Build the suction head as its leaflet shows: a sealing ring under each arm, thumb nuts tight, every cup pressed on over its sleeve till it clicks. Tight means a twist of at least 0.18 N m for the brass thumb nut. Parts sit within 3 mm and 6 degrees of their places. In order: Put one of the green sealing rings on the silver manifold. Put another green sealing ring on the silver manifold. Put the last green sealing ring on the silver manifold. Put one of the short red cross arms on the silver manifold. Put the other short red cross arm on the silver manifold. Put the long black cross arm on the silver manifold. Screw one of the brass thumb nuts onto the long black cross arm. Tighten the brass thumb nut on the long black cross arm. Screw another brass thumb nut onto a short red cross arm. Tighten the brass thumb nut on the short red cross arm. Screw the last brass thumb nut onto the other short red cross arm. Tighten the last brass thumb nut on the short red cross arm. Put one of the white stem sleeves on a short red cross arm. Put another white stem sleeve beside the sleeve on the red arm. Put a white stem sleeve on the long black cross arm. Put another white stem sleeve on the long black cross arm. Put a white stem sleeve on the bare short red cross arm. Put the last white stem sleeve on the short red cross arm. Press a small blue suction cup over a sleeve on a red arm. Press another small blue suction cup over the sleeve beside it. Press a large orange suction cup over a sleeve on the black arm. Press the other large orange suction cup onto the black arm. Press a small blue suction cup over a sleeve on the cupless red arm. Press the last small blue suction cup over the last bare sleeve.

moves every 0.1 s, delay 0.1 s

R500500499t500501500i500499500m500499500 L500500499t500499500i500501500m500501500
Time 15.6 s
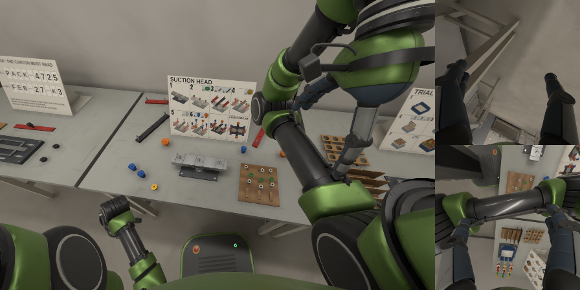C555 R550548293500600500491500600126t500425646i512574647m488574647e544573338 L392695281463588530503534406126t500575645i512426647m488426647e466649214

Rt500509500i500491500m500491500 L496500498501496499500t500491500i500509500m500509500
Rt500512500i500488500m500488500 L491502497502490496500t500488500i500512500m500512500
Rt500511499i500489499m500489499 L488503495503485495500t500489500i500511500m500511500
Rt500510499i500490499m500490499 L490505493504482496500t500489500i500511500m500511500
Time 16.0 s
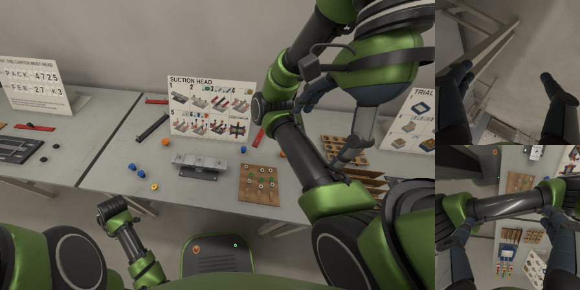C555 R550548293500600500491500600111t500435646i512563647m488563647e544573338 L390695281463588529510535407112t500565646i512436647m488436647e466649215

Rt500511500i500489500m500489500 L493506491505480498500t500489500i500511500m500511500
R501499498t500512500i500488500m500488500 L495507490505480499500t500489500i500511500m500511500
Rt500512500i500488500m500488500 L495507491505480500500t500489500i500511500m500511500
Rt500512500i500488500m500488500 L495508491505480499500t500489500i500511500m500511500
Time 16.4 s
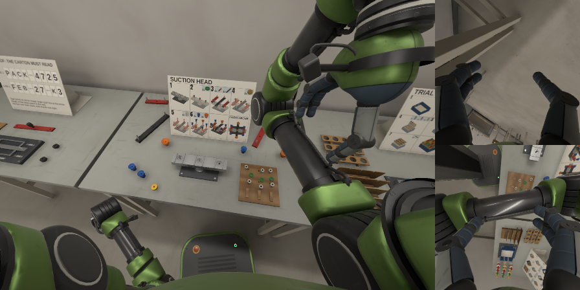C555 R550548293500600500491500600084t500449645i512550647m488550647e544573338 L388698277459588524533540414086t500552646i512449647m488449647e466650218

Rt500512500i500488500m500488500 L495507490506480499500t500489500i500511500m500511500
Rt500512500i500488500m500488500 L496507489506481498500t500489500i500511500m500511500
Rt500504500i500498500m500498500 L497505491504486498500t500489500i500512500m500512500
Rt500510498i500493499m500493499 L499502495502492499500t500496499i500504499m500504499
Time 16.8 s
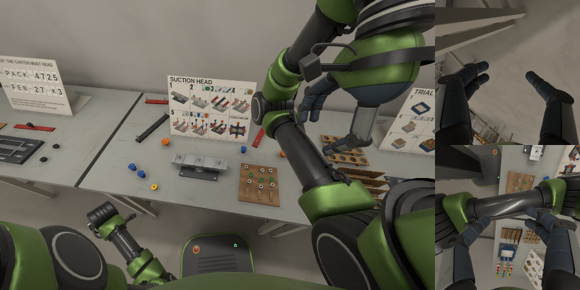C555 R550548293500600500491500600056t500463645i512536647m488536647e544573338 L386701274455587520554544428059t500539646i512462647m488462647e467650220

Rt500504500i500496500m500496500 Lt500484497i500512498m500512498
Rt500504500i500495500m500495500 Lt500496499i500503499m500503499
Rt500507499i500494499m500494499 Lt500485497i500512498m500512498
Rt500519495i500486497m500486497 Lt500504501i500498501m500498501
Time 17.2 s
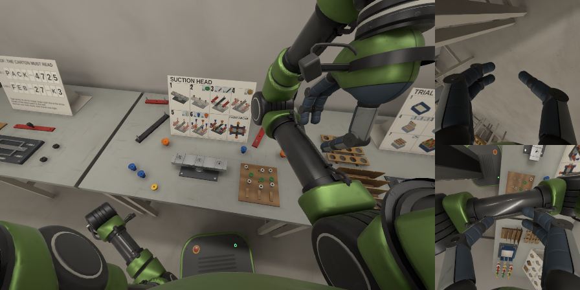C555 R550548293500600500491500600047t500468645i512532646m488532646e544573338 L386701273454587519557545431040t500528644i512471646m488471646e467650220

Rt500504500i500496500m500496500
Rt500493502i500504501m500504501
R501500498i500507502m500507502 L500499499
hold
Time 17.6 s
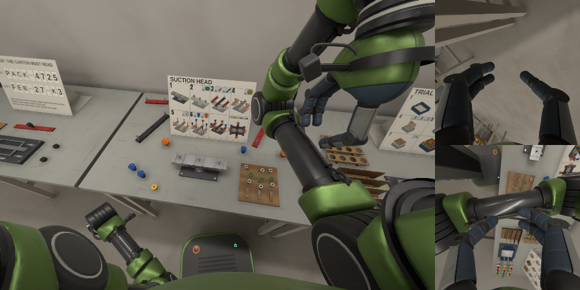C555 R550548293500600500491500600038t500473645i512528646m488528646e544573338 L386701273454587519557545431044t500531645i512470647m488470647e467650220

hold
R500499498
hold
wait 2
R501497499 L500497499
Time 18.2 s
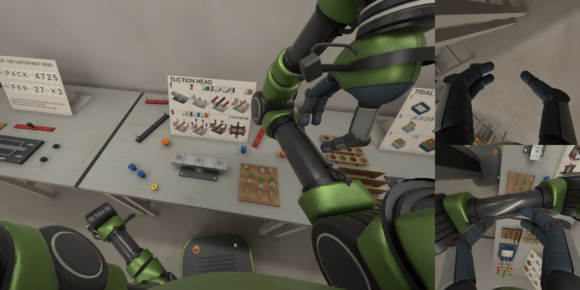C555 R550548293500600500491500600044t500469645i512530647m488530647e544573338 L386701273454587519557545431045t500531645i512470647m488470647e467650220

R501493499e500493500 L500492499e500493500
R500487498e500488500 L500486499e500486500
R500481498e500482500 L500481499e500479500
R500477498e500478500 L500477499e500476500
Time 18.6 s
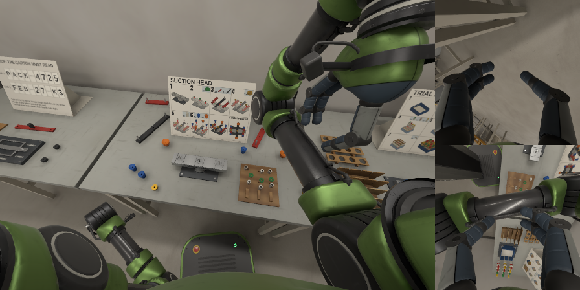C555 R550547293500600500491500600044t500469645i512530647m488530647e544573338 L386700273454587519557545431045t500531645i512470647m488470647e467650220

R500472499e500473500 L500472499e500475500
R501469499e500470501 L501469499e499475500
R501469499e500470501 L501470499e499476500
R501474499e500474500 L501474499e499476500
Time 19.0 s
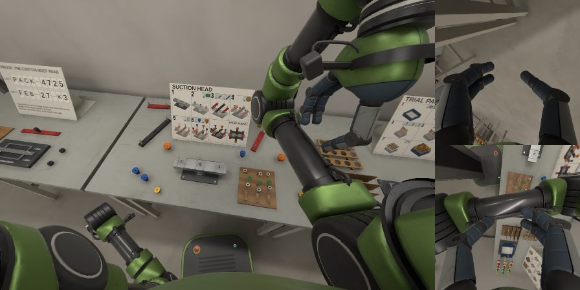C555 R550547293500600500491500600044t500469645i512530647m488530647e544572338 L386700273454587519557545431045t500531645i512470647m488470647e467650220

R500476499e500477500 L500476499e499476500
R500476498e500477500 L500476500e499476500
R500476498e500477500 L500476500e499476500
R500475498e500476500 L500475499e499476500
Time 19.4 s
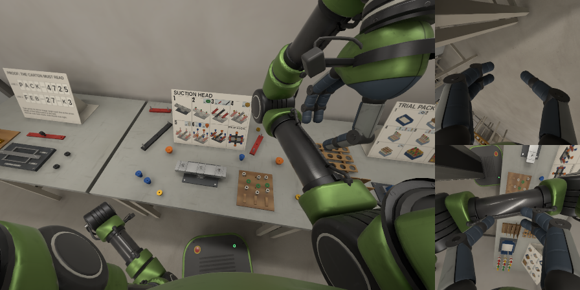C555 R550546293500600500491500600044t500469645i512530647m488530647e544571338 L386699273454587519557545431045t500531645i512470647m488470647e467650220

R500476499e500477500 L500476499e500476500
R501474499e500476500 L500474499e500476500
R501475499e500476500 L500475499e500476500
R501476499e500477500 L500476499e500476500
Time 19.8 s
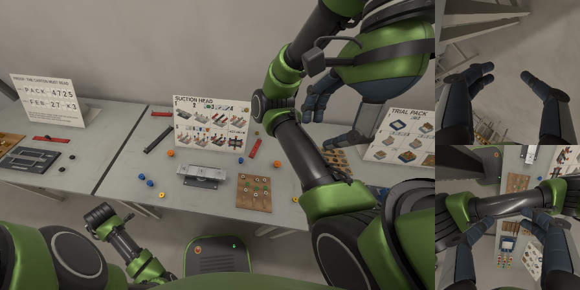C555 R550546293500600500491500600044t500469645i512530647m488530647e544570338 L386699273454587519557545431045t500531645i512470647m488470647e467649220

R500476498e500477500 L500476499e500476500
R500477498e500478500 L500476499e500476500
R500476498e500476500 L501475499e499476500
R500475499e500476500 L501475499e499476500
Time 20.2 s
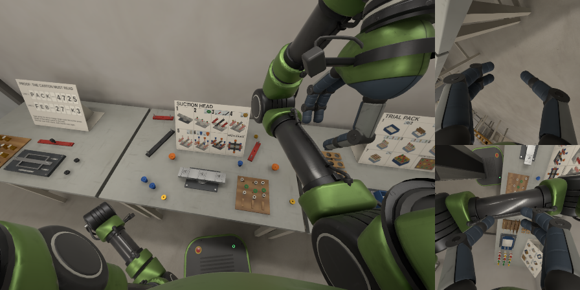C555 R550546293500600500491500600044t500469645i512530647m488530647e544571338 L386699273454587519557545431045t500531645i512470647m488470647e467650220

R501475499e500476500 L500475500e499476500
R501476499e500477500 L500476500e499475500
R501476498e501477500 L500476499e500475500
R500475498e500476500 L500475499e500475500
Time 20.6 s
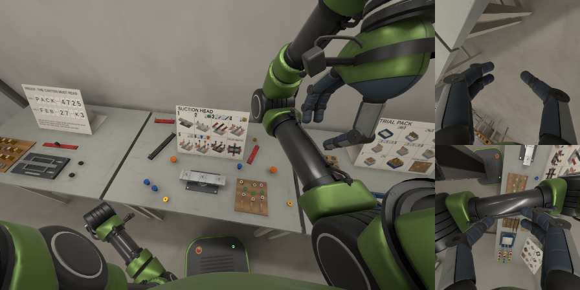C555 R550546293500600500491500600044t500469645i512530647m488530647e544571338 L386699273454587519557545431045t500531645i512470647m488470647e467650220

R500474498e500475500 L500474499e500475500
R500474499e500475500 L500474499e499475500
R500477499e500478500 L500477499e500475500
R501481499e500483499 L500481499e500475500
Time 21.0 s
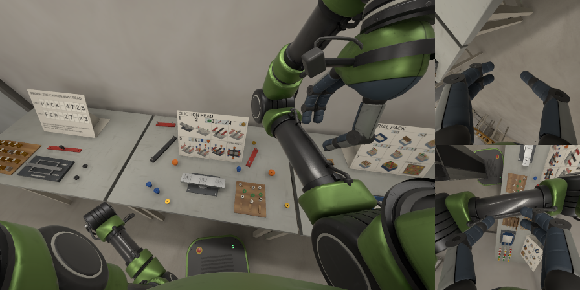C555 R550546293500600500491500600044t500469645i512530647m488530647e544571338 L386699273454587519557545431045t500531645i512470647m488470647e467650220

R501487498 L501487499e500481500
R501493498 L501492499
hold
L500498499
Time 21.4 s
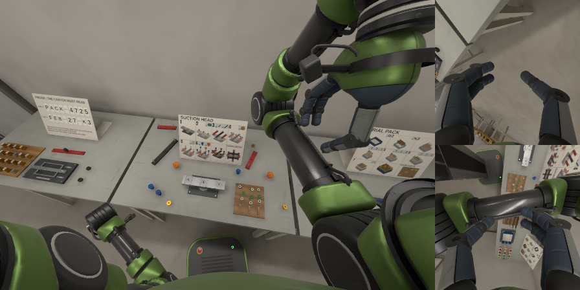C555 R550548293500600500491500600044t500469645i512530647m488530647e544573338 L386701273454587519557545431045t500531645i512470647m488470647e468650220

R500498499
hold
hold
hold
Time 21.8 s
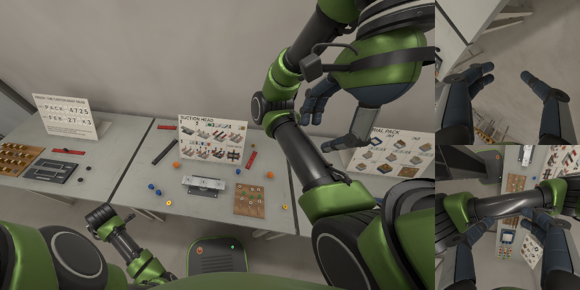C555 R550548293500600500491500600044t500469645i512530647m488530647e544573338 L386701273454587519557545431045t500531645i512470647m488470647e468650220

hold
R501500497499501500500
R502500494497502500500
R503500492494503499500
R503499489491504499500
R503499487488506499500
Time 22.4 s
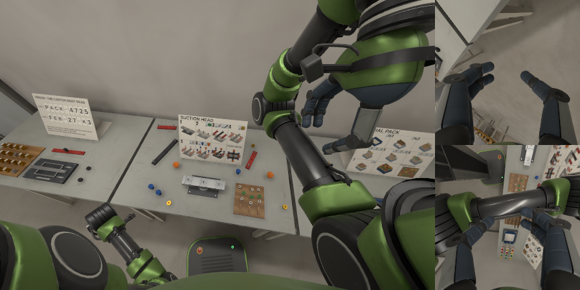C555 R551548291501600496493504600044t500469645i512530647m488530647e545574338 L386701273454587519557545431045t500531645i512470647m488470647e468650220

R504497484485507499500
R504496482483508499500
R504494480480509499500
R503491479477510499500
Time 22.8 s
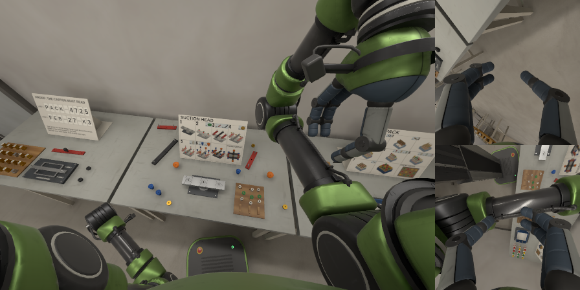C555 R552547286501598479501521598045t500469645i512530647m488530647e549579337 L386701273454587519557545431045t500531645i512470647m488470647e468650220

R502487478475511499500
R500483479472512499500
R499480481470512500500
R499476484467511501500
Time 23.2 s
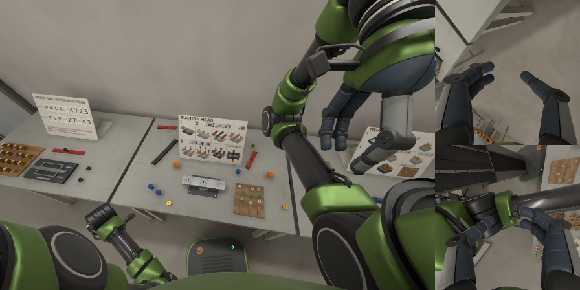C555 R552543278498587451514549586045t500469645i512530647m488530647e556587336 L386701273454587519557545431045t500531645i512470647m488470647e468650220

R499473488464510503500
R500471493462508504500
R502472498462504504500
R504475503463500505500
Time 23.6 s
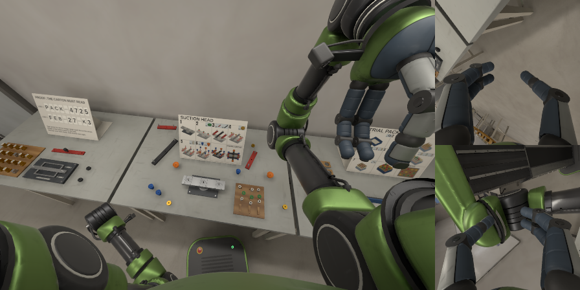C555 R552533273488558419522581555045t500469645i512530647m488530647e563600330 L386701273454587519557545431045t500531645i512470647m488470647e467650220

R505478507463496505500
R506480512463494505500
R508481518462493505500
R509483524461494505500
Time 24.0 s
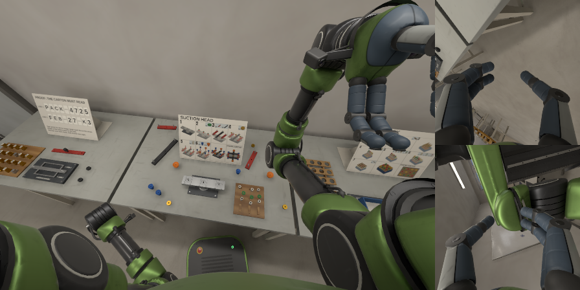C555 R553523275488515402516598513045t500469645i512530647m488530647e562617320 L386700273454587519557545431045t500531645i512470647m488470647e467650220

R509486531460494506500
R509491537459493505500
R509496544458493505500
R508503550457493505500
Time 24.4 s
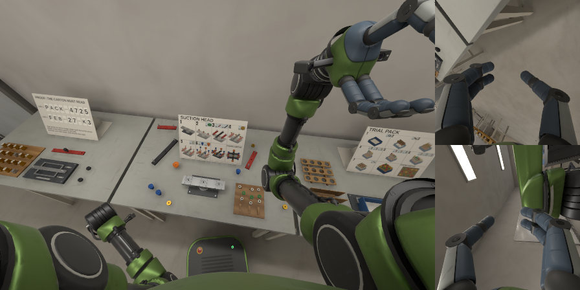C555 R557516287497465406511593465045t500469645i512530647m488530647e560633304 L386701273454587519557545431045t500531645i512470647m488470647e467650220

R507510554456493504500
R505519558455492504500
R504529560454492504500
R502540560454493503500
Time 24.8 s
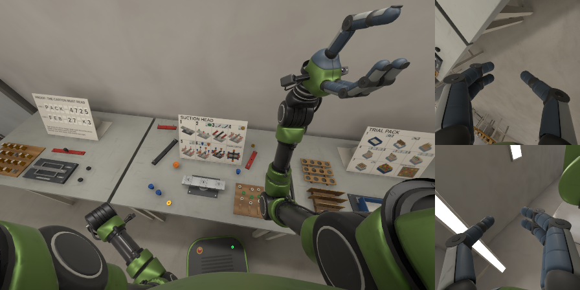C555 R560518307507421439512562422045t500469645i512530647m488530647e558646282 L386701273454587519557545431045t500531645i512470647m488470647e467650220

R499551558454493502500
R497562554453493502500
R495572549453493502500
R493581542453493502500
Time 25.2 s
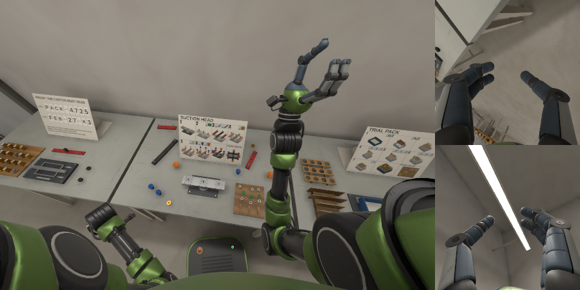C555 R560535331513401493519509402045t500469645i512530647m488530647e558653256 L386701273454587519557545431045t500531645i512470647m488470647e467650220

R490589533453492501500
R489596522453492501500
R487603511452492501500
R486607504451493499500
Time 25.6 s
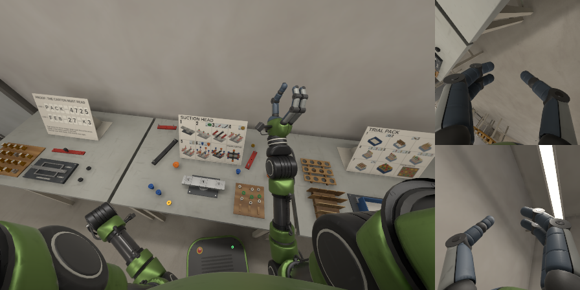C554 R556567346512415551528454416045t500469645i512530647m488530647e560652229 L386701273454587519557545431045t500531645i512470647m488470647e467650220

R486600501453493497500
R488584502458493495500
R491568505463494496500
R497558507467495500500
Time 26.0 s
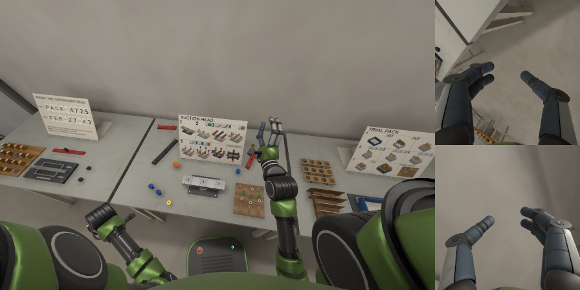C554 R551605349504457590531415458045t500469645i512530647m488530647e561647212 L386701274454587519557545431045t500531645i512470647m488470647e467650221

R505554506467499508500
R515553503466505517500
R522552497465511525500
R527552491465516529500
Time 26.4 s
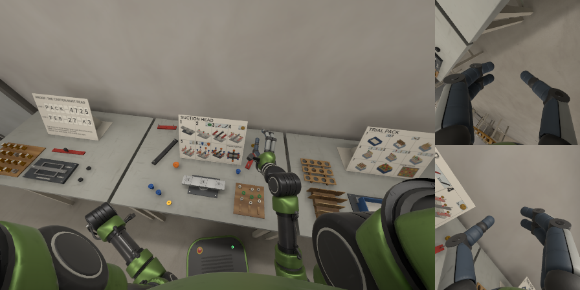C554 R552626350503497600539408496045t500469645i512530647m488530647e559648216 L386701273454587519557545431045t500531645i512470647m488470647e467650220

R527550484466520530500
R524545479467521528500
R520540475468521526500
R518536472469520523500
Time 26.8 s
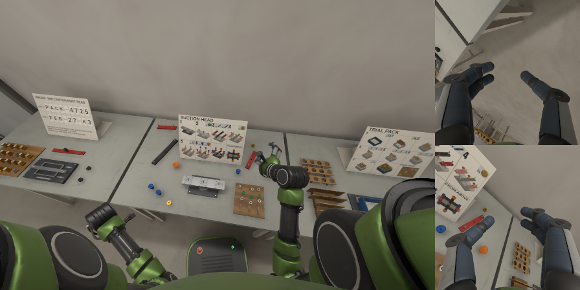C554 R562646346517542589571432518045t500469645i512530647m488530647e556651224 L386701273454587519557545431045t500531645i512470647m488470647e467650221

R516534471470520520500
R513533471472519518500
R511533473474519517500
R508534475475519516500
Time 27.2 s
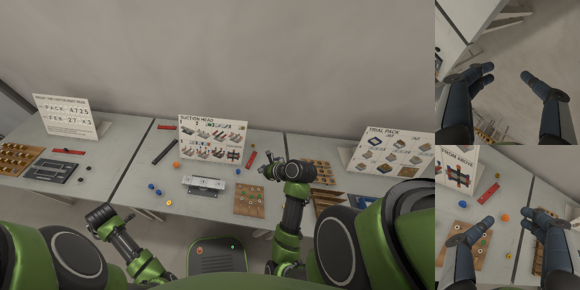C554 R568660335520576561590461518045t500469645i512530647m488530647e555652231 L386701273454587519557545431045t500531645i512470647m488470647e467650220

R506536479477519515500
R504537482479519514500
R502537485481518513500
R500533487484516511500
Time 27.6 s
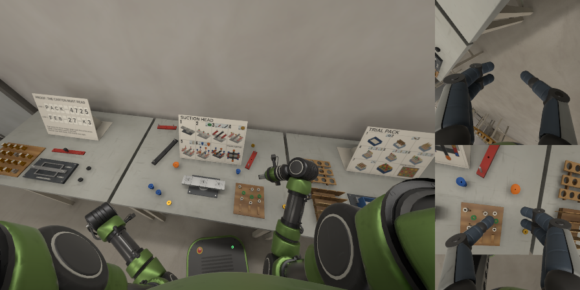C554 R570673326515594532599483504045t500469645i512530647m488530647e555653234 L386701273454587519557545431045t500531645i512470647m488470647e467650220

R499529488486514510500
R498524488488512508500
R498520489489510507500
R498516491491509506500
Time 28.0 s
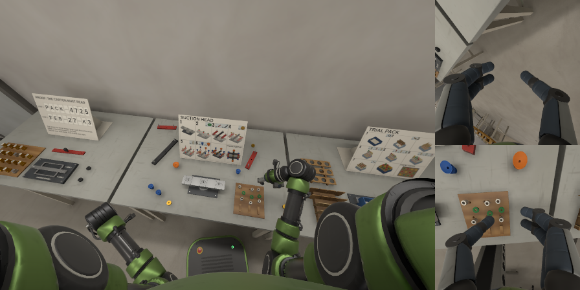C554 R570685321506599511599495487045t500469645i512530647m488530647e554653236 L386701273454587519557545431045t500531645i512470647m488470647e467650220

R498512493493507505500
R498508495496505503500
R499504497
R500501498499501500500
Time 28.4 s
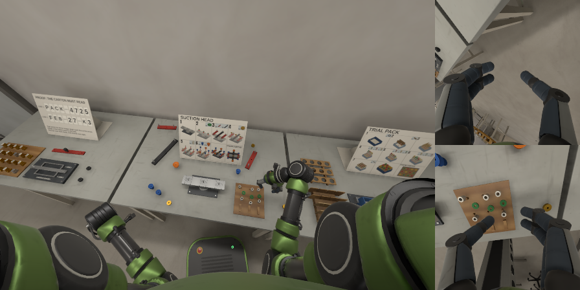C554 R569690319500600501598500478045t500469645i512530647m488530647e554653236 L386701273454587519557545431045t500531645i512470647m488470647e467650220

R500500499
hold
hold
hold
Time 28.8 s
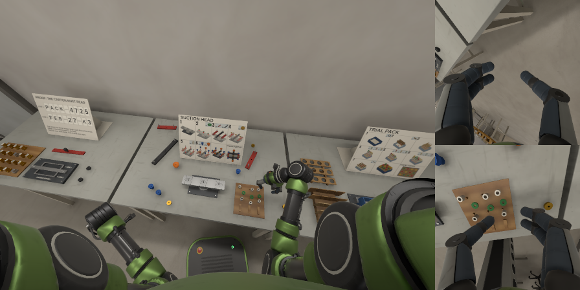C554 R569690318500600500597500477045t500469645i512530647m488530647e554653236 L386701273454587519557545431045t500531645i512470647m488470647e467650220

hold
R499508499t500506500i500494500m500494500 L497499507502493501500t500506500i500494500m500494500
R497517499t500503500i500499500m500499500 L493499515504485502500t500508500i500492500m500492500
R494529498500500501500t500509498i500493499m500493499 L491498520506480502500
R492535498t500503500i500497500m500497500 L491498520507479501500
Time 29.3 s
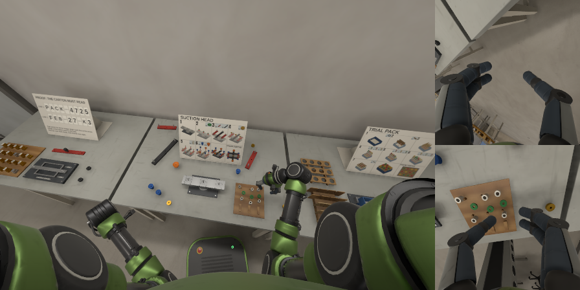C554 R568694319500600500597500477038t500472645i512527647m488527647e554653236 L384700277451586516563548439056t500537645i512464647m488464647e465651222

R492536498t500504500i500495500m500495500 L491498520508479499500i500499500m500499500
R494533499501500500500t500503501i500496500m500496500 L491498519508479498500
R495527499t500502500i500498500m500498500 L491498519508479497500
R497520499t500513496i500490497m500490497 L491497518508480497500
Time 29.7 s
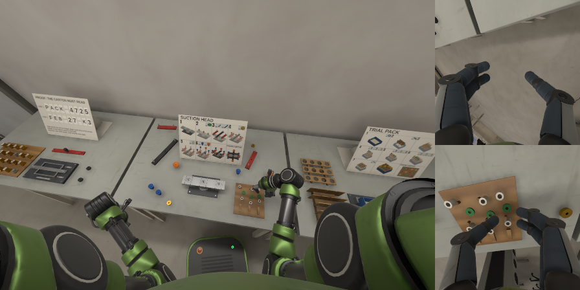C554 R565707318500600500597500477028t500477645i512522646m488522646e554652233 L381700284448585510577552463060t500539645i512462647m488462647e459652226

R498511498t500502500i500498500m500498500 L491498518507480496500
Rt500507498i500494499m500494499 L491498517507480495500
R500501499t500495502i500502501m500502501 L491498517507479494500
Ri500502501m500502501 L491497517506480493500
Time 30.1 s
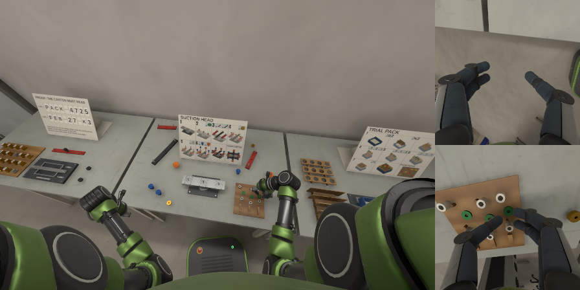C554 R565711318500600500597500477016t500484644i512517645m488517645e554652232 L377699291451587504586550489060t500539645i512462647m488462647e453653232

L491497517505480492500
L490497518505480491500
L490497518504480490500
L490497518503480490500
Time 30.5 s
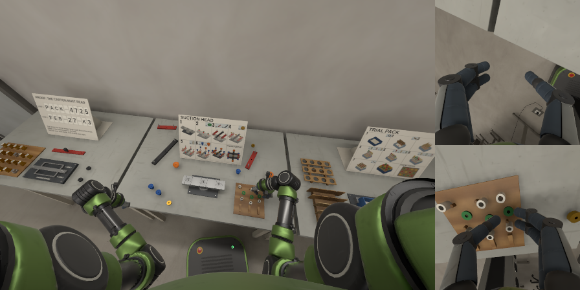C554 R565711318500600500597500477023t500479645i512519646m488519646e554652232 L374699297459591498590541515060t500539645i512462647m488462647e446653238

L490497519502481489500
L489497519501481488500
L489497520500482488500
L489497521498482487500
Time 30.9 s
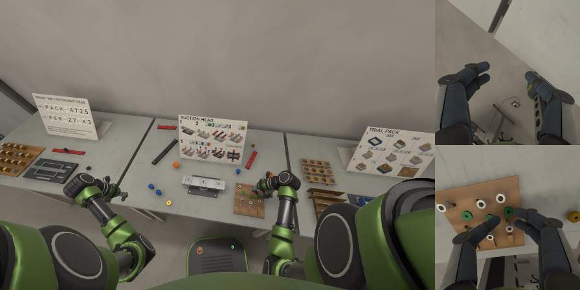C555 R565711318500600500597500477023t500479645i512519646m488519646e554652232 L370698304474596491589527537060t500539645i512462647m488462647e436652246

L489497522499482488500
L488496522500481490500
L489497520502480493500
L490497519503479496500
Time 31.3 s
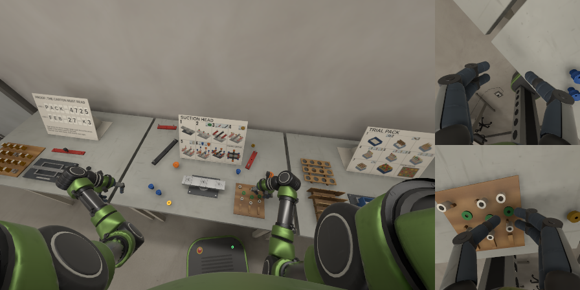C555 R565711318500600500597500477023t500479645i512519646m488519646e554652232 L367697312491599486581516557060t500539645i512462647m488462647e425648255

L490497519505478498500
L490497519506478499500
L490497519506478499500
L491497519506478499500
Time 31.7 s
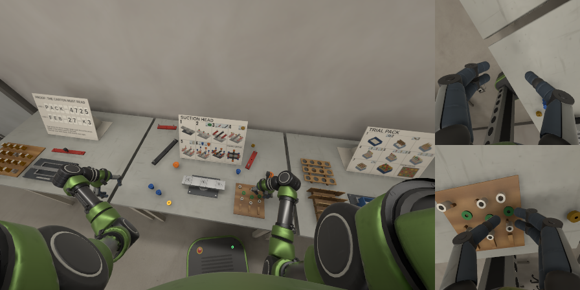C555 R565711318500600500597500477023t500479645i512519646m488519646e554652232 L363697320498599490562509578060t500539645i512462647m488462647e421646258

L491497519506478500500
L491497519506479500500
L492497518505480501500
L492497516505481501500
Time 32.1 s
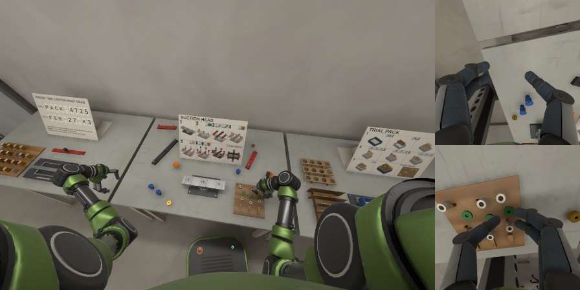C555 R565711318500600500597500477023t500479645i512519646m488519646e554652232 L359696327501600496539503592060t500539645i512462647m488462647e419646259

L495498510
L498499504502494501500
hold
hold
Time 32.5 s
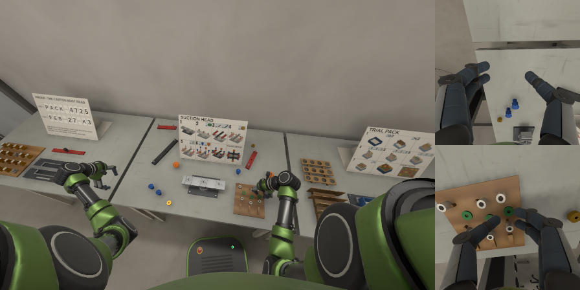C555 R565711318500600500597500477023t500479645i512519646m488519646e554652232 L357696331500600499525500597060t500539645i512462647m488462647e419645259

hold
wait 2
L502498499
R501500500
hold
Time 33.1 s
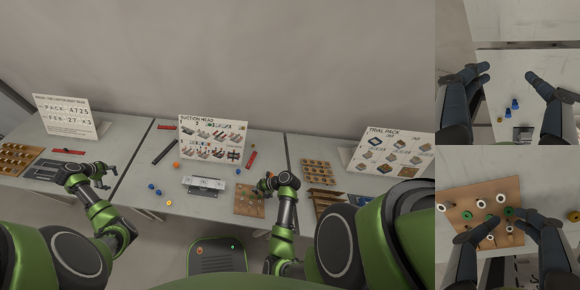C555 R565711318500600500597500477023t500479645i512519646m488519646e554652232 L357696331500600500525500597060t500539645i512462647m488462647e420646259

hold
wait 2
R501502499
R501504499
R501506499
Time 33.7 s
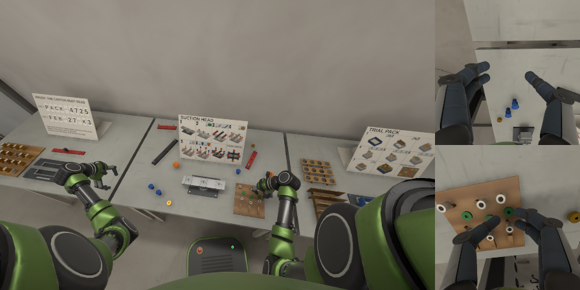C555 R565711318500600500597500477023t500479645i512519646m488519646e554652232 L357695331500600500525500597060t500539645i512462647m488462647e420646259

R501506499
R501506499
R501506499
R501507499
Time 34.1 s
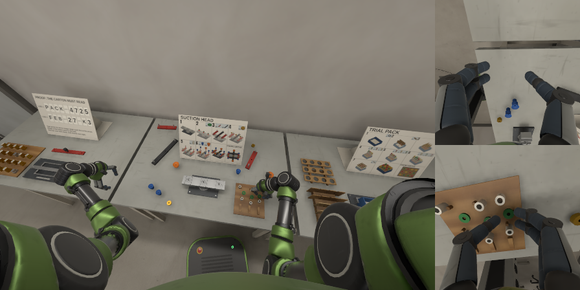C555 R565714318500600500597500477023t500479645i512519646m488519646e554652232 L357695331500600500525500597060t500539645i512462647m488462647e420646259

R500507499
R500506499
R500506499
R501506499
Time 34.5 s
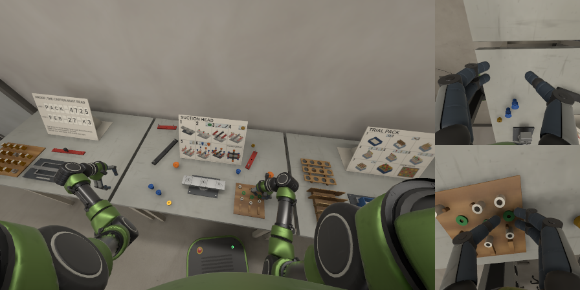C555 R565716318500600500597500477023t500479645i512519646m488519646e554652233 L357695331500600500525500597060t500539645i512462647m488462647e420646259

hold
R501503500
R501502500
R501500499
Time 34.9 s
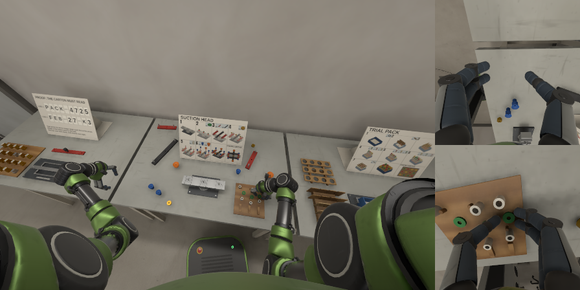C555 R565717318500600500597500477023t500480645i512519646m488519646e554652233 L357695331500600500525500597060t500539645i512462647m488462647e420646259

hold
hold
hold
hold
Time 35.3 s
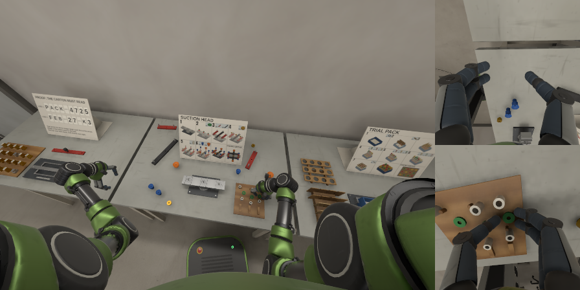C555 R565717318500600500597500477023t500479645i512519646m488519646e554652233 L357695331500600500525500597060t500539645i512462647m488462647e420646259

hold
Rt500503500i500497500m500497500
Rt500505500i500495500m500495500
hold
Rt500505500i500495500m500495500
Rt500505500i500495500m500495500
Rt500505500i500495500m500495500
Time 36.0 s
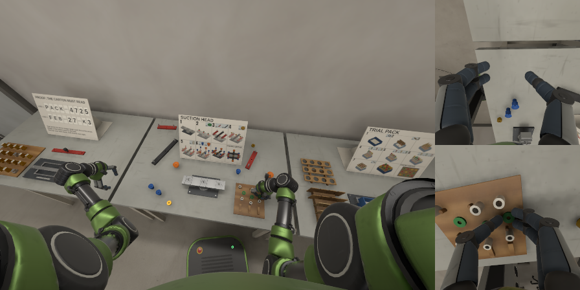C555 R565717318500600500597500477013t500484645i512514647m488515646e554652233 L357695331500600500525500597060t500539645i512462647m488462647e420646259

Rt500499500i500495500m500499500
Rt500499500i500495500
Ri500495500m500501500
Ri500494500
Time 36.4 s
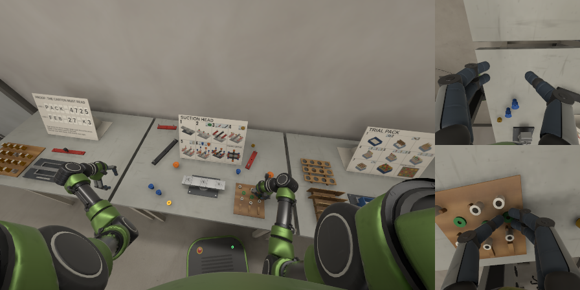C555 R565717318500600500597500477009t500485646i512510647m488512647e554652233 L357695331500600500525500597060t500539645i512462647m488462647e420646259

Rt500505498i500497498m500497499
Rt500506497i500496497m500495498
R500499499t500507497i500496497m500494498
R499490499t500505499i500497499
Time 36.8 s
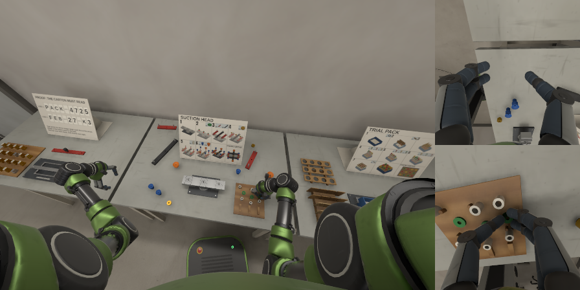C555 R565717318500600500597500477005t500487645i512507646m488512646e554652233 L357695331500600500525500597060t500539645i512462647m488462647e420646259

R496480500t500504499i500497499
R485469502t500505499i500496499m500495499
R472463505t500505498m500495498
R458463508
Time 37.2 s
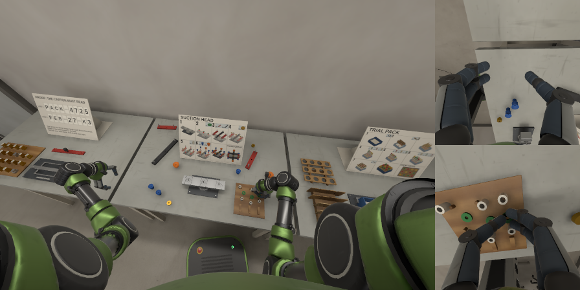C555 R563711318500600500597500477002t500489644i512506646m488510646e554652232 L357695331500600500525500597060t500539645i512462647m488462647e420646259

R449466510t500506498i500496498m500494498
R443471511t500507497i500495498
R440475512t500508496i500494497m500493497
R439479512
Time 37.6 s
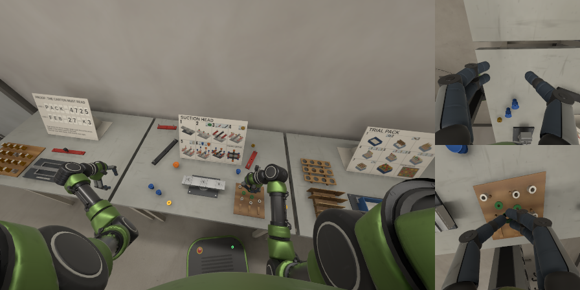C555 R546699322501600500597499477001t500490644i512505646m488510646e558652232 L357695331500600500525500597060t500539645i512462647m488462647e420646259

R439480513
R439483512
R441487511
R448495510
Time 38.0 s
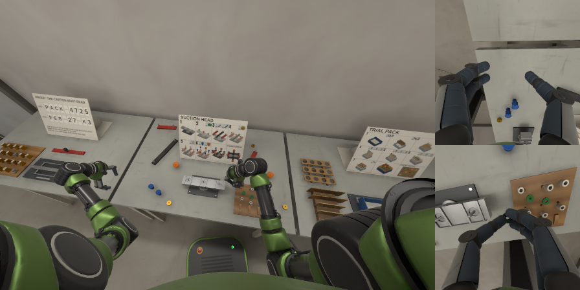C555 R524692326501600500597499477001t500490644i512505646m488510646e560653240 L357695331500600500525500597060t500539645i512462647m488462647e420646259

R457503508
R472512505
R486516502
R496513501t500506498i500496498m500494498
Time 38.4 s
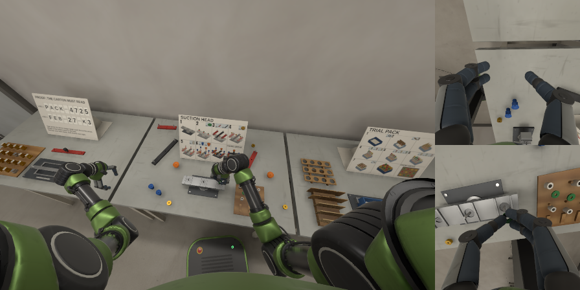C555 R507692329501600500597499477001t500490644i512505646m488510646e558653247 L358696330500600500525500597060t500539645i512462647m488462647e420646259

Rt500504499i500497499m500495498
hold
hold
hold
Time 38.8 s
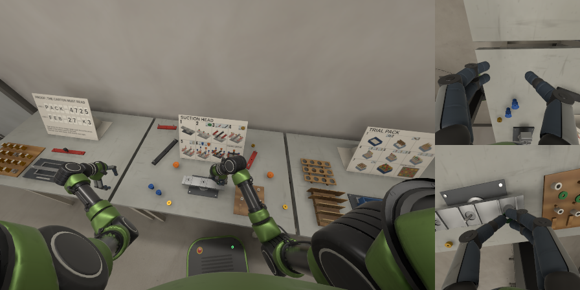C555 R506695330500600500597500477001t500490644i512505646m488510646e558653248 L358695330500600500525500597060t500539645i512462647m488462647e420646259

hold
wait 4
R503499500
R504499501
R504501501
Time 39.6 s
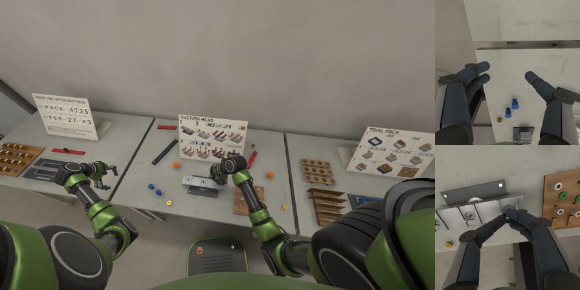C555 R506695330500600500597500477001t500489644i512505646m488510646e558653248 L358695330500600500525500597060t500539645i512462647m488462647e420646259

R502503500
R501504499
R501505499
R501506499
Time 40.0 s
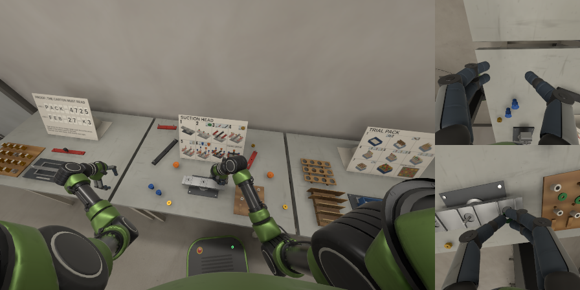C555 R507696330500600500597500477001t500489644i512505646m488510646e558653248 L358695330500600500525500597060t500539645i512462647m488462647e420646259

R501506499
R501504499
hold
hold
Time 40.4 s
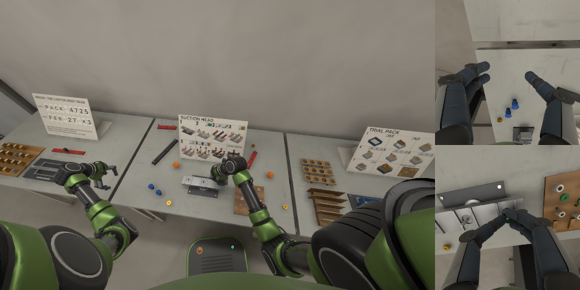C555 R507698330500600500597500477001t500489645i512505646m488510646e558653247 L358695330500600500525500597060t500539645i512462647m488462647e420646259

Rt500505498
R501500499t500503498i500500499m500497498
Rt500497500i500507501m500503500
Rt500490501i500514501m500509500
R501498499t500488501i500515501m500511500
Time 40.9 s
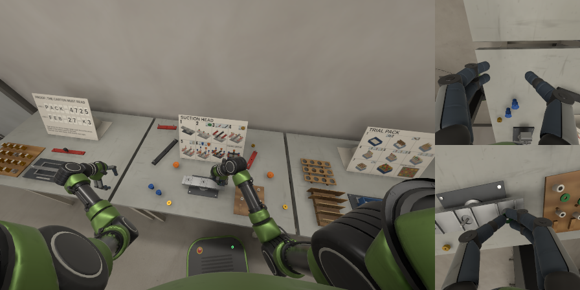C555 R507699330500600500597500477002t500489644i512506645m488511646e558653247 L358695330500600500525500597060t500539645i512462647m488462647e420646259

R503489499t500491501m500509501
R508480498
R523479494500501500500
R540485490500502500500
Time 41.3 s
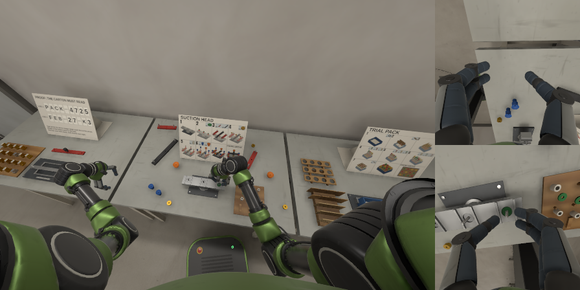C555 R507695330500600500597500477026t500478645i512520646m488521647e558653247 L358695330500600500525500597060t500539645i512462647m488462647e420646259

R553499487500503500500
R559511487500504500500
R558522487500504500500
R554528488500504499500
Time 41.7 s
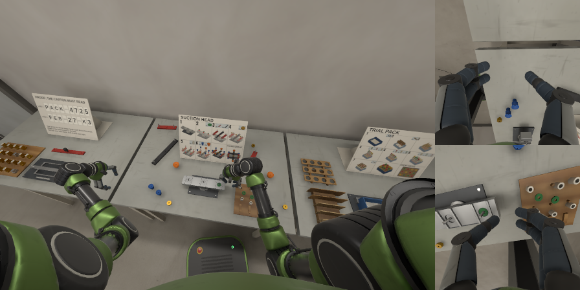C555 R524694327499600500596501474027t500477646i512521647m488521647e560653239 L358695330500600500525500597060t500539645i512462647m488462647e420646259

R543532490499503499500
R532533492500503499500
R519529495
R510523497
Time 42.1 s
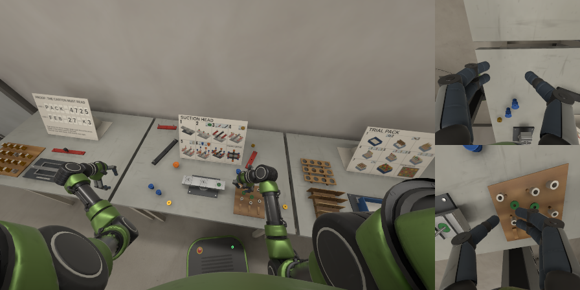C555 R540704323499600500595501470027t500477646i512521647m488521647e559652232 L357695331500600500525500597060t500539645i512462647m488462647e420646259

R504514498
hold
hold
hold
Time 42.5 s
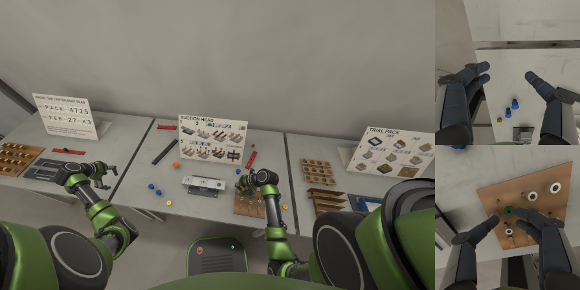C555 R542711323500600500595500469027t500477646i512521647m488521647e559652231 L357695331500600500525500597060t500539645i512462647m488462647e420646259

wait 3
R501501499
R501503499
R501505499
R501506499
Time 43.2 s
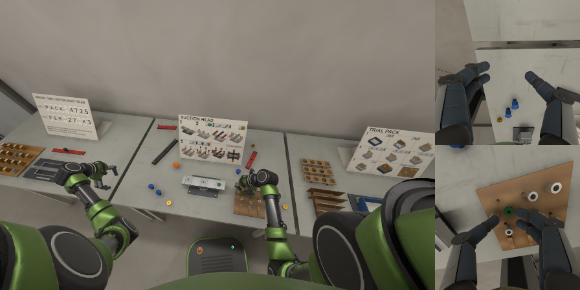C555 R542712323500600500595500469027t500477646i512521647m488521647e559652231 L357695331500600500525500597060t500539645i512462647m488462647e420646259

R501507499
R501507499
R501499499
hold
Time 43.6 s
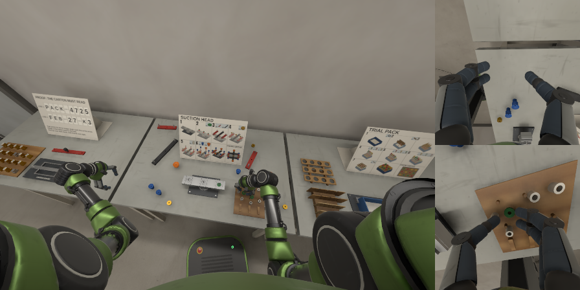C554 R542713323499600501595501469026t500479645i512521647m488521647e559652231 L358696331500600500525500597060t500539645i512462647m488462647e420646260

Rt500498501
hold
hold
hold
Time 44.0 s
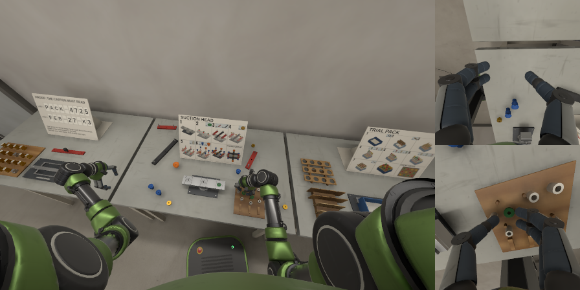C555 R542712323500600500595500469027t500477646i512521647m488521647e559652231 L357695331500600500525500597060t500539645i512462647m488462647e420646259

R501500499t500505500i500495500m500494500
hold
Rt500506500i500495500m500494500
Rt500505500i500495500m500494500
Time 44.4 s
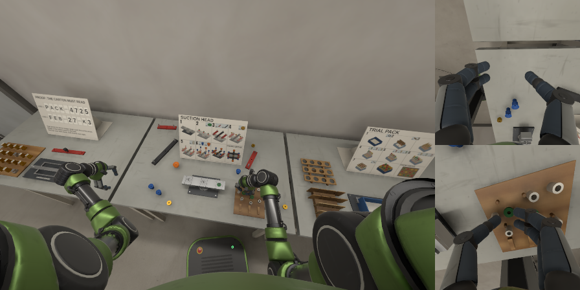C555 R542712323500600500595500469019t500481646i512517647m488517647e559652231 L357695331500600500525500597060t500539645i512462647m488462647e420646259

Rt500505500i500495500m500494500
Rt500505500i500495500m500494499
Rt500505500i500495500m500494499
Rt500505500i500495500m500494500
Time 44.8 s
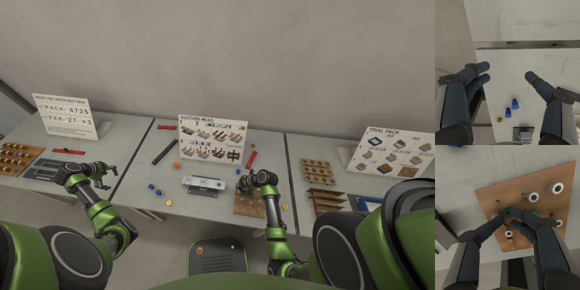C555 R542712323500600500595500469007t500488645i512512647m488510647e559652231 L357695331500600500525500597060t500539645i512462647m488462647e420646259

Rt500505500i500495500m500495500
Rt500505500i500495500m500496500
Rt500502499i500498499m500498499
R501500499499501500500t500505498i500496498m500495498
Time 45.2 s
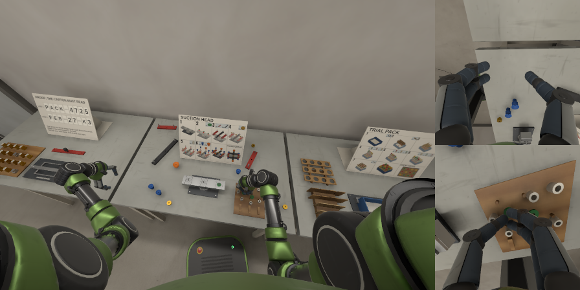C555 R542712323500600500595500469000t500493646i512506647m488505647e559652231 L357695331500600500525500597060t500539645i512462647m488462647e420646259

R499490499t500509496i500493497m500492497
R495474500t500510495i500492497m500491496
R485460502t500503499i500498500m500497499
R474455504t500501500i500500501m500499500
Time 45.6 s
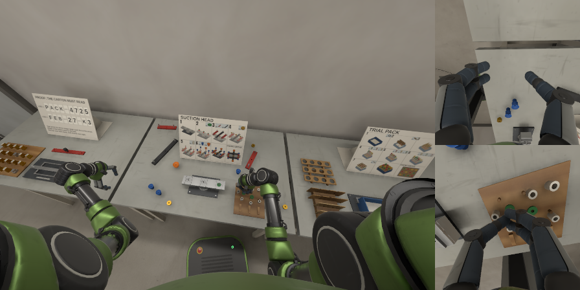C555 R541707323500600500595500468000t500496644i512504645m488503646e559652231 L357695331500600500525500597060t500539645i512462647m488462647e420646259

R462460506i500499500
R453469508
R447479509i500499499
R444488509
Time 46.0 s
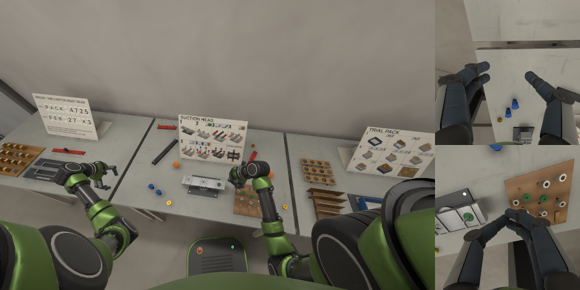C555 R527694325501600500595499468000t500495645i512504646m488504647e561653236 L357695331500600500525500597060t500539645i512462647m488462647e420646259

R443493510
R442496510m500498499
R443498510
R445500509
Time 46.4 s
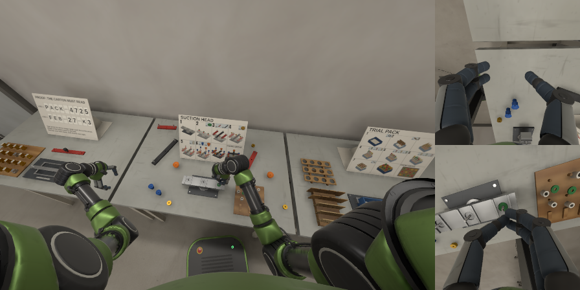C555 R506691329501600499595499468000t500495645i512505646m488504647e559653246 L357695331500600500525500597060t500539645i512462647m488462647e420646259

R451502508i500498500
R459504506
R469507505
R480510503i500499499
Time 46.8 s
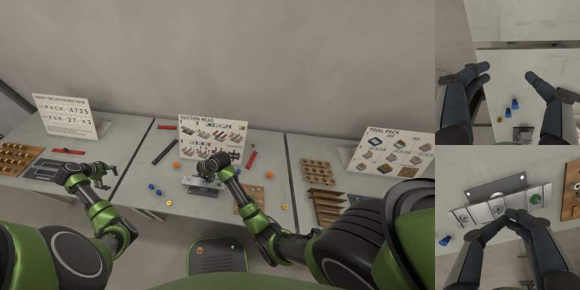C555 R488692332501600499595499468000t500495645i512504646m488504646e553653255 L358695330500600500525500597060t500539645i512462647m488462647e420646259

R490509501
R497505500
hold
hold
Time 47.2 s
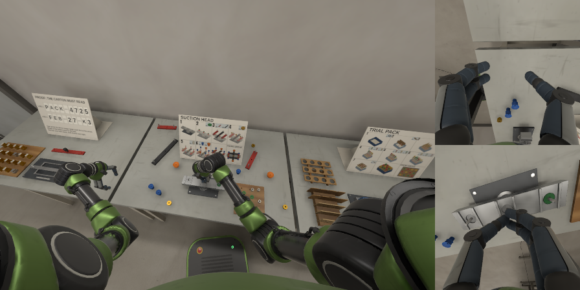C555 R484695333500600499595499468000t500495645i512504646m488504646e550652258 L358695330500600500525500597060t500539645i512462647m488462647e420646259

R501500499
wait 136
R506492498
R514485496t500497500i500503500m500503500
R528485492500502500500t500489500i500510500m500511500
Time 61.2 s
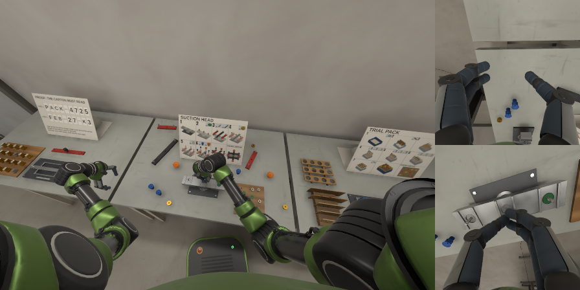C555 R485694333500600499595500468000t500495645i512505646m488504646e551652257 L358695330500600500525500597060t500539645i512462647m488462647e420646259

R542491489500504500500t500485501i500514501m500515500
R553499486500505500500i500512501
R559504485500506500500
R561508485500506500500
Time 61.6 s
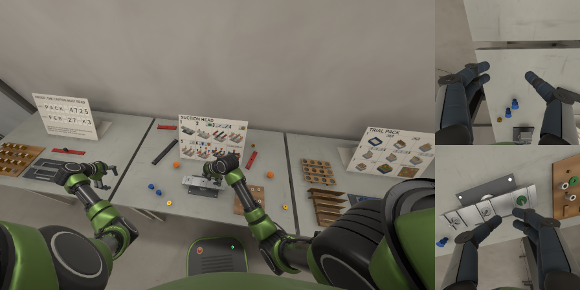C555 R500691329500600500593500464019t500481646i512517647m488517646e556653250 L358695330500600500525500597060t500539645i512462647m488462647e420646259

R561510485500506499500
R560510485500506499500m500501500
R560511485500507499500
R560512485500507499500
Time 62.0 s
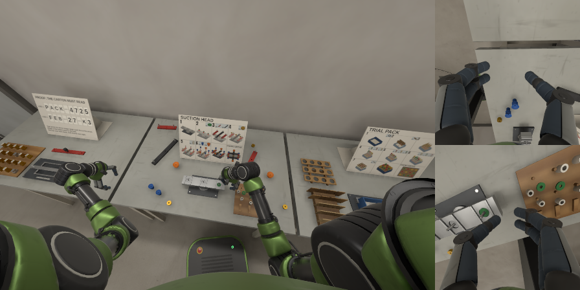C555 R522695324499600500590500456023t500480646i512519647m488519646e562653236 L357695331500600500525500597060t500539645i512462647m488462647e420646259

R560514485500507499500
R557516486500506499500
R552519486500505499500
R543522489500505499500
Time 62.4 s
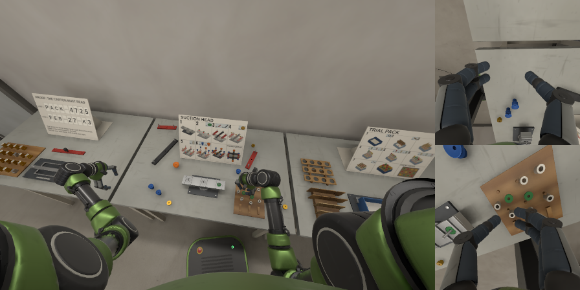C554 R543700319499600500586500449023t500480646i512519647m488519647e559651225 L357695331500600500525500597060t500539645i512462647m488462647e420646259

R533524492500504499500
R520523495500503499500
R511520497
R505513498
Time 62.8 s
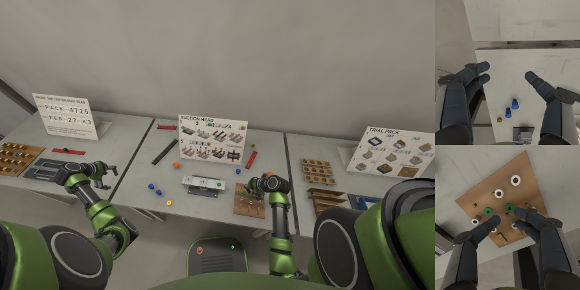C555 R553708317500600500583500445023t500480646i512519647m488519647e555650222 L357695331500600500525500597060t500539645i512462647m488462647e420646259

R502506499
hold
hold
hold
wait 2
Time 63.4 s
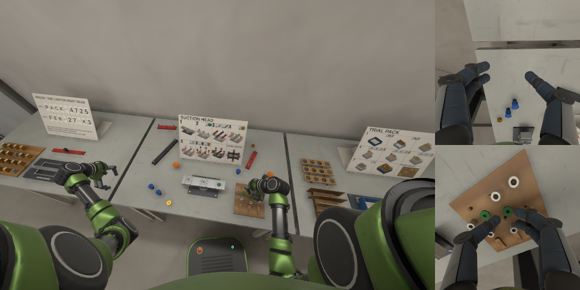C555 R554711317500600500583500445023t500480646i512519647m488519647e555650222 L357695331500600500525500597060t500539645i512462647m488462647e420646259

R501501499
R501503499
R501505499
R500506499
R500507499
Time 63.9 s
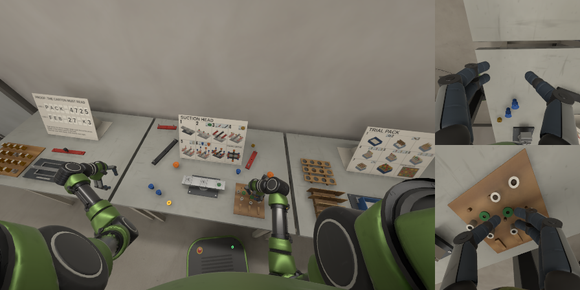C555 R554712317500600500583500445023t500480646i512519647m488519647e555650222 L357695331500600500525500597060t500539645i512462647m488462647e420646259

R501507499
R501507499
R501506499
R501506499
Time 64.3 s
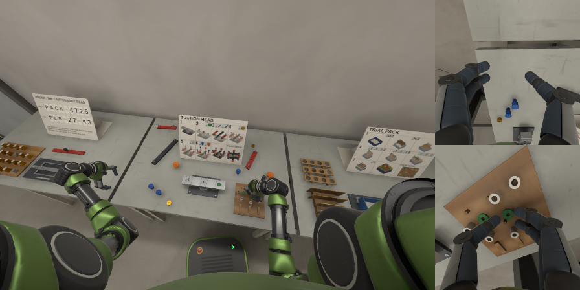C555 R554715317500600500583500445023t500480646i512519647m488519647e555650222 L357695331500600500525500597060t500539645i512462647m488462647e420646259

R501506499
R501506499
R500505500
R500504500
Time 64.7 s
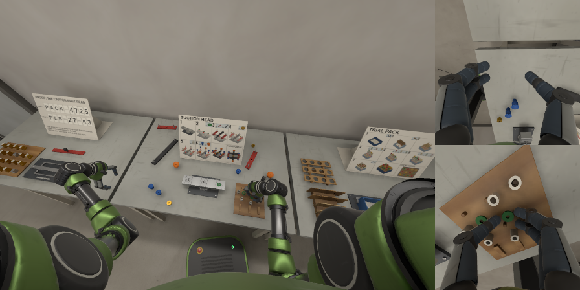C555 R554717317500600499583499445023t500480646i512519647m488519647e555650223 L357695331500600500525500597060t500539645i512462647m488462647e420646259

R501503499
R501500499t500499500
hold
Rt500498500
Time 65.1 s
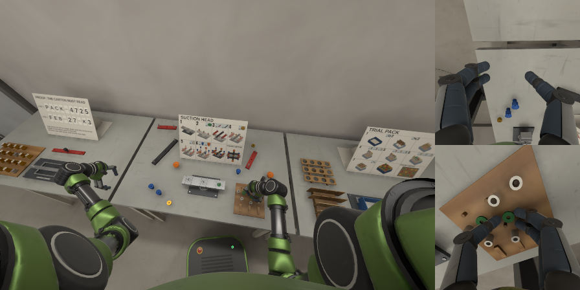C554 R554717317500600500583500445022t500480646i512519647m488519647e555650223 L358696331500600500525500597060t500539645i512462647m488462647e420646259

hold
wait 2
Rt500504500i500495500m500495500
hold
Rt500505500i500495500m500495500
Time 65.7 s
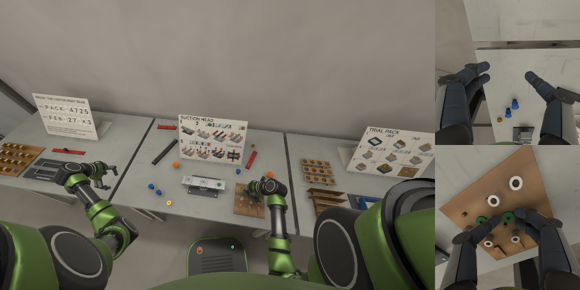C555 R554717317500600500583500445022t500479645i512518647m488519647e555650223 L357695331500600500525500597060t500539645i512462647m488462647e420646259

Rt500505500i500494500m500495500
Rt500505500i500495500m500495500
Rt500505500i500494500m500495500
Rt500505500i500494500m500495500
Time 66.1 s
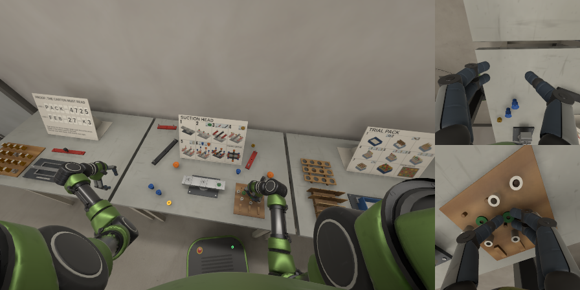C555 R554717317500600500583500445010t500486645i512512647m488513647e555650223 L357695331500600500525500597060t500539645i512462647m488462647e420646259

R501500499t500499500i500494500m500500499
Rt500502499i500497499m500498499
Rt500507497i500495497m500495498
R500497499t500508497i500494496m500494498
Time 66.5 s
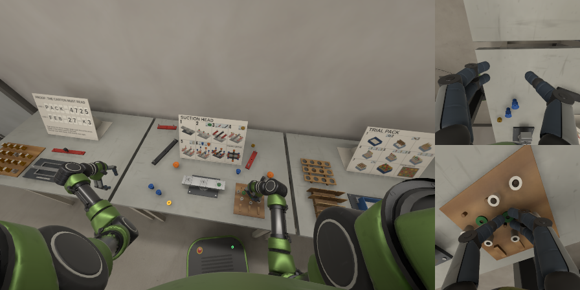C554 R554717317500600500583500445006t500487646i512509648m488510646e555650223 L357695331500600500525500597060t500539645i512462647m488462647e420646259

R498488500t500508497m500494498
R493477501t500507497i500494497m500494498
R481467504
R468464507500499501500
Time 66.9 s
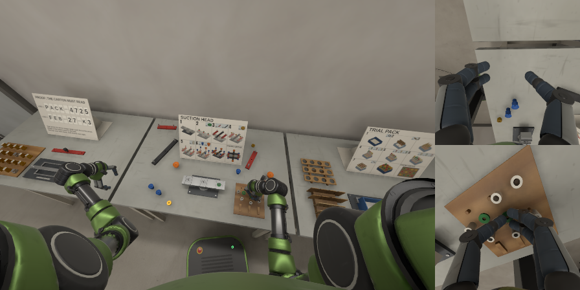C555 R553713317500600500583500445002t500490645i512508646m488509646e555650222 L357695331500600500525500597060t500539645i512462647m488462647e420646259

R455466510500498501500t500507497i500494497m500494497
R447471512t500508496i500493497m500493497
R442475513500498501500
R441479514500498501500
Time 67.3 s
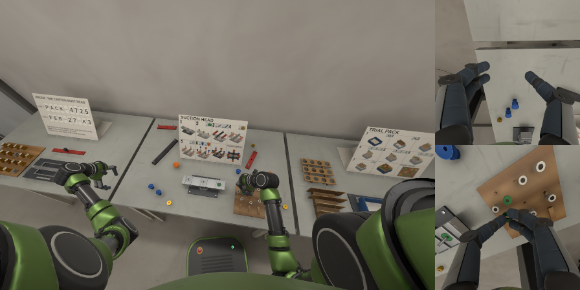C554 R538702320500600500584499446001t500490644i512507646m488509646e560651225 L357695331500600500525500597060t500539645i512462647m488462647e420646259

R440481514500497501500
R440482514
R439483514501498501500
R439484513501498501500
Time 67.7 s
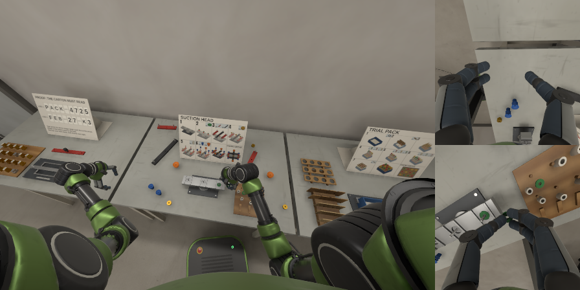C555 R516694325501600499586499449001t500490644i512508646m488509646e562653237 L357695331500600500525500597060t500539645i512462647m488462647e420646259

R441487513500498501500
R445492512500498501500
R453500511500498501500
R463508508
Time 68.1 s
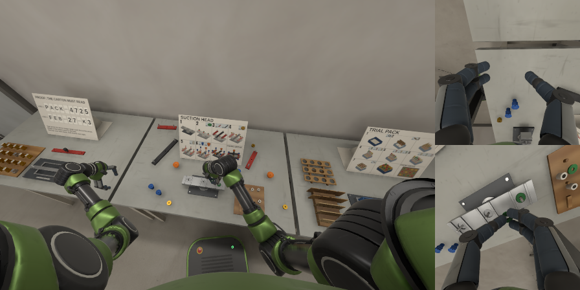C555 R495690330501600500587499451001t500490644i512508646m488509646e555653251 L358695330500600500525500597060t500539645i512462647m488462647e420646259

R478514504
R490515501
R498511500
hold
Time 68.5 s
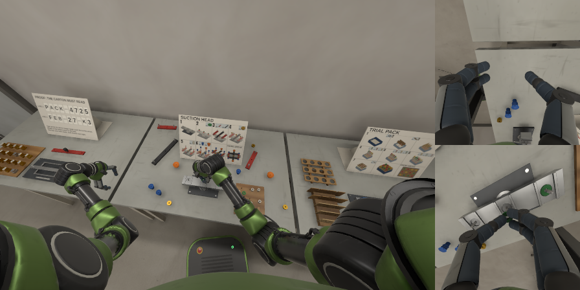C555 R484694333500600500588500452001t500490644i512508646m488509646e551652256 L358695330500600500525500597060t500539645i512462647m488462647e421646259

hold
hold
R501499499
hold
hold
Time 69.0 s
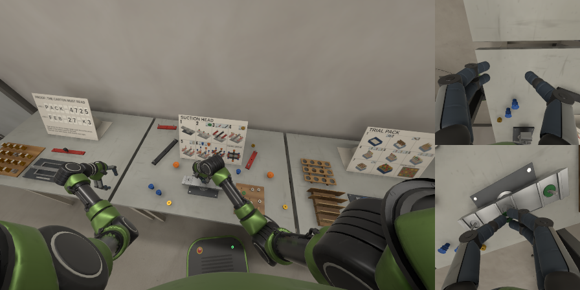C555 R484695333500600500588500452001t500490644i512508646m488509646e551652256 L358695330500600500525500597060t500539645i512462647m488462647e420646259

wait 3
R502500500
R503502500
R503504500
R502505499
R502506499
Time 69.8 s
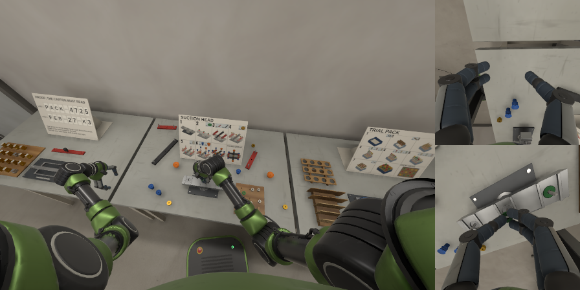C555 R485696333500600500588500452001t500490644i512508646m488509646e551652256 L358695330500600500525500597060t500539645i512462647m488462647e420646259

R501506499
R501504499
hold
hold
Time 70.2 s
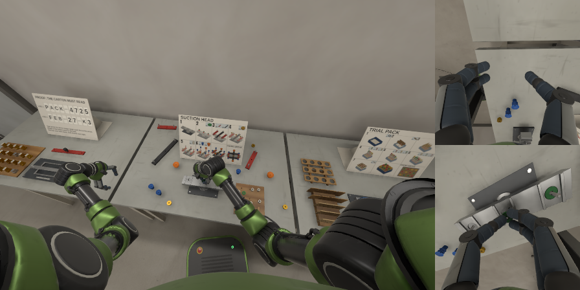C555 R485698333500600500588500452001t500490644i512507646m488509646e551652256 L358695330500600500525500597060t500539645i512462647m488462647e420646259

R501500499
Rt500504498i500498498m500497498
Rt500495500i500507500m500505499
R502499499t500488501i500513501m500511500
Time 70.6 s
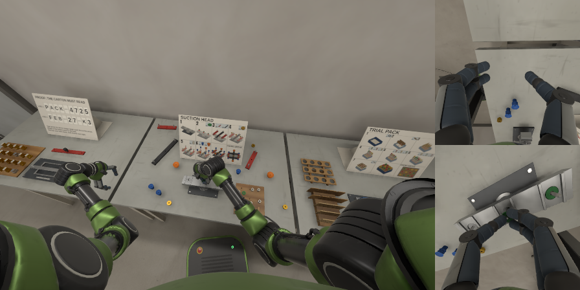C555 R485699333500600500588500452001t500490644i512507646m488509646e552652256 L358695330500600500525500597060t500539645i512462647m488462647e420646259

R505493501500499500500t500487502i500514502m500512501
R509486503500497500500i500509501
R512485505500492500500
R514490505500486500500t500499500
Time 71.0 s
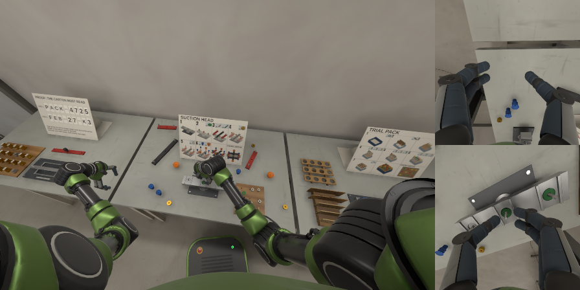C555 R486696334500600500588500453025t500478645i512520647m488520647e552652256 L358695330500600500525500597060t500539645i512462647m488462647e420646259

R516494506500481500500
R517497507500480500500
R518499507500480500500
R518500507500480500500
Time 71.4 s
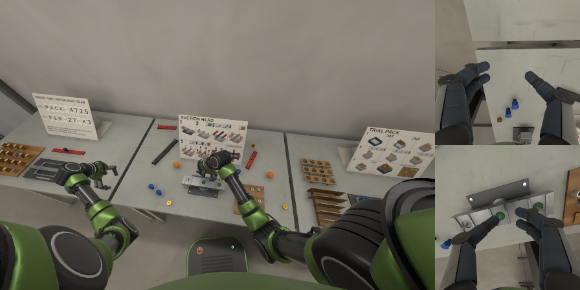C555 R491694336500600500596500472027t500477645i512521647m488522647e552652258 L358695330500600500525500597060t500539645i512462647m488462647e420646259

R517500507500480500500
R517501507500480500500
R517502507500480500500
R517502507500480500500
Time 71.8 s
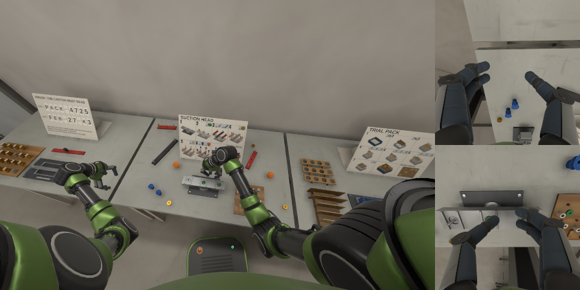C555 R497694339500600500600500497027t500477645i512521647m488522647e552652261 L358695330500600500525500597060t500539645i512462647m488462647e420646259

R517502506500480500500
R515502506500482500500
R510501504500488500500
R505500501
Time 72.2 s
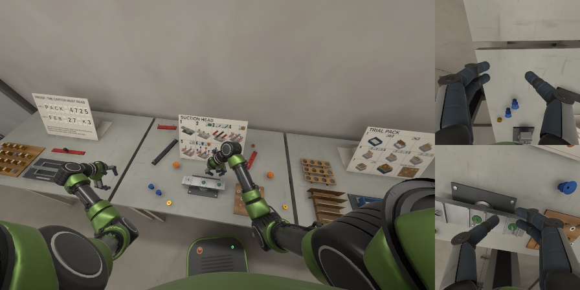C555 R503695342500600500598500521027t500477645i512521647m488522647e551651265 L358695330500600500525500597060t500539645i512462647m488462647e420646259

hold
hold
hold
B498499495
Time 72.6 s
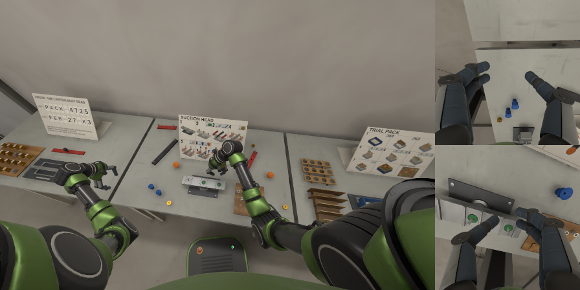C555 R504695342500600500596500526027t500477645i512521647m488522647e551651266 L358695330500600500525500597060t500539645i512462647m488462647e420646259

B491494481
B481489464
B474485450
B471483443
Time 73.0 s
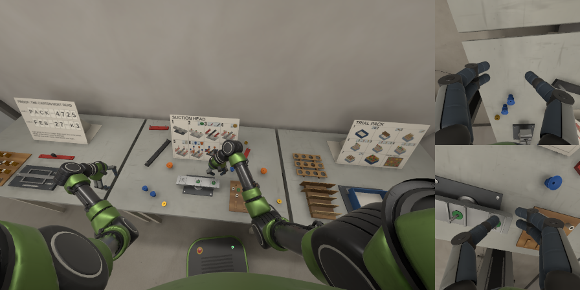C555 R505695341500600500597500526027t500477645i512521647m488522647e551650266 L359696329500600499525501597060t500539645i512462647m488462647e421646256

B471484444
B476487453
B484491468
hold
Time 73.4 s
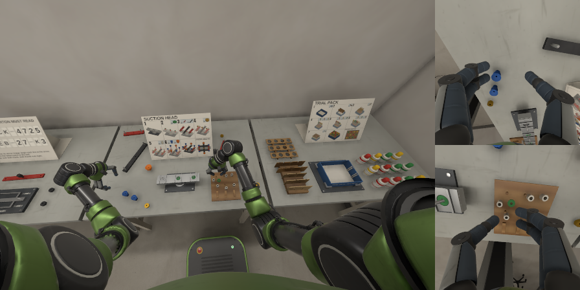C554 R502695343499600500596501526027t500477645i512521647m488522647e547651269 L356694331499600500525500597060t500539645i512462647m488462647e417646260

hold
hold
hold
R503499497500500500500
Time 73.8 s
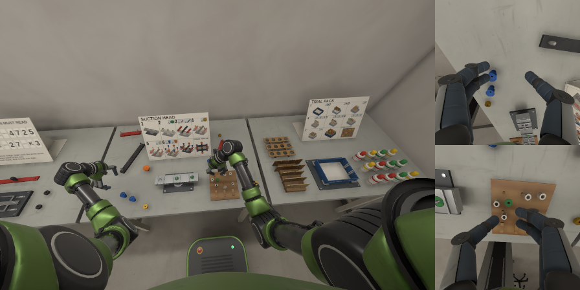C555 R504696342500600500597500526027t500477645i512521647m488522647e552650266 L358696330500600499525501597060t500539645i512462647m488462647e421646258

hold
hold
hold
hold
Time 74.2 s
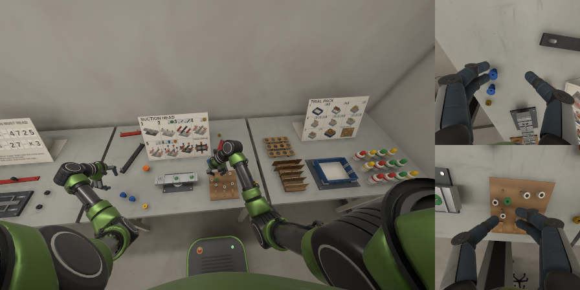C554 R503695342500600500597500526027t500477645i512521647m488522647e551651267 L357695330500600500525500597060t500539645i512462647m488462647e420646259

hold
hold
hold
R502507499500493500500t500501500i500499500m500499500
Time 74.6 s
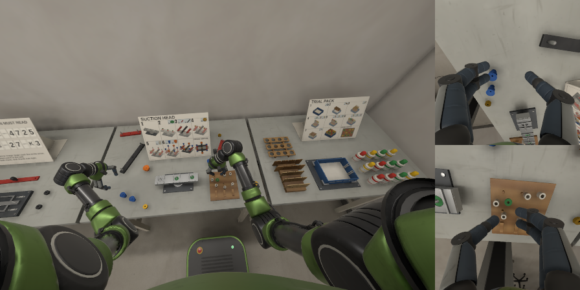C555 R504695342500600500597500526027t500477645i512521647m488522647e551651266 L358696330500600500525500597060t500539645i512462647m488462647e420646259

R501514499500485500500t500505499i500496499m500496499
R500520500500480500500t500502500i500498500m500498500
R500521500500478500500t500505499i500495499m500496499
R501522500500478500500t500499500i500501500m500500501
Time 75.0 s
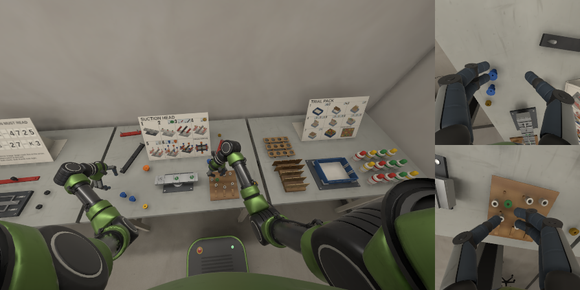C555 R503701342500600500590500543022t500480645i512519646m488519646e550650269 L357695330500600500525500597060t500539645i512462647m488462647e420646259

R501521500500478500500i500501500
R501520499500480500500m500501500
R500517499500482501500
R501511499500488501500
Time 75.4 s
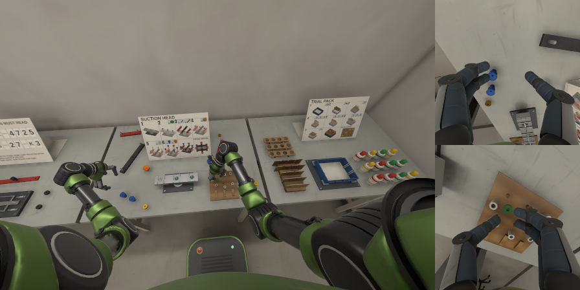C555 R504709343500600500576500565023t500479645i512519646m488519647e548649273 L358695330500600500525500597060t500539645i512462647m488462647e420646259

R501505499
hold
hold
hold
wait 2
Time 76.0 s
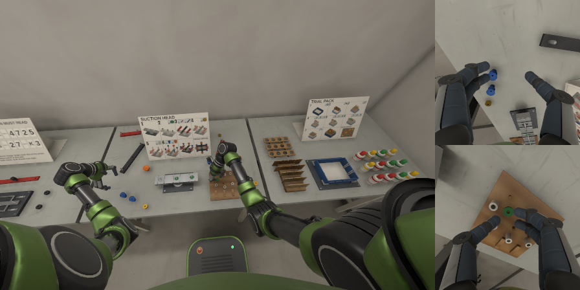C555 R503711342500600500570501571023t500479645i512519646m488519646e548648275 L358695330500600500525500597060t500539645i512462647m488462647e420646259

R501501499
R501503499
R502505498
R502505498
R502506497
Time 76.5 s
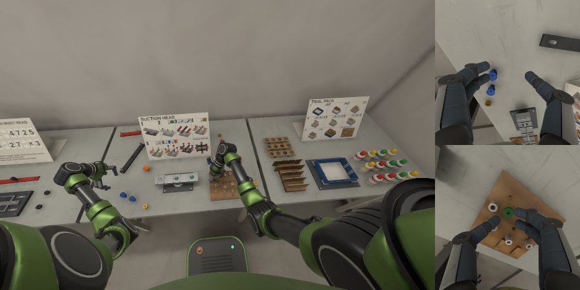C555 R504712342500600500571501571023t500479645i512519646m488519646e548648275 L358695330500600500525500597060t500539645i512462647m488462647e420646259

R502506498
R501506498
R501506499
R501506499
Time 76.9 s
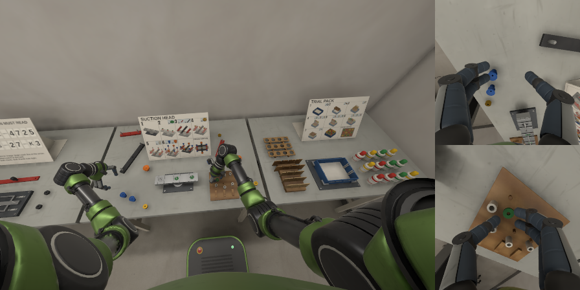C555 R504715342500600499571501571023t500479645i512519646m488519646e548648275 L358695330500600500525500597060t500539645i512462647m488462647e420646259

R501506499
R501506499
R501505499
R501503499
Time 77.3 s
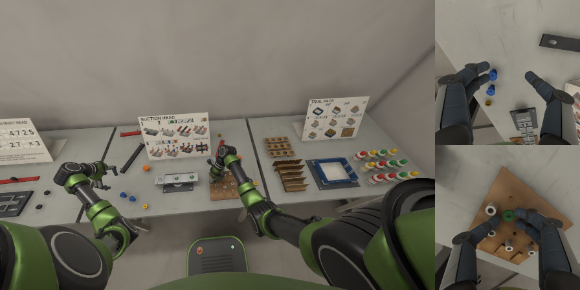C555 R504717342500600499571501571023t500479645i512519646m488519646e548648275 L358695330500600500525500597060t500539645i512462647m488462647e420646259

R501502500
R501502499
R501502499
R501499499t500500501m500501501
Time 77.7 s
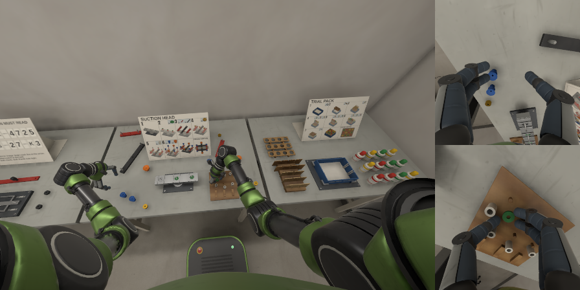C555 R504718342499600500571501571023t500479645i512519646m488519646e547648275 L358695330500600500525500597060t500539645i512462647m488462647e420646259

hold
hold
R501500499
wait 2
Rt500506500i500496500m500495500
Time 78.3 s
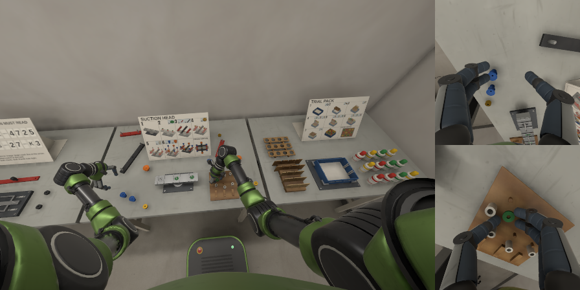C555 R504717342499600500571501571023t500480646i512519646m488519647e548648275 L358695330500600500525500597060t500539645i512462647m488462647e420646259

hold
Rt500506499i500496500m500494499
Rt500506500i500496501m500494500
Rt500506500i500496500m500495500
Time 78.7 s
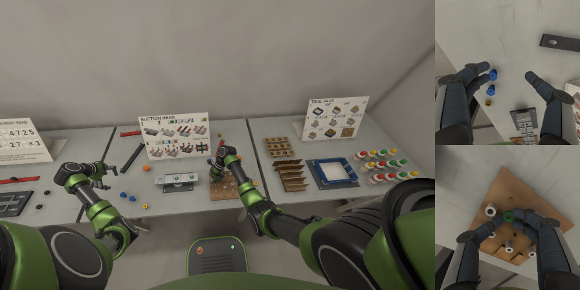C555 R504717342499600499571501571013t500485645i512515646m488514647e548648275 L358695330500600500525500597060t500539645i512462647m488462647e420646259

Rt500505500i500495500m500495500
Rt500500499i500494500m500497500
Ri500494500m500500499
Ri500494499
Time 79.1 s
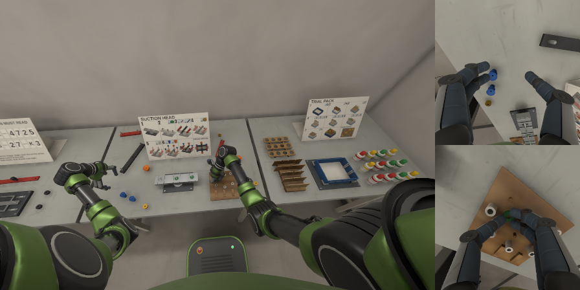C555 R504717342499600500571501571006t500488646i512512647m488511647e548648275 L358695330500600500525500597060t500539645i512462647m488462647e420646259

Ri500493499
Rt500504499i500496498m500496499
Rt500508497i500494497m500493498
Rt500510496i500492496m500491497
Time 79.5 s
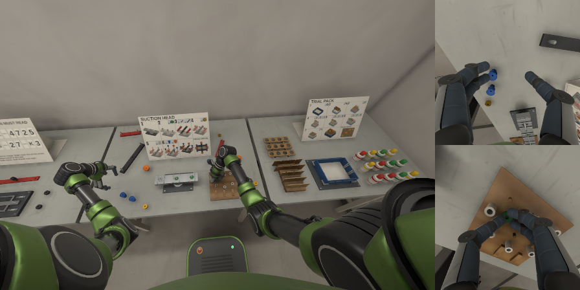C555 R504717342499600500571501571004t500488645i512508647m488509646e548648275 L358695330500600500525500597060t500539645i512462647m488462647e420646259

hold
R501495499
R499485499501499499500
R494472499501501499500t500507497i500494497m500494498
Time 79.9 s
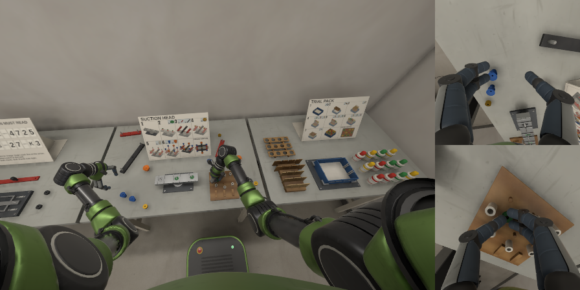C555 R504716342500600500571501571001t500490644i512508646m488508646e548648275 L358695330500600500525500597060t500539645i512462647m488462647e420646259

R484460498501504499500t500505498i500495498m500496499
R472456498500509500500
R459459497500514500500
R448467497500519501500m500496498
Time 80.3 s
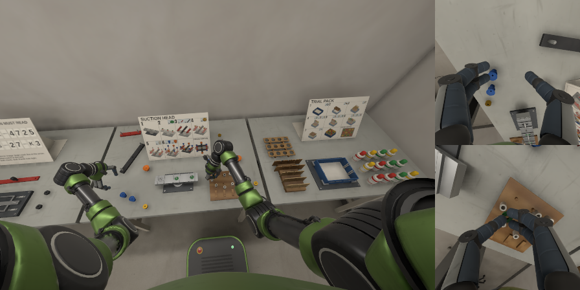C555 R497703342501600501575499566001t500490644i512508646m488508646e546648274 L358695330500600500525500597060t500539645i512462647m488462647e420646259

R441475496500521501500
R438481495500521501500t500506498m500495498
R436486495500521501500t500507497i500494497m500494497
R436488495500522501500t500508497i500493497m500493497
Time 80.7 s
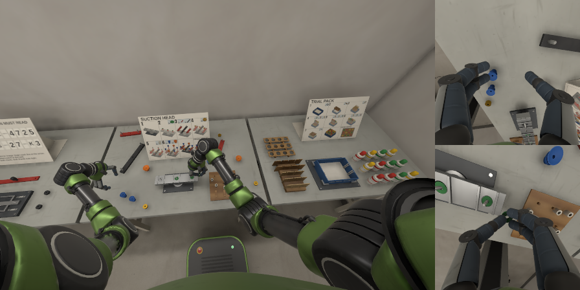C555 R475694340501600500589499545001t500490644i512508646m488508646e540646276 L358695330500600500525500597060t500539645i512462647m488462647e420646259

R436489495500522501500
R436489496501522501500
R436489496501521501500
R436491496501521501500
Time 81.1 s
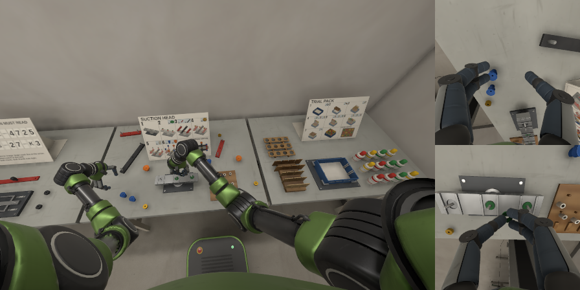C555 R452690339501600500598499519001t500490644i512507646m488508646e529642279 L358695330500600500525500597060t500539645i512462647m488462647e421646259

R438494496501521501500
R443500496501519501500
R452507496501517501500
R465513497501513501500
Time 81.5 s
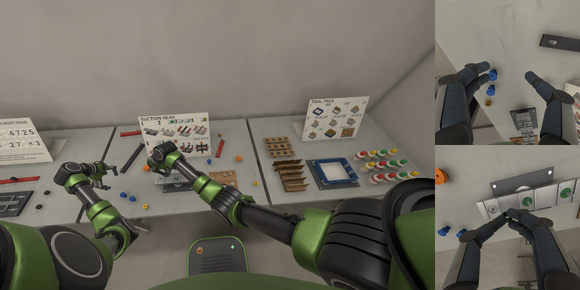C555 R429689338501600500600499494001t500490644i512507646m488508646e516634282 L358695330500600500525500597060t500539645i512462647m488462647e421646259

R481518498501508501500
R493517499501504500500
Rt500507497i500494497m500495498
Rt500505498i500496498m500496498
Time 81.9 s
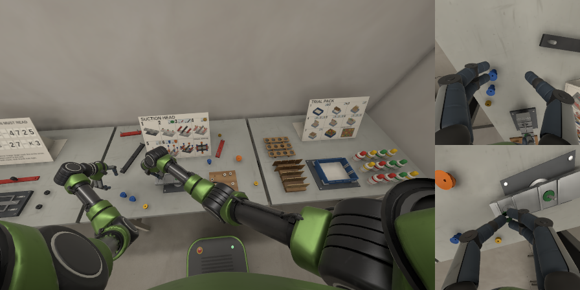C555 R422695337501600500599499484001t500490644i512507646m488508646e509629283 L358695330500600500525500597060t500539645i512462647m488462647e421646259

R502500500500500501500
hold
hold
R501499499
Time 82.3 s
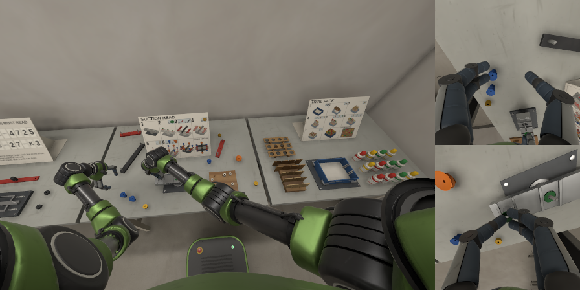C555 R422696337500600500599500483001t500490644i512508646m488508646e508629283 L358695330500600500525500597060t500539645i512462647m488462647e421646259

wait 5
R502498499
hold
hold
hold
hold
R502499497
R503498497
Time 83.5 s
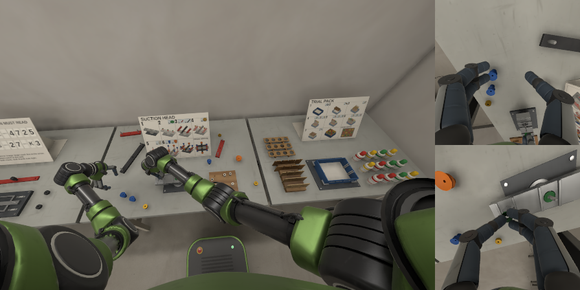C555 R422695337500600500599500484001t500490644i512508646m488508646e508629283 L358695330500600500525500597060t500539645i512462647m488462647e421646259

R503499497
R503501498
R502503498
R501505499
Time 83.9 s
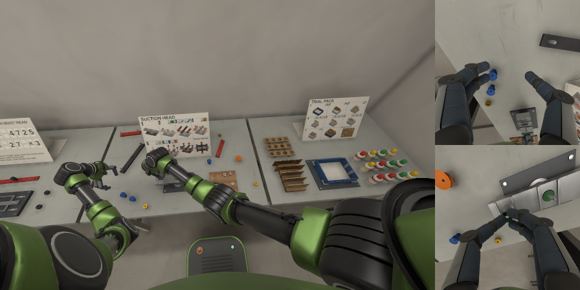C555 R422695337500600500599500484001t500490644i512508646m488508646e509630283 L358695330500600500525500597060t500539645i512462647m488462647e421646259

R501505499
R501506499
hold
hold
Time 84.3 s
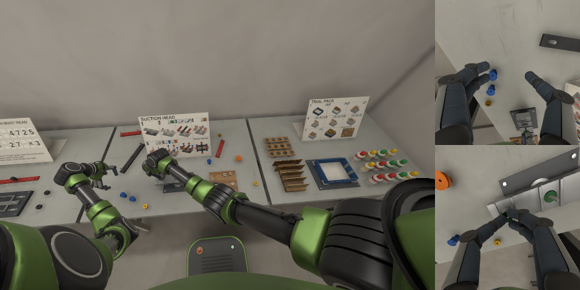C555 R422698337501600500599499484001t500490644i512508646m488508646e509629283 L358695330500600500525500597060t500539645i512462647m488462647e421646259

hold
R501500499
Rt500503499i500498499m500498499
R501500499t500496500i500505500m500505500
R502498499t500489501i500512501m500511501
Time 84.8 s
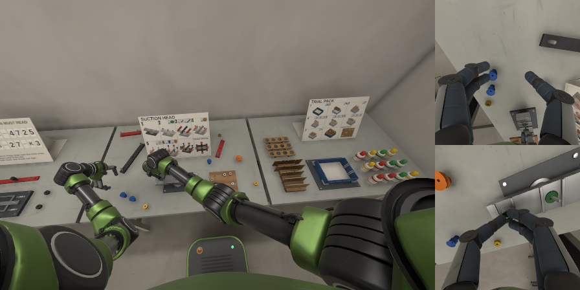C555 R422698337500600500599500484002t500490645i512508646m488508646e509629283 L358695330500600500525500597060t500539645i512462647m488462647e421646259

R504490499t500488501i500513501m500513501
R508481500
R520475503500499500500
R534475507500498500500
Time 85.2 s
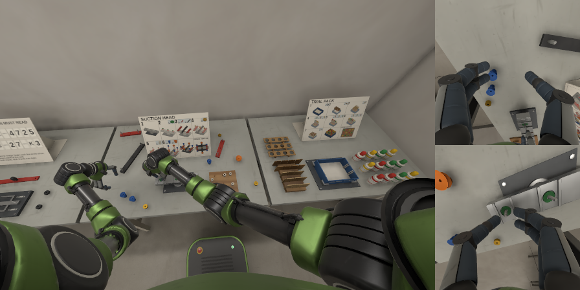C555 R423696337500600500599500483024t500479645i512519647m488520647e510630282 L358695330500600500525500597060t500539645i512462647m488462647e421646259

R548482511500496500500
R556489513500495500500
R560497513500495499500
R561502513500495499500
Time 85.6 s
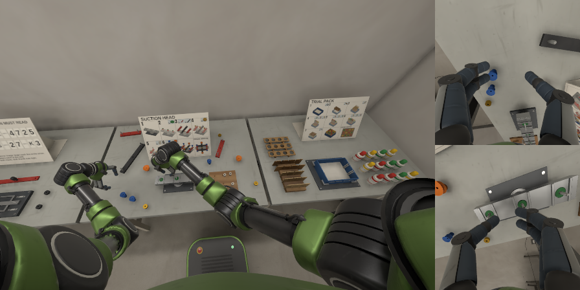C555 R438689341500600500599500488027t500477645i512521647m488522647e520637280 L358695330500600500525500597060t500539645i512462647m488462647e421646259

R561505513500495499500
R560506513500495500500
R560506513500494500500
R561506513499494499500
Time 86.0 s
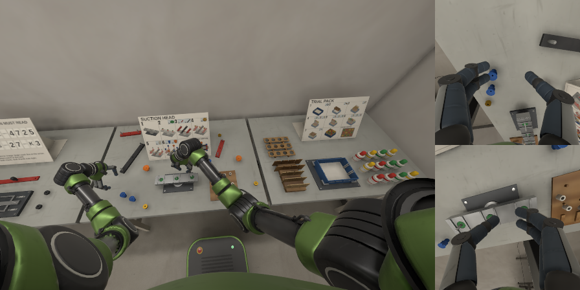C555 R460690346500600501600500494027t500477645i512521647m488522647e532643278 L358695330500600500525500597060t500539645i512462647m488462647e421646259

R561506513500494499500
R560506513500495499500
R558507513500495500500
R555506512500495500500
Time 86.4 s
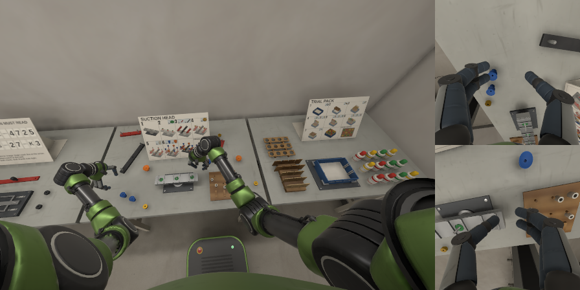C555 R481693351500600501600500501027t500477645i512521647m488522647e541646276 L358695330500600500525500597060t500539645i512462647m488462647e420646259

R549505510500496499500
R541504509500497499500
R532503507500497499500
R524502504
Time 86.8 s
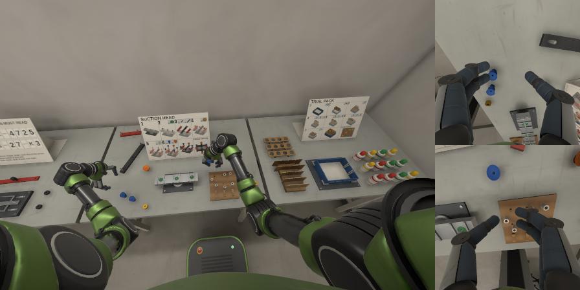C555 R499695355500600501600500507027t500477645i512521647m488522647e547648276 L358695330500600500525500597060t500539645i512462647m488462647e420646259

R514501502
hold
hold
R501499499
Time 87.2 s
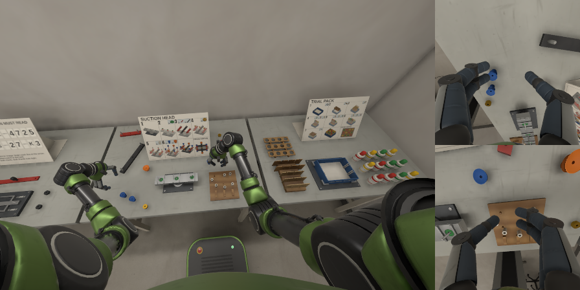C555 R505695357501600501600499508027t500477645i512521647m488522647e549648276 L358695330500600500525500597060t500539645i512462647m488462647e420646259

hold
hold
B503505496
B507515489
B513526481
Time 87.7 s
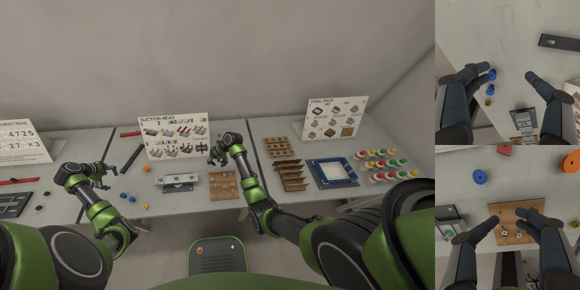C554 R504695357501600501600499508027t500477645i512521647m488522647e548648277 L357695331500600500525500597060t500539645i512462647m488462647e420646259

B518535474
B523542468
B526549463
B528554459
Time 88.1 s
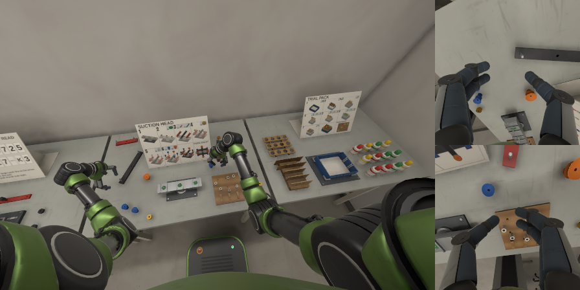C554 R505695357501600501600499508027t500477645i512521647m488522647e550648277 L357695331500600500525500597060t500539645i512462647m488462647e422646257

B530556457
B531556457
B530554458
B527551460
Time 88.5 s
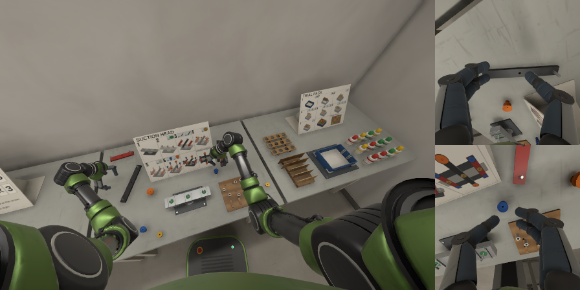C555 R505695357501600501600499508027t500477645i512521647m488522647e552648276 L358696331500600500525500597060t500539645i512462647m488462647e423646257

B525547464
B521540469
B516532476
B511522483
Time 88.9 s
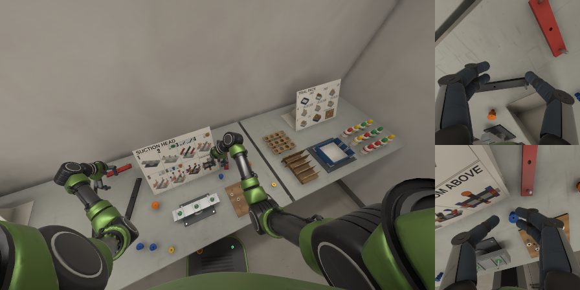C555 R506695356501600500600499508027t500477645i512521647m488522647e552648275 L359696330500600499525501597060t500539645i512462647m488462647e423646257

B506512491
hold
hold
hold
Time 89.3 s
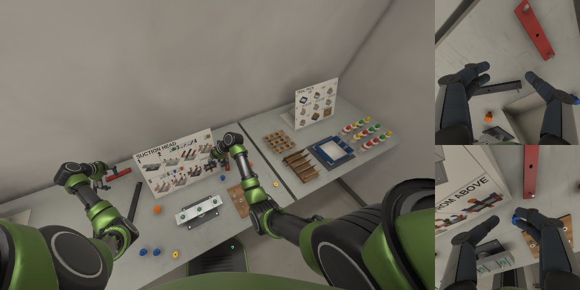C555 R506695356501600500600499508027t500477645i512521647m488522647e550648275 L359695330500600500525500597060t500539645i512462647m488462647e422646258

hold
hold
hold
hold
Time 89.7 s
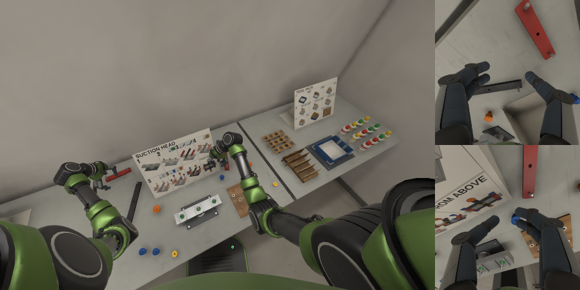C555 R505695357501600500600499508027t500477645i512521647m488522647e549648276 L357696330500600500525500597060t500539645i512462647m488462647e420646259

hold
hold
hold
hold
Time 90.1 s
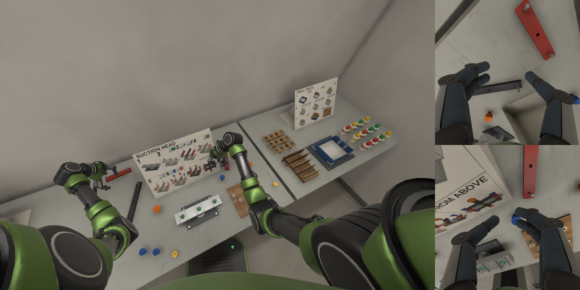C555 R505695357501600501600499508027t500477645i512521647m488522647e549648276 L358695330500600500525500597060t500539645i512462647m488462647e420646259

hold
L497503506500493500500
L494506512500485500500
L492508516500480500500
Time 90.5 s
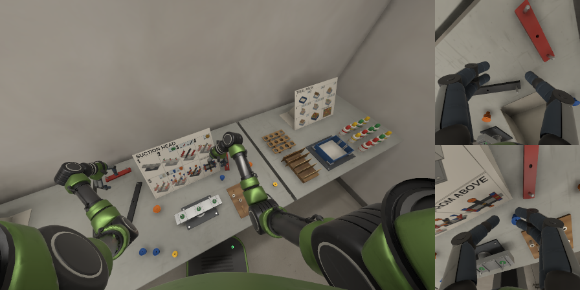C555 R505695357501600500600499508027t500477645i512521647m488522647e549648276 L357696332500600500521500598060t500539645i512462647m488462647e420646259

L491509517500479500500
L490509518501479501500
L490509519501478501500
L490510518501478501500
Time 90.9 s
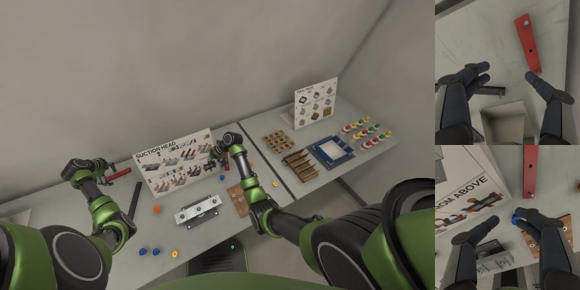C555 R505695357501600500600499508027t500477645i512521647m488522647e549648276 L353700338500600500494500600060t500539645i512462647m488462647e418644262

L490509518500478501500
L490509518500478501500
L491509518500479501500
L491508517501480501500
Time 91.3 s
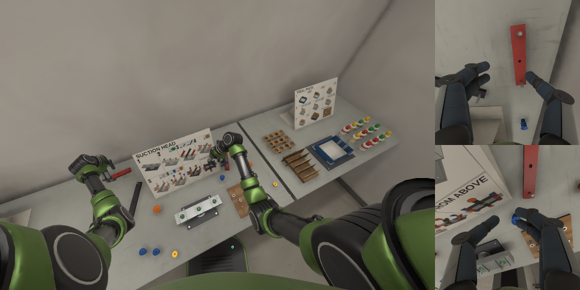C555 R505695357501600501600499508027t500477645i512521647m488522647e549648276 L349704345500600499467501594060t500539645i512462647m488462647e416642267

L493507515501483501500
L495504509501488501500
hold
L501499500
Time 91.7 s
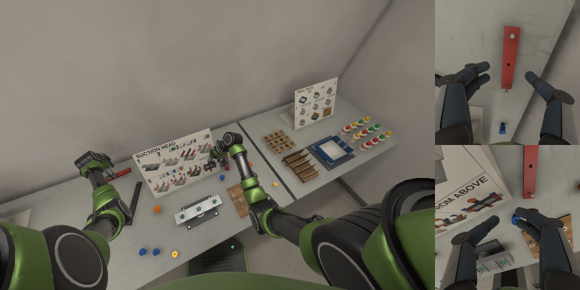C555 R505695357501600500600499508027t500477645i512521647m488522647e549648276 L346707350500600500449500586060t500539645i512462647m488462647e414638272

L502498499500500500500
hold
hold
L501499499
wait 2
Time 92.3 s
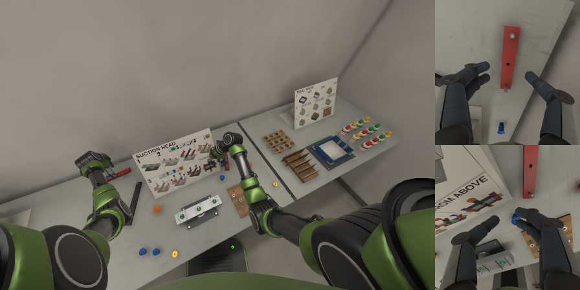C555 R505695357501600500600499508027t500477645i512521647m488522647e549648276 L346707350500600500449500586060t500539645i512462647m488462647e414638272

L501506500t500495500i500505500m500505500
L502514502
L502521502500501500500t500495500i500505500m500505500
L502522501t500495500i500505500m500505500
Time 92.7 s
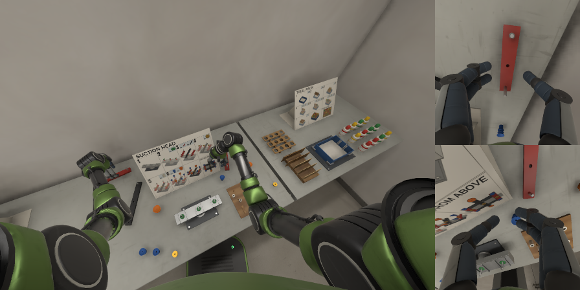C555 R505695357501600501600499508027t500477645i512521647m488522647e549648276 L346710351500600500449500586052t500535645i512466647m488466647e414638273

L501520500t500495500i500505500m500505500
L501517499t500495500i500505500m500505500
L501513498t500495500i500505500m500505500
L501508498t500495500i500505500m500505500
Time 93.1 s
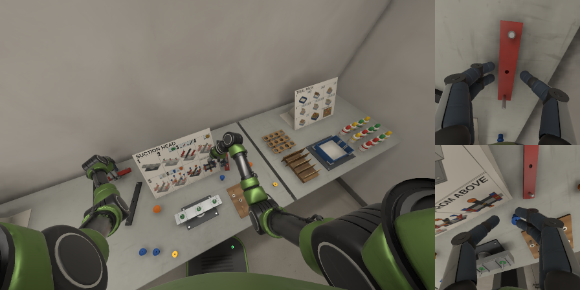C555 R505695357501600500600499508027t500477645i512521647m488522647e549648276 L346718351500600500450500586041t500530645i512471647m488471647e412636275

L501504499t500495500i500505500m500505500
Lt500496500i500505500m500505500
Lt500496500i500505500m500505500
Lt500496500i500505500m500505500
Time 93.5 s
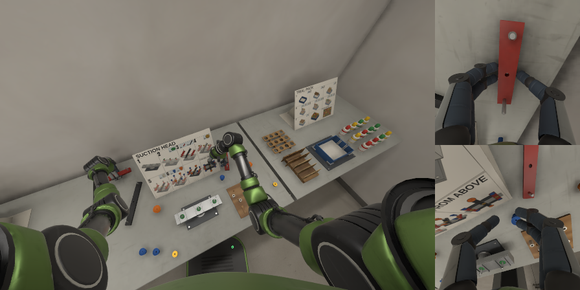C555 R505695357501600501600499508027t500477645i512521647m488522647e549648276 L346719351500600500450500586030t500524645i512477647m488476647e411635276

Lt500496500i500505500m500505500
Lt500498499i500502499m500502499
Lt500492497i500506498m500506498
L501498499t500487495i500511496m500511496
L502489498t500486495i500512496
L503476497m500512496
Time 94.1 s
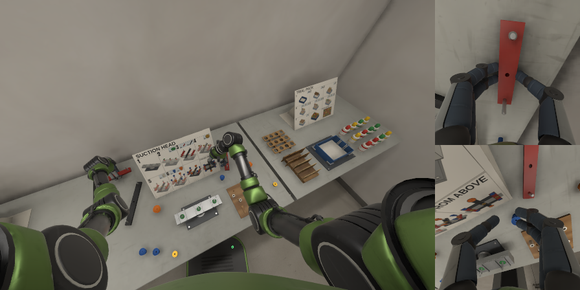C555 R505695357501600500600499508027t500477645i512521647m488522647e549648276 L346719351500600500450500586026t500521645i512479646m488479646e411635276

L510462490500503500500
L518455482500507500500
L529458471500513500500m500511497
L537465464500518500500
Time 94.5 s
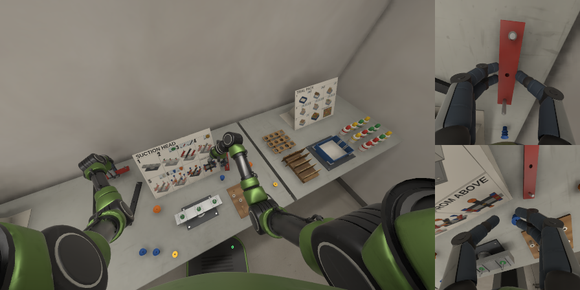C555 R505695357501600500600499508027t500477645i512521647m488522647e549648276 L350706347500600500454500589025t500521644i512479646m488479646e419643267

L543475458500522500500
L545482456500523500500
L546488454499523499500
L547491454499523499500
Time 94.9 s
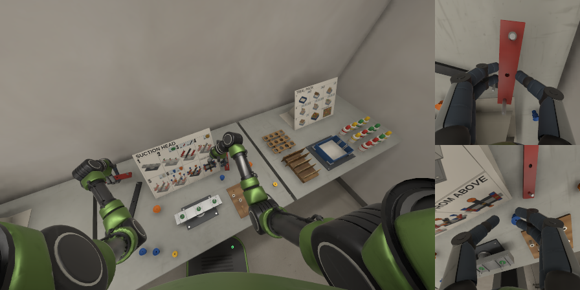C555 R505695357501600500600499508027t500477645i512521647m488522647e549648276 L363698335499600501475499597025t500521644i512479646m488479646e429649256

L548492455499523499500
L549493456500523499500
L551493458500523499500
L552493461500523499500
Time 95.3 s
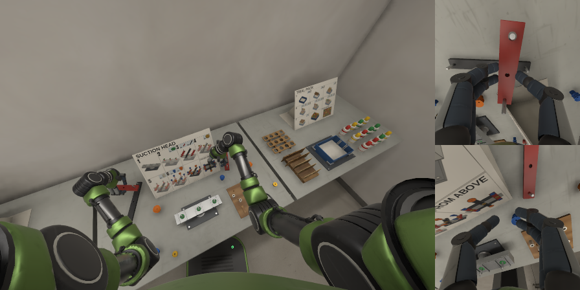C555 R505695357501600500600499508027t500477645i512521647m488522647e549648276 L380695319499600500503500600025t500521644i512479646m488479646e442653242

L553492467499523499500
L553492472499524499500
L551493479499524499500
L550493484500523499500
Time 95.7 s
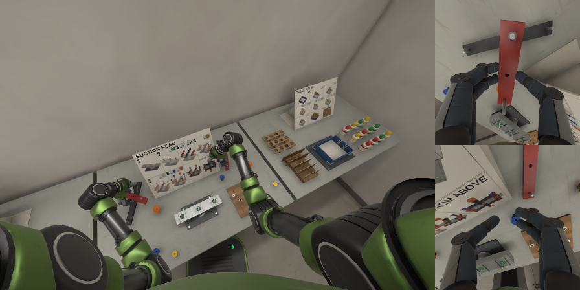C555 R505695357501600500600499508027t500477645i512521647m488522647e549648276 L399693307499600500532500595025t500521644i512479646m488479646e454653230

L552493489500523499500
L554493492500523499500
L559493493500523499500
L562493492500523499500
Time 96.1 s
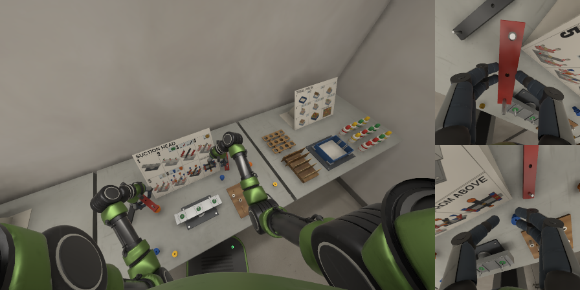C555 R505695357501600500600499508027t500477645i512521647m488522647e549648276 L417690302499600500558500582025t500521644i512479646m488479646e460652221

L565494489500522499500
L565496486500521499500
L562500479500519499500
L556504472500517499500
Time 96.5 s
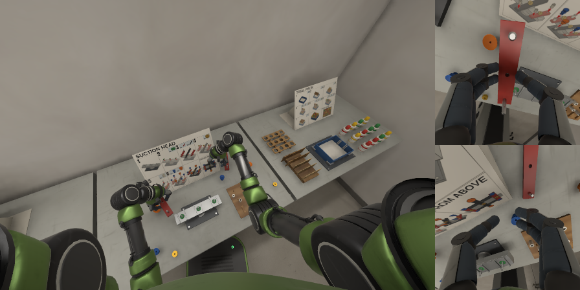C555 R505695357501600500600499508027t500477645i512521647m488522647e548648276 L440688299499600500578501563025t500521644i512479646m488479646e459649210

L545509469500514499500
L535513471500512499500
L522517480500508499500
L512518489500505499500
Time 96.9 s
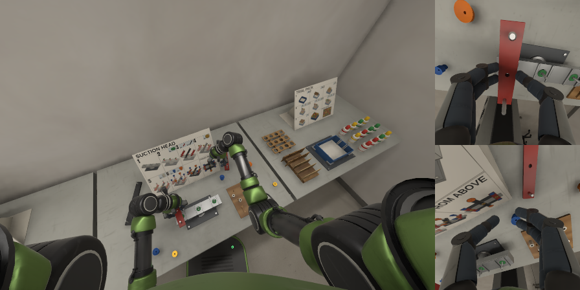C554 R505695357501600500600499508027t500477645i512521647m488522647e548648277 L457691290499600500588501547025t500521644i512479646m488479646e454645197

L505513496
hold
hold
hold
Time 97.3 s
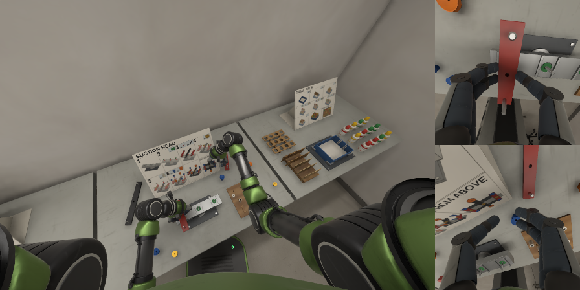C555 R505695357501600500600499508027t500477645i512521647m488522647e548648277 L460696287500600500590500543025t500521644i512479646m488479646e453643194

hold
hold
hold
hold
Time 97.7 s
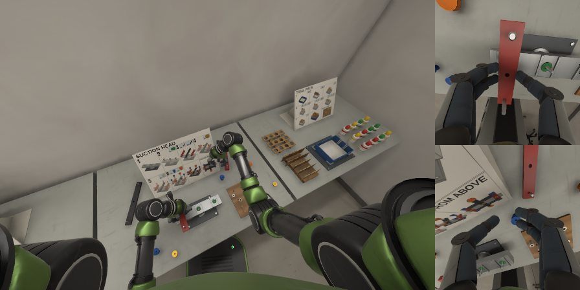C555 R505695357501600500600499508027t500477645i512521647m488522647e548648277 L460696287500600500590500543025t500521644i512479646m488479646e453643194

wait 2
L500499499
L498499500
L497499501
L497500501
L499501500
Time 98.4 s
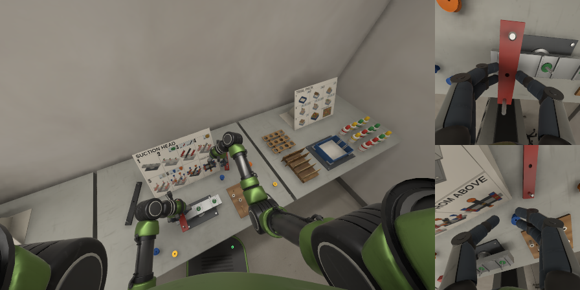C555 R505695357501600500600499508027t500477645i512521647m488522647e548648277 L460696287500600500590500543025t500521644i512479646m488479646e453643194

L500503499
L500505499
L500506499
L500506499
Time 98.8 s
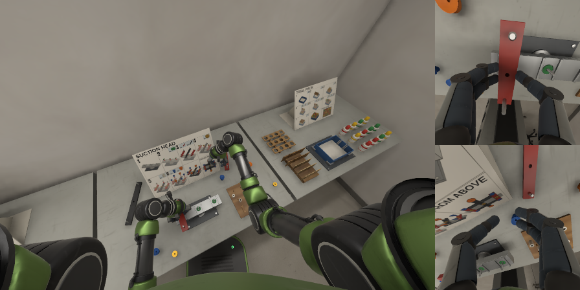C555 R505695357501600500600499508027t500477645i512521647m488522647e548648277 L459697288500600500590500543025t500521644i512479646m488479646e454644194

L501506499
L501506499
L500506499
L500505499
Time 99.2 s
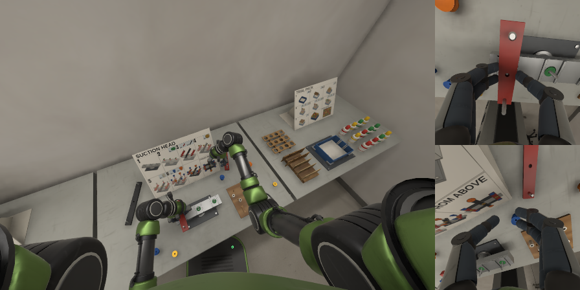C555 R505695357501600500600499508027t500477645i512521647m488522647e548648277 L459700288500600500590500543025t500521644i512479646m488479646e454644194

L500506499
L501505499
L501504499
L500501499
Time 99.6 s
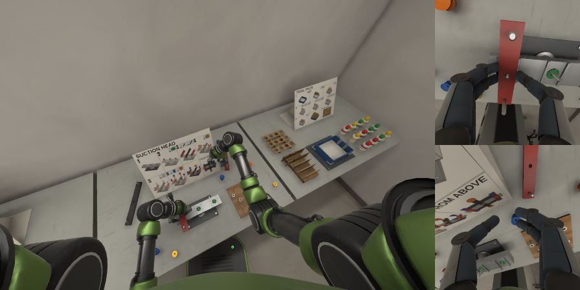C555 R505695357501600500600499508027t500477645i512521647m488522647e548648277 L459702288500600500590500543025t500521644i512479646m488479646e454644194

hold
hold
R502499500i500501500 Lt500488496
R509500502t500491500i500509500m500509500 L500501499t500494499i500505499m500505499
R518501506t500483500i500517500m500516500 Lt500501500i500499500m500499500
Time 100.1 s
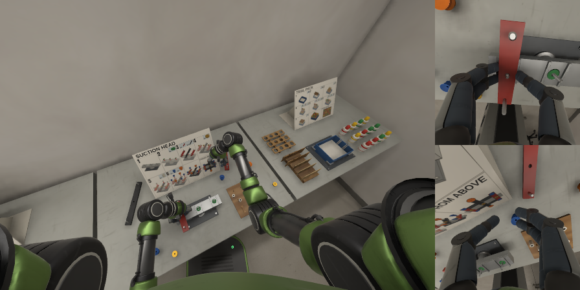C555 R505695357501600500600499508027t500477645i512521647m488522647e548648277 L459702288500600500590500543025t500521644i512479646m488479646e454644194

R530502510 Lt500501500i500498500m500498500
R540503515 L500500499t500502499i500497500m500497500
R547504519t500497500 L501492500t500503499i500495500m500495500
R550504522 L501481501t500505500i500493501m500492501
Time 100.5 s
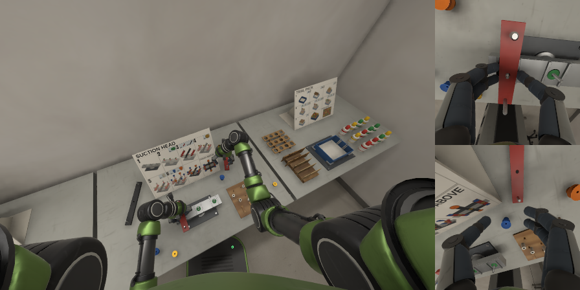C554 R514696361501600500600499508058t500462645i512537647m488536647e551647278 L459702288500600500590500543028t500524645i512478646m488478646e454644194

R545506528500500500500 L500469507500502500500t500505501m500494501
R534508532 L499463516500505500500
R507509530500500500500 L499467530500511500500m500499500
R480509523 L499476542500516500500t500501500
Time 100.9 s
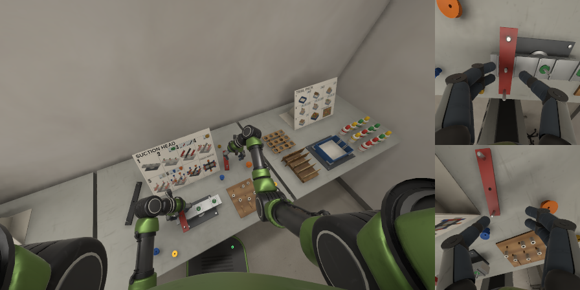C554 R530699371500600500600500508060t500461646i512538647m488538647e555644287 L459693290500600500591500541040t500529645i512472647m488471647e453645198

R466510515 L498488550500519500500
R466511510 L498498553500520500500
R477513505 L498505552500520500500
R488513502 L499509549500519500500
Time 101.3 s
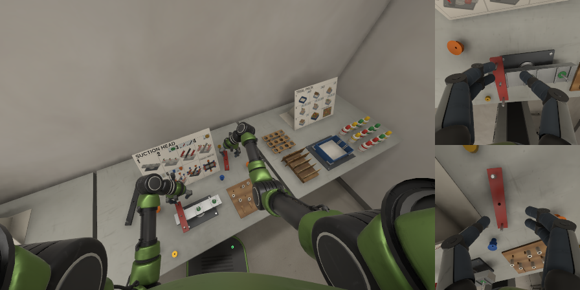C555 R522703378500600500600500508060t500461646i512538647m488538647e551640294 L459688307500600500598500520041t500530645i512472647m488471647e450652219

R496509500 L500511542500517500500
L500512535500515500500
L500513524500511500500
L500513514501507500500
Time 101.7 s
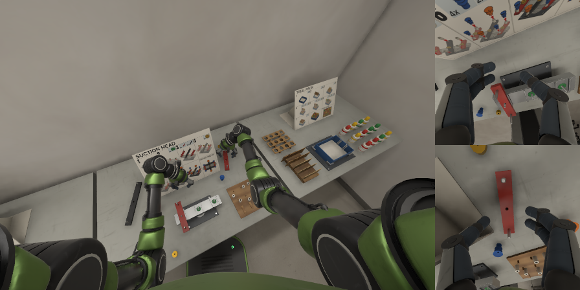C555 R518707378500600500600500508060t500461646i512538647m488538647e550639295 L458692323500600499600500498041t500530645i512472647m488471647e448653239

L500509505
hold
hold
R500499499 L500500499
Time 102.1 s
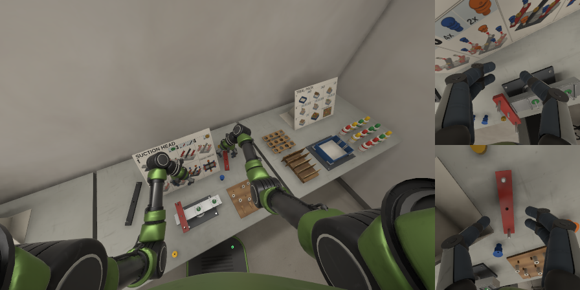C555 R518707378500600500600500508060t500461646i512538647m488538647e550639295 L458695327500600500600500492041t500530645i512472647m488471647e448653243

hold
hold
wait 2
R499499499
hold
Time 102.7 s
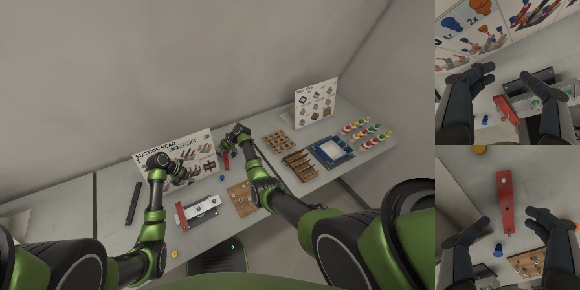C555 R518707378500600500600500508060t500461646i512538647m488538647e550639295 L458695327500600500600500492041t500530645i512472647m488471647e448653243

hold
hold
R499507499t500504500i500496500m500496500
R499515499t500505500i500495500m500495500
R499521498t500505500i500495500m500495500
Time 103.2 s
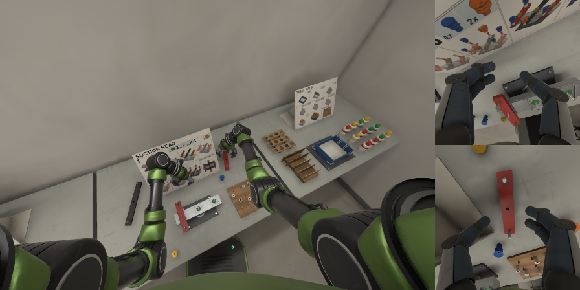C555 R518707378500600500600500508059t500462646i512537647m488537647e550638295 L458695327500600500600500492041t500530645i512472647m488471647e448653243

R500522498t500505500i500495500m500495500
R500521499500501500500t500505500i500494500m500495500
R500518499t500505500i500494500m500495500
R500513499t500505500i500494500m500495500
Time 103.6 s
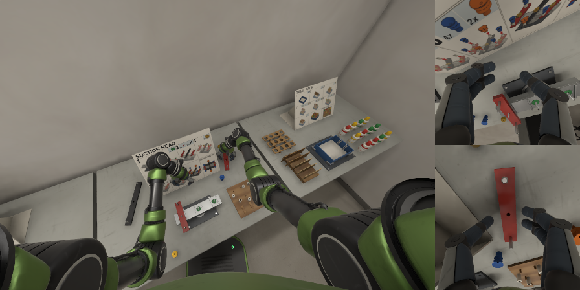C555 R518715378500600500600500508046t500468646i512531647m488531647e549637297 L458695327500600500600500492041t500530645i512472647m488471647e448653243

R500509499t500505500i500494500m500494500
Rt500505500i500494500m500494500
Rt500505500i500494500m500494500
R501500499t500505500i500494500m500494500
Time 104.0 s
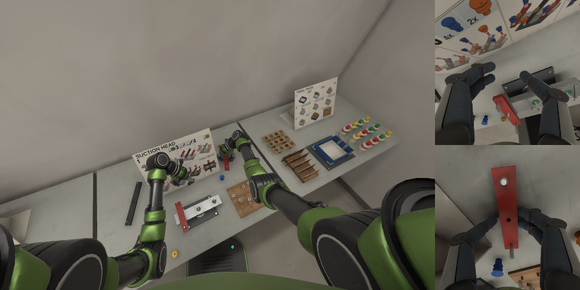C555 R518719378500600500600500507034t500474646i512524647m488525647e549636299 L458695327500600500600500492041t500530645i512472647m488471647e448653243

Rt500505500i500494500m500494500
Rt500501499i500498499m500499499
Rt500507498i500495498m500495498
Rt500512495i500490496m500491496
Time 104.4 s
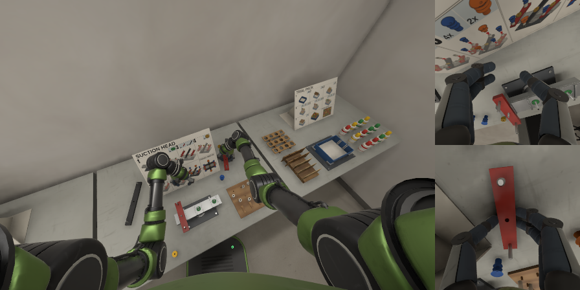C555 R518719379500600500600500507028t500477646i512521647m488521647e549636299 L458695327500600500600500492041t500530645i512472647m488471647e448653243

R501499498t500516494i500488496m500488496
R505492495500499500500
R510483489500497500500t500514495
R515473481500495500500i500488496
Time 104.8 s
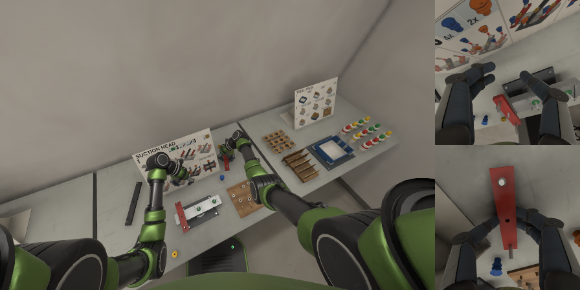C555 R519717377500600500600500509025t500479645i512520646m488520646e550638296 L458695327500600500600500492041t500530645i512472647m488471647e448653243

R516466472500494500500
R511463462500494500500
R504463454500493500500
R495468448500493500500
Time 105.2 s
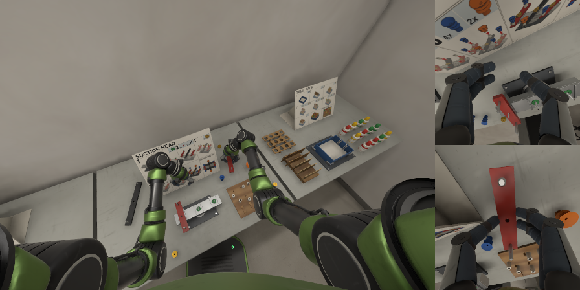C555 R523706367500600501599500515025t500479645i512520646m488520646e553644286 L458695327500600500600500492041t500530645i512472647m488471647e448653243

R488472445499493500500 L499500499
R481478444499493500500
R477481444499492500500
R474484444499492500500
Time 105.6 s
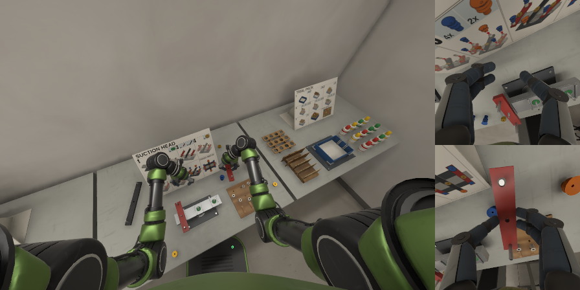C555 R519697348500600501597500524025t500479645i512520646m488520646e554650270 L458696327500600500600500492041t500530645i512472647m488471647e448653243

R474485444499492500500
R473486444499493500500
R473488444499493500500
R474491446499493501500
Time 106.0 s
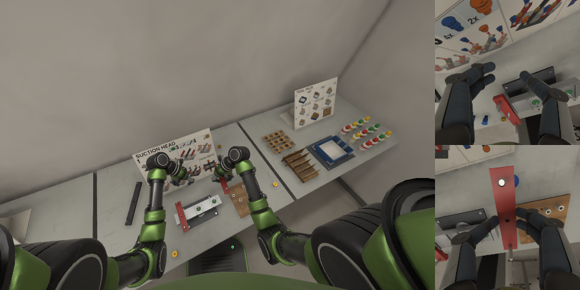C555 R510692328501600501594499533025t500479645i512520646m488520646e555653256 L458696327500600500600500492041t500530645i512472647m488471647e448653243

R476495449499493501500
R480502456500494501500
R484509465500495500500
R490515478
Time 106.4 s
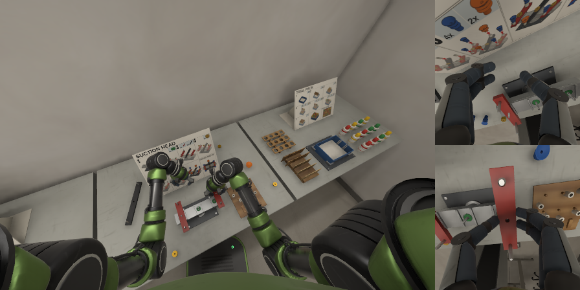C555 R502691311500600501591499541025t500479645i512520646m488520646e559653245 L458696327500600500600500492041t500530645i512472647m488471647e448653244

R495516489499498500500
R498512496
hold
R500501499500500501500
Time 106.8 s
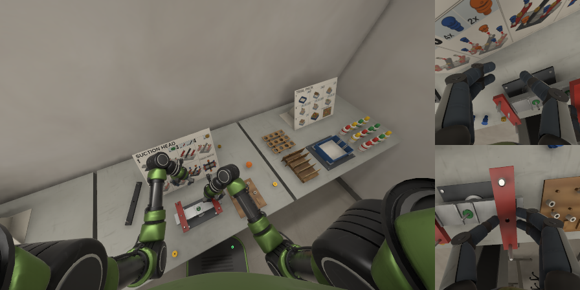C555 R500696307501600500590499543025t500479645i512520646m488520646e561653242 L458696327500600500600500492041t500530645i512472647m488471647e448653244

hold
hold
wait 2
R500499499
hold
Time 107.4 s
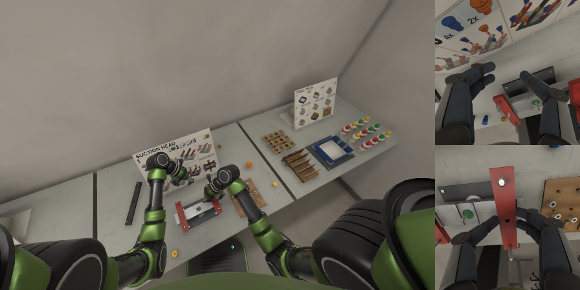C555 R499696307500600500590500543025t500479645i512520646m488520646e561653242 L458696327500600500600500492041t500530645i512472647m488471647e448653243

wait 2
R501501498
R502502498
R502504499
R501505499
R500506499
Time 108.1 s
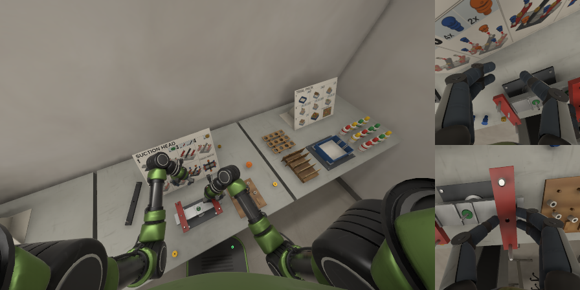C555 R500697307500600500590500543025t500479645i512520646m488520646e561653242 L458696327500600500600500492041t500530645i512472647m488471647e448653244

R500507499
R500506499
R500506499
R500506499
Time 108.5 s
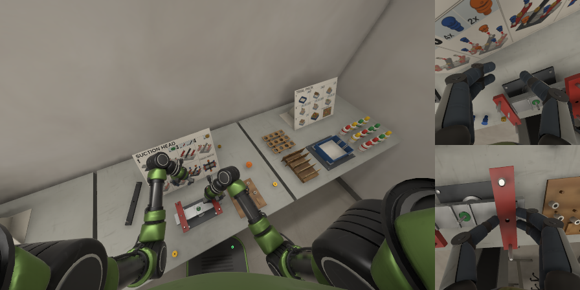C555 R500700307500600500590500543025t500479645i512520646m488520646e561653242 L458696327500600500600500492041t500530645i512472647m488471647e448653243

R501506499
R501506499
R501504499
R500502499
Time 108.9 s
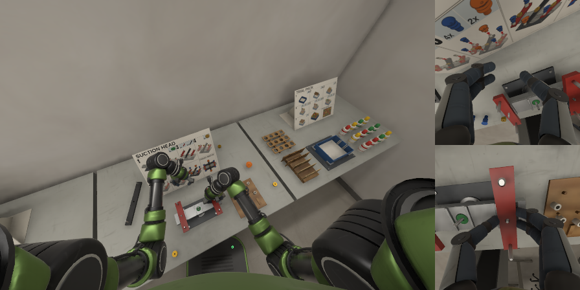C555 R500702307500600500590500543025t500479645i512520646m488520646e561653241 L458696327500600500600500492041t500530645i512472647m488471647e448653244

hold
hold
R500502499t500510497i500492497m500492497
Rt500503499i500497499m500497499
Rt500499500i500501500m500501500
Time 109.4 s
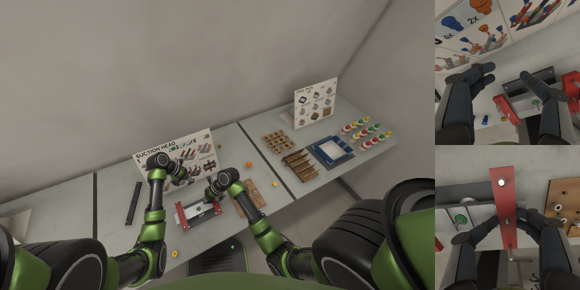C554 R500702307500600500590500543025t500478645i512520646m488520646e561653242 L458696327500600500600500492041t500530645i512472647m488471647e448653244

R500500499t500498500i500502501m500502501
R501492499t500497500i500504501m500504501
R503480501500501500500t500496500i500506501m500506501
R510468507500503500500t500495500i500507500m500507500
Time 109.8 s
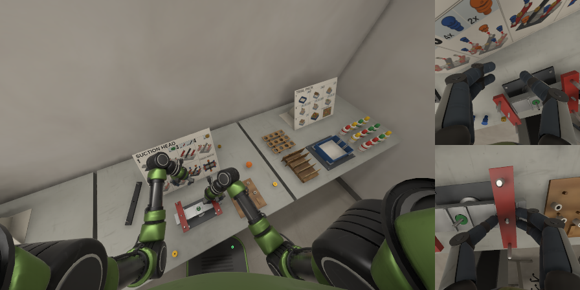C555 R500702307500600500590500543030t500475645i512522647m488522646e561653242 L458696327500600500600500492041t500530645i512472647m488471647e448653244

R520463513500506500500m500505500
R532469522500512500500
R541479529500517500500
R546491534500521500500
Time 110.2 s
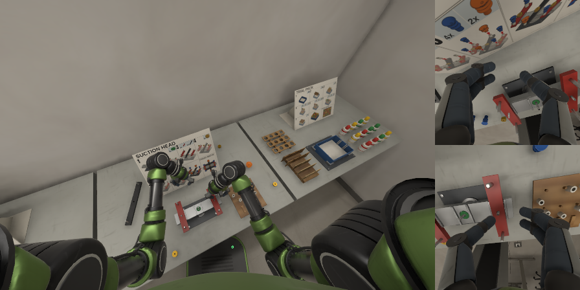C555 R506690311500600500593500536041t500471645i512529647m488528647e560653242 L458696327500600500600500492041t500530645i512472647m488471647e448653244

R548500535500522499500
R548506535500522499500
R548508534500522499500
R548509534501522499500 L500499499
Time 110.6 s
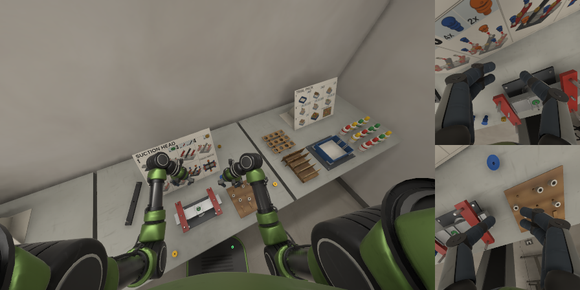C555 R523689324499600499599501510041t500470645i512529647m488529647e559653244 L458696327500600500600500492041t500530645i512472647m488471647e448653243

R548509535501522499500
R547509534501522499500
R546509533501521499500
R541508530501519499500
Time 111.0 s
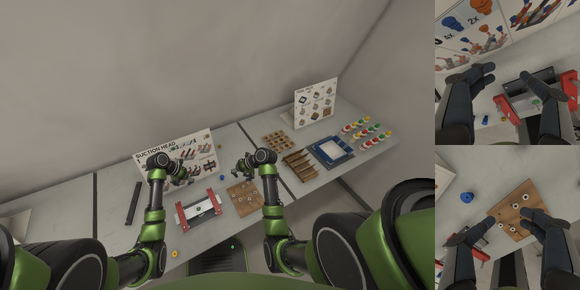C555 R540692337499600499599501483041t500470645i512529647m488529647e558653249 L458695327500600500600500492041t500530645i512472647m488471647e448653243

R536507526500516499500
R528505519500512499500
R520504514501509499500
R511502507501506499500
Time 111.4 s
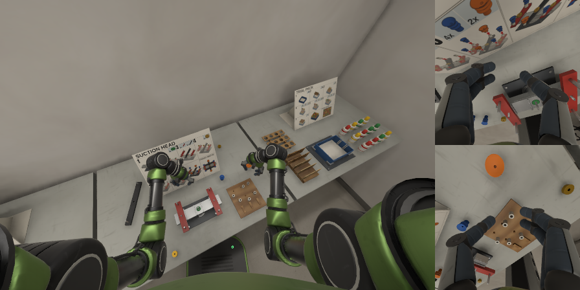C555 R553695347499600499593500463041t500470645i512529647m488529647e560653256 L457695327500600500600500492041t500530645i512472647m488471647e448653243

R505500503
hold
hold
hold
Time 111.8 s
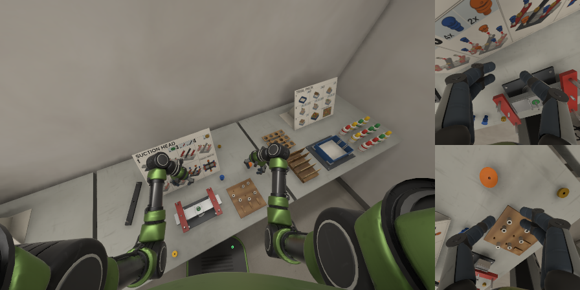C555 R556695349500600500591500458041t500470645i512529647m488529647e560653257 L458695327500600500600500492041t500530645i512472647m488471647e448653243

B500501503
B498502513
B496503528
B495505542
B493507553
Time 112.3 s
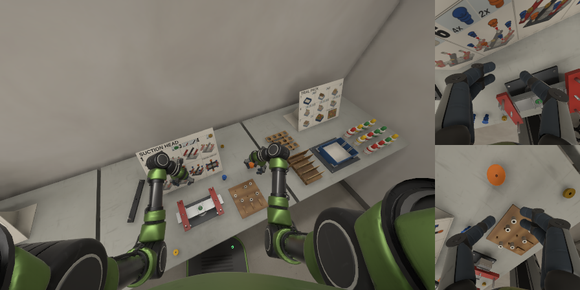C555 R556696349500600500591500458041t500470645i512529647m488529647e559653256 L457695327500600500600500492041t500530645i512472647m488471647e447653243

B492509562
B491509569
B491509572
B490509572
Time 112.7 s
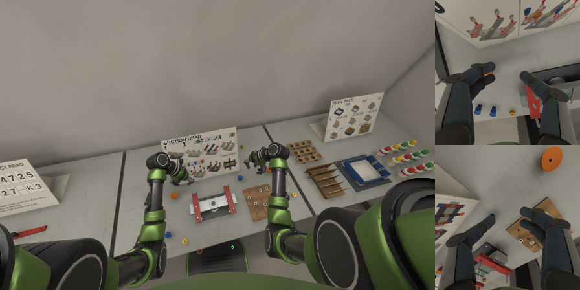C555 R556695349500600500591500458041t500470645i512529647m488529647e560653257 L458695327500600500600500492041t500530645i512472647m488471647e448653243

B491509569
B492508563
B493507555
B494506544
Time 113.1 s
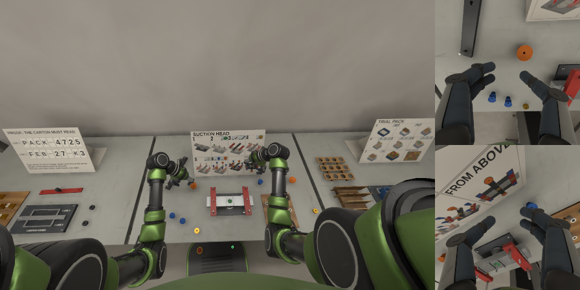C555 R556695349500600500591500458041t500470645i512529647m488529647e560653257 L458695327500600500600500492041t500530645i512472647m488471647e448653243

B496504530
B498502515
hold
hold
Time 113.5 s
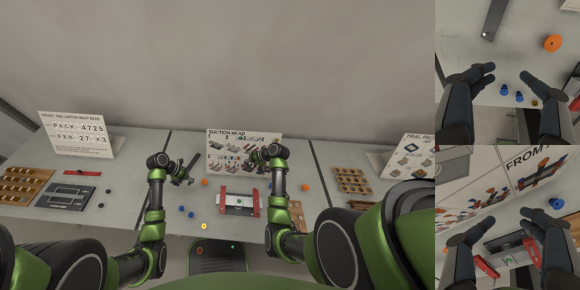C554 R556695349501600500591499458041t500470645i512529647m488529647e561653257 L458695327500600500600500492041t500530645i512472647m488471647e448653244

hold
hold
hold
L499500500t500501500i500499500m500499500
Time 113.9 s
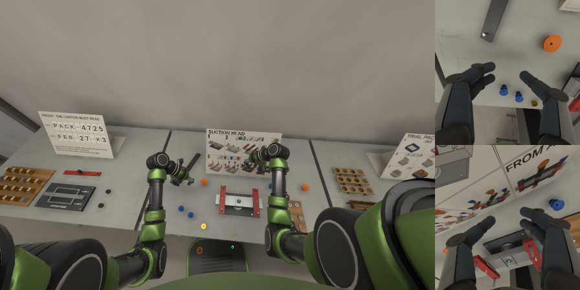C555 R556696349500600500591500458041t500470645i512529647m488529647e560653257 L457695327500600500600500492041t500530645i512472647m488471647e447653243

L500502509500503500500t500509500i500490500m500491500
L500506522500507500500t500509500
L501510537500511500500
L500514548500515500500i500497500
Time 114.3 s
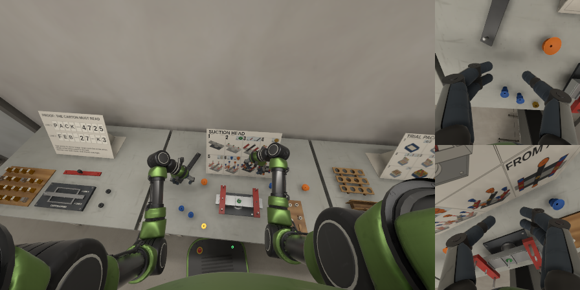C554 R556695349500600500591500458041t500470645i512529647m488529647e560653257 L458696331500600500599500488054t500536645i512465647m488465647e447653248

L500515555500517500500
L500516556500517500500m500499500
L501514551501516500500
L500511544501514500500
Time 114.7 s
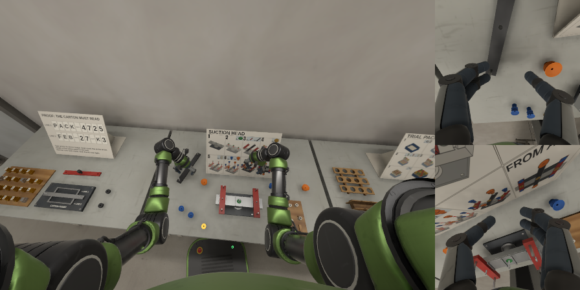C555 R556696349500600500591500458041t500470645i512529647m488529647e560653257 L457702349500600499595500469059t500539645i512462647m488463647e446647268

L500508533501511500500
L500505524500508500500
L500503513
hold
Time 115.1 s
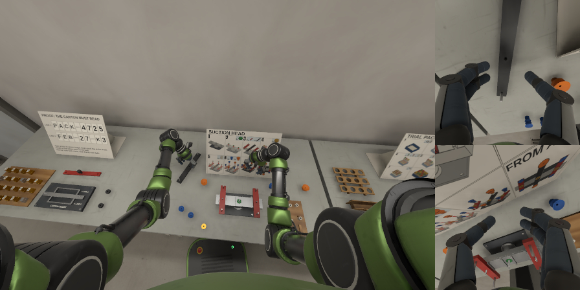C555 R556695348500600500591500458041t500470645i512529647m488529647e560653256 L457706363500600500589500455059t500539645i512462647m488462647e446639285

hold
L500499499501500500500
hold
hold
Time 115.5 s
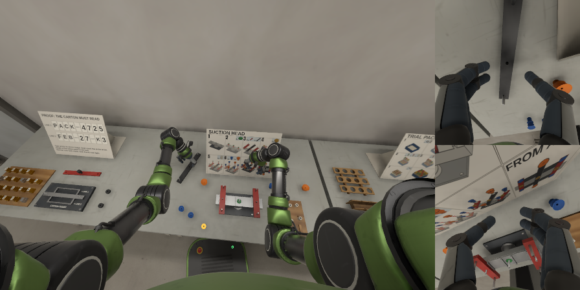C555 R556695349500600500591500458041t500470645i512529647m488529647e560653256 L458706365500600500589500454059t500539645i512462647m488462647e446638287

hold
L499507499t500495500i500505500m500505500
L499514499
L499520499t500495500i500505500m500505500
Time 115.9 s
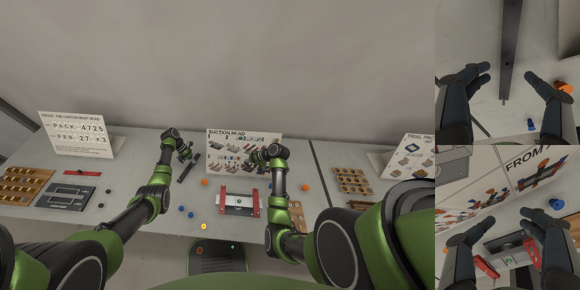C555 R556695349500600500591500458041t500470645i512529647m488529647e560653256 L457708365500600500589500454055t500536645i512464647m488464647e446638287

L499522499t500495500i500505500m500505500
L500521499t500495500i500505500m500505500
L500519499t500495500i500506500m500505500
L500514499t500495500i500506500m500505500
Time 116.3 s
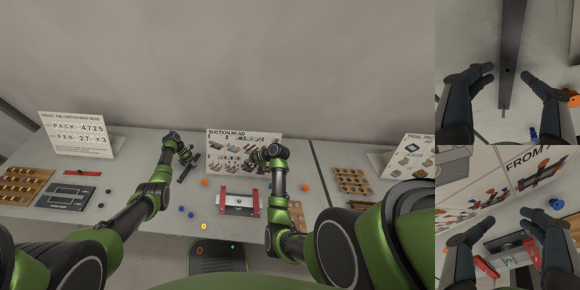C555 R556695349500600500591500458041t500470645i512529647m488529647e560653256 L457716365500600500589500454043t500531645i512470647m488470647e446636289

L500509499t500495500i500506500m500505500
Lt500495500i500506500m500505500
Lt500495500i500506500m500505500
L500500498t500495500i500506500m500505500
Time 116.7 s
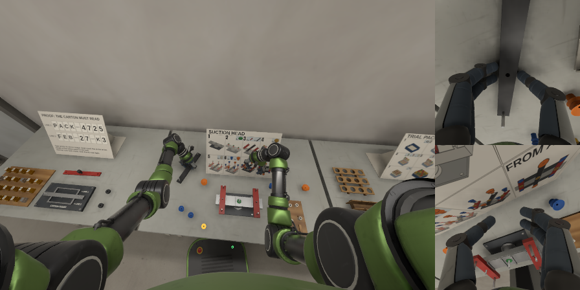C555 R556695349500600500591500458041t500470645i512529647m488529647e560653256 L457719365500600500589500454031t500525645i512477647m488476647e446635291

Lt500498500i500506500m500505500
Lt500501500i500501500m500505500
Lt500494498i500505498m500504498
Lt500488496i500509497m500507497
L500498498t500483494i500512496m500510496
L500489498
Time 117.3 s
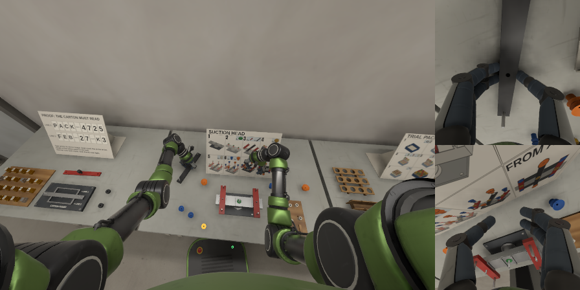C555 R556695349500600500591500458041t500470645i512529647m488529647e560653256 L457719365500600500589500454025t500522645i512480647m488480646e446635291

L499477495i500512496m500511497
L498464487500499500500t500486495
L496457475500497500500
L495458460501494500500
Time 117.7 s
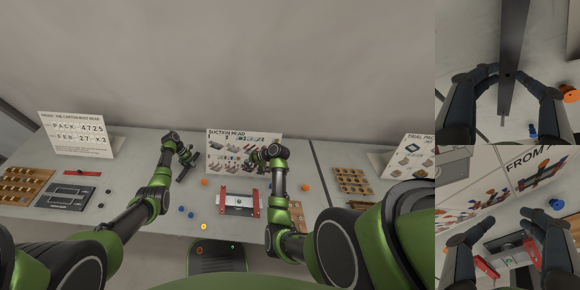C555 R556695348500600500591500458041t500470645i512529647m488529647e560653256 L457711362500600500589500454025t500521645i512480647m488479647e446638286

L498464449502492500500
L511471445501492499500
L526477447500493499500
L540482454498494500500
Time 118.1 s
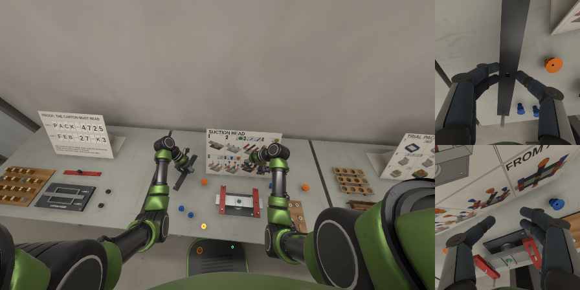C555 R556695349500600500591500458041t500470645i512529647m488529647e560653257 L458698345500600502593501463025t500521645i512480647m488479647e447648267

L550486460498495500500
L555488466498495500500
L558490469499494500500
L559491471499493499500
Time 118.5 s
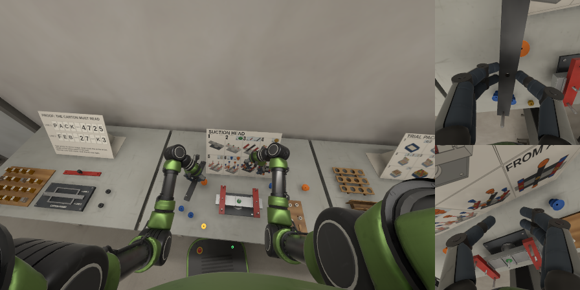C555 R556696349500600500591500458041t500470645i512529647m488529647e560653257 L476693331499600500595501469025t500521645i512480647m488479647e450652253

L560491472500493499500
L560491473500493499500
L560491473500494499500
L560492473500494499500
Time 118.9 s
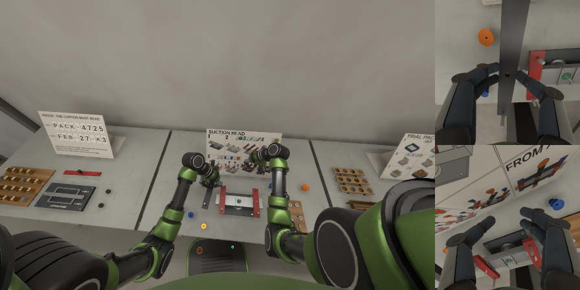C555 R556695349500600500591500458041t500470645i512529647m488529647e560653257 L498690322499600500597501478025t500521645i512480647m488479647e452653247

L560493474500493499500
L559496475500493499500
L556499476500494499500
L548506478500495499500
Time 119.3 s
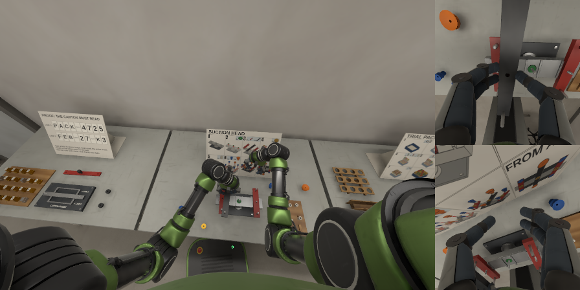C555 R556696349500600500591500458041t500470645i512529647m488529647e560653257 L520689313499600500599501486025t500521645i512480647m488479647e455653246

L538512482501495499500
L524517489
L512518495
L504512498500499499500
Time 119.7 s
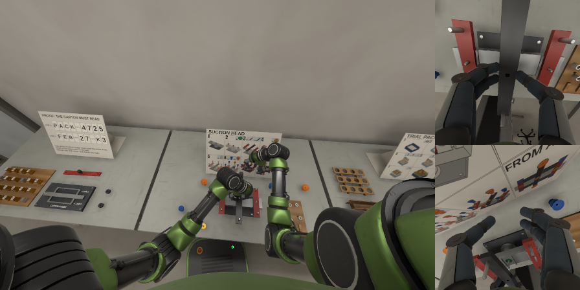C555 R556696349500600500591500458041t500470645i512529647m488529647e560653257 L532693307499600500600501491025t500521645i512480647m488479647e457652246

hold
hold
L499500499
hold
hold
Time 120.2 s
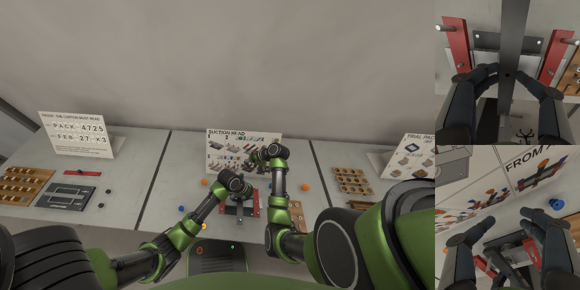C555 R556696349500600500591500458041t500470645i512529647m488529647e560653257 L533696307500600500600500491025t500521645i512480647m488479647e457652245

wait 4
L499500498
L498501498m500512496
L498504499
L499505499
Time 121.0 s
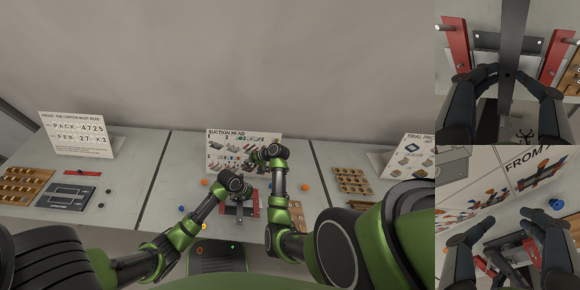C555 R556696349500600500591500458041t500470645i512529647m488529647e560653257 L533696307500600500600500491025t500521645i512480647m488479647e457652245

L499506499
L499505499
L499506499
L499506499
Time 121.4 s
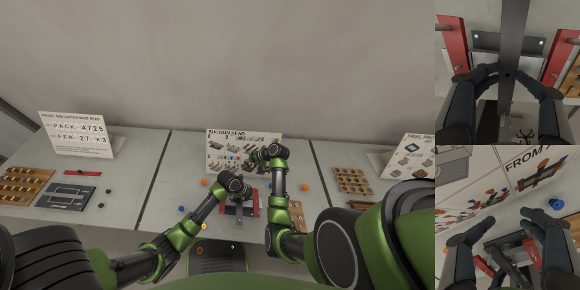C555 R556696349500600500591500458041t500470645i512529647m488529647e560653257 L533699307500600500600500491025t500521645i512480647m488480647e457652245

L499506499
L499505499
L500505499
L500504499
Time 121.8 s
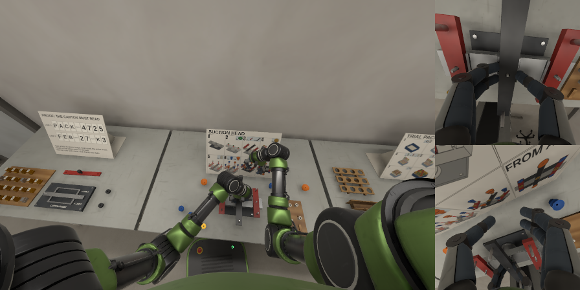C555 R556696349500600500591500458041t500470645i512529647m488529647e560653257 L533701307500600500600500491025t500521645i512480647m488480647e457652245

hold
hold
R509499499500502500500 Lt500489497i500510497m500510497
R521499498500505500500 L499502499t500495499i500504499m500504499
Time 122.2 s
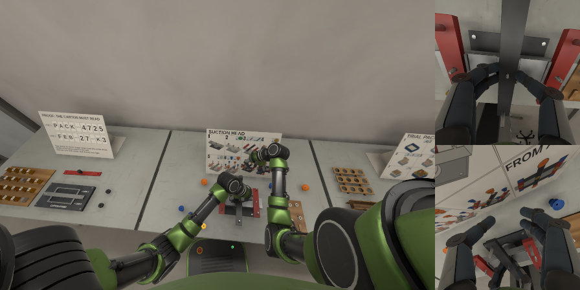C555 R556696349500600500591500458041t500470645i512529647m488529647e560653257 L533702307500600500600500491025t500521645i512480647m488480646e457652245

R535499497500508500500 Lt500501500i500499500m500499500
R545500496500511500500 L499501498t500501500i500498500m500498500
R554500496500513500500 L498493498t500502499i500496500m500496500
R559499495500514499500 L496483496t500503499i500495500m500495500
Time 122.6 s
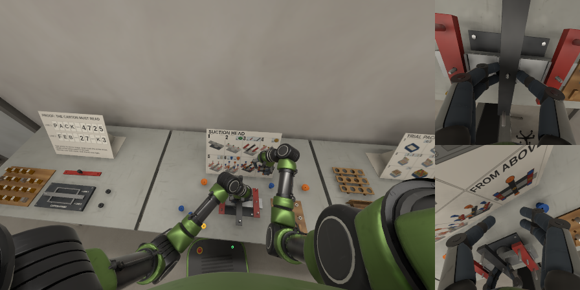C555 R569696348500600500586500448041t500470645i512529647m488529647e561653257 L533702307500600500600500491028t500524645i512479646m488479646e457652245

R560499496500514499500 L488472491t500506500i500493500m500493500
R560499497500514499500 L479468483
R560498502500514499500 L468471474
R559498508500514499500 L460477468
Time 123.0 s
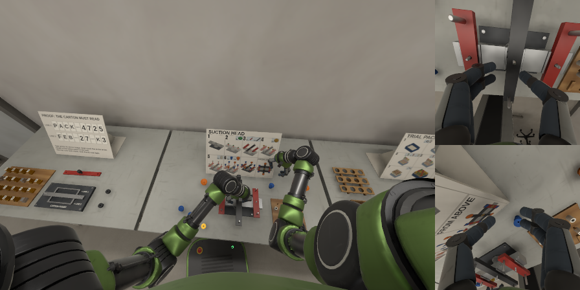C555 R591696348499600500575500434041t500470645i512529647m488529647e564652259 L528693303500600501600500491040t500529645i512472646m488472646e454653242

R554498520500514499500 L454485465
R546499532500514499500 L453491464
R532499545500514499500 L455497465
R518499553500515499500 L458502467
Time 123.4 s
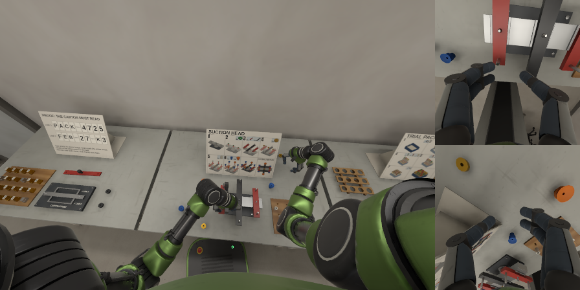C554 R610696356500600499562500422041t500470645i512529647m488529647e573649269 L512687291501600501600499492041t500530645i512471646m488471646e443653229

R505502558501515499500 L465510473
R498506559501514499500 L473516479
R495515554501513499500 L484519487
R495523546501513500500 L492518493
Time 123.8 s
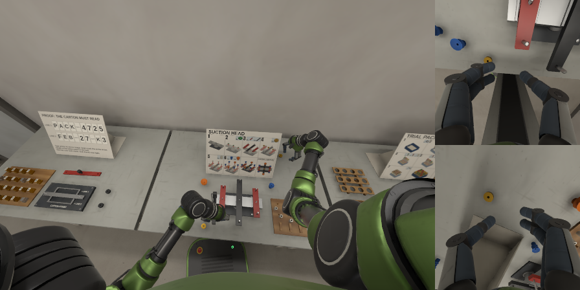C555 R613697377500600499547499412041t500470645i512529647m488529647e580642284 L501691282500600500600500491041t500530645i512471646m488471646e433650215

R496530532501511500500 L498512498
R497532519501509500500
R497529508
R497522502 L499500498
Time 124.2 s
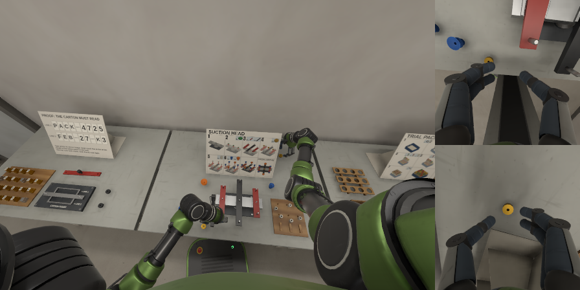C555 R612708388499600499535499406041t500470645i512529647m488529647e582636295 L500695281500600500600500491041t500530645i512471646m488471646e431649212

R497513499
R498505499501500499500
hold
hold
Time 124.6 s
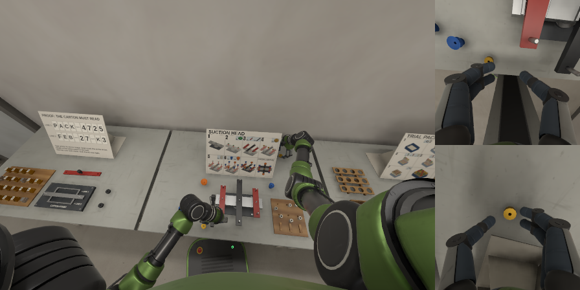C555 R612713389500600500534500406041t500470645i512529647m488529647e582634297 L500695281500600500600500491041t500530645i512471646m488471646e431649213

hold
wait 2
R500503497t500504501i500495500m500495500
R500508495
R499512496t500504500i500495500m500495500
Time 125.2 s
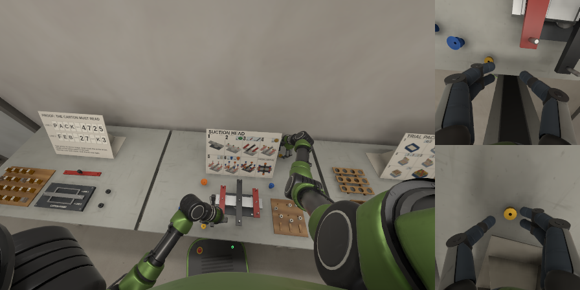C555 R612713388500600500534500406040t500471645i512528647m488528647e582635297 L500695281500600500600500491041t500530645i512471646m488471646e431649213

R499512497t500506500i500495500m500495500
R499509499t500506500i500495500m500495500
R499506499t500505500i500495500m500495500
R499503499t500505500i500495500m500495500
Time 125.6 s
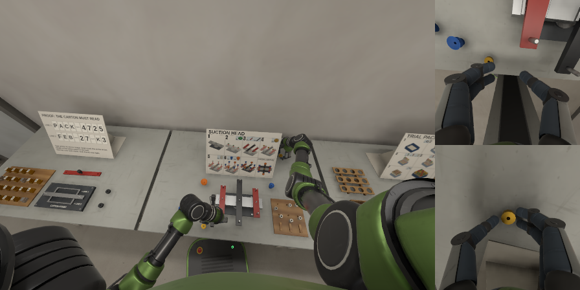C555 R612718388500600500534500406027t500478646i512522647m488521647e583634297 L500695281500600500600500491041t500530645i512471646m488471646e431649213

Rt500505500i500495500m500495500
Rt500505500i500495500m500495500
Rt500501500i500499500m500499500
Rt500506497i500496498m500496498
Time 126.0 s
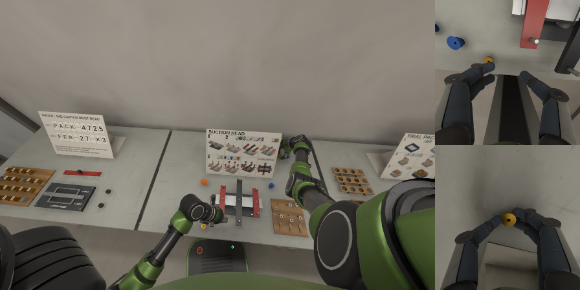C555 R612719388500600500534500406018t500482646i512517647m488517647e583634298 L500695281500600500600500491041t500530645i512471646m488471646e431649213

R499498499t500510495i500493497m500492497
R500489498t500513494i500490496m500490496
R500478494m500490496
R501467483500496500500t500511496m500489496
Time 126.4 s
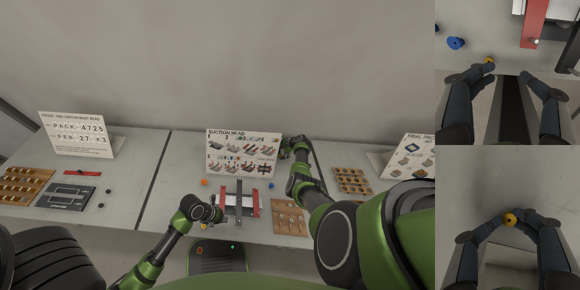C555 R612718387500600500534500406015t500484644i512517646m488517647e583634297 L500695281500600500600500491041t500530645i512471646m488471646e431649212

R501463470500491500500
R502464456500485500500
R502470446500482500500
R500476440500481500500
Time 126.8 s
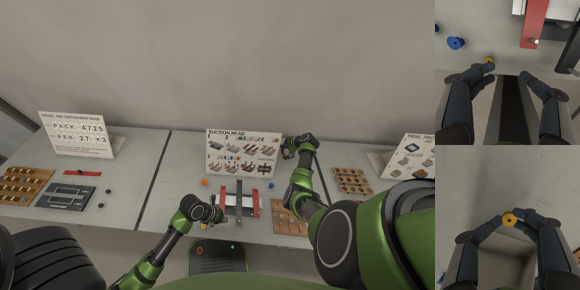C555 R613706379500600500543500410015t500484644i512516646m488516646e580641286 L500695281500600500600500491041t500530645i512471646m488471646e431649212

R497481438499480500500
R489483439499480500500
R480485442499480500500
R468486447499480501500
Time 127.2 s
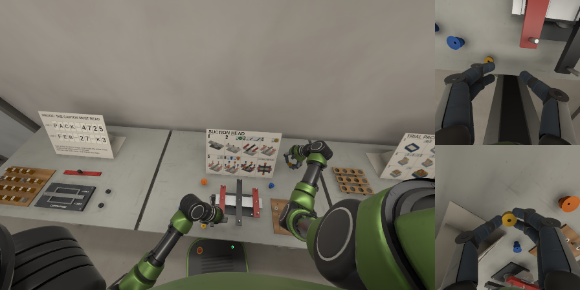C555 R612699358501600501563500423015t500484644i512516646m488516646e575648272 L499695281500600500600500491041t500530645i512471646m488471646e431649213

R459487451499480501500
R452488458499480501500
R447490463499480500500
R444491467499480500500
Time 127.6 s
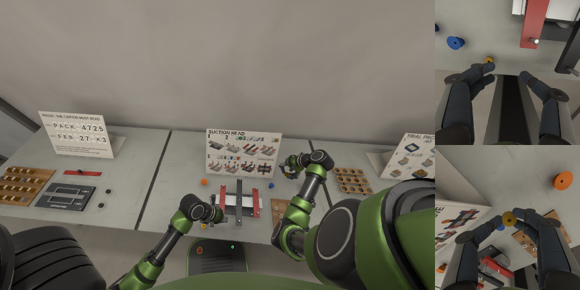C554 R599694340500600501580500440015t500484644i512516646m488516646e566652258 L500695281500600500600500491041t500530645i512471646m488471646e432649213

R442492470499480501500
R442492472499480501500
R441493472500480501500
R441493472500480501500
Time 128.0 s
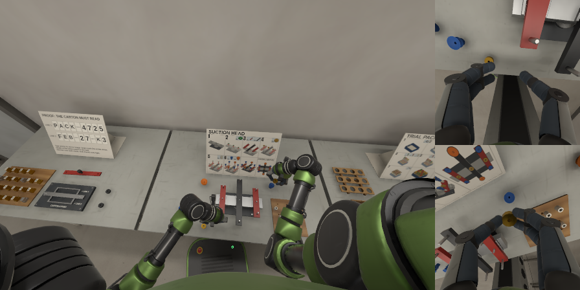C554 R579691329501600500592499462015t500484644i512516646m488516646e558653246 L500695281500600500600500491041t500530645i512471646m488471646e432649213

R441493472500480501500
R441493472499480501500
R441494472499480501500
R443497473500481501500
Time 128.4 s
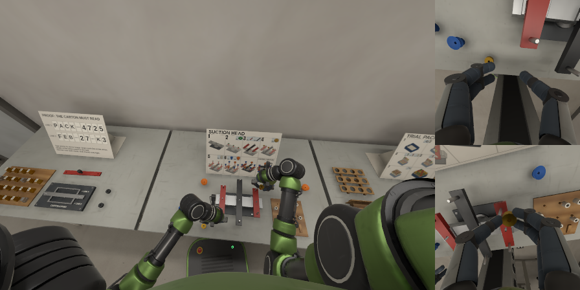C554 R558688319501600500599499486015t500484644i512516646m488516646e556653235 L500695281500600500600500491041t500530645i512471646m488471646e432649213

R446501475500482501500
R454508478500484501500
R463514482500486501500t500510497
R476518489500491502500
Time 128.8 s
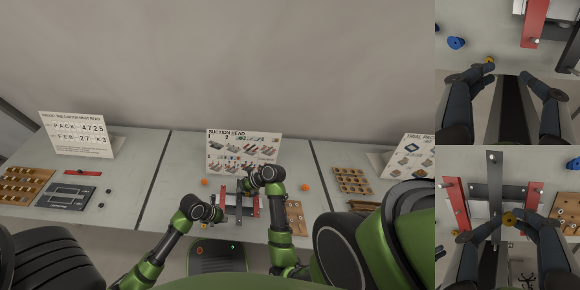C554 R539688310501600500600499508015t500484644i512516646m488516646e559651227 L500695281500600500600500491041t500530645i512471646m488471646e432649213

R487519494500495501500
R495513498
R499506499500499501500
hold
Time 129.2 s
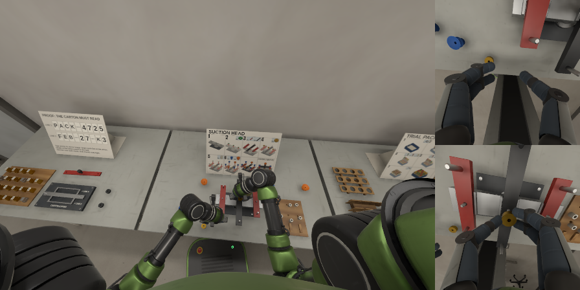C554 R532694307501600500599499517015t500484645i512516646m488516646e561651225 L500695281500600500600500491041t500530645i512471646m488471646e432649213

hold
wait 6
R500500500
R500502500
R500504500
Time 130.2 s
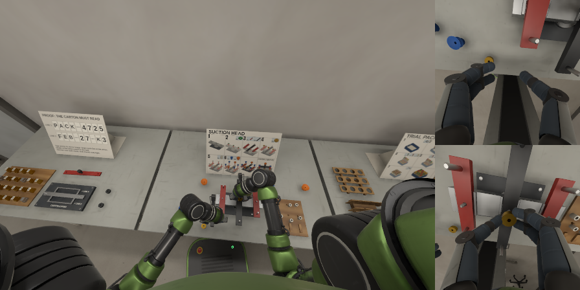C554 R533695307500600500598500517015t500484645i512516646m488516646e561651225 L500695281500600500600500491041t500530645i512471646m488471646e432649213

R500505499
R500506499
R500506499
R500506499
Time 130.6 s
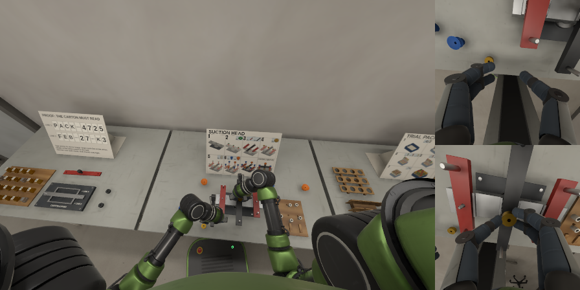C554 R533697307500600500598500517015t500484645i512516646m488516646e561651225 L500695281500600500600500491041t500530645i512471646m488471646e432649213

R500506499
R500505499
R500503500
hold
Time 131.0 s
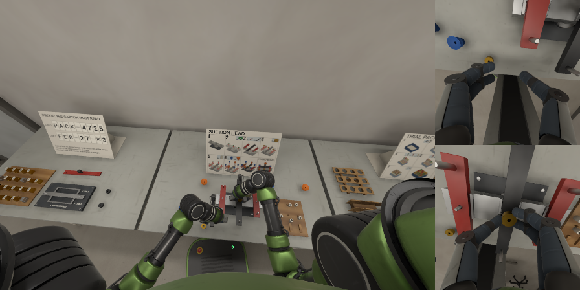C554 R533699307500600500598500517015t500484645i512516646m488516646e561651225 L500695281500600500600500491041t500530645i512471646m488471646e432649213

hold
Rt500509497i500493498m500491497
Rt500503499i500497499m500497499
R500499499t500499500i500501500m500501500
R500499497t500498500i500502500m500502500
R504498489t500497500i500503500m500503500
R509497484t500496500i500504500m500504500
R511498499t500495500i500504500m500504500
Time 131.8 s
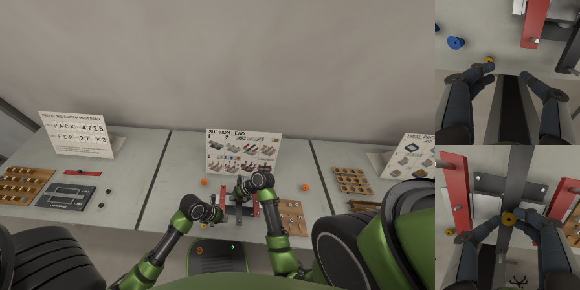C555 R533699306500600500598500517021t500481645i512519646m488518646e561651224 L500695281500600500600500491041t500530645i512471646m488471646e432649213

R507499521t500496500i500503500m500503500
R494499534m500502500
R482500532
R477500509t500504499m500501500
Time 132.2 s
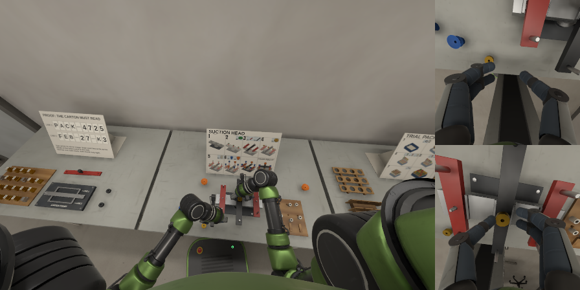C554 R535698311500600500598500517033t500473646i512523646m488522646e560652229 L500695282500600500600500491041t500530645i512471646m488471646e432649214

R480500483
R493499461t500501500
R507500452
R518500463m500487498
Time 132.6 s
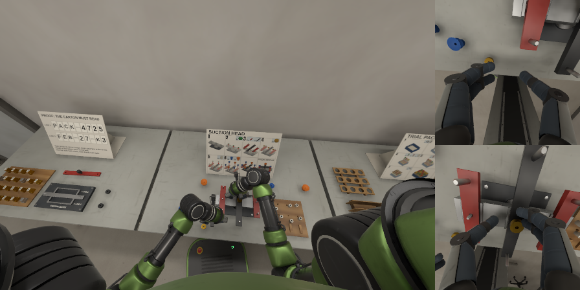C555 R528698308500600500598500518035t500476645i512523646m488534648e562651226 L500695281500600500600500491041t500530645i512471646m488471646e432649212

R523501483
R518500516i500494499m500498500
R508500538i500498500
R492500544m500501500
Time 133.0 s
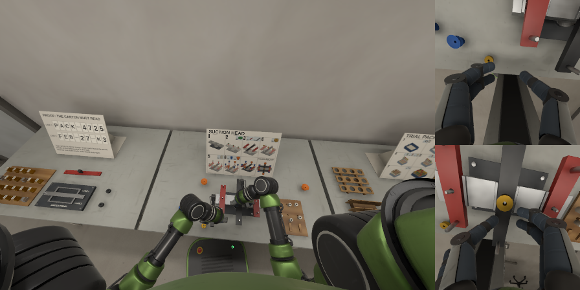C554 R535699303499600501598500517030t500476645i512524646m488522646e561650221 L500695282500600500600500491041t500530645i512471646m488471646e432649214

R481500535t500501500
R477500509
R480499482
R493499460
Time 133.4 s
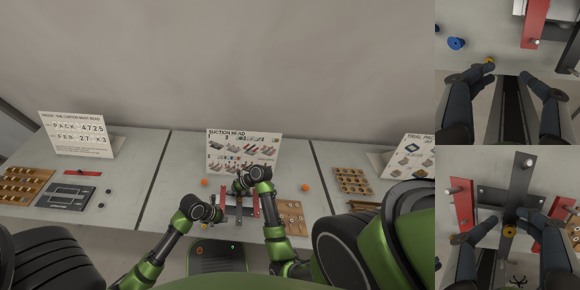C555 R530699313500600500598500517030t500476646i512523647m488523647e560652231 L500695281500600500600500491041t500530645i512471646m488471646e432649212

R507500452
R518500464m500487498
R523501484
R518500516i500493499m500498500
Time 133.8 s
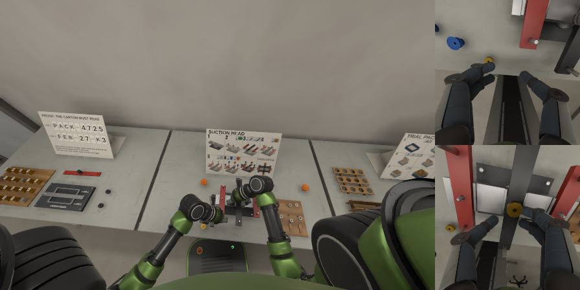C555 R531699301500600500598500518034t500476646i512528648m488525647e563649219 L499695281500600500600500491041t500530645i512471646m488471646e431649213

R508500537i500498500
R493500543
R481500535
R477500509
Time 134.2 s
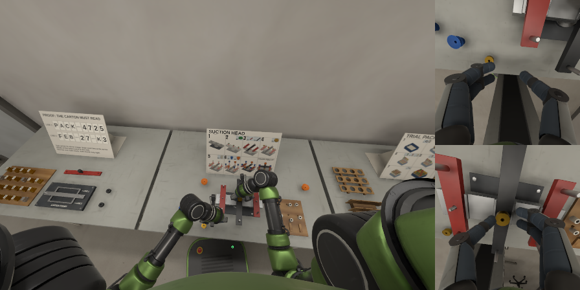C554 R535699310500600500598500517033t500473646i512523647m488523647e560652228 L500695282500600500600500491041t500530645i512471646m488471646e432649214

R480499482
R493499460
R507499452
R518500464m500487498
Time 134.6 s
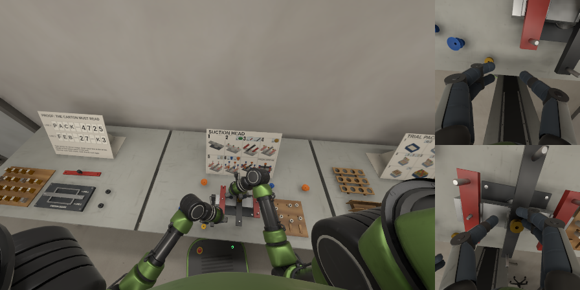C555 R528699308500600500598500518036t500476646i512523647m488534649e562651226 L500695281500600500600500491041t500530645i512471646m488471646e432649212

R523501483i500491498m500492498
R518500515i500493498m500498499
R508500537i500498499
R493500543
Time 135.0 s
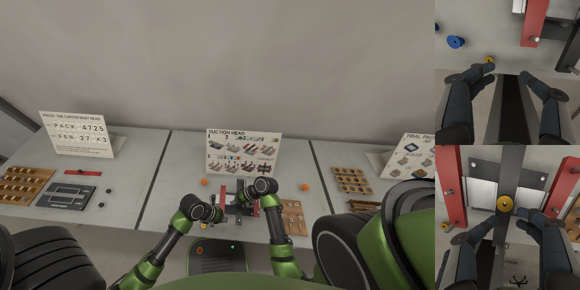C554 R535699303499600501598500517029t500476646i512523647m488522646e561649220 L500695282500600500600500491041t500530645i512471646m488471646e432649214

R481500535i500501500m500501500
R477500509
R480499482
R493499460
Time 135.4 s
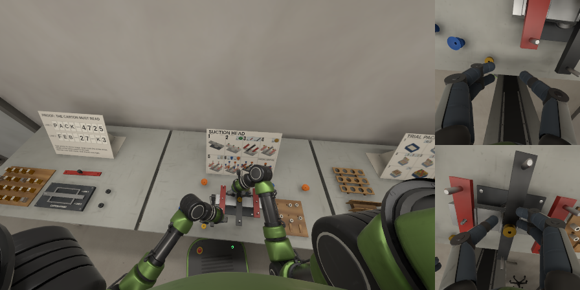C555 R530699313500600500598500517030t500476646i512523646m488523646e560652231 L500695281500600500600500491041t500530645i512471646m488471646e432649212

R507500452m500497500
R518500464m500487498
R523501484i500491499
R518499516i500493499m500498500
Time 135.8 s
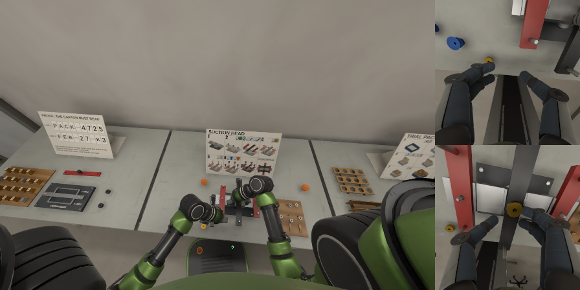C555 R531699301500600500598500518034t500476646i512528647m488525647e563649219 L499695281500600500600500491041t500530645i512471646m488471646e431649213

R508500537i500498500
R492500543
R481500535
R477500509
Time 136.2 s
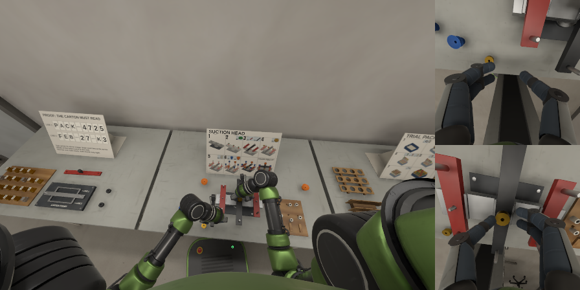C554 R535699310500600500598500517033t500473646i512523647m488523647e560651228 L500695282500600500600500491041t500530645i512471646m488471646e432649214

R480500482
R493499460
R507500452m500497499
R518500464m500487498
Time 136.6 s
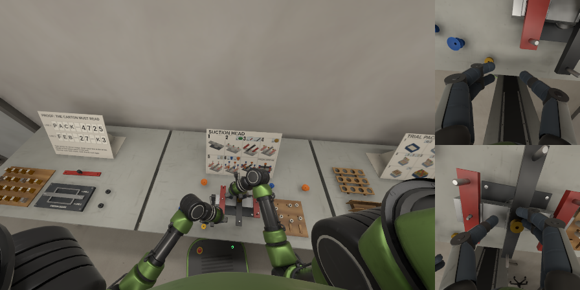C555 R528699308500600500598500518036t500476646i512523647m488534649e562651226 L500695281500600500600500491041t500530645i512471646m488471646e432649212

R523501483i500491498m500492498
R518499516m500498500
R508500537
R493500543m500501500
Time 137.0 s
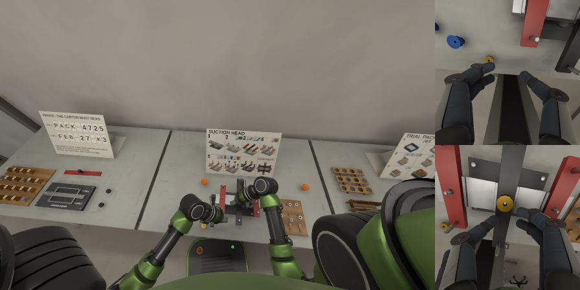C554 R535699303499600501598500517030t500476646i512523646m488522646e561650220 L500695282500600500600500491041t500530645i512471646m488471646e432649214

R481500535i500500501
R477500509
R480499482
R493499460
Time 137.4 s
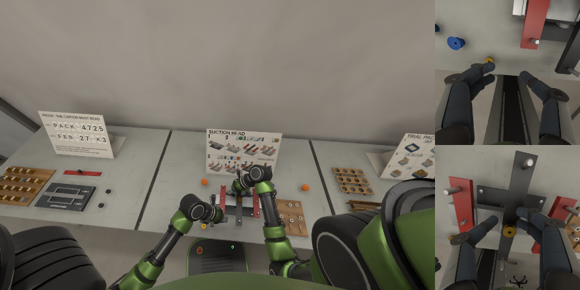C555 R530699313500600500598500517030t500476646i512523647m488523646e560652231 L500695281500600500600500491041t500530645i512471646m488471646e432649212

R507500452
R518500464i500500499m500487498
R523501483
R518499516i500493498m500498500
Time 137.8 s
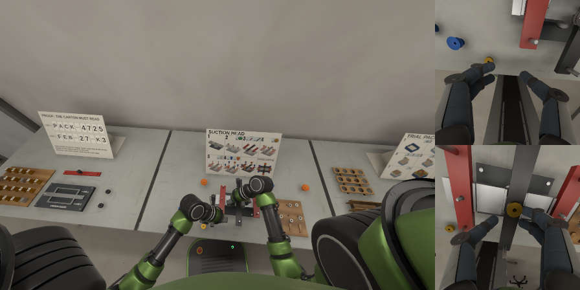C555 R531699301500600500598500518034t500476646i512528648m488524647e563649219 L499695281500600500600500491041t500530645i512471646m488471646e431649213

R508500537i500498500
R493500543m500501500
R481500535
R477500509
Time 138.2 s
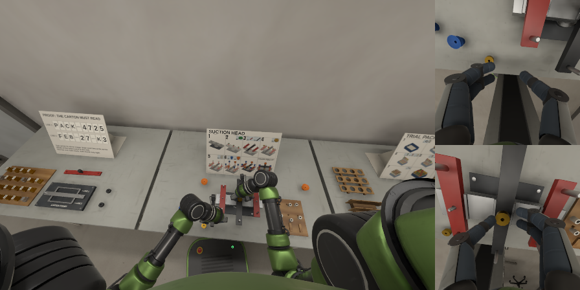C554 R535699310500600500598500517033t500473646i512523647m488522647e560651228 L500695282500600500600500491041t500530645i512471646m488471646e432649214

R480500483
R494499464
R507499460
R511500479m500488498
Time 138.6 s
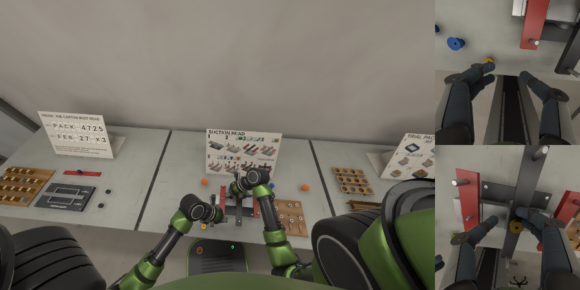C555 R528699308500600500598500518035t500476646i512523647m488534648e562651226 L500695281500600500600500491041t500530645i512471646m488471646e432649212

R509501500m500492499
R505500512i500492498m500498500
Ri500494498
Ri500498499
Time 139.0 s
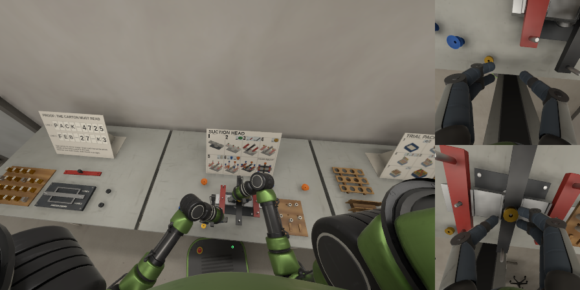C554 R532699306500600500598500517030t500476646i512524647m488522647e561651225 L500695282500600500600500491041t500530645i512471646m488471646e432649214

hold
Ri500501501
hold
Ri500501500
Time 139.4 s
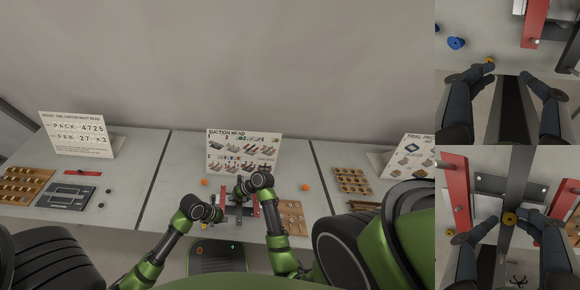C554 R532699307500600500598500517030t500476646i512522646m488522647e561651225 L500695281500600500600500491041t500530645i512471646m488471646e432649213

R502500495
R508500486
R511500491
R511500510
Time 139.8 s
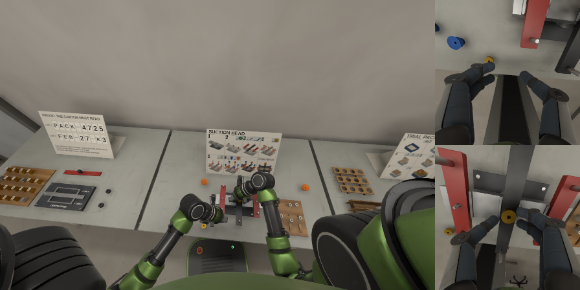C554 R533699305500600500598500517030t500476646i512523646m488522647e561650223 L500695281500600500600500491041t500530645i512471646m488471646e432649213

R501500528
R487500535
R479500522
R477500496
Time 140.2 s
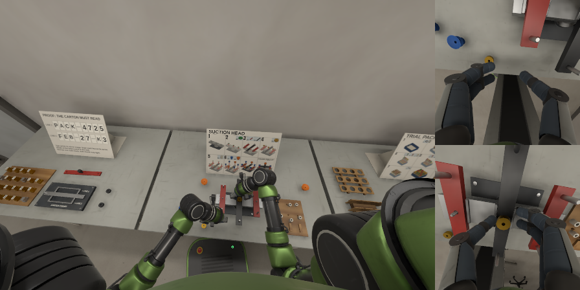C554 R534699312500600500598500517032t500474646i512523646m488522647e560652230 L500695282500600500600500491041t500530645i512471646m488471646e432649214

R486499471
R500499455
R513500455m500491498
R522500472m500488498
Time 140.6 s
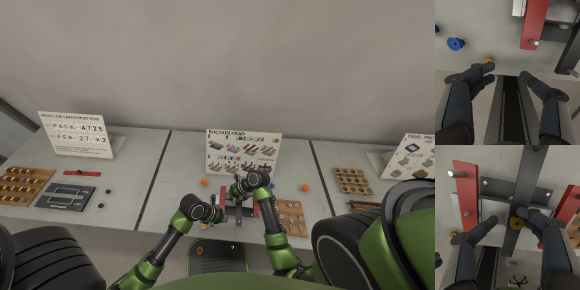C555 R529699306500600501598500518036t500476646i512526647m488532648e562651223 L500695281500600500600500491041t500530645i512471646m488471646e432649212

R521500500i500490499m500496499
R514500529i500496500m500499500
R500500542i500499500m500501500
R486500541
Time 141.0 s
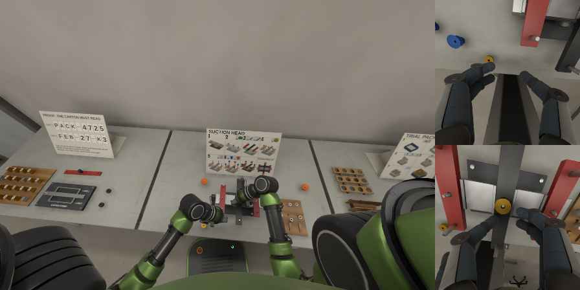C554 R536699305499600501598500517029t500476646i512523647m488522646e560650222 L500695282500600500600500491041t500530645i512471646m488471646e432649214

R479500523t500504499
R477500495
R486499472
R501499460
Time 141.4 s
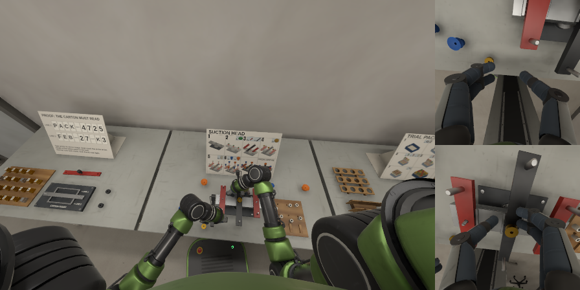C555 R530700312500600500598500517030t500476646i512523647m488523646e561652230 L500695281500600500600500491041t500530645i512471646m488471646e432649212

R510500467
R511499492m500488498
R507500507i500492498m500496499
R503500511i500493499m500499500
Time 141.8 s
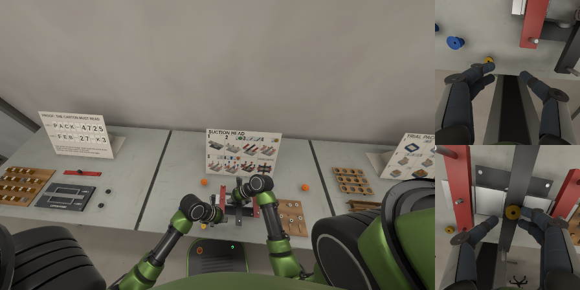C554 R531699305500600501598500518032t500476645i512526647m488523646e561651224 L500695281500600500600500491041t500530645i512471646m488471646e432649214

R501500506i500495499
Ri500498500
Ri500501500
hold
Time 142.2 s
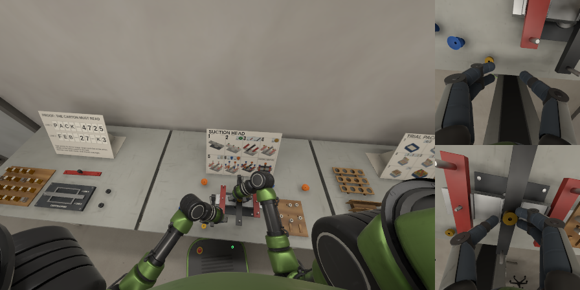C555 R532699307500600500598500517029t500476645i512521646m488523647e561651224 L500695281500600500600500491041t500530645i512471646m488471646e432649213

hold
R501500499t500504500i500496500m500496500
R501501500t500505500m500495500
Rt500505500i500495500m500495500
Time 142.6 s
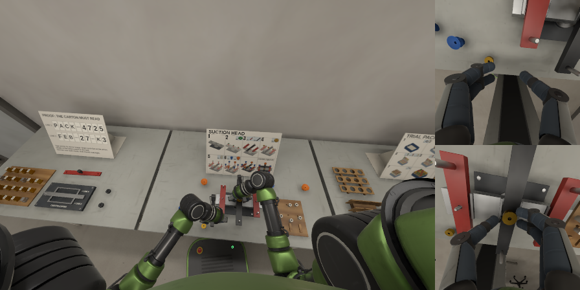C554 R532699307500600500598500517028t500477645i512522646m488522647e561651225 L500695281500600500600500491041t500530645i512471646m488471646e432649213

Rt500505500i500495500m500495500
R500500499t500505500i500495500m500495500
R500500499t500505500i500501500m500501500
Rt500511496i500492497m500491497
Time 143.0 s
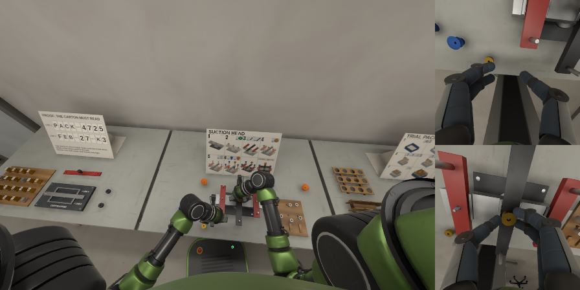C554 R532700307500600500598500517018t500483646i512517647m488517647e561651225 L500695281500600500600500491041t500530645i512471646m488471646e432649213

R500500499500501500500t500522488i500482492m500482492
R500500499500508500500t500530482i500474488m500474488
R501500500500515500500t500528483
R501499500500520500500t500528484
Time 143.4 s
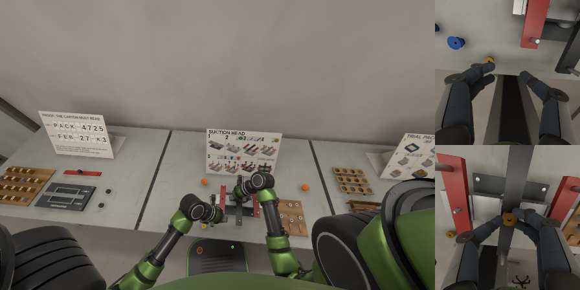C554 R532700307500600500599500512013t500486644i512516646m488516646e561651224 L500695281500600500600500491041t500530645i512471646m488471646e432649213

R501499499500522500500
R501499499500523500500
R501499499500522500500
R501499499500518500500
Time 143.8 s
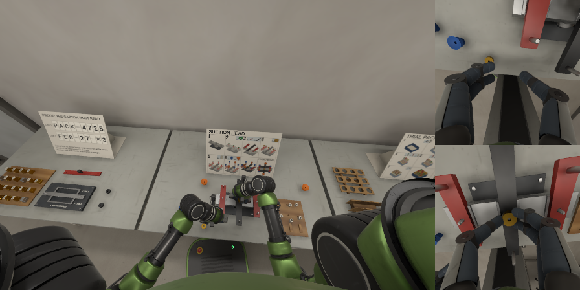C554 R533700307500600500599500485013t500485644i512516646m488515646e562650220 L500695281500600500600500491041t500530645i512471646m488471646e432649213

R501499499501513500500
R501499499501510500500
R501499499500508500500
R500500499500498500500
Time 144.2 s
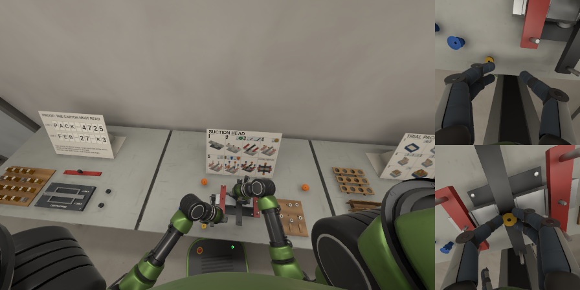C554 R533700307501600500595500470013t500485644i512515646m488515646e563649217 L500695281500600500600500491041t500530645i512471646m488471646e432649213

hold
hold
hold
hold
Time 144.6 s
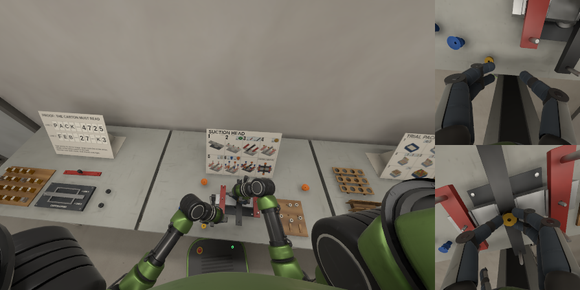C554 R532700307501600500596499473013t500485644i512516646m488515646e563649218 L500695281500600500600500491041t500530645i512471646m488471646e432649213

Rt500519491i500484494m500484494 L494506498
R501500499t500505498i500496499m500496499 L487513496
Rt500499500i500501500m500501500 L478523494
R500499499t500498500i500502500m500502500 L474528493
R501492499t500498500i500504500m500503500 L475530493
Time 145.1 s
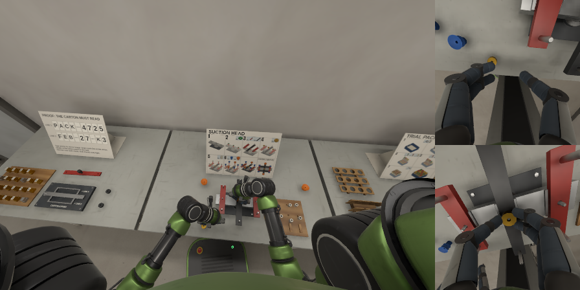C554 R532700307501600500596499473016t500483645i512516646m488516646e563649217 L496700280500600500600500491041t500530645i512471646m488471646e431648210

R503481500t500496500i500505500m500505500 L479528494
R510470503500501500500t500495500i500505500m500505500 L486524496
R519465507500502500500i500503500 L491519498
R534470511500504500500 L496512499
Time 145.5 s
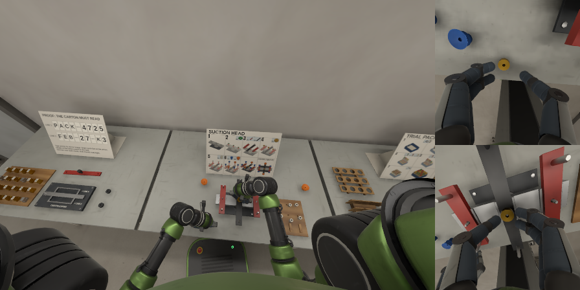C554 R534694307501600500596500473025t500479645i512522646m488521646e562649218 L488710278500600500600500492041t500530645i512471646m488471646e432646203

R546480515500505500500
R554492517500506500500t500499500
R556501517499507500500
R557507517499507499500
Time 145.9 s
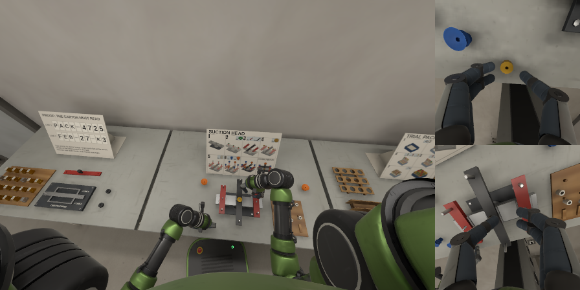C554 R548686312500600501595501467029t500477645i512523646m488522646e556650223 L487713278500600500600500491041t500530645i512471646m488471646e433646202

R557511518500507499500
R557512518500507499500
R557512517500507499500
R554512516500506499500
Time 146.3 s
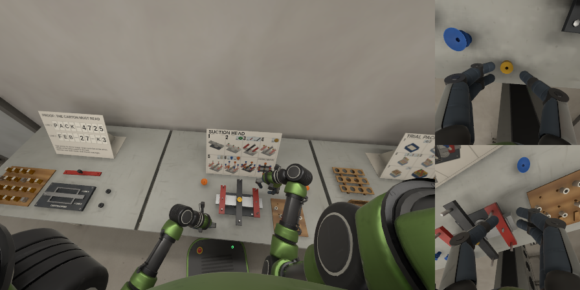C554 R569689319499600500591501459030t500476645i512523646m488522646e553652234 L487713278500600500600500491041t500530645i512471646m488471646e432646202

R551511515500506499500
R544509514500505499500
R537508511500505499500
R528506508
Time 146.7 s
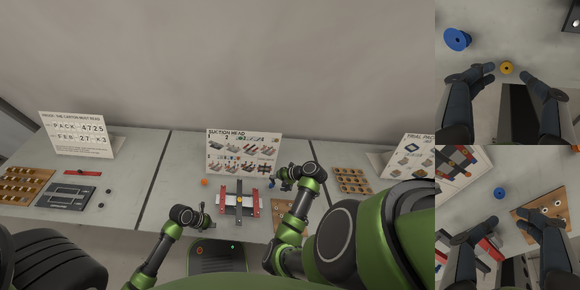C554 R587693325499600500588501452030t500476645i512523646m488522646e557653245 L487713278500600500600500491041t500530645i512471646m488471646e432646202

R521504506500502499500
R512502503
R505500500500501500500
hold
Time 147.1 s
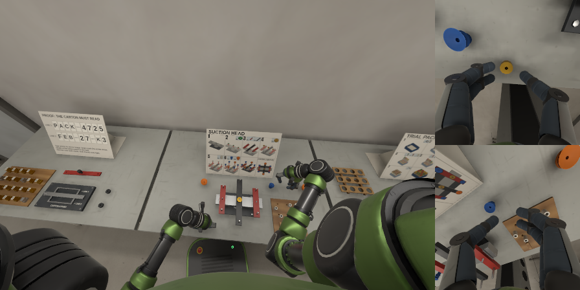C554 R596695327500600500586500449030t500476645i512523646m488522646e561653250 L487713278500600500600500491041t500530645i512471646m488471646e432646202

hold
hold
R499500500 L500505499t500497500i500504500m500504500
L499510500t500496500i500505500m500505500
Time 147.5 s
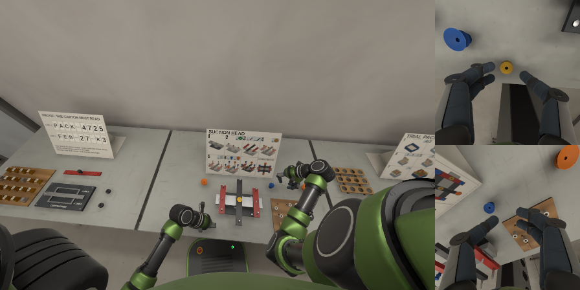C554 R596695328499600500586500449030t500476645i512523646m488522646e561653250 L487713278500600500600500491041t500530645i512471646m488471646e432646202

L499513500
L499513499t500496500i500505500m500505500
R500499499 L500510499t500496500i500505500m500504500
L500507499i500505500m500505500
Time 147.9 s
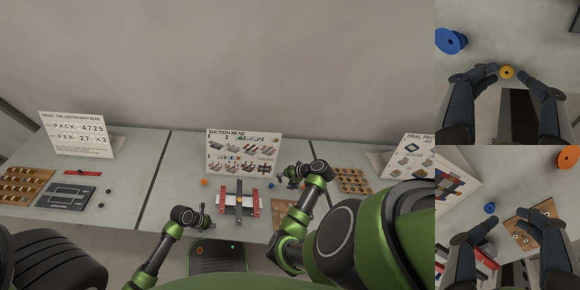C554 R596695328500600500586500449030t500476645i512523646m488522646e561653250 L486718278500600500600500492031t500525645i512477646m488477646e433646203

L500504499t500496500i500505500m500504500
Lt500496500i500505500m500504500
Li500505500m500504500
Lt500496500i500505500m500504500
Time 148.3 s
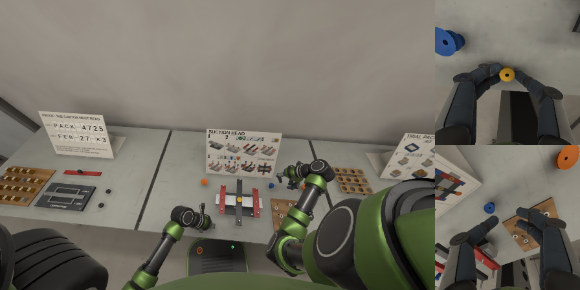C554 R596695328500600500586500449030t500476645i512523646m488522646e561653250 L487719278500600500600500491021t500520645i512482647m488482646e433646203

Lt500501500i500499500m500504500
L499498499m500505500
L499489499t500500501i500502499m500499500
L500477500t500494498i500506498m500502499
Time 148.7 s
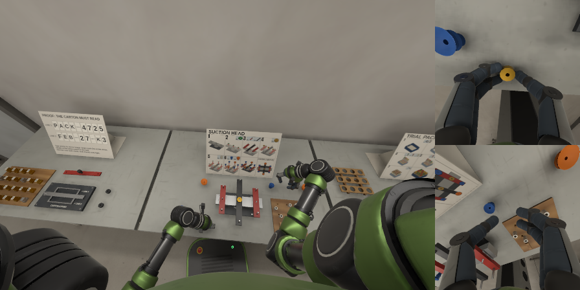C554 R596695328500600500586500449030t500476645i512523646m488522646e561653250 L486719278500600500600500491020t500521645i512482647m488486647e433646203

L503462504500499500500t500490497i500509498m500505498
L507451508500497500500t500490497i500508498m500507498
L514446517500491500500t500492497i500507498m500507498
L516455519500487500500t500500503i500501502m500502502
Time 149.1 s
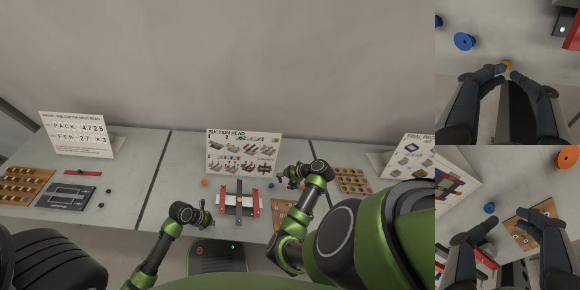C554 R596695328500600500586500449030t500476645i512523646m488522646e561653250 L488705280500600500600500494004t500511643i512491645m488490645e432646203

L511474514t500502503i500500502m500501502
Lt500501503i500501502m500501502
Lt500497500i500504500m500504500
Lt500495500i500505500m500504500
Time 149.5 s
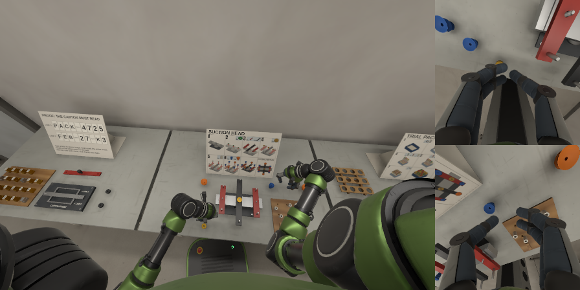C555 R596695327499600500586500449030t500476645i512523646m488522646e561653250 L492696285500600500600500504002t500511645i512492647m488492647e433648208

L499502498t500505500i500492500m500492500
L497508496500502500500t500515500i500482500m500482500
L495516493500504500500t500520500i500478500m500478500
L493525490500505500500
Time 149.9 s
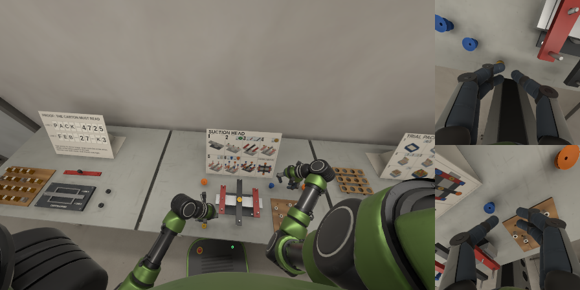C554 R596695328500600500586500449030t500476645i512523646m488522646e561653250 L491697284500600500600500503018t500518645i512484647m488484647e433648208

L492530488500506500500
L492530488500506500500
L493527489500506500500
L494521491500505500500
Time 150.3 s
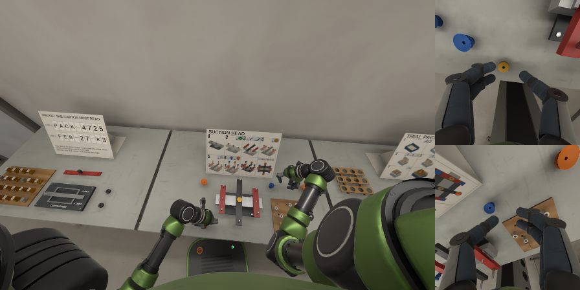C554 R596695328500600500586500449030t500476645i512523646m488522646e561653250 L488709280500600500600500495040t500529645i512472647m488472647e432646204

L496515493500504500500
L498508496
hold
hold
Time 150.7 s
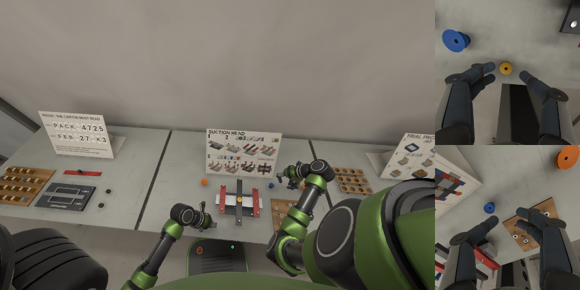C554 R596695328500600500586500449030t500476645i512523646m488522646e561653250 L487713278500600500600500491041t500529645i512472647m488472647e432646203

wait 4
L499505499t500495500i500505500m500505500
L499510499
L499513499t500495500i500505500m500505500
L499512499t500495500i500505500m500505500
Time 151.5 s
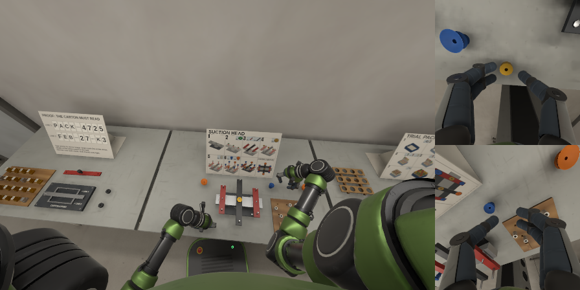C554 R596695328500600500586500449030t500476645i512523646m488522646e561653250 L487715278500600500600500491033t500525645i512475647m488475647e433646203

L499510499t500495500i500505500m500505500
L500508499t500495500i500505500m500505500
Lt500495500i500505500m500505500
Lt500495500i500505500m500505500
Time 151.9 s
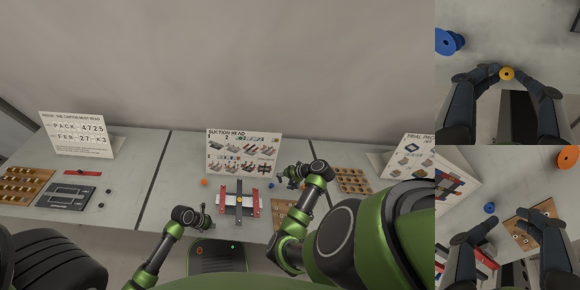C554 R596695328500600500586500449030t500476645i512523646m488522646e561653250 L487719278500600500600500491023t500520645i512480647m488480647e433646204

Lt500498500i500501500m500506500
Lt500501500m500503500
Lt500495498i500505498m500504498
L499498499t500490496i500508497m500506497
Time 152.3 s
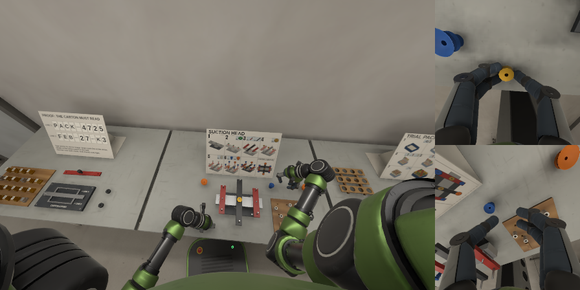C554 R596695328500600500586500449030t500476645i512523646m488522646e561653250 L487719278500600500600500491019t500519646i512482647m488484647e433646204

L500489499t500491497i500507498m500505498
L500477500t500491497i500507498m500506498
L503462503500499500500
L506451508500497500500
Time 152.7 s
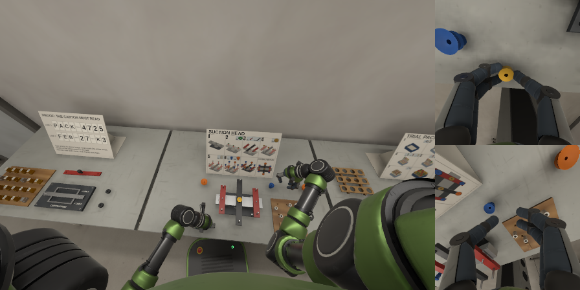C554 R596695328500600500586500449030t500476645i512523646m488522646e561653250 L487715278500600500600500491016t500517645i512483647m488484647e432646203

L513446516500491500500
L520448525500484500500t500491497i500508497m500507497
L528458535500480500500t500492498i500508498m500506498
L534468542500478500500
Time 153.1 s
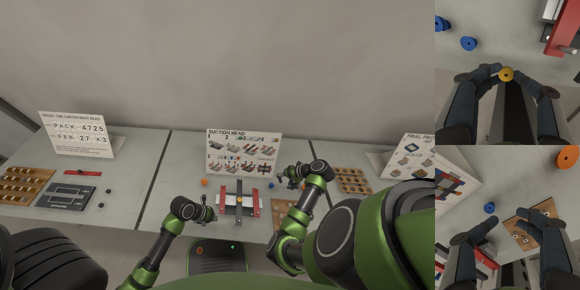C554 R596695328500600500586500449030t500476645i512523646m488522646e561653250 L491697284500600500600500501016t500516645i512483646m488484647e433648208

L537479546500479500500t500492497i500507498
L537488546500480500500
L532500540501482500500
L525509531501485500500t500491496i500508497m500508497
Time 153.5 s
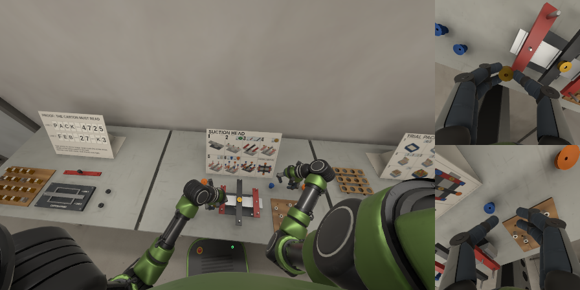C555 R596695328500600500586500449030t500476645i512523646m488522646e561653250 L504689300500600499596501527016t500516645i512483647m488484647e441652225

L515516518501490499500t500490496i500509497m500509497
L507517508501494499500t500488495i500510496m500510496
L502513502t500489496
hold
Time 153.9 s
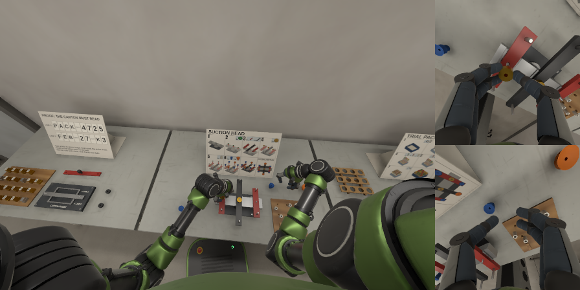C555 R596695327499600500586500449030t500476645i512523646m488522646e561653250 L511693309500600500591500541015t500516645i512483647m488485646e445653232

L499501499
hold
Lt500491497i500509497m500508497
Lt500493498i500507498m500506498
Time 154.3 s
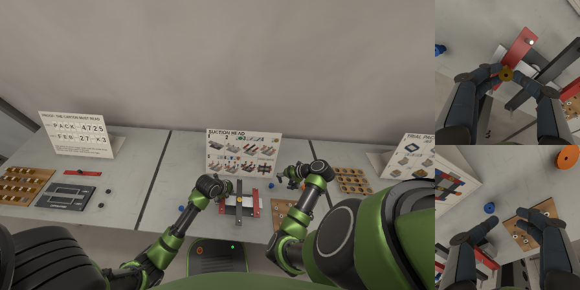C555 R596695327499600500586500449030t500476645i512523646m488522646e561653250 L511695309500600500591500542015t500516645i512483646m488485646e445653232

hold
Lt500492497
hold
hold
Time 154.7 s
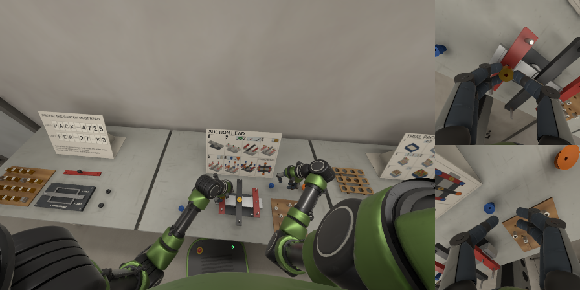C555 R596695327499600500586500449030t500476645i512523646m488522646e561653250 L511695309500600500591500542016t500517645i512483647m488485646e445653232

L499500499
hold
L499502499
L500504499
L500506499
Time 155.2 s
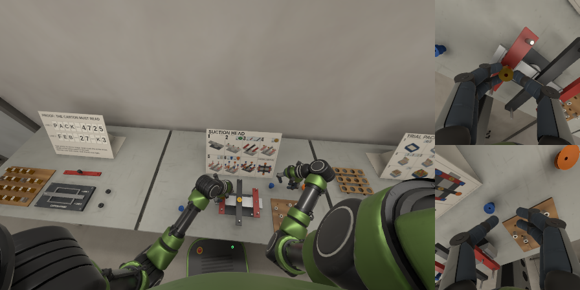C555 R596695327499600500586500449030t500476645i512523646m488522646e561653250 L511695309500600500591500542016t500516645i512483647m488485646e445653232

L500506499
L499506499
L499506499
L499506499
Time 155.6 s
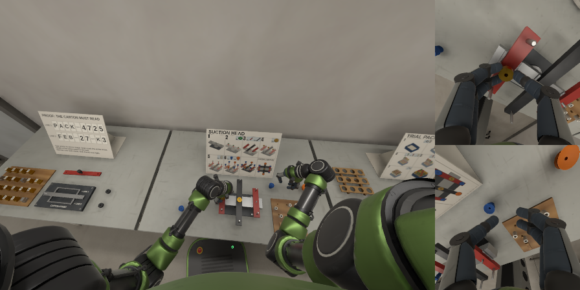C555 R596695327499600500586500449030t500476645i512523646m488522646e561653250 L511698309500600500591500542016t500516645i512483647m488485646e445653232

L499504499
L499502499
Lt500491497
Lm500507498
Lt500490496i500509497m500508497
hold
Lt500495499i500504499m500503499
Lt500501500i500499500m500499500
L500499499t500502500i500498500m500498500
Lt500503500i500497500m500497500
L495498505t500503500i500496500m500496500
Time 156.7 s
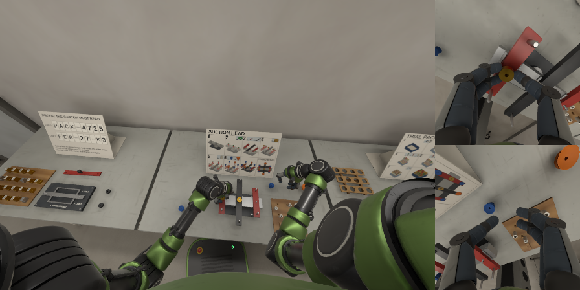C555 R596695327499600500586500449030t500476645i512523646m488522646e561653250 L511699309500600500591500542018t500519645i512482646m488484646e445653231

L487497512t500504500i500495500m500494500
L488497502
L495499481t500502500i500498500
L509500468
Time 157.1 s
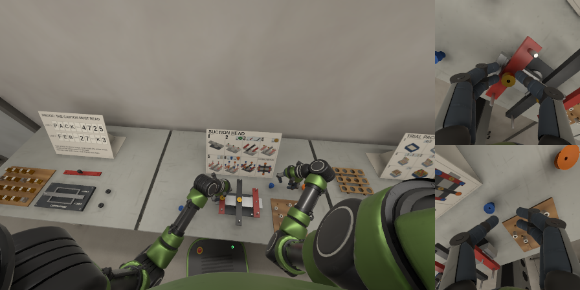C555 R596695327499600500586500449030t500476645i512523646m488522646e561653250 L508699311500600500591500542028t500523645i512477647m488478646e445653232

L522500469t500499500
L524500488t500496499
L519499514
L503500534
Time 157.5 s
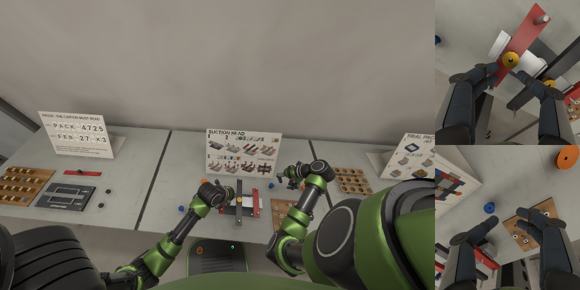C554 R596695328500600500586500449030t500476645i512523646m488522646e561653250 L514699303500600501591500542030t500525646i512477647m488477646e443653230

L486500542
L476499533i500510498
L472498515i500509498
L481499487i500503500m500509499
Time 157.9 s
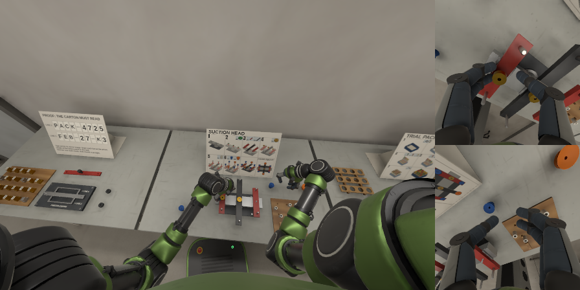C554 R596695328499600500586500449030t500476645i512523646m488522646e561653250 L511699315500600500591500542034t500524645i512475647m488470648e448653236

L495500463m500503500
L512500458i500499500
L525500465
L525500488
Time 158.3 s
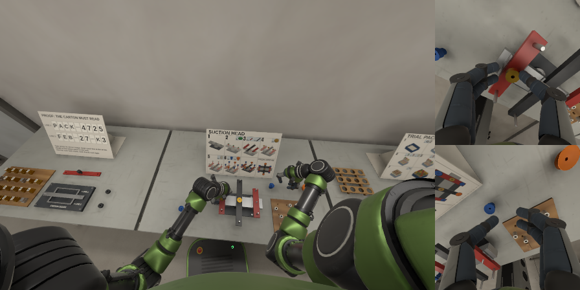C555 R596695327499600500586500449030t500476645i512523646m488522646e561653249 L509699306500600501591499542034t500528646i512478647m488477647e443653228

L519499514
L503499534
L486500542
L476499533i500510499
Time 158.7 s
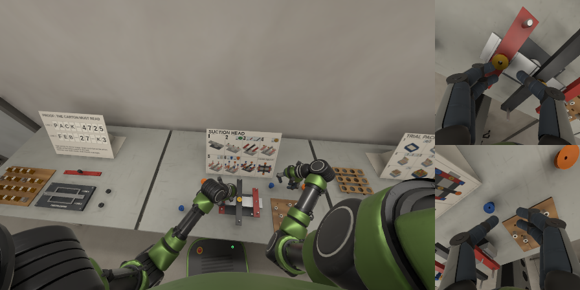C554 R596695328500600500586500449030t500476645i512523646m488522646e561653250 L515699308500600500591500542034t500524645i512468648m488477647e446653234

L472499515i500510499
L481500487i500503500m500509498
L495500464m500503499
L512499458i500499500
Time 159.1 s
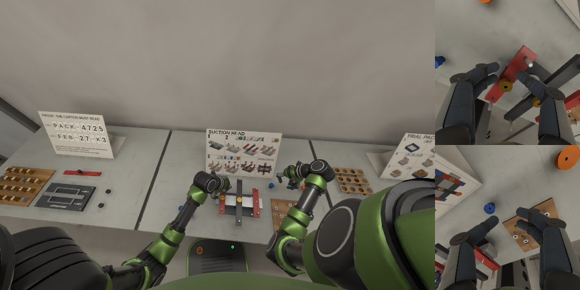C555 R596696327499600500586500449030t500476645i512523646m488522646e561653249 L507699314500600500591500542029t500524645i512478646m488477647e446653232

L525499465m500499500
L525500487i500499500
L519500514
L503500534
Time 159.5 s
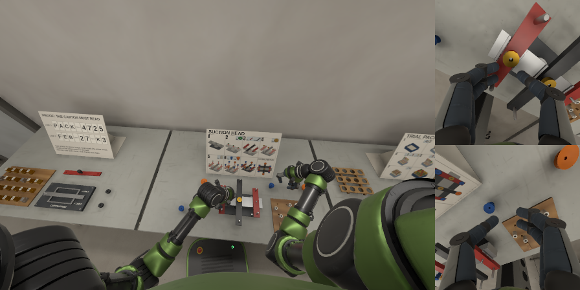C554 R596695328499600500586500449030t500476645i512523646m488522646e561653250 L514699303500600501591500542030t500524645i512478647m488477646e443653230

L486500542
L476499533i500510498
L472499515i500510498m500505499
L481500487i500503500m500509499
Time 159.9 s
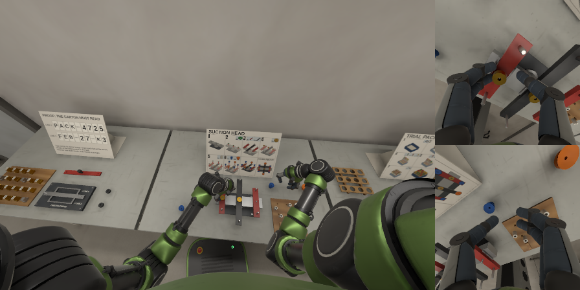C554 R596695328499600500586500449030t500476645i512523646m488522646e561653250 L511699315500600500591500542035t500524645i512475647m488470648e448653236

L495500464i500500501m500503499
L512499458i500499500m500501500
L525499465i500499500
L525500487
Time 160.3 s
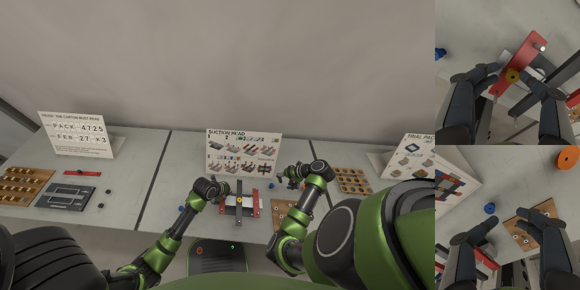C555 R596695327499600500586500449030t500476645i512523646m488522646e561653249 L509699306500600501591499542034t500528646i512478647m488478646e443653228

L519499514
L503500534
L486500542
L475499533i500510498
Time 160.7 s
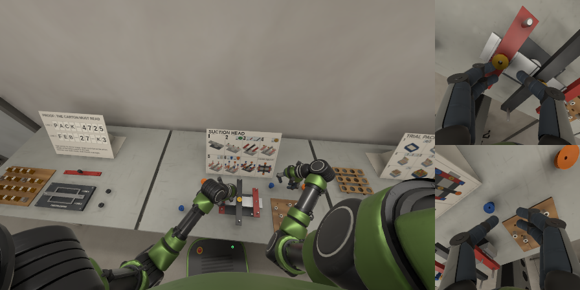C554 R596695328500600500586500449030t500476645i512523646m488522646e561653250 L515699308500600500591500542034t500524645i512468648m488477646e446653234

L471498515i500510498
L482500487i500503499m500509498
L496500464m500503499
L513500458i500499500m500501500
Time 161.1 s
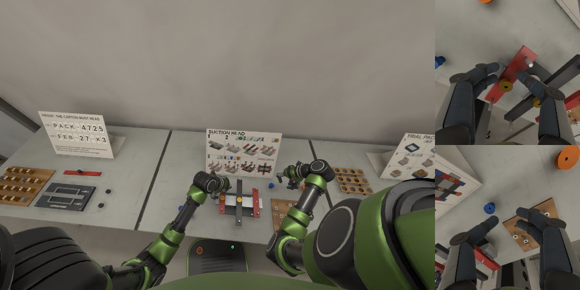C555 R596696327499600500586500449030t500476645i512523646m488522646e561653249 L507699313500600500591500542029t500524645i512478646m488477646e446653232

L525499465
L525500488m500499501
L519499515
L502500534
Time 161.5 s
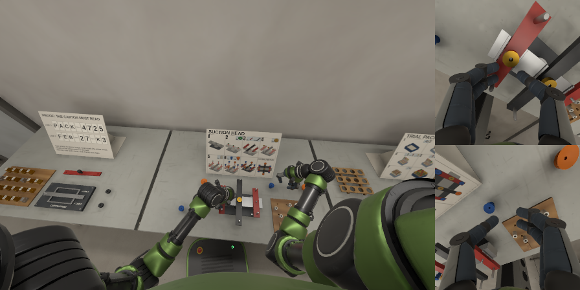C554 R596695328499600500586500449030t500476645i512523646m488522646e561653250 L514699303500600501591500542030t500524645i512478646m488477647e443653230

L486500542
L475499533i500510499
L472499515i500509499m500505499
L482500486i500503500m500509498
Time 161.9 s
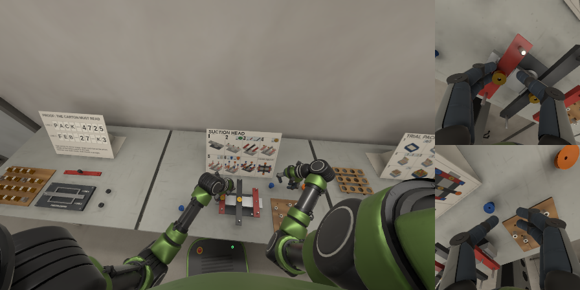C554 R596695328499600500586500449030t500476645i512523646m488522646e561653250 L511699315500600500591500542034t500524645i512475647m488470648e448653236

L496500463i500501500m500503499
L512499458i500499500
L525499465
L525500488
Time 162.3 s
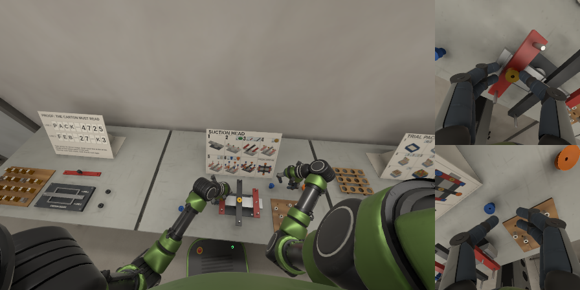C555 R596695327499600500586500449030t500476645i512523646m488522646e561653250 L510699305500600501591500542032t500527646i512478647m488477647e442653228

L519500515
L502500535
L486500542
L476499533i500510498
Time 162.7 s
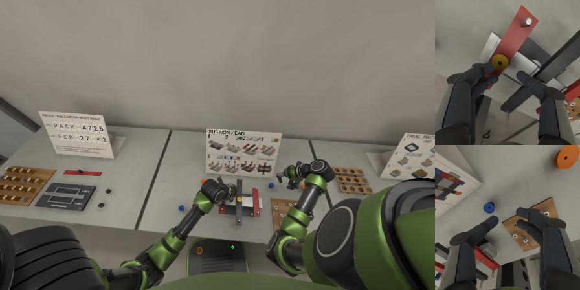C554 R596695328500600500586500449030t500476645i512523646m488522646e561653250 L515700308500600500591500542034t500524645i512468648m488477647e446653234

L472498515i500510498
L481499487i500503499m500509498
L495500464i500500501m500503499
L512500458m500501500
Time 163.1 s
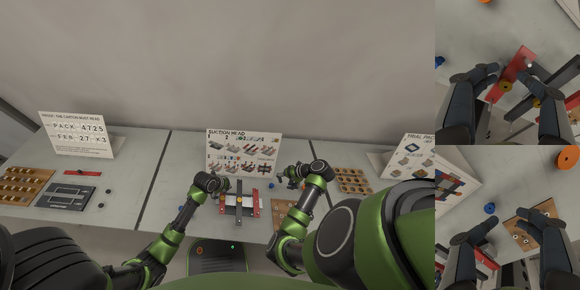C555 R596696327499600500586500449030t500476645i512523646m488522646e561653249 L507699314500600500591500542029t500524645i512478646m488477646e446653232

L525499465i500499500
L525500487
L519499514
L503500532
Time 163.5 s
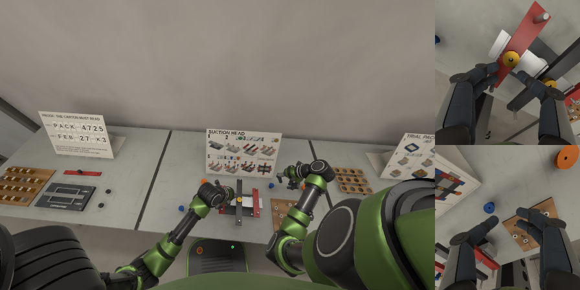C554 R596695328499600500586500449030t500476645i512523646m488522646e561653250 L514699303500600501591500542030t500524645i512477646m488477646e443653230

L486500536
L483499522i500509499
L489499499i500510498
L497500487i500503500m500507499
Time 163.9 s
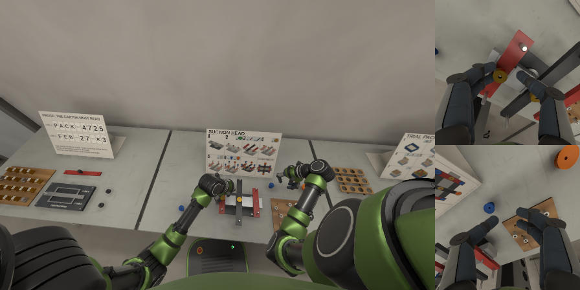C554 R596695328499600500586500449030t500476645i512523646m488522646e561653250 L512699313500600500591500542034t500524645i512475647m488471648e447653235

L499500488m500506499
Li500499500m500502499
hold
Lm500499500
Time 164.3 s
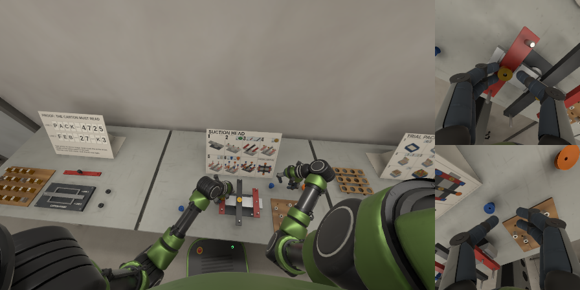C555 R596695327499600500586500449030t500476645i512523646m488522646e561653250 L511699309500600500591500542029t500524645i512478647m488478646e445653232

hold
hold
L492499506
L485499510
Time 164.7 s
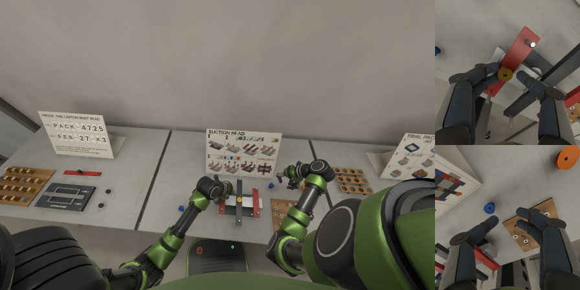C555 R596695327499600500586500449030t500476645i512523646m488522646e561653250 L511700309500600500591500542030t500524645i512477646m488477646e445653232

L488499496
L498500476
L514500467
L524500473
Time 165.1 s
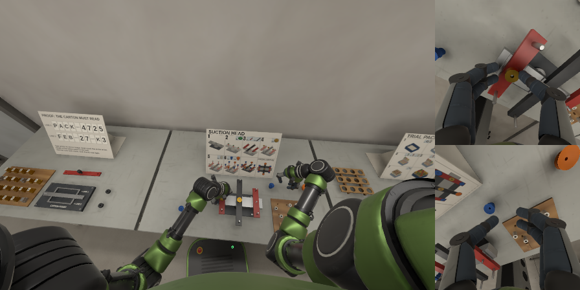C555 R596696327499600500586500449030t500476645i512523646m488522646e561653249 L509699307500600501591499542033t500528646i512477646m488477646e444653229

L523499496
L515499521t500499500
L497500537
L482500541i500502500
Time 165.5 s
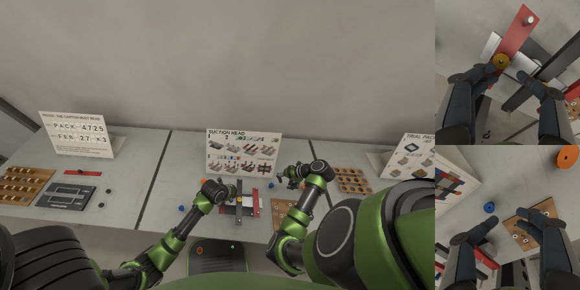C554 R596695328500600500586500449030t500476645i512523646m488522646e561653250 L516700307500600500591500542033t500524645i512470647m488477646e445653233

L474499527i500511498
L474499508i500507499
L486499479i500502500m500507499
L500499461m500502500
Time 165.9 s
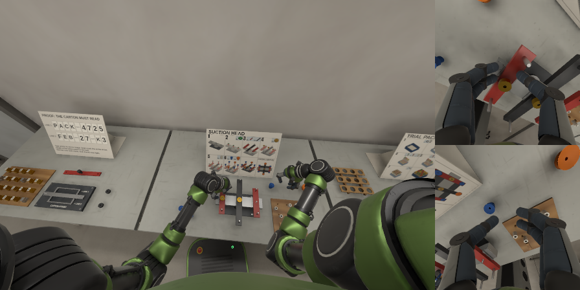C555 R596696327499600500586500449030t500476645i512523646m488522646e561653249 L507700314500600500591500542030t500524645i512478646m488476647e447653234

L517499459
L526500470
L524500496
L515500521
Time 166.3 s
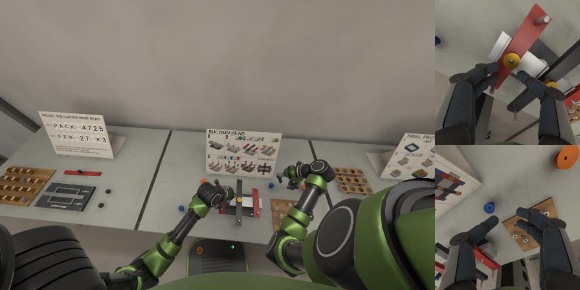C554 R596695328499600500586500449030t500476645i512523646m488522646e561653250 L513700303500600501591500542030t500525645i512477647m488477647e442653229

L497500534
L484499534
L484499515i500511498
L491499495i500508498
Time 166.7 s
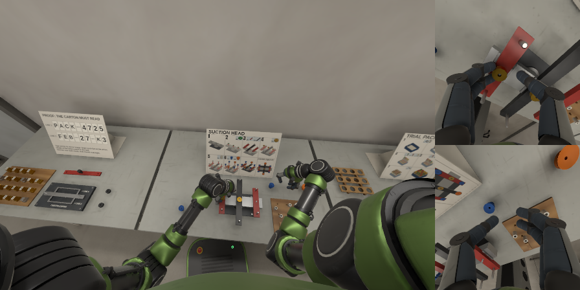C554 R596695328499600500586500449030t500476645i512523646m488522646e561653250 L512700312500600500591500542035t500524645i512474647m488470648e447653235

L497499486i500502499m500508498
Lm500506498
L500499495m500502499
Lm500499500
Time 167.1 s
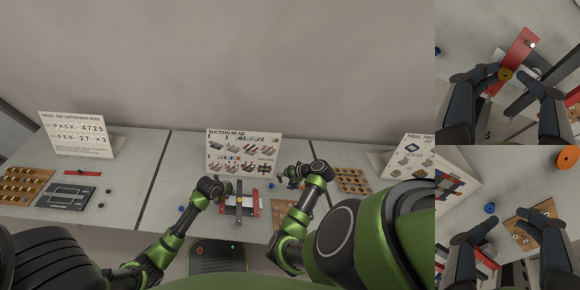C555 R596695327499600500586500449030t500476645i512523646m488522646e561653250 L511699309500600500591500542029t500524645i512478646m488478646e445653232

Li500499501
hold
hold
L498500499t500495500i500505500m500504500
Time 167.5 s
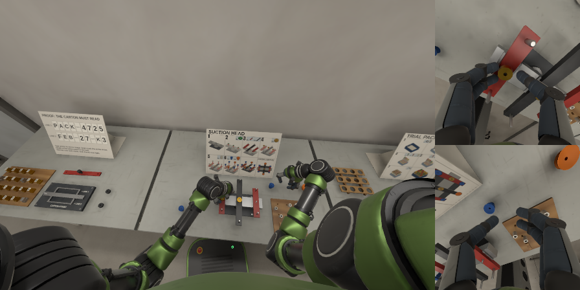C555 R596695327499600500586500449030t500476645i512523646m488522646e561653250 L511700309500600500591500542030t500524645i512477647m488477646e445653232

L498501498
L498501498t500495500i500506499
Lt500495500i500505500m500504501
Lt500495500i500501500m500504500
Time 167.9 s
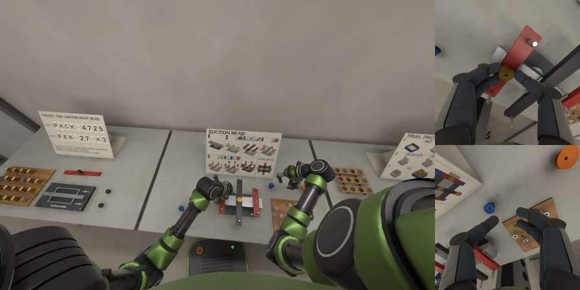C555 R596695327499600500586500449030t500476645i512523646m488522646e561653250 L511700309500600500591500542021t500519645i512481647m488481646e445653231

Lt500501500i500499500m500504500
Lt500501500m500505500
L499500499500501500500t500493498i500506499m500504499
L499500499500508500500t500481492i500515495m500512495
L500499499500515500500t500479491i500516494m500514494
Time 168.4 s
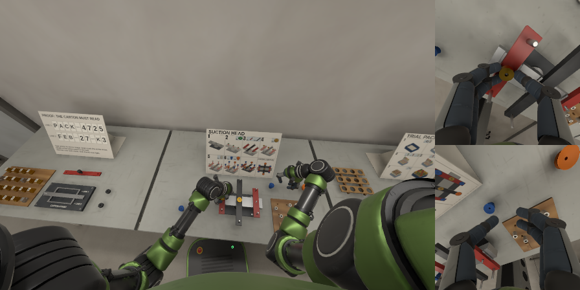C555 R596695327499600500586500449030t500476645i512523646m488522646e561653250 L511700309500600500591500542018t500518646i512482647m488484647e445653231

L500499499500520500500t500478489i500516493m500515493
L499499499500522500500t500478489i500517493m500516493
L499499499500523500500t500475488i500520492m500518492
L499499499500523500500t500473485i500522490m500521490
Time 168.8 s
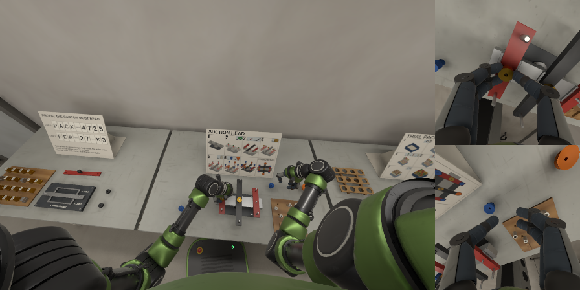C555 R596695327499600500586500449030t500476645i512523646m488522646e561653250 L511700309500600500598500521014t500515645i512484646m488486646e446653233

L499499499500522500500t500471483i500524489m500523489
L499499499500521500500
L499498499500517499500t500471484
L499498499500513499500
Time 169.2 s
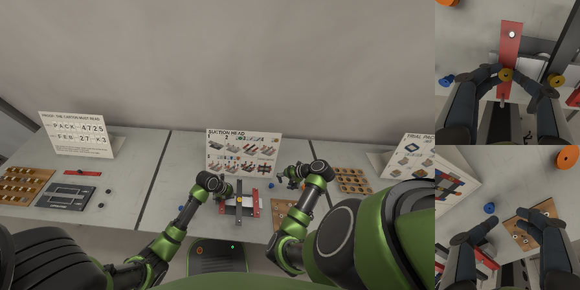C555 R596695327499600500586500449030t500476645i512523646m488522646e561653250 L511700309499600500600501494013t500515644i512484646m488486646e448653236

L499498499500510499500
L499498499500508500500
L499498499500508500500
L499498499500508500500
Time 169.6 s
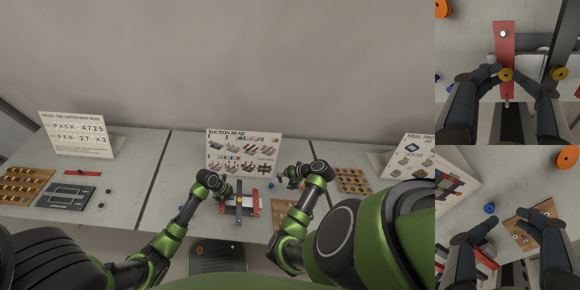C555 R596695327499600500586500449030t500476645i512523646m488522646e561653250 L511700308500600500598500480013t500515644i512484646m488486646e449653238

L499499500500508500500
L499499500500508500500
L499499499500500500500
hold
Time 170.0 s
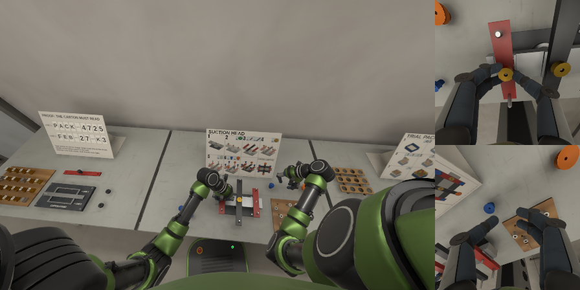C555 R596695327499600500586500449030t500476645i512523646m488522646e561653250 L511700309500600500596500472013t500515644i512484646m488486646e450653240

hold
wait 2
L499500499t500474487i500522490m500520491
Lt500488495i500511496m500509496
Lt500501500i500500501m500499500
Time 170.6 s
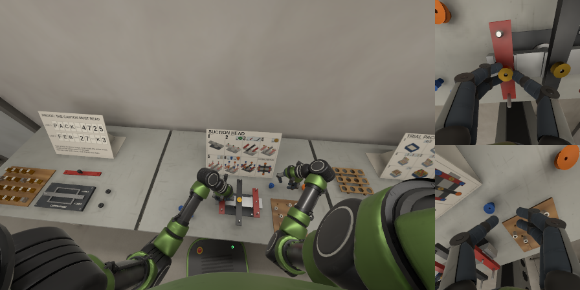C555 R596695327499600500586500449030t500476645i512523646m488522646e561653250 L511700309500600500597500474013t500515644i512484646m488486646e450653239

L499499499t500502500i500498500m500498500
L499491499t500502500i500497500m500497500
L498480499t500503500i500497500m500497500
L494467499500499500500t500505500i500496500m500494500
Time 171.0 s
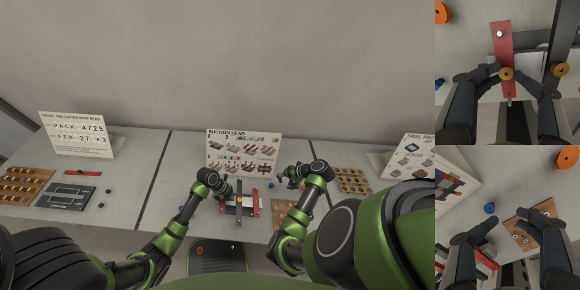C555 R596695327499600500586500449030t500476645i512523646m488522646e561653250 L511699308500600500597500474020t500518645i512481647m488483646e450653239

L486460499500497500500
L469466500500493500500
L453478501500490500500t500502501
L442492501500487500500
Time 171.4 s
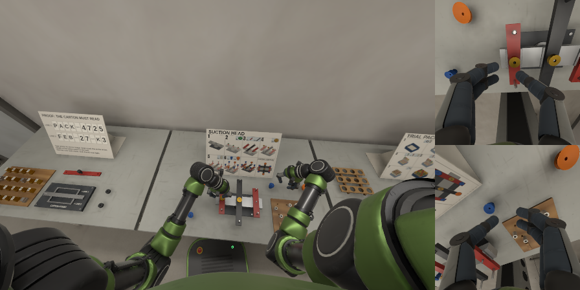C555 R596696327499600500586500449030t500476645i512523646m488522646e561653250 L504686309500600500598500479028t500523645i512477647m488478646e449653239

L438500501500487500500
L438505501500486501500
L438508501500486501500
L438509502500486501500
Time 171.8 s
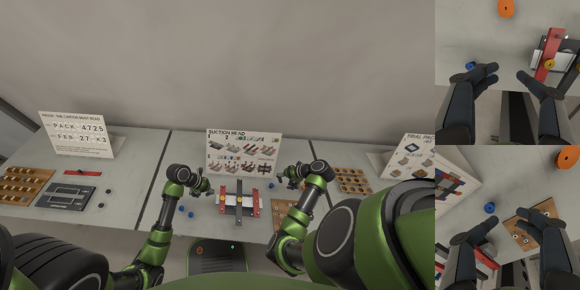C555 R596695327499600500586500449030t500476645i512523646m488522646e561653250 L482686310501600500600499496030t500524646i512477647m488477646e447653230

L438510502500487501500
L438509502500487501500
L438510501500486501500
L438510501500486501500
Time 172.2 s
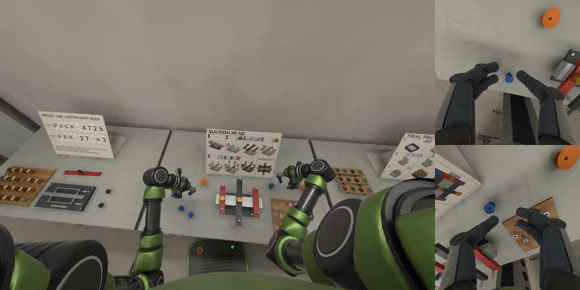C555 R596695327499600500586500449030t500476645i512523646m488522646e561653250 L460689310501600500599499513030t500524646i512477647m488477646e449653224

L439510501500486501500
L441509502500487501500
L444509502500488501500
L450508501500489502500
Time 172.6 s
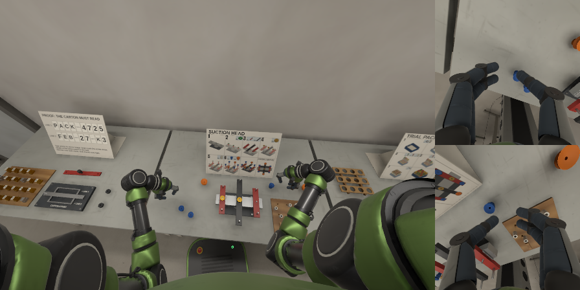C554 R596695328499600500586500449030t500476645i512523646m488522646e561653250 L439693311502600500596498529030t500524646i512477647m488477646e452653226

L458506501500491502500
L467505501500493501500
L476503500500495501500
L486502500
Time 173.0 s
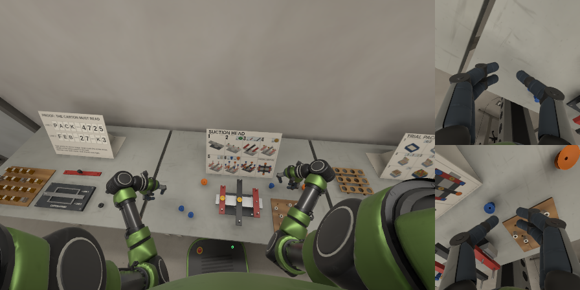C555 R596695327500600500586500449030t500476645i512523646m488522646e561653250 L424695312501600500592499540030t500524646i512477647m488477646e451653231

L494501499
hold
hold
hold
B497498497
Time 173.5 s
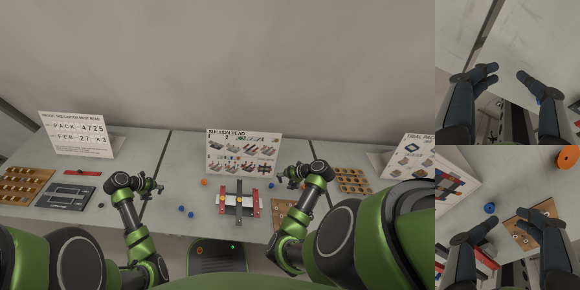C555 R596695327500600500586500449030t500476645i512523646m488522646e561653250 L422695312500600500591500541030t500524646i512477647m488477646e451653232

B487492489
B473484478
B462477468
B456473463
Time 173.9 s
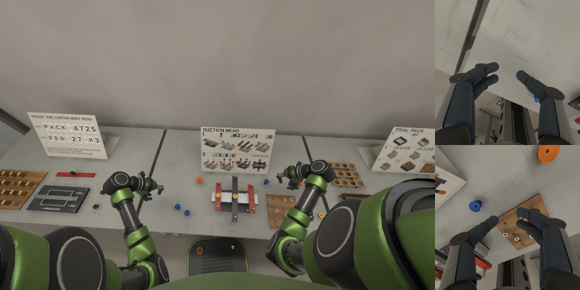C555 R597695325500600499586499449030t500476645i512523646m488522646e562653249 L423696310500600500591500541030t500524646i512477647m488477646e452653230

B455473463
B459476467
B470482474
B484490485
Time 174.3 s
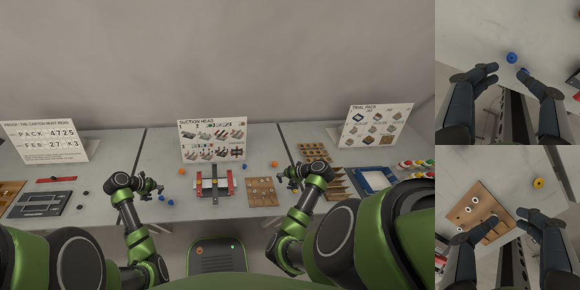C554 R595696328499600500586501449030t500476645i512523646m488522646e557653254 L420695312499600501591500541030t500524646i512477647m488477646e447653235

hold
hold
hold
hold
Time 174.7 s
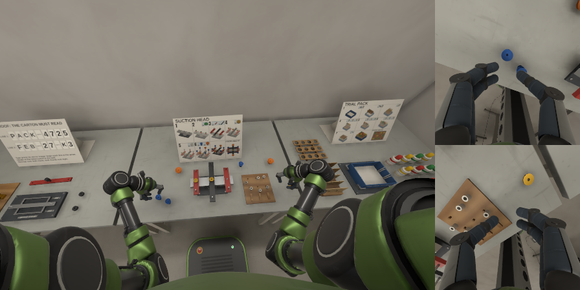C555 R596695327500600500586500449030t500476645i512523646m488522646e562653249 L422696312500600500591500541030t500524646i512477647m488477646e451653232

hold
hold
hold
hold
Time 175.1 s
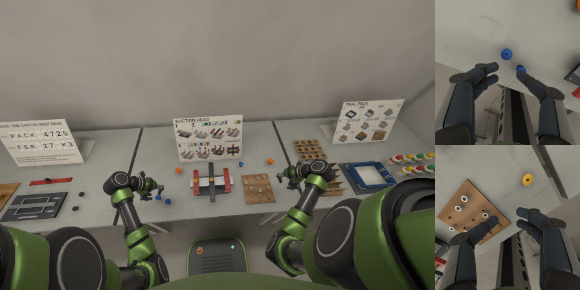C554 R596695328499600500586501449030t500476645i512523646m488522646e561653250 L421695312500600500591500541030t500524646i512477647m488477646e450653232

hold
hold
hold
hold
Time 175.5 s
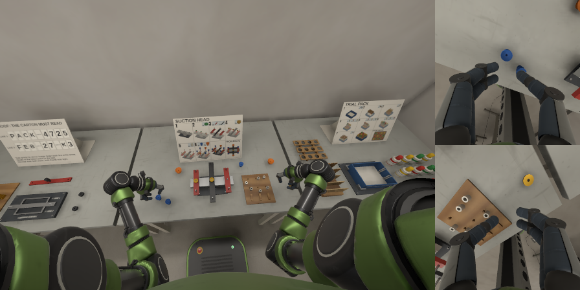C555 R596695327500600500586500449030t500476645i512523646m488522646e562653249 L422696311500600500591500541030t500524646i512477647m488477646e451653232

R509505500t500494500i500506500m500506500
R518512504
R529521508
R535527510
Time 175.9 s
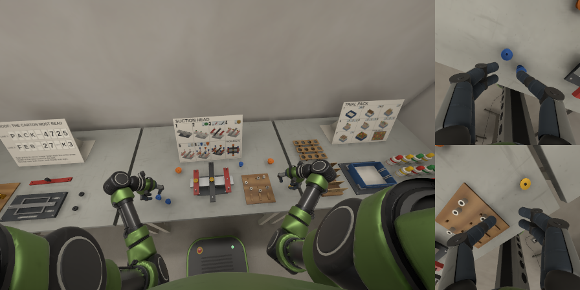C554 R600698329499600500586500449039t500471645i512528646m488527646e563653252 L422695312500600500591500541030t500524646i512477647m488477646e451653232

R535529510500499499500
R531528508
R522524505
R513520502
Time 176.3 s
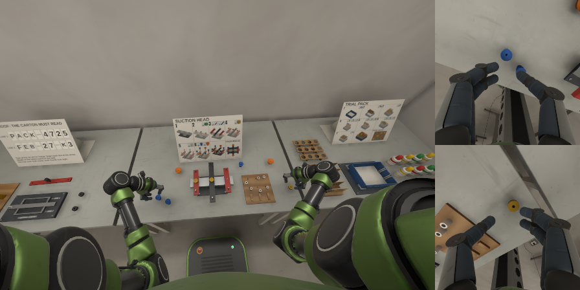C555 R612709332500600499586500450041t500470645i512529646m488528646e569652258 L422695311500600500591500541030t500524646i512477647m488477646e450653232

R505512500501500500500
hold
hold
hold
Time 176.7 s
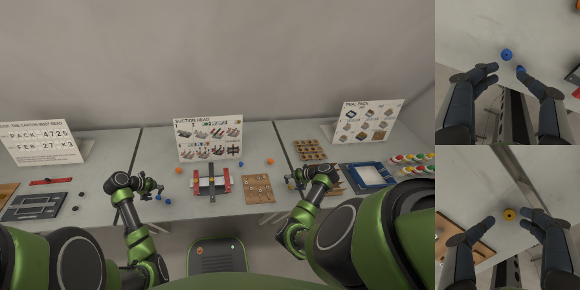C555 R614713333500600500586500450041t500470645i512529646m488528646e572651260 L422695312500600500591500541030t500524646i512477647m488477646e451653232

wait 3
R500504497t500504500i500496500m500495500
R500509494
R500512494i500495500m500495500
R499512497t500504500i500496500m500495500
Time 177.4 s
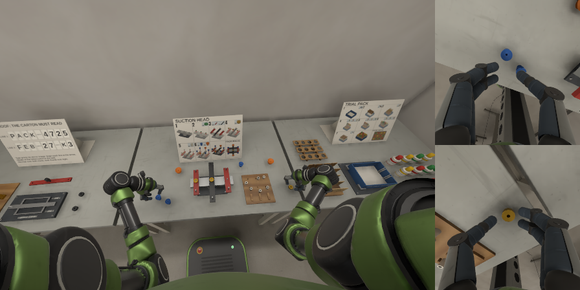C555 R614715332500600500586500450035t500473645i512526646m488525646e571651260 L422695312500600500591500541030t500524646i512477647m488477646e451653232

R499510499i500496500m500495500
R499507499t500504500i500496500m500495500
R500504499t500504500i500496500m500495500
Ri500496500m500495500
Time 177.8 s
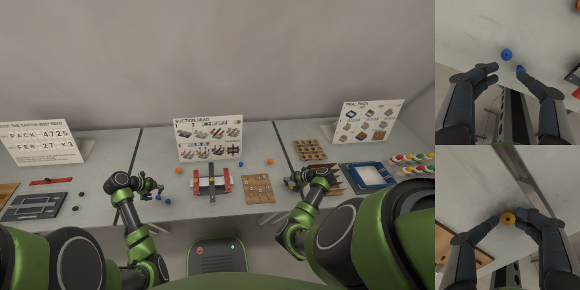C555 R614719331500600500586500450025t500478645i512521646m488519646e571651260 L422695312500600500591500541030t500524646i512477647m488477646e451653232

Rt500503500i500496500m500495500
Rt500503501i500496500m500495500
Rt500504501i500496500m500498500
R499498499t500498500i500495500m500501500
R495490500t500503499i500498500m500497499
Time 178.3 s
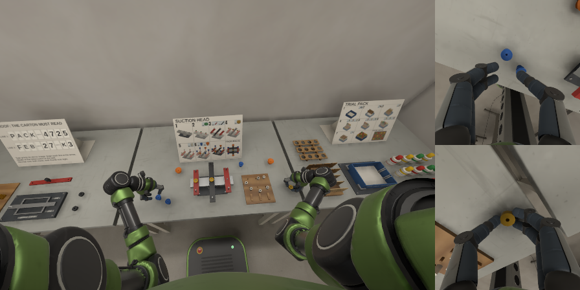C555 R614719331500600500586500450018t500481646i512517647m488515647e571651260 L422695312500600500591500541030t500524646i512477647m488477646e451653232

R489481500500499500500t500508497i500495498m500492497
R475474501500495500500t500511496
R460473501500491500500i500495498
R448474502500487500500i500494498m500492498
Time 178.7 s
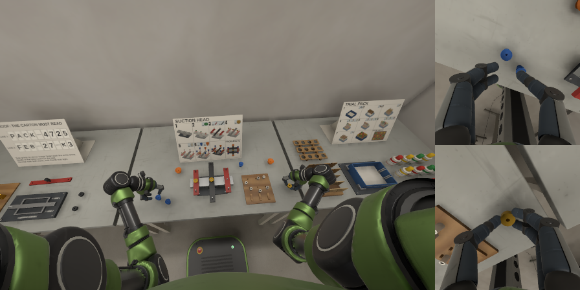C555 R608713332500600500588500453016t500482645i512515646m488514647e569652258 L422695311500600500591500541030t500524646i512477647m488477646e450653232

R442477502500486500500t500509497i500493497m500490497
R439479502500485500500t500511496i500491496m500489496
R438481503500486500500t500512496m500488496
R438482503500486501500i500491497
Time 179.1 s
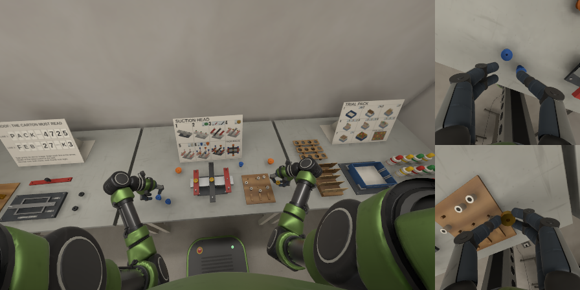C555 R588704333501600500595499469015t500482645i512515646m488514647e563653253 L422695312500600500591500541030t500524646i512477647m488477646e451653232

R438483503500486501500
R437483503500485501500
R437483503500485501500
R437482503500485501500
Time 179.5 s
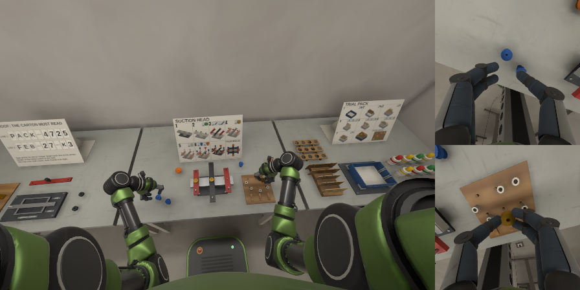C555 R565698334501600500599499487015t500483645i512515646m488514647e560653249 L422695312500600500591500541030t500524646i512477647m488477646e451653232

R437482502500486501500
R437483503500486501500
R438484503500486501500
R439487504500486502500
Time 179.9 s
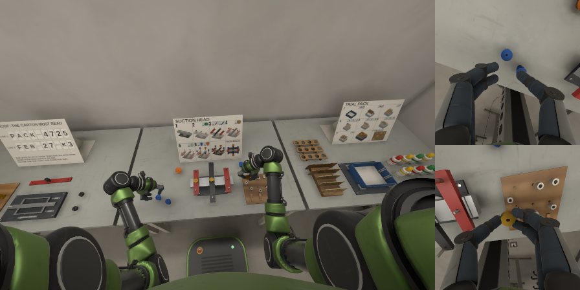C555 R542692335501600500600499505015t500483645i512515646m488514647e559653251 L422695312500600500591500541030t500524646i512477647m488477646e451653232

R441491503500486502500
R448499503500488501500
R458506502500490501500
R474513501500493501500
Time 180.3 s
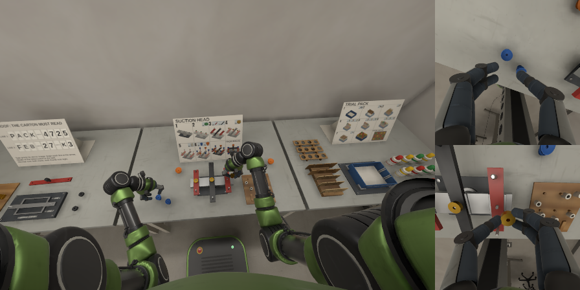C555 R522690336501600500598499521015t500483645i512515646m488514647e557653257 L422695311500600500591500541030t500524646i512477647m488477646e451653232

R487516500
R496512499
hold
hold
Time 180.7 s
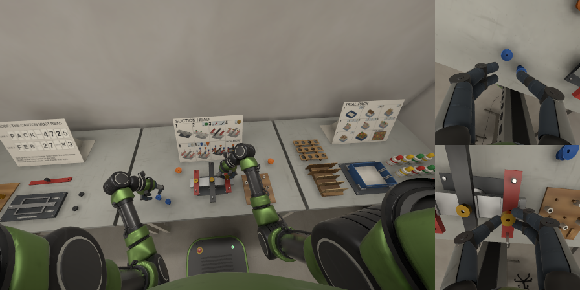C555 R517695337500600500597500526015t500483645i512515646m488514647e555652259 L422695311500600500591500541030t500524646i512477647m488477646e451653232

hold
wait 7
R502499499499500499500
R504499498498500498500
R504500499
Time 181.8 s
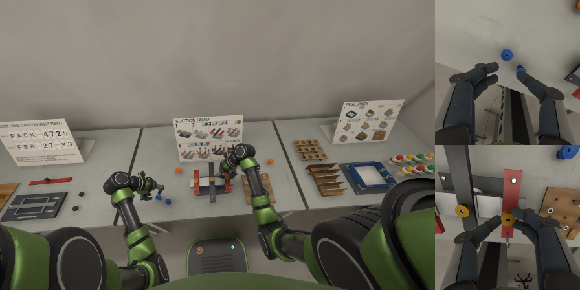C555 R517695336500600499597500526015t500483645i512515646m488514647e555652259 L422695311500600500591500541030t500524646i512477647m488477646e451653232

R502501499499500498500t500511496m500488495
R501503499500500499500
R500504499
R501506499
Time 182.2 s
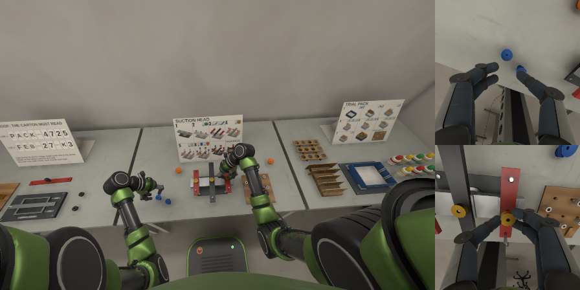C555 R518696336502600498597498526015t500483645i512515646m488514647e555652259 L422695311500600500591500541030t500524646i512477647m488477646e451653232

R501506499
R501506499
R500506499
R500505499
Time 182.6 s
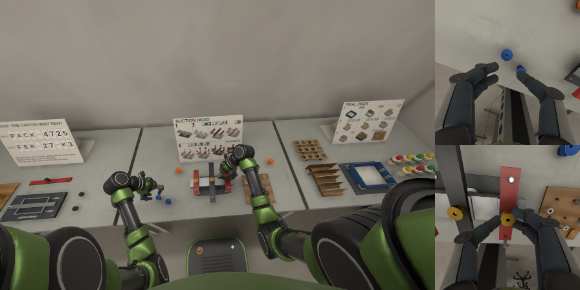C555 R518698336502600498597498526015t500483645i512515646m488514647e555652259 L422695311500600500591500541030t500524646i512477647m488477646e451653232

R500503499
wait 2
Rt500507498i500495498m500493497
R500499499t500501500i500499500m500499500
Rt500499500i500501500m500501500
R500499497t500498500i500502500m500502500
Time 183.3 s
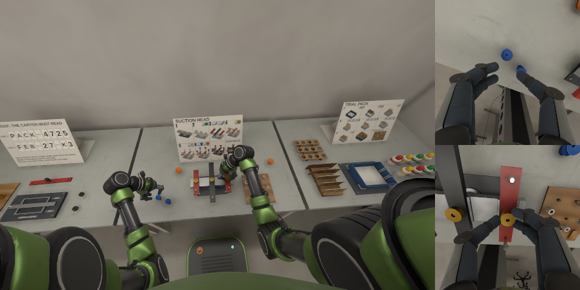C555 R518699336502600498597498526017t500481645i512515646m488514647e555652259 L422695312500600500591500541030t500524646i512477647m488477646e451653232

R505498489501500502500t500497500i500504500m500503500
R510498485502500503500t500495500i500506500m500507500
R511498499i500505500m500507500
R506499521t500498500
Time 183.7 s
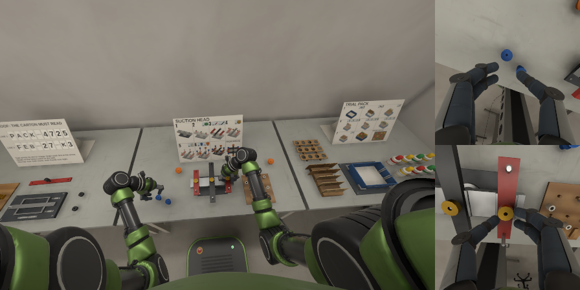C555 R520699333500600499597500526026t500477645i512520646m488519647e556653255 L422695311500600500591500541030t500524646i512477647m488477646e451653232

R492499533
R480500530
R477500507t500505499
R482499481t500502500
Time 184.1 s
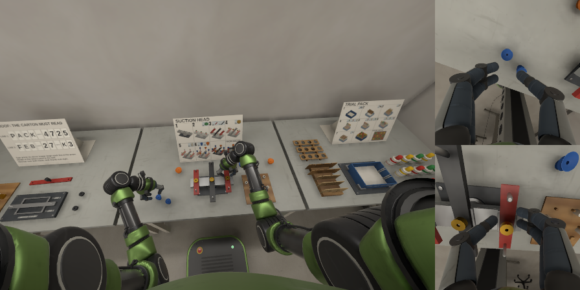C555 R515699342500600499597500526030t500476645i512523647m488523647e554651264 L422696311500600500591500541030t500524646i512477647m488477646e451653231

R497499460
R511499453
R521500466t500499500m500489498
R524500487i500492498
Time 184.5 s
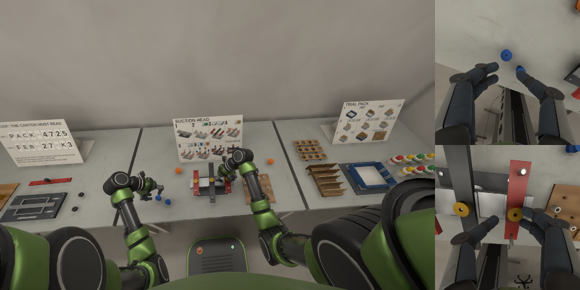C555 R516698331500600500597500526035t500477646i512531648m488526647e556653254 L422695311500600500591500541030t500524646i512477647m488477646e451653231

R517500518i500494499m500498499
R505500538i500498500
R489500542
R479499533m500501500
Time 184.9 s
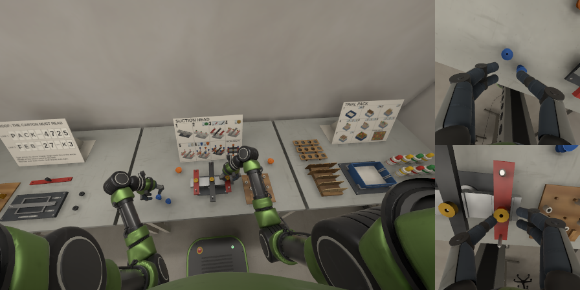C554 R521699338499600500597501526034t500472646i512523647m488522646e556653257 L422695312500600500591500541030t500524646i512477647m488477646e451653233

R477500506t500505499
R482499479t500502500
R497499459
R511499453
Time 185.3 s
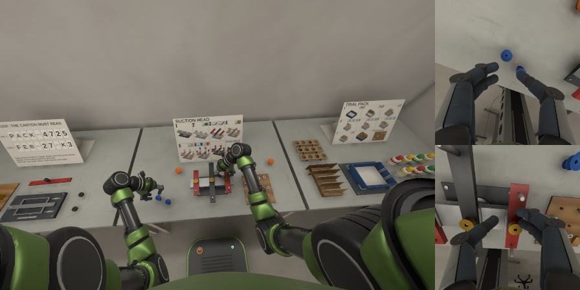C555 R514699339500600500597500526034t500476645i512523647m488531648e554652261 L422696311500600500591500541030t500524646i512477647m488477646e451653231

R521500466m500488498
R524501487
R517500518i500494499m500498500
R505500538i500498500
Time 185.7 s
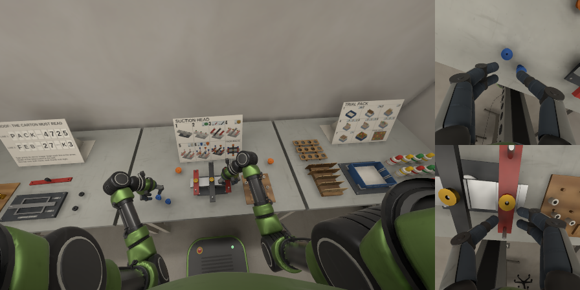C554 R520699331500600500597500526030t500476646i512524647m488522646e557653252 L422695312500600500591500541030t500524646i512477647m488477646e451653232

R489500542
R479499533
R477499506t500504499
R482499479
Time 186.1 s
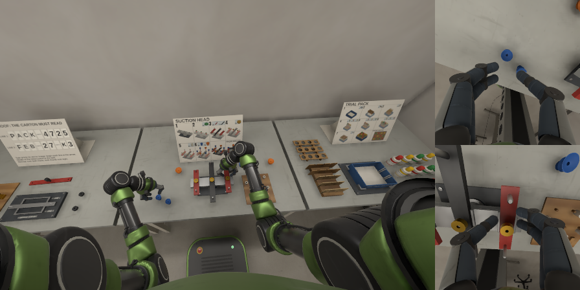C555 R516699343500600499597500526030t500476646i512523647m488523646e555651263 L422696311500600500591500541030t500524646i512477647m488477646e451653231

R497499459
R512499453
R521500466m500488498
R524501486i500492498
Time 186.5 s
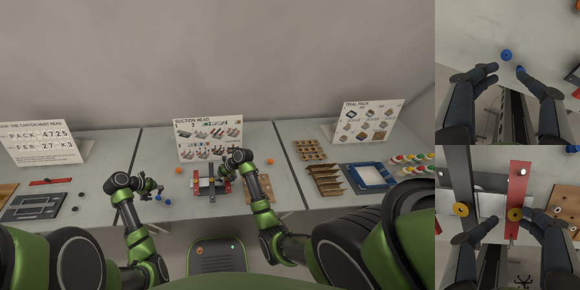C555 R516699331500600500597500526034t500476645i512530648m488525647e556653255 L422695311500600500591500541030t500524646i512477647m488477646e451653231

R517500518i500495498m500499500
R505500538i500499499
R489500542
R479499533
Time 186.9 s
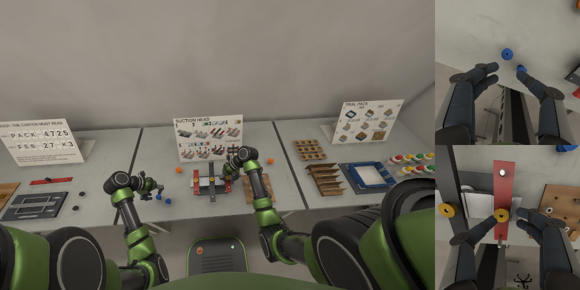C554 R521699338499600499597501526034t500472646i512523646m488522647e556653257 L422695312500600500591500541030t500524646i512477647m488477646e451653233

R477499506
R482499479t500501500
R497499459
R511500453
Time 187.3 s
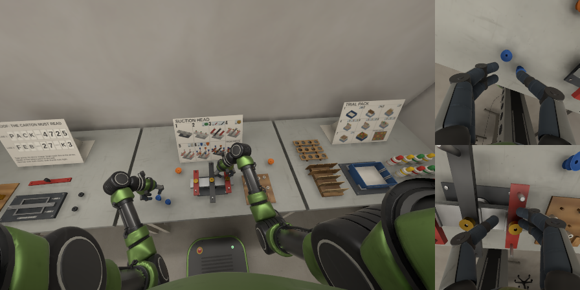C555 R514699339500600500597500526034t500476646i512523646m488531648e554652261 L422696311500600500591500541030t500524646i512477647m488477646e451653231

R521500466m500488498
R525501487i500491499
R517500518m500498500
R505500538i500498500
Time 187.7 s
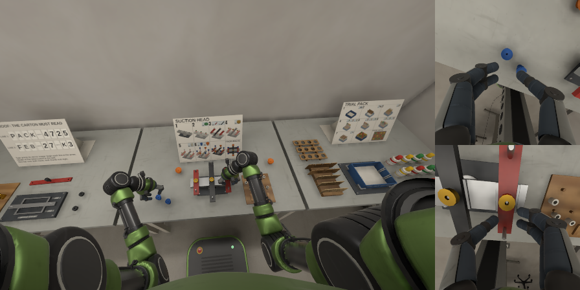C554 R521699331500600500597500526030t500476646i512524647m488522647e557653252 L422695312500600500591500541030t500524646i512477647m488477646e451653232

R489500542m500501500
R479499533
R477499506t500504499
R482499479
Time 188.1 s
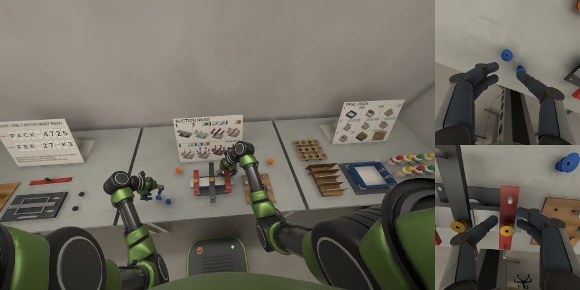C555 R517699343500600499597500526030t500475646i512522647m488523647e555651263 L422696311500600500591500541030t500524646i512477647m488477646e451653231

R497499459
R511499453
R521500466m500488498
R524501486
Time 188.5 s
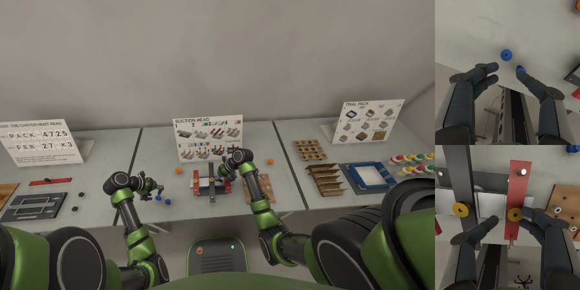C555 R516699331500600500597500526035t500476645i512530648m488526647e556653255 L422695311500600500591500541030t500524646i512477647m488477646e451653231

R517500518i500494499m500498500
R505500538i500498500
R489500542m500501500
R479499533i500501500
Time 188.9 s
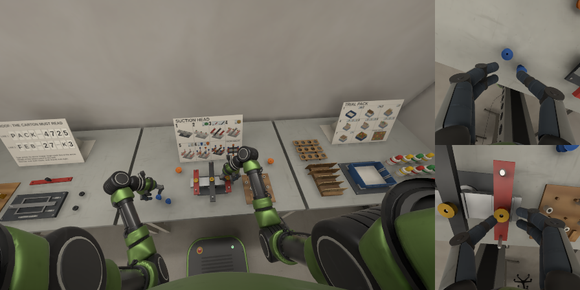C554 R521699338499600499597501526033t500472646i512522647m488522647e556653257 L422695312500600500591500541030t500524646i512477647m488477646e451653233

R477499506
R482499479
R497499459
R512500453
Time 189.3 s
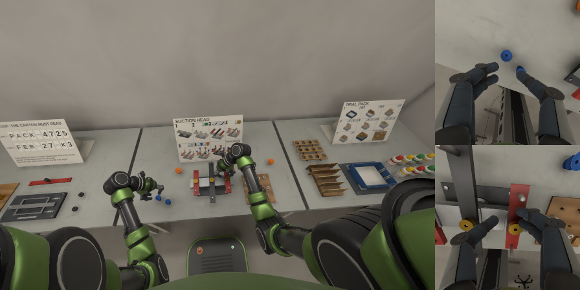C555 R514699339500600500597500526034t500476645i512523647m488531648e554652261 L422696311500600500591500541030t500524646i512477647m488477646e451653231

R522500466m500488498
R524501487i500491498
R517500518m500498500
R505500538i500498500
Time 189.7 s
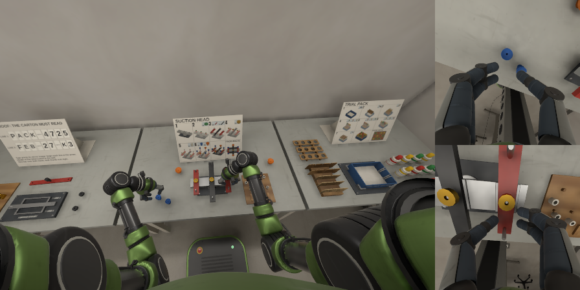C554 R520699331500600500597500526030t500476645i512524647m488522646e557653252 L422695312500600500591500541030t500524646i512477647m488477646e451653233

R489500542m500501500
R478499533
R477499506
R483499480
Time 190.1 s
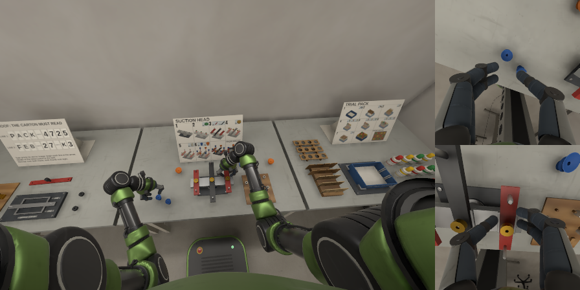C555 R516699343500600499597500526030t500476646i512523647m488523647e555651263 L422696311500600500591500541030t500524646i512477647m488477646e451653231

R497499463
R511499461
R513500480m500489498
R509501502
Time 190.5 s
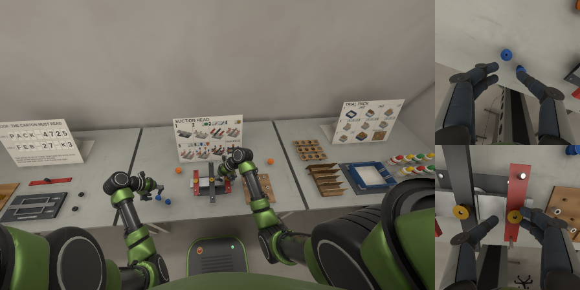C555 R516699333500600500597500526034t500476645i512529648m488526647e555653256 L422695311500600500591500541030t500524646i512477647m488477646e451653231

R504500513i500493498m500498500
Ri500495498
Ri500499499
Ri500501500
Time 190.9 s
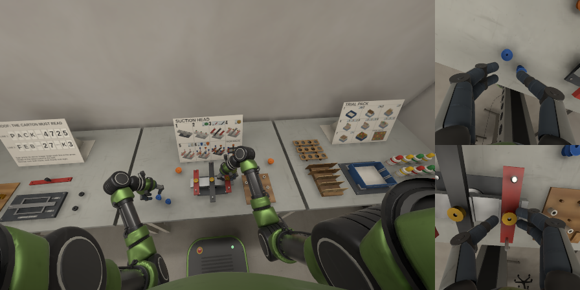C555 R518699336500600500597500526029t500476645i512522646m488523647e556653257 L422696312500600500591500541030t500524646i512477647m488477646e451653232

hold
hold
hold
hold
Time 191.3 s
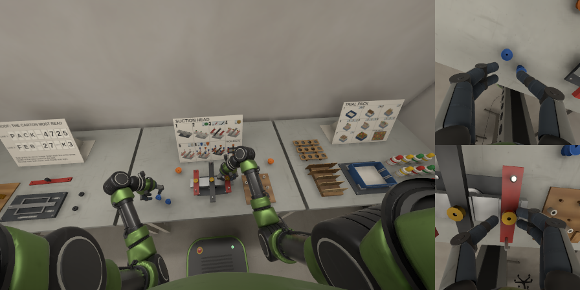C554 R518699336500600500597500526030t500476645i512523646m488523647e556653258 L422695312500600500591500541030t500524646i512477647m488477646e451653232

hold
hold
hold
R507500490
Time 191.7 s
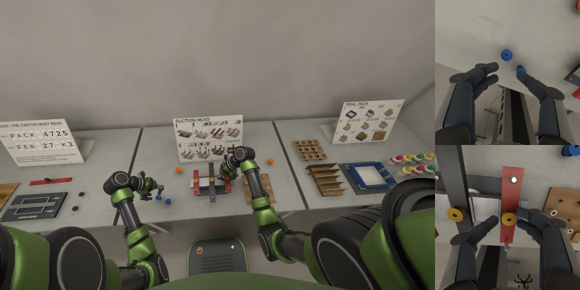C555 R518699336500600500597500526030t500476645i512523646m488523647e556653257 L422696311500600500591500541030t500524646i512477647m488477646e451653232

R512500485
R512500500
R506499521
R492499533
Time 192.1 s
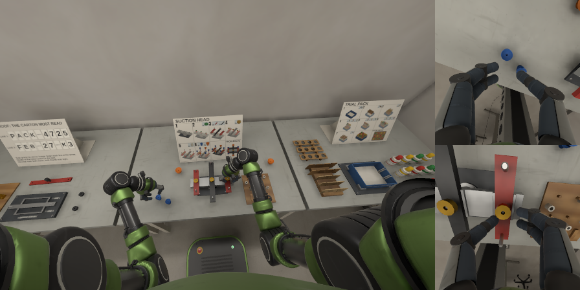C554 R521700335500600500597500526031t500475646i512523646m488523647e557653255 L422695312500600500591500541030t500524646i512477647m488477646e451653232

R480500530
R477500507t500505499
R482500481t500501500
R497499460
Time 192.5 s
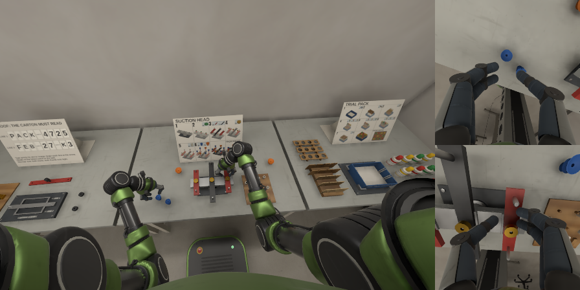C555 R515700341500600499597500526030t500476645i512523646m488523647e554651263 L422696311500600500591500541030t500524646i512477647m488477646e451653231

R511499453
R521499465m500489498
R525500486i500492499
R517500518m500499500
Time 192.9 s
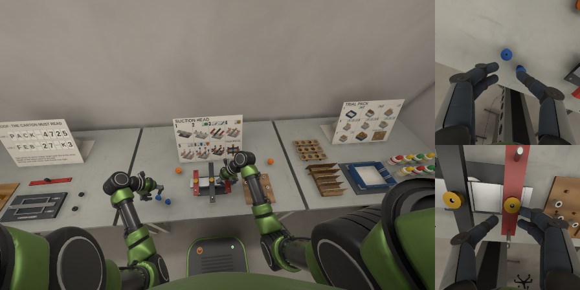C554 R518699330500600500597500526032t500476646i512526647m488523647e557653252 L422695311500600500591500541030t500524646i512477647m488477646e451653232

R505501539i500498500
R489500543
R478499533
R477499506t500505499
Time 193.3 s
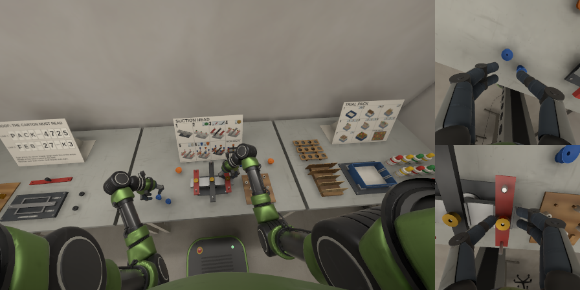C555 R519700341500600500597500526032t500474646i512523647m488523647e556652260 L422696312500600500591500541030t500524646i512477647m488477646e451653232

R482499480t500501500
R498499463
R511499461
R513500479m500489498
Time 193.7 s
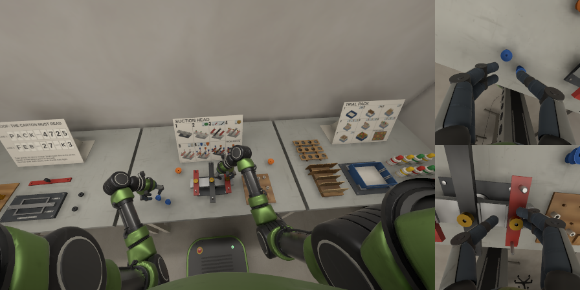C555 R515700335500600500597500526035t500476646i512524647m488532648e555652259 L422695311500600500591500541030t500524646i512477647m488477646e451653231

R509500501m500493498
R504500512i500493499m500498500
R502500510i500495499
Ri500498499m500501500
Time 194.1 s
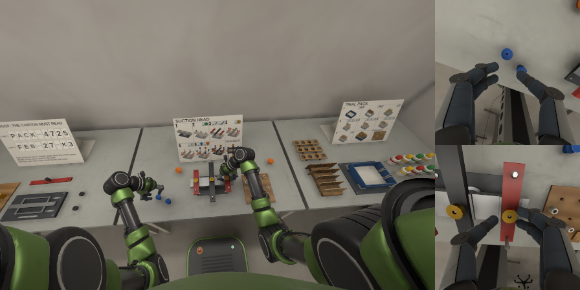C554 R518700336500600500597500526030t500476646i512523647m488523647e556653257 L422695312500600500591500541030t500524646i512477647m488477646e451653232

hold
Ri500501501
Ri500501501
hold
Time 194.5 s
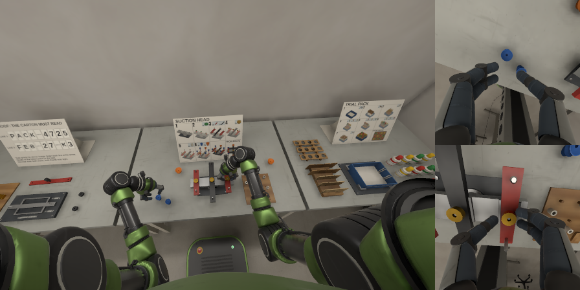C555 R518700336500600500597500526030t500476646i512522647m488523647e556653257 L422695311500600500591500541030t500524646i512477647m488477646e451653232

Rt500506500i500494500m500495500
R501501500
Rt500506500i500494500m500495500
Rt500506500i500494500m500495500
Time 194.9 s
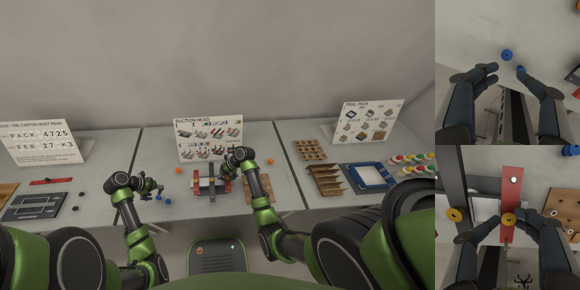C555 R518700336500600500597500526021t500481646i512518647m488519647e556653257 L422696311500600500591500541030t500524646i512477647m488477646e451653232

Rt500506500i500494500m500495500
R501500499t500502499i500498499m500499500
Rt500513494i500489496m500491497
Rt500525487i500480491m500483492
R501500499500504500500t500532481i500474487m500476489
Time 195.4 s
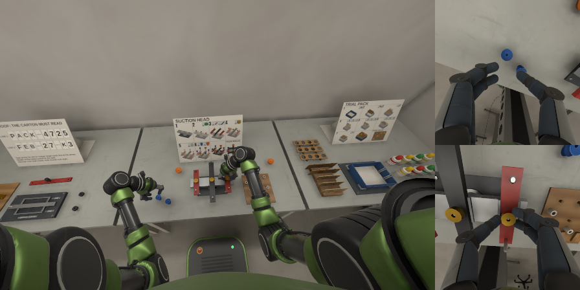C555 R518700336500600500597500526017t500483646i512516647m488517647e556653257 L422695312500600500591500541030t500524646i512477647m488477646e451653232

R501499499500511500500m500478489
R501499499500518500500m500478490
R501499499501521500500t500530483
R502499499501522500500
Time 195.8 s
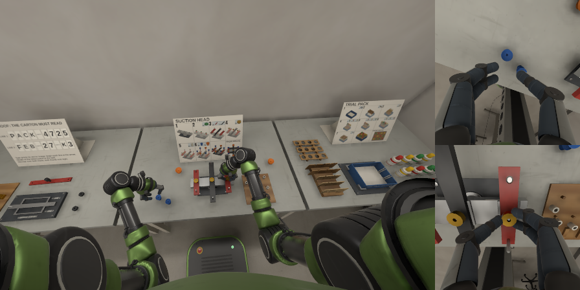C555 R518700336500600500599500515013t500485644i512515646m488515646e556653255 L422696311500600500591500541030t500524646i512477647m488477646e451653232

R502498499500523500500
R502498499500521501500
R502499499500516501500
R502499499501511500500
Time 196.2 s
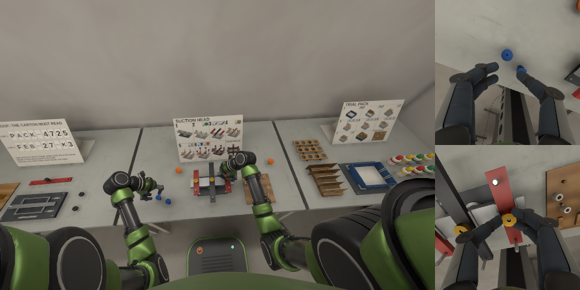C555 R518700336500600500599500488013t500485644i512514646m488515646e557653251 L422696311500600500591500541030t500524646i512477647m488477646e451653232

R502499499500509500500
R501499499500499500500
hold
hold
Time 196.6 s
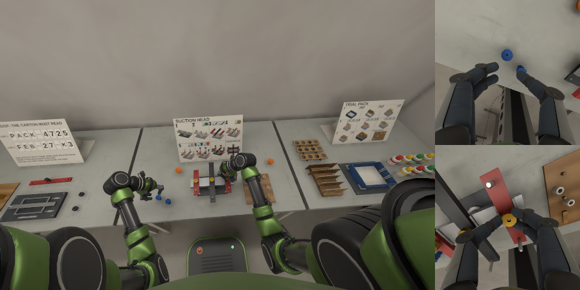C555 R518700337500600500598500479013t500485644i512514646m488515646e558653250 L422695311500600500591500541030t500524646i512477647m488477646e451653232

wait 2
R501500499t500523489i500481492m500483493
Rt500508497i500493498m500494498
Rt500499500i500501500m500501500
R501499499t500498500i500502500m500502500
R501491499t500497500i500503500m500503500
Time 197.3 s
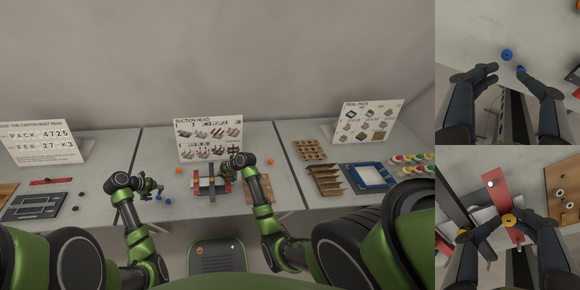C555 R518700337500600500598500482015t500483645i512515647m488516646e557653251 L422695312500600500591500541030t500524646i512477647m488477646e451653232

R503482498t500497500i500504500m500504500
R510471497500499500500t500493500i500509499m500507500
R519468494500498500500
R533480491500497500500i500505500
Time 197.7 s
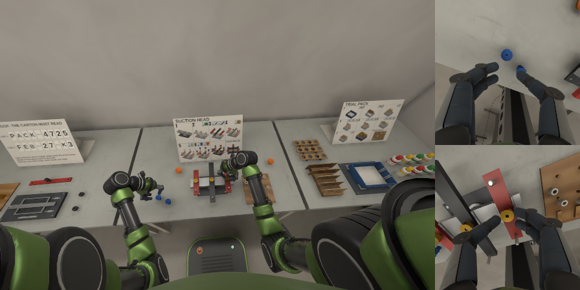C555 R519695336500600500598500482025t500479645i512520647m488521646e557653250 L422696311500600500591500541030t500524646i512477647m488477646e451653232

R545498487500495500500
R551516486500494500500
R551525486500493500500
R546529487500493500500
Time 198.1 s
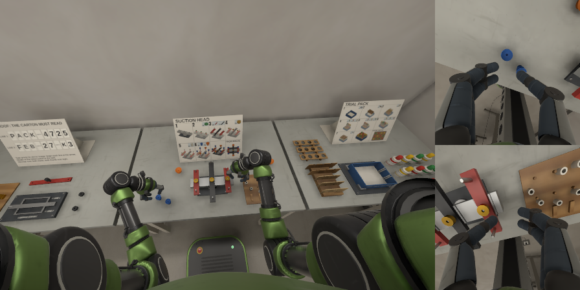C555 R533692333499600500599501488034t500474645i512525646m488525646e559653246 L422695312500600500591500541030t500524646i512477647m488477646e451653232

R541529488500494499500
R534527490500495499500
R527525492500496499500
R518521495500497499500
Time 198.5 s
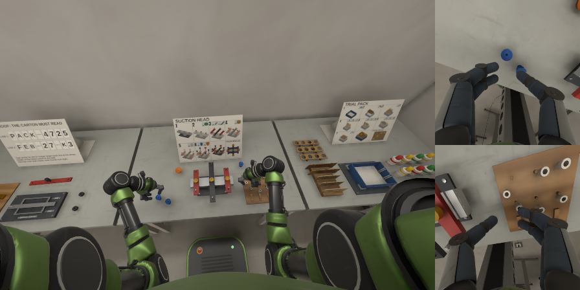C555 R548703329499600500600501496034t500474645i512525646m488525646e558653242 L422695312500600500591500541030t500524646i512477647m488477646e451653232

R511517497500498499500
R505510498
R502505499500499500500
hold
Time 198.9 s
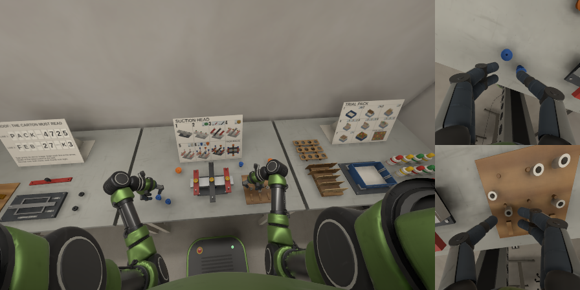C555 R554709328500600500600500499034t500474645i512525646m488525646e558653242 L422695312500600500591500541030t500524646i512477647m488477646e451653232

hold
R500499499
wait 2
R501504499t500504500i500495500m500496500
R501509499
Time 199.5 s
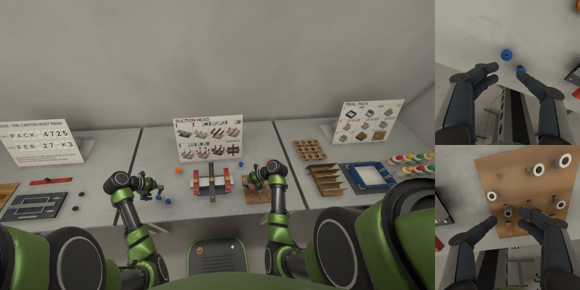C555 R554710328499600500600501499034t500474645i512525646m488525646e558653242 L422695312500600500591500541030t500524646i512477647m488477646e451653232

R501512499t500504500i500495500
R501512499t500504500i500495500m500496500
R501510499t500504500i500495500m500496500
R500507499t500504500i500495500
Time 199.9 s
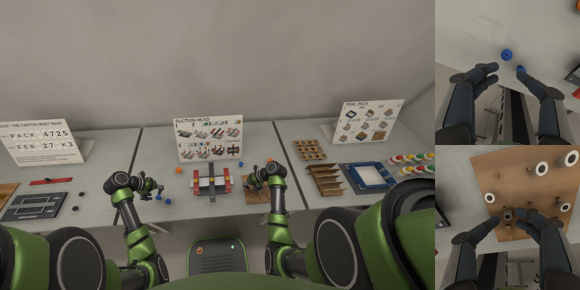C555 R554713328499600500600501499024t500479645i512520647m488521646e558653242 L422695312500600500591500541030t500524646i512477647m488477646e451653232

R500504499t500504500i500495500m500496500
Rt500504500i500495500m500496500
Rt500504500i500495500
Rt500504500i500495500m500496500
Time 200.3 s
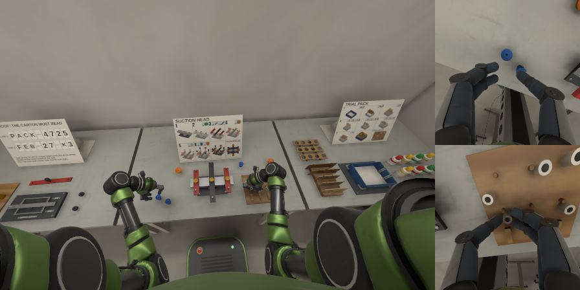C555 R554716328499600500600501499014t500484645i512514647m488516646e558653242 L422695312500600500591500541030t500524646i512477647m488477646e451653232

Rt500504500i500495500m500496500
R500498500t500504501i500495500
R500490499t500499500i500500499m500496500
R499481499t500502499i500497499m500499500
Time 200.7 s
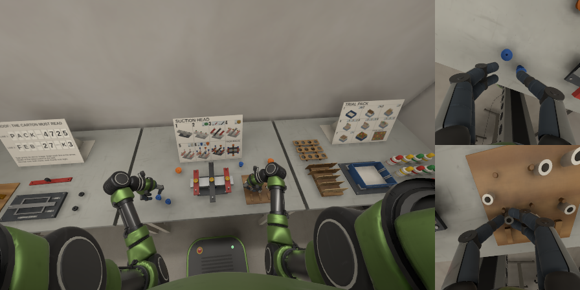C555 R554716328499600500600501499007t500487646i512510647m488513646e558653242 L422695312500600500591500541030t500524646i512477647m488477646e451653232

R495469498t500506497i500495498m500497499
R489460497m500498499
R479456496t500505498i500496499
R470457494
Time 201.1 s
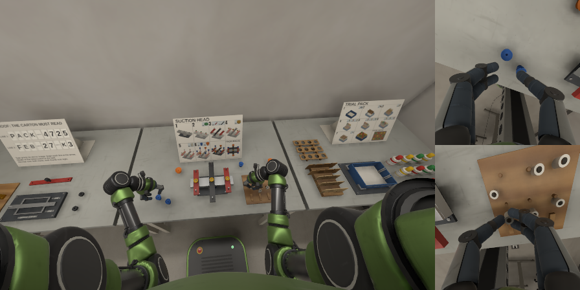C555 R552706327499600500600501499006t500488645i512509647m488512647e558653242 L422695312500600500591500541030t500524646i512477647m488477646e451653232

R460463492t500505498i500495498m500496498
R454469491i500494498
R451477491
R453482491
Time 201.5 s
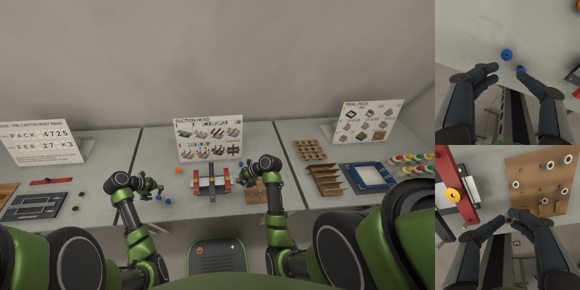C555 R539692325500600500600500499005t500488645i512509647m488512646e559653240 L422695312500600500591500541030t500524646i512477647m488477646e451653232

R458489492i500495498
R465494493
R475502494
R485507496
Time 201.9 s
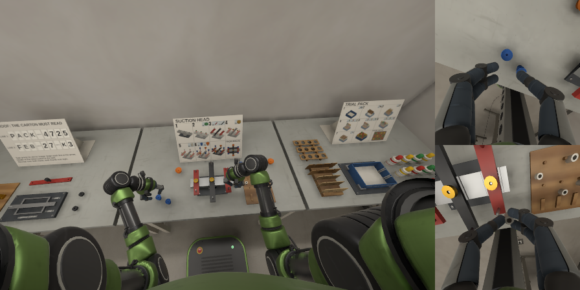C555 R524687322500600500600500499005t500488645i512509647m488512646e560653241 L422695312500600500591500541030t500524646i512477647m488477646e451653232

hold
R498503499
hold
hold
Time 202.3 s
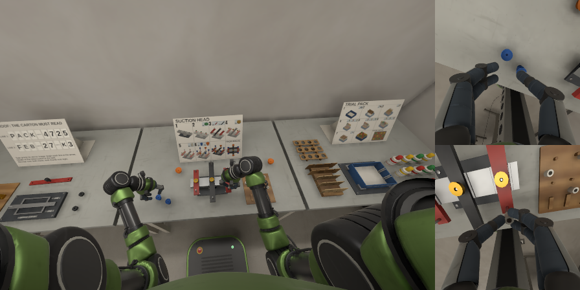C555 R520689322500600500600500499005t500488645i512509647m488512646e560653241 L422695312500600500591500541030t500524646i512477647m488477646e451653232

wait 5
R500500499
R499501500
R499502500
R500504500
R500505500
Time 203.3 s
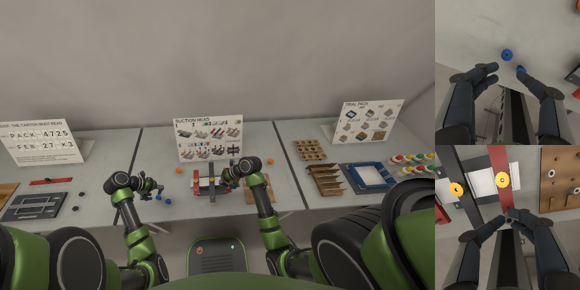C555 R519690322500600500600500499005t500488645i512509647m488512646e560653241 L422695312500600500591500541030t500524646i512477647m488477646e451653232

R500506499
R500506499
R501506499
R501506499
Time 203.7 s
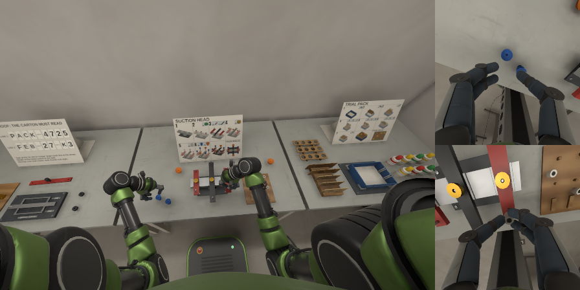C555 R519692322500600500600500499005t500488645i512509647m488512646e560653240 L422695312500600500591500541030t500524646i512477647m488477646e451653232

R501507499
R500507499
R500506499
R500506499
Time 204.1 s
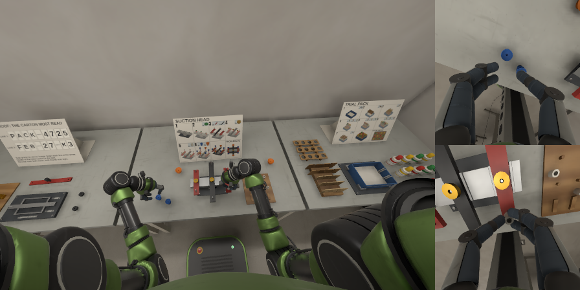C555 R519694322499600500600501499005t500488645i512509647m488512646e560653240 L422695312500600500591500541030t500524646i512477647m488477646e451653232

R501506499
R501506499
R501506499
R501506499
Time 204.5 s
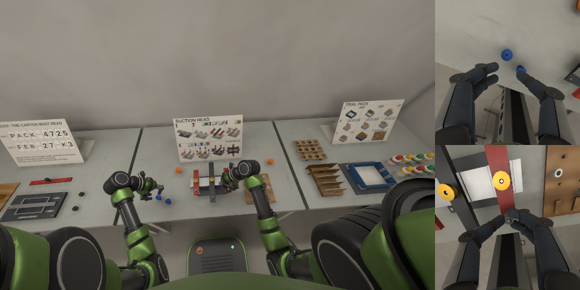C555 R519697322499600500600501499005t500488645i512509647m488511646e560653240 L422695312500600500591500541030t500524646i512477647m488477646e451653232

hold
hold
hold
Rt500504499i500496498m500497499
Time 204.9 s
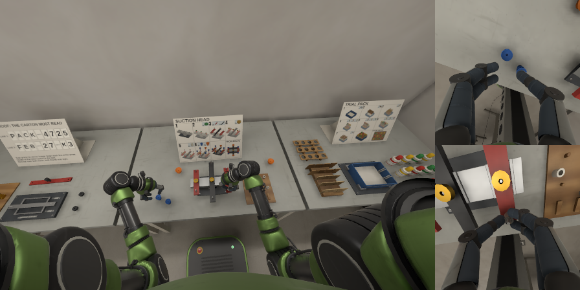C555 R519698322500600500600501499005t500488645i512508647m488511646e561653239 L422695312500600500591500541030t500524646i512477647m488477646e451653232

R500500499t500501500i500499500m500499500
Rt500499500i500501500m500501500
R500499499t500498500i500502500m500502500
R501491499t500497500i500503500m500504500
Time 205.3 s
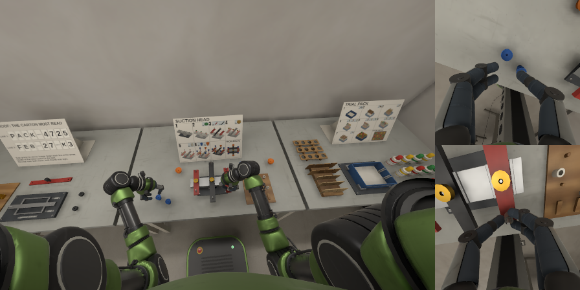C555 R519698322500600500600500499007t500487646i512509647m488512646e560653239 L422695312500600500591500541030t500524646i512477647m488477646e451653232

R502481500t500496500i500504500m500505500
R508470503t500488500i500515500m500512500
R516467507t500490500m500509501
R529479514
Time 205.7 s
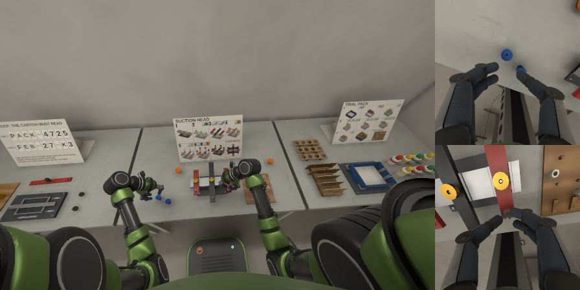C554 R520693322499600500600501499018t500481646i512515647m488518646e560653240 L422695312500600500591500541030t500524646i512477647m488477646e451653232

R540497520m500503500
R545515523
R545526522
R540531519
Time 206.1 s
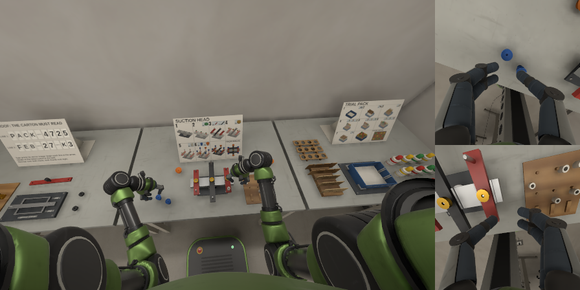C554 R532690329499600500600501499034t500474646i512525647m488524647e559653245 L422695312500600500591500541030t500524646i512477647m488477646e451653232

R534533516500500499500
R526532511
R518530508
R510526503
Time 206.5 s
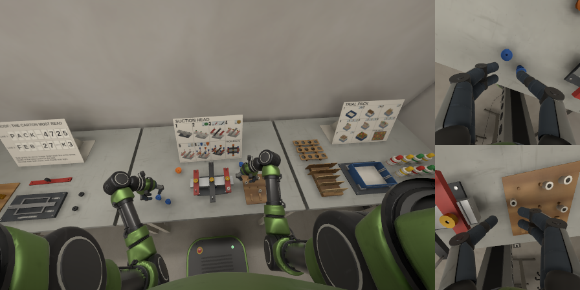C555 R545701335499600500600501499034t500474646i512525647m488525646e559653250 L422695312500600500591500541030t500524646i512477647m488477646e451653232

R504520501
R501512500
hold
hold
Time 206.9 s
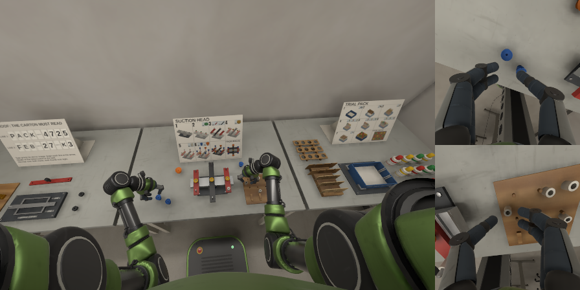C555 R548709337499600500600501499034t500474646i512525647m488525646e559653251 L422695311500600500591500541030t500524646i512477647m488477646e451653232

hold
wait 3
R501504499t500505500i500494500m500495500
R501509499
R501512499t500505500i500494500
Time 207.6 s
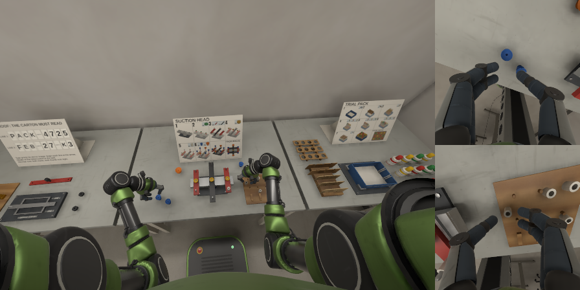C555 R548710337500600500600500499032t500475646i512524647m488524646e559653251 L422695312500600500591500541030t500524646i512477647m488477646e451653232

R500512499t500505500i500494500m500495500
R500510499t500505500i500494500
R500507499t500505500i500494499m500495500
Rt500505500i500494499m500495500
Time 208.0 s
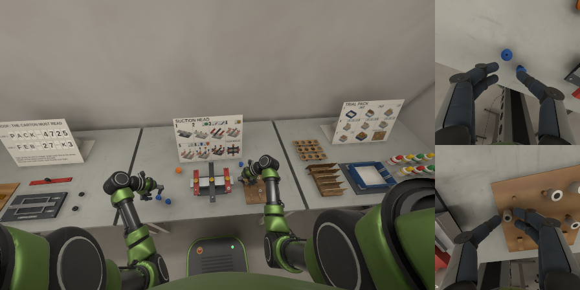C555 R548715337500600500600500499019t500482646i512517647m488518646e559653251 L422695312500600500591500541030t500524646i512477647m488477646e451653232

Rt500505500i500494500m500495500
Rt500505500m500495500
R500500499t500505500i500495500m500495500
Rt500501500i500499500m500499500
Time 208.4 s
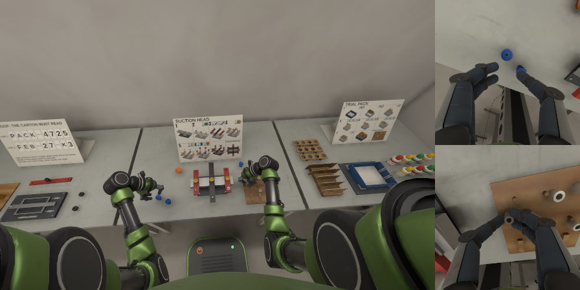C555 R548715337500600500600500499008t500487646i512511647m488513647e559653251 L422695312500600500591500541030t500524646i512477647m488477646e451653232

R500498499t500504498i500497498m500498499
R500489499t500506497i500495498m500496498
R498477500i500495498
R493462503t500506498i500495498m500494498
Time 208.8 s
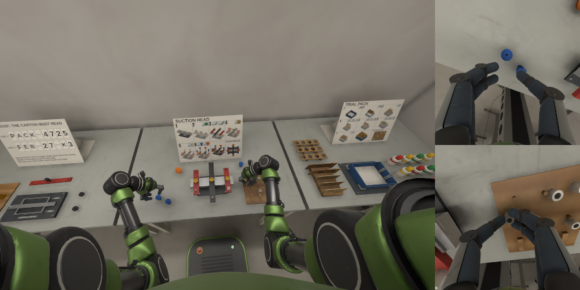C555 R548713337500600500600500499005t500489645i512509646m488513647e559653251 L422695312500600500591500541030t500524646i512477647m488477646e451653232

R485452507
R473450513i500497499
R462455518
R453464521
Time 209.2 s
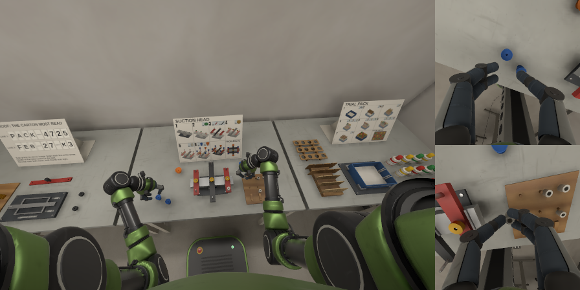C554 R541697340500600500600500499004t500489645i512508646m488513647e559653253 L422695312500600500591500541030t500524646i512477647m488477646e451653232

R450472523
R453481521
R460489518
R471498513
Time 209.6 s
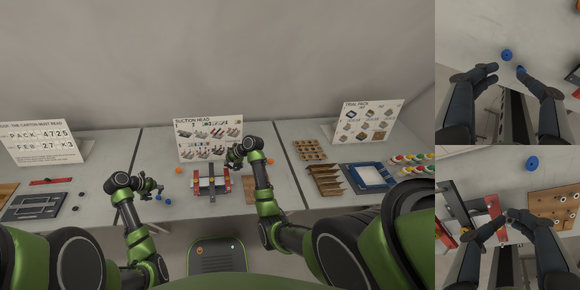C555 R524688348500600500600500499004t500489645i512508646m488513647e556651264 L422695311500600500591500541030t500524646i512477647m488477646e451653232

R481505508
R491506504
hold
hold
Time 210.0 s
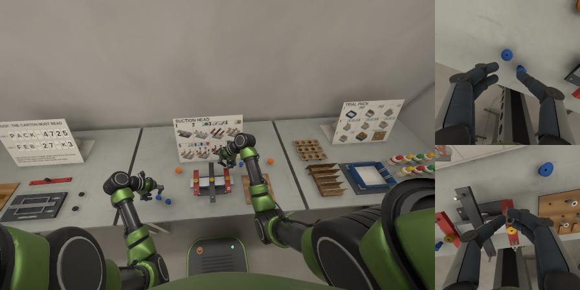C555 R517689351500600500600500499004t500489645i512508646m488513647e553650269 L422695311500600500591500541030t500524646i512477647m488477646e451653232

R501500499
Rm500493497
hold
hold
hold
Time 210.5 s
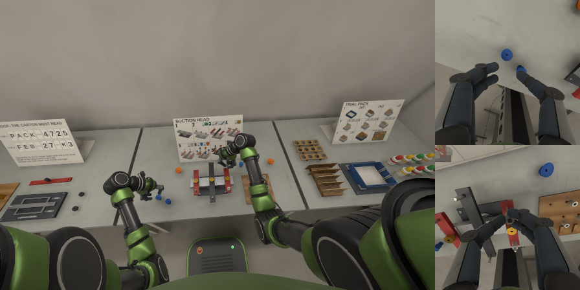C555 R517689351500600500600500499004t500489645i512508646m488512647e553650269 L422695311500600500591500541030t500524646i512477647m488477646e451653232

hold
R500499499
R498499499
R497499500
R498501500
R500502500
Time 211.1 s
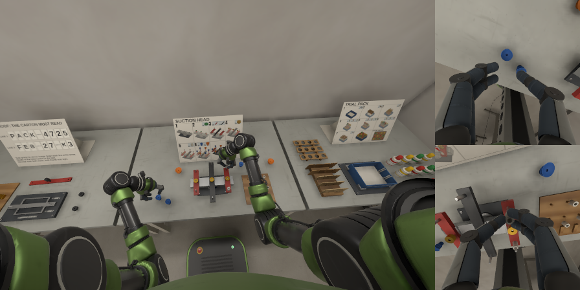C555 R516689351500600500600500499004t500489645i512508646m488512646e553650269 L422695311500600500591500541030t500524646i512477647m488477646e451653232

R501504499
R501506499
R501507498
R501506499
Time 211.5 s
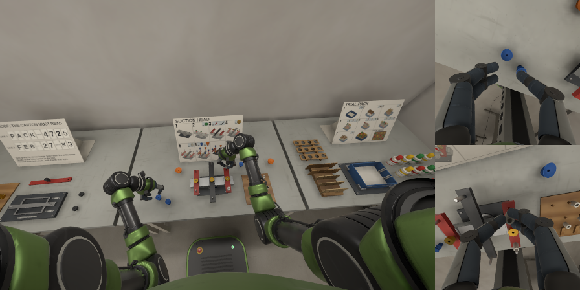C555 R516691352500600500600500499004t500489645i512508646m488512646e553650269 L422695311500600500591500541030t500524646i512477647m488477646e451653232

R500506499
R500506499
R500506499
R501506499
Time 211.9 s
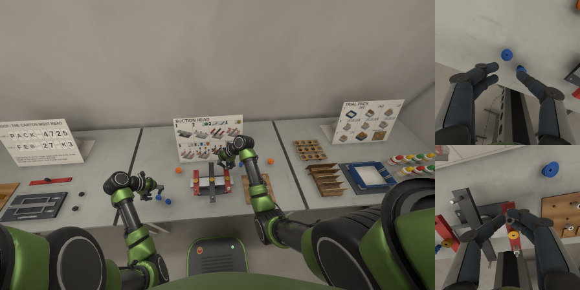C555 R516693352500600500600500499004t500489645i512508646m488512646e553650268 L422695311500600500591500541030t500524646i512477647m488477646e451653232

R501506499i500498500
R501506499
R500506499
R500506499
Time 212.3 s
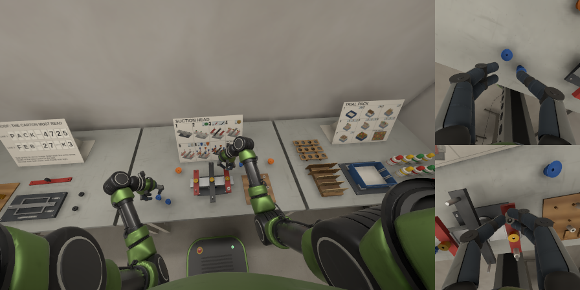C555 R516696352500600500600500499004t500489645i512508647m488512646e553650268 L422695311500600500591500541030t500524646i512477647m488477646e451653232

R500506499
R501505499
hold
hold
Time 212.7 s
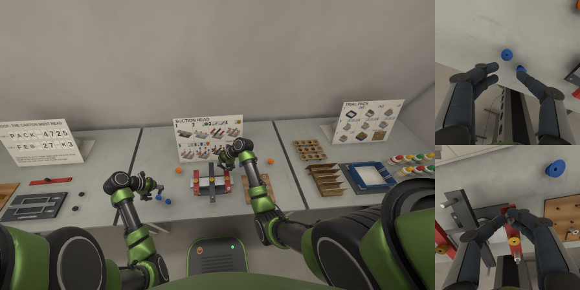C555 R516698352500600500600500499004t500489645i512508647m488512646e553651268 L422695311500600500591500541030t500524646i512477647m488477646e451653232

hold
R500500499t500504498i500499499m500496498
Rt500501500i500499500m500499500
Rt500499500i500501500m500501500
R501498499t500497500i500503500m500502500
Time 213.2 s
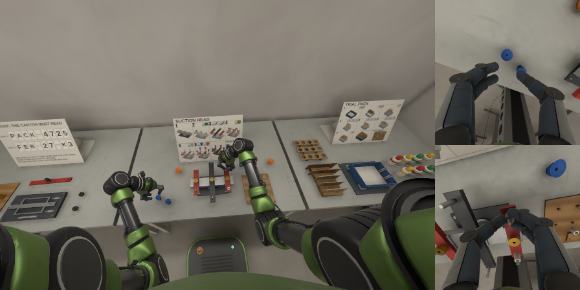C555 R516698352500600500600500499005t500489645i512508647m488513646e553651268 L422695311500600500591500541030t500524646i512477647m488477646e451653232

R501490499t500496500i500504500m500503500
R502480499t500495500i500508500m500505500
R506468498500501500500t500488500i500518500m500514500
R514463498500503500500t500489500i500514500m500510500
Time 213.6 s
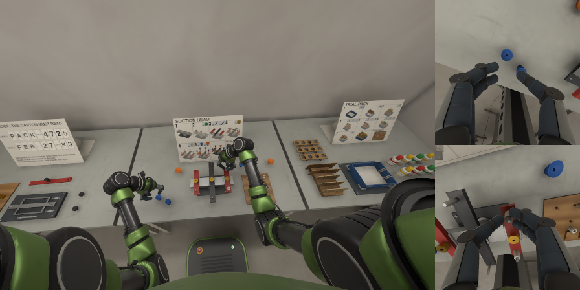C555 R516695352500600500600500499012t500485646i512512647m488516647e553650268 L422695311500600500591500541030t500524646i512477647m488477646e451653232

R531474496500507500500i500508500m500506500
R546490494500511500500
R556506493500513500500
R558514493500514500500
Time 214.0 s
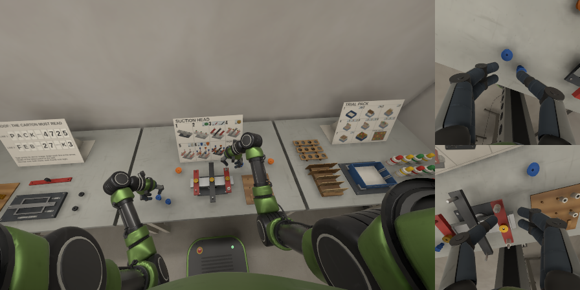C555 R526686351500600500600500492034t500474646i512525647m488525647e556651266 L422696311500600500591500541030t500524646i512477647m488477646e451653232

R558519494500514500500
R557522493500514499500
R556523493500514499500
R555524494500514499500
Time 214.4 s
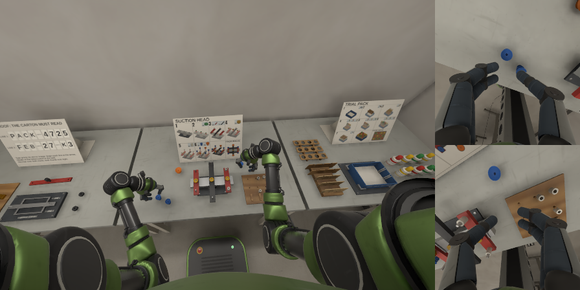C555 R547692349499600500597501474034t500474646i512525647m488525647e559652260 L422695311500600500591500541030t500524646i512477647m488477646e451653232

R552524494500513499500
R548524494500513499500
R541522495500511499500
R534520496500509499500
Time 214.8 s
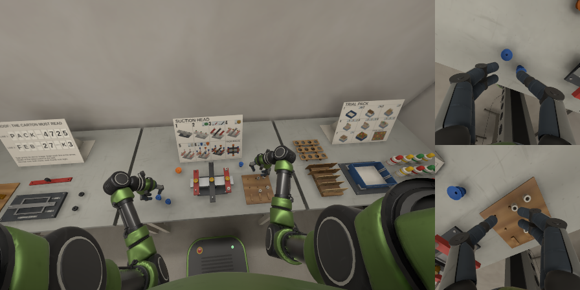C555 R566701347499600500591501458034t500474646i512525647m488525647e561653256 L422695311500600500591500541030t500524646i512477647m488477646e451653232

R523518497500506499500
R514516497500504499500
R506510498
R502504499501501500500
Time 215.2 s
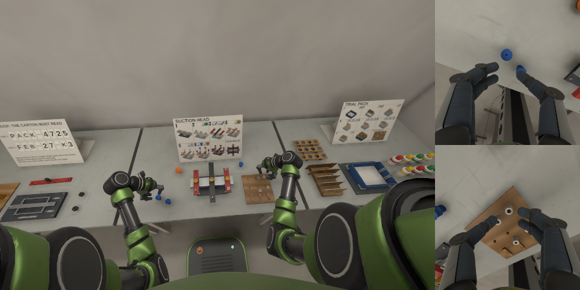C555 R575708346500600500587500450034t500474646i512525647m488525647e562653256 L422695311500600500591500541030t500524646i512477647m488477646e451653232

hold
R500500499
hold
hold
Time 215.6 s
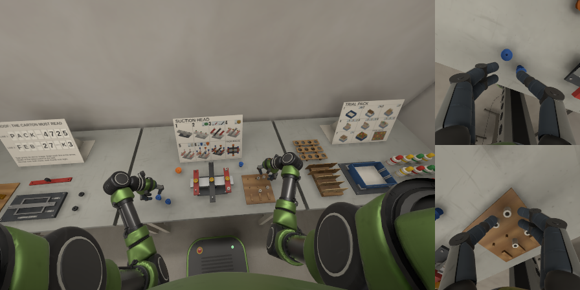C555 R576710346500600500586501449034t500474646i512525647m488525647e562653256 L422695312500600500591500541030t500524646i512477647m488477646e451653232

hold
R500504499t500506500i500494500m500495500
R500509499
R500512499t500506500i500494500m500495500
R500512500t500506500i500494500m500495500
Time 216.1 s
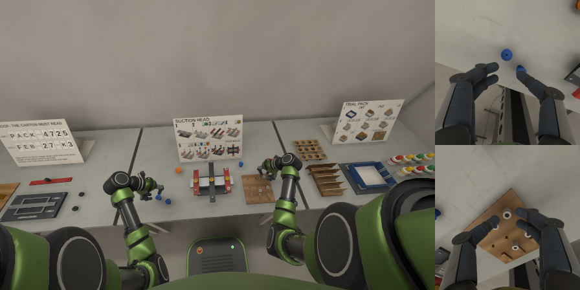C555 R576712346500600500586501449025t500479646i512520647m488521647e562653256 L422695312500600500591500541030t500524646i512477647m488477646e451653232

R500510499t500506500i500494500m500495500
R500507499t500506500i500494500m500495500
Rt500506500i500494500m500494500
Rt500506500i500494500m500495500
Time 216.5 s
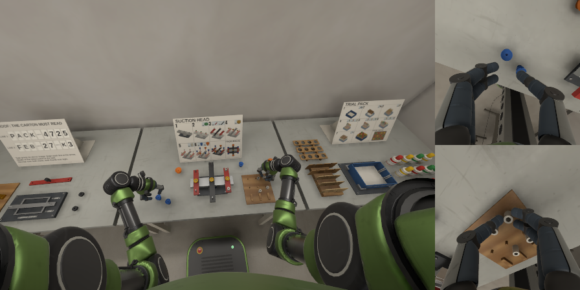C555 R576715346500600500586501449012t500486646i512514647m488516647e562653256 L422695311500600500591500541030t500524646i512477647m488477646e451653232

Rt500501500i500494500m500494500
Ri500494500m500494500
Ri500499499m500497500
R500498499t500507497i500497498m500498498
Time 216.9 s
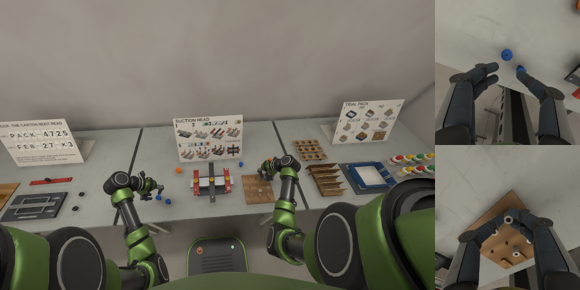C555 R576715346500600500586501449007t500486646i512509648m488510647e562653256 L422695311500600500591500541030t500524646i512477647m488477646e451653232

R499489500t500511496i500496498m500497498
R497478500t500510497i500495498
R489465501t500507498i500494498m500495498
R478457503
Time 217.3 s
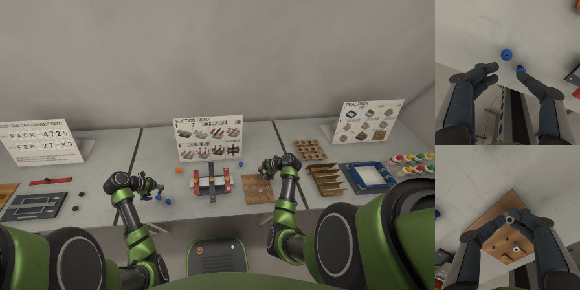C555 R575711346500600501586501449005t500489645i512510647m488512647e562653256 L422695311500600500591500541030t500524646i512477647m488477646e451653232

R464457506
R452464508
R443473509
R439480510
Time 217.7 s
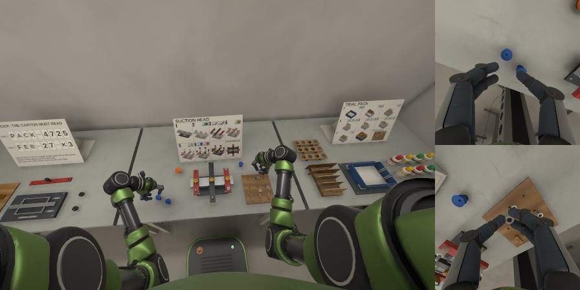C555 R562696349500600501586500449005t500489646i512510647m488511647e561653256 L422695312500600500591500541030t500524646i512477647m488477646e451653232

R437485510
R437488510
R437489511
R437490511
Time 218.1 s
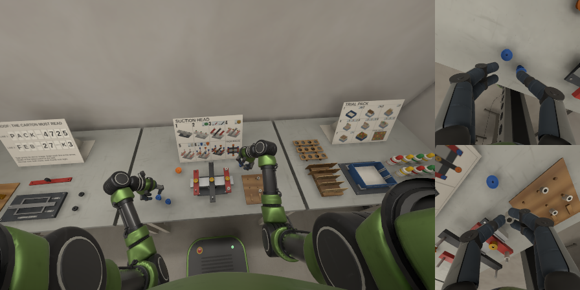C555 R539691353500600500586500449005t500489646i512510647m488511647e558652259 L422695311500600500591500541030t500524646i512477647m488477646e451653232

R436489511
R436490510
R438491510
R441493509
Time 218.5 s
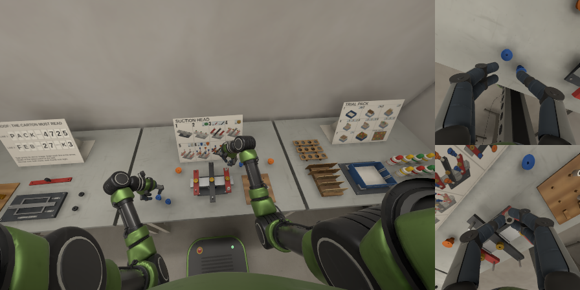C555 R516688357500600500586500449005t500489646i512510647m488511647e554651266 L422695311500600500591500541030t500524646i512477647m488477646e451653232

R448496508
R456499507
R469504505
R480508503
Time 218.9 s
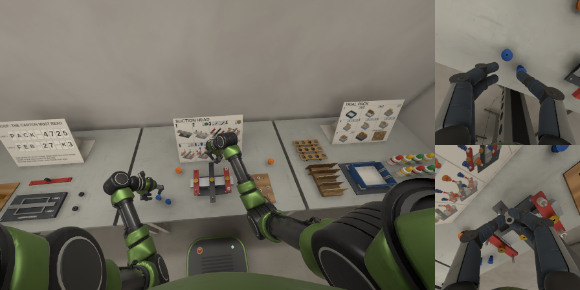C555 R498687360500600500586500449005t500489646i512510647m488511647e547649273 L422695311500600500591500541030t500524646i512477647m488477646e451653232

R491507500
R497503499
hold
R501500499
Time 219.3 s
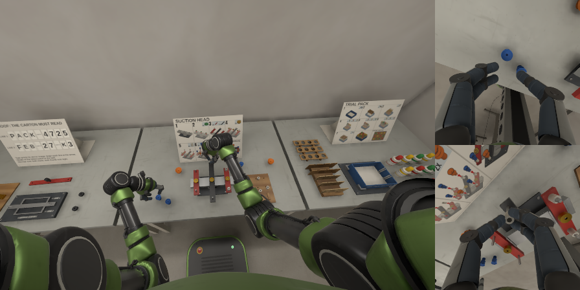C555 R494689361500600500586500449005t500489646i512510647m488511647e545648274 L422695311500600500591500541030t500524646i512477647m488477646e451653232

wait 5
R501500500
hold
R501502501
R501504500
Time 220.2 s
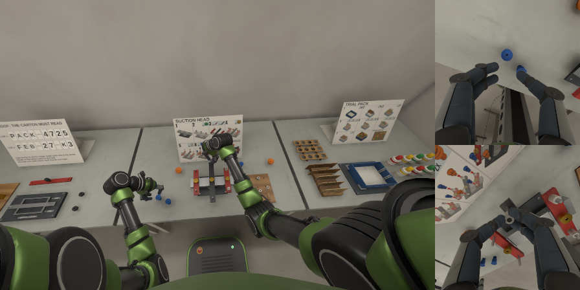C555 R494689361500600500586500449005t500489646i512510647m488511647e545648274 L422695311500600500591500541030t500524646i512477647m488477646e451653232

R501506500
R501506499
R501506499
R501506499
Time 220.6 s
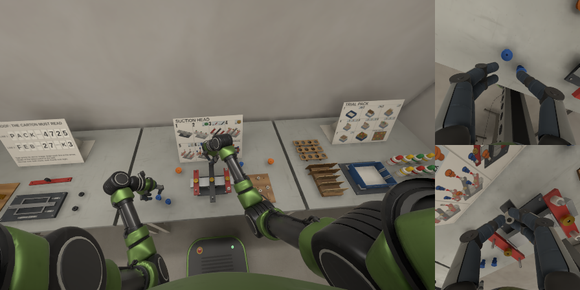C555 R494691361500600500586500449005t500489646i512510647m488511647e545648274 L422695311500600500591500541030t500524646i512477647m488477646e451653232

R500506499
R500506499
R500506499
R501506499
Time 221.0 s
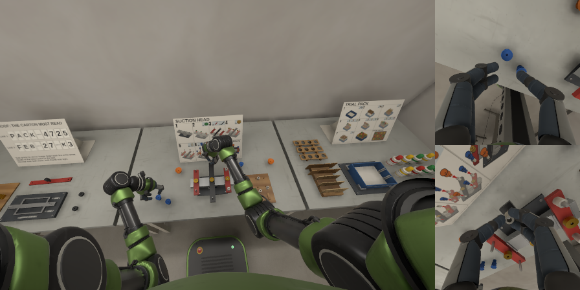C555 R494694361500600500586500449005t500489646i512510647m488511647e545648274 L422695311500600500591500541030t500524646i512477647m488477646e451653232

R501506499
R501506499
R501506499
R501506499
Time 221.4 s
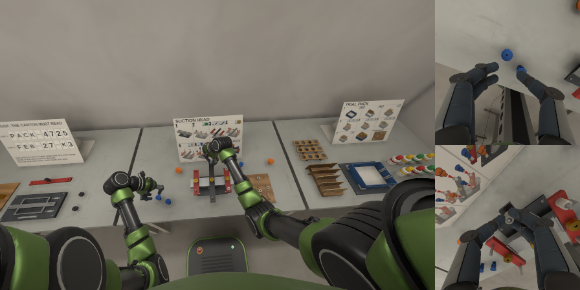C555 R494696361500600500586500449005t500489646i512510647m488511647e546648274 L422695311500600500591500541030t500524646i512477647m488477646e451653232

R501505499
hold
hold
hold
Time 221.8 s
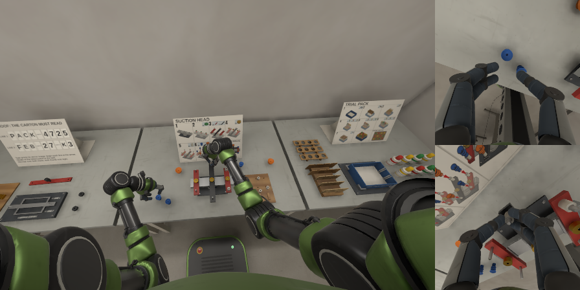C555 R494698361500600500586500449005t500489646i512510647m488511647e546648274 L422695311500600500591500541030t500524646i512477647m488477646e451653232

Rt500505498
R501500499t500502499i500498499m500498499
Rt500499500i500501500m500501500
R501498499t500498500i500502500m500502500
R500489499t500497500i500503500m500503500
R502478499t500496500i500504500m500504500
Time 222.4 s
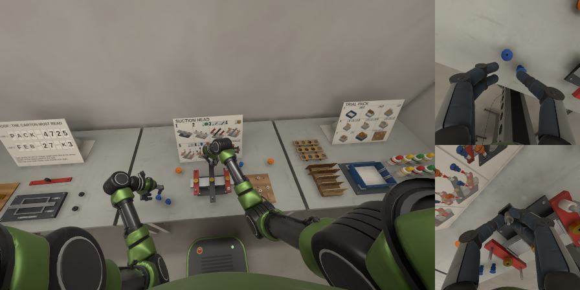C555 R494698361500600500586500449008t500487646i512511647m488512647e546648274 L422695311500600500591500541030t500524646i512477647m488477646e451653232

R508466496t500491500i500511500m500510500
R517461493500499500500t500489500i500513500m500511500
R534471486499497500500
R549486481499496500500i500505499
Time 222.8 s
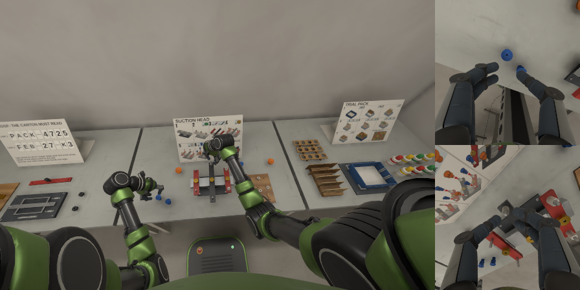C555 R496688360500600501586501450025t500478646i512520647m488521647e546648273 L422696311500600500591500541030t500524646i512477647m488477646e451653232

R558501477499495500500
R559509477500495500500
R559514477500495499500
R558516477500495499500
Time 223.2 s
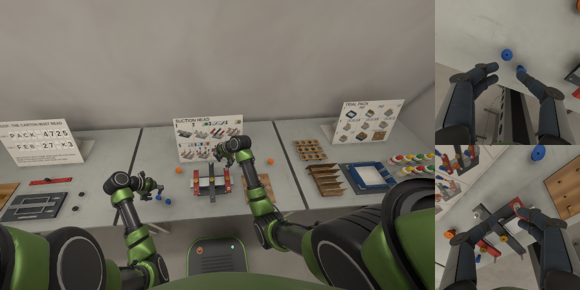C555 R515686353499600500589501455034t500474646i512525646m488525647e553651264 L422695311500600500591500541030t500524646i512477647m488477646e451653232

R558517477499495499500
R558517477499495500500
R559517477500495500500
R559517477500495499500
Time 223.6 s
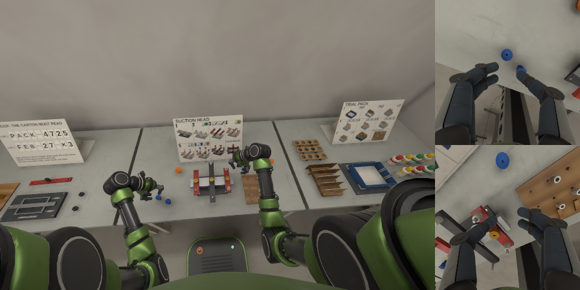C555 R536692346499600500592501460034t500474646i512525646m488525647e558653254 L422695311500600500591500541030t500524646i512477647m488477646e451653232

R558517477500495499500
R557517478500495499500
R556518478500495499500
R553518480499495499500
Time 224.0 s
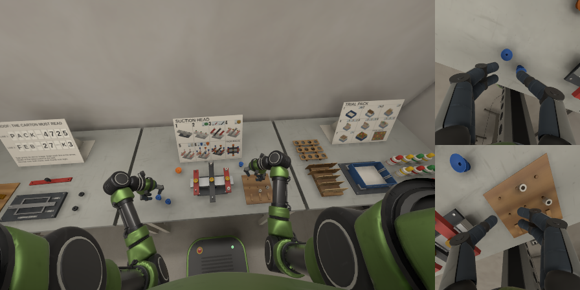C555 R557699338499600501594501466034t500474646i512525646m488525647e559653247 L422695312500600500591500541030t500524646i512477647m488477646e451653232

R546518482499496499500
R537518485499496499500
R526517489
R516516493500498499500
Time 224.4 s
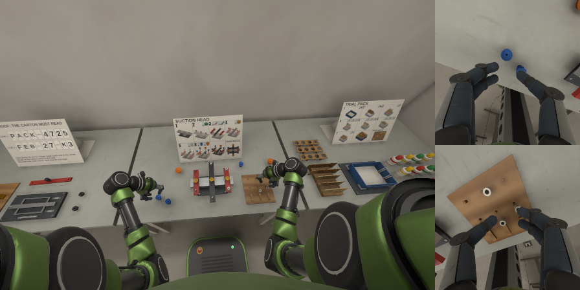C555 R574705331499600500596501472034t500474646i512525646m488525647e559653247 L422695312500600500591500541030t500524646i512477647m488477646e451653232

R508511497
R503505498
hold
hold
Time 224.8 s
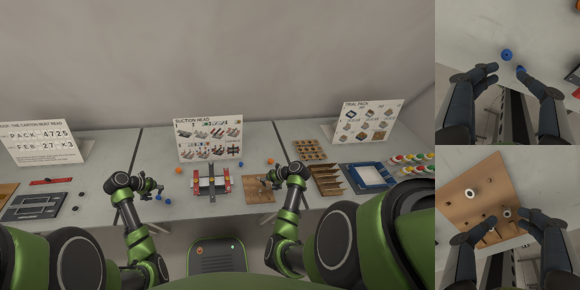C555 R579710330499600500596501473034t500474646i512525646m488525647e559653247 L422695312500600500591500541030t500524646i512477647m488477646e451653232

hold
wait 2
R499504499t500507499i500496500m500495500
R499509499
R499512499i500496501m500495500
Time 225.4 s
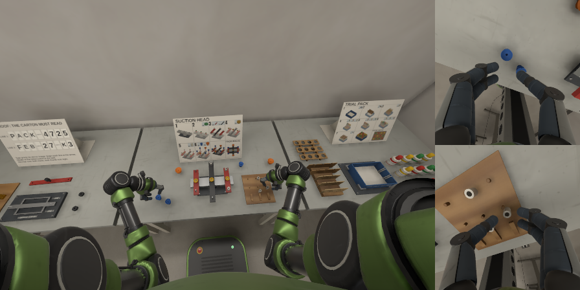C555 R579711330500600500596500473029t500477646i512523646m488523647e559653247 L422695312500600500591500541030t500524646i512477647m488477646e451653232

R500512499t500505500i500496500m500494500
R500510499t500504500i500495500m500495500
R500507499t500504500i500494500m500494500
R500504499t500505500i500495500m500494500
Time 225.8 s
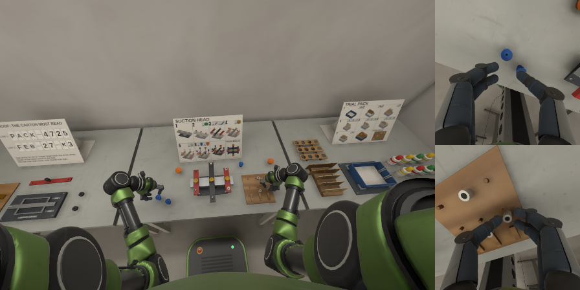C555 R578715330500600500596500473017t500483645i512518647m488517647e559653247 L422695312500600500591500541030t500524646i512477647m488477646e451653232

Ri500495500m500494500
Rt500505500i500494500m500494500
Rt500505500m500494500
Rt500501499i500499499m500498499
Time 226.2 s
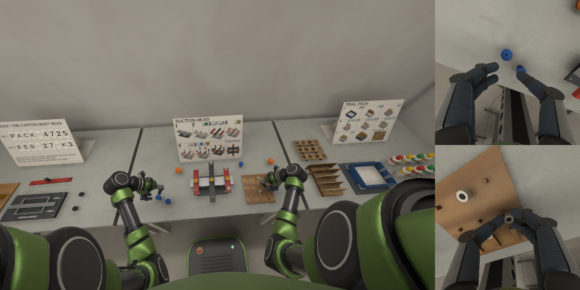C555 R578716330500600500596500473008t500487646i512513647m488511647e559653247 L422695312500600500591500541030t500524646i512477647m488477646e451653232

R500498499t500504498i500497498m500497498
R500489499t500506497i500496497m500496497
R498478498i500496498m500496498
R487469496i500496499
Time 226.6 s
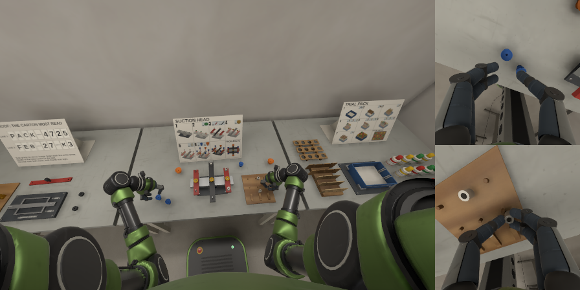C555 R578713330500600500596500473006t500488645i512512646m488510646e559653247 L422695312500600500591500541030t500524646i512477647m488477646e451653232

R473465492m500496499
R458468488
R448473486
R442479484
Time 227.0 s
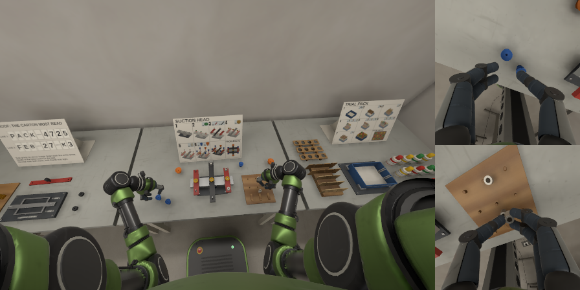C555 R568702327500600500596500473005t500489645i512512647m488510647e557653242 L422695312500600500591500541030t500524646i512477647m488477646e451653232

R440483484
R440485484
R440485484
R440485483
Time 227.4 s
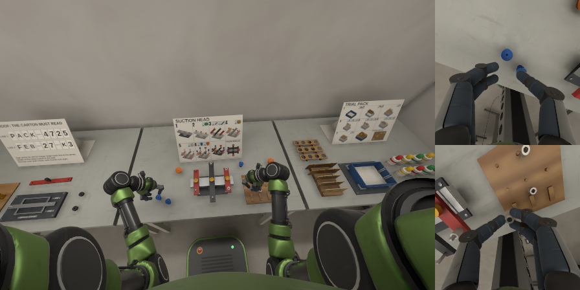C554 R546696322501600500596499473005t500489645i512512647m488510647e557652233 L422695312500600500591500541030t500524646i512477647m488477646e451653232

R439486483
R439486483
R439486483
R441488484
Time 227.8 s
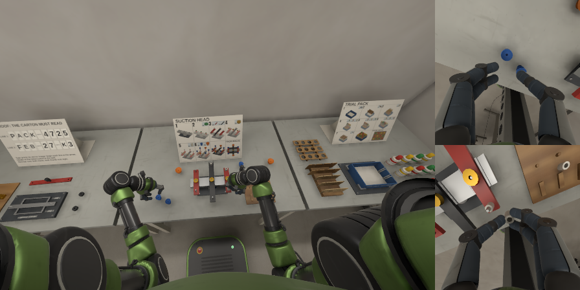C554 R524690316501600500596499473005t500489645i512512647m488510647e562652229 L422695312500600500591500541030t500524646i512477647m488477646e451653232

R443490485
R449493487
R457497488
R470503491
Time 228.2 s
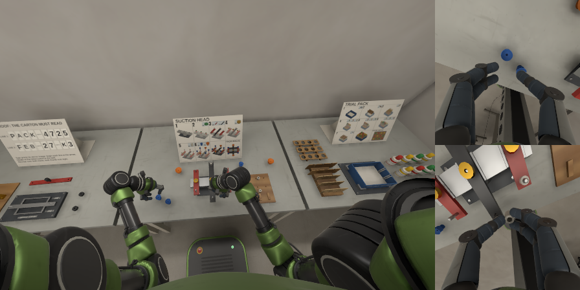C554 R505687311501600500596499473005t500489645i512512647m488510647e566652234 L422695312500600500591500541030t500524646i512477647m488477646e451653232

R481507494
R491507497
hold
R499500499500500501500
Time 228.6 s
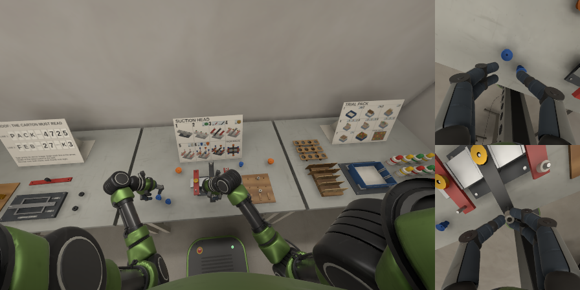C554 R498689309500600500596500473005t500489645i512512647m488510647e565653237 L422695312500600500591500541030t500524646i512477647m488477646e451653232

hold
hold
R501500499
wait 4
R499500499
R499502498
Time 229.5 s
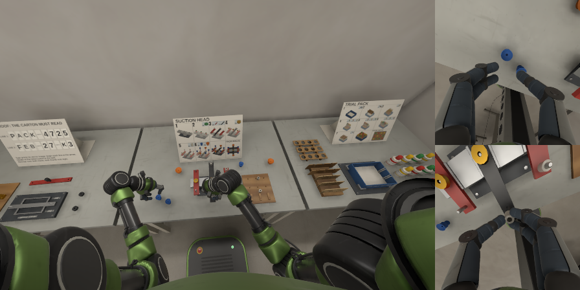C554 R498689309500600500596500473005t500489645i512512647m488510647e565653237 L422695312500600500591500541030t500524646i512477647m488477646e451653232

R499504498i500495498
R500506499
R500506499
R500506499
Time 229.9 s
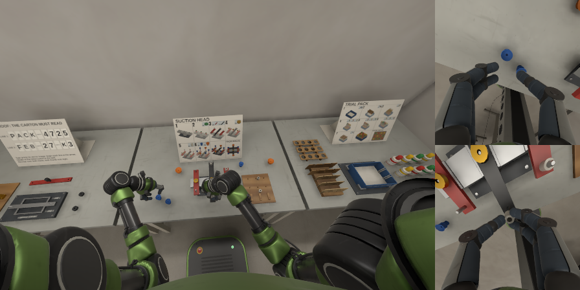C554 R497691309500600500596500473005t500489645i512512646m488510647e566653237 L422696312500600500591500541030t500524646i512477647m488477646e451653232

R501506499
R501507499
R501507499
R500506499
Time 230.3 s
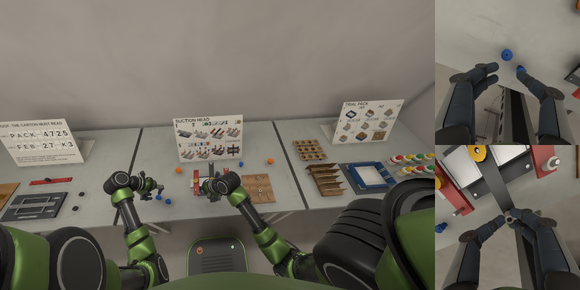C554 R497693309500600500596500473005t500489645i512512646m488509647e566653236 L422696312500600500591500541030t500524646i512477647m488477646e451653232

R501506499
R501506499
R501506499
R501507499
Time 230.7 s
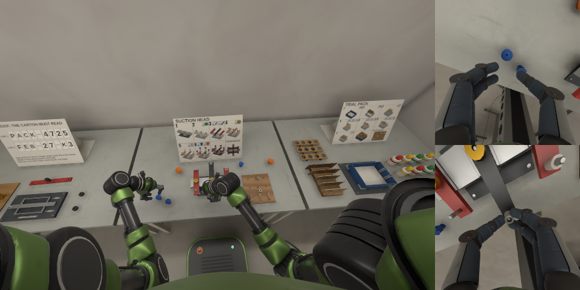C554 R497696309500600500596500473005t500489645i512512646m488509646e566652236 L422696312500600500591500541030t500524646i512477647m488477646e451653232

R501507499
R501505499
hold
R501501499
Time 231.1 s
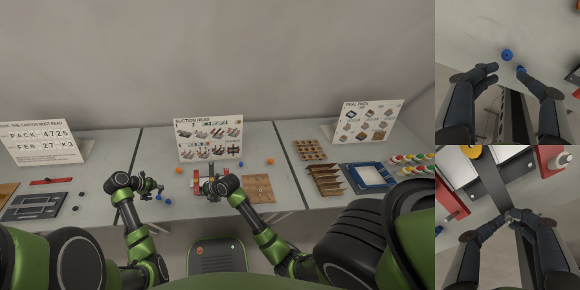C554 R497698309500600500596500473005t500489645i512512646m488509646e566652236 L422696312500600500591500541030t500524646i512477647m488477646e451653232

hold
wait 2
Rt500502499i500498499m500498499
R501500499t500501500i500499500m500499500
Rt500499500i500502500m500502500
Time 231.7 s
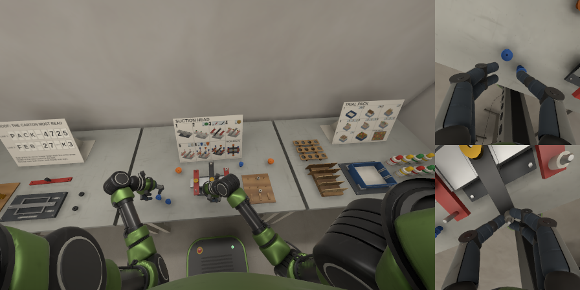C554 R497698309500600500596500473005t500488645i512512646m488509646e566652236 L422696312500600500591500541030t500524646i512477647m488477646e451653232

R500498499t500497500i500503500m500503500
R500489499t500496500i500504500m500504500
R502477499t500492500i500509500m500511500
R511466501t500489500i500511500m500513500
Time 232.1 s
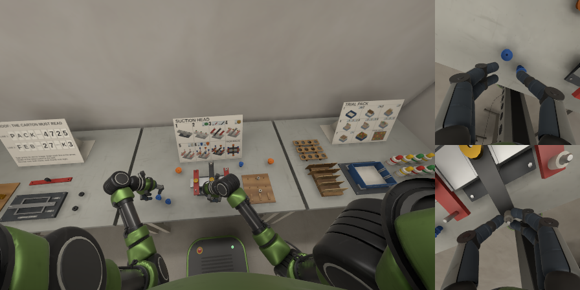C554 R497698309500600500596500473011t500485645i512514646m488512647e566652236 L422695312500600500591500541030t500524646i512477647m488477646e451653232

R522463504i500508500
R539475508500499500500
R553492511500498500500i500502500
R562508513500497499500
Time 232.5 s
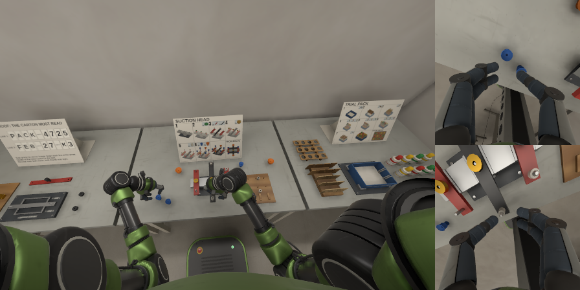C554 R504686310499600500596501474032t500475645i512524646m488524647e566652235 L422696312500600500591500541030t500524646i512477647m488477646e451653232

R564516513
R563520513500498499500
R563522512500498499500
R563522512500497499500
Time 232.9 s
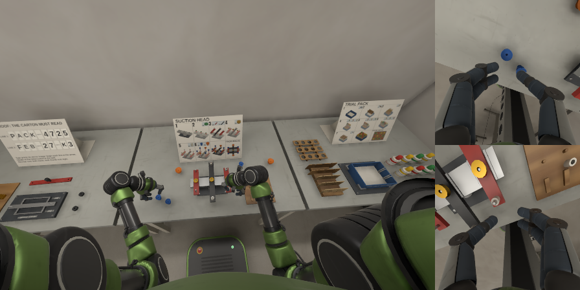C554 R526690316499600500597501476034t500474645i512525646m488525647e562652229 L422695312500600500591500541030t500524646i512477647m488477646e451653232

R562523513
R561523513500498499500
R558524512500498499500
R551523510500498499500
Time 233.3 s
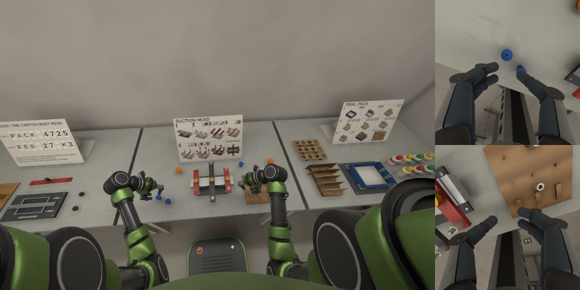C554 R549698321499600500598501479034t500474645i512525646m488525647e557652232 L422695312500600500591500541030t500524646i512477647m488477646e451653232

R542522509500498499500
R529521506
R518518503
R508512501
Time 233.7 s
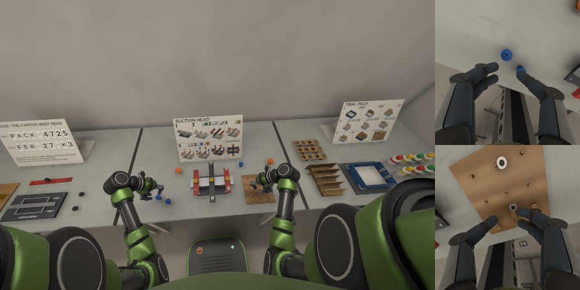C555 R564707324499600500598501481034t500474645i512525646m488525647e556653239 L422695312500600500591500541030t500524646i512477647m488477646e451653232

hold
hold
hold
hold
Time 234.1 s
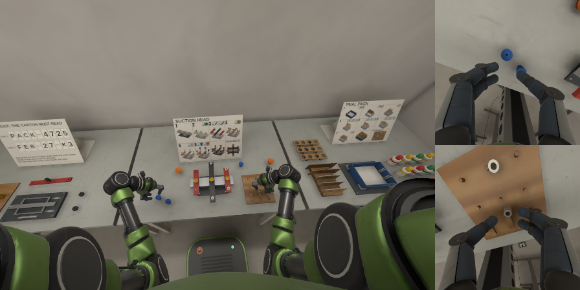C554 R567710325500600500598500482034t500474645i512525646m488525647e556653240 L422695312500600500591500541030t500524646i512477647m488477646e451653232

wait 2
R501504499t500504500i500495500m500495500
R501509499
R501512499t500504500m500495500
R500512499t500504500i500495500m500495500
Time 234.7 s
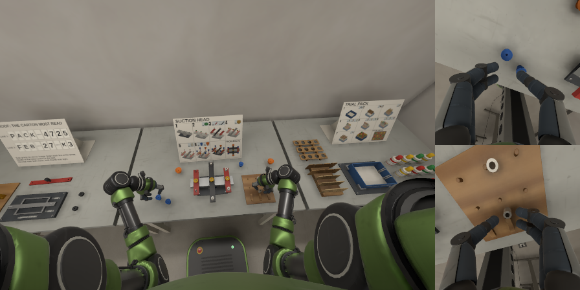C555 R567712325500600500598500482027t500477645i512521646m488521647e556653240 L422695312500600500591500541030t500524646i512477647m488477646e451653232

R500510499t500504500m500495500
R500507499t500504500i500495500m500495500
R500504500t500504500i500495500m500495500
Rt500504500i500495500m500495500
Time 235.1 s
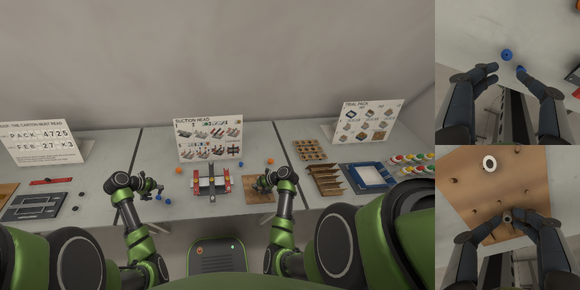C555 R567715325500600500598500481017t500482645i512516646m488515647e556653240 L422695312500600500591500541030t500524646i512477647m488477646e451653232

R500500499t500504500i500495500m500495500
Rt500504500i500495500m500495500
Rt500504500i500495500m500495500
R500498499t500499500i500495500m500494500
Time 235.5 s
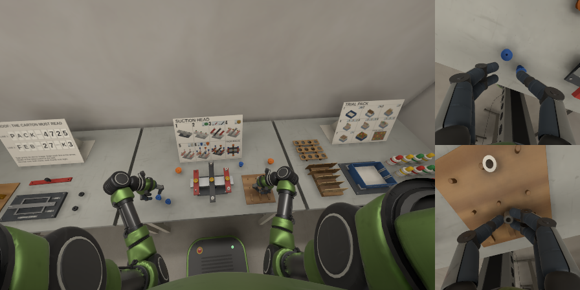C555 R567716325500600500598500482008t500486645i512511647m488510647e556653240 L422695312500600500591500541030t500524646i512477647m488477646e451653232

R500489499t500502499i500499499m500498499
R499477499t500506498i500497498m500497498
R493462499t500508497
R486453498i500496498m500496498
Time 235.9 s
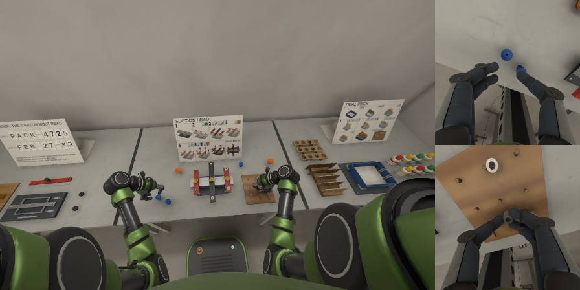C555 R566711325500600500598500481006t500487645i512510646m488509647e556653240 L422695312500600500591500541030t500524646i512477647m488477646e451653232

R472451497m500495498
R460455496
R448465495
R441475495
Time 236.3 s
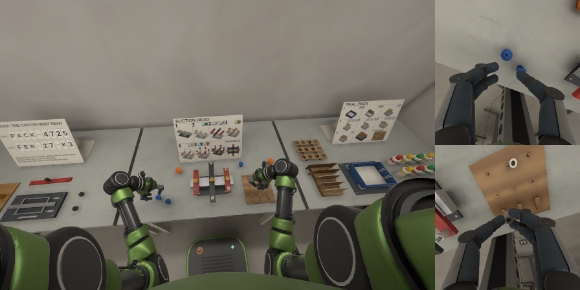C555 R556694324500600500598500482005t500488645i512510646m488509647e557653238 L422695312500600500591500541030t500524646i512477647m488477646e451653232

R437485495
R435491495
R435494495
R435495495
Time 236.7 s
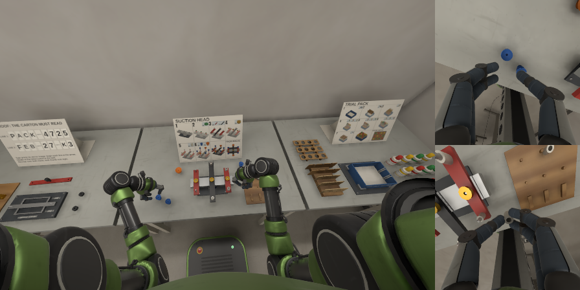C554 R533688322501600500598499482005t500488645i512510646m488509647e559653236 L422695312500600500591500541030t500524646i512477647m488477646e451653232

R434495495
R434496494
R434496494
R434496495
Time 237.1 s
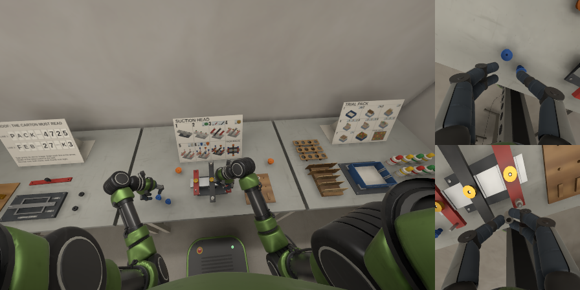C555 R509687320501600500598499482005t500488645i512510646m488509647e561653240 L422695312500600500591500541030t500524646i512477647m488477646e451653232

R436497495
R439498495
R446501496
R454504497
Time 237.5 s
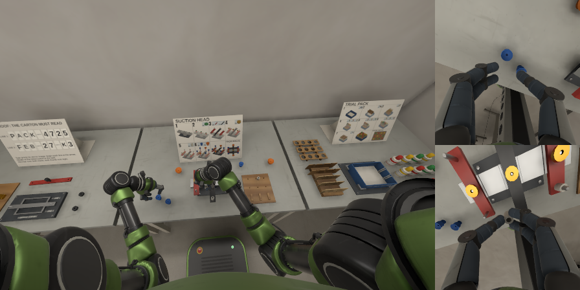C555 R487686319501600500598499482005t500488645i512510646m488509647e556653249 L422695312500600500591500541030t500524646i512477647m488477646e451653232

R468508497
R480510498
R491508498
R497504499
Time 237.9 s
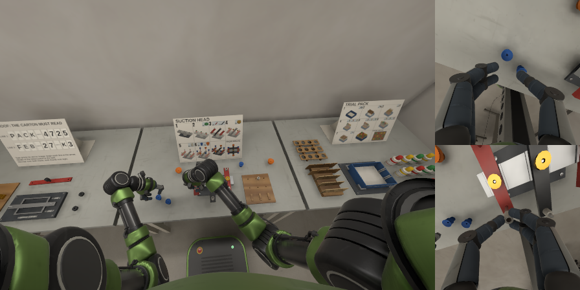C555 R475689318500600500598500481005t500488645i512510646m488509647e551653254 L422696312500600500591500541030t500524646i512477647m488477646e451653232

hold
hold
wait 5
R501500499
R502501500
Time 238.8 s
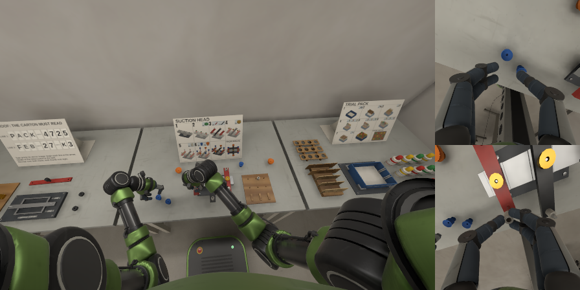C555 R475689318500600500598500482005t500488645i512510646m488509647e551653254 L422696312500600500591500541030t500524646i512477647m488477646e451653232

R502502500
R501504500
R501505499
R501506499t500504499m500494498
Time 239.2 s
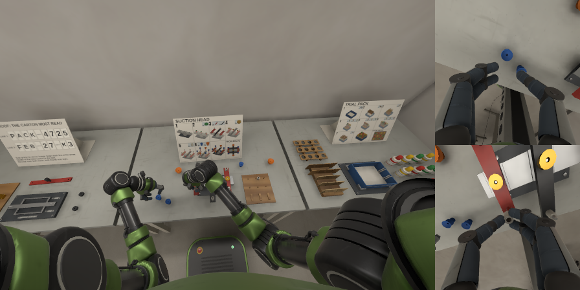C555 R475690318500600500598500482005t500488645i512510646m488509647e551653254 L422695312500600500591500541030t500524646i512477647m488477646e451653232

R501506498
R501507499
R501506499
R501506499
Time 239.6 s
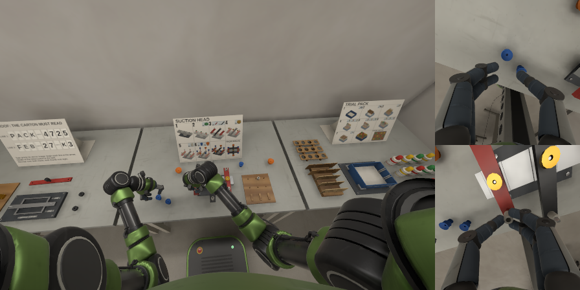C555 R475693318500600500598500482005t500487645i512510646m488509647e551653254 L422695312500600500591500541030t500524646i512477647m488477646e451653232

R501506499
R501507499
R500507499
R500506499
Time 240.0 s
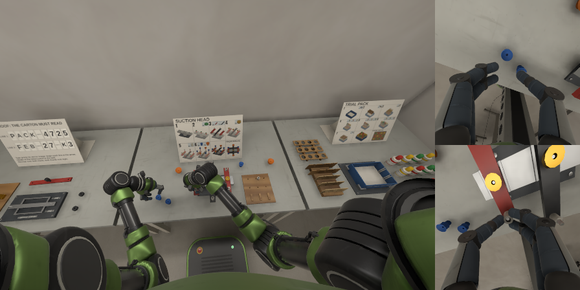C555 R475696318500600500598500482005t500487645i512510646m488509647e552653253 L422696312500600500591500541030t500524646i512477647m488477646e451653232

R501506499
R501506499
R501505499
hold
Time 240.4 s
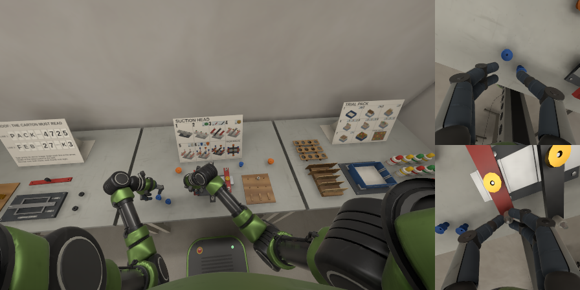C555 R475698318500600500598500482005t500487645i512510646m488509647e552653253 L422695312500600500591500541030t500524646i512477647m488477646e451653232

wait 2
Ri500497499m500496498
R501500499t500502500i500499500m500498500
Rt500499500i500501500m500501500
R501499499t500498500i500502500m500502500
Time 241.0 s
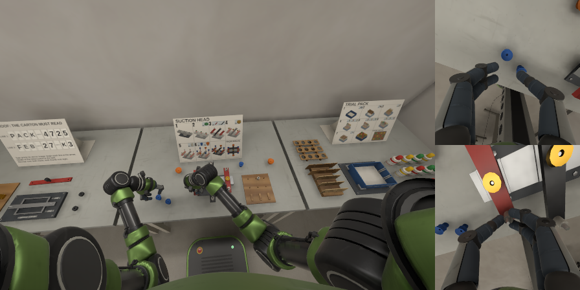C555 R475698318500600500598500482006t500487645i512510646m488509647e552653253 L422696312500600500591500541030t500524646i512477647m488477646e451653232

R501490499t500497500i500503500m500503500
R502478500t500496500i500504500m500504500
R507465501t500489500i500511500m500513500
R514457503500501500500i500512500m500513500
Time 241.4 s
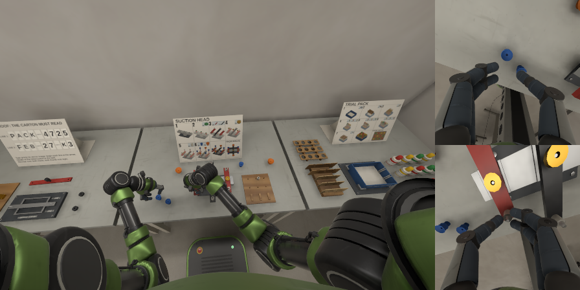C555 R475695318500600500598500482012t500484646i512513646m488512647e552653253 L422695312500600500591500541030t500524646i512477647m488477646e451653232

R529460507500506500500i500509500
R543469511500512500500
R554486514500517500500
R559500515500519500500i500501500
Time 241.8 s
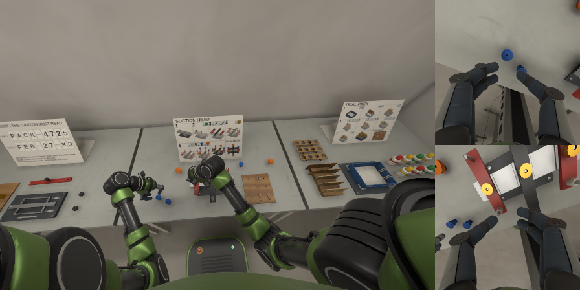C555 R484682321499600500597501475033t500474646i512524646m488524647e553653252 L422696312500600500591500541030t500524646i512477647m488477646e451653232

R560511515500519499500
R559516516500519499500
R558518516500519499500
R558519516500519499500
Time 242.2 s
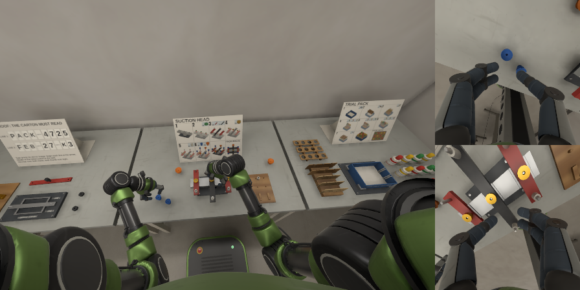C555 R505684327499600500588501453034t500474646i512525646m488525647e559653245 L422695312500600500591500541030t500524646i512477647m488477646e451653232

R558520515500519499500
R558520515501519499500
R558520515501520499500
R558520515501520499500
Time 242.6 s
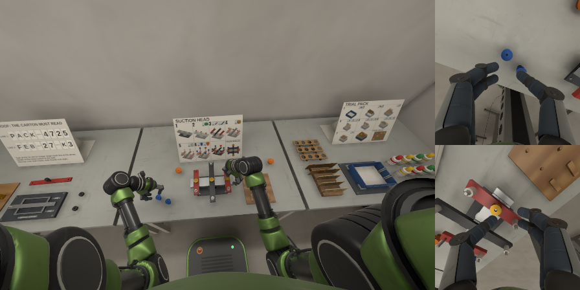C555 R526691333499600500575501433034t500474646i512525646m488525647e560653239 L422695312500600500591500541030t500524646i512477647m488477646e451653232

R558520516500519499500
R558520515500519499500
R556520515500518499500
R552521514501517499500
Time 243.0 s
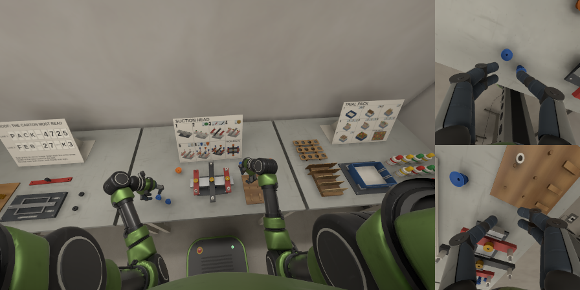C554 R546698339499600499556500417034t500474646i512525646m488525647e559653239 L422695312500600500591500541030t500524646i512477647m488477646e451653232

R545521512501515499500
R537520509501513498500
R526518507500510498500
R516516504500507499500
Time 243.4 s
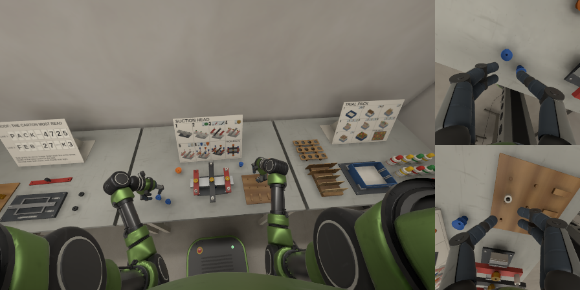C555 R563705343499600500539500408034t500474646i512525646m488525647e558653242 L422695312500600500591500541030t500524646i512477647m488477646e451653232

R507510502
R503505500
hold
hold
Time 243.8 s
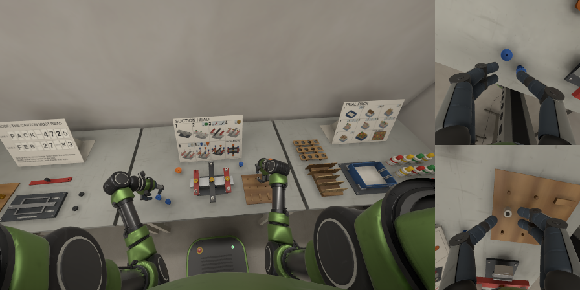C555 R567710345500600500533500406034t500474646i512525646m488525647e558653243 L422695312500600500591500541030t500524646i512477647m488477646e451653232

hold
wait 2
R500504499t500505500i500495500m500494499
R500509499
R500512499t500505500i500495500m500494500
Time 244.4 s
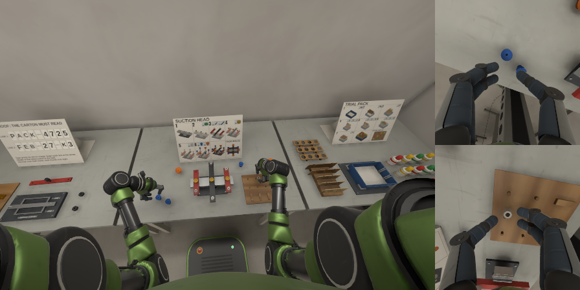C555 R567711345500600500533500406030t500476646i512523646m488522647e558653243 L422695312500600500591500541030t500524646i512477647m488477646e451653232

R500512499t500505500i500495500m500495500
R500510499t500505500i500495500m500495500
R500507499t500505500i500495500m500495500
R500504499t500505500i500495500m500495500
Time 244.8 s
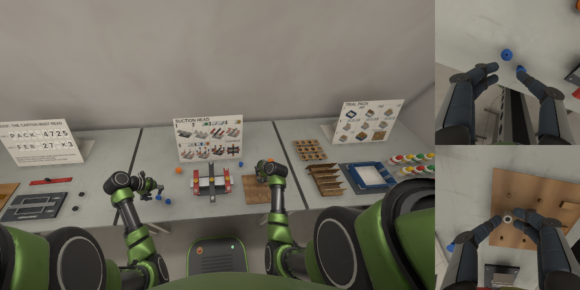C555 R567715345500600500533500406017t500482646i512517647m488516647e558653243 L422695312500600500591500541030t500524646i512477647m488477646e451653232

Rt500505500i500495500m500495500
Rt500505500i500495500m500495500
Rt500501500i500495500m500495500
Ri500499500m500497500
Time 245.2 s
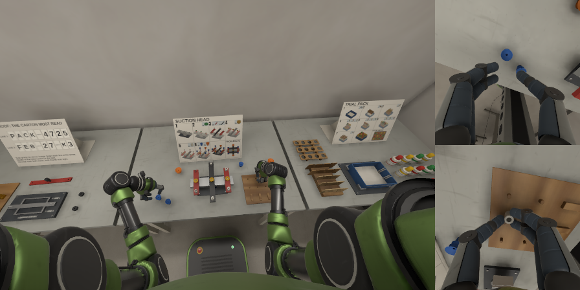C555 R567716345500600500533500406007t500487646i512512647m488511647e558653243 L422695312500600500591500541030t500524646i512477647m488477646e451653232

R500497499t500504498i500498499m500498499
R500488499t500509497i500497498m500497498
R498476499t500508497
R493462499i500495498m500496498
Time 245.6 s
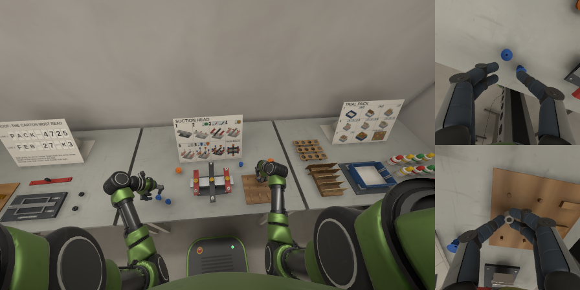C555 R567713345500600500533500406005t500489645i512512647m488510647e558653243 L422695312500600500591500541030t500524646i512477647m488477646e451653232

R485452499500498500500m500495498
R471450500500494500500t500505498
R457455501500490500500
R446466502500487500500
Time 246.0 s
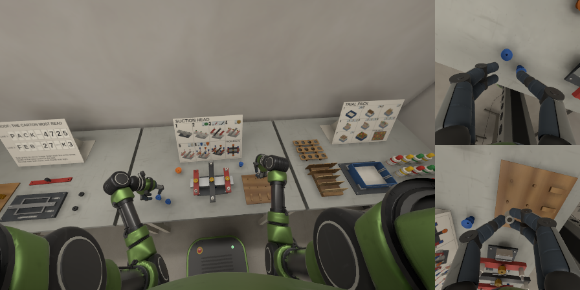C554 R560697345500600501537500407005t500489645i512512647m488510647e558653243 L422695312500600500591500541030t500524646i512477647m488477646e451653232

R439476502500486500500
R435485502500486501500
R434491502500486501500
R433494501499486501500
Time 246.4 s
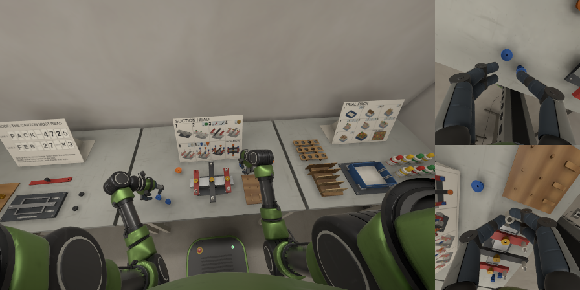C555 R538689346501600501553500415005t500489645i512512647m488510647e558653247 L422695312500600500591500541030t500524646i512477647m488477646e451653232

R433495502500486501500
R433495502500486501500
R433495502500486501500
R433496502500486501500
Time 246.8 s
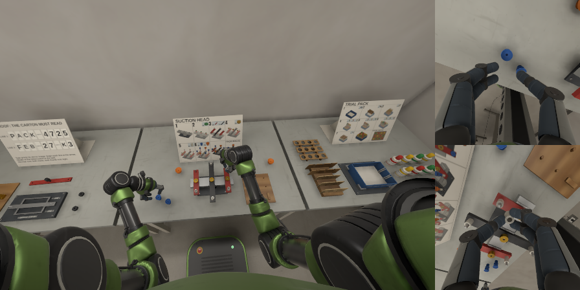C555 R514687347501600501567500425005t500489645i512512647m488510647e556653254 L422695312500600500591500541030t500524646i512477647m488477646e451653232

R433496502500486501500
R434497502500486501500
R437498502500487501500
R444500501500488501500
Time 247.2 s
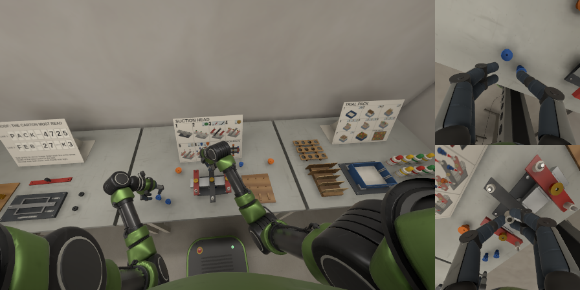C555 R490686347501600500579500438005t500489645i512512646m488510647e548651264 L422695311500600500591500541030t500524646i512477647m488477646e451653232

R453503501500490501500
R467507500500493501500
R480510500500495501500
R491508499
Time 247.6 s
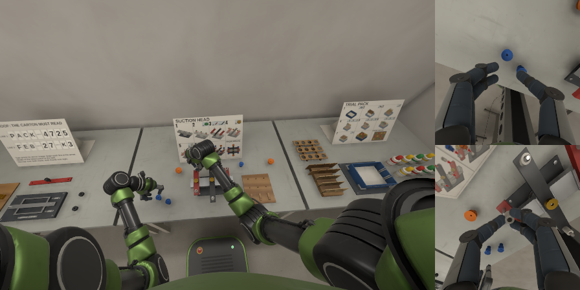C555 R474688348501600500585499448005t500489645i512512646m488510647e540648270 L422696311500600500591500541030t500524646i512477647m488477646e451653232

hold
hold
hold
hold
hold
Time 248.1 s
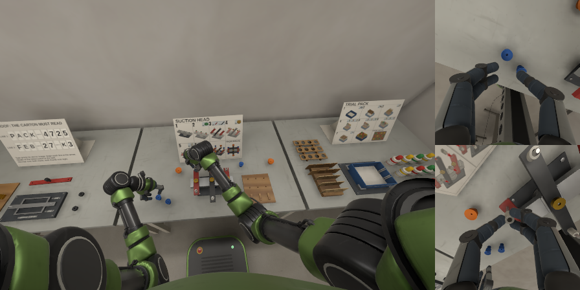C555 R472689348500600500586500449005t500489645i512512646m488510647e539648271 L422696311500600500591500541030t500524646i512477647m488477646e451653232

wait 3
R500499500
R499499500
R499500500
R500501500
R500502500
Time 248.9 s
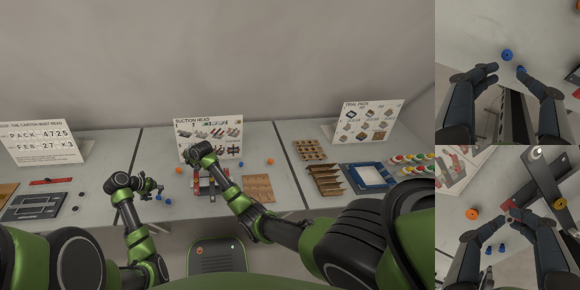C555 R472689348500600500586500449005t500489645i512512646m488510647e539648271 L422695311500600500591500541030t500524646i512477647m488477646e451653232

R501504499
R501505499t500504499i500494498m500494498
R501506498
R501506499
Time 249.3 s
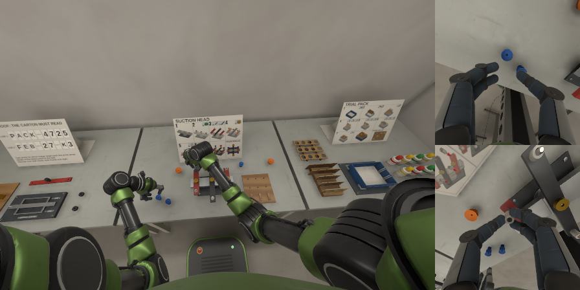C555 R472691348500600500586500449005t500489645i512511646m488510647e539648271 L422695311500600500591500541030t500524646i512477647m488477646e451653232

R501507499
R501506499
R501506499
R501506499
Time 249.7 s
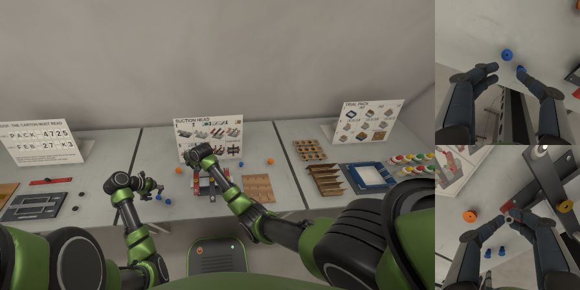C555 R472694348500600500586500449005t500488646i512511646m488510646e539648271 L422695311500600500591500541030t500524646i512477647m488477646e451653232

R501507499
R501506499
R501506499
R501506499
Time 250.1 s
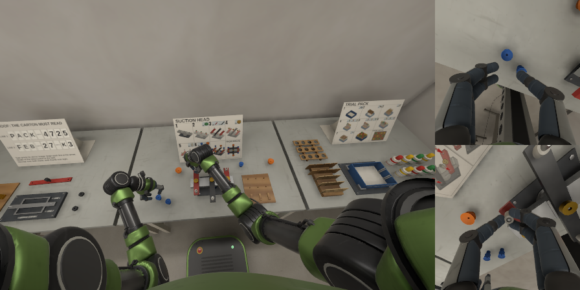C555 R472696348500600500586500449005t500488646i512511646m488509646e539648271 L422696311500600500591500541030t500524646i512477647m488477646e451653232

R501506499
R501504500
hold
hold
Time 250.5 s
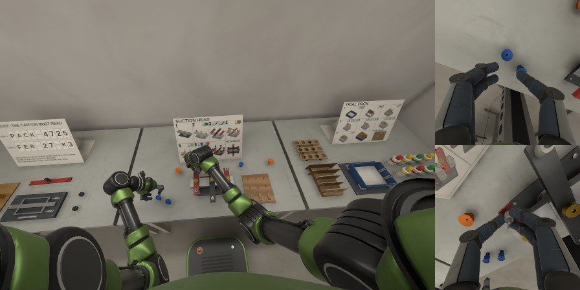C555 R472698348500600500586500449005t500488646i512511646m488509646e540648271 L422695311500600500591500541030t500524646i512477647m488477646e451653232

R501500499i500496499m500496499 L499508501t500502500i500498500m500498501
Rt500502499i500498499m500498499 L498516502t500508500i500492500m500492501
R500501499t500499500i500501500m500501500 L497524504m500492500
R500498499t500498500i500502500m500502500 L496527504500499500500
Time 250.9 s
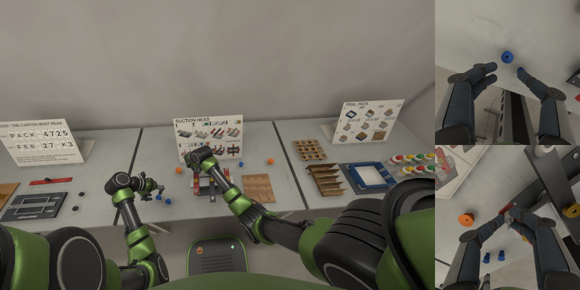C555 R472698348500600500586500449006t500488646i512511646m488510647e540648271 L421699312500600500591500541038t500528646i512473647m488473647e451653232

R501489499t500497500i500503500m500503500 L496525504
R502477500t500496500i500504500m500504500 L497519503
R509464502t500494500i500506500m500507500 L499510501
R520459504i500504500
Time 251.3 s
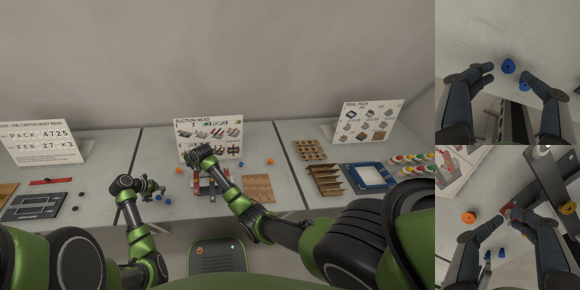C555 R472694348500600500586500449013t500484646i512515647m488514647e540648271 L420708314500600500591500542046t500532646i512469647m488469646e450653233

R537467509i500503500 L501500499
R553481513
R562495516
R565503516
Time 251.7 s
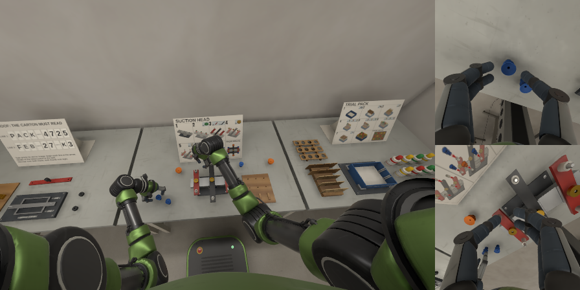C555 R486683352499600500586501449021t500480646i512518647m488519647e543648271 L420708314500600500591500542046t500532646i512469647m488469646e450653234

R564507516
R563508517
R564510516
R564510516
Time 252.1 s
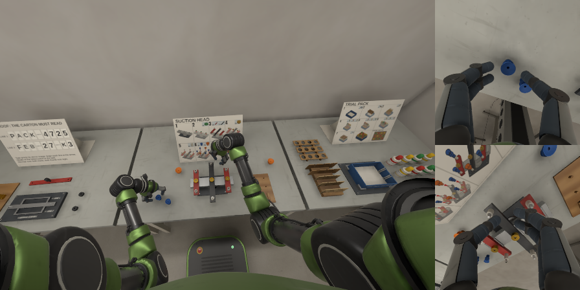C555 R508686359499600500586501449022t500480646i512519647m488519647e550650270 L420708314500600500591500542046t500532646i512469647m488469646e450653233

R564510516
R564510517
R564510517
R563509517
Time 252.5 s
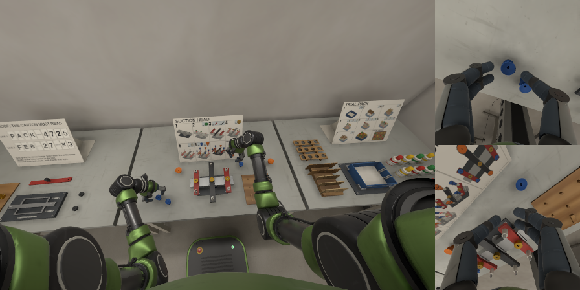C555 R531690365499600500586501449022t500480646i512519647m488519647e555650271 L420708314500600500591500542046t500532646i512469647m488469646e450653233

R561509516
R559509515
R553508513
R545506511
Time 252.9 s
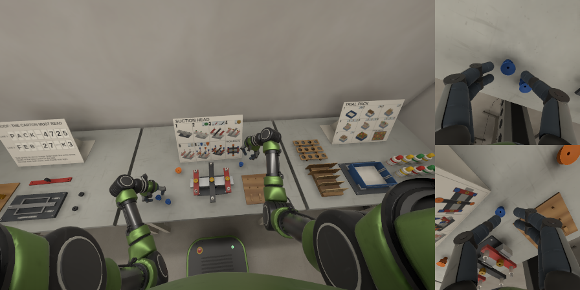C555 R553693371499600500586501449022t500480646i512519647m488519647e561648276 L420708314500600500591500542046t500532646i512469647m488469646e450653233

R534504508
R525503506
R514502503
hold
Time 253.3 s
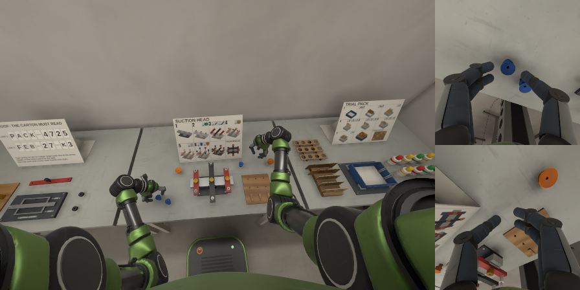C555 R565695375499600500586501449022t500480646i512519647m488519647e565646281 L419708314500600500591500542046t500532646i512469647m488469646e450653233

R501499499
R500499499
hold
L500501499t500495500i500505500m500504500
L502506499m500505500
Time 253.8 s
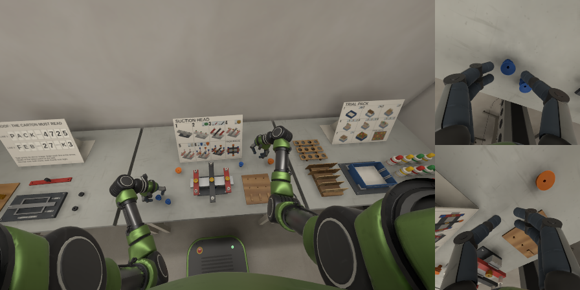C555 R566696375500600500586500449022t500480646i512519647m488519647e565646281 L420708314500600500591500542045t500532646i512469647m488469646e450653233

L503511499t500495500i500505500
L503515499t500494500i500505500m500505500
L501515499t500495500i500505500m500504500
L500513499t500495500i500505500m500504500
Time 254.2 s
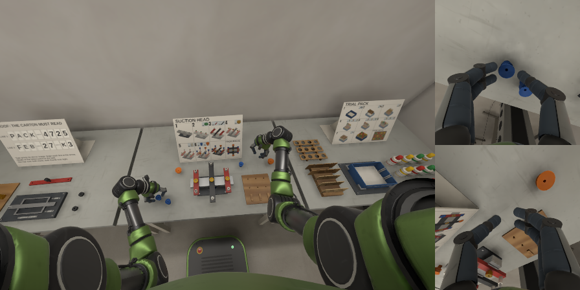C555 R566696375500600500586500449022t500480646i512519647m488519647e565646281 L420713314500600500591500542032t500525646i512476647m488475646e450653233

L500509499t500494500i500505500m500504500
L500505499t500495500i500505500m500504500
Lt500494500i500505500m500504500
Lt500494500i500506500m500504500
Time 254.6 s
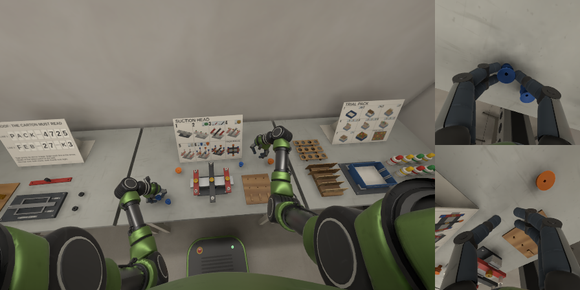C555 R566696375500600500586500449022t500480646i512519647m488519647e565646281 L420716314500600500591500542021t500519646i512481647m488480646e450653233

Lt500500499i500500499m500504500
Lt500501499i500500499m500504500
L500498499m500505500
L503490500t500496499i500503499m500501500
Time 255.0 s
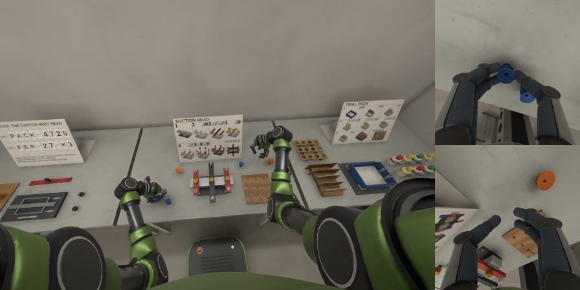C555 R566696375500600500586500449022t500480646i512519647m488519647e565646281 L420716314500600500591500542019t500519645i512481647m488484647e450653233

L508481500t500492498i500506499m500502499
L520472501t500493498i500505499m500501499
L531466501t500494498i500506498m500503498
L543464502t500494498i500507498m500505498
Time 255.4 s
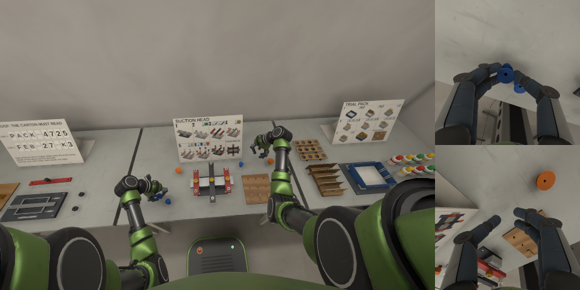C555 R566695375500600500586500449022t500480646i512519647m488519647e565646281 L425709314500600500591500542016t500516645i512482647m488484647e451653232

L549465502t500493498
L553466503t500492497i500508497m500505498
L554468503t500491497i500509497m500506498
L554469503
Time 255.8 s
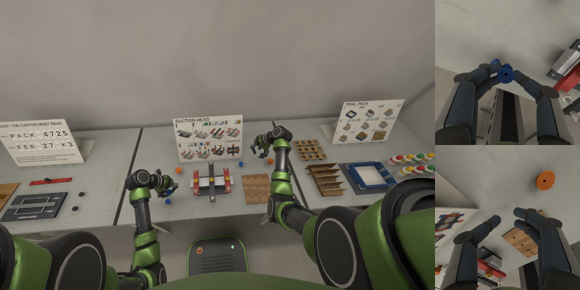C555 R566696375500600500586500449022t500480646i512519647m488519647e565646281 L442696315499600500591501542014t500515645i512483646m488485646e451653227

L554470503t500491497m500506498
L554473503
L553478503
L547487502
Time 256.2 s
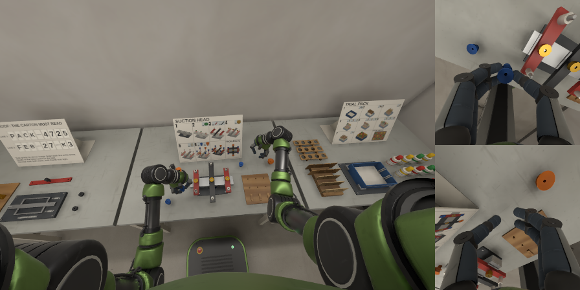C555 R566696375500600500586500449022t500480646i512519647m488519647e565646281 L462686317499600500591501542013t500514645i512483646m488485646e449653226

L539497501
L525507501
L513513500t500496499i500507498m500504499
L504511499
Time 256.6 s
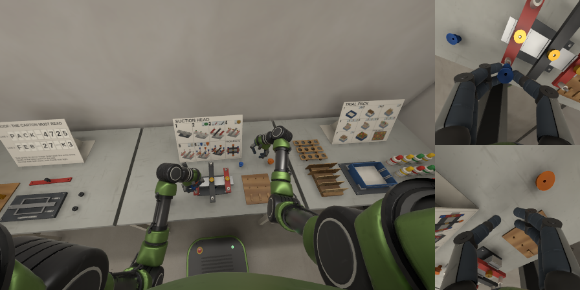C555 R566696375500600500586500449022t500480646i512519647m488519647e565646281 L475685318499600500591501542013t500514645i512483646m488485646e447653228

hold
Lt500495498i500506498m500503499
hold
hold
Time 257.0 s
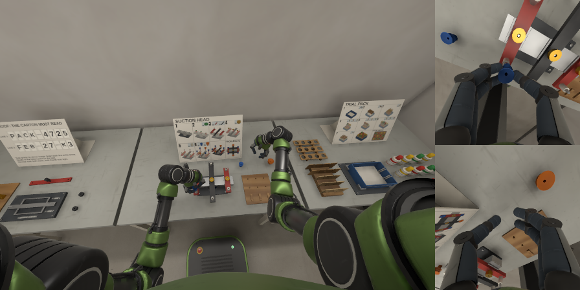C555 R566696375500600500586500449022t500480646i512519647m488519647e565646281 L476687318500600500591500542013t500515645i512484646m488485646e447653228

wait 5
L499499499
L499500498
L499503498
L499504499
L499504499
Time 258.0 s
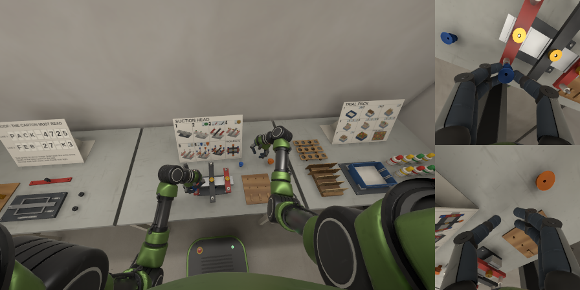C555 R566696375500600500586500449022t500480646i512519647m488519647e565646281 L475688318500600500591500542014t500515645i512484646m488485646e447653227

L499503499
L500503499
L500504499
L500505499
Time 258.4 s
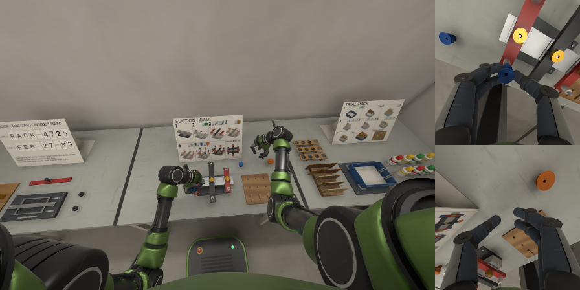C555 R566696375500600500586500449022t500480646i512519647m488519647e565646281 L475689318500600500591500542014t500515645i512484646m488485646e447653227

hold
hold
L500501499
hold
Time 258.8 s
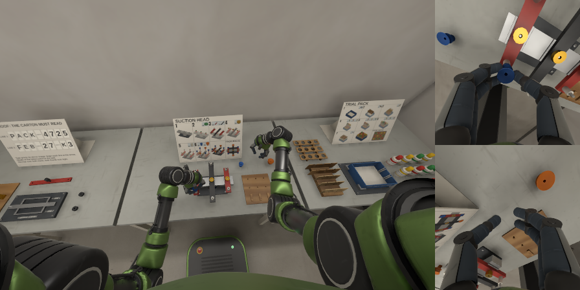C555 R566696375500600500586500449022t500480646i512519647m488519647e565646281 L475691318500600500591500542014t500516645i512483646m488485646e447653227

hold
hold
L499503499t500490496i500511496m500506498
L499506499t500485494i500515494m500509496
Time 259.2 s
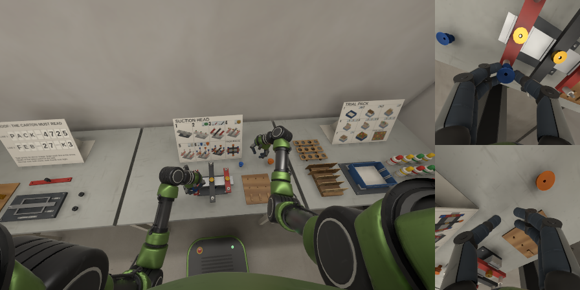C555 R566696375500600500586500449022t500480646i512519647m488519647e565646281 L475691318500600500591500542015t500516645i512482646m488485646e447653226

L499509499
L499511499t500484493i500516494m500510496
Lt500482492i500517493m500511496
Lt500480491i500519493m500513496
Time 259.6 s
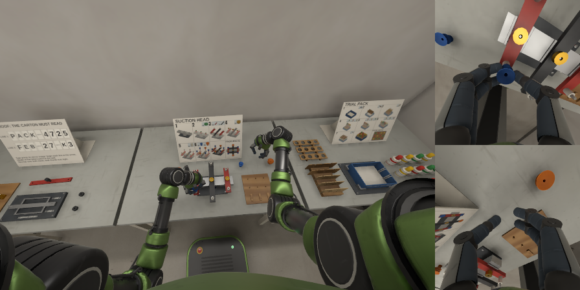C554 R566696375499600500586500449022t500480646i512519647m488519647e565646282 L475693318500600501591500542014t500515644i512483646m488486645e447653227

L499504498t500478490i500518494m500514495
L499499498
L499496498t500479490
L499495498
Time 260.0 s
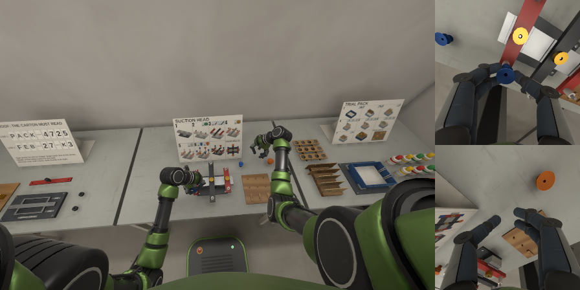C555 R566696375499600500586500449022t500480646i512519647m488519647e565646282 L475692318500600500591500542014t500515644i512482646m488486645e447653227

L499495498
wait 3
L499497499t500483493i500514495m500511496
L499498499t500494498i500505499m500504499
Lt500501500i500499500m500499500
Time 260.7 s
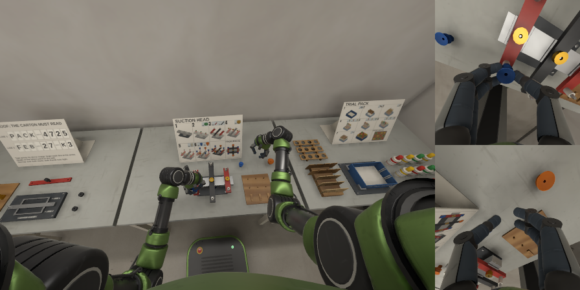C555 R566695375500600500586500449022t500480646i512519647m488519647e565646281 L475692317500600500591500542014t500516645i512483646m488486645e447653226

L499499499t500502500i500498500m500498500
Lt500503500i500497500m500497500
L499498499t500503500i500496500m500496500
L500490499t500513500i500488500m500486501
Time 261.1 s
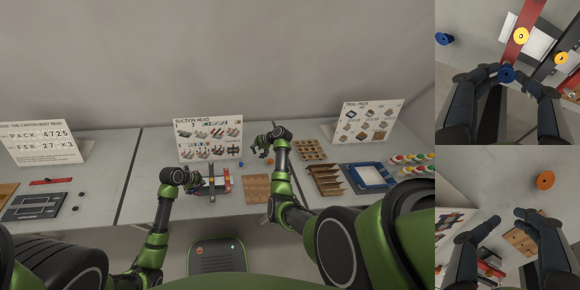C555 R566696375500600500586500449022t500480646i512519647m488519647e565646281 L475692318500600500591500542020t500519645i512480647m488484646e447653226

L499480499i500490500
L495469498
L487465496m500495500
L472478492
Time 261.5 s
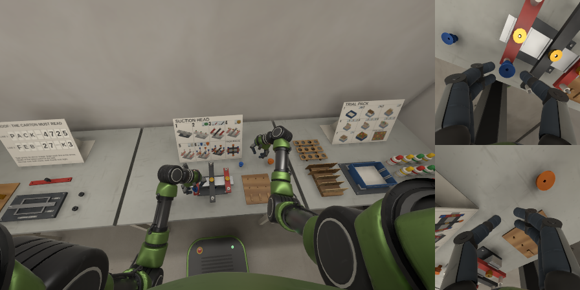C555 R566696375500600500586500449022t500480646i512519647m488519647e565646281 L475686318500600500591500542043t500531645i512470647m488472647e447653227

L457497489
L449515487
L448524487
L450530487
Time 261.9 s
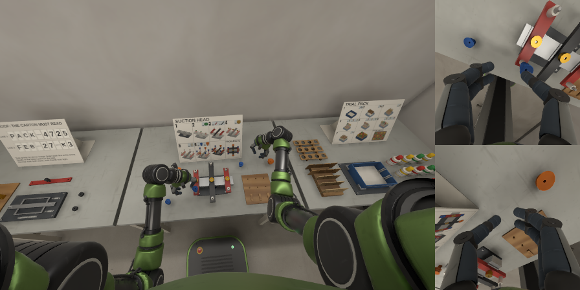C555 R566696375499600500586500449022t500480646i512519647m488519647e565646281 L462682315501600500591499542046t500532645i512469647m488469647e449653225

L452532488
L456534488
L461535490
L470534492
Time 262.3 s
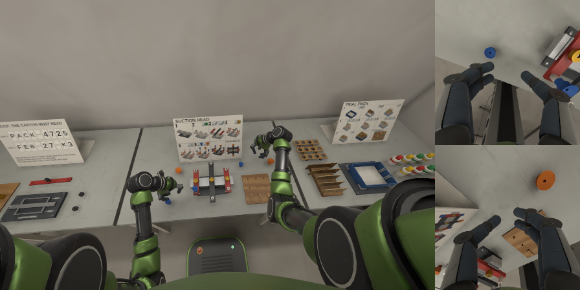C555 R566696375500600500586500449022t500480646i512519647m488519647e565646281 L444694310501600500591499542046t500532645i512469647m488469647e453652221

L478531494
L488526496
L494520498
L498512499
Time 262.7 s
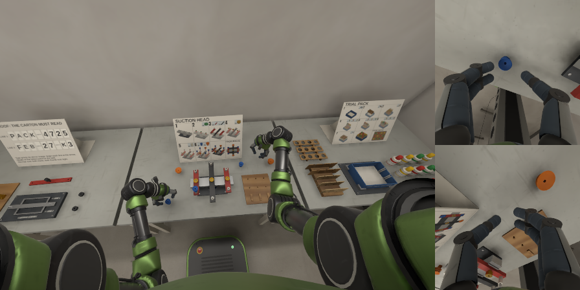C555 R566696375500600500586500449022t500480646i512519647m488519647e565646281 L436705308501600500591499542046t500532645i512469647m488469647e455652222

hold
hold
hold
hold
hold
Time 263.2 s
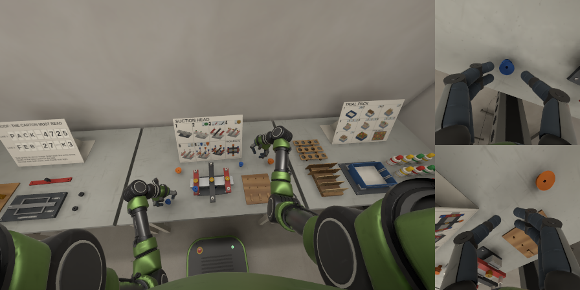C555 R566696375500600500586500449022t500480646i512519647m488519647e565646281 L435708308500600500591500542046t500532645i512469647m488469647e455652222

hold
L500505499t500495500i500505500m500505500
L501512498
L501516498t500495500i500505500m500505500
L500516499t500495500i500505500m500505500
L500512499t500495500i500505500m500505500
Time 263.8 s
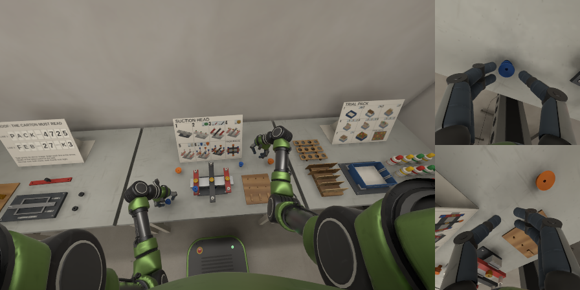C555 R566696375500600500586500449022t500480646i512519647m488519647e565646281 L435712308500600500591500542037t500527645i512474647m488474647e455652222

L500509500t500495500i500505500m500505500
Lt500495500i500505500m500505500
L500502499t500495500i500505500m500505500
Lt500495500i500505500m500505500
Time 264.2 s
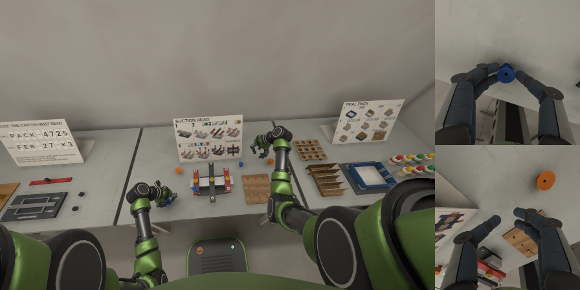C555 R566696375500600500586500449022t500480646i512519647m488519647e565646281 L435716308500600500591500542025t500521645i512479647m488479647e454652222

Lt500495500i500505500m500505500
Lt500501500i500501500m500505500
L501499500t500499499i500502499m500501499
L505494505t500494498i500505498m500503499
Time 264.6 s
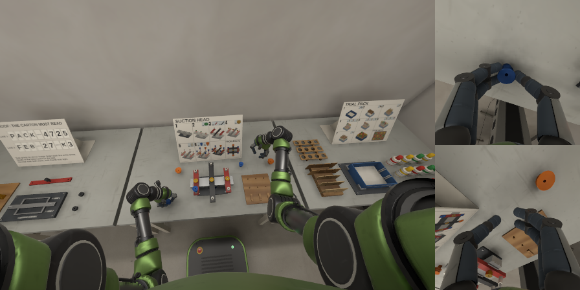C555 R566696375500600500586500449022t500480646i512519647m488519647e565646281 L435716308500600500591500542018t500518646i512482647m488484647e454652222

L511488511t500489497i500507498m500505498
L519480520t500491497i500506498
L525474526i500507498
L530468531m500506498
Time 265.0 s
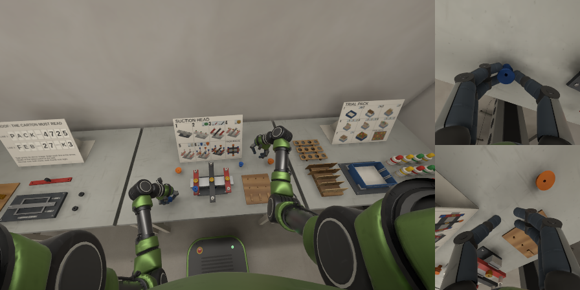C555 R566696375500600500586500449022t500480646i512519647m488519647e565646281 L439712312500600500591500542016t500516645i512483647m488484647e453652224

L532466533i500508498m500507498
L534464535
L534464535t500492497i500508497m500507497
L534464535i500508497
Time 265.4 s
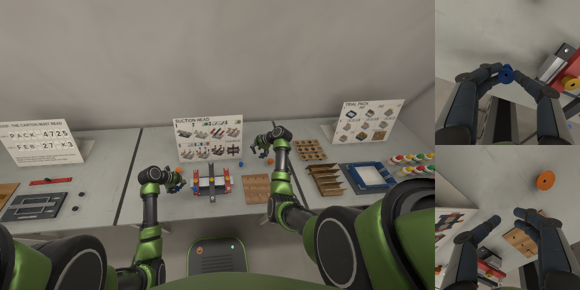C555 R566696375500600500586500449022t500480646i512519647m488519647e565646281 L450701324499600500591501542014t500516645i512484647m488485646e449653232

L534466535
L534469535m500506498
L533473534
L529483530
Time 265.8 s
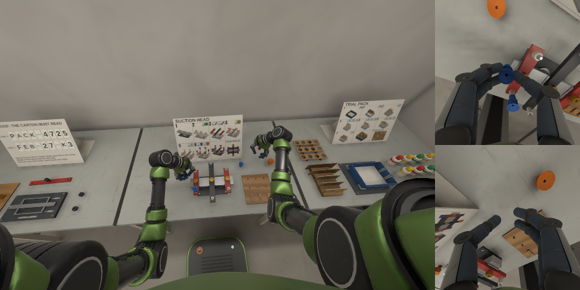C555 R566696375500600500586500449022t500480646i512519647m488519647e565646281 L462688337500600500591500542013t500515644i512485646m488486646e448653246

L524493524
L516504515
L508511507
L502510502
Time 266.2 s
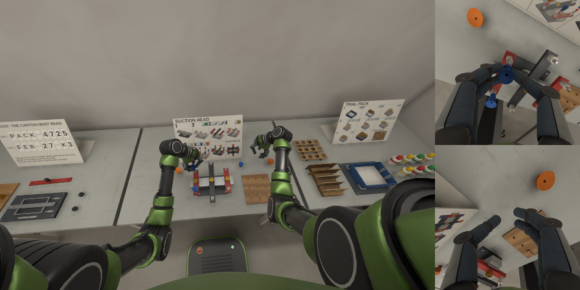C555 R566696375500600500586500449022t500480646i512519647m488519647e565646281 L472685347500600500591500542013t500515644i512485646m488486646e450651256

hold
hold
hold
hold
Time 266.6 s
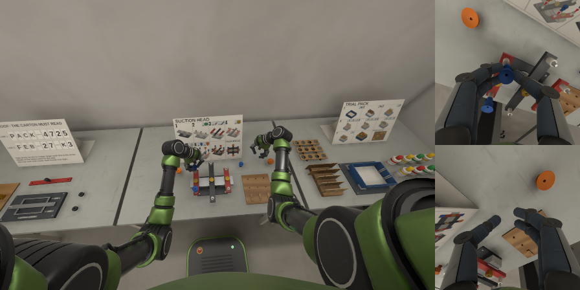C555 R566696375500600500586500449022t500480646i512519647m488519647e565646281 L472687348500600500591500542013t500515644i512485646m488486646e450651256

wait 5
L498499498
L498500498
L498503499
L499504499
L499504499
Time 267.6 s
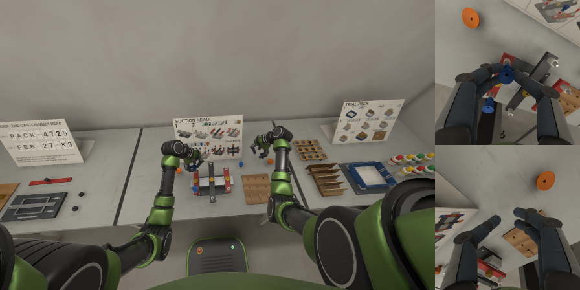C555 R566696375500600500586500449022t500480646i512519647m488519647e565646281 L472688347500600500591500542013t500515644i512485646m488486646e450651256

L499503499
L500503499
L500503499
L500504499
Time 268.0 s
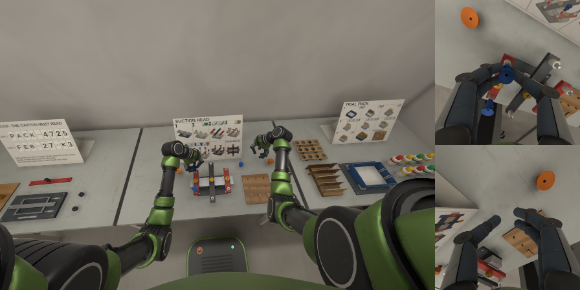C555 R566696375500600500586500449022t500480646i512519647m488519647e565646281 L472689347500600500591500542013t500515644i512485646m488486646e450651255

L499504499
L499504499i500508497m500506498
hold
hold
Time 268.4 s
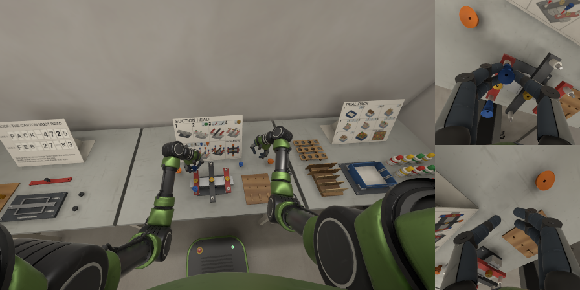C555 R566696375500600500586500449022t500480646i512519647m488519647e565646281 L472691348500600500591500542014t500516644i512484646m488485646e450651255

hold
hold
hold
hold
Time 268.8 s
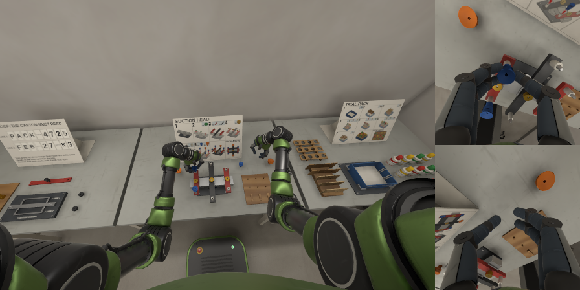C555 R566696375500600500586500449022t500480646i512519647m488519647e565646281 L472691347500600500591500542015t500517645i512484646m488485646e450651255

hold
L499499499
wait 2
L499503499t500487496i500511496m500509497
L499506498t500480491i500517493m500514494
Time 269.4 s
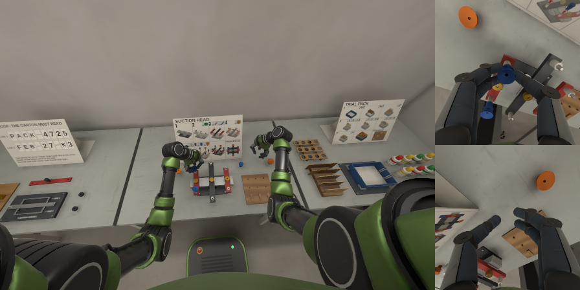C555 R566696375500600500586500449022t500480646i512519647m488519647e565646281 L472691347500600500591500542016t500517645i512484646m488485646e450651255

L499509498t500478490i500519492m500516493
L499511498
L499511498
L498509498
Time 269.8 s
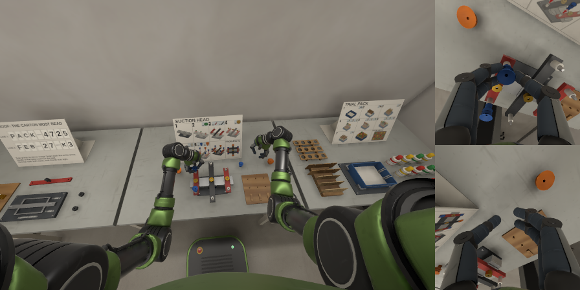C554 R566696375499600500586501449022t500480646i512519647m488519647e565646282 L472693348500600501591500542014t500516644i512484646m488486645e449651255

L498504499
L498500499
L498497498
L498495498
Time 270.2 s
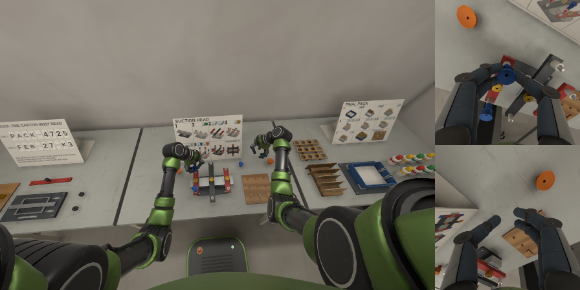C555 R566696375499600500586500449022t500480646i512519647m488519647e565646282 L472692348500600500591500542014t500516644i512484646m488486645e449651255

hold
hold
hold
L499497499t500488495i500509497m500508497
L499499499t500499500i500501500m500499500
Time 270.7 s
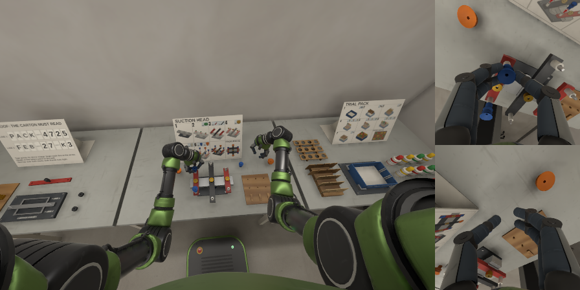C555 R566695374499600500586500449022t500480646i512519647m488519647e565646280 L472692347500600500591500542015t500517645i512484646m488486646e449651254

Lt500501500i500499500m500498500
Lt500502500i500497500m500497500
Lt500503500i500496500m500497500
L499498499t500507500i500491500m500492500
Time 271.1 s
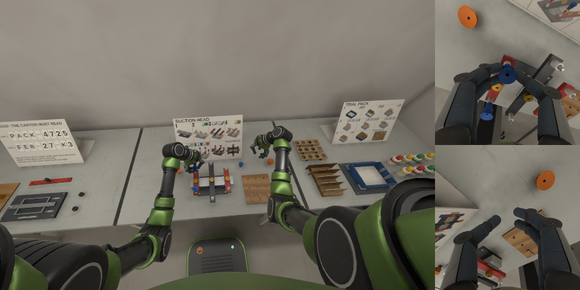C555 R566696375500600500586500449022t500480646i512519647m488519647e565646281 L472692347500600500591500542022t500521645i512482647m488483646e450651255

L499490499t500518500i500484500m500484501
L498479499t500515500i500485500m500484501
L494468501t500509500
L486465503
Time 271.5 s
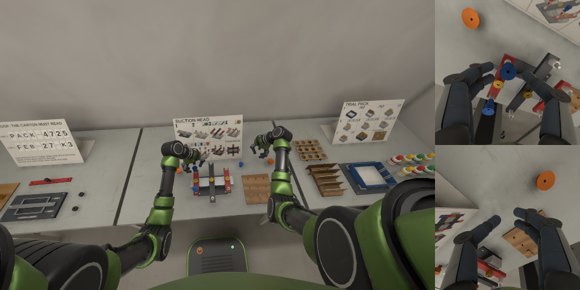C555 R566696375500600500586500449022t500480646i512519647m488519647e565646281 L471687347500600500591500542051t500535645i512467647m488468647e450651255

L472482507
L459506511
L453526514
L453535513
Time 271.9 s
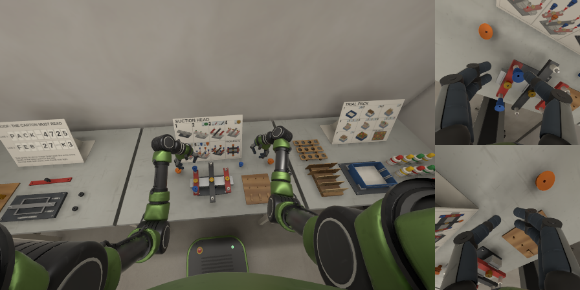C555 R566696375499600500586500449022t500480646i512519647m488519647e565646281 L460683351500600500591500542054t500536646i512465647m488465647e448650259

L457539512
L463539510
L472537507
L481534504
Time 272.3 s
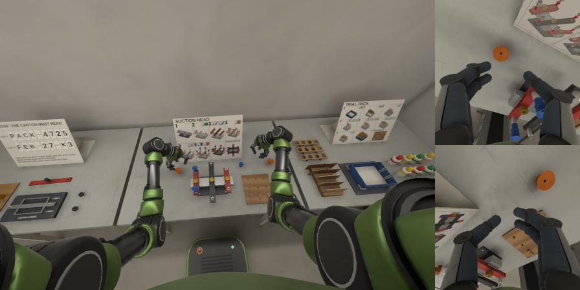C555 R566695375500600500586500449022t500480646i512519647m488519647e565646281 L446697355501600500591500542054t500536646i512465647m488465647e444649262

L489528502
L495522501
L498513500
hold
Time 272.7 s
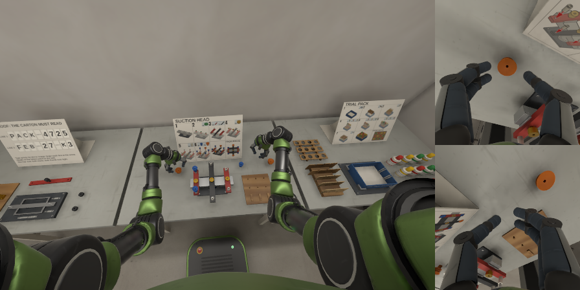C555 R566695375500600500586500449022t500480646i512519647m488519647e565646281 L442708356500600500591500542054t500536646i512465647m488465647e443649264

hold
hold
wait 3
L501505498t500495500i500505500m500505500
L502511498
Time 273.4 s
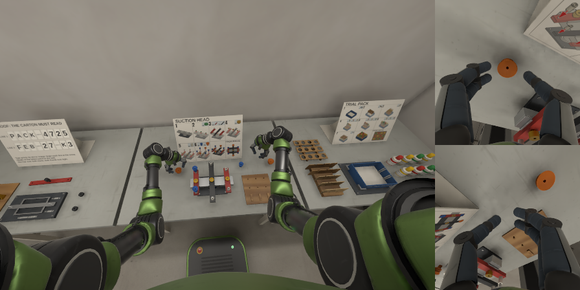C555 R566696375500600500586500449022t500480646i512519647m488519647e565646281 L442708356500600500591500542054t500536646i512465647m488465647e443649264

L502516498t500495500i500505500m500505500
L501516498t500495500i500505500m500506500
L500512499t500495500i500505500m500506500
L500509499t500495500i500505500m500506500
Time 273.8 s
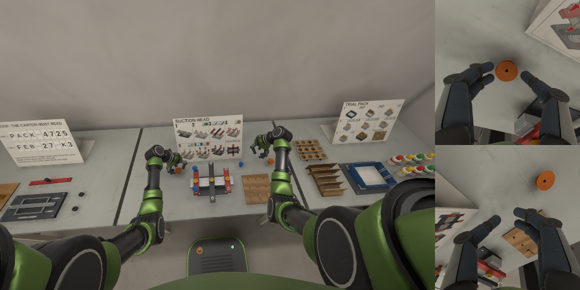C555 R566695375500600500586500449022t500480646i512519647m488519647e565646281 L442713356500600500591500542043t500531646i512470647m488471647e443649264

Lt500495500i500505500m500506500
Lt500495500i500505500m500506500
Lt500495500i500505500m500506500
Lt500495500i500505500m500506500
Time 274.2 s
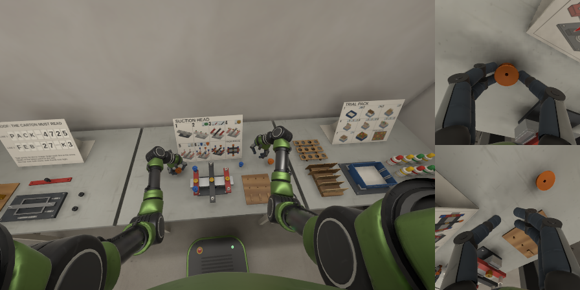C555 R566695375500600500586500449022t500480646i512519647m488519647e565646281 L442716356500600500591500542030t500524646i512476647m488478647e443648264

Lt500499500i500501500m500502500
L500498499t500495498i500503499m500504498
L500490499t500491497i500506498m500507497
L500479498t500488496i500508497m500509497
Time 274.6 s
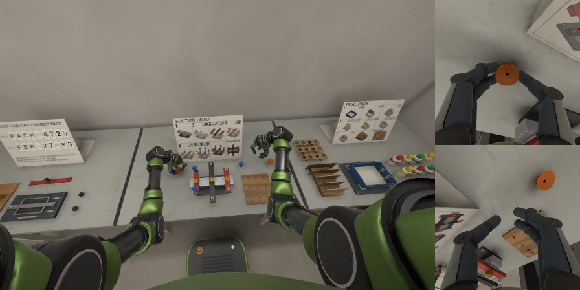C555 R566695375500600500586500449022t500480646i512519647m488519647e565646281 L442716356500600500591500542027t500523646i512478647m488480647e443648264

L501465497t500490496
L504454495t500490497i500509498m500510497
L509446492
L514445487i500508498
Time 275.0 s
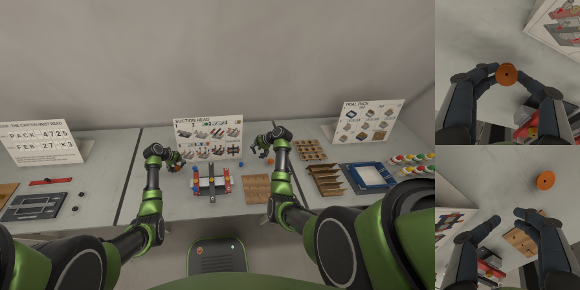C555 R566696375500600500586500449022t500480646i512519647m488519647e565646281 L443705355500600500591500542023t500520645i512479646m488481647e443649263

L522449480m500508497
L529455473
L536465467
L541475463
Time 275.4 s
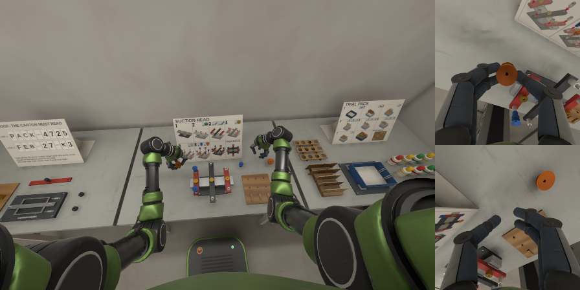C555 R566696375500600500586500449022t500480646i512519647m488519647e565646281 L450686349500600501591500542021t500519645i512480646m488483646e445650258

L544485460
L546492459
L546496459
L546497459
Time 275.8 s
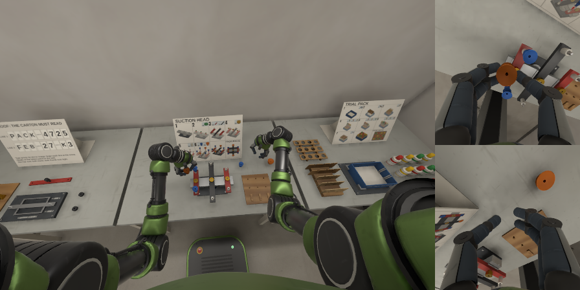C555 R566696375500600500586500449022t500480646i512519647m488519647e565646281 L466679336500600500591500542020t500519644i512480646m488483646e448653247

L546498458
L546499459
L544502460i500509498m500506499
L541506463
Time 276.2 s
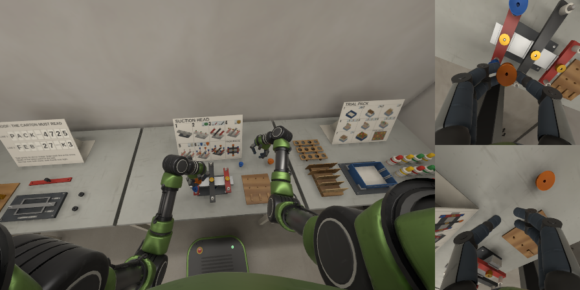C555 R566696375500600500586500449022t500480646i512519647m488519647e565646281 L483679322499600500591500542020t500519644i512480646m488484645e448653235

L534512469
L526516476
L516519484
L507518492
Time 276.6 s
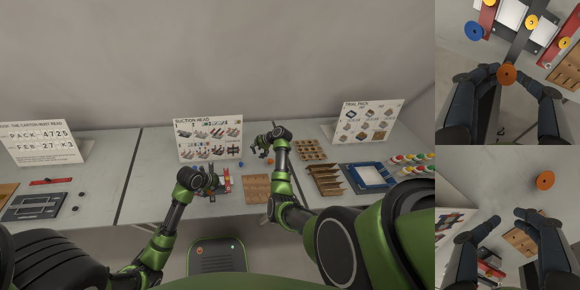C555 R566696375500600500586500449022t500480646i512519647m488519647e565646281 L496682310499600500591500542019t500519645i512481647m488484646e445653229

L502512496
hold
L500501499
hold
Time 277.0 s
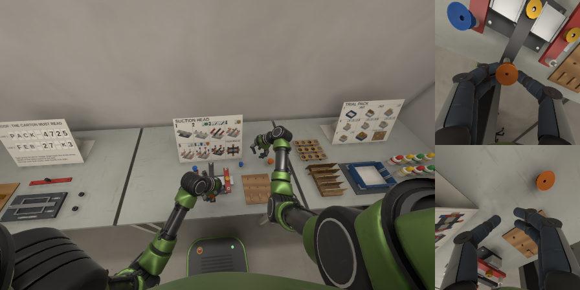C555 R566696375500600500586500449022t500480646i512519647m488519647e565646281 L498687308500600500591500542021t500520645i512481647m488483647e444653227

hold
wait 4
L499499498
L498499498
L498500497
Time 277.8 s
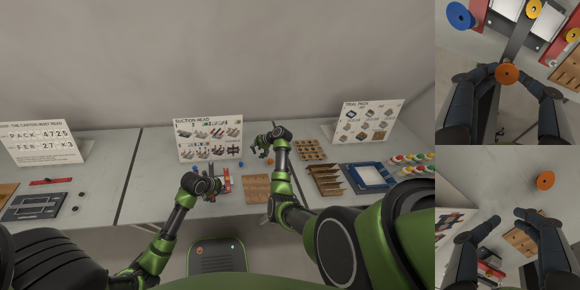C555 R566696375500600500586500449022t500480646i512519647m488519647e565646281 L498687308500600500591500542024t500522645i512479647m488483647e444653226

L499502498
L499504498
L499505499t500489497i500511496m500506498
L499504499
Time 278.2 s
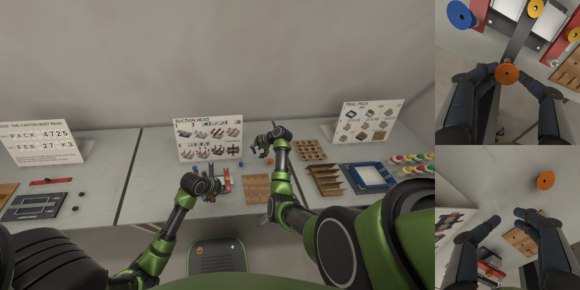C555 R566696375500600500586500449022t500480646i512519647m488519647e565646281 L498688308500600500591500542024t500522645i512479647m488483647e443653226

L500503499
L500503499
L500505499
hold
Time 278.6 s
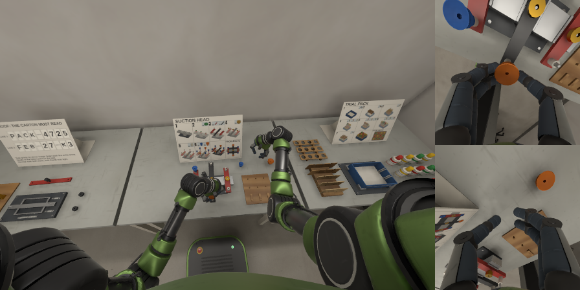C555 R566696375500600500586500449022t500480646i512519647m488519647e565646281 L498689308500600500591500542024t500522645i512479647m488483647e443653226

L499502499
hold
L499500499
hold
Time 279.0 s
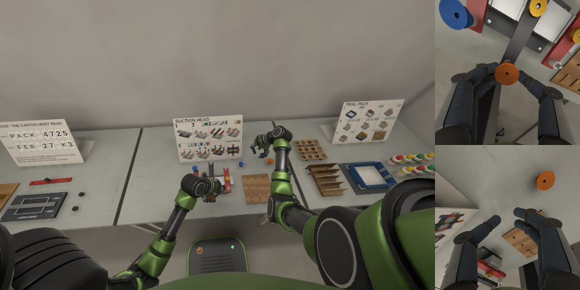C555 R566696375500600500586500449022t500480646i512519647m488519647e565646281 L498691308500600500591500542024t500522645i512479647m488483647e443653225

hold
L500503499t500483494i500516494m500511496
L500507499t500477490i500521491m500516494
L500510499t500476490
L499511499t500477490
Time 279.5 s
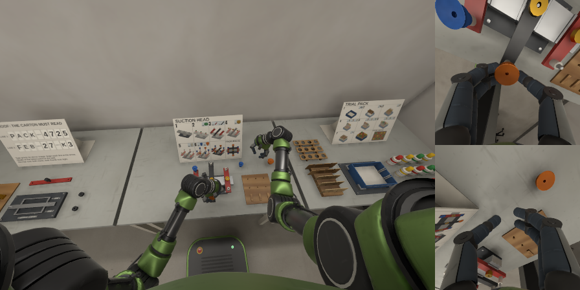C555 R566696375500600500586500449022t500480646i512519647m488519647e565646281 L498692308500600500591500542023t500521645i512479646m488483646e443653225

hold
Lt500477490i500519494m500517493
L498504499
L498499499
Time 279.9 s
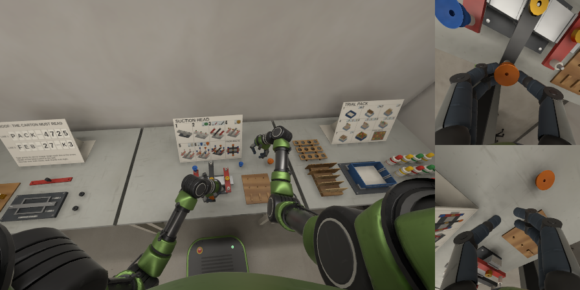C554 R566696376499600500586500449022t500480646i512519647m488519647e565646282 L498692309500600501591500542023t500520644i512479646m488483646e443653226

L498497499
L498495499
hold
hold
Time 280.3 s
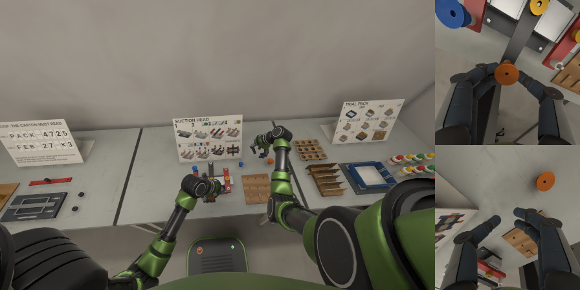C555 R566696375499600500586500449022t500480646i512519647m488519647e565646281 L498692308500600500591500542023t500521645i512479646m488483646e443653225

hold
R507501498t500492500i500508500m500508500 L499497499t500488496i500510497m500509497
R516504498t500484500i500516500m500516500 L499498499t500499500i500500501m500499500
R527509498t500485500i500516500m500515500 Lt500501500i500498500m500498500
R535512498 L499499500t500502500i500497500m500497500
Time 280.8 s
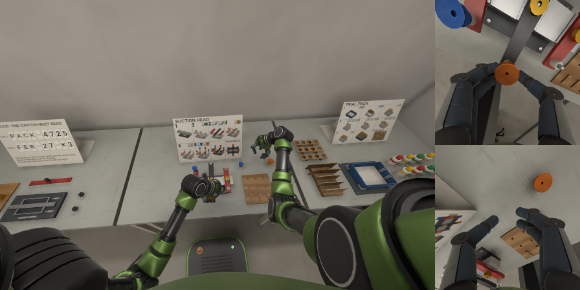C555 R569696375500600500586500449035t500473646i512525647m488525647e566646281 L498692308500600500591500542025t500522645i512478647m488483646e443653225

R539515498 Lt500503499i500496499m500497499
R540516498500500499500 L499498500t500507500i500492500m500489500
R535516498 L499489499t500509500i500494500m500487500
R528515498 L499476499t500506500m500490500
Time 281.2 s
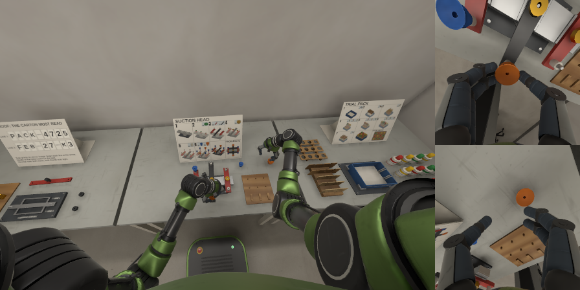C555 R582702375499600500586500449054t500464646i512536647m488535647e571644284 L498691308500600500591500542034t500527645i512474646m488478646e443653225

R519515498 L497460499t500502500i500498500m500496500
R511513498 L493451500500499500500
L477451502500493500500
R501503499 L460459504500487500500
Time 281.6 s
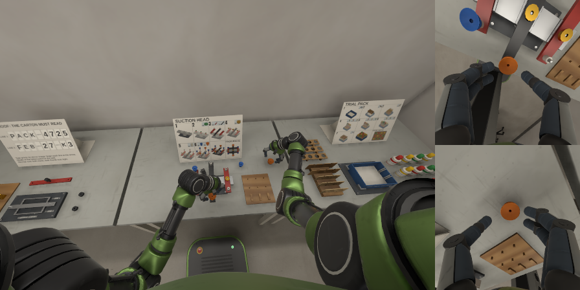C555 R590707374500600500586500449055t500464646i512536647m488535647e574643285 L497679308500600500591500542046t500532645i512470647m488469646e444653228

R499500499 L445474506500484501500
L437486507500483501500
L433496506499483501500
L432500503500484501500
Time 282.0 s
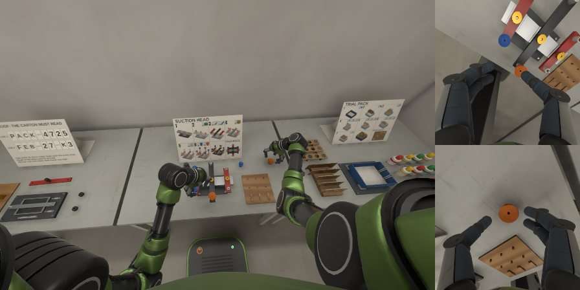C555 R591708374500600500586500449055t500464646i512536647m488535647e574643285 L480668311500600501582499557046t500532645i512469647m488469646e446653226

L432503498500485501500
L433503494500486501500
L433503491500486501500
L433503487500486501500
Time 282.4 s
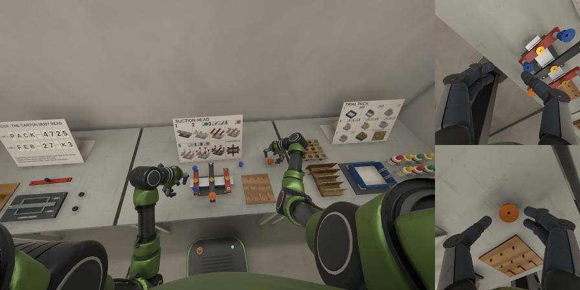C555 R591708374500600500586500449055t500464646i512536647m488535647e574643285 L456668311501600500570499572046t500532645i512469647m488469646e449652221

L434504483500487501500
L434504480500487501500
L436504476500486501500
L438503473499485501500
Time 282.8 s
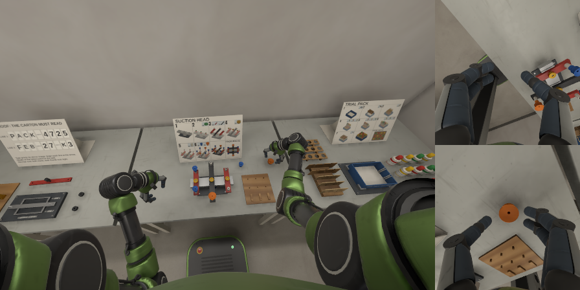C555 R591708374500600500586500449055t500464646i512536647m488535647e574643286 L432669306501600501557499582046t500532645i512469647m488469646e455652221

L442503468499485501500
L448503465499485501500
L458504463499486501500
L468503464499487501500
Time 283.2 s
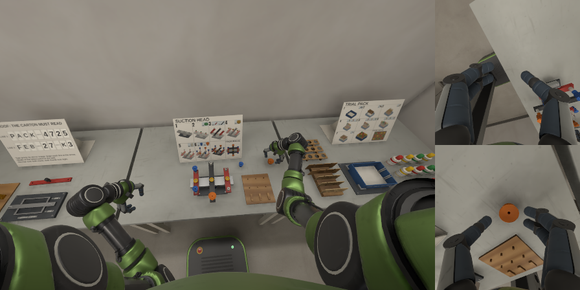C555 R591708374500600500586500449055t500464646i512536647m488535647e574643285 L411670295501600501540499591046t500532645i512469647m488469646e460652225

L475503473499489501500
L479502483500492501500
L486502493
L493501497
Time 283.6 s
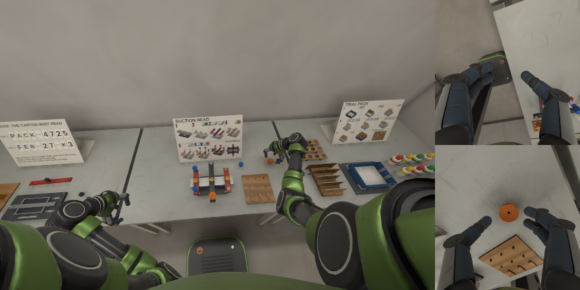C555 R591708374500600500586500449055t500464646i512536647m488535647e574643286 L401671285500600500527500596046t500532645i512469647m488469646e462652227

hold
hold
hold
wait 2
R499499499
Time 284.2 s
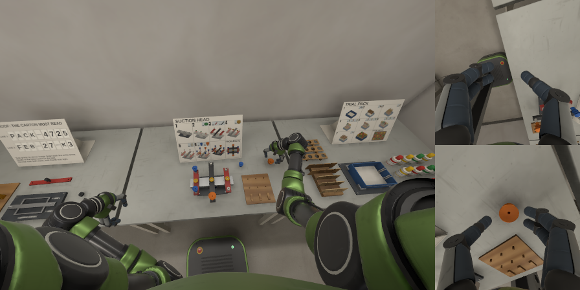C555 R591708374500600500586500449055t500464646i512536647m488535647e574643286 L399671285500600500526500597046t500532645i512469647m488469646e462652227

R499499500
L500500499
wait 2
R500505498t500505500i500496500m500495500
R500511498i500495500
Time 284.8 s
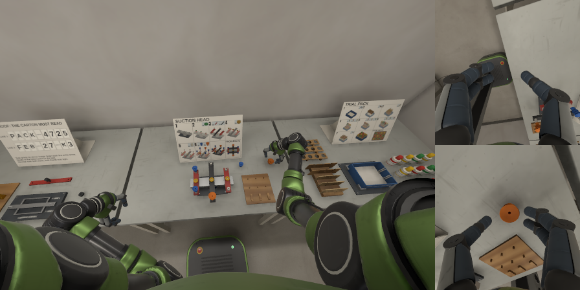C555 R591708375500600500586500449055t500464646i512536647m488535647e574643286 L399671285500600500526500597046t500532645i512469647m488469646e462652227

R500515498t500506500i500495500m500495500
R500515499t500506500i500495500m500494500
R500512499t500506500i500495500m500494500
R500509499t500506500i500495500m500494500
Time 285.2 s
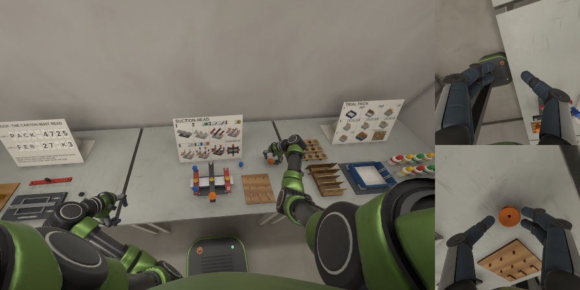C555 R591713374500600500586500449043t500470646i512531647m488529647e574643286 L400672285500600500526500597046t500532645i512469647m488469646e462652227

Rt500506500i500495500m500494500
Rt500506500i500495500m500494500
Rt500506500i500495500m500494500
Rt500501500i500495500m500499500
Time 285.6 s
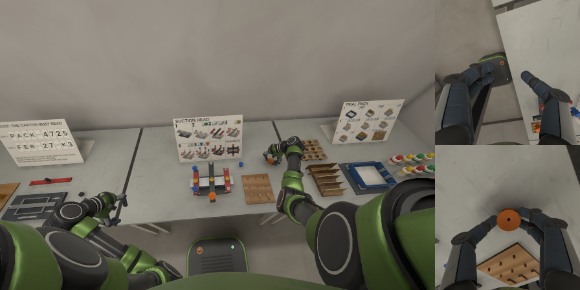C555 R591716374500600500586500449030t500477646i512525647m488523647e575642287 L399671285500600500526500597046t500532645i512469647m488469646e462652227

Rt500502499i500499500m500498499
R499498499t500507498i500497499m500495498
R495490499t500511496i500495498m500492497
R489481498i500494498
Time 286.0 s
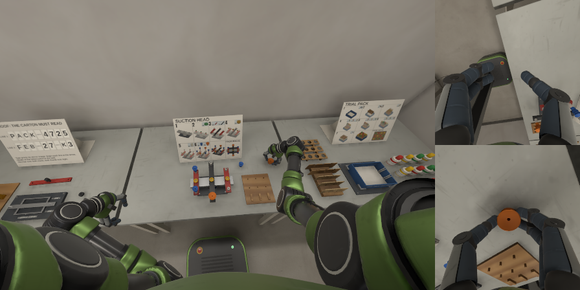C555 R591716374500600500586500449027t500478646i512523647m488522647e575642287 L400672285500600500526500597046t500532645i512469647m488469646e462652227

R475475496t500508497
R462474494t500507498i500494498
R449475492
R443477492t500508498i500493498m500493498
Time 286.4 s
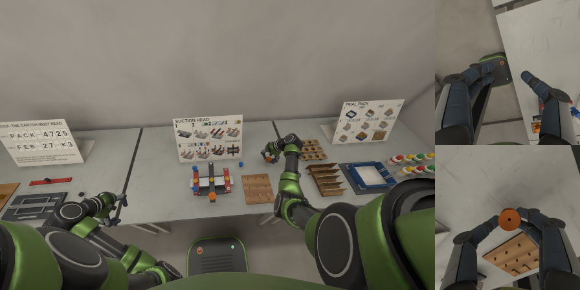C555 R583708373500600500586500449023t500481645i512522646m488521646e571645283 L399671285500600500526500597046t500532645i512469647m488469646e462652227

R440480491500499500500t500509497i500493498m500492498
R439482491t500509497i500492498m500491498
R439483491t500507497i500493498m500493498
R439483491t500508497i500493498
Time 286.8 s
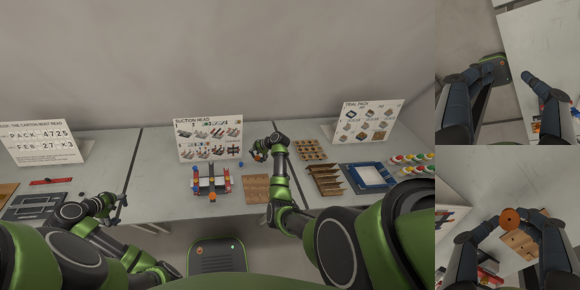C555 R562701371501600500587499450022t500482645i512521646m488519646e563648276 L400672285500600500526500597046t500532645i512469647m488469646e462652227

R439483491
R439483491i500493498m500493498
R439483491
R439483492
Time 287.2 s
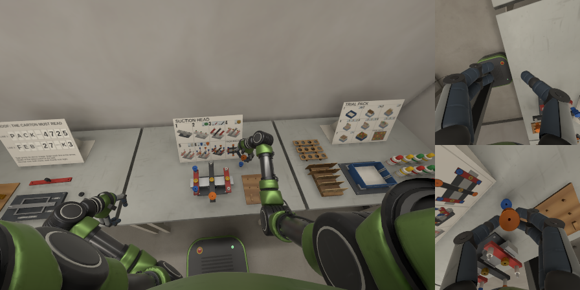C555 R540695368501600500587499450021t500482644i512521646m488519646e558649273 L400672285500600500526500597046t500532645i512469647m488469646e462652227

R439484491t500506499m500495499
R439484491t500505499i500495499m500496499
R441485491
R443486492
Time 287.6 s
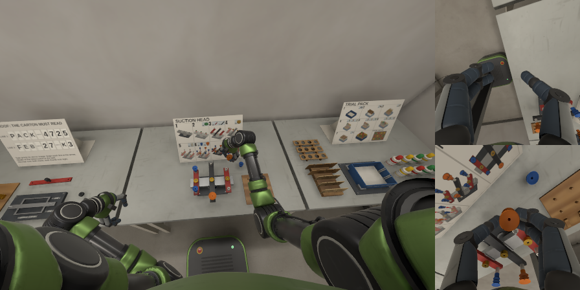C555 R518689365501600500587499450021t500482645i512521646m488518646e552649273 L400672285500600500526500597046t500532645i512469647m488469646e462652227

R450490493t500506498i500494498
R457495493
R470502495
R481507496
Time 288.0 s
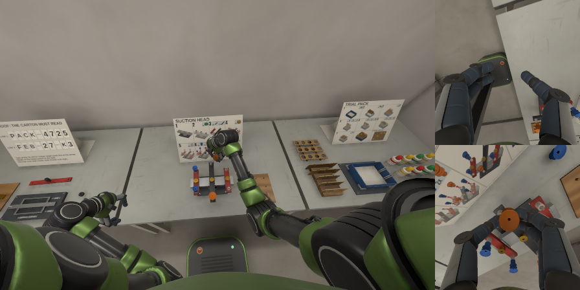C555 R499685362501600500587499450021t500482645i512521646m488519646e546648275 L400672285500600500526500597046t500532645i512469647m488469646e463652227

R491506498
hold
R500500499
hold
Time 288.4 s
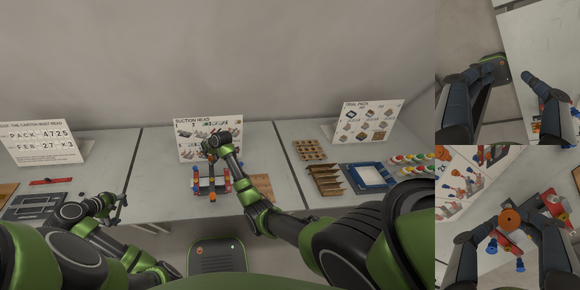C555 R493687361501600500587499450023t500481645i512522646m488520646e545647276 L400672285500600500526500597046t500532645i512469647m488469646e463652227

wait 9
R501500498
hold
R501501497
R501502498
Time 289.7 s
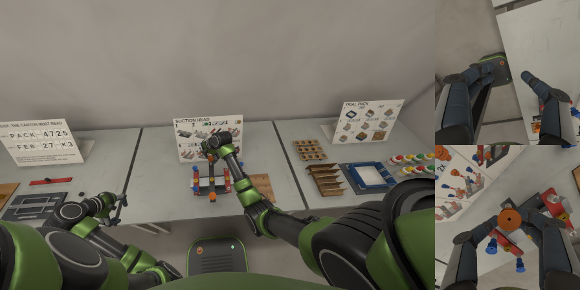C555 R494687361501600500587500450025t500480645i512522646m488521647e545647275 L400672285500600500526500597046t500532645i512469647m488469646e463652227

R501504498
R501504499
R501504499
R501503499
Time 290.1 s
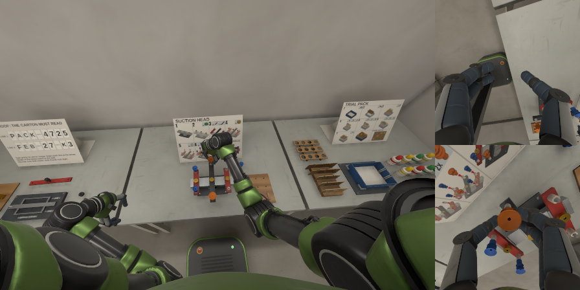C555 R494689361501600500587499450025t500480645i512522646m488521647e545648275 L400672285500600500526500597046t500532645i512469647m488469646e463652227

R501503499
R500504499
R501505499
R501503499
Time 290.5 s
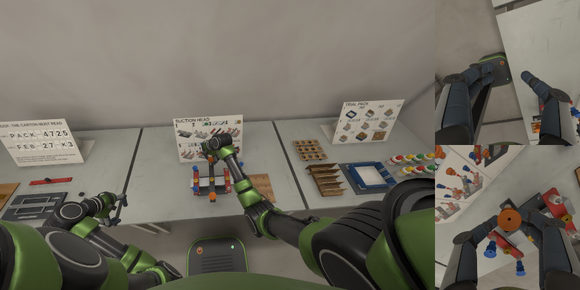C555 R494690361501600500587500450025t500480645i512522646m488521647e545648275 L400672285500600500526500597046t500532645i512469647m488469646e463652227

hold
hold
R501503499
R501506499t500513496i500489497m500489497
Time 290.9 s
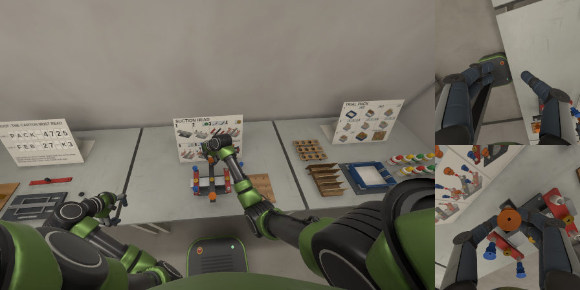C555 R494691361501600500587500450025t500480645i512522646m488521647e545648275 L400672285500600500526500597046t500532645i512469647m488469646e463652227

R501509499t500517494i500486496m500486496
R501511499t500520492i500484495m500484495
R501512499t500521491i500482494m500483494
R501510499t500524489m500481493
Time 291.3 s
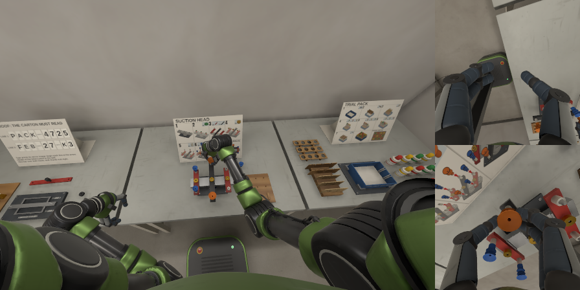C554 R493692362500600501587500450024t500481645i512522646m488520646e545648276 L400672285500600500526500597046t500532645i512469647m488469646e463652228

R502505499
R502500499
R502497499
R502496498
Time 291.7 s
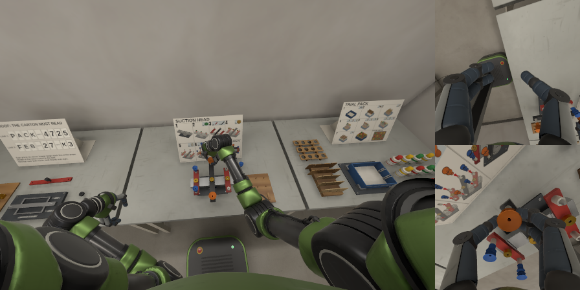C554 R494692361501600500586499450023t500481645i512522646m488520646e545648275 L400672285500600500526500597046t500532645i512469647m488469646e463652228

R502496498
hold
hold
R501498499t500512496i500491498m500490498
R501499499t500501500i500499500m500500501
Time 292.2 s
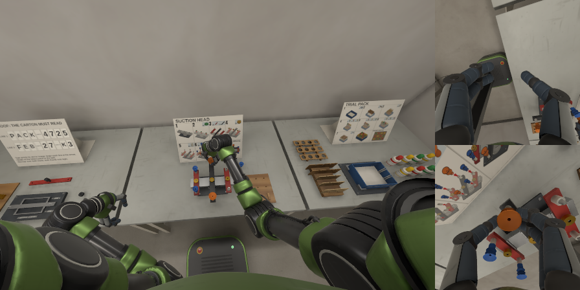C555 R494692361501600500586499450024t500480645i512522646m488520646e545648274 L400672284500600500526500597046t500532645i512469647m488469646e463652227

Rt500499500i500501500m500501500
Rt500498500i500503500m500503500
Rt500497499i500504499m500504499
R501498499t500491499i500508500m500508499
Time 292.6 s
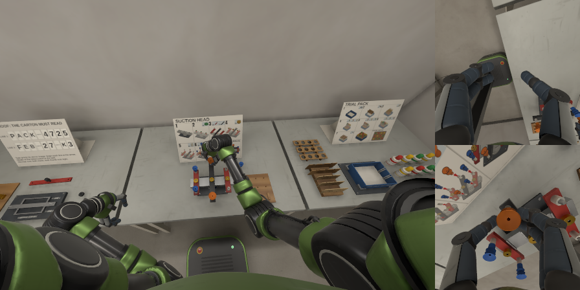C555 R494692361501600500587499450029t500477646i512524646m488523647e545648275 L400672285500600500526500597046t500532645i512469647m488469646e463652228

R501490499t500490500m500508500
R501479499t500493500i500504500
R501466499i500501500
R505458500m500501500
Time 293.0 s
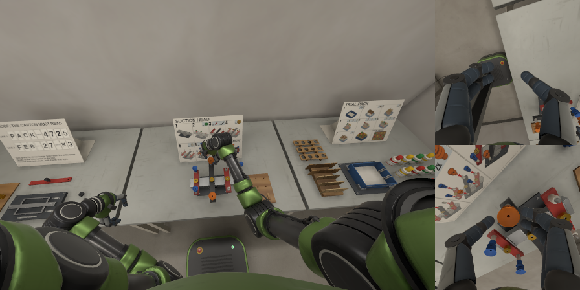C555 R494687361501600500587500450046t500468645i512531646m488530646e545648275 L400672285500600500526500597046t500532645i512469647m488469646e463652227

R519465502
R536478504
R548500506
R552517507
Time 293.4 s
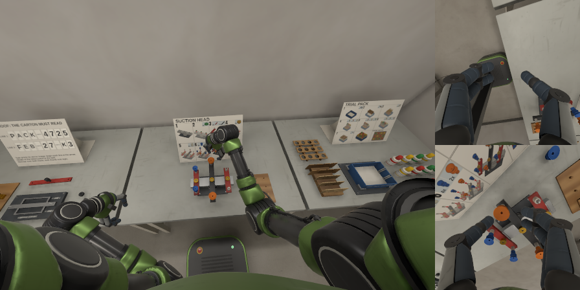C555 R502677362501600500587500450046t500468645i512531646m488531646e546647277 L400672285500600500526500597046t500532645i512469647m488469646e463652227

R551529507
R549533506500501501500
R548535506
R548536506
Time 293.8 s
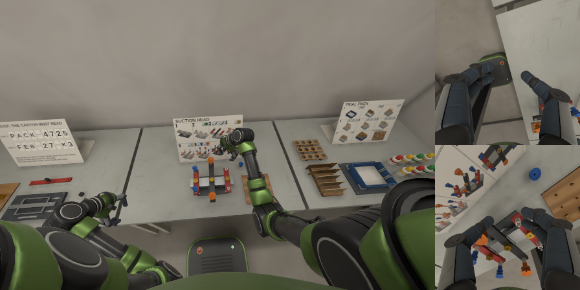C555 R520687365500600500586500449046t500468645i512531646m488531646e552649274 L400672285500600500526500597046t500532645i512469647m488469646e462652227

R545535506
R541534505
R534531504
R528528503
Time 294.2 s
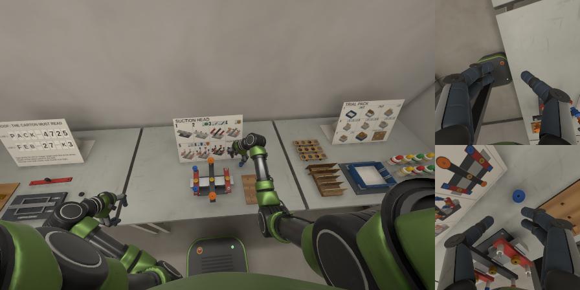C555 R535700368499600500586501449046t500468645i512531646m488531646e556649273 L400672285500600500526500597046t500532645i512469647m488469646e462652227

R519523502
R511518501
R505511500
hold
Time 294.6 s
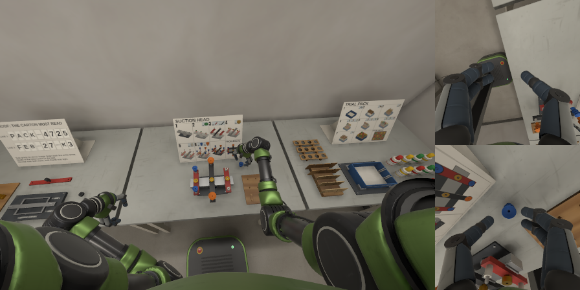C555 R542708369499600500586501449046t500468645i512531646m488531646e558649273 L400672285500600500526500597046t500532645i512469647m488469646e462652227

hold
R500499499
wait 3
R500505499t500504500i500496500m500495500
R501511499
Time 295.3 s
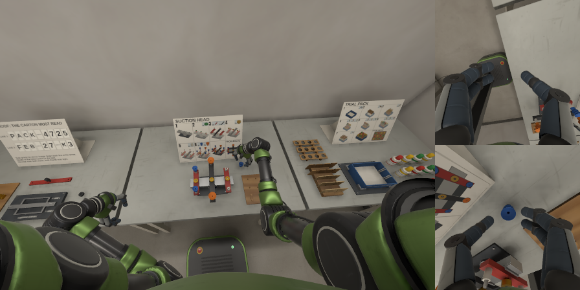C555 R542709369499600500586501449046t500468645i512531646m488531646e558649273 L400672285500600500526500597046t500532645i512469647m488469646e462652227

R501515499t500504500m500495500
R501515499t500504500i500496500m500495500
R500512499t500504500m500495500
R500509499t500504500i500496500m500495500
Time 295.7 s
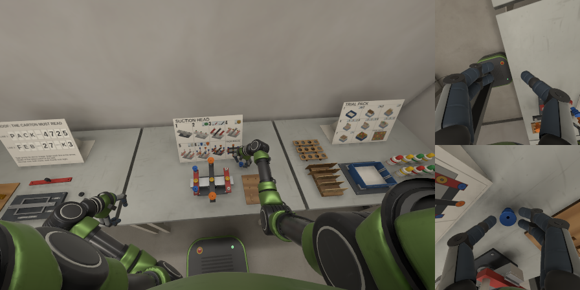C555 R542714369499600500586500449035t500473645i512526646m488524646e558649274 L400672285500600500526500597046t500532645i512469647m488469646e462652227

R500505499t500504500i500496500m500495500
Rt500504500m500495500
Rt500504500i500496500m500495500
Rt500504500m500495500
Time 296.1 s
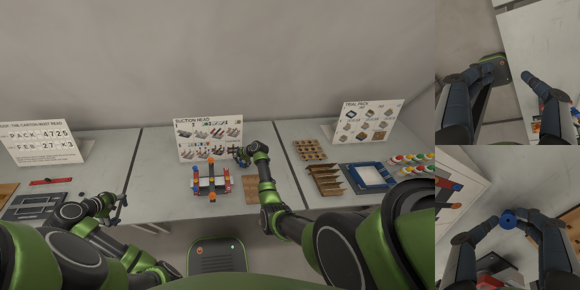C555 R542716369499600500586501449025t500478645i512522646m488519646e558649274 L400672285500600500526500597046t500532645i512469647m488469646e462652227

Rt500504500i500497500m500495500
R500498498t500499501i500497501m500499500
R497494493i500497501
R493488485t500499500i500496501m500501500
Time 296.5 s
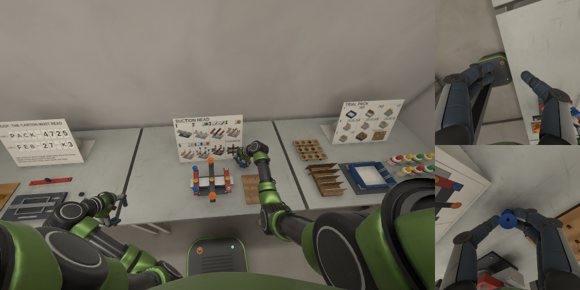C555 R542716368499600500586501449021t500479646i512518646m488516647e558649274 L400672285500600500526500597046t500532645i512469647m488469646e462652227

R488480475i500495500m500501500
R484474467i500494500
R480469461i500494500
R479466458t500505499i500497499m500496499
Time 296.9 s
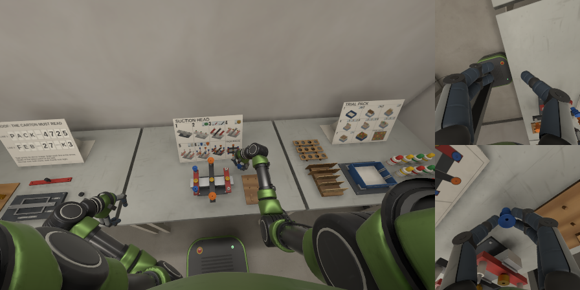C555 R538708359500600501586501449020t500478646i512514647m488517647e558651265 L400672285500600500526500597046t500532645i512469647m488469646e462652227

R478465457t500510497i500495497m500493498
R479465456t500513496i500493496m500491497
R478465456t500511496i500492496
R478466456i500490496m500492497
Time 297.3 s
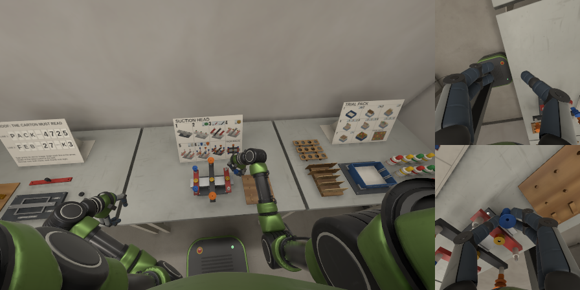C554 R530696344500600501586501449016t500482645i512514647m488514646e558653252 L400672285500600500526500597046t500532645i512469647m488469646e462652228

R478469456
R480474458i500491497
R482484463
R485494469
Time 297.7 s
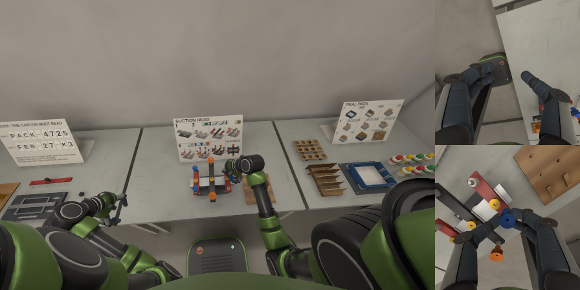C554 R522685329500600501586501449014t500482645i512513646m488513646e560653241 L400672285500600500526500597046t500532645i512469647m488469646e462652228

R490505479
R495512489t500505498i500494498m500496499
R499510496
R500505499
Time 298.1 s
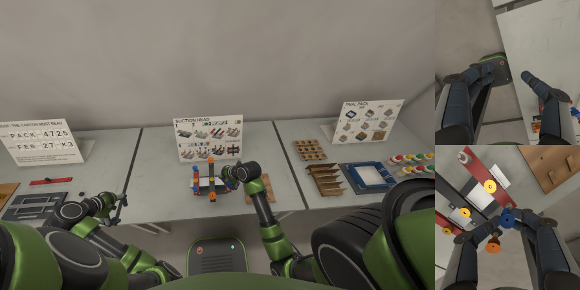C554 R519687322500600500586500449014t500482644i512513646m488513646e563653235 L400672285500600500526500597046t500532645i512469647m488469646e462652228

Ri500495498
hold
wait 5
R502499499497500500500
R503498499492500499500
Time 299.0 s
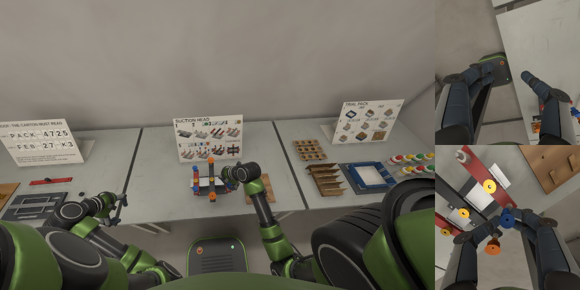C554 R519688322500600500586500449014t500482644i512513646m488513646e563653234 L400672285500600500526500597046t500532645i512469647m488469646e462652228

R504499499490500499500
R503501499
R502504499
R501504498
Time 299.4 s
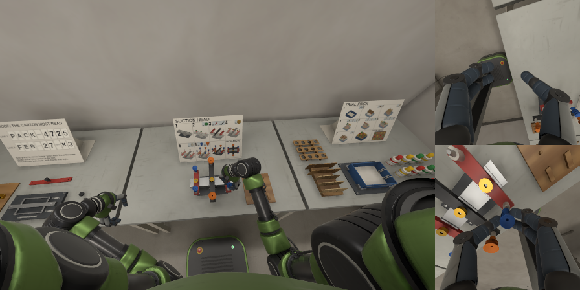C554 R520688322500600491586495449014t500482644i512513646m488513646e561653239 L400672285500600500526500597046t500532645i512469647m488469646e462652228

R500504498
R500503498
R500503499
R501504500
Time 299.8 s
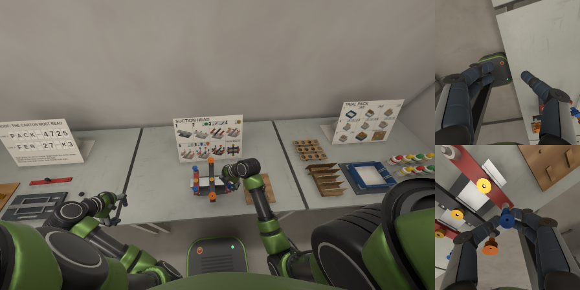C554 R520689322501600490586495449014t500482644i512513646m488513646e561653239 L400672285500600500526500597046t500532645i512469647m488469646e462652228

R501504500
R501504499t500506499i500494498m500495498
Rt500507499i500493498m500494498
Rt500508498i500492497m500493497
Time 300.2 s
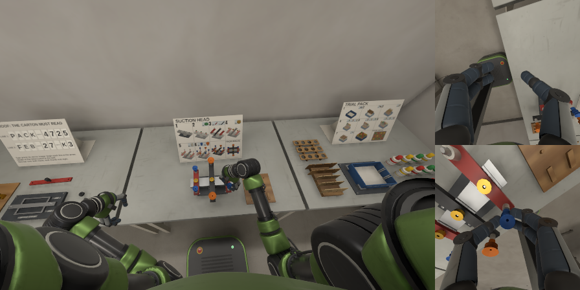C554 R520690322500600491586495449014t500482644i512513646m488513646e561653239 L400672285500600500526500597046t500532645i512469647m488469646e462652228

Rt500506498i500494498m500496498
hold
R500501498t500510497i500491497m500492497
R500504498t500515494i500487495m500489495
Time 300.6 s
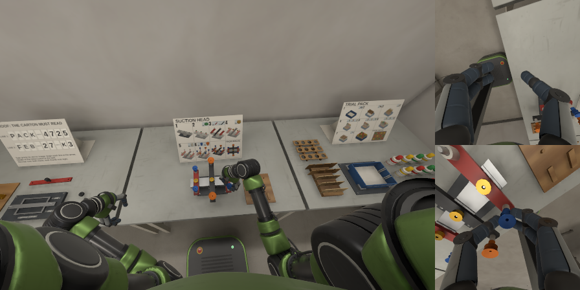C555 R520691322500600491586495449016t500481645i512513646m488514646e561653238 L400672285500600500526500597046t500532645i512469647m488469646e462652228

R501508499t500516494m500488495
R501510499
R501511499t500517494i500485494m500487495
Rt500519492i500483493m500485494
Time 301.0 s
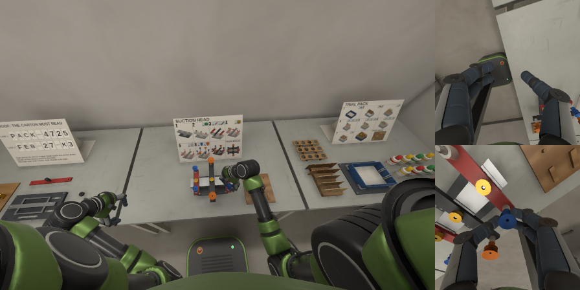C554 R520692322500600491586495449015t500482645i512513646m488513646e561653238 L400672285500600500526500597046t500532645i512469647m488469646e462652228

R501507498t500522490i500482492m500484493
R501502498
R501498498
R501496498
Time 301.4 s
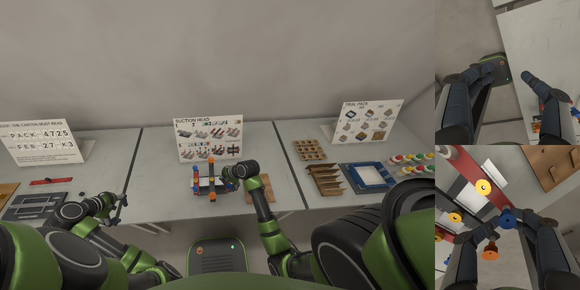C554 R519692322500600491586495449014t500482644i512513646m488513646e561653238 L400672285500600500526500597046t500532645i512469647m488469646e463652228

R501495498
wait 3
R501497499t500518493i500485494m500487495
R501499499t500507498i500494498m500495498
Rt500499500i500501500m500501500
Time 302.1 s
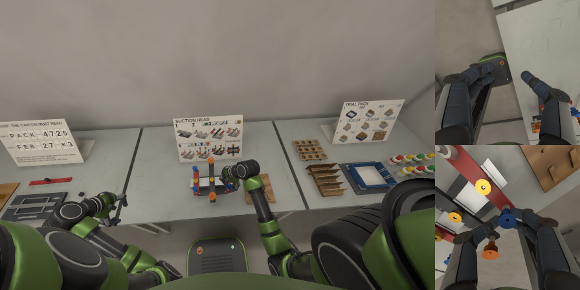C555 R520692321501600490586495449015t500482644i512513646m488513646e561653237 L400671285500600500526500597046t500532645i512469647m488469646e463652227

Rt500498500i500502500m500502500
Rt500498500i500503500m500503500
R501498499t500497500i500504500m500504500
R501491499t500493500i500510500m500509500
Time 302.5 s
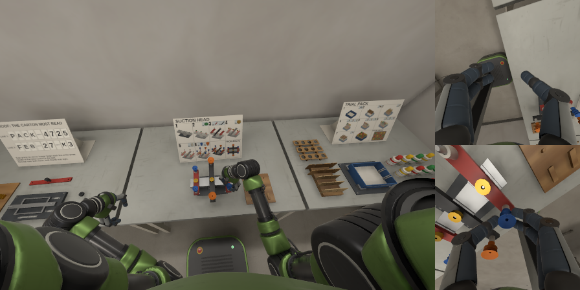C554 R520692322501600491586495449020t500478645i512516647m488516646e561653238 L400672285500600500526500597046t500532645i512469647m488469646e462652228

R501482499t500492500m500509500
R501475498503500500500t500496500
R502472498507500500500t500501500
R504476497508500501500t500502500
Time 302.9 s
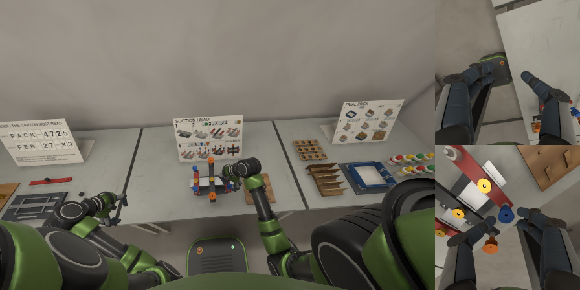C554 R520687322500600492586495449036t500471645i512525647m488524646e561653239 L400672285500600500526500597046t500532645i512469647m488469646e462652228

R505481497507500501500
R504489498
hold
R501499499
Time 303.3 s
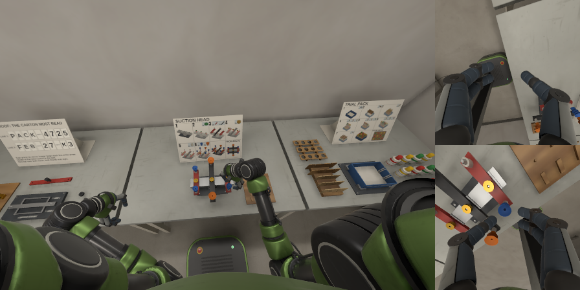C554 R521679321499600500586501449036t500473645i512526647m488526646e562653235 L400672285500600500526500597046t500532645i512469647m488469646e462652228

hold
hold
hold
R500495499e500495500 L500494499e500495500
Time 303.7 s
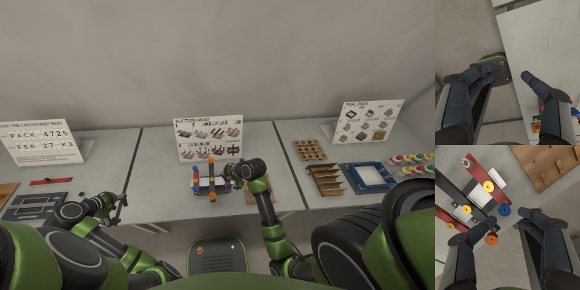C554 R521679321500600500586500449036t500473645i512526647m488526646e562653235 L400672285500600500526500597046t500532645i512469647m488469646e462652228

R500486499e500487500 L500486499e500487500
R500477499e500479500 L500477499e499479500
R500472499e500475501 L501472499e499476501
R501470499e500475501 L501470499e498475501
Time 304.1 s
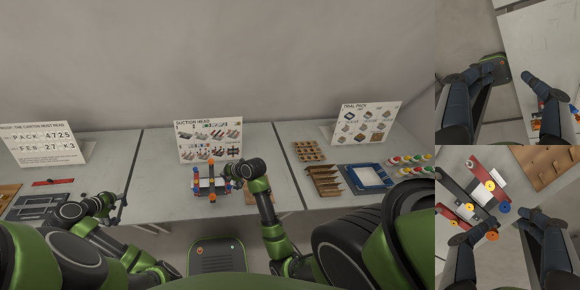C554 R521679321500600500586500449036t500473645i512526647m488526646e562654235 L399671285500600500526500597046t500532645i512469647m488469646e462653228

R501472499e500475500 L501473499e499475500
R501479499e501475498 L500479499e502475499
R500489499e501483498 Le502483498
hold
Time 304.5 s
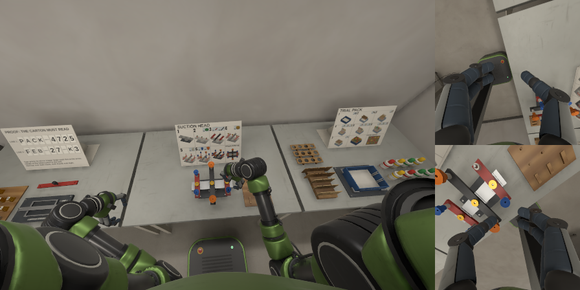C554 R521679321500600500586500449036t500473645i512526647m488526646e562654236 L400671285500600500526500597046t500532645i512469647m488469646e462653228

hold
hold
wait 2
B502501495
B505503485
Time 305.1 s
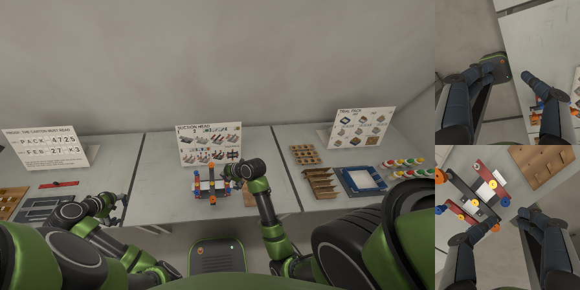C554 R521679321500600500586500449036t500473645i512526647m488526646e562653235 L400672285500600500526500597046t500532645i512469647m488469646e462652228

B509506474
L500500501 B513508465
B517510456
B520511447
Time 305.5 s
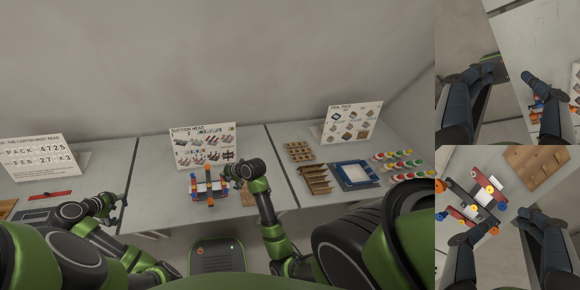C554 R521679322499600500586501449036t500473645i512526647m488526646e562653236 L399671285500600501526500597046t500532645i512469647m488469646e462652229

B522513439
B524514433
B526515428
B528515424
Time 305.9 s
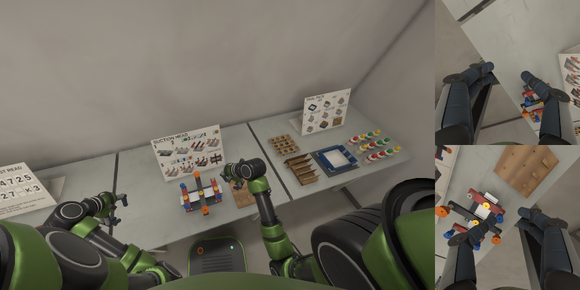C554 R521679321500600500586500449036t500473645i512526647m488526646e562653235 L400672285500600500526500597046t500532645i512469647m488469646e463652228

B529515421
B530516421
B529516422
B528515424
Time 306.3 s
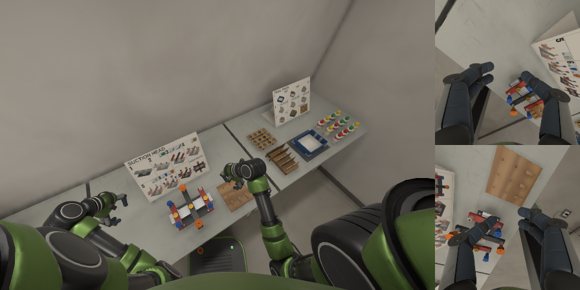C554 R521679321500600500586500449036t500473645i512526647m488526646e562653236 L400672285500600500526500597046t500532645i512469647m488469646e463652228

B526514427
B525514432
B523513438
B520511446
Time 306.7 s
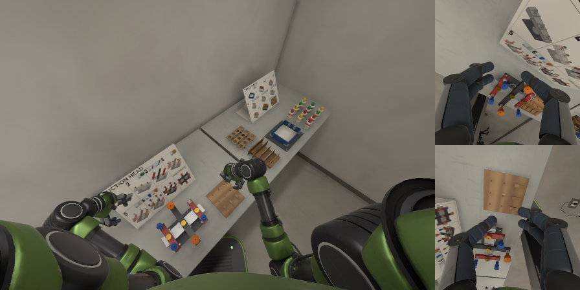C555 R521679321500600500586500449036t500473645i512526647m488526646e562653235 L400672285500600500526500597046t500532645i512469647m488469646e463652227

B516510454
B513508463
B509506473
B506503484
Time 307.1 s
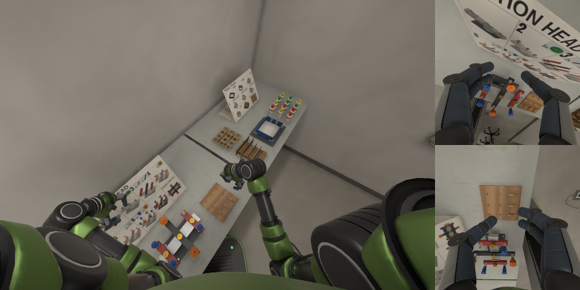C555 R521679321500600500586500449036t500473645i512526647m488526646e563653234 L400672285500600500526500597046t500532645i512469647m488469646e463652227

hold
hold
hold
hold
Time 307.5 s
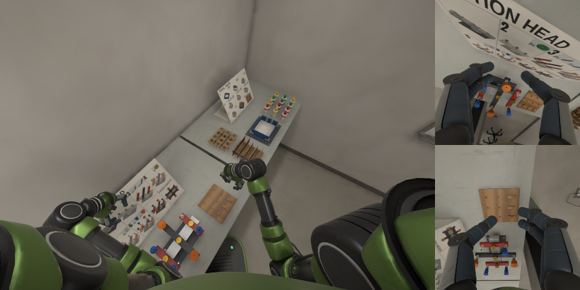C555 R521679321500600500586500449036t500473645i512526647m488526646e562653235 L400672285500600500526500597046t500532645i512469647m488469646e463652227

hold
L500498500
L498490500
L495480501
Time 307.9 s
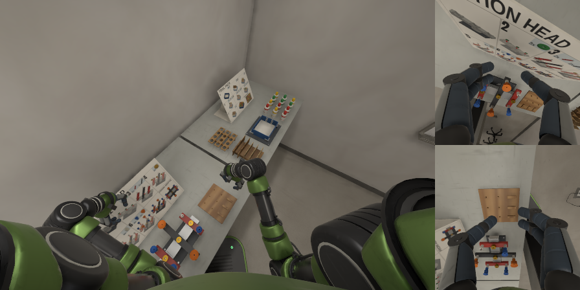C554 R521679321500600500586500449036t500473645i512526647m488526646e562653235 L400672285500600500526500597046t500532645i512469647m488469646e462652228

L483472506501504501500
L469471511502508501500
L455477516505511503500
L446484519508511504500
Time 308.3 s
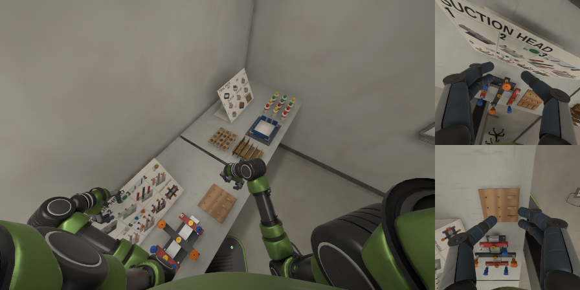C554 R521679321499600500586500449036t500473645i512526647m488526646e562653235 L394663287499600502530499595046t500532645i512469647m488469646e453653234

L443492521508511505500
L443499521507512506500
L446510520504514506500
L450522519501516506500
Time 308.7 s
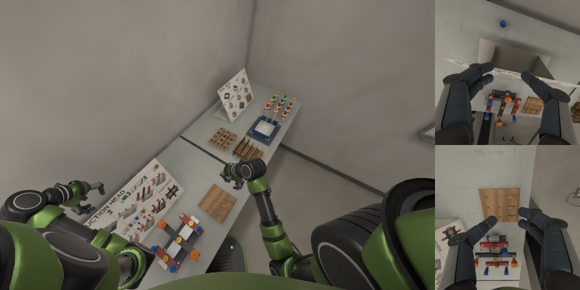C555 R521679321500600500586500449036t500473645i512526647m488526646e562653235 L374660295495599511544493590046t500532645i512469647m488469646e435652242

L457535517498517505500
L465545514496518504500
L475552510495520503500
L482555507494521502500
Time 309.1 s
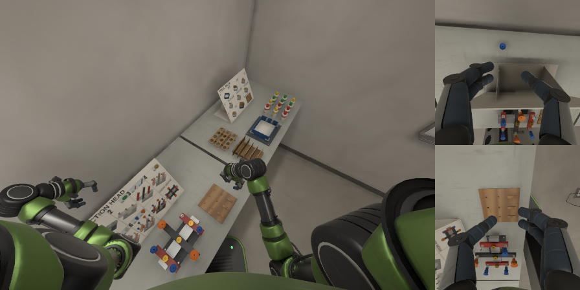C554 R521679321500600500586500449036t500473645i512526647m488526646e562653235 L357671302492599511562496579046t500532645i512469647m488469646e423649248

L488554505494521501500
L492552503494520500500
L495550502495520498500
L496549501495520497500
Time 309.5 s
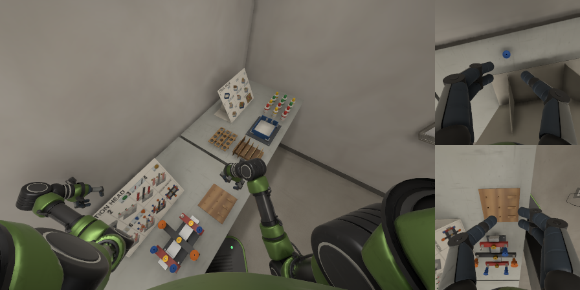C555 R521679321500600500586500449036t500473645i512526647m488526646e563653235 L351691304493600506580502560046t500532645i512469647m488469646e417646252

L497548501496517496500
L499548500496513496500
L500544499498508497500
L501539499
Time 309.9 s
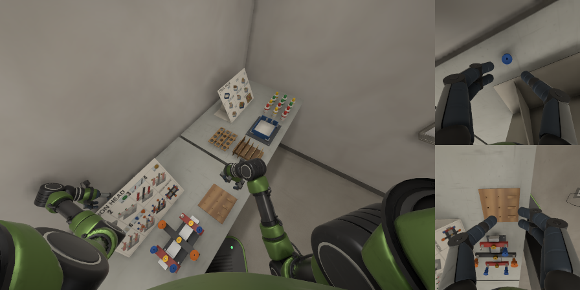C555 R521679321500600500586500449036t500473645i512526647m488526646e563653235 L350709304499600501591501541046t500532645i512469647m488469646e410642256

L501531499
L502523499
L501513499
hold
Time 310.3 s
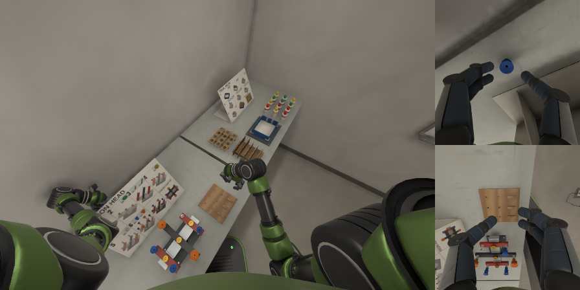C555 R521679321500600500586500449036t500473645i512526647m488526646e563653235 L350722304501600500593499538046t500532645i512469647m488469646e406640259

L501500499
hold
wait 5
L502498499
hold
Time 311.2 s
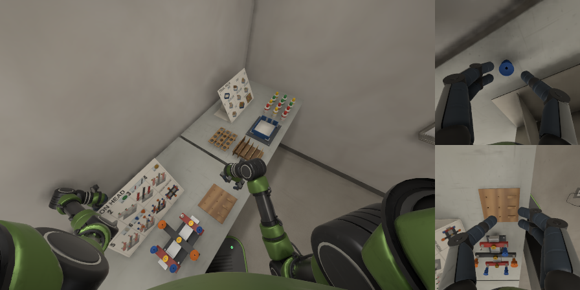C555 R521679321500600500586500449036t500473645i512526647m488526646e563653235 L350724304500600500593500538046t500532645i512469647m488469646e405639259

hold
L502499500
hold
hold
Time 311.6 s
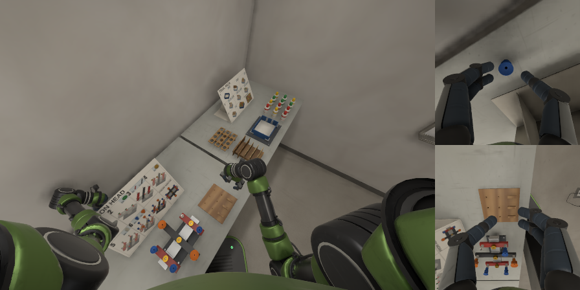C555 R521679321500600500586500449036t500473645i512526647m488526646e563653235 L350723304500600500592500538046t500532645i512469647m488469646e406640259

L501505499t500496500i500504500m500504500
L501511499i500505500
L501515499t500496500m500504500
L500514499t500497500
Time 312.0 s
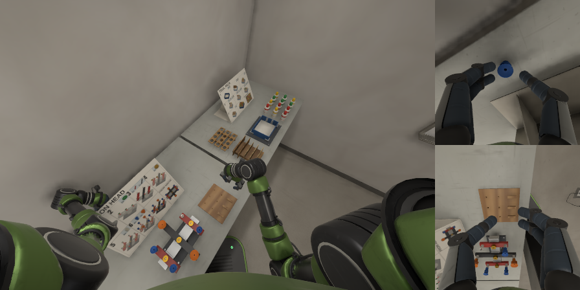C555 R521679321500600500586500449036t500473645i512526647m488526646e562653235 L350726304500600500592500538039t500529645i512473646m488472646e405639259

L500512499t500490497i500507498m500507498
L501508499t500497500i500502500m500502500
L501504499t500502501i500499501m500500501
Li500497501
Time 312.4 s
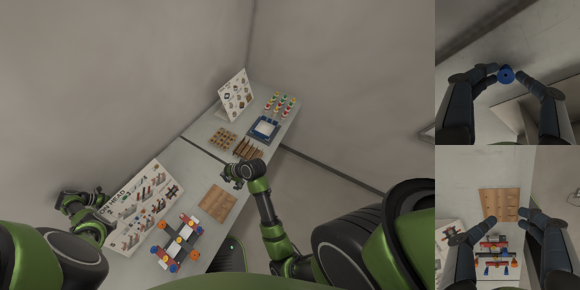C555 R521679321500600500586500449036t500473645i512526647m488526646e563653235 L350731304500600500592500538029t500523644i512477646m488476646e402637261

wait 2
Lt500496500i500504500m500504500
Lt500495500i500505500m500505500
Lt500495500i500505500m500505500
Lt500495500i500505500m500505500
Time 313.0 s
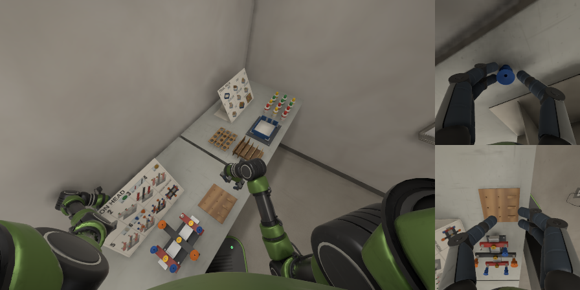C555 R521679321500600500586500449036t500473645i512526647m488526646e563653235 L350731304500600500593500538030t500524646i512477647m488477647e402637261

Lt500495500i500505500m500505500
Lt500495500i500505500m500505500
Lt500495500i500505500m500505500
Lt500498499i500501499m500501499
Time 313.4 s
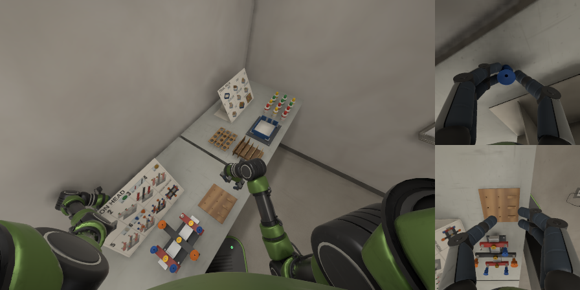C555 R521679321500600500586500449036t500473645i512526647m488526646e563653235 L350731304500600500593500538020t500519646i512482647m488482647e402637261

Lt500495497i500504498m500504498
Lt500491496i500507497m500507497
L501497499t500489496i500508497m500509497
L501488499
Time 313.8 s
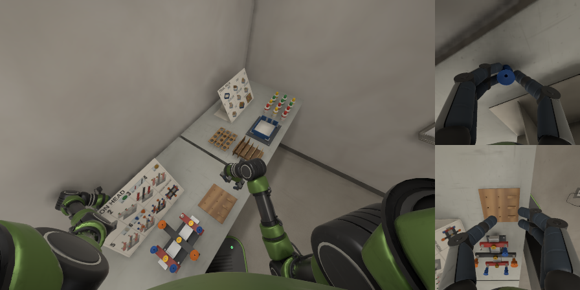C555 R521679321500600500586500449036t500473645i512526647m488526646e563653235 L350731304500600500593500538017t500517645i512483646m488483646e402637261

L501476499t500491497
L502461499500499500500
L503449499500498500500t500492497i500508497
L503440499501493501500
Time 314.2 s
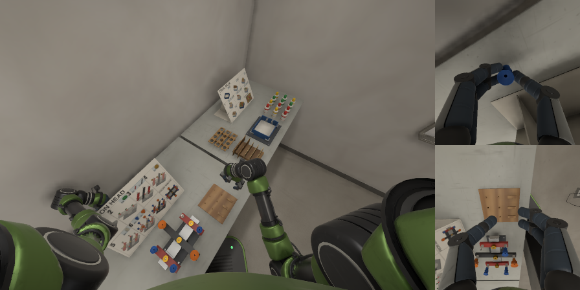C555 R522679321500600500586500449036t500473645i512526647m488526646e563653235 L350724304500600500592500538015t500515644i512484646m488484646e406640259

L503436499502489503500
L505436498504484505500
L506437498506482506500
L507437498507481505500
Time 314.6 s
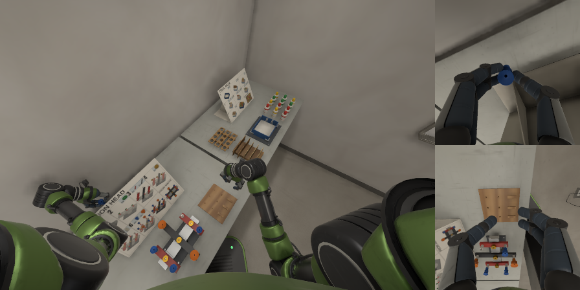C555 R521679321500600500586500449036t500473645i512526647m488526646e563653235 L351702305496600503587502549014t500515644i512484646m488484646e414645254

L508436499508481504500
L510435499509481502500
L513435500509482500500
L521438501509484498500
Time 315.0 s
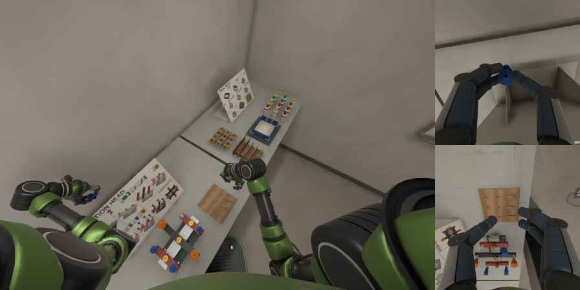C554 R521679321500600500586500449036t500473645i512526647m488526646e562653235 L353679305489599510573501568014t500515644i512484646m488484646e421648250

L530444502509487497500
L543455503508492496500
L552465505506496496500
L560477507503500496500
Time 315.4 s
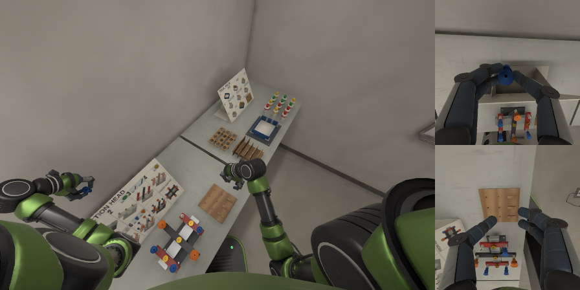C555 R521679321500600500586500449036t500473645i512526647m488526646e563653235 L363659306489598519560492579013t500515644i512484646m488484646e425649248

L563486508501503496500
L565494508498504495500
L565498507496505495500
L565501507494506496500
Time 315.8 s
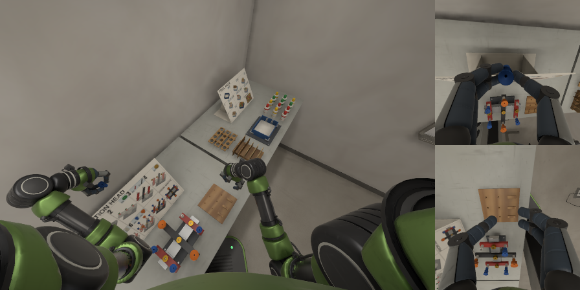C554 R521679321500600500586500449036t500473645i512526647m488526646e562653235 L384653309493598521561488578013t500515644i512485646m488484646e435652245

L565503506493507497500
L565506505492507497500
L564509502491507498500
L563513497490507498500
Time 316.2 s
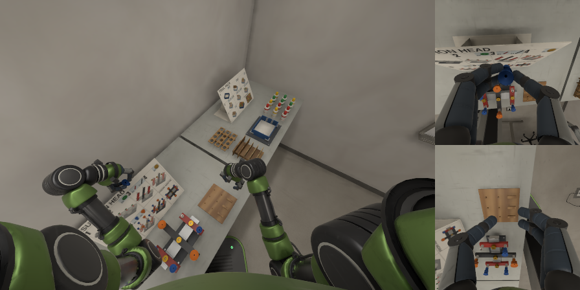C555 R521679321500600500586500449036t500473645i512526647m488526646e562653235 L408654311498599512567492574013t500515644i512485646m488484646e443653242

L562518492491506499500
L558524486494504499500
L554530481497502499500
L548535475499501499500
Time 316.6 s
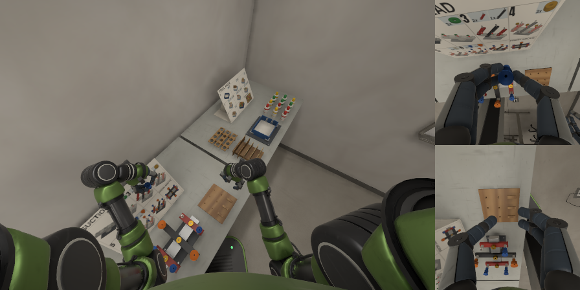C555 R521679321500600500586500449036t500473645i512526647m488526646e562653235 L430660309500600501572500569013t500515644i512485646m488484646e450653233

L542539470
L537543468
L533546469
L529549473500500500500
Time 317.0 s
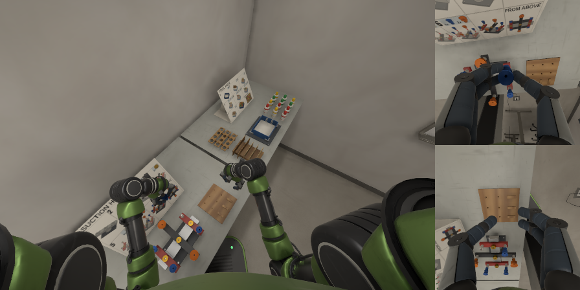C554 R521679321500600500586500449036t500473645i512526647m488526646e562653235 L446674300500600500573500569013t500515644i512485646m488484646e456650211

L525549477
L518547483
L513542488
L508534493
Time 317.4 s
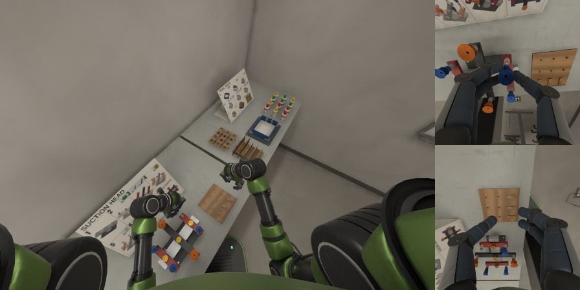C554 R521679321500600500586500449036t500473645i512526647m488526646e562653236 L456692292500600499573501569013t500515644i512485646m488484646e453644195

L505525495
L502514498t500495499i500506499m500506498
L501506499t500496499i500505499m500505498
hold
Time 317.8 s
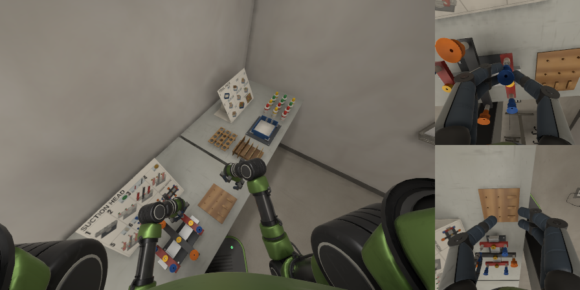C554 R521679321500600500586500449036t500473645i512526647m488526646e562653235 L458702290500600500573500569014t500516645i512484646m488484646e452642192

hold
Lt500494498
hold
hold
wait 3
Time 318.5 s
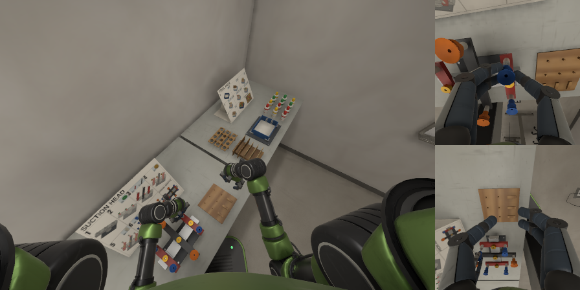C554 R521679321500600500586500449036t500473645i512526647m488526646e562653235 L458702290500600500573500569016t500517645i512484646m488483646e452642192

hold
L499500500
hold
hold
L500500499
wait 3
L500500501
L500501501
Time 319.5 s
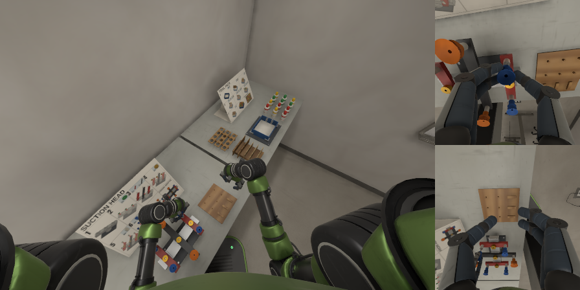C554 R521679321500600500586500449036t500473645i512526647m488526646e562653235 L458703290500600500573500569016t500517645i512484646m488483646e452642192

L500503501
L500504500
L500504499
L500504499
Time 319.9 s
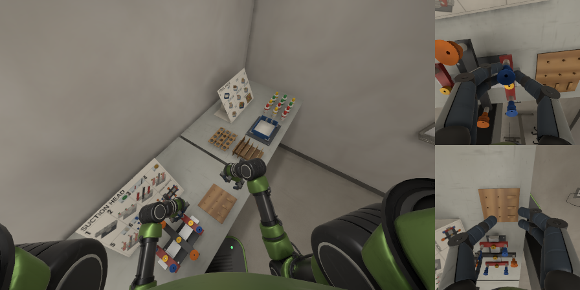C554 R521679321500600500586500449036t500473645i512526647m488526646e562653235 L458704291500600500573500569016t500517645i512484646m488483646e452643193

L500503499
L500504500
L500504500
L500504500
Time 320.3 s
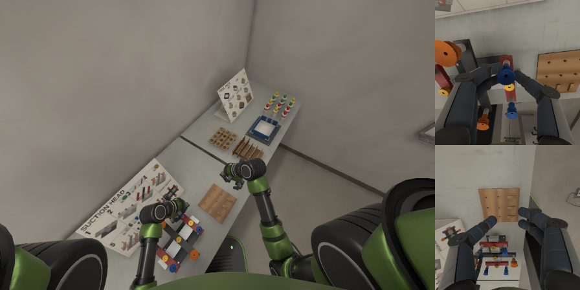C554 R521679321500600500586500449036t500473645i512526647m488526646e562653235 L458705290500600500573500569016t500517645i512484646m488483646e452643193

hold
L500501499
hold
hold
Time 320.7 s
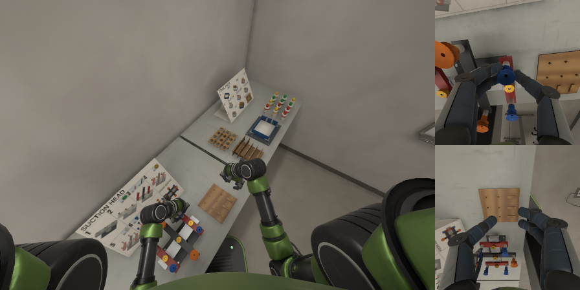C554 R521679321500600500586500449036t500473645i512526647m488526646e562653235 L458706291500600500573500569016t500517645i512484646m488483646e452643193

L500503499t500489496i500509497m500509497
L500506499t500485494i500512495m500512496
L500509500i500513495
L500511500t500484494i500514495m500514495
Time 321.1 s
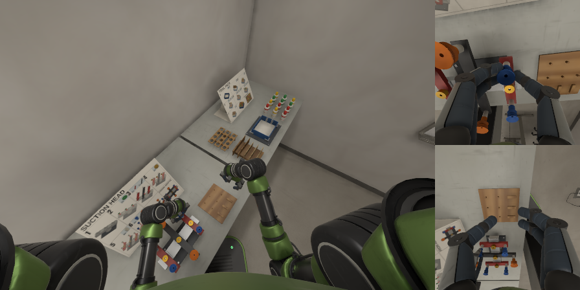C554 R521679321500600500586500449036t500473645i512526647m488526646e562653235 L458707290500600500573500569015t500516645i512484646m488483646e452643193

L500511499t500483492i500515494m500516494
L500509499t500480490i500516494m500517494
L500504500t500479490i500516494m500517494
L500499500
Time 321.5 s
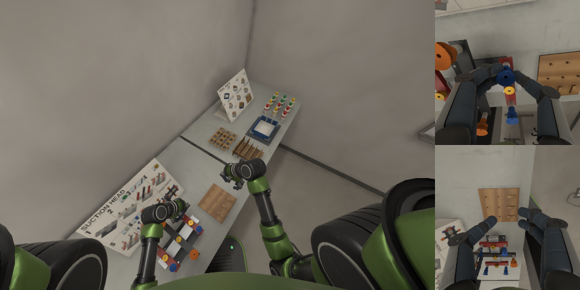C554 R521679322499600500586501449036t500473645i512526647m488526646e562653236 L457708291500600500572500569014t500516644i512485645m488484645e452643194

L500496500
L500495499
L500495499
hold
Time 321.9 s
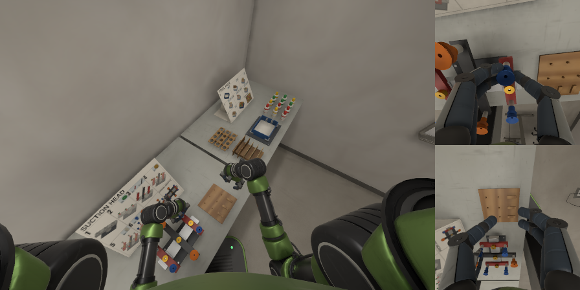C554 R521679321500600500586500449036t500473645i512526647m488526646e562653235 L458707290500600499572501569014t500516644i512485646m488484646e452643193

hold
L500497500t500489496i500508497m500509497
L500498500t500499500i500501500m500501500
Lt500501500i500499500m500499500
L500499500t500502500i500497500m500497500
Lt500503499i500497499m500497499
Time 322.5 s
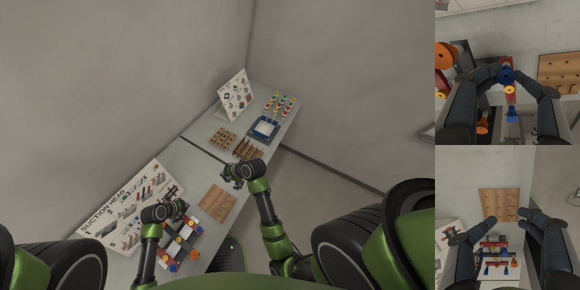C554 R521679321500600500586500449036t500473645i512526647m488526646e562653236 L458707291500600500572500569019t500518645i512483647m488481647e452643193

L500499499t500508500i500492500m500493500
L500491499i500492500m500493500
L500482499
L497470500t500503501m500498500
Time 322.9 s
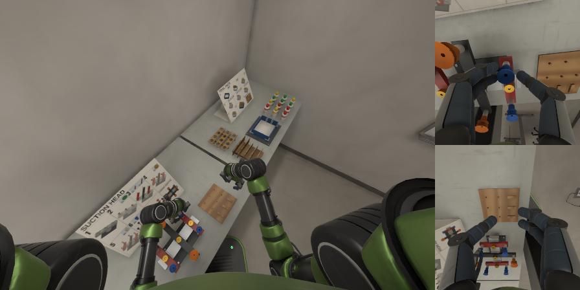C554 R521679321500600500586500449036t500473645i512526647m488526646e562653235 L458705291500600500572500569033t500525645i512476646m488475647e452643193

L493462503500499500500
L481463513500497500500
L469470522500495500500
L458478525500493500500
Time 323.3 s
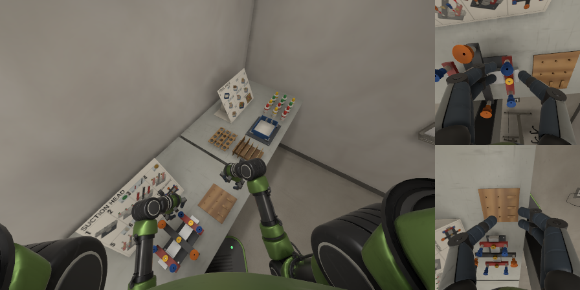C554 R521679321500600500586500449036t500473645i512526647m488526646e562653236 L453693294500600500571500570036t500527646i512474646m488474647e454644195

L452484522500492500500
L450489514499492500500
L452492507499493501500
L459493498500493501500
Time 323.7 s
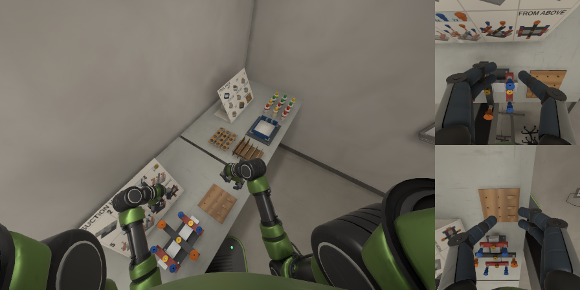C555 R521679321500600500586500449036t500473645i512526647m488526646e562653235 L436687300501600500564499577036t500527646i512474646m488474647e460649209

L467495492500493501500
L475496492500494501500
L482498497
L489499500
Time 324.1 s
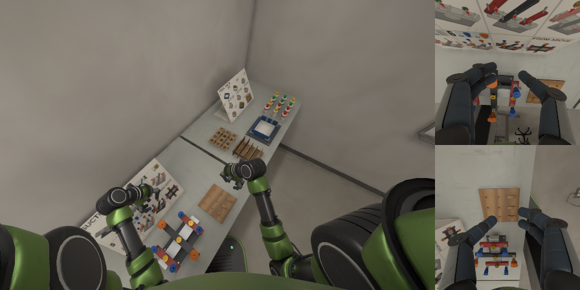C554 R521679321500600500586500449036t500473645i512526647m488526646e562653235 L424685299500600500558500582036t500527646i512474646m488474647e463650216

L495499501500499500500
hold
hold
hold
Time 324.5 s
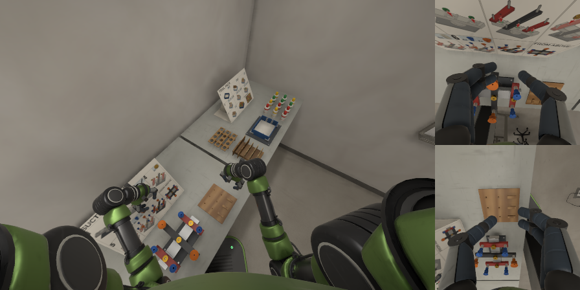C554 R521679321500600500586500449036t500473645i512526647m488526646e562653235 L422685299500600500557500583036t500527646i512474646m488474647e462651218

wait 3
L501500498
hold
hold
L500499499
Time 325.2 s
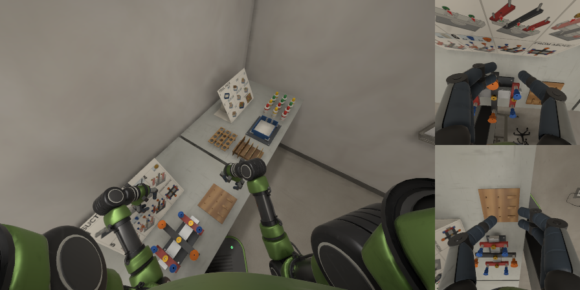C554 R521679321500600500586500449036t500473645i512526647m488526646e562653235 L423685299500600500557500582036t500527646i512474646m488474647e462650217

hold
hold
hold
hold
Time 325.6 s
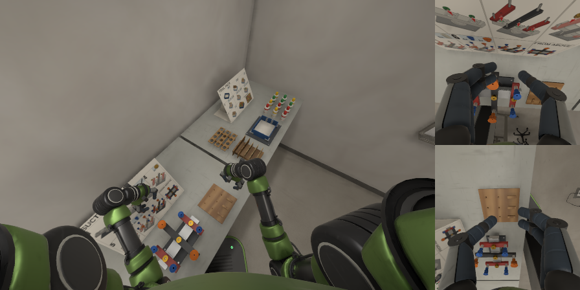C554 R521679321500600500586500449036t500473645i512526647m488526646e562653235 L423685299500600500557500582036t500527646i512474646m488474647e462650217

hold
hold
hold
hold
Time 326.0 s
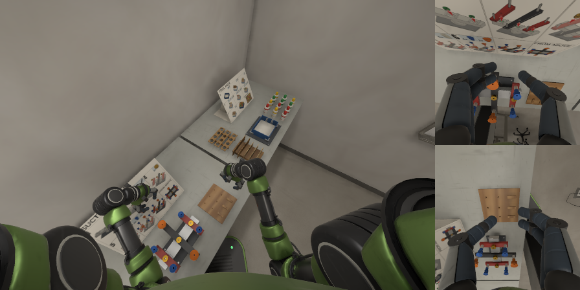C554 R521679321500600500586500449036t500473645i512526647m488526646e562653235 L423685299500600500557500582036t500527646i512474646m488474647e462650217

done
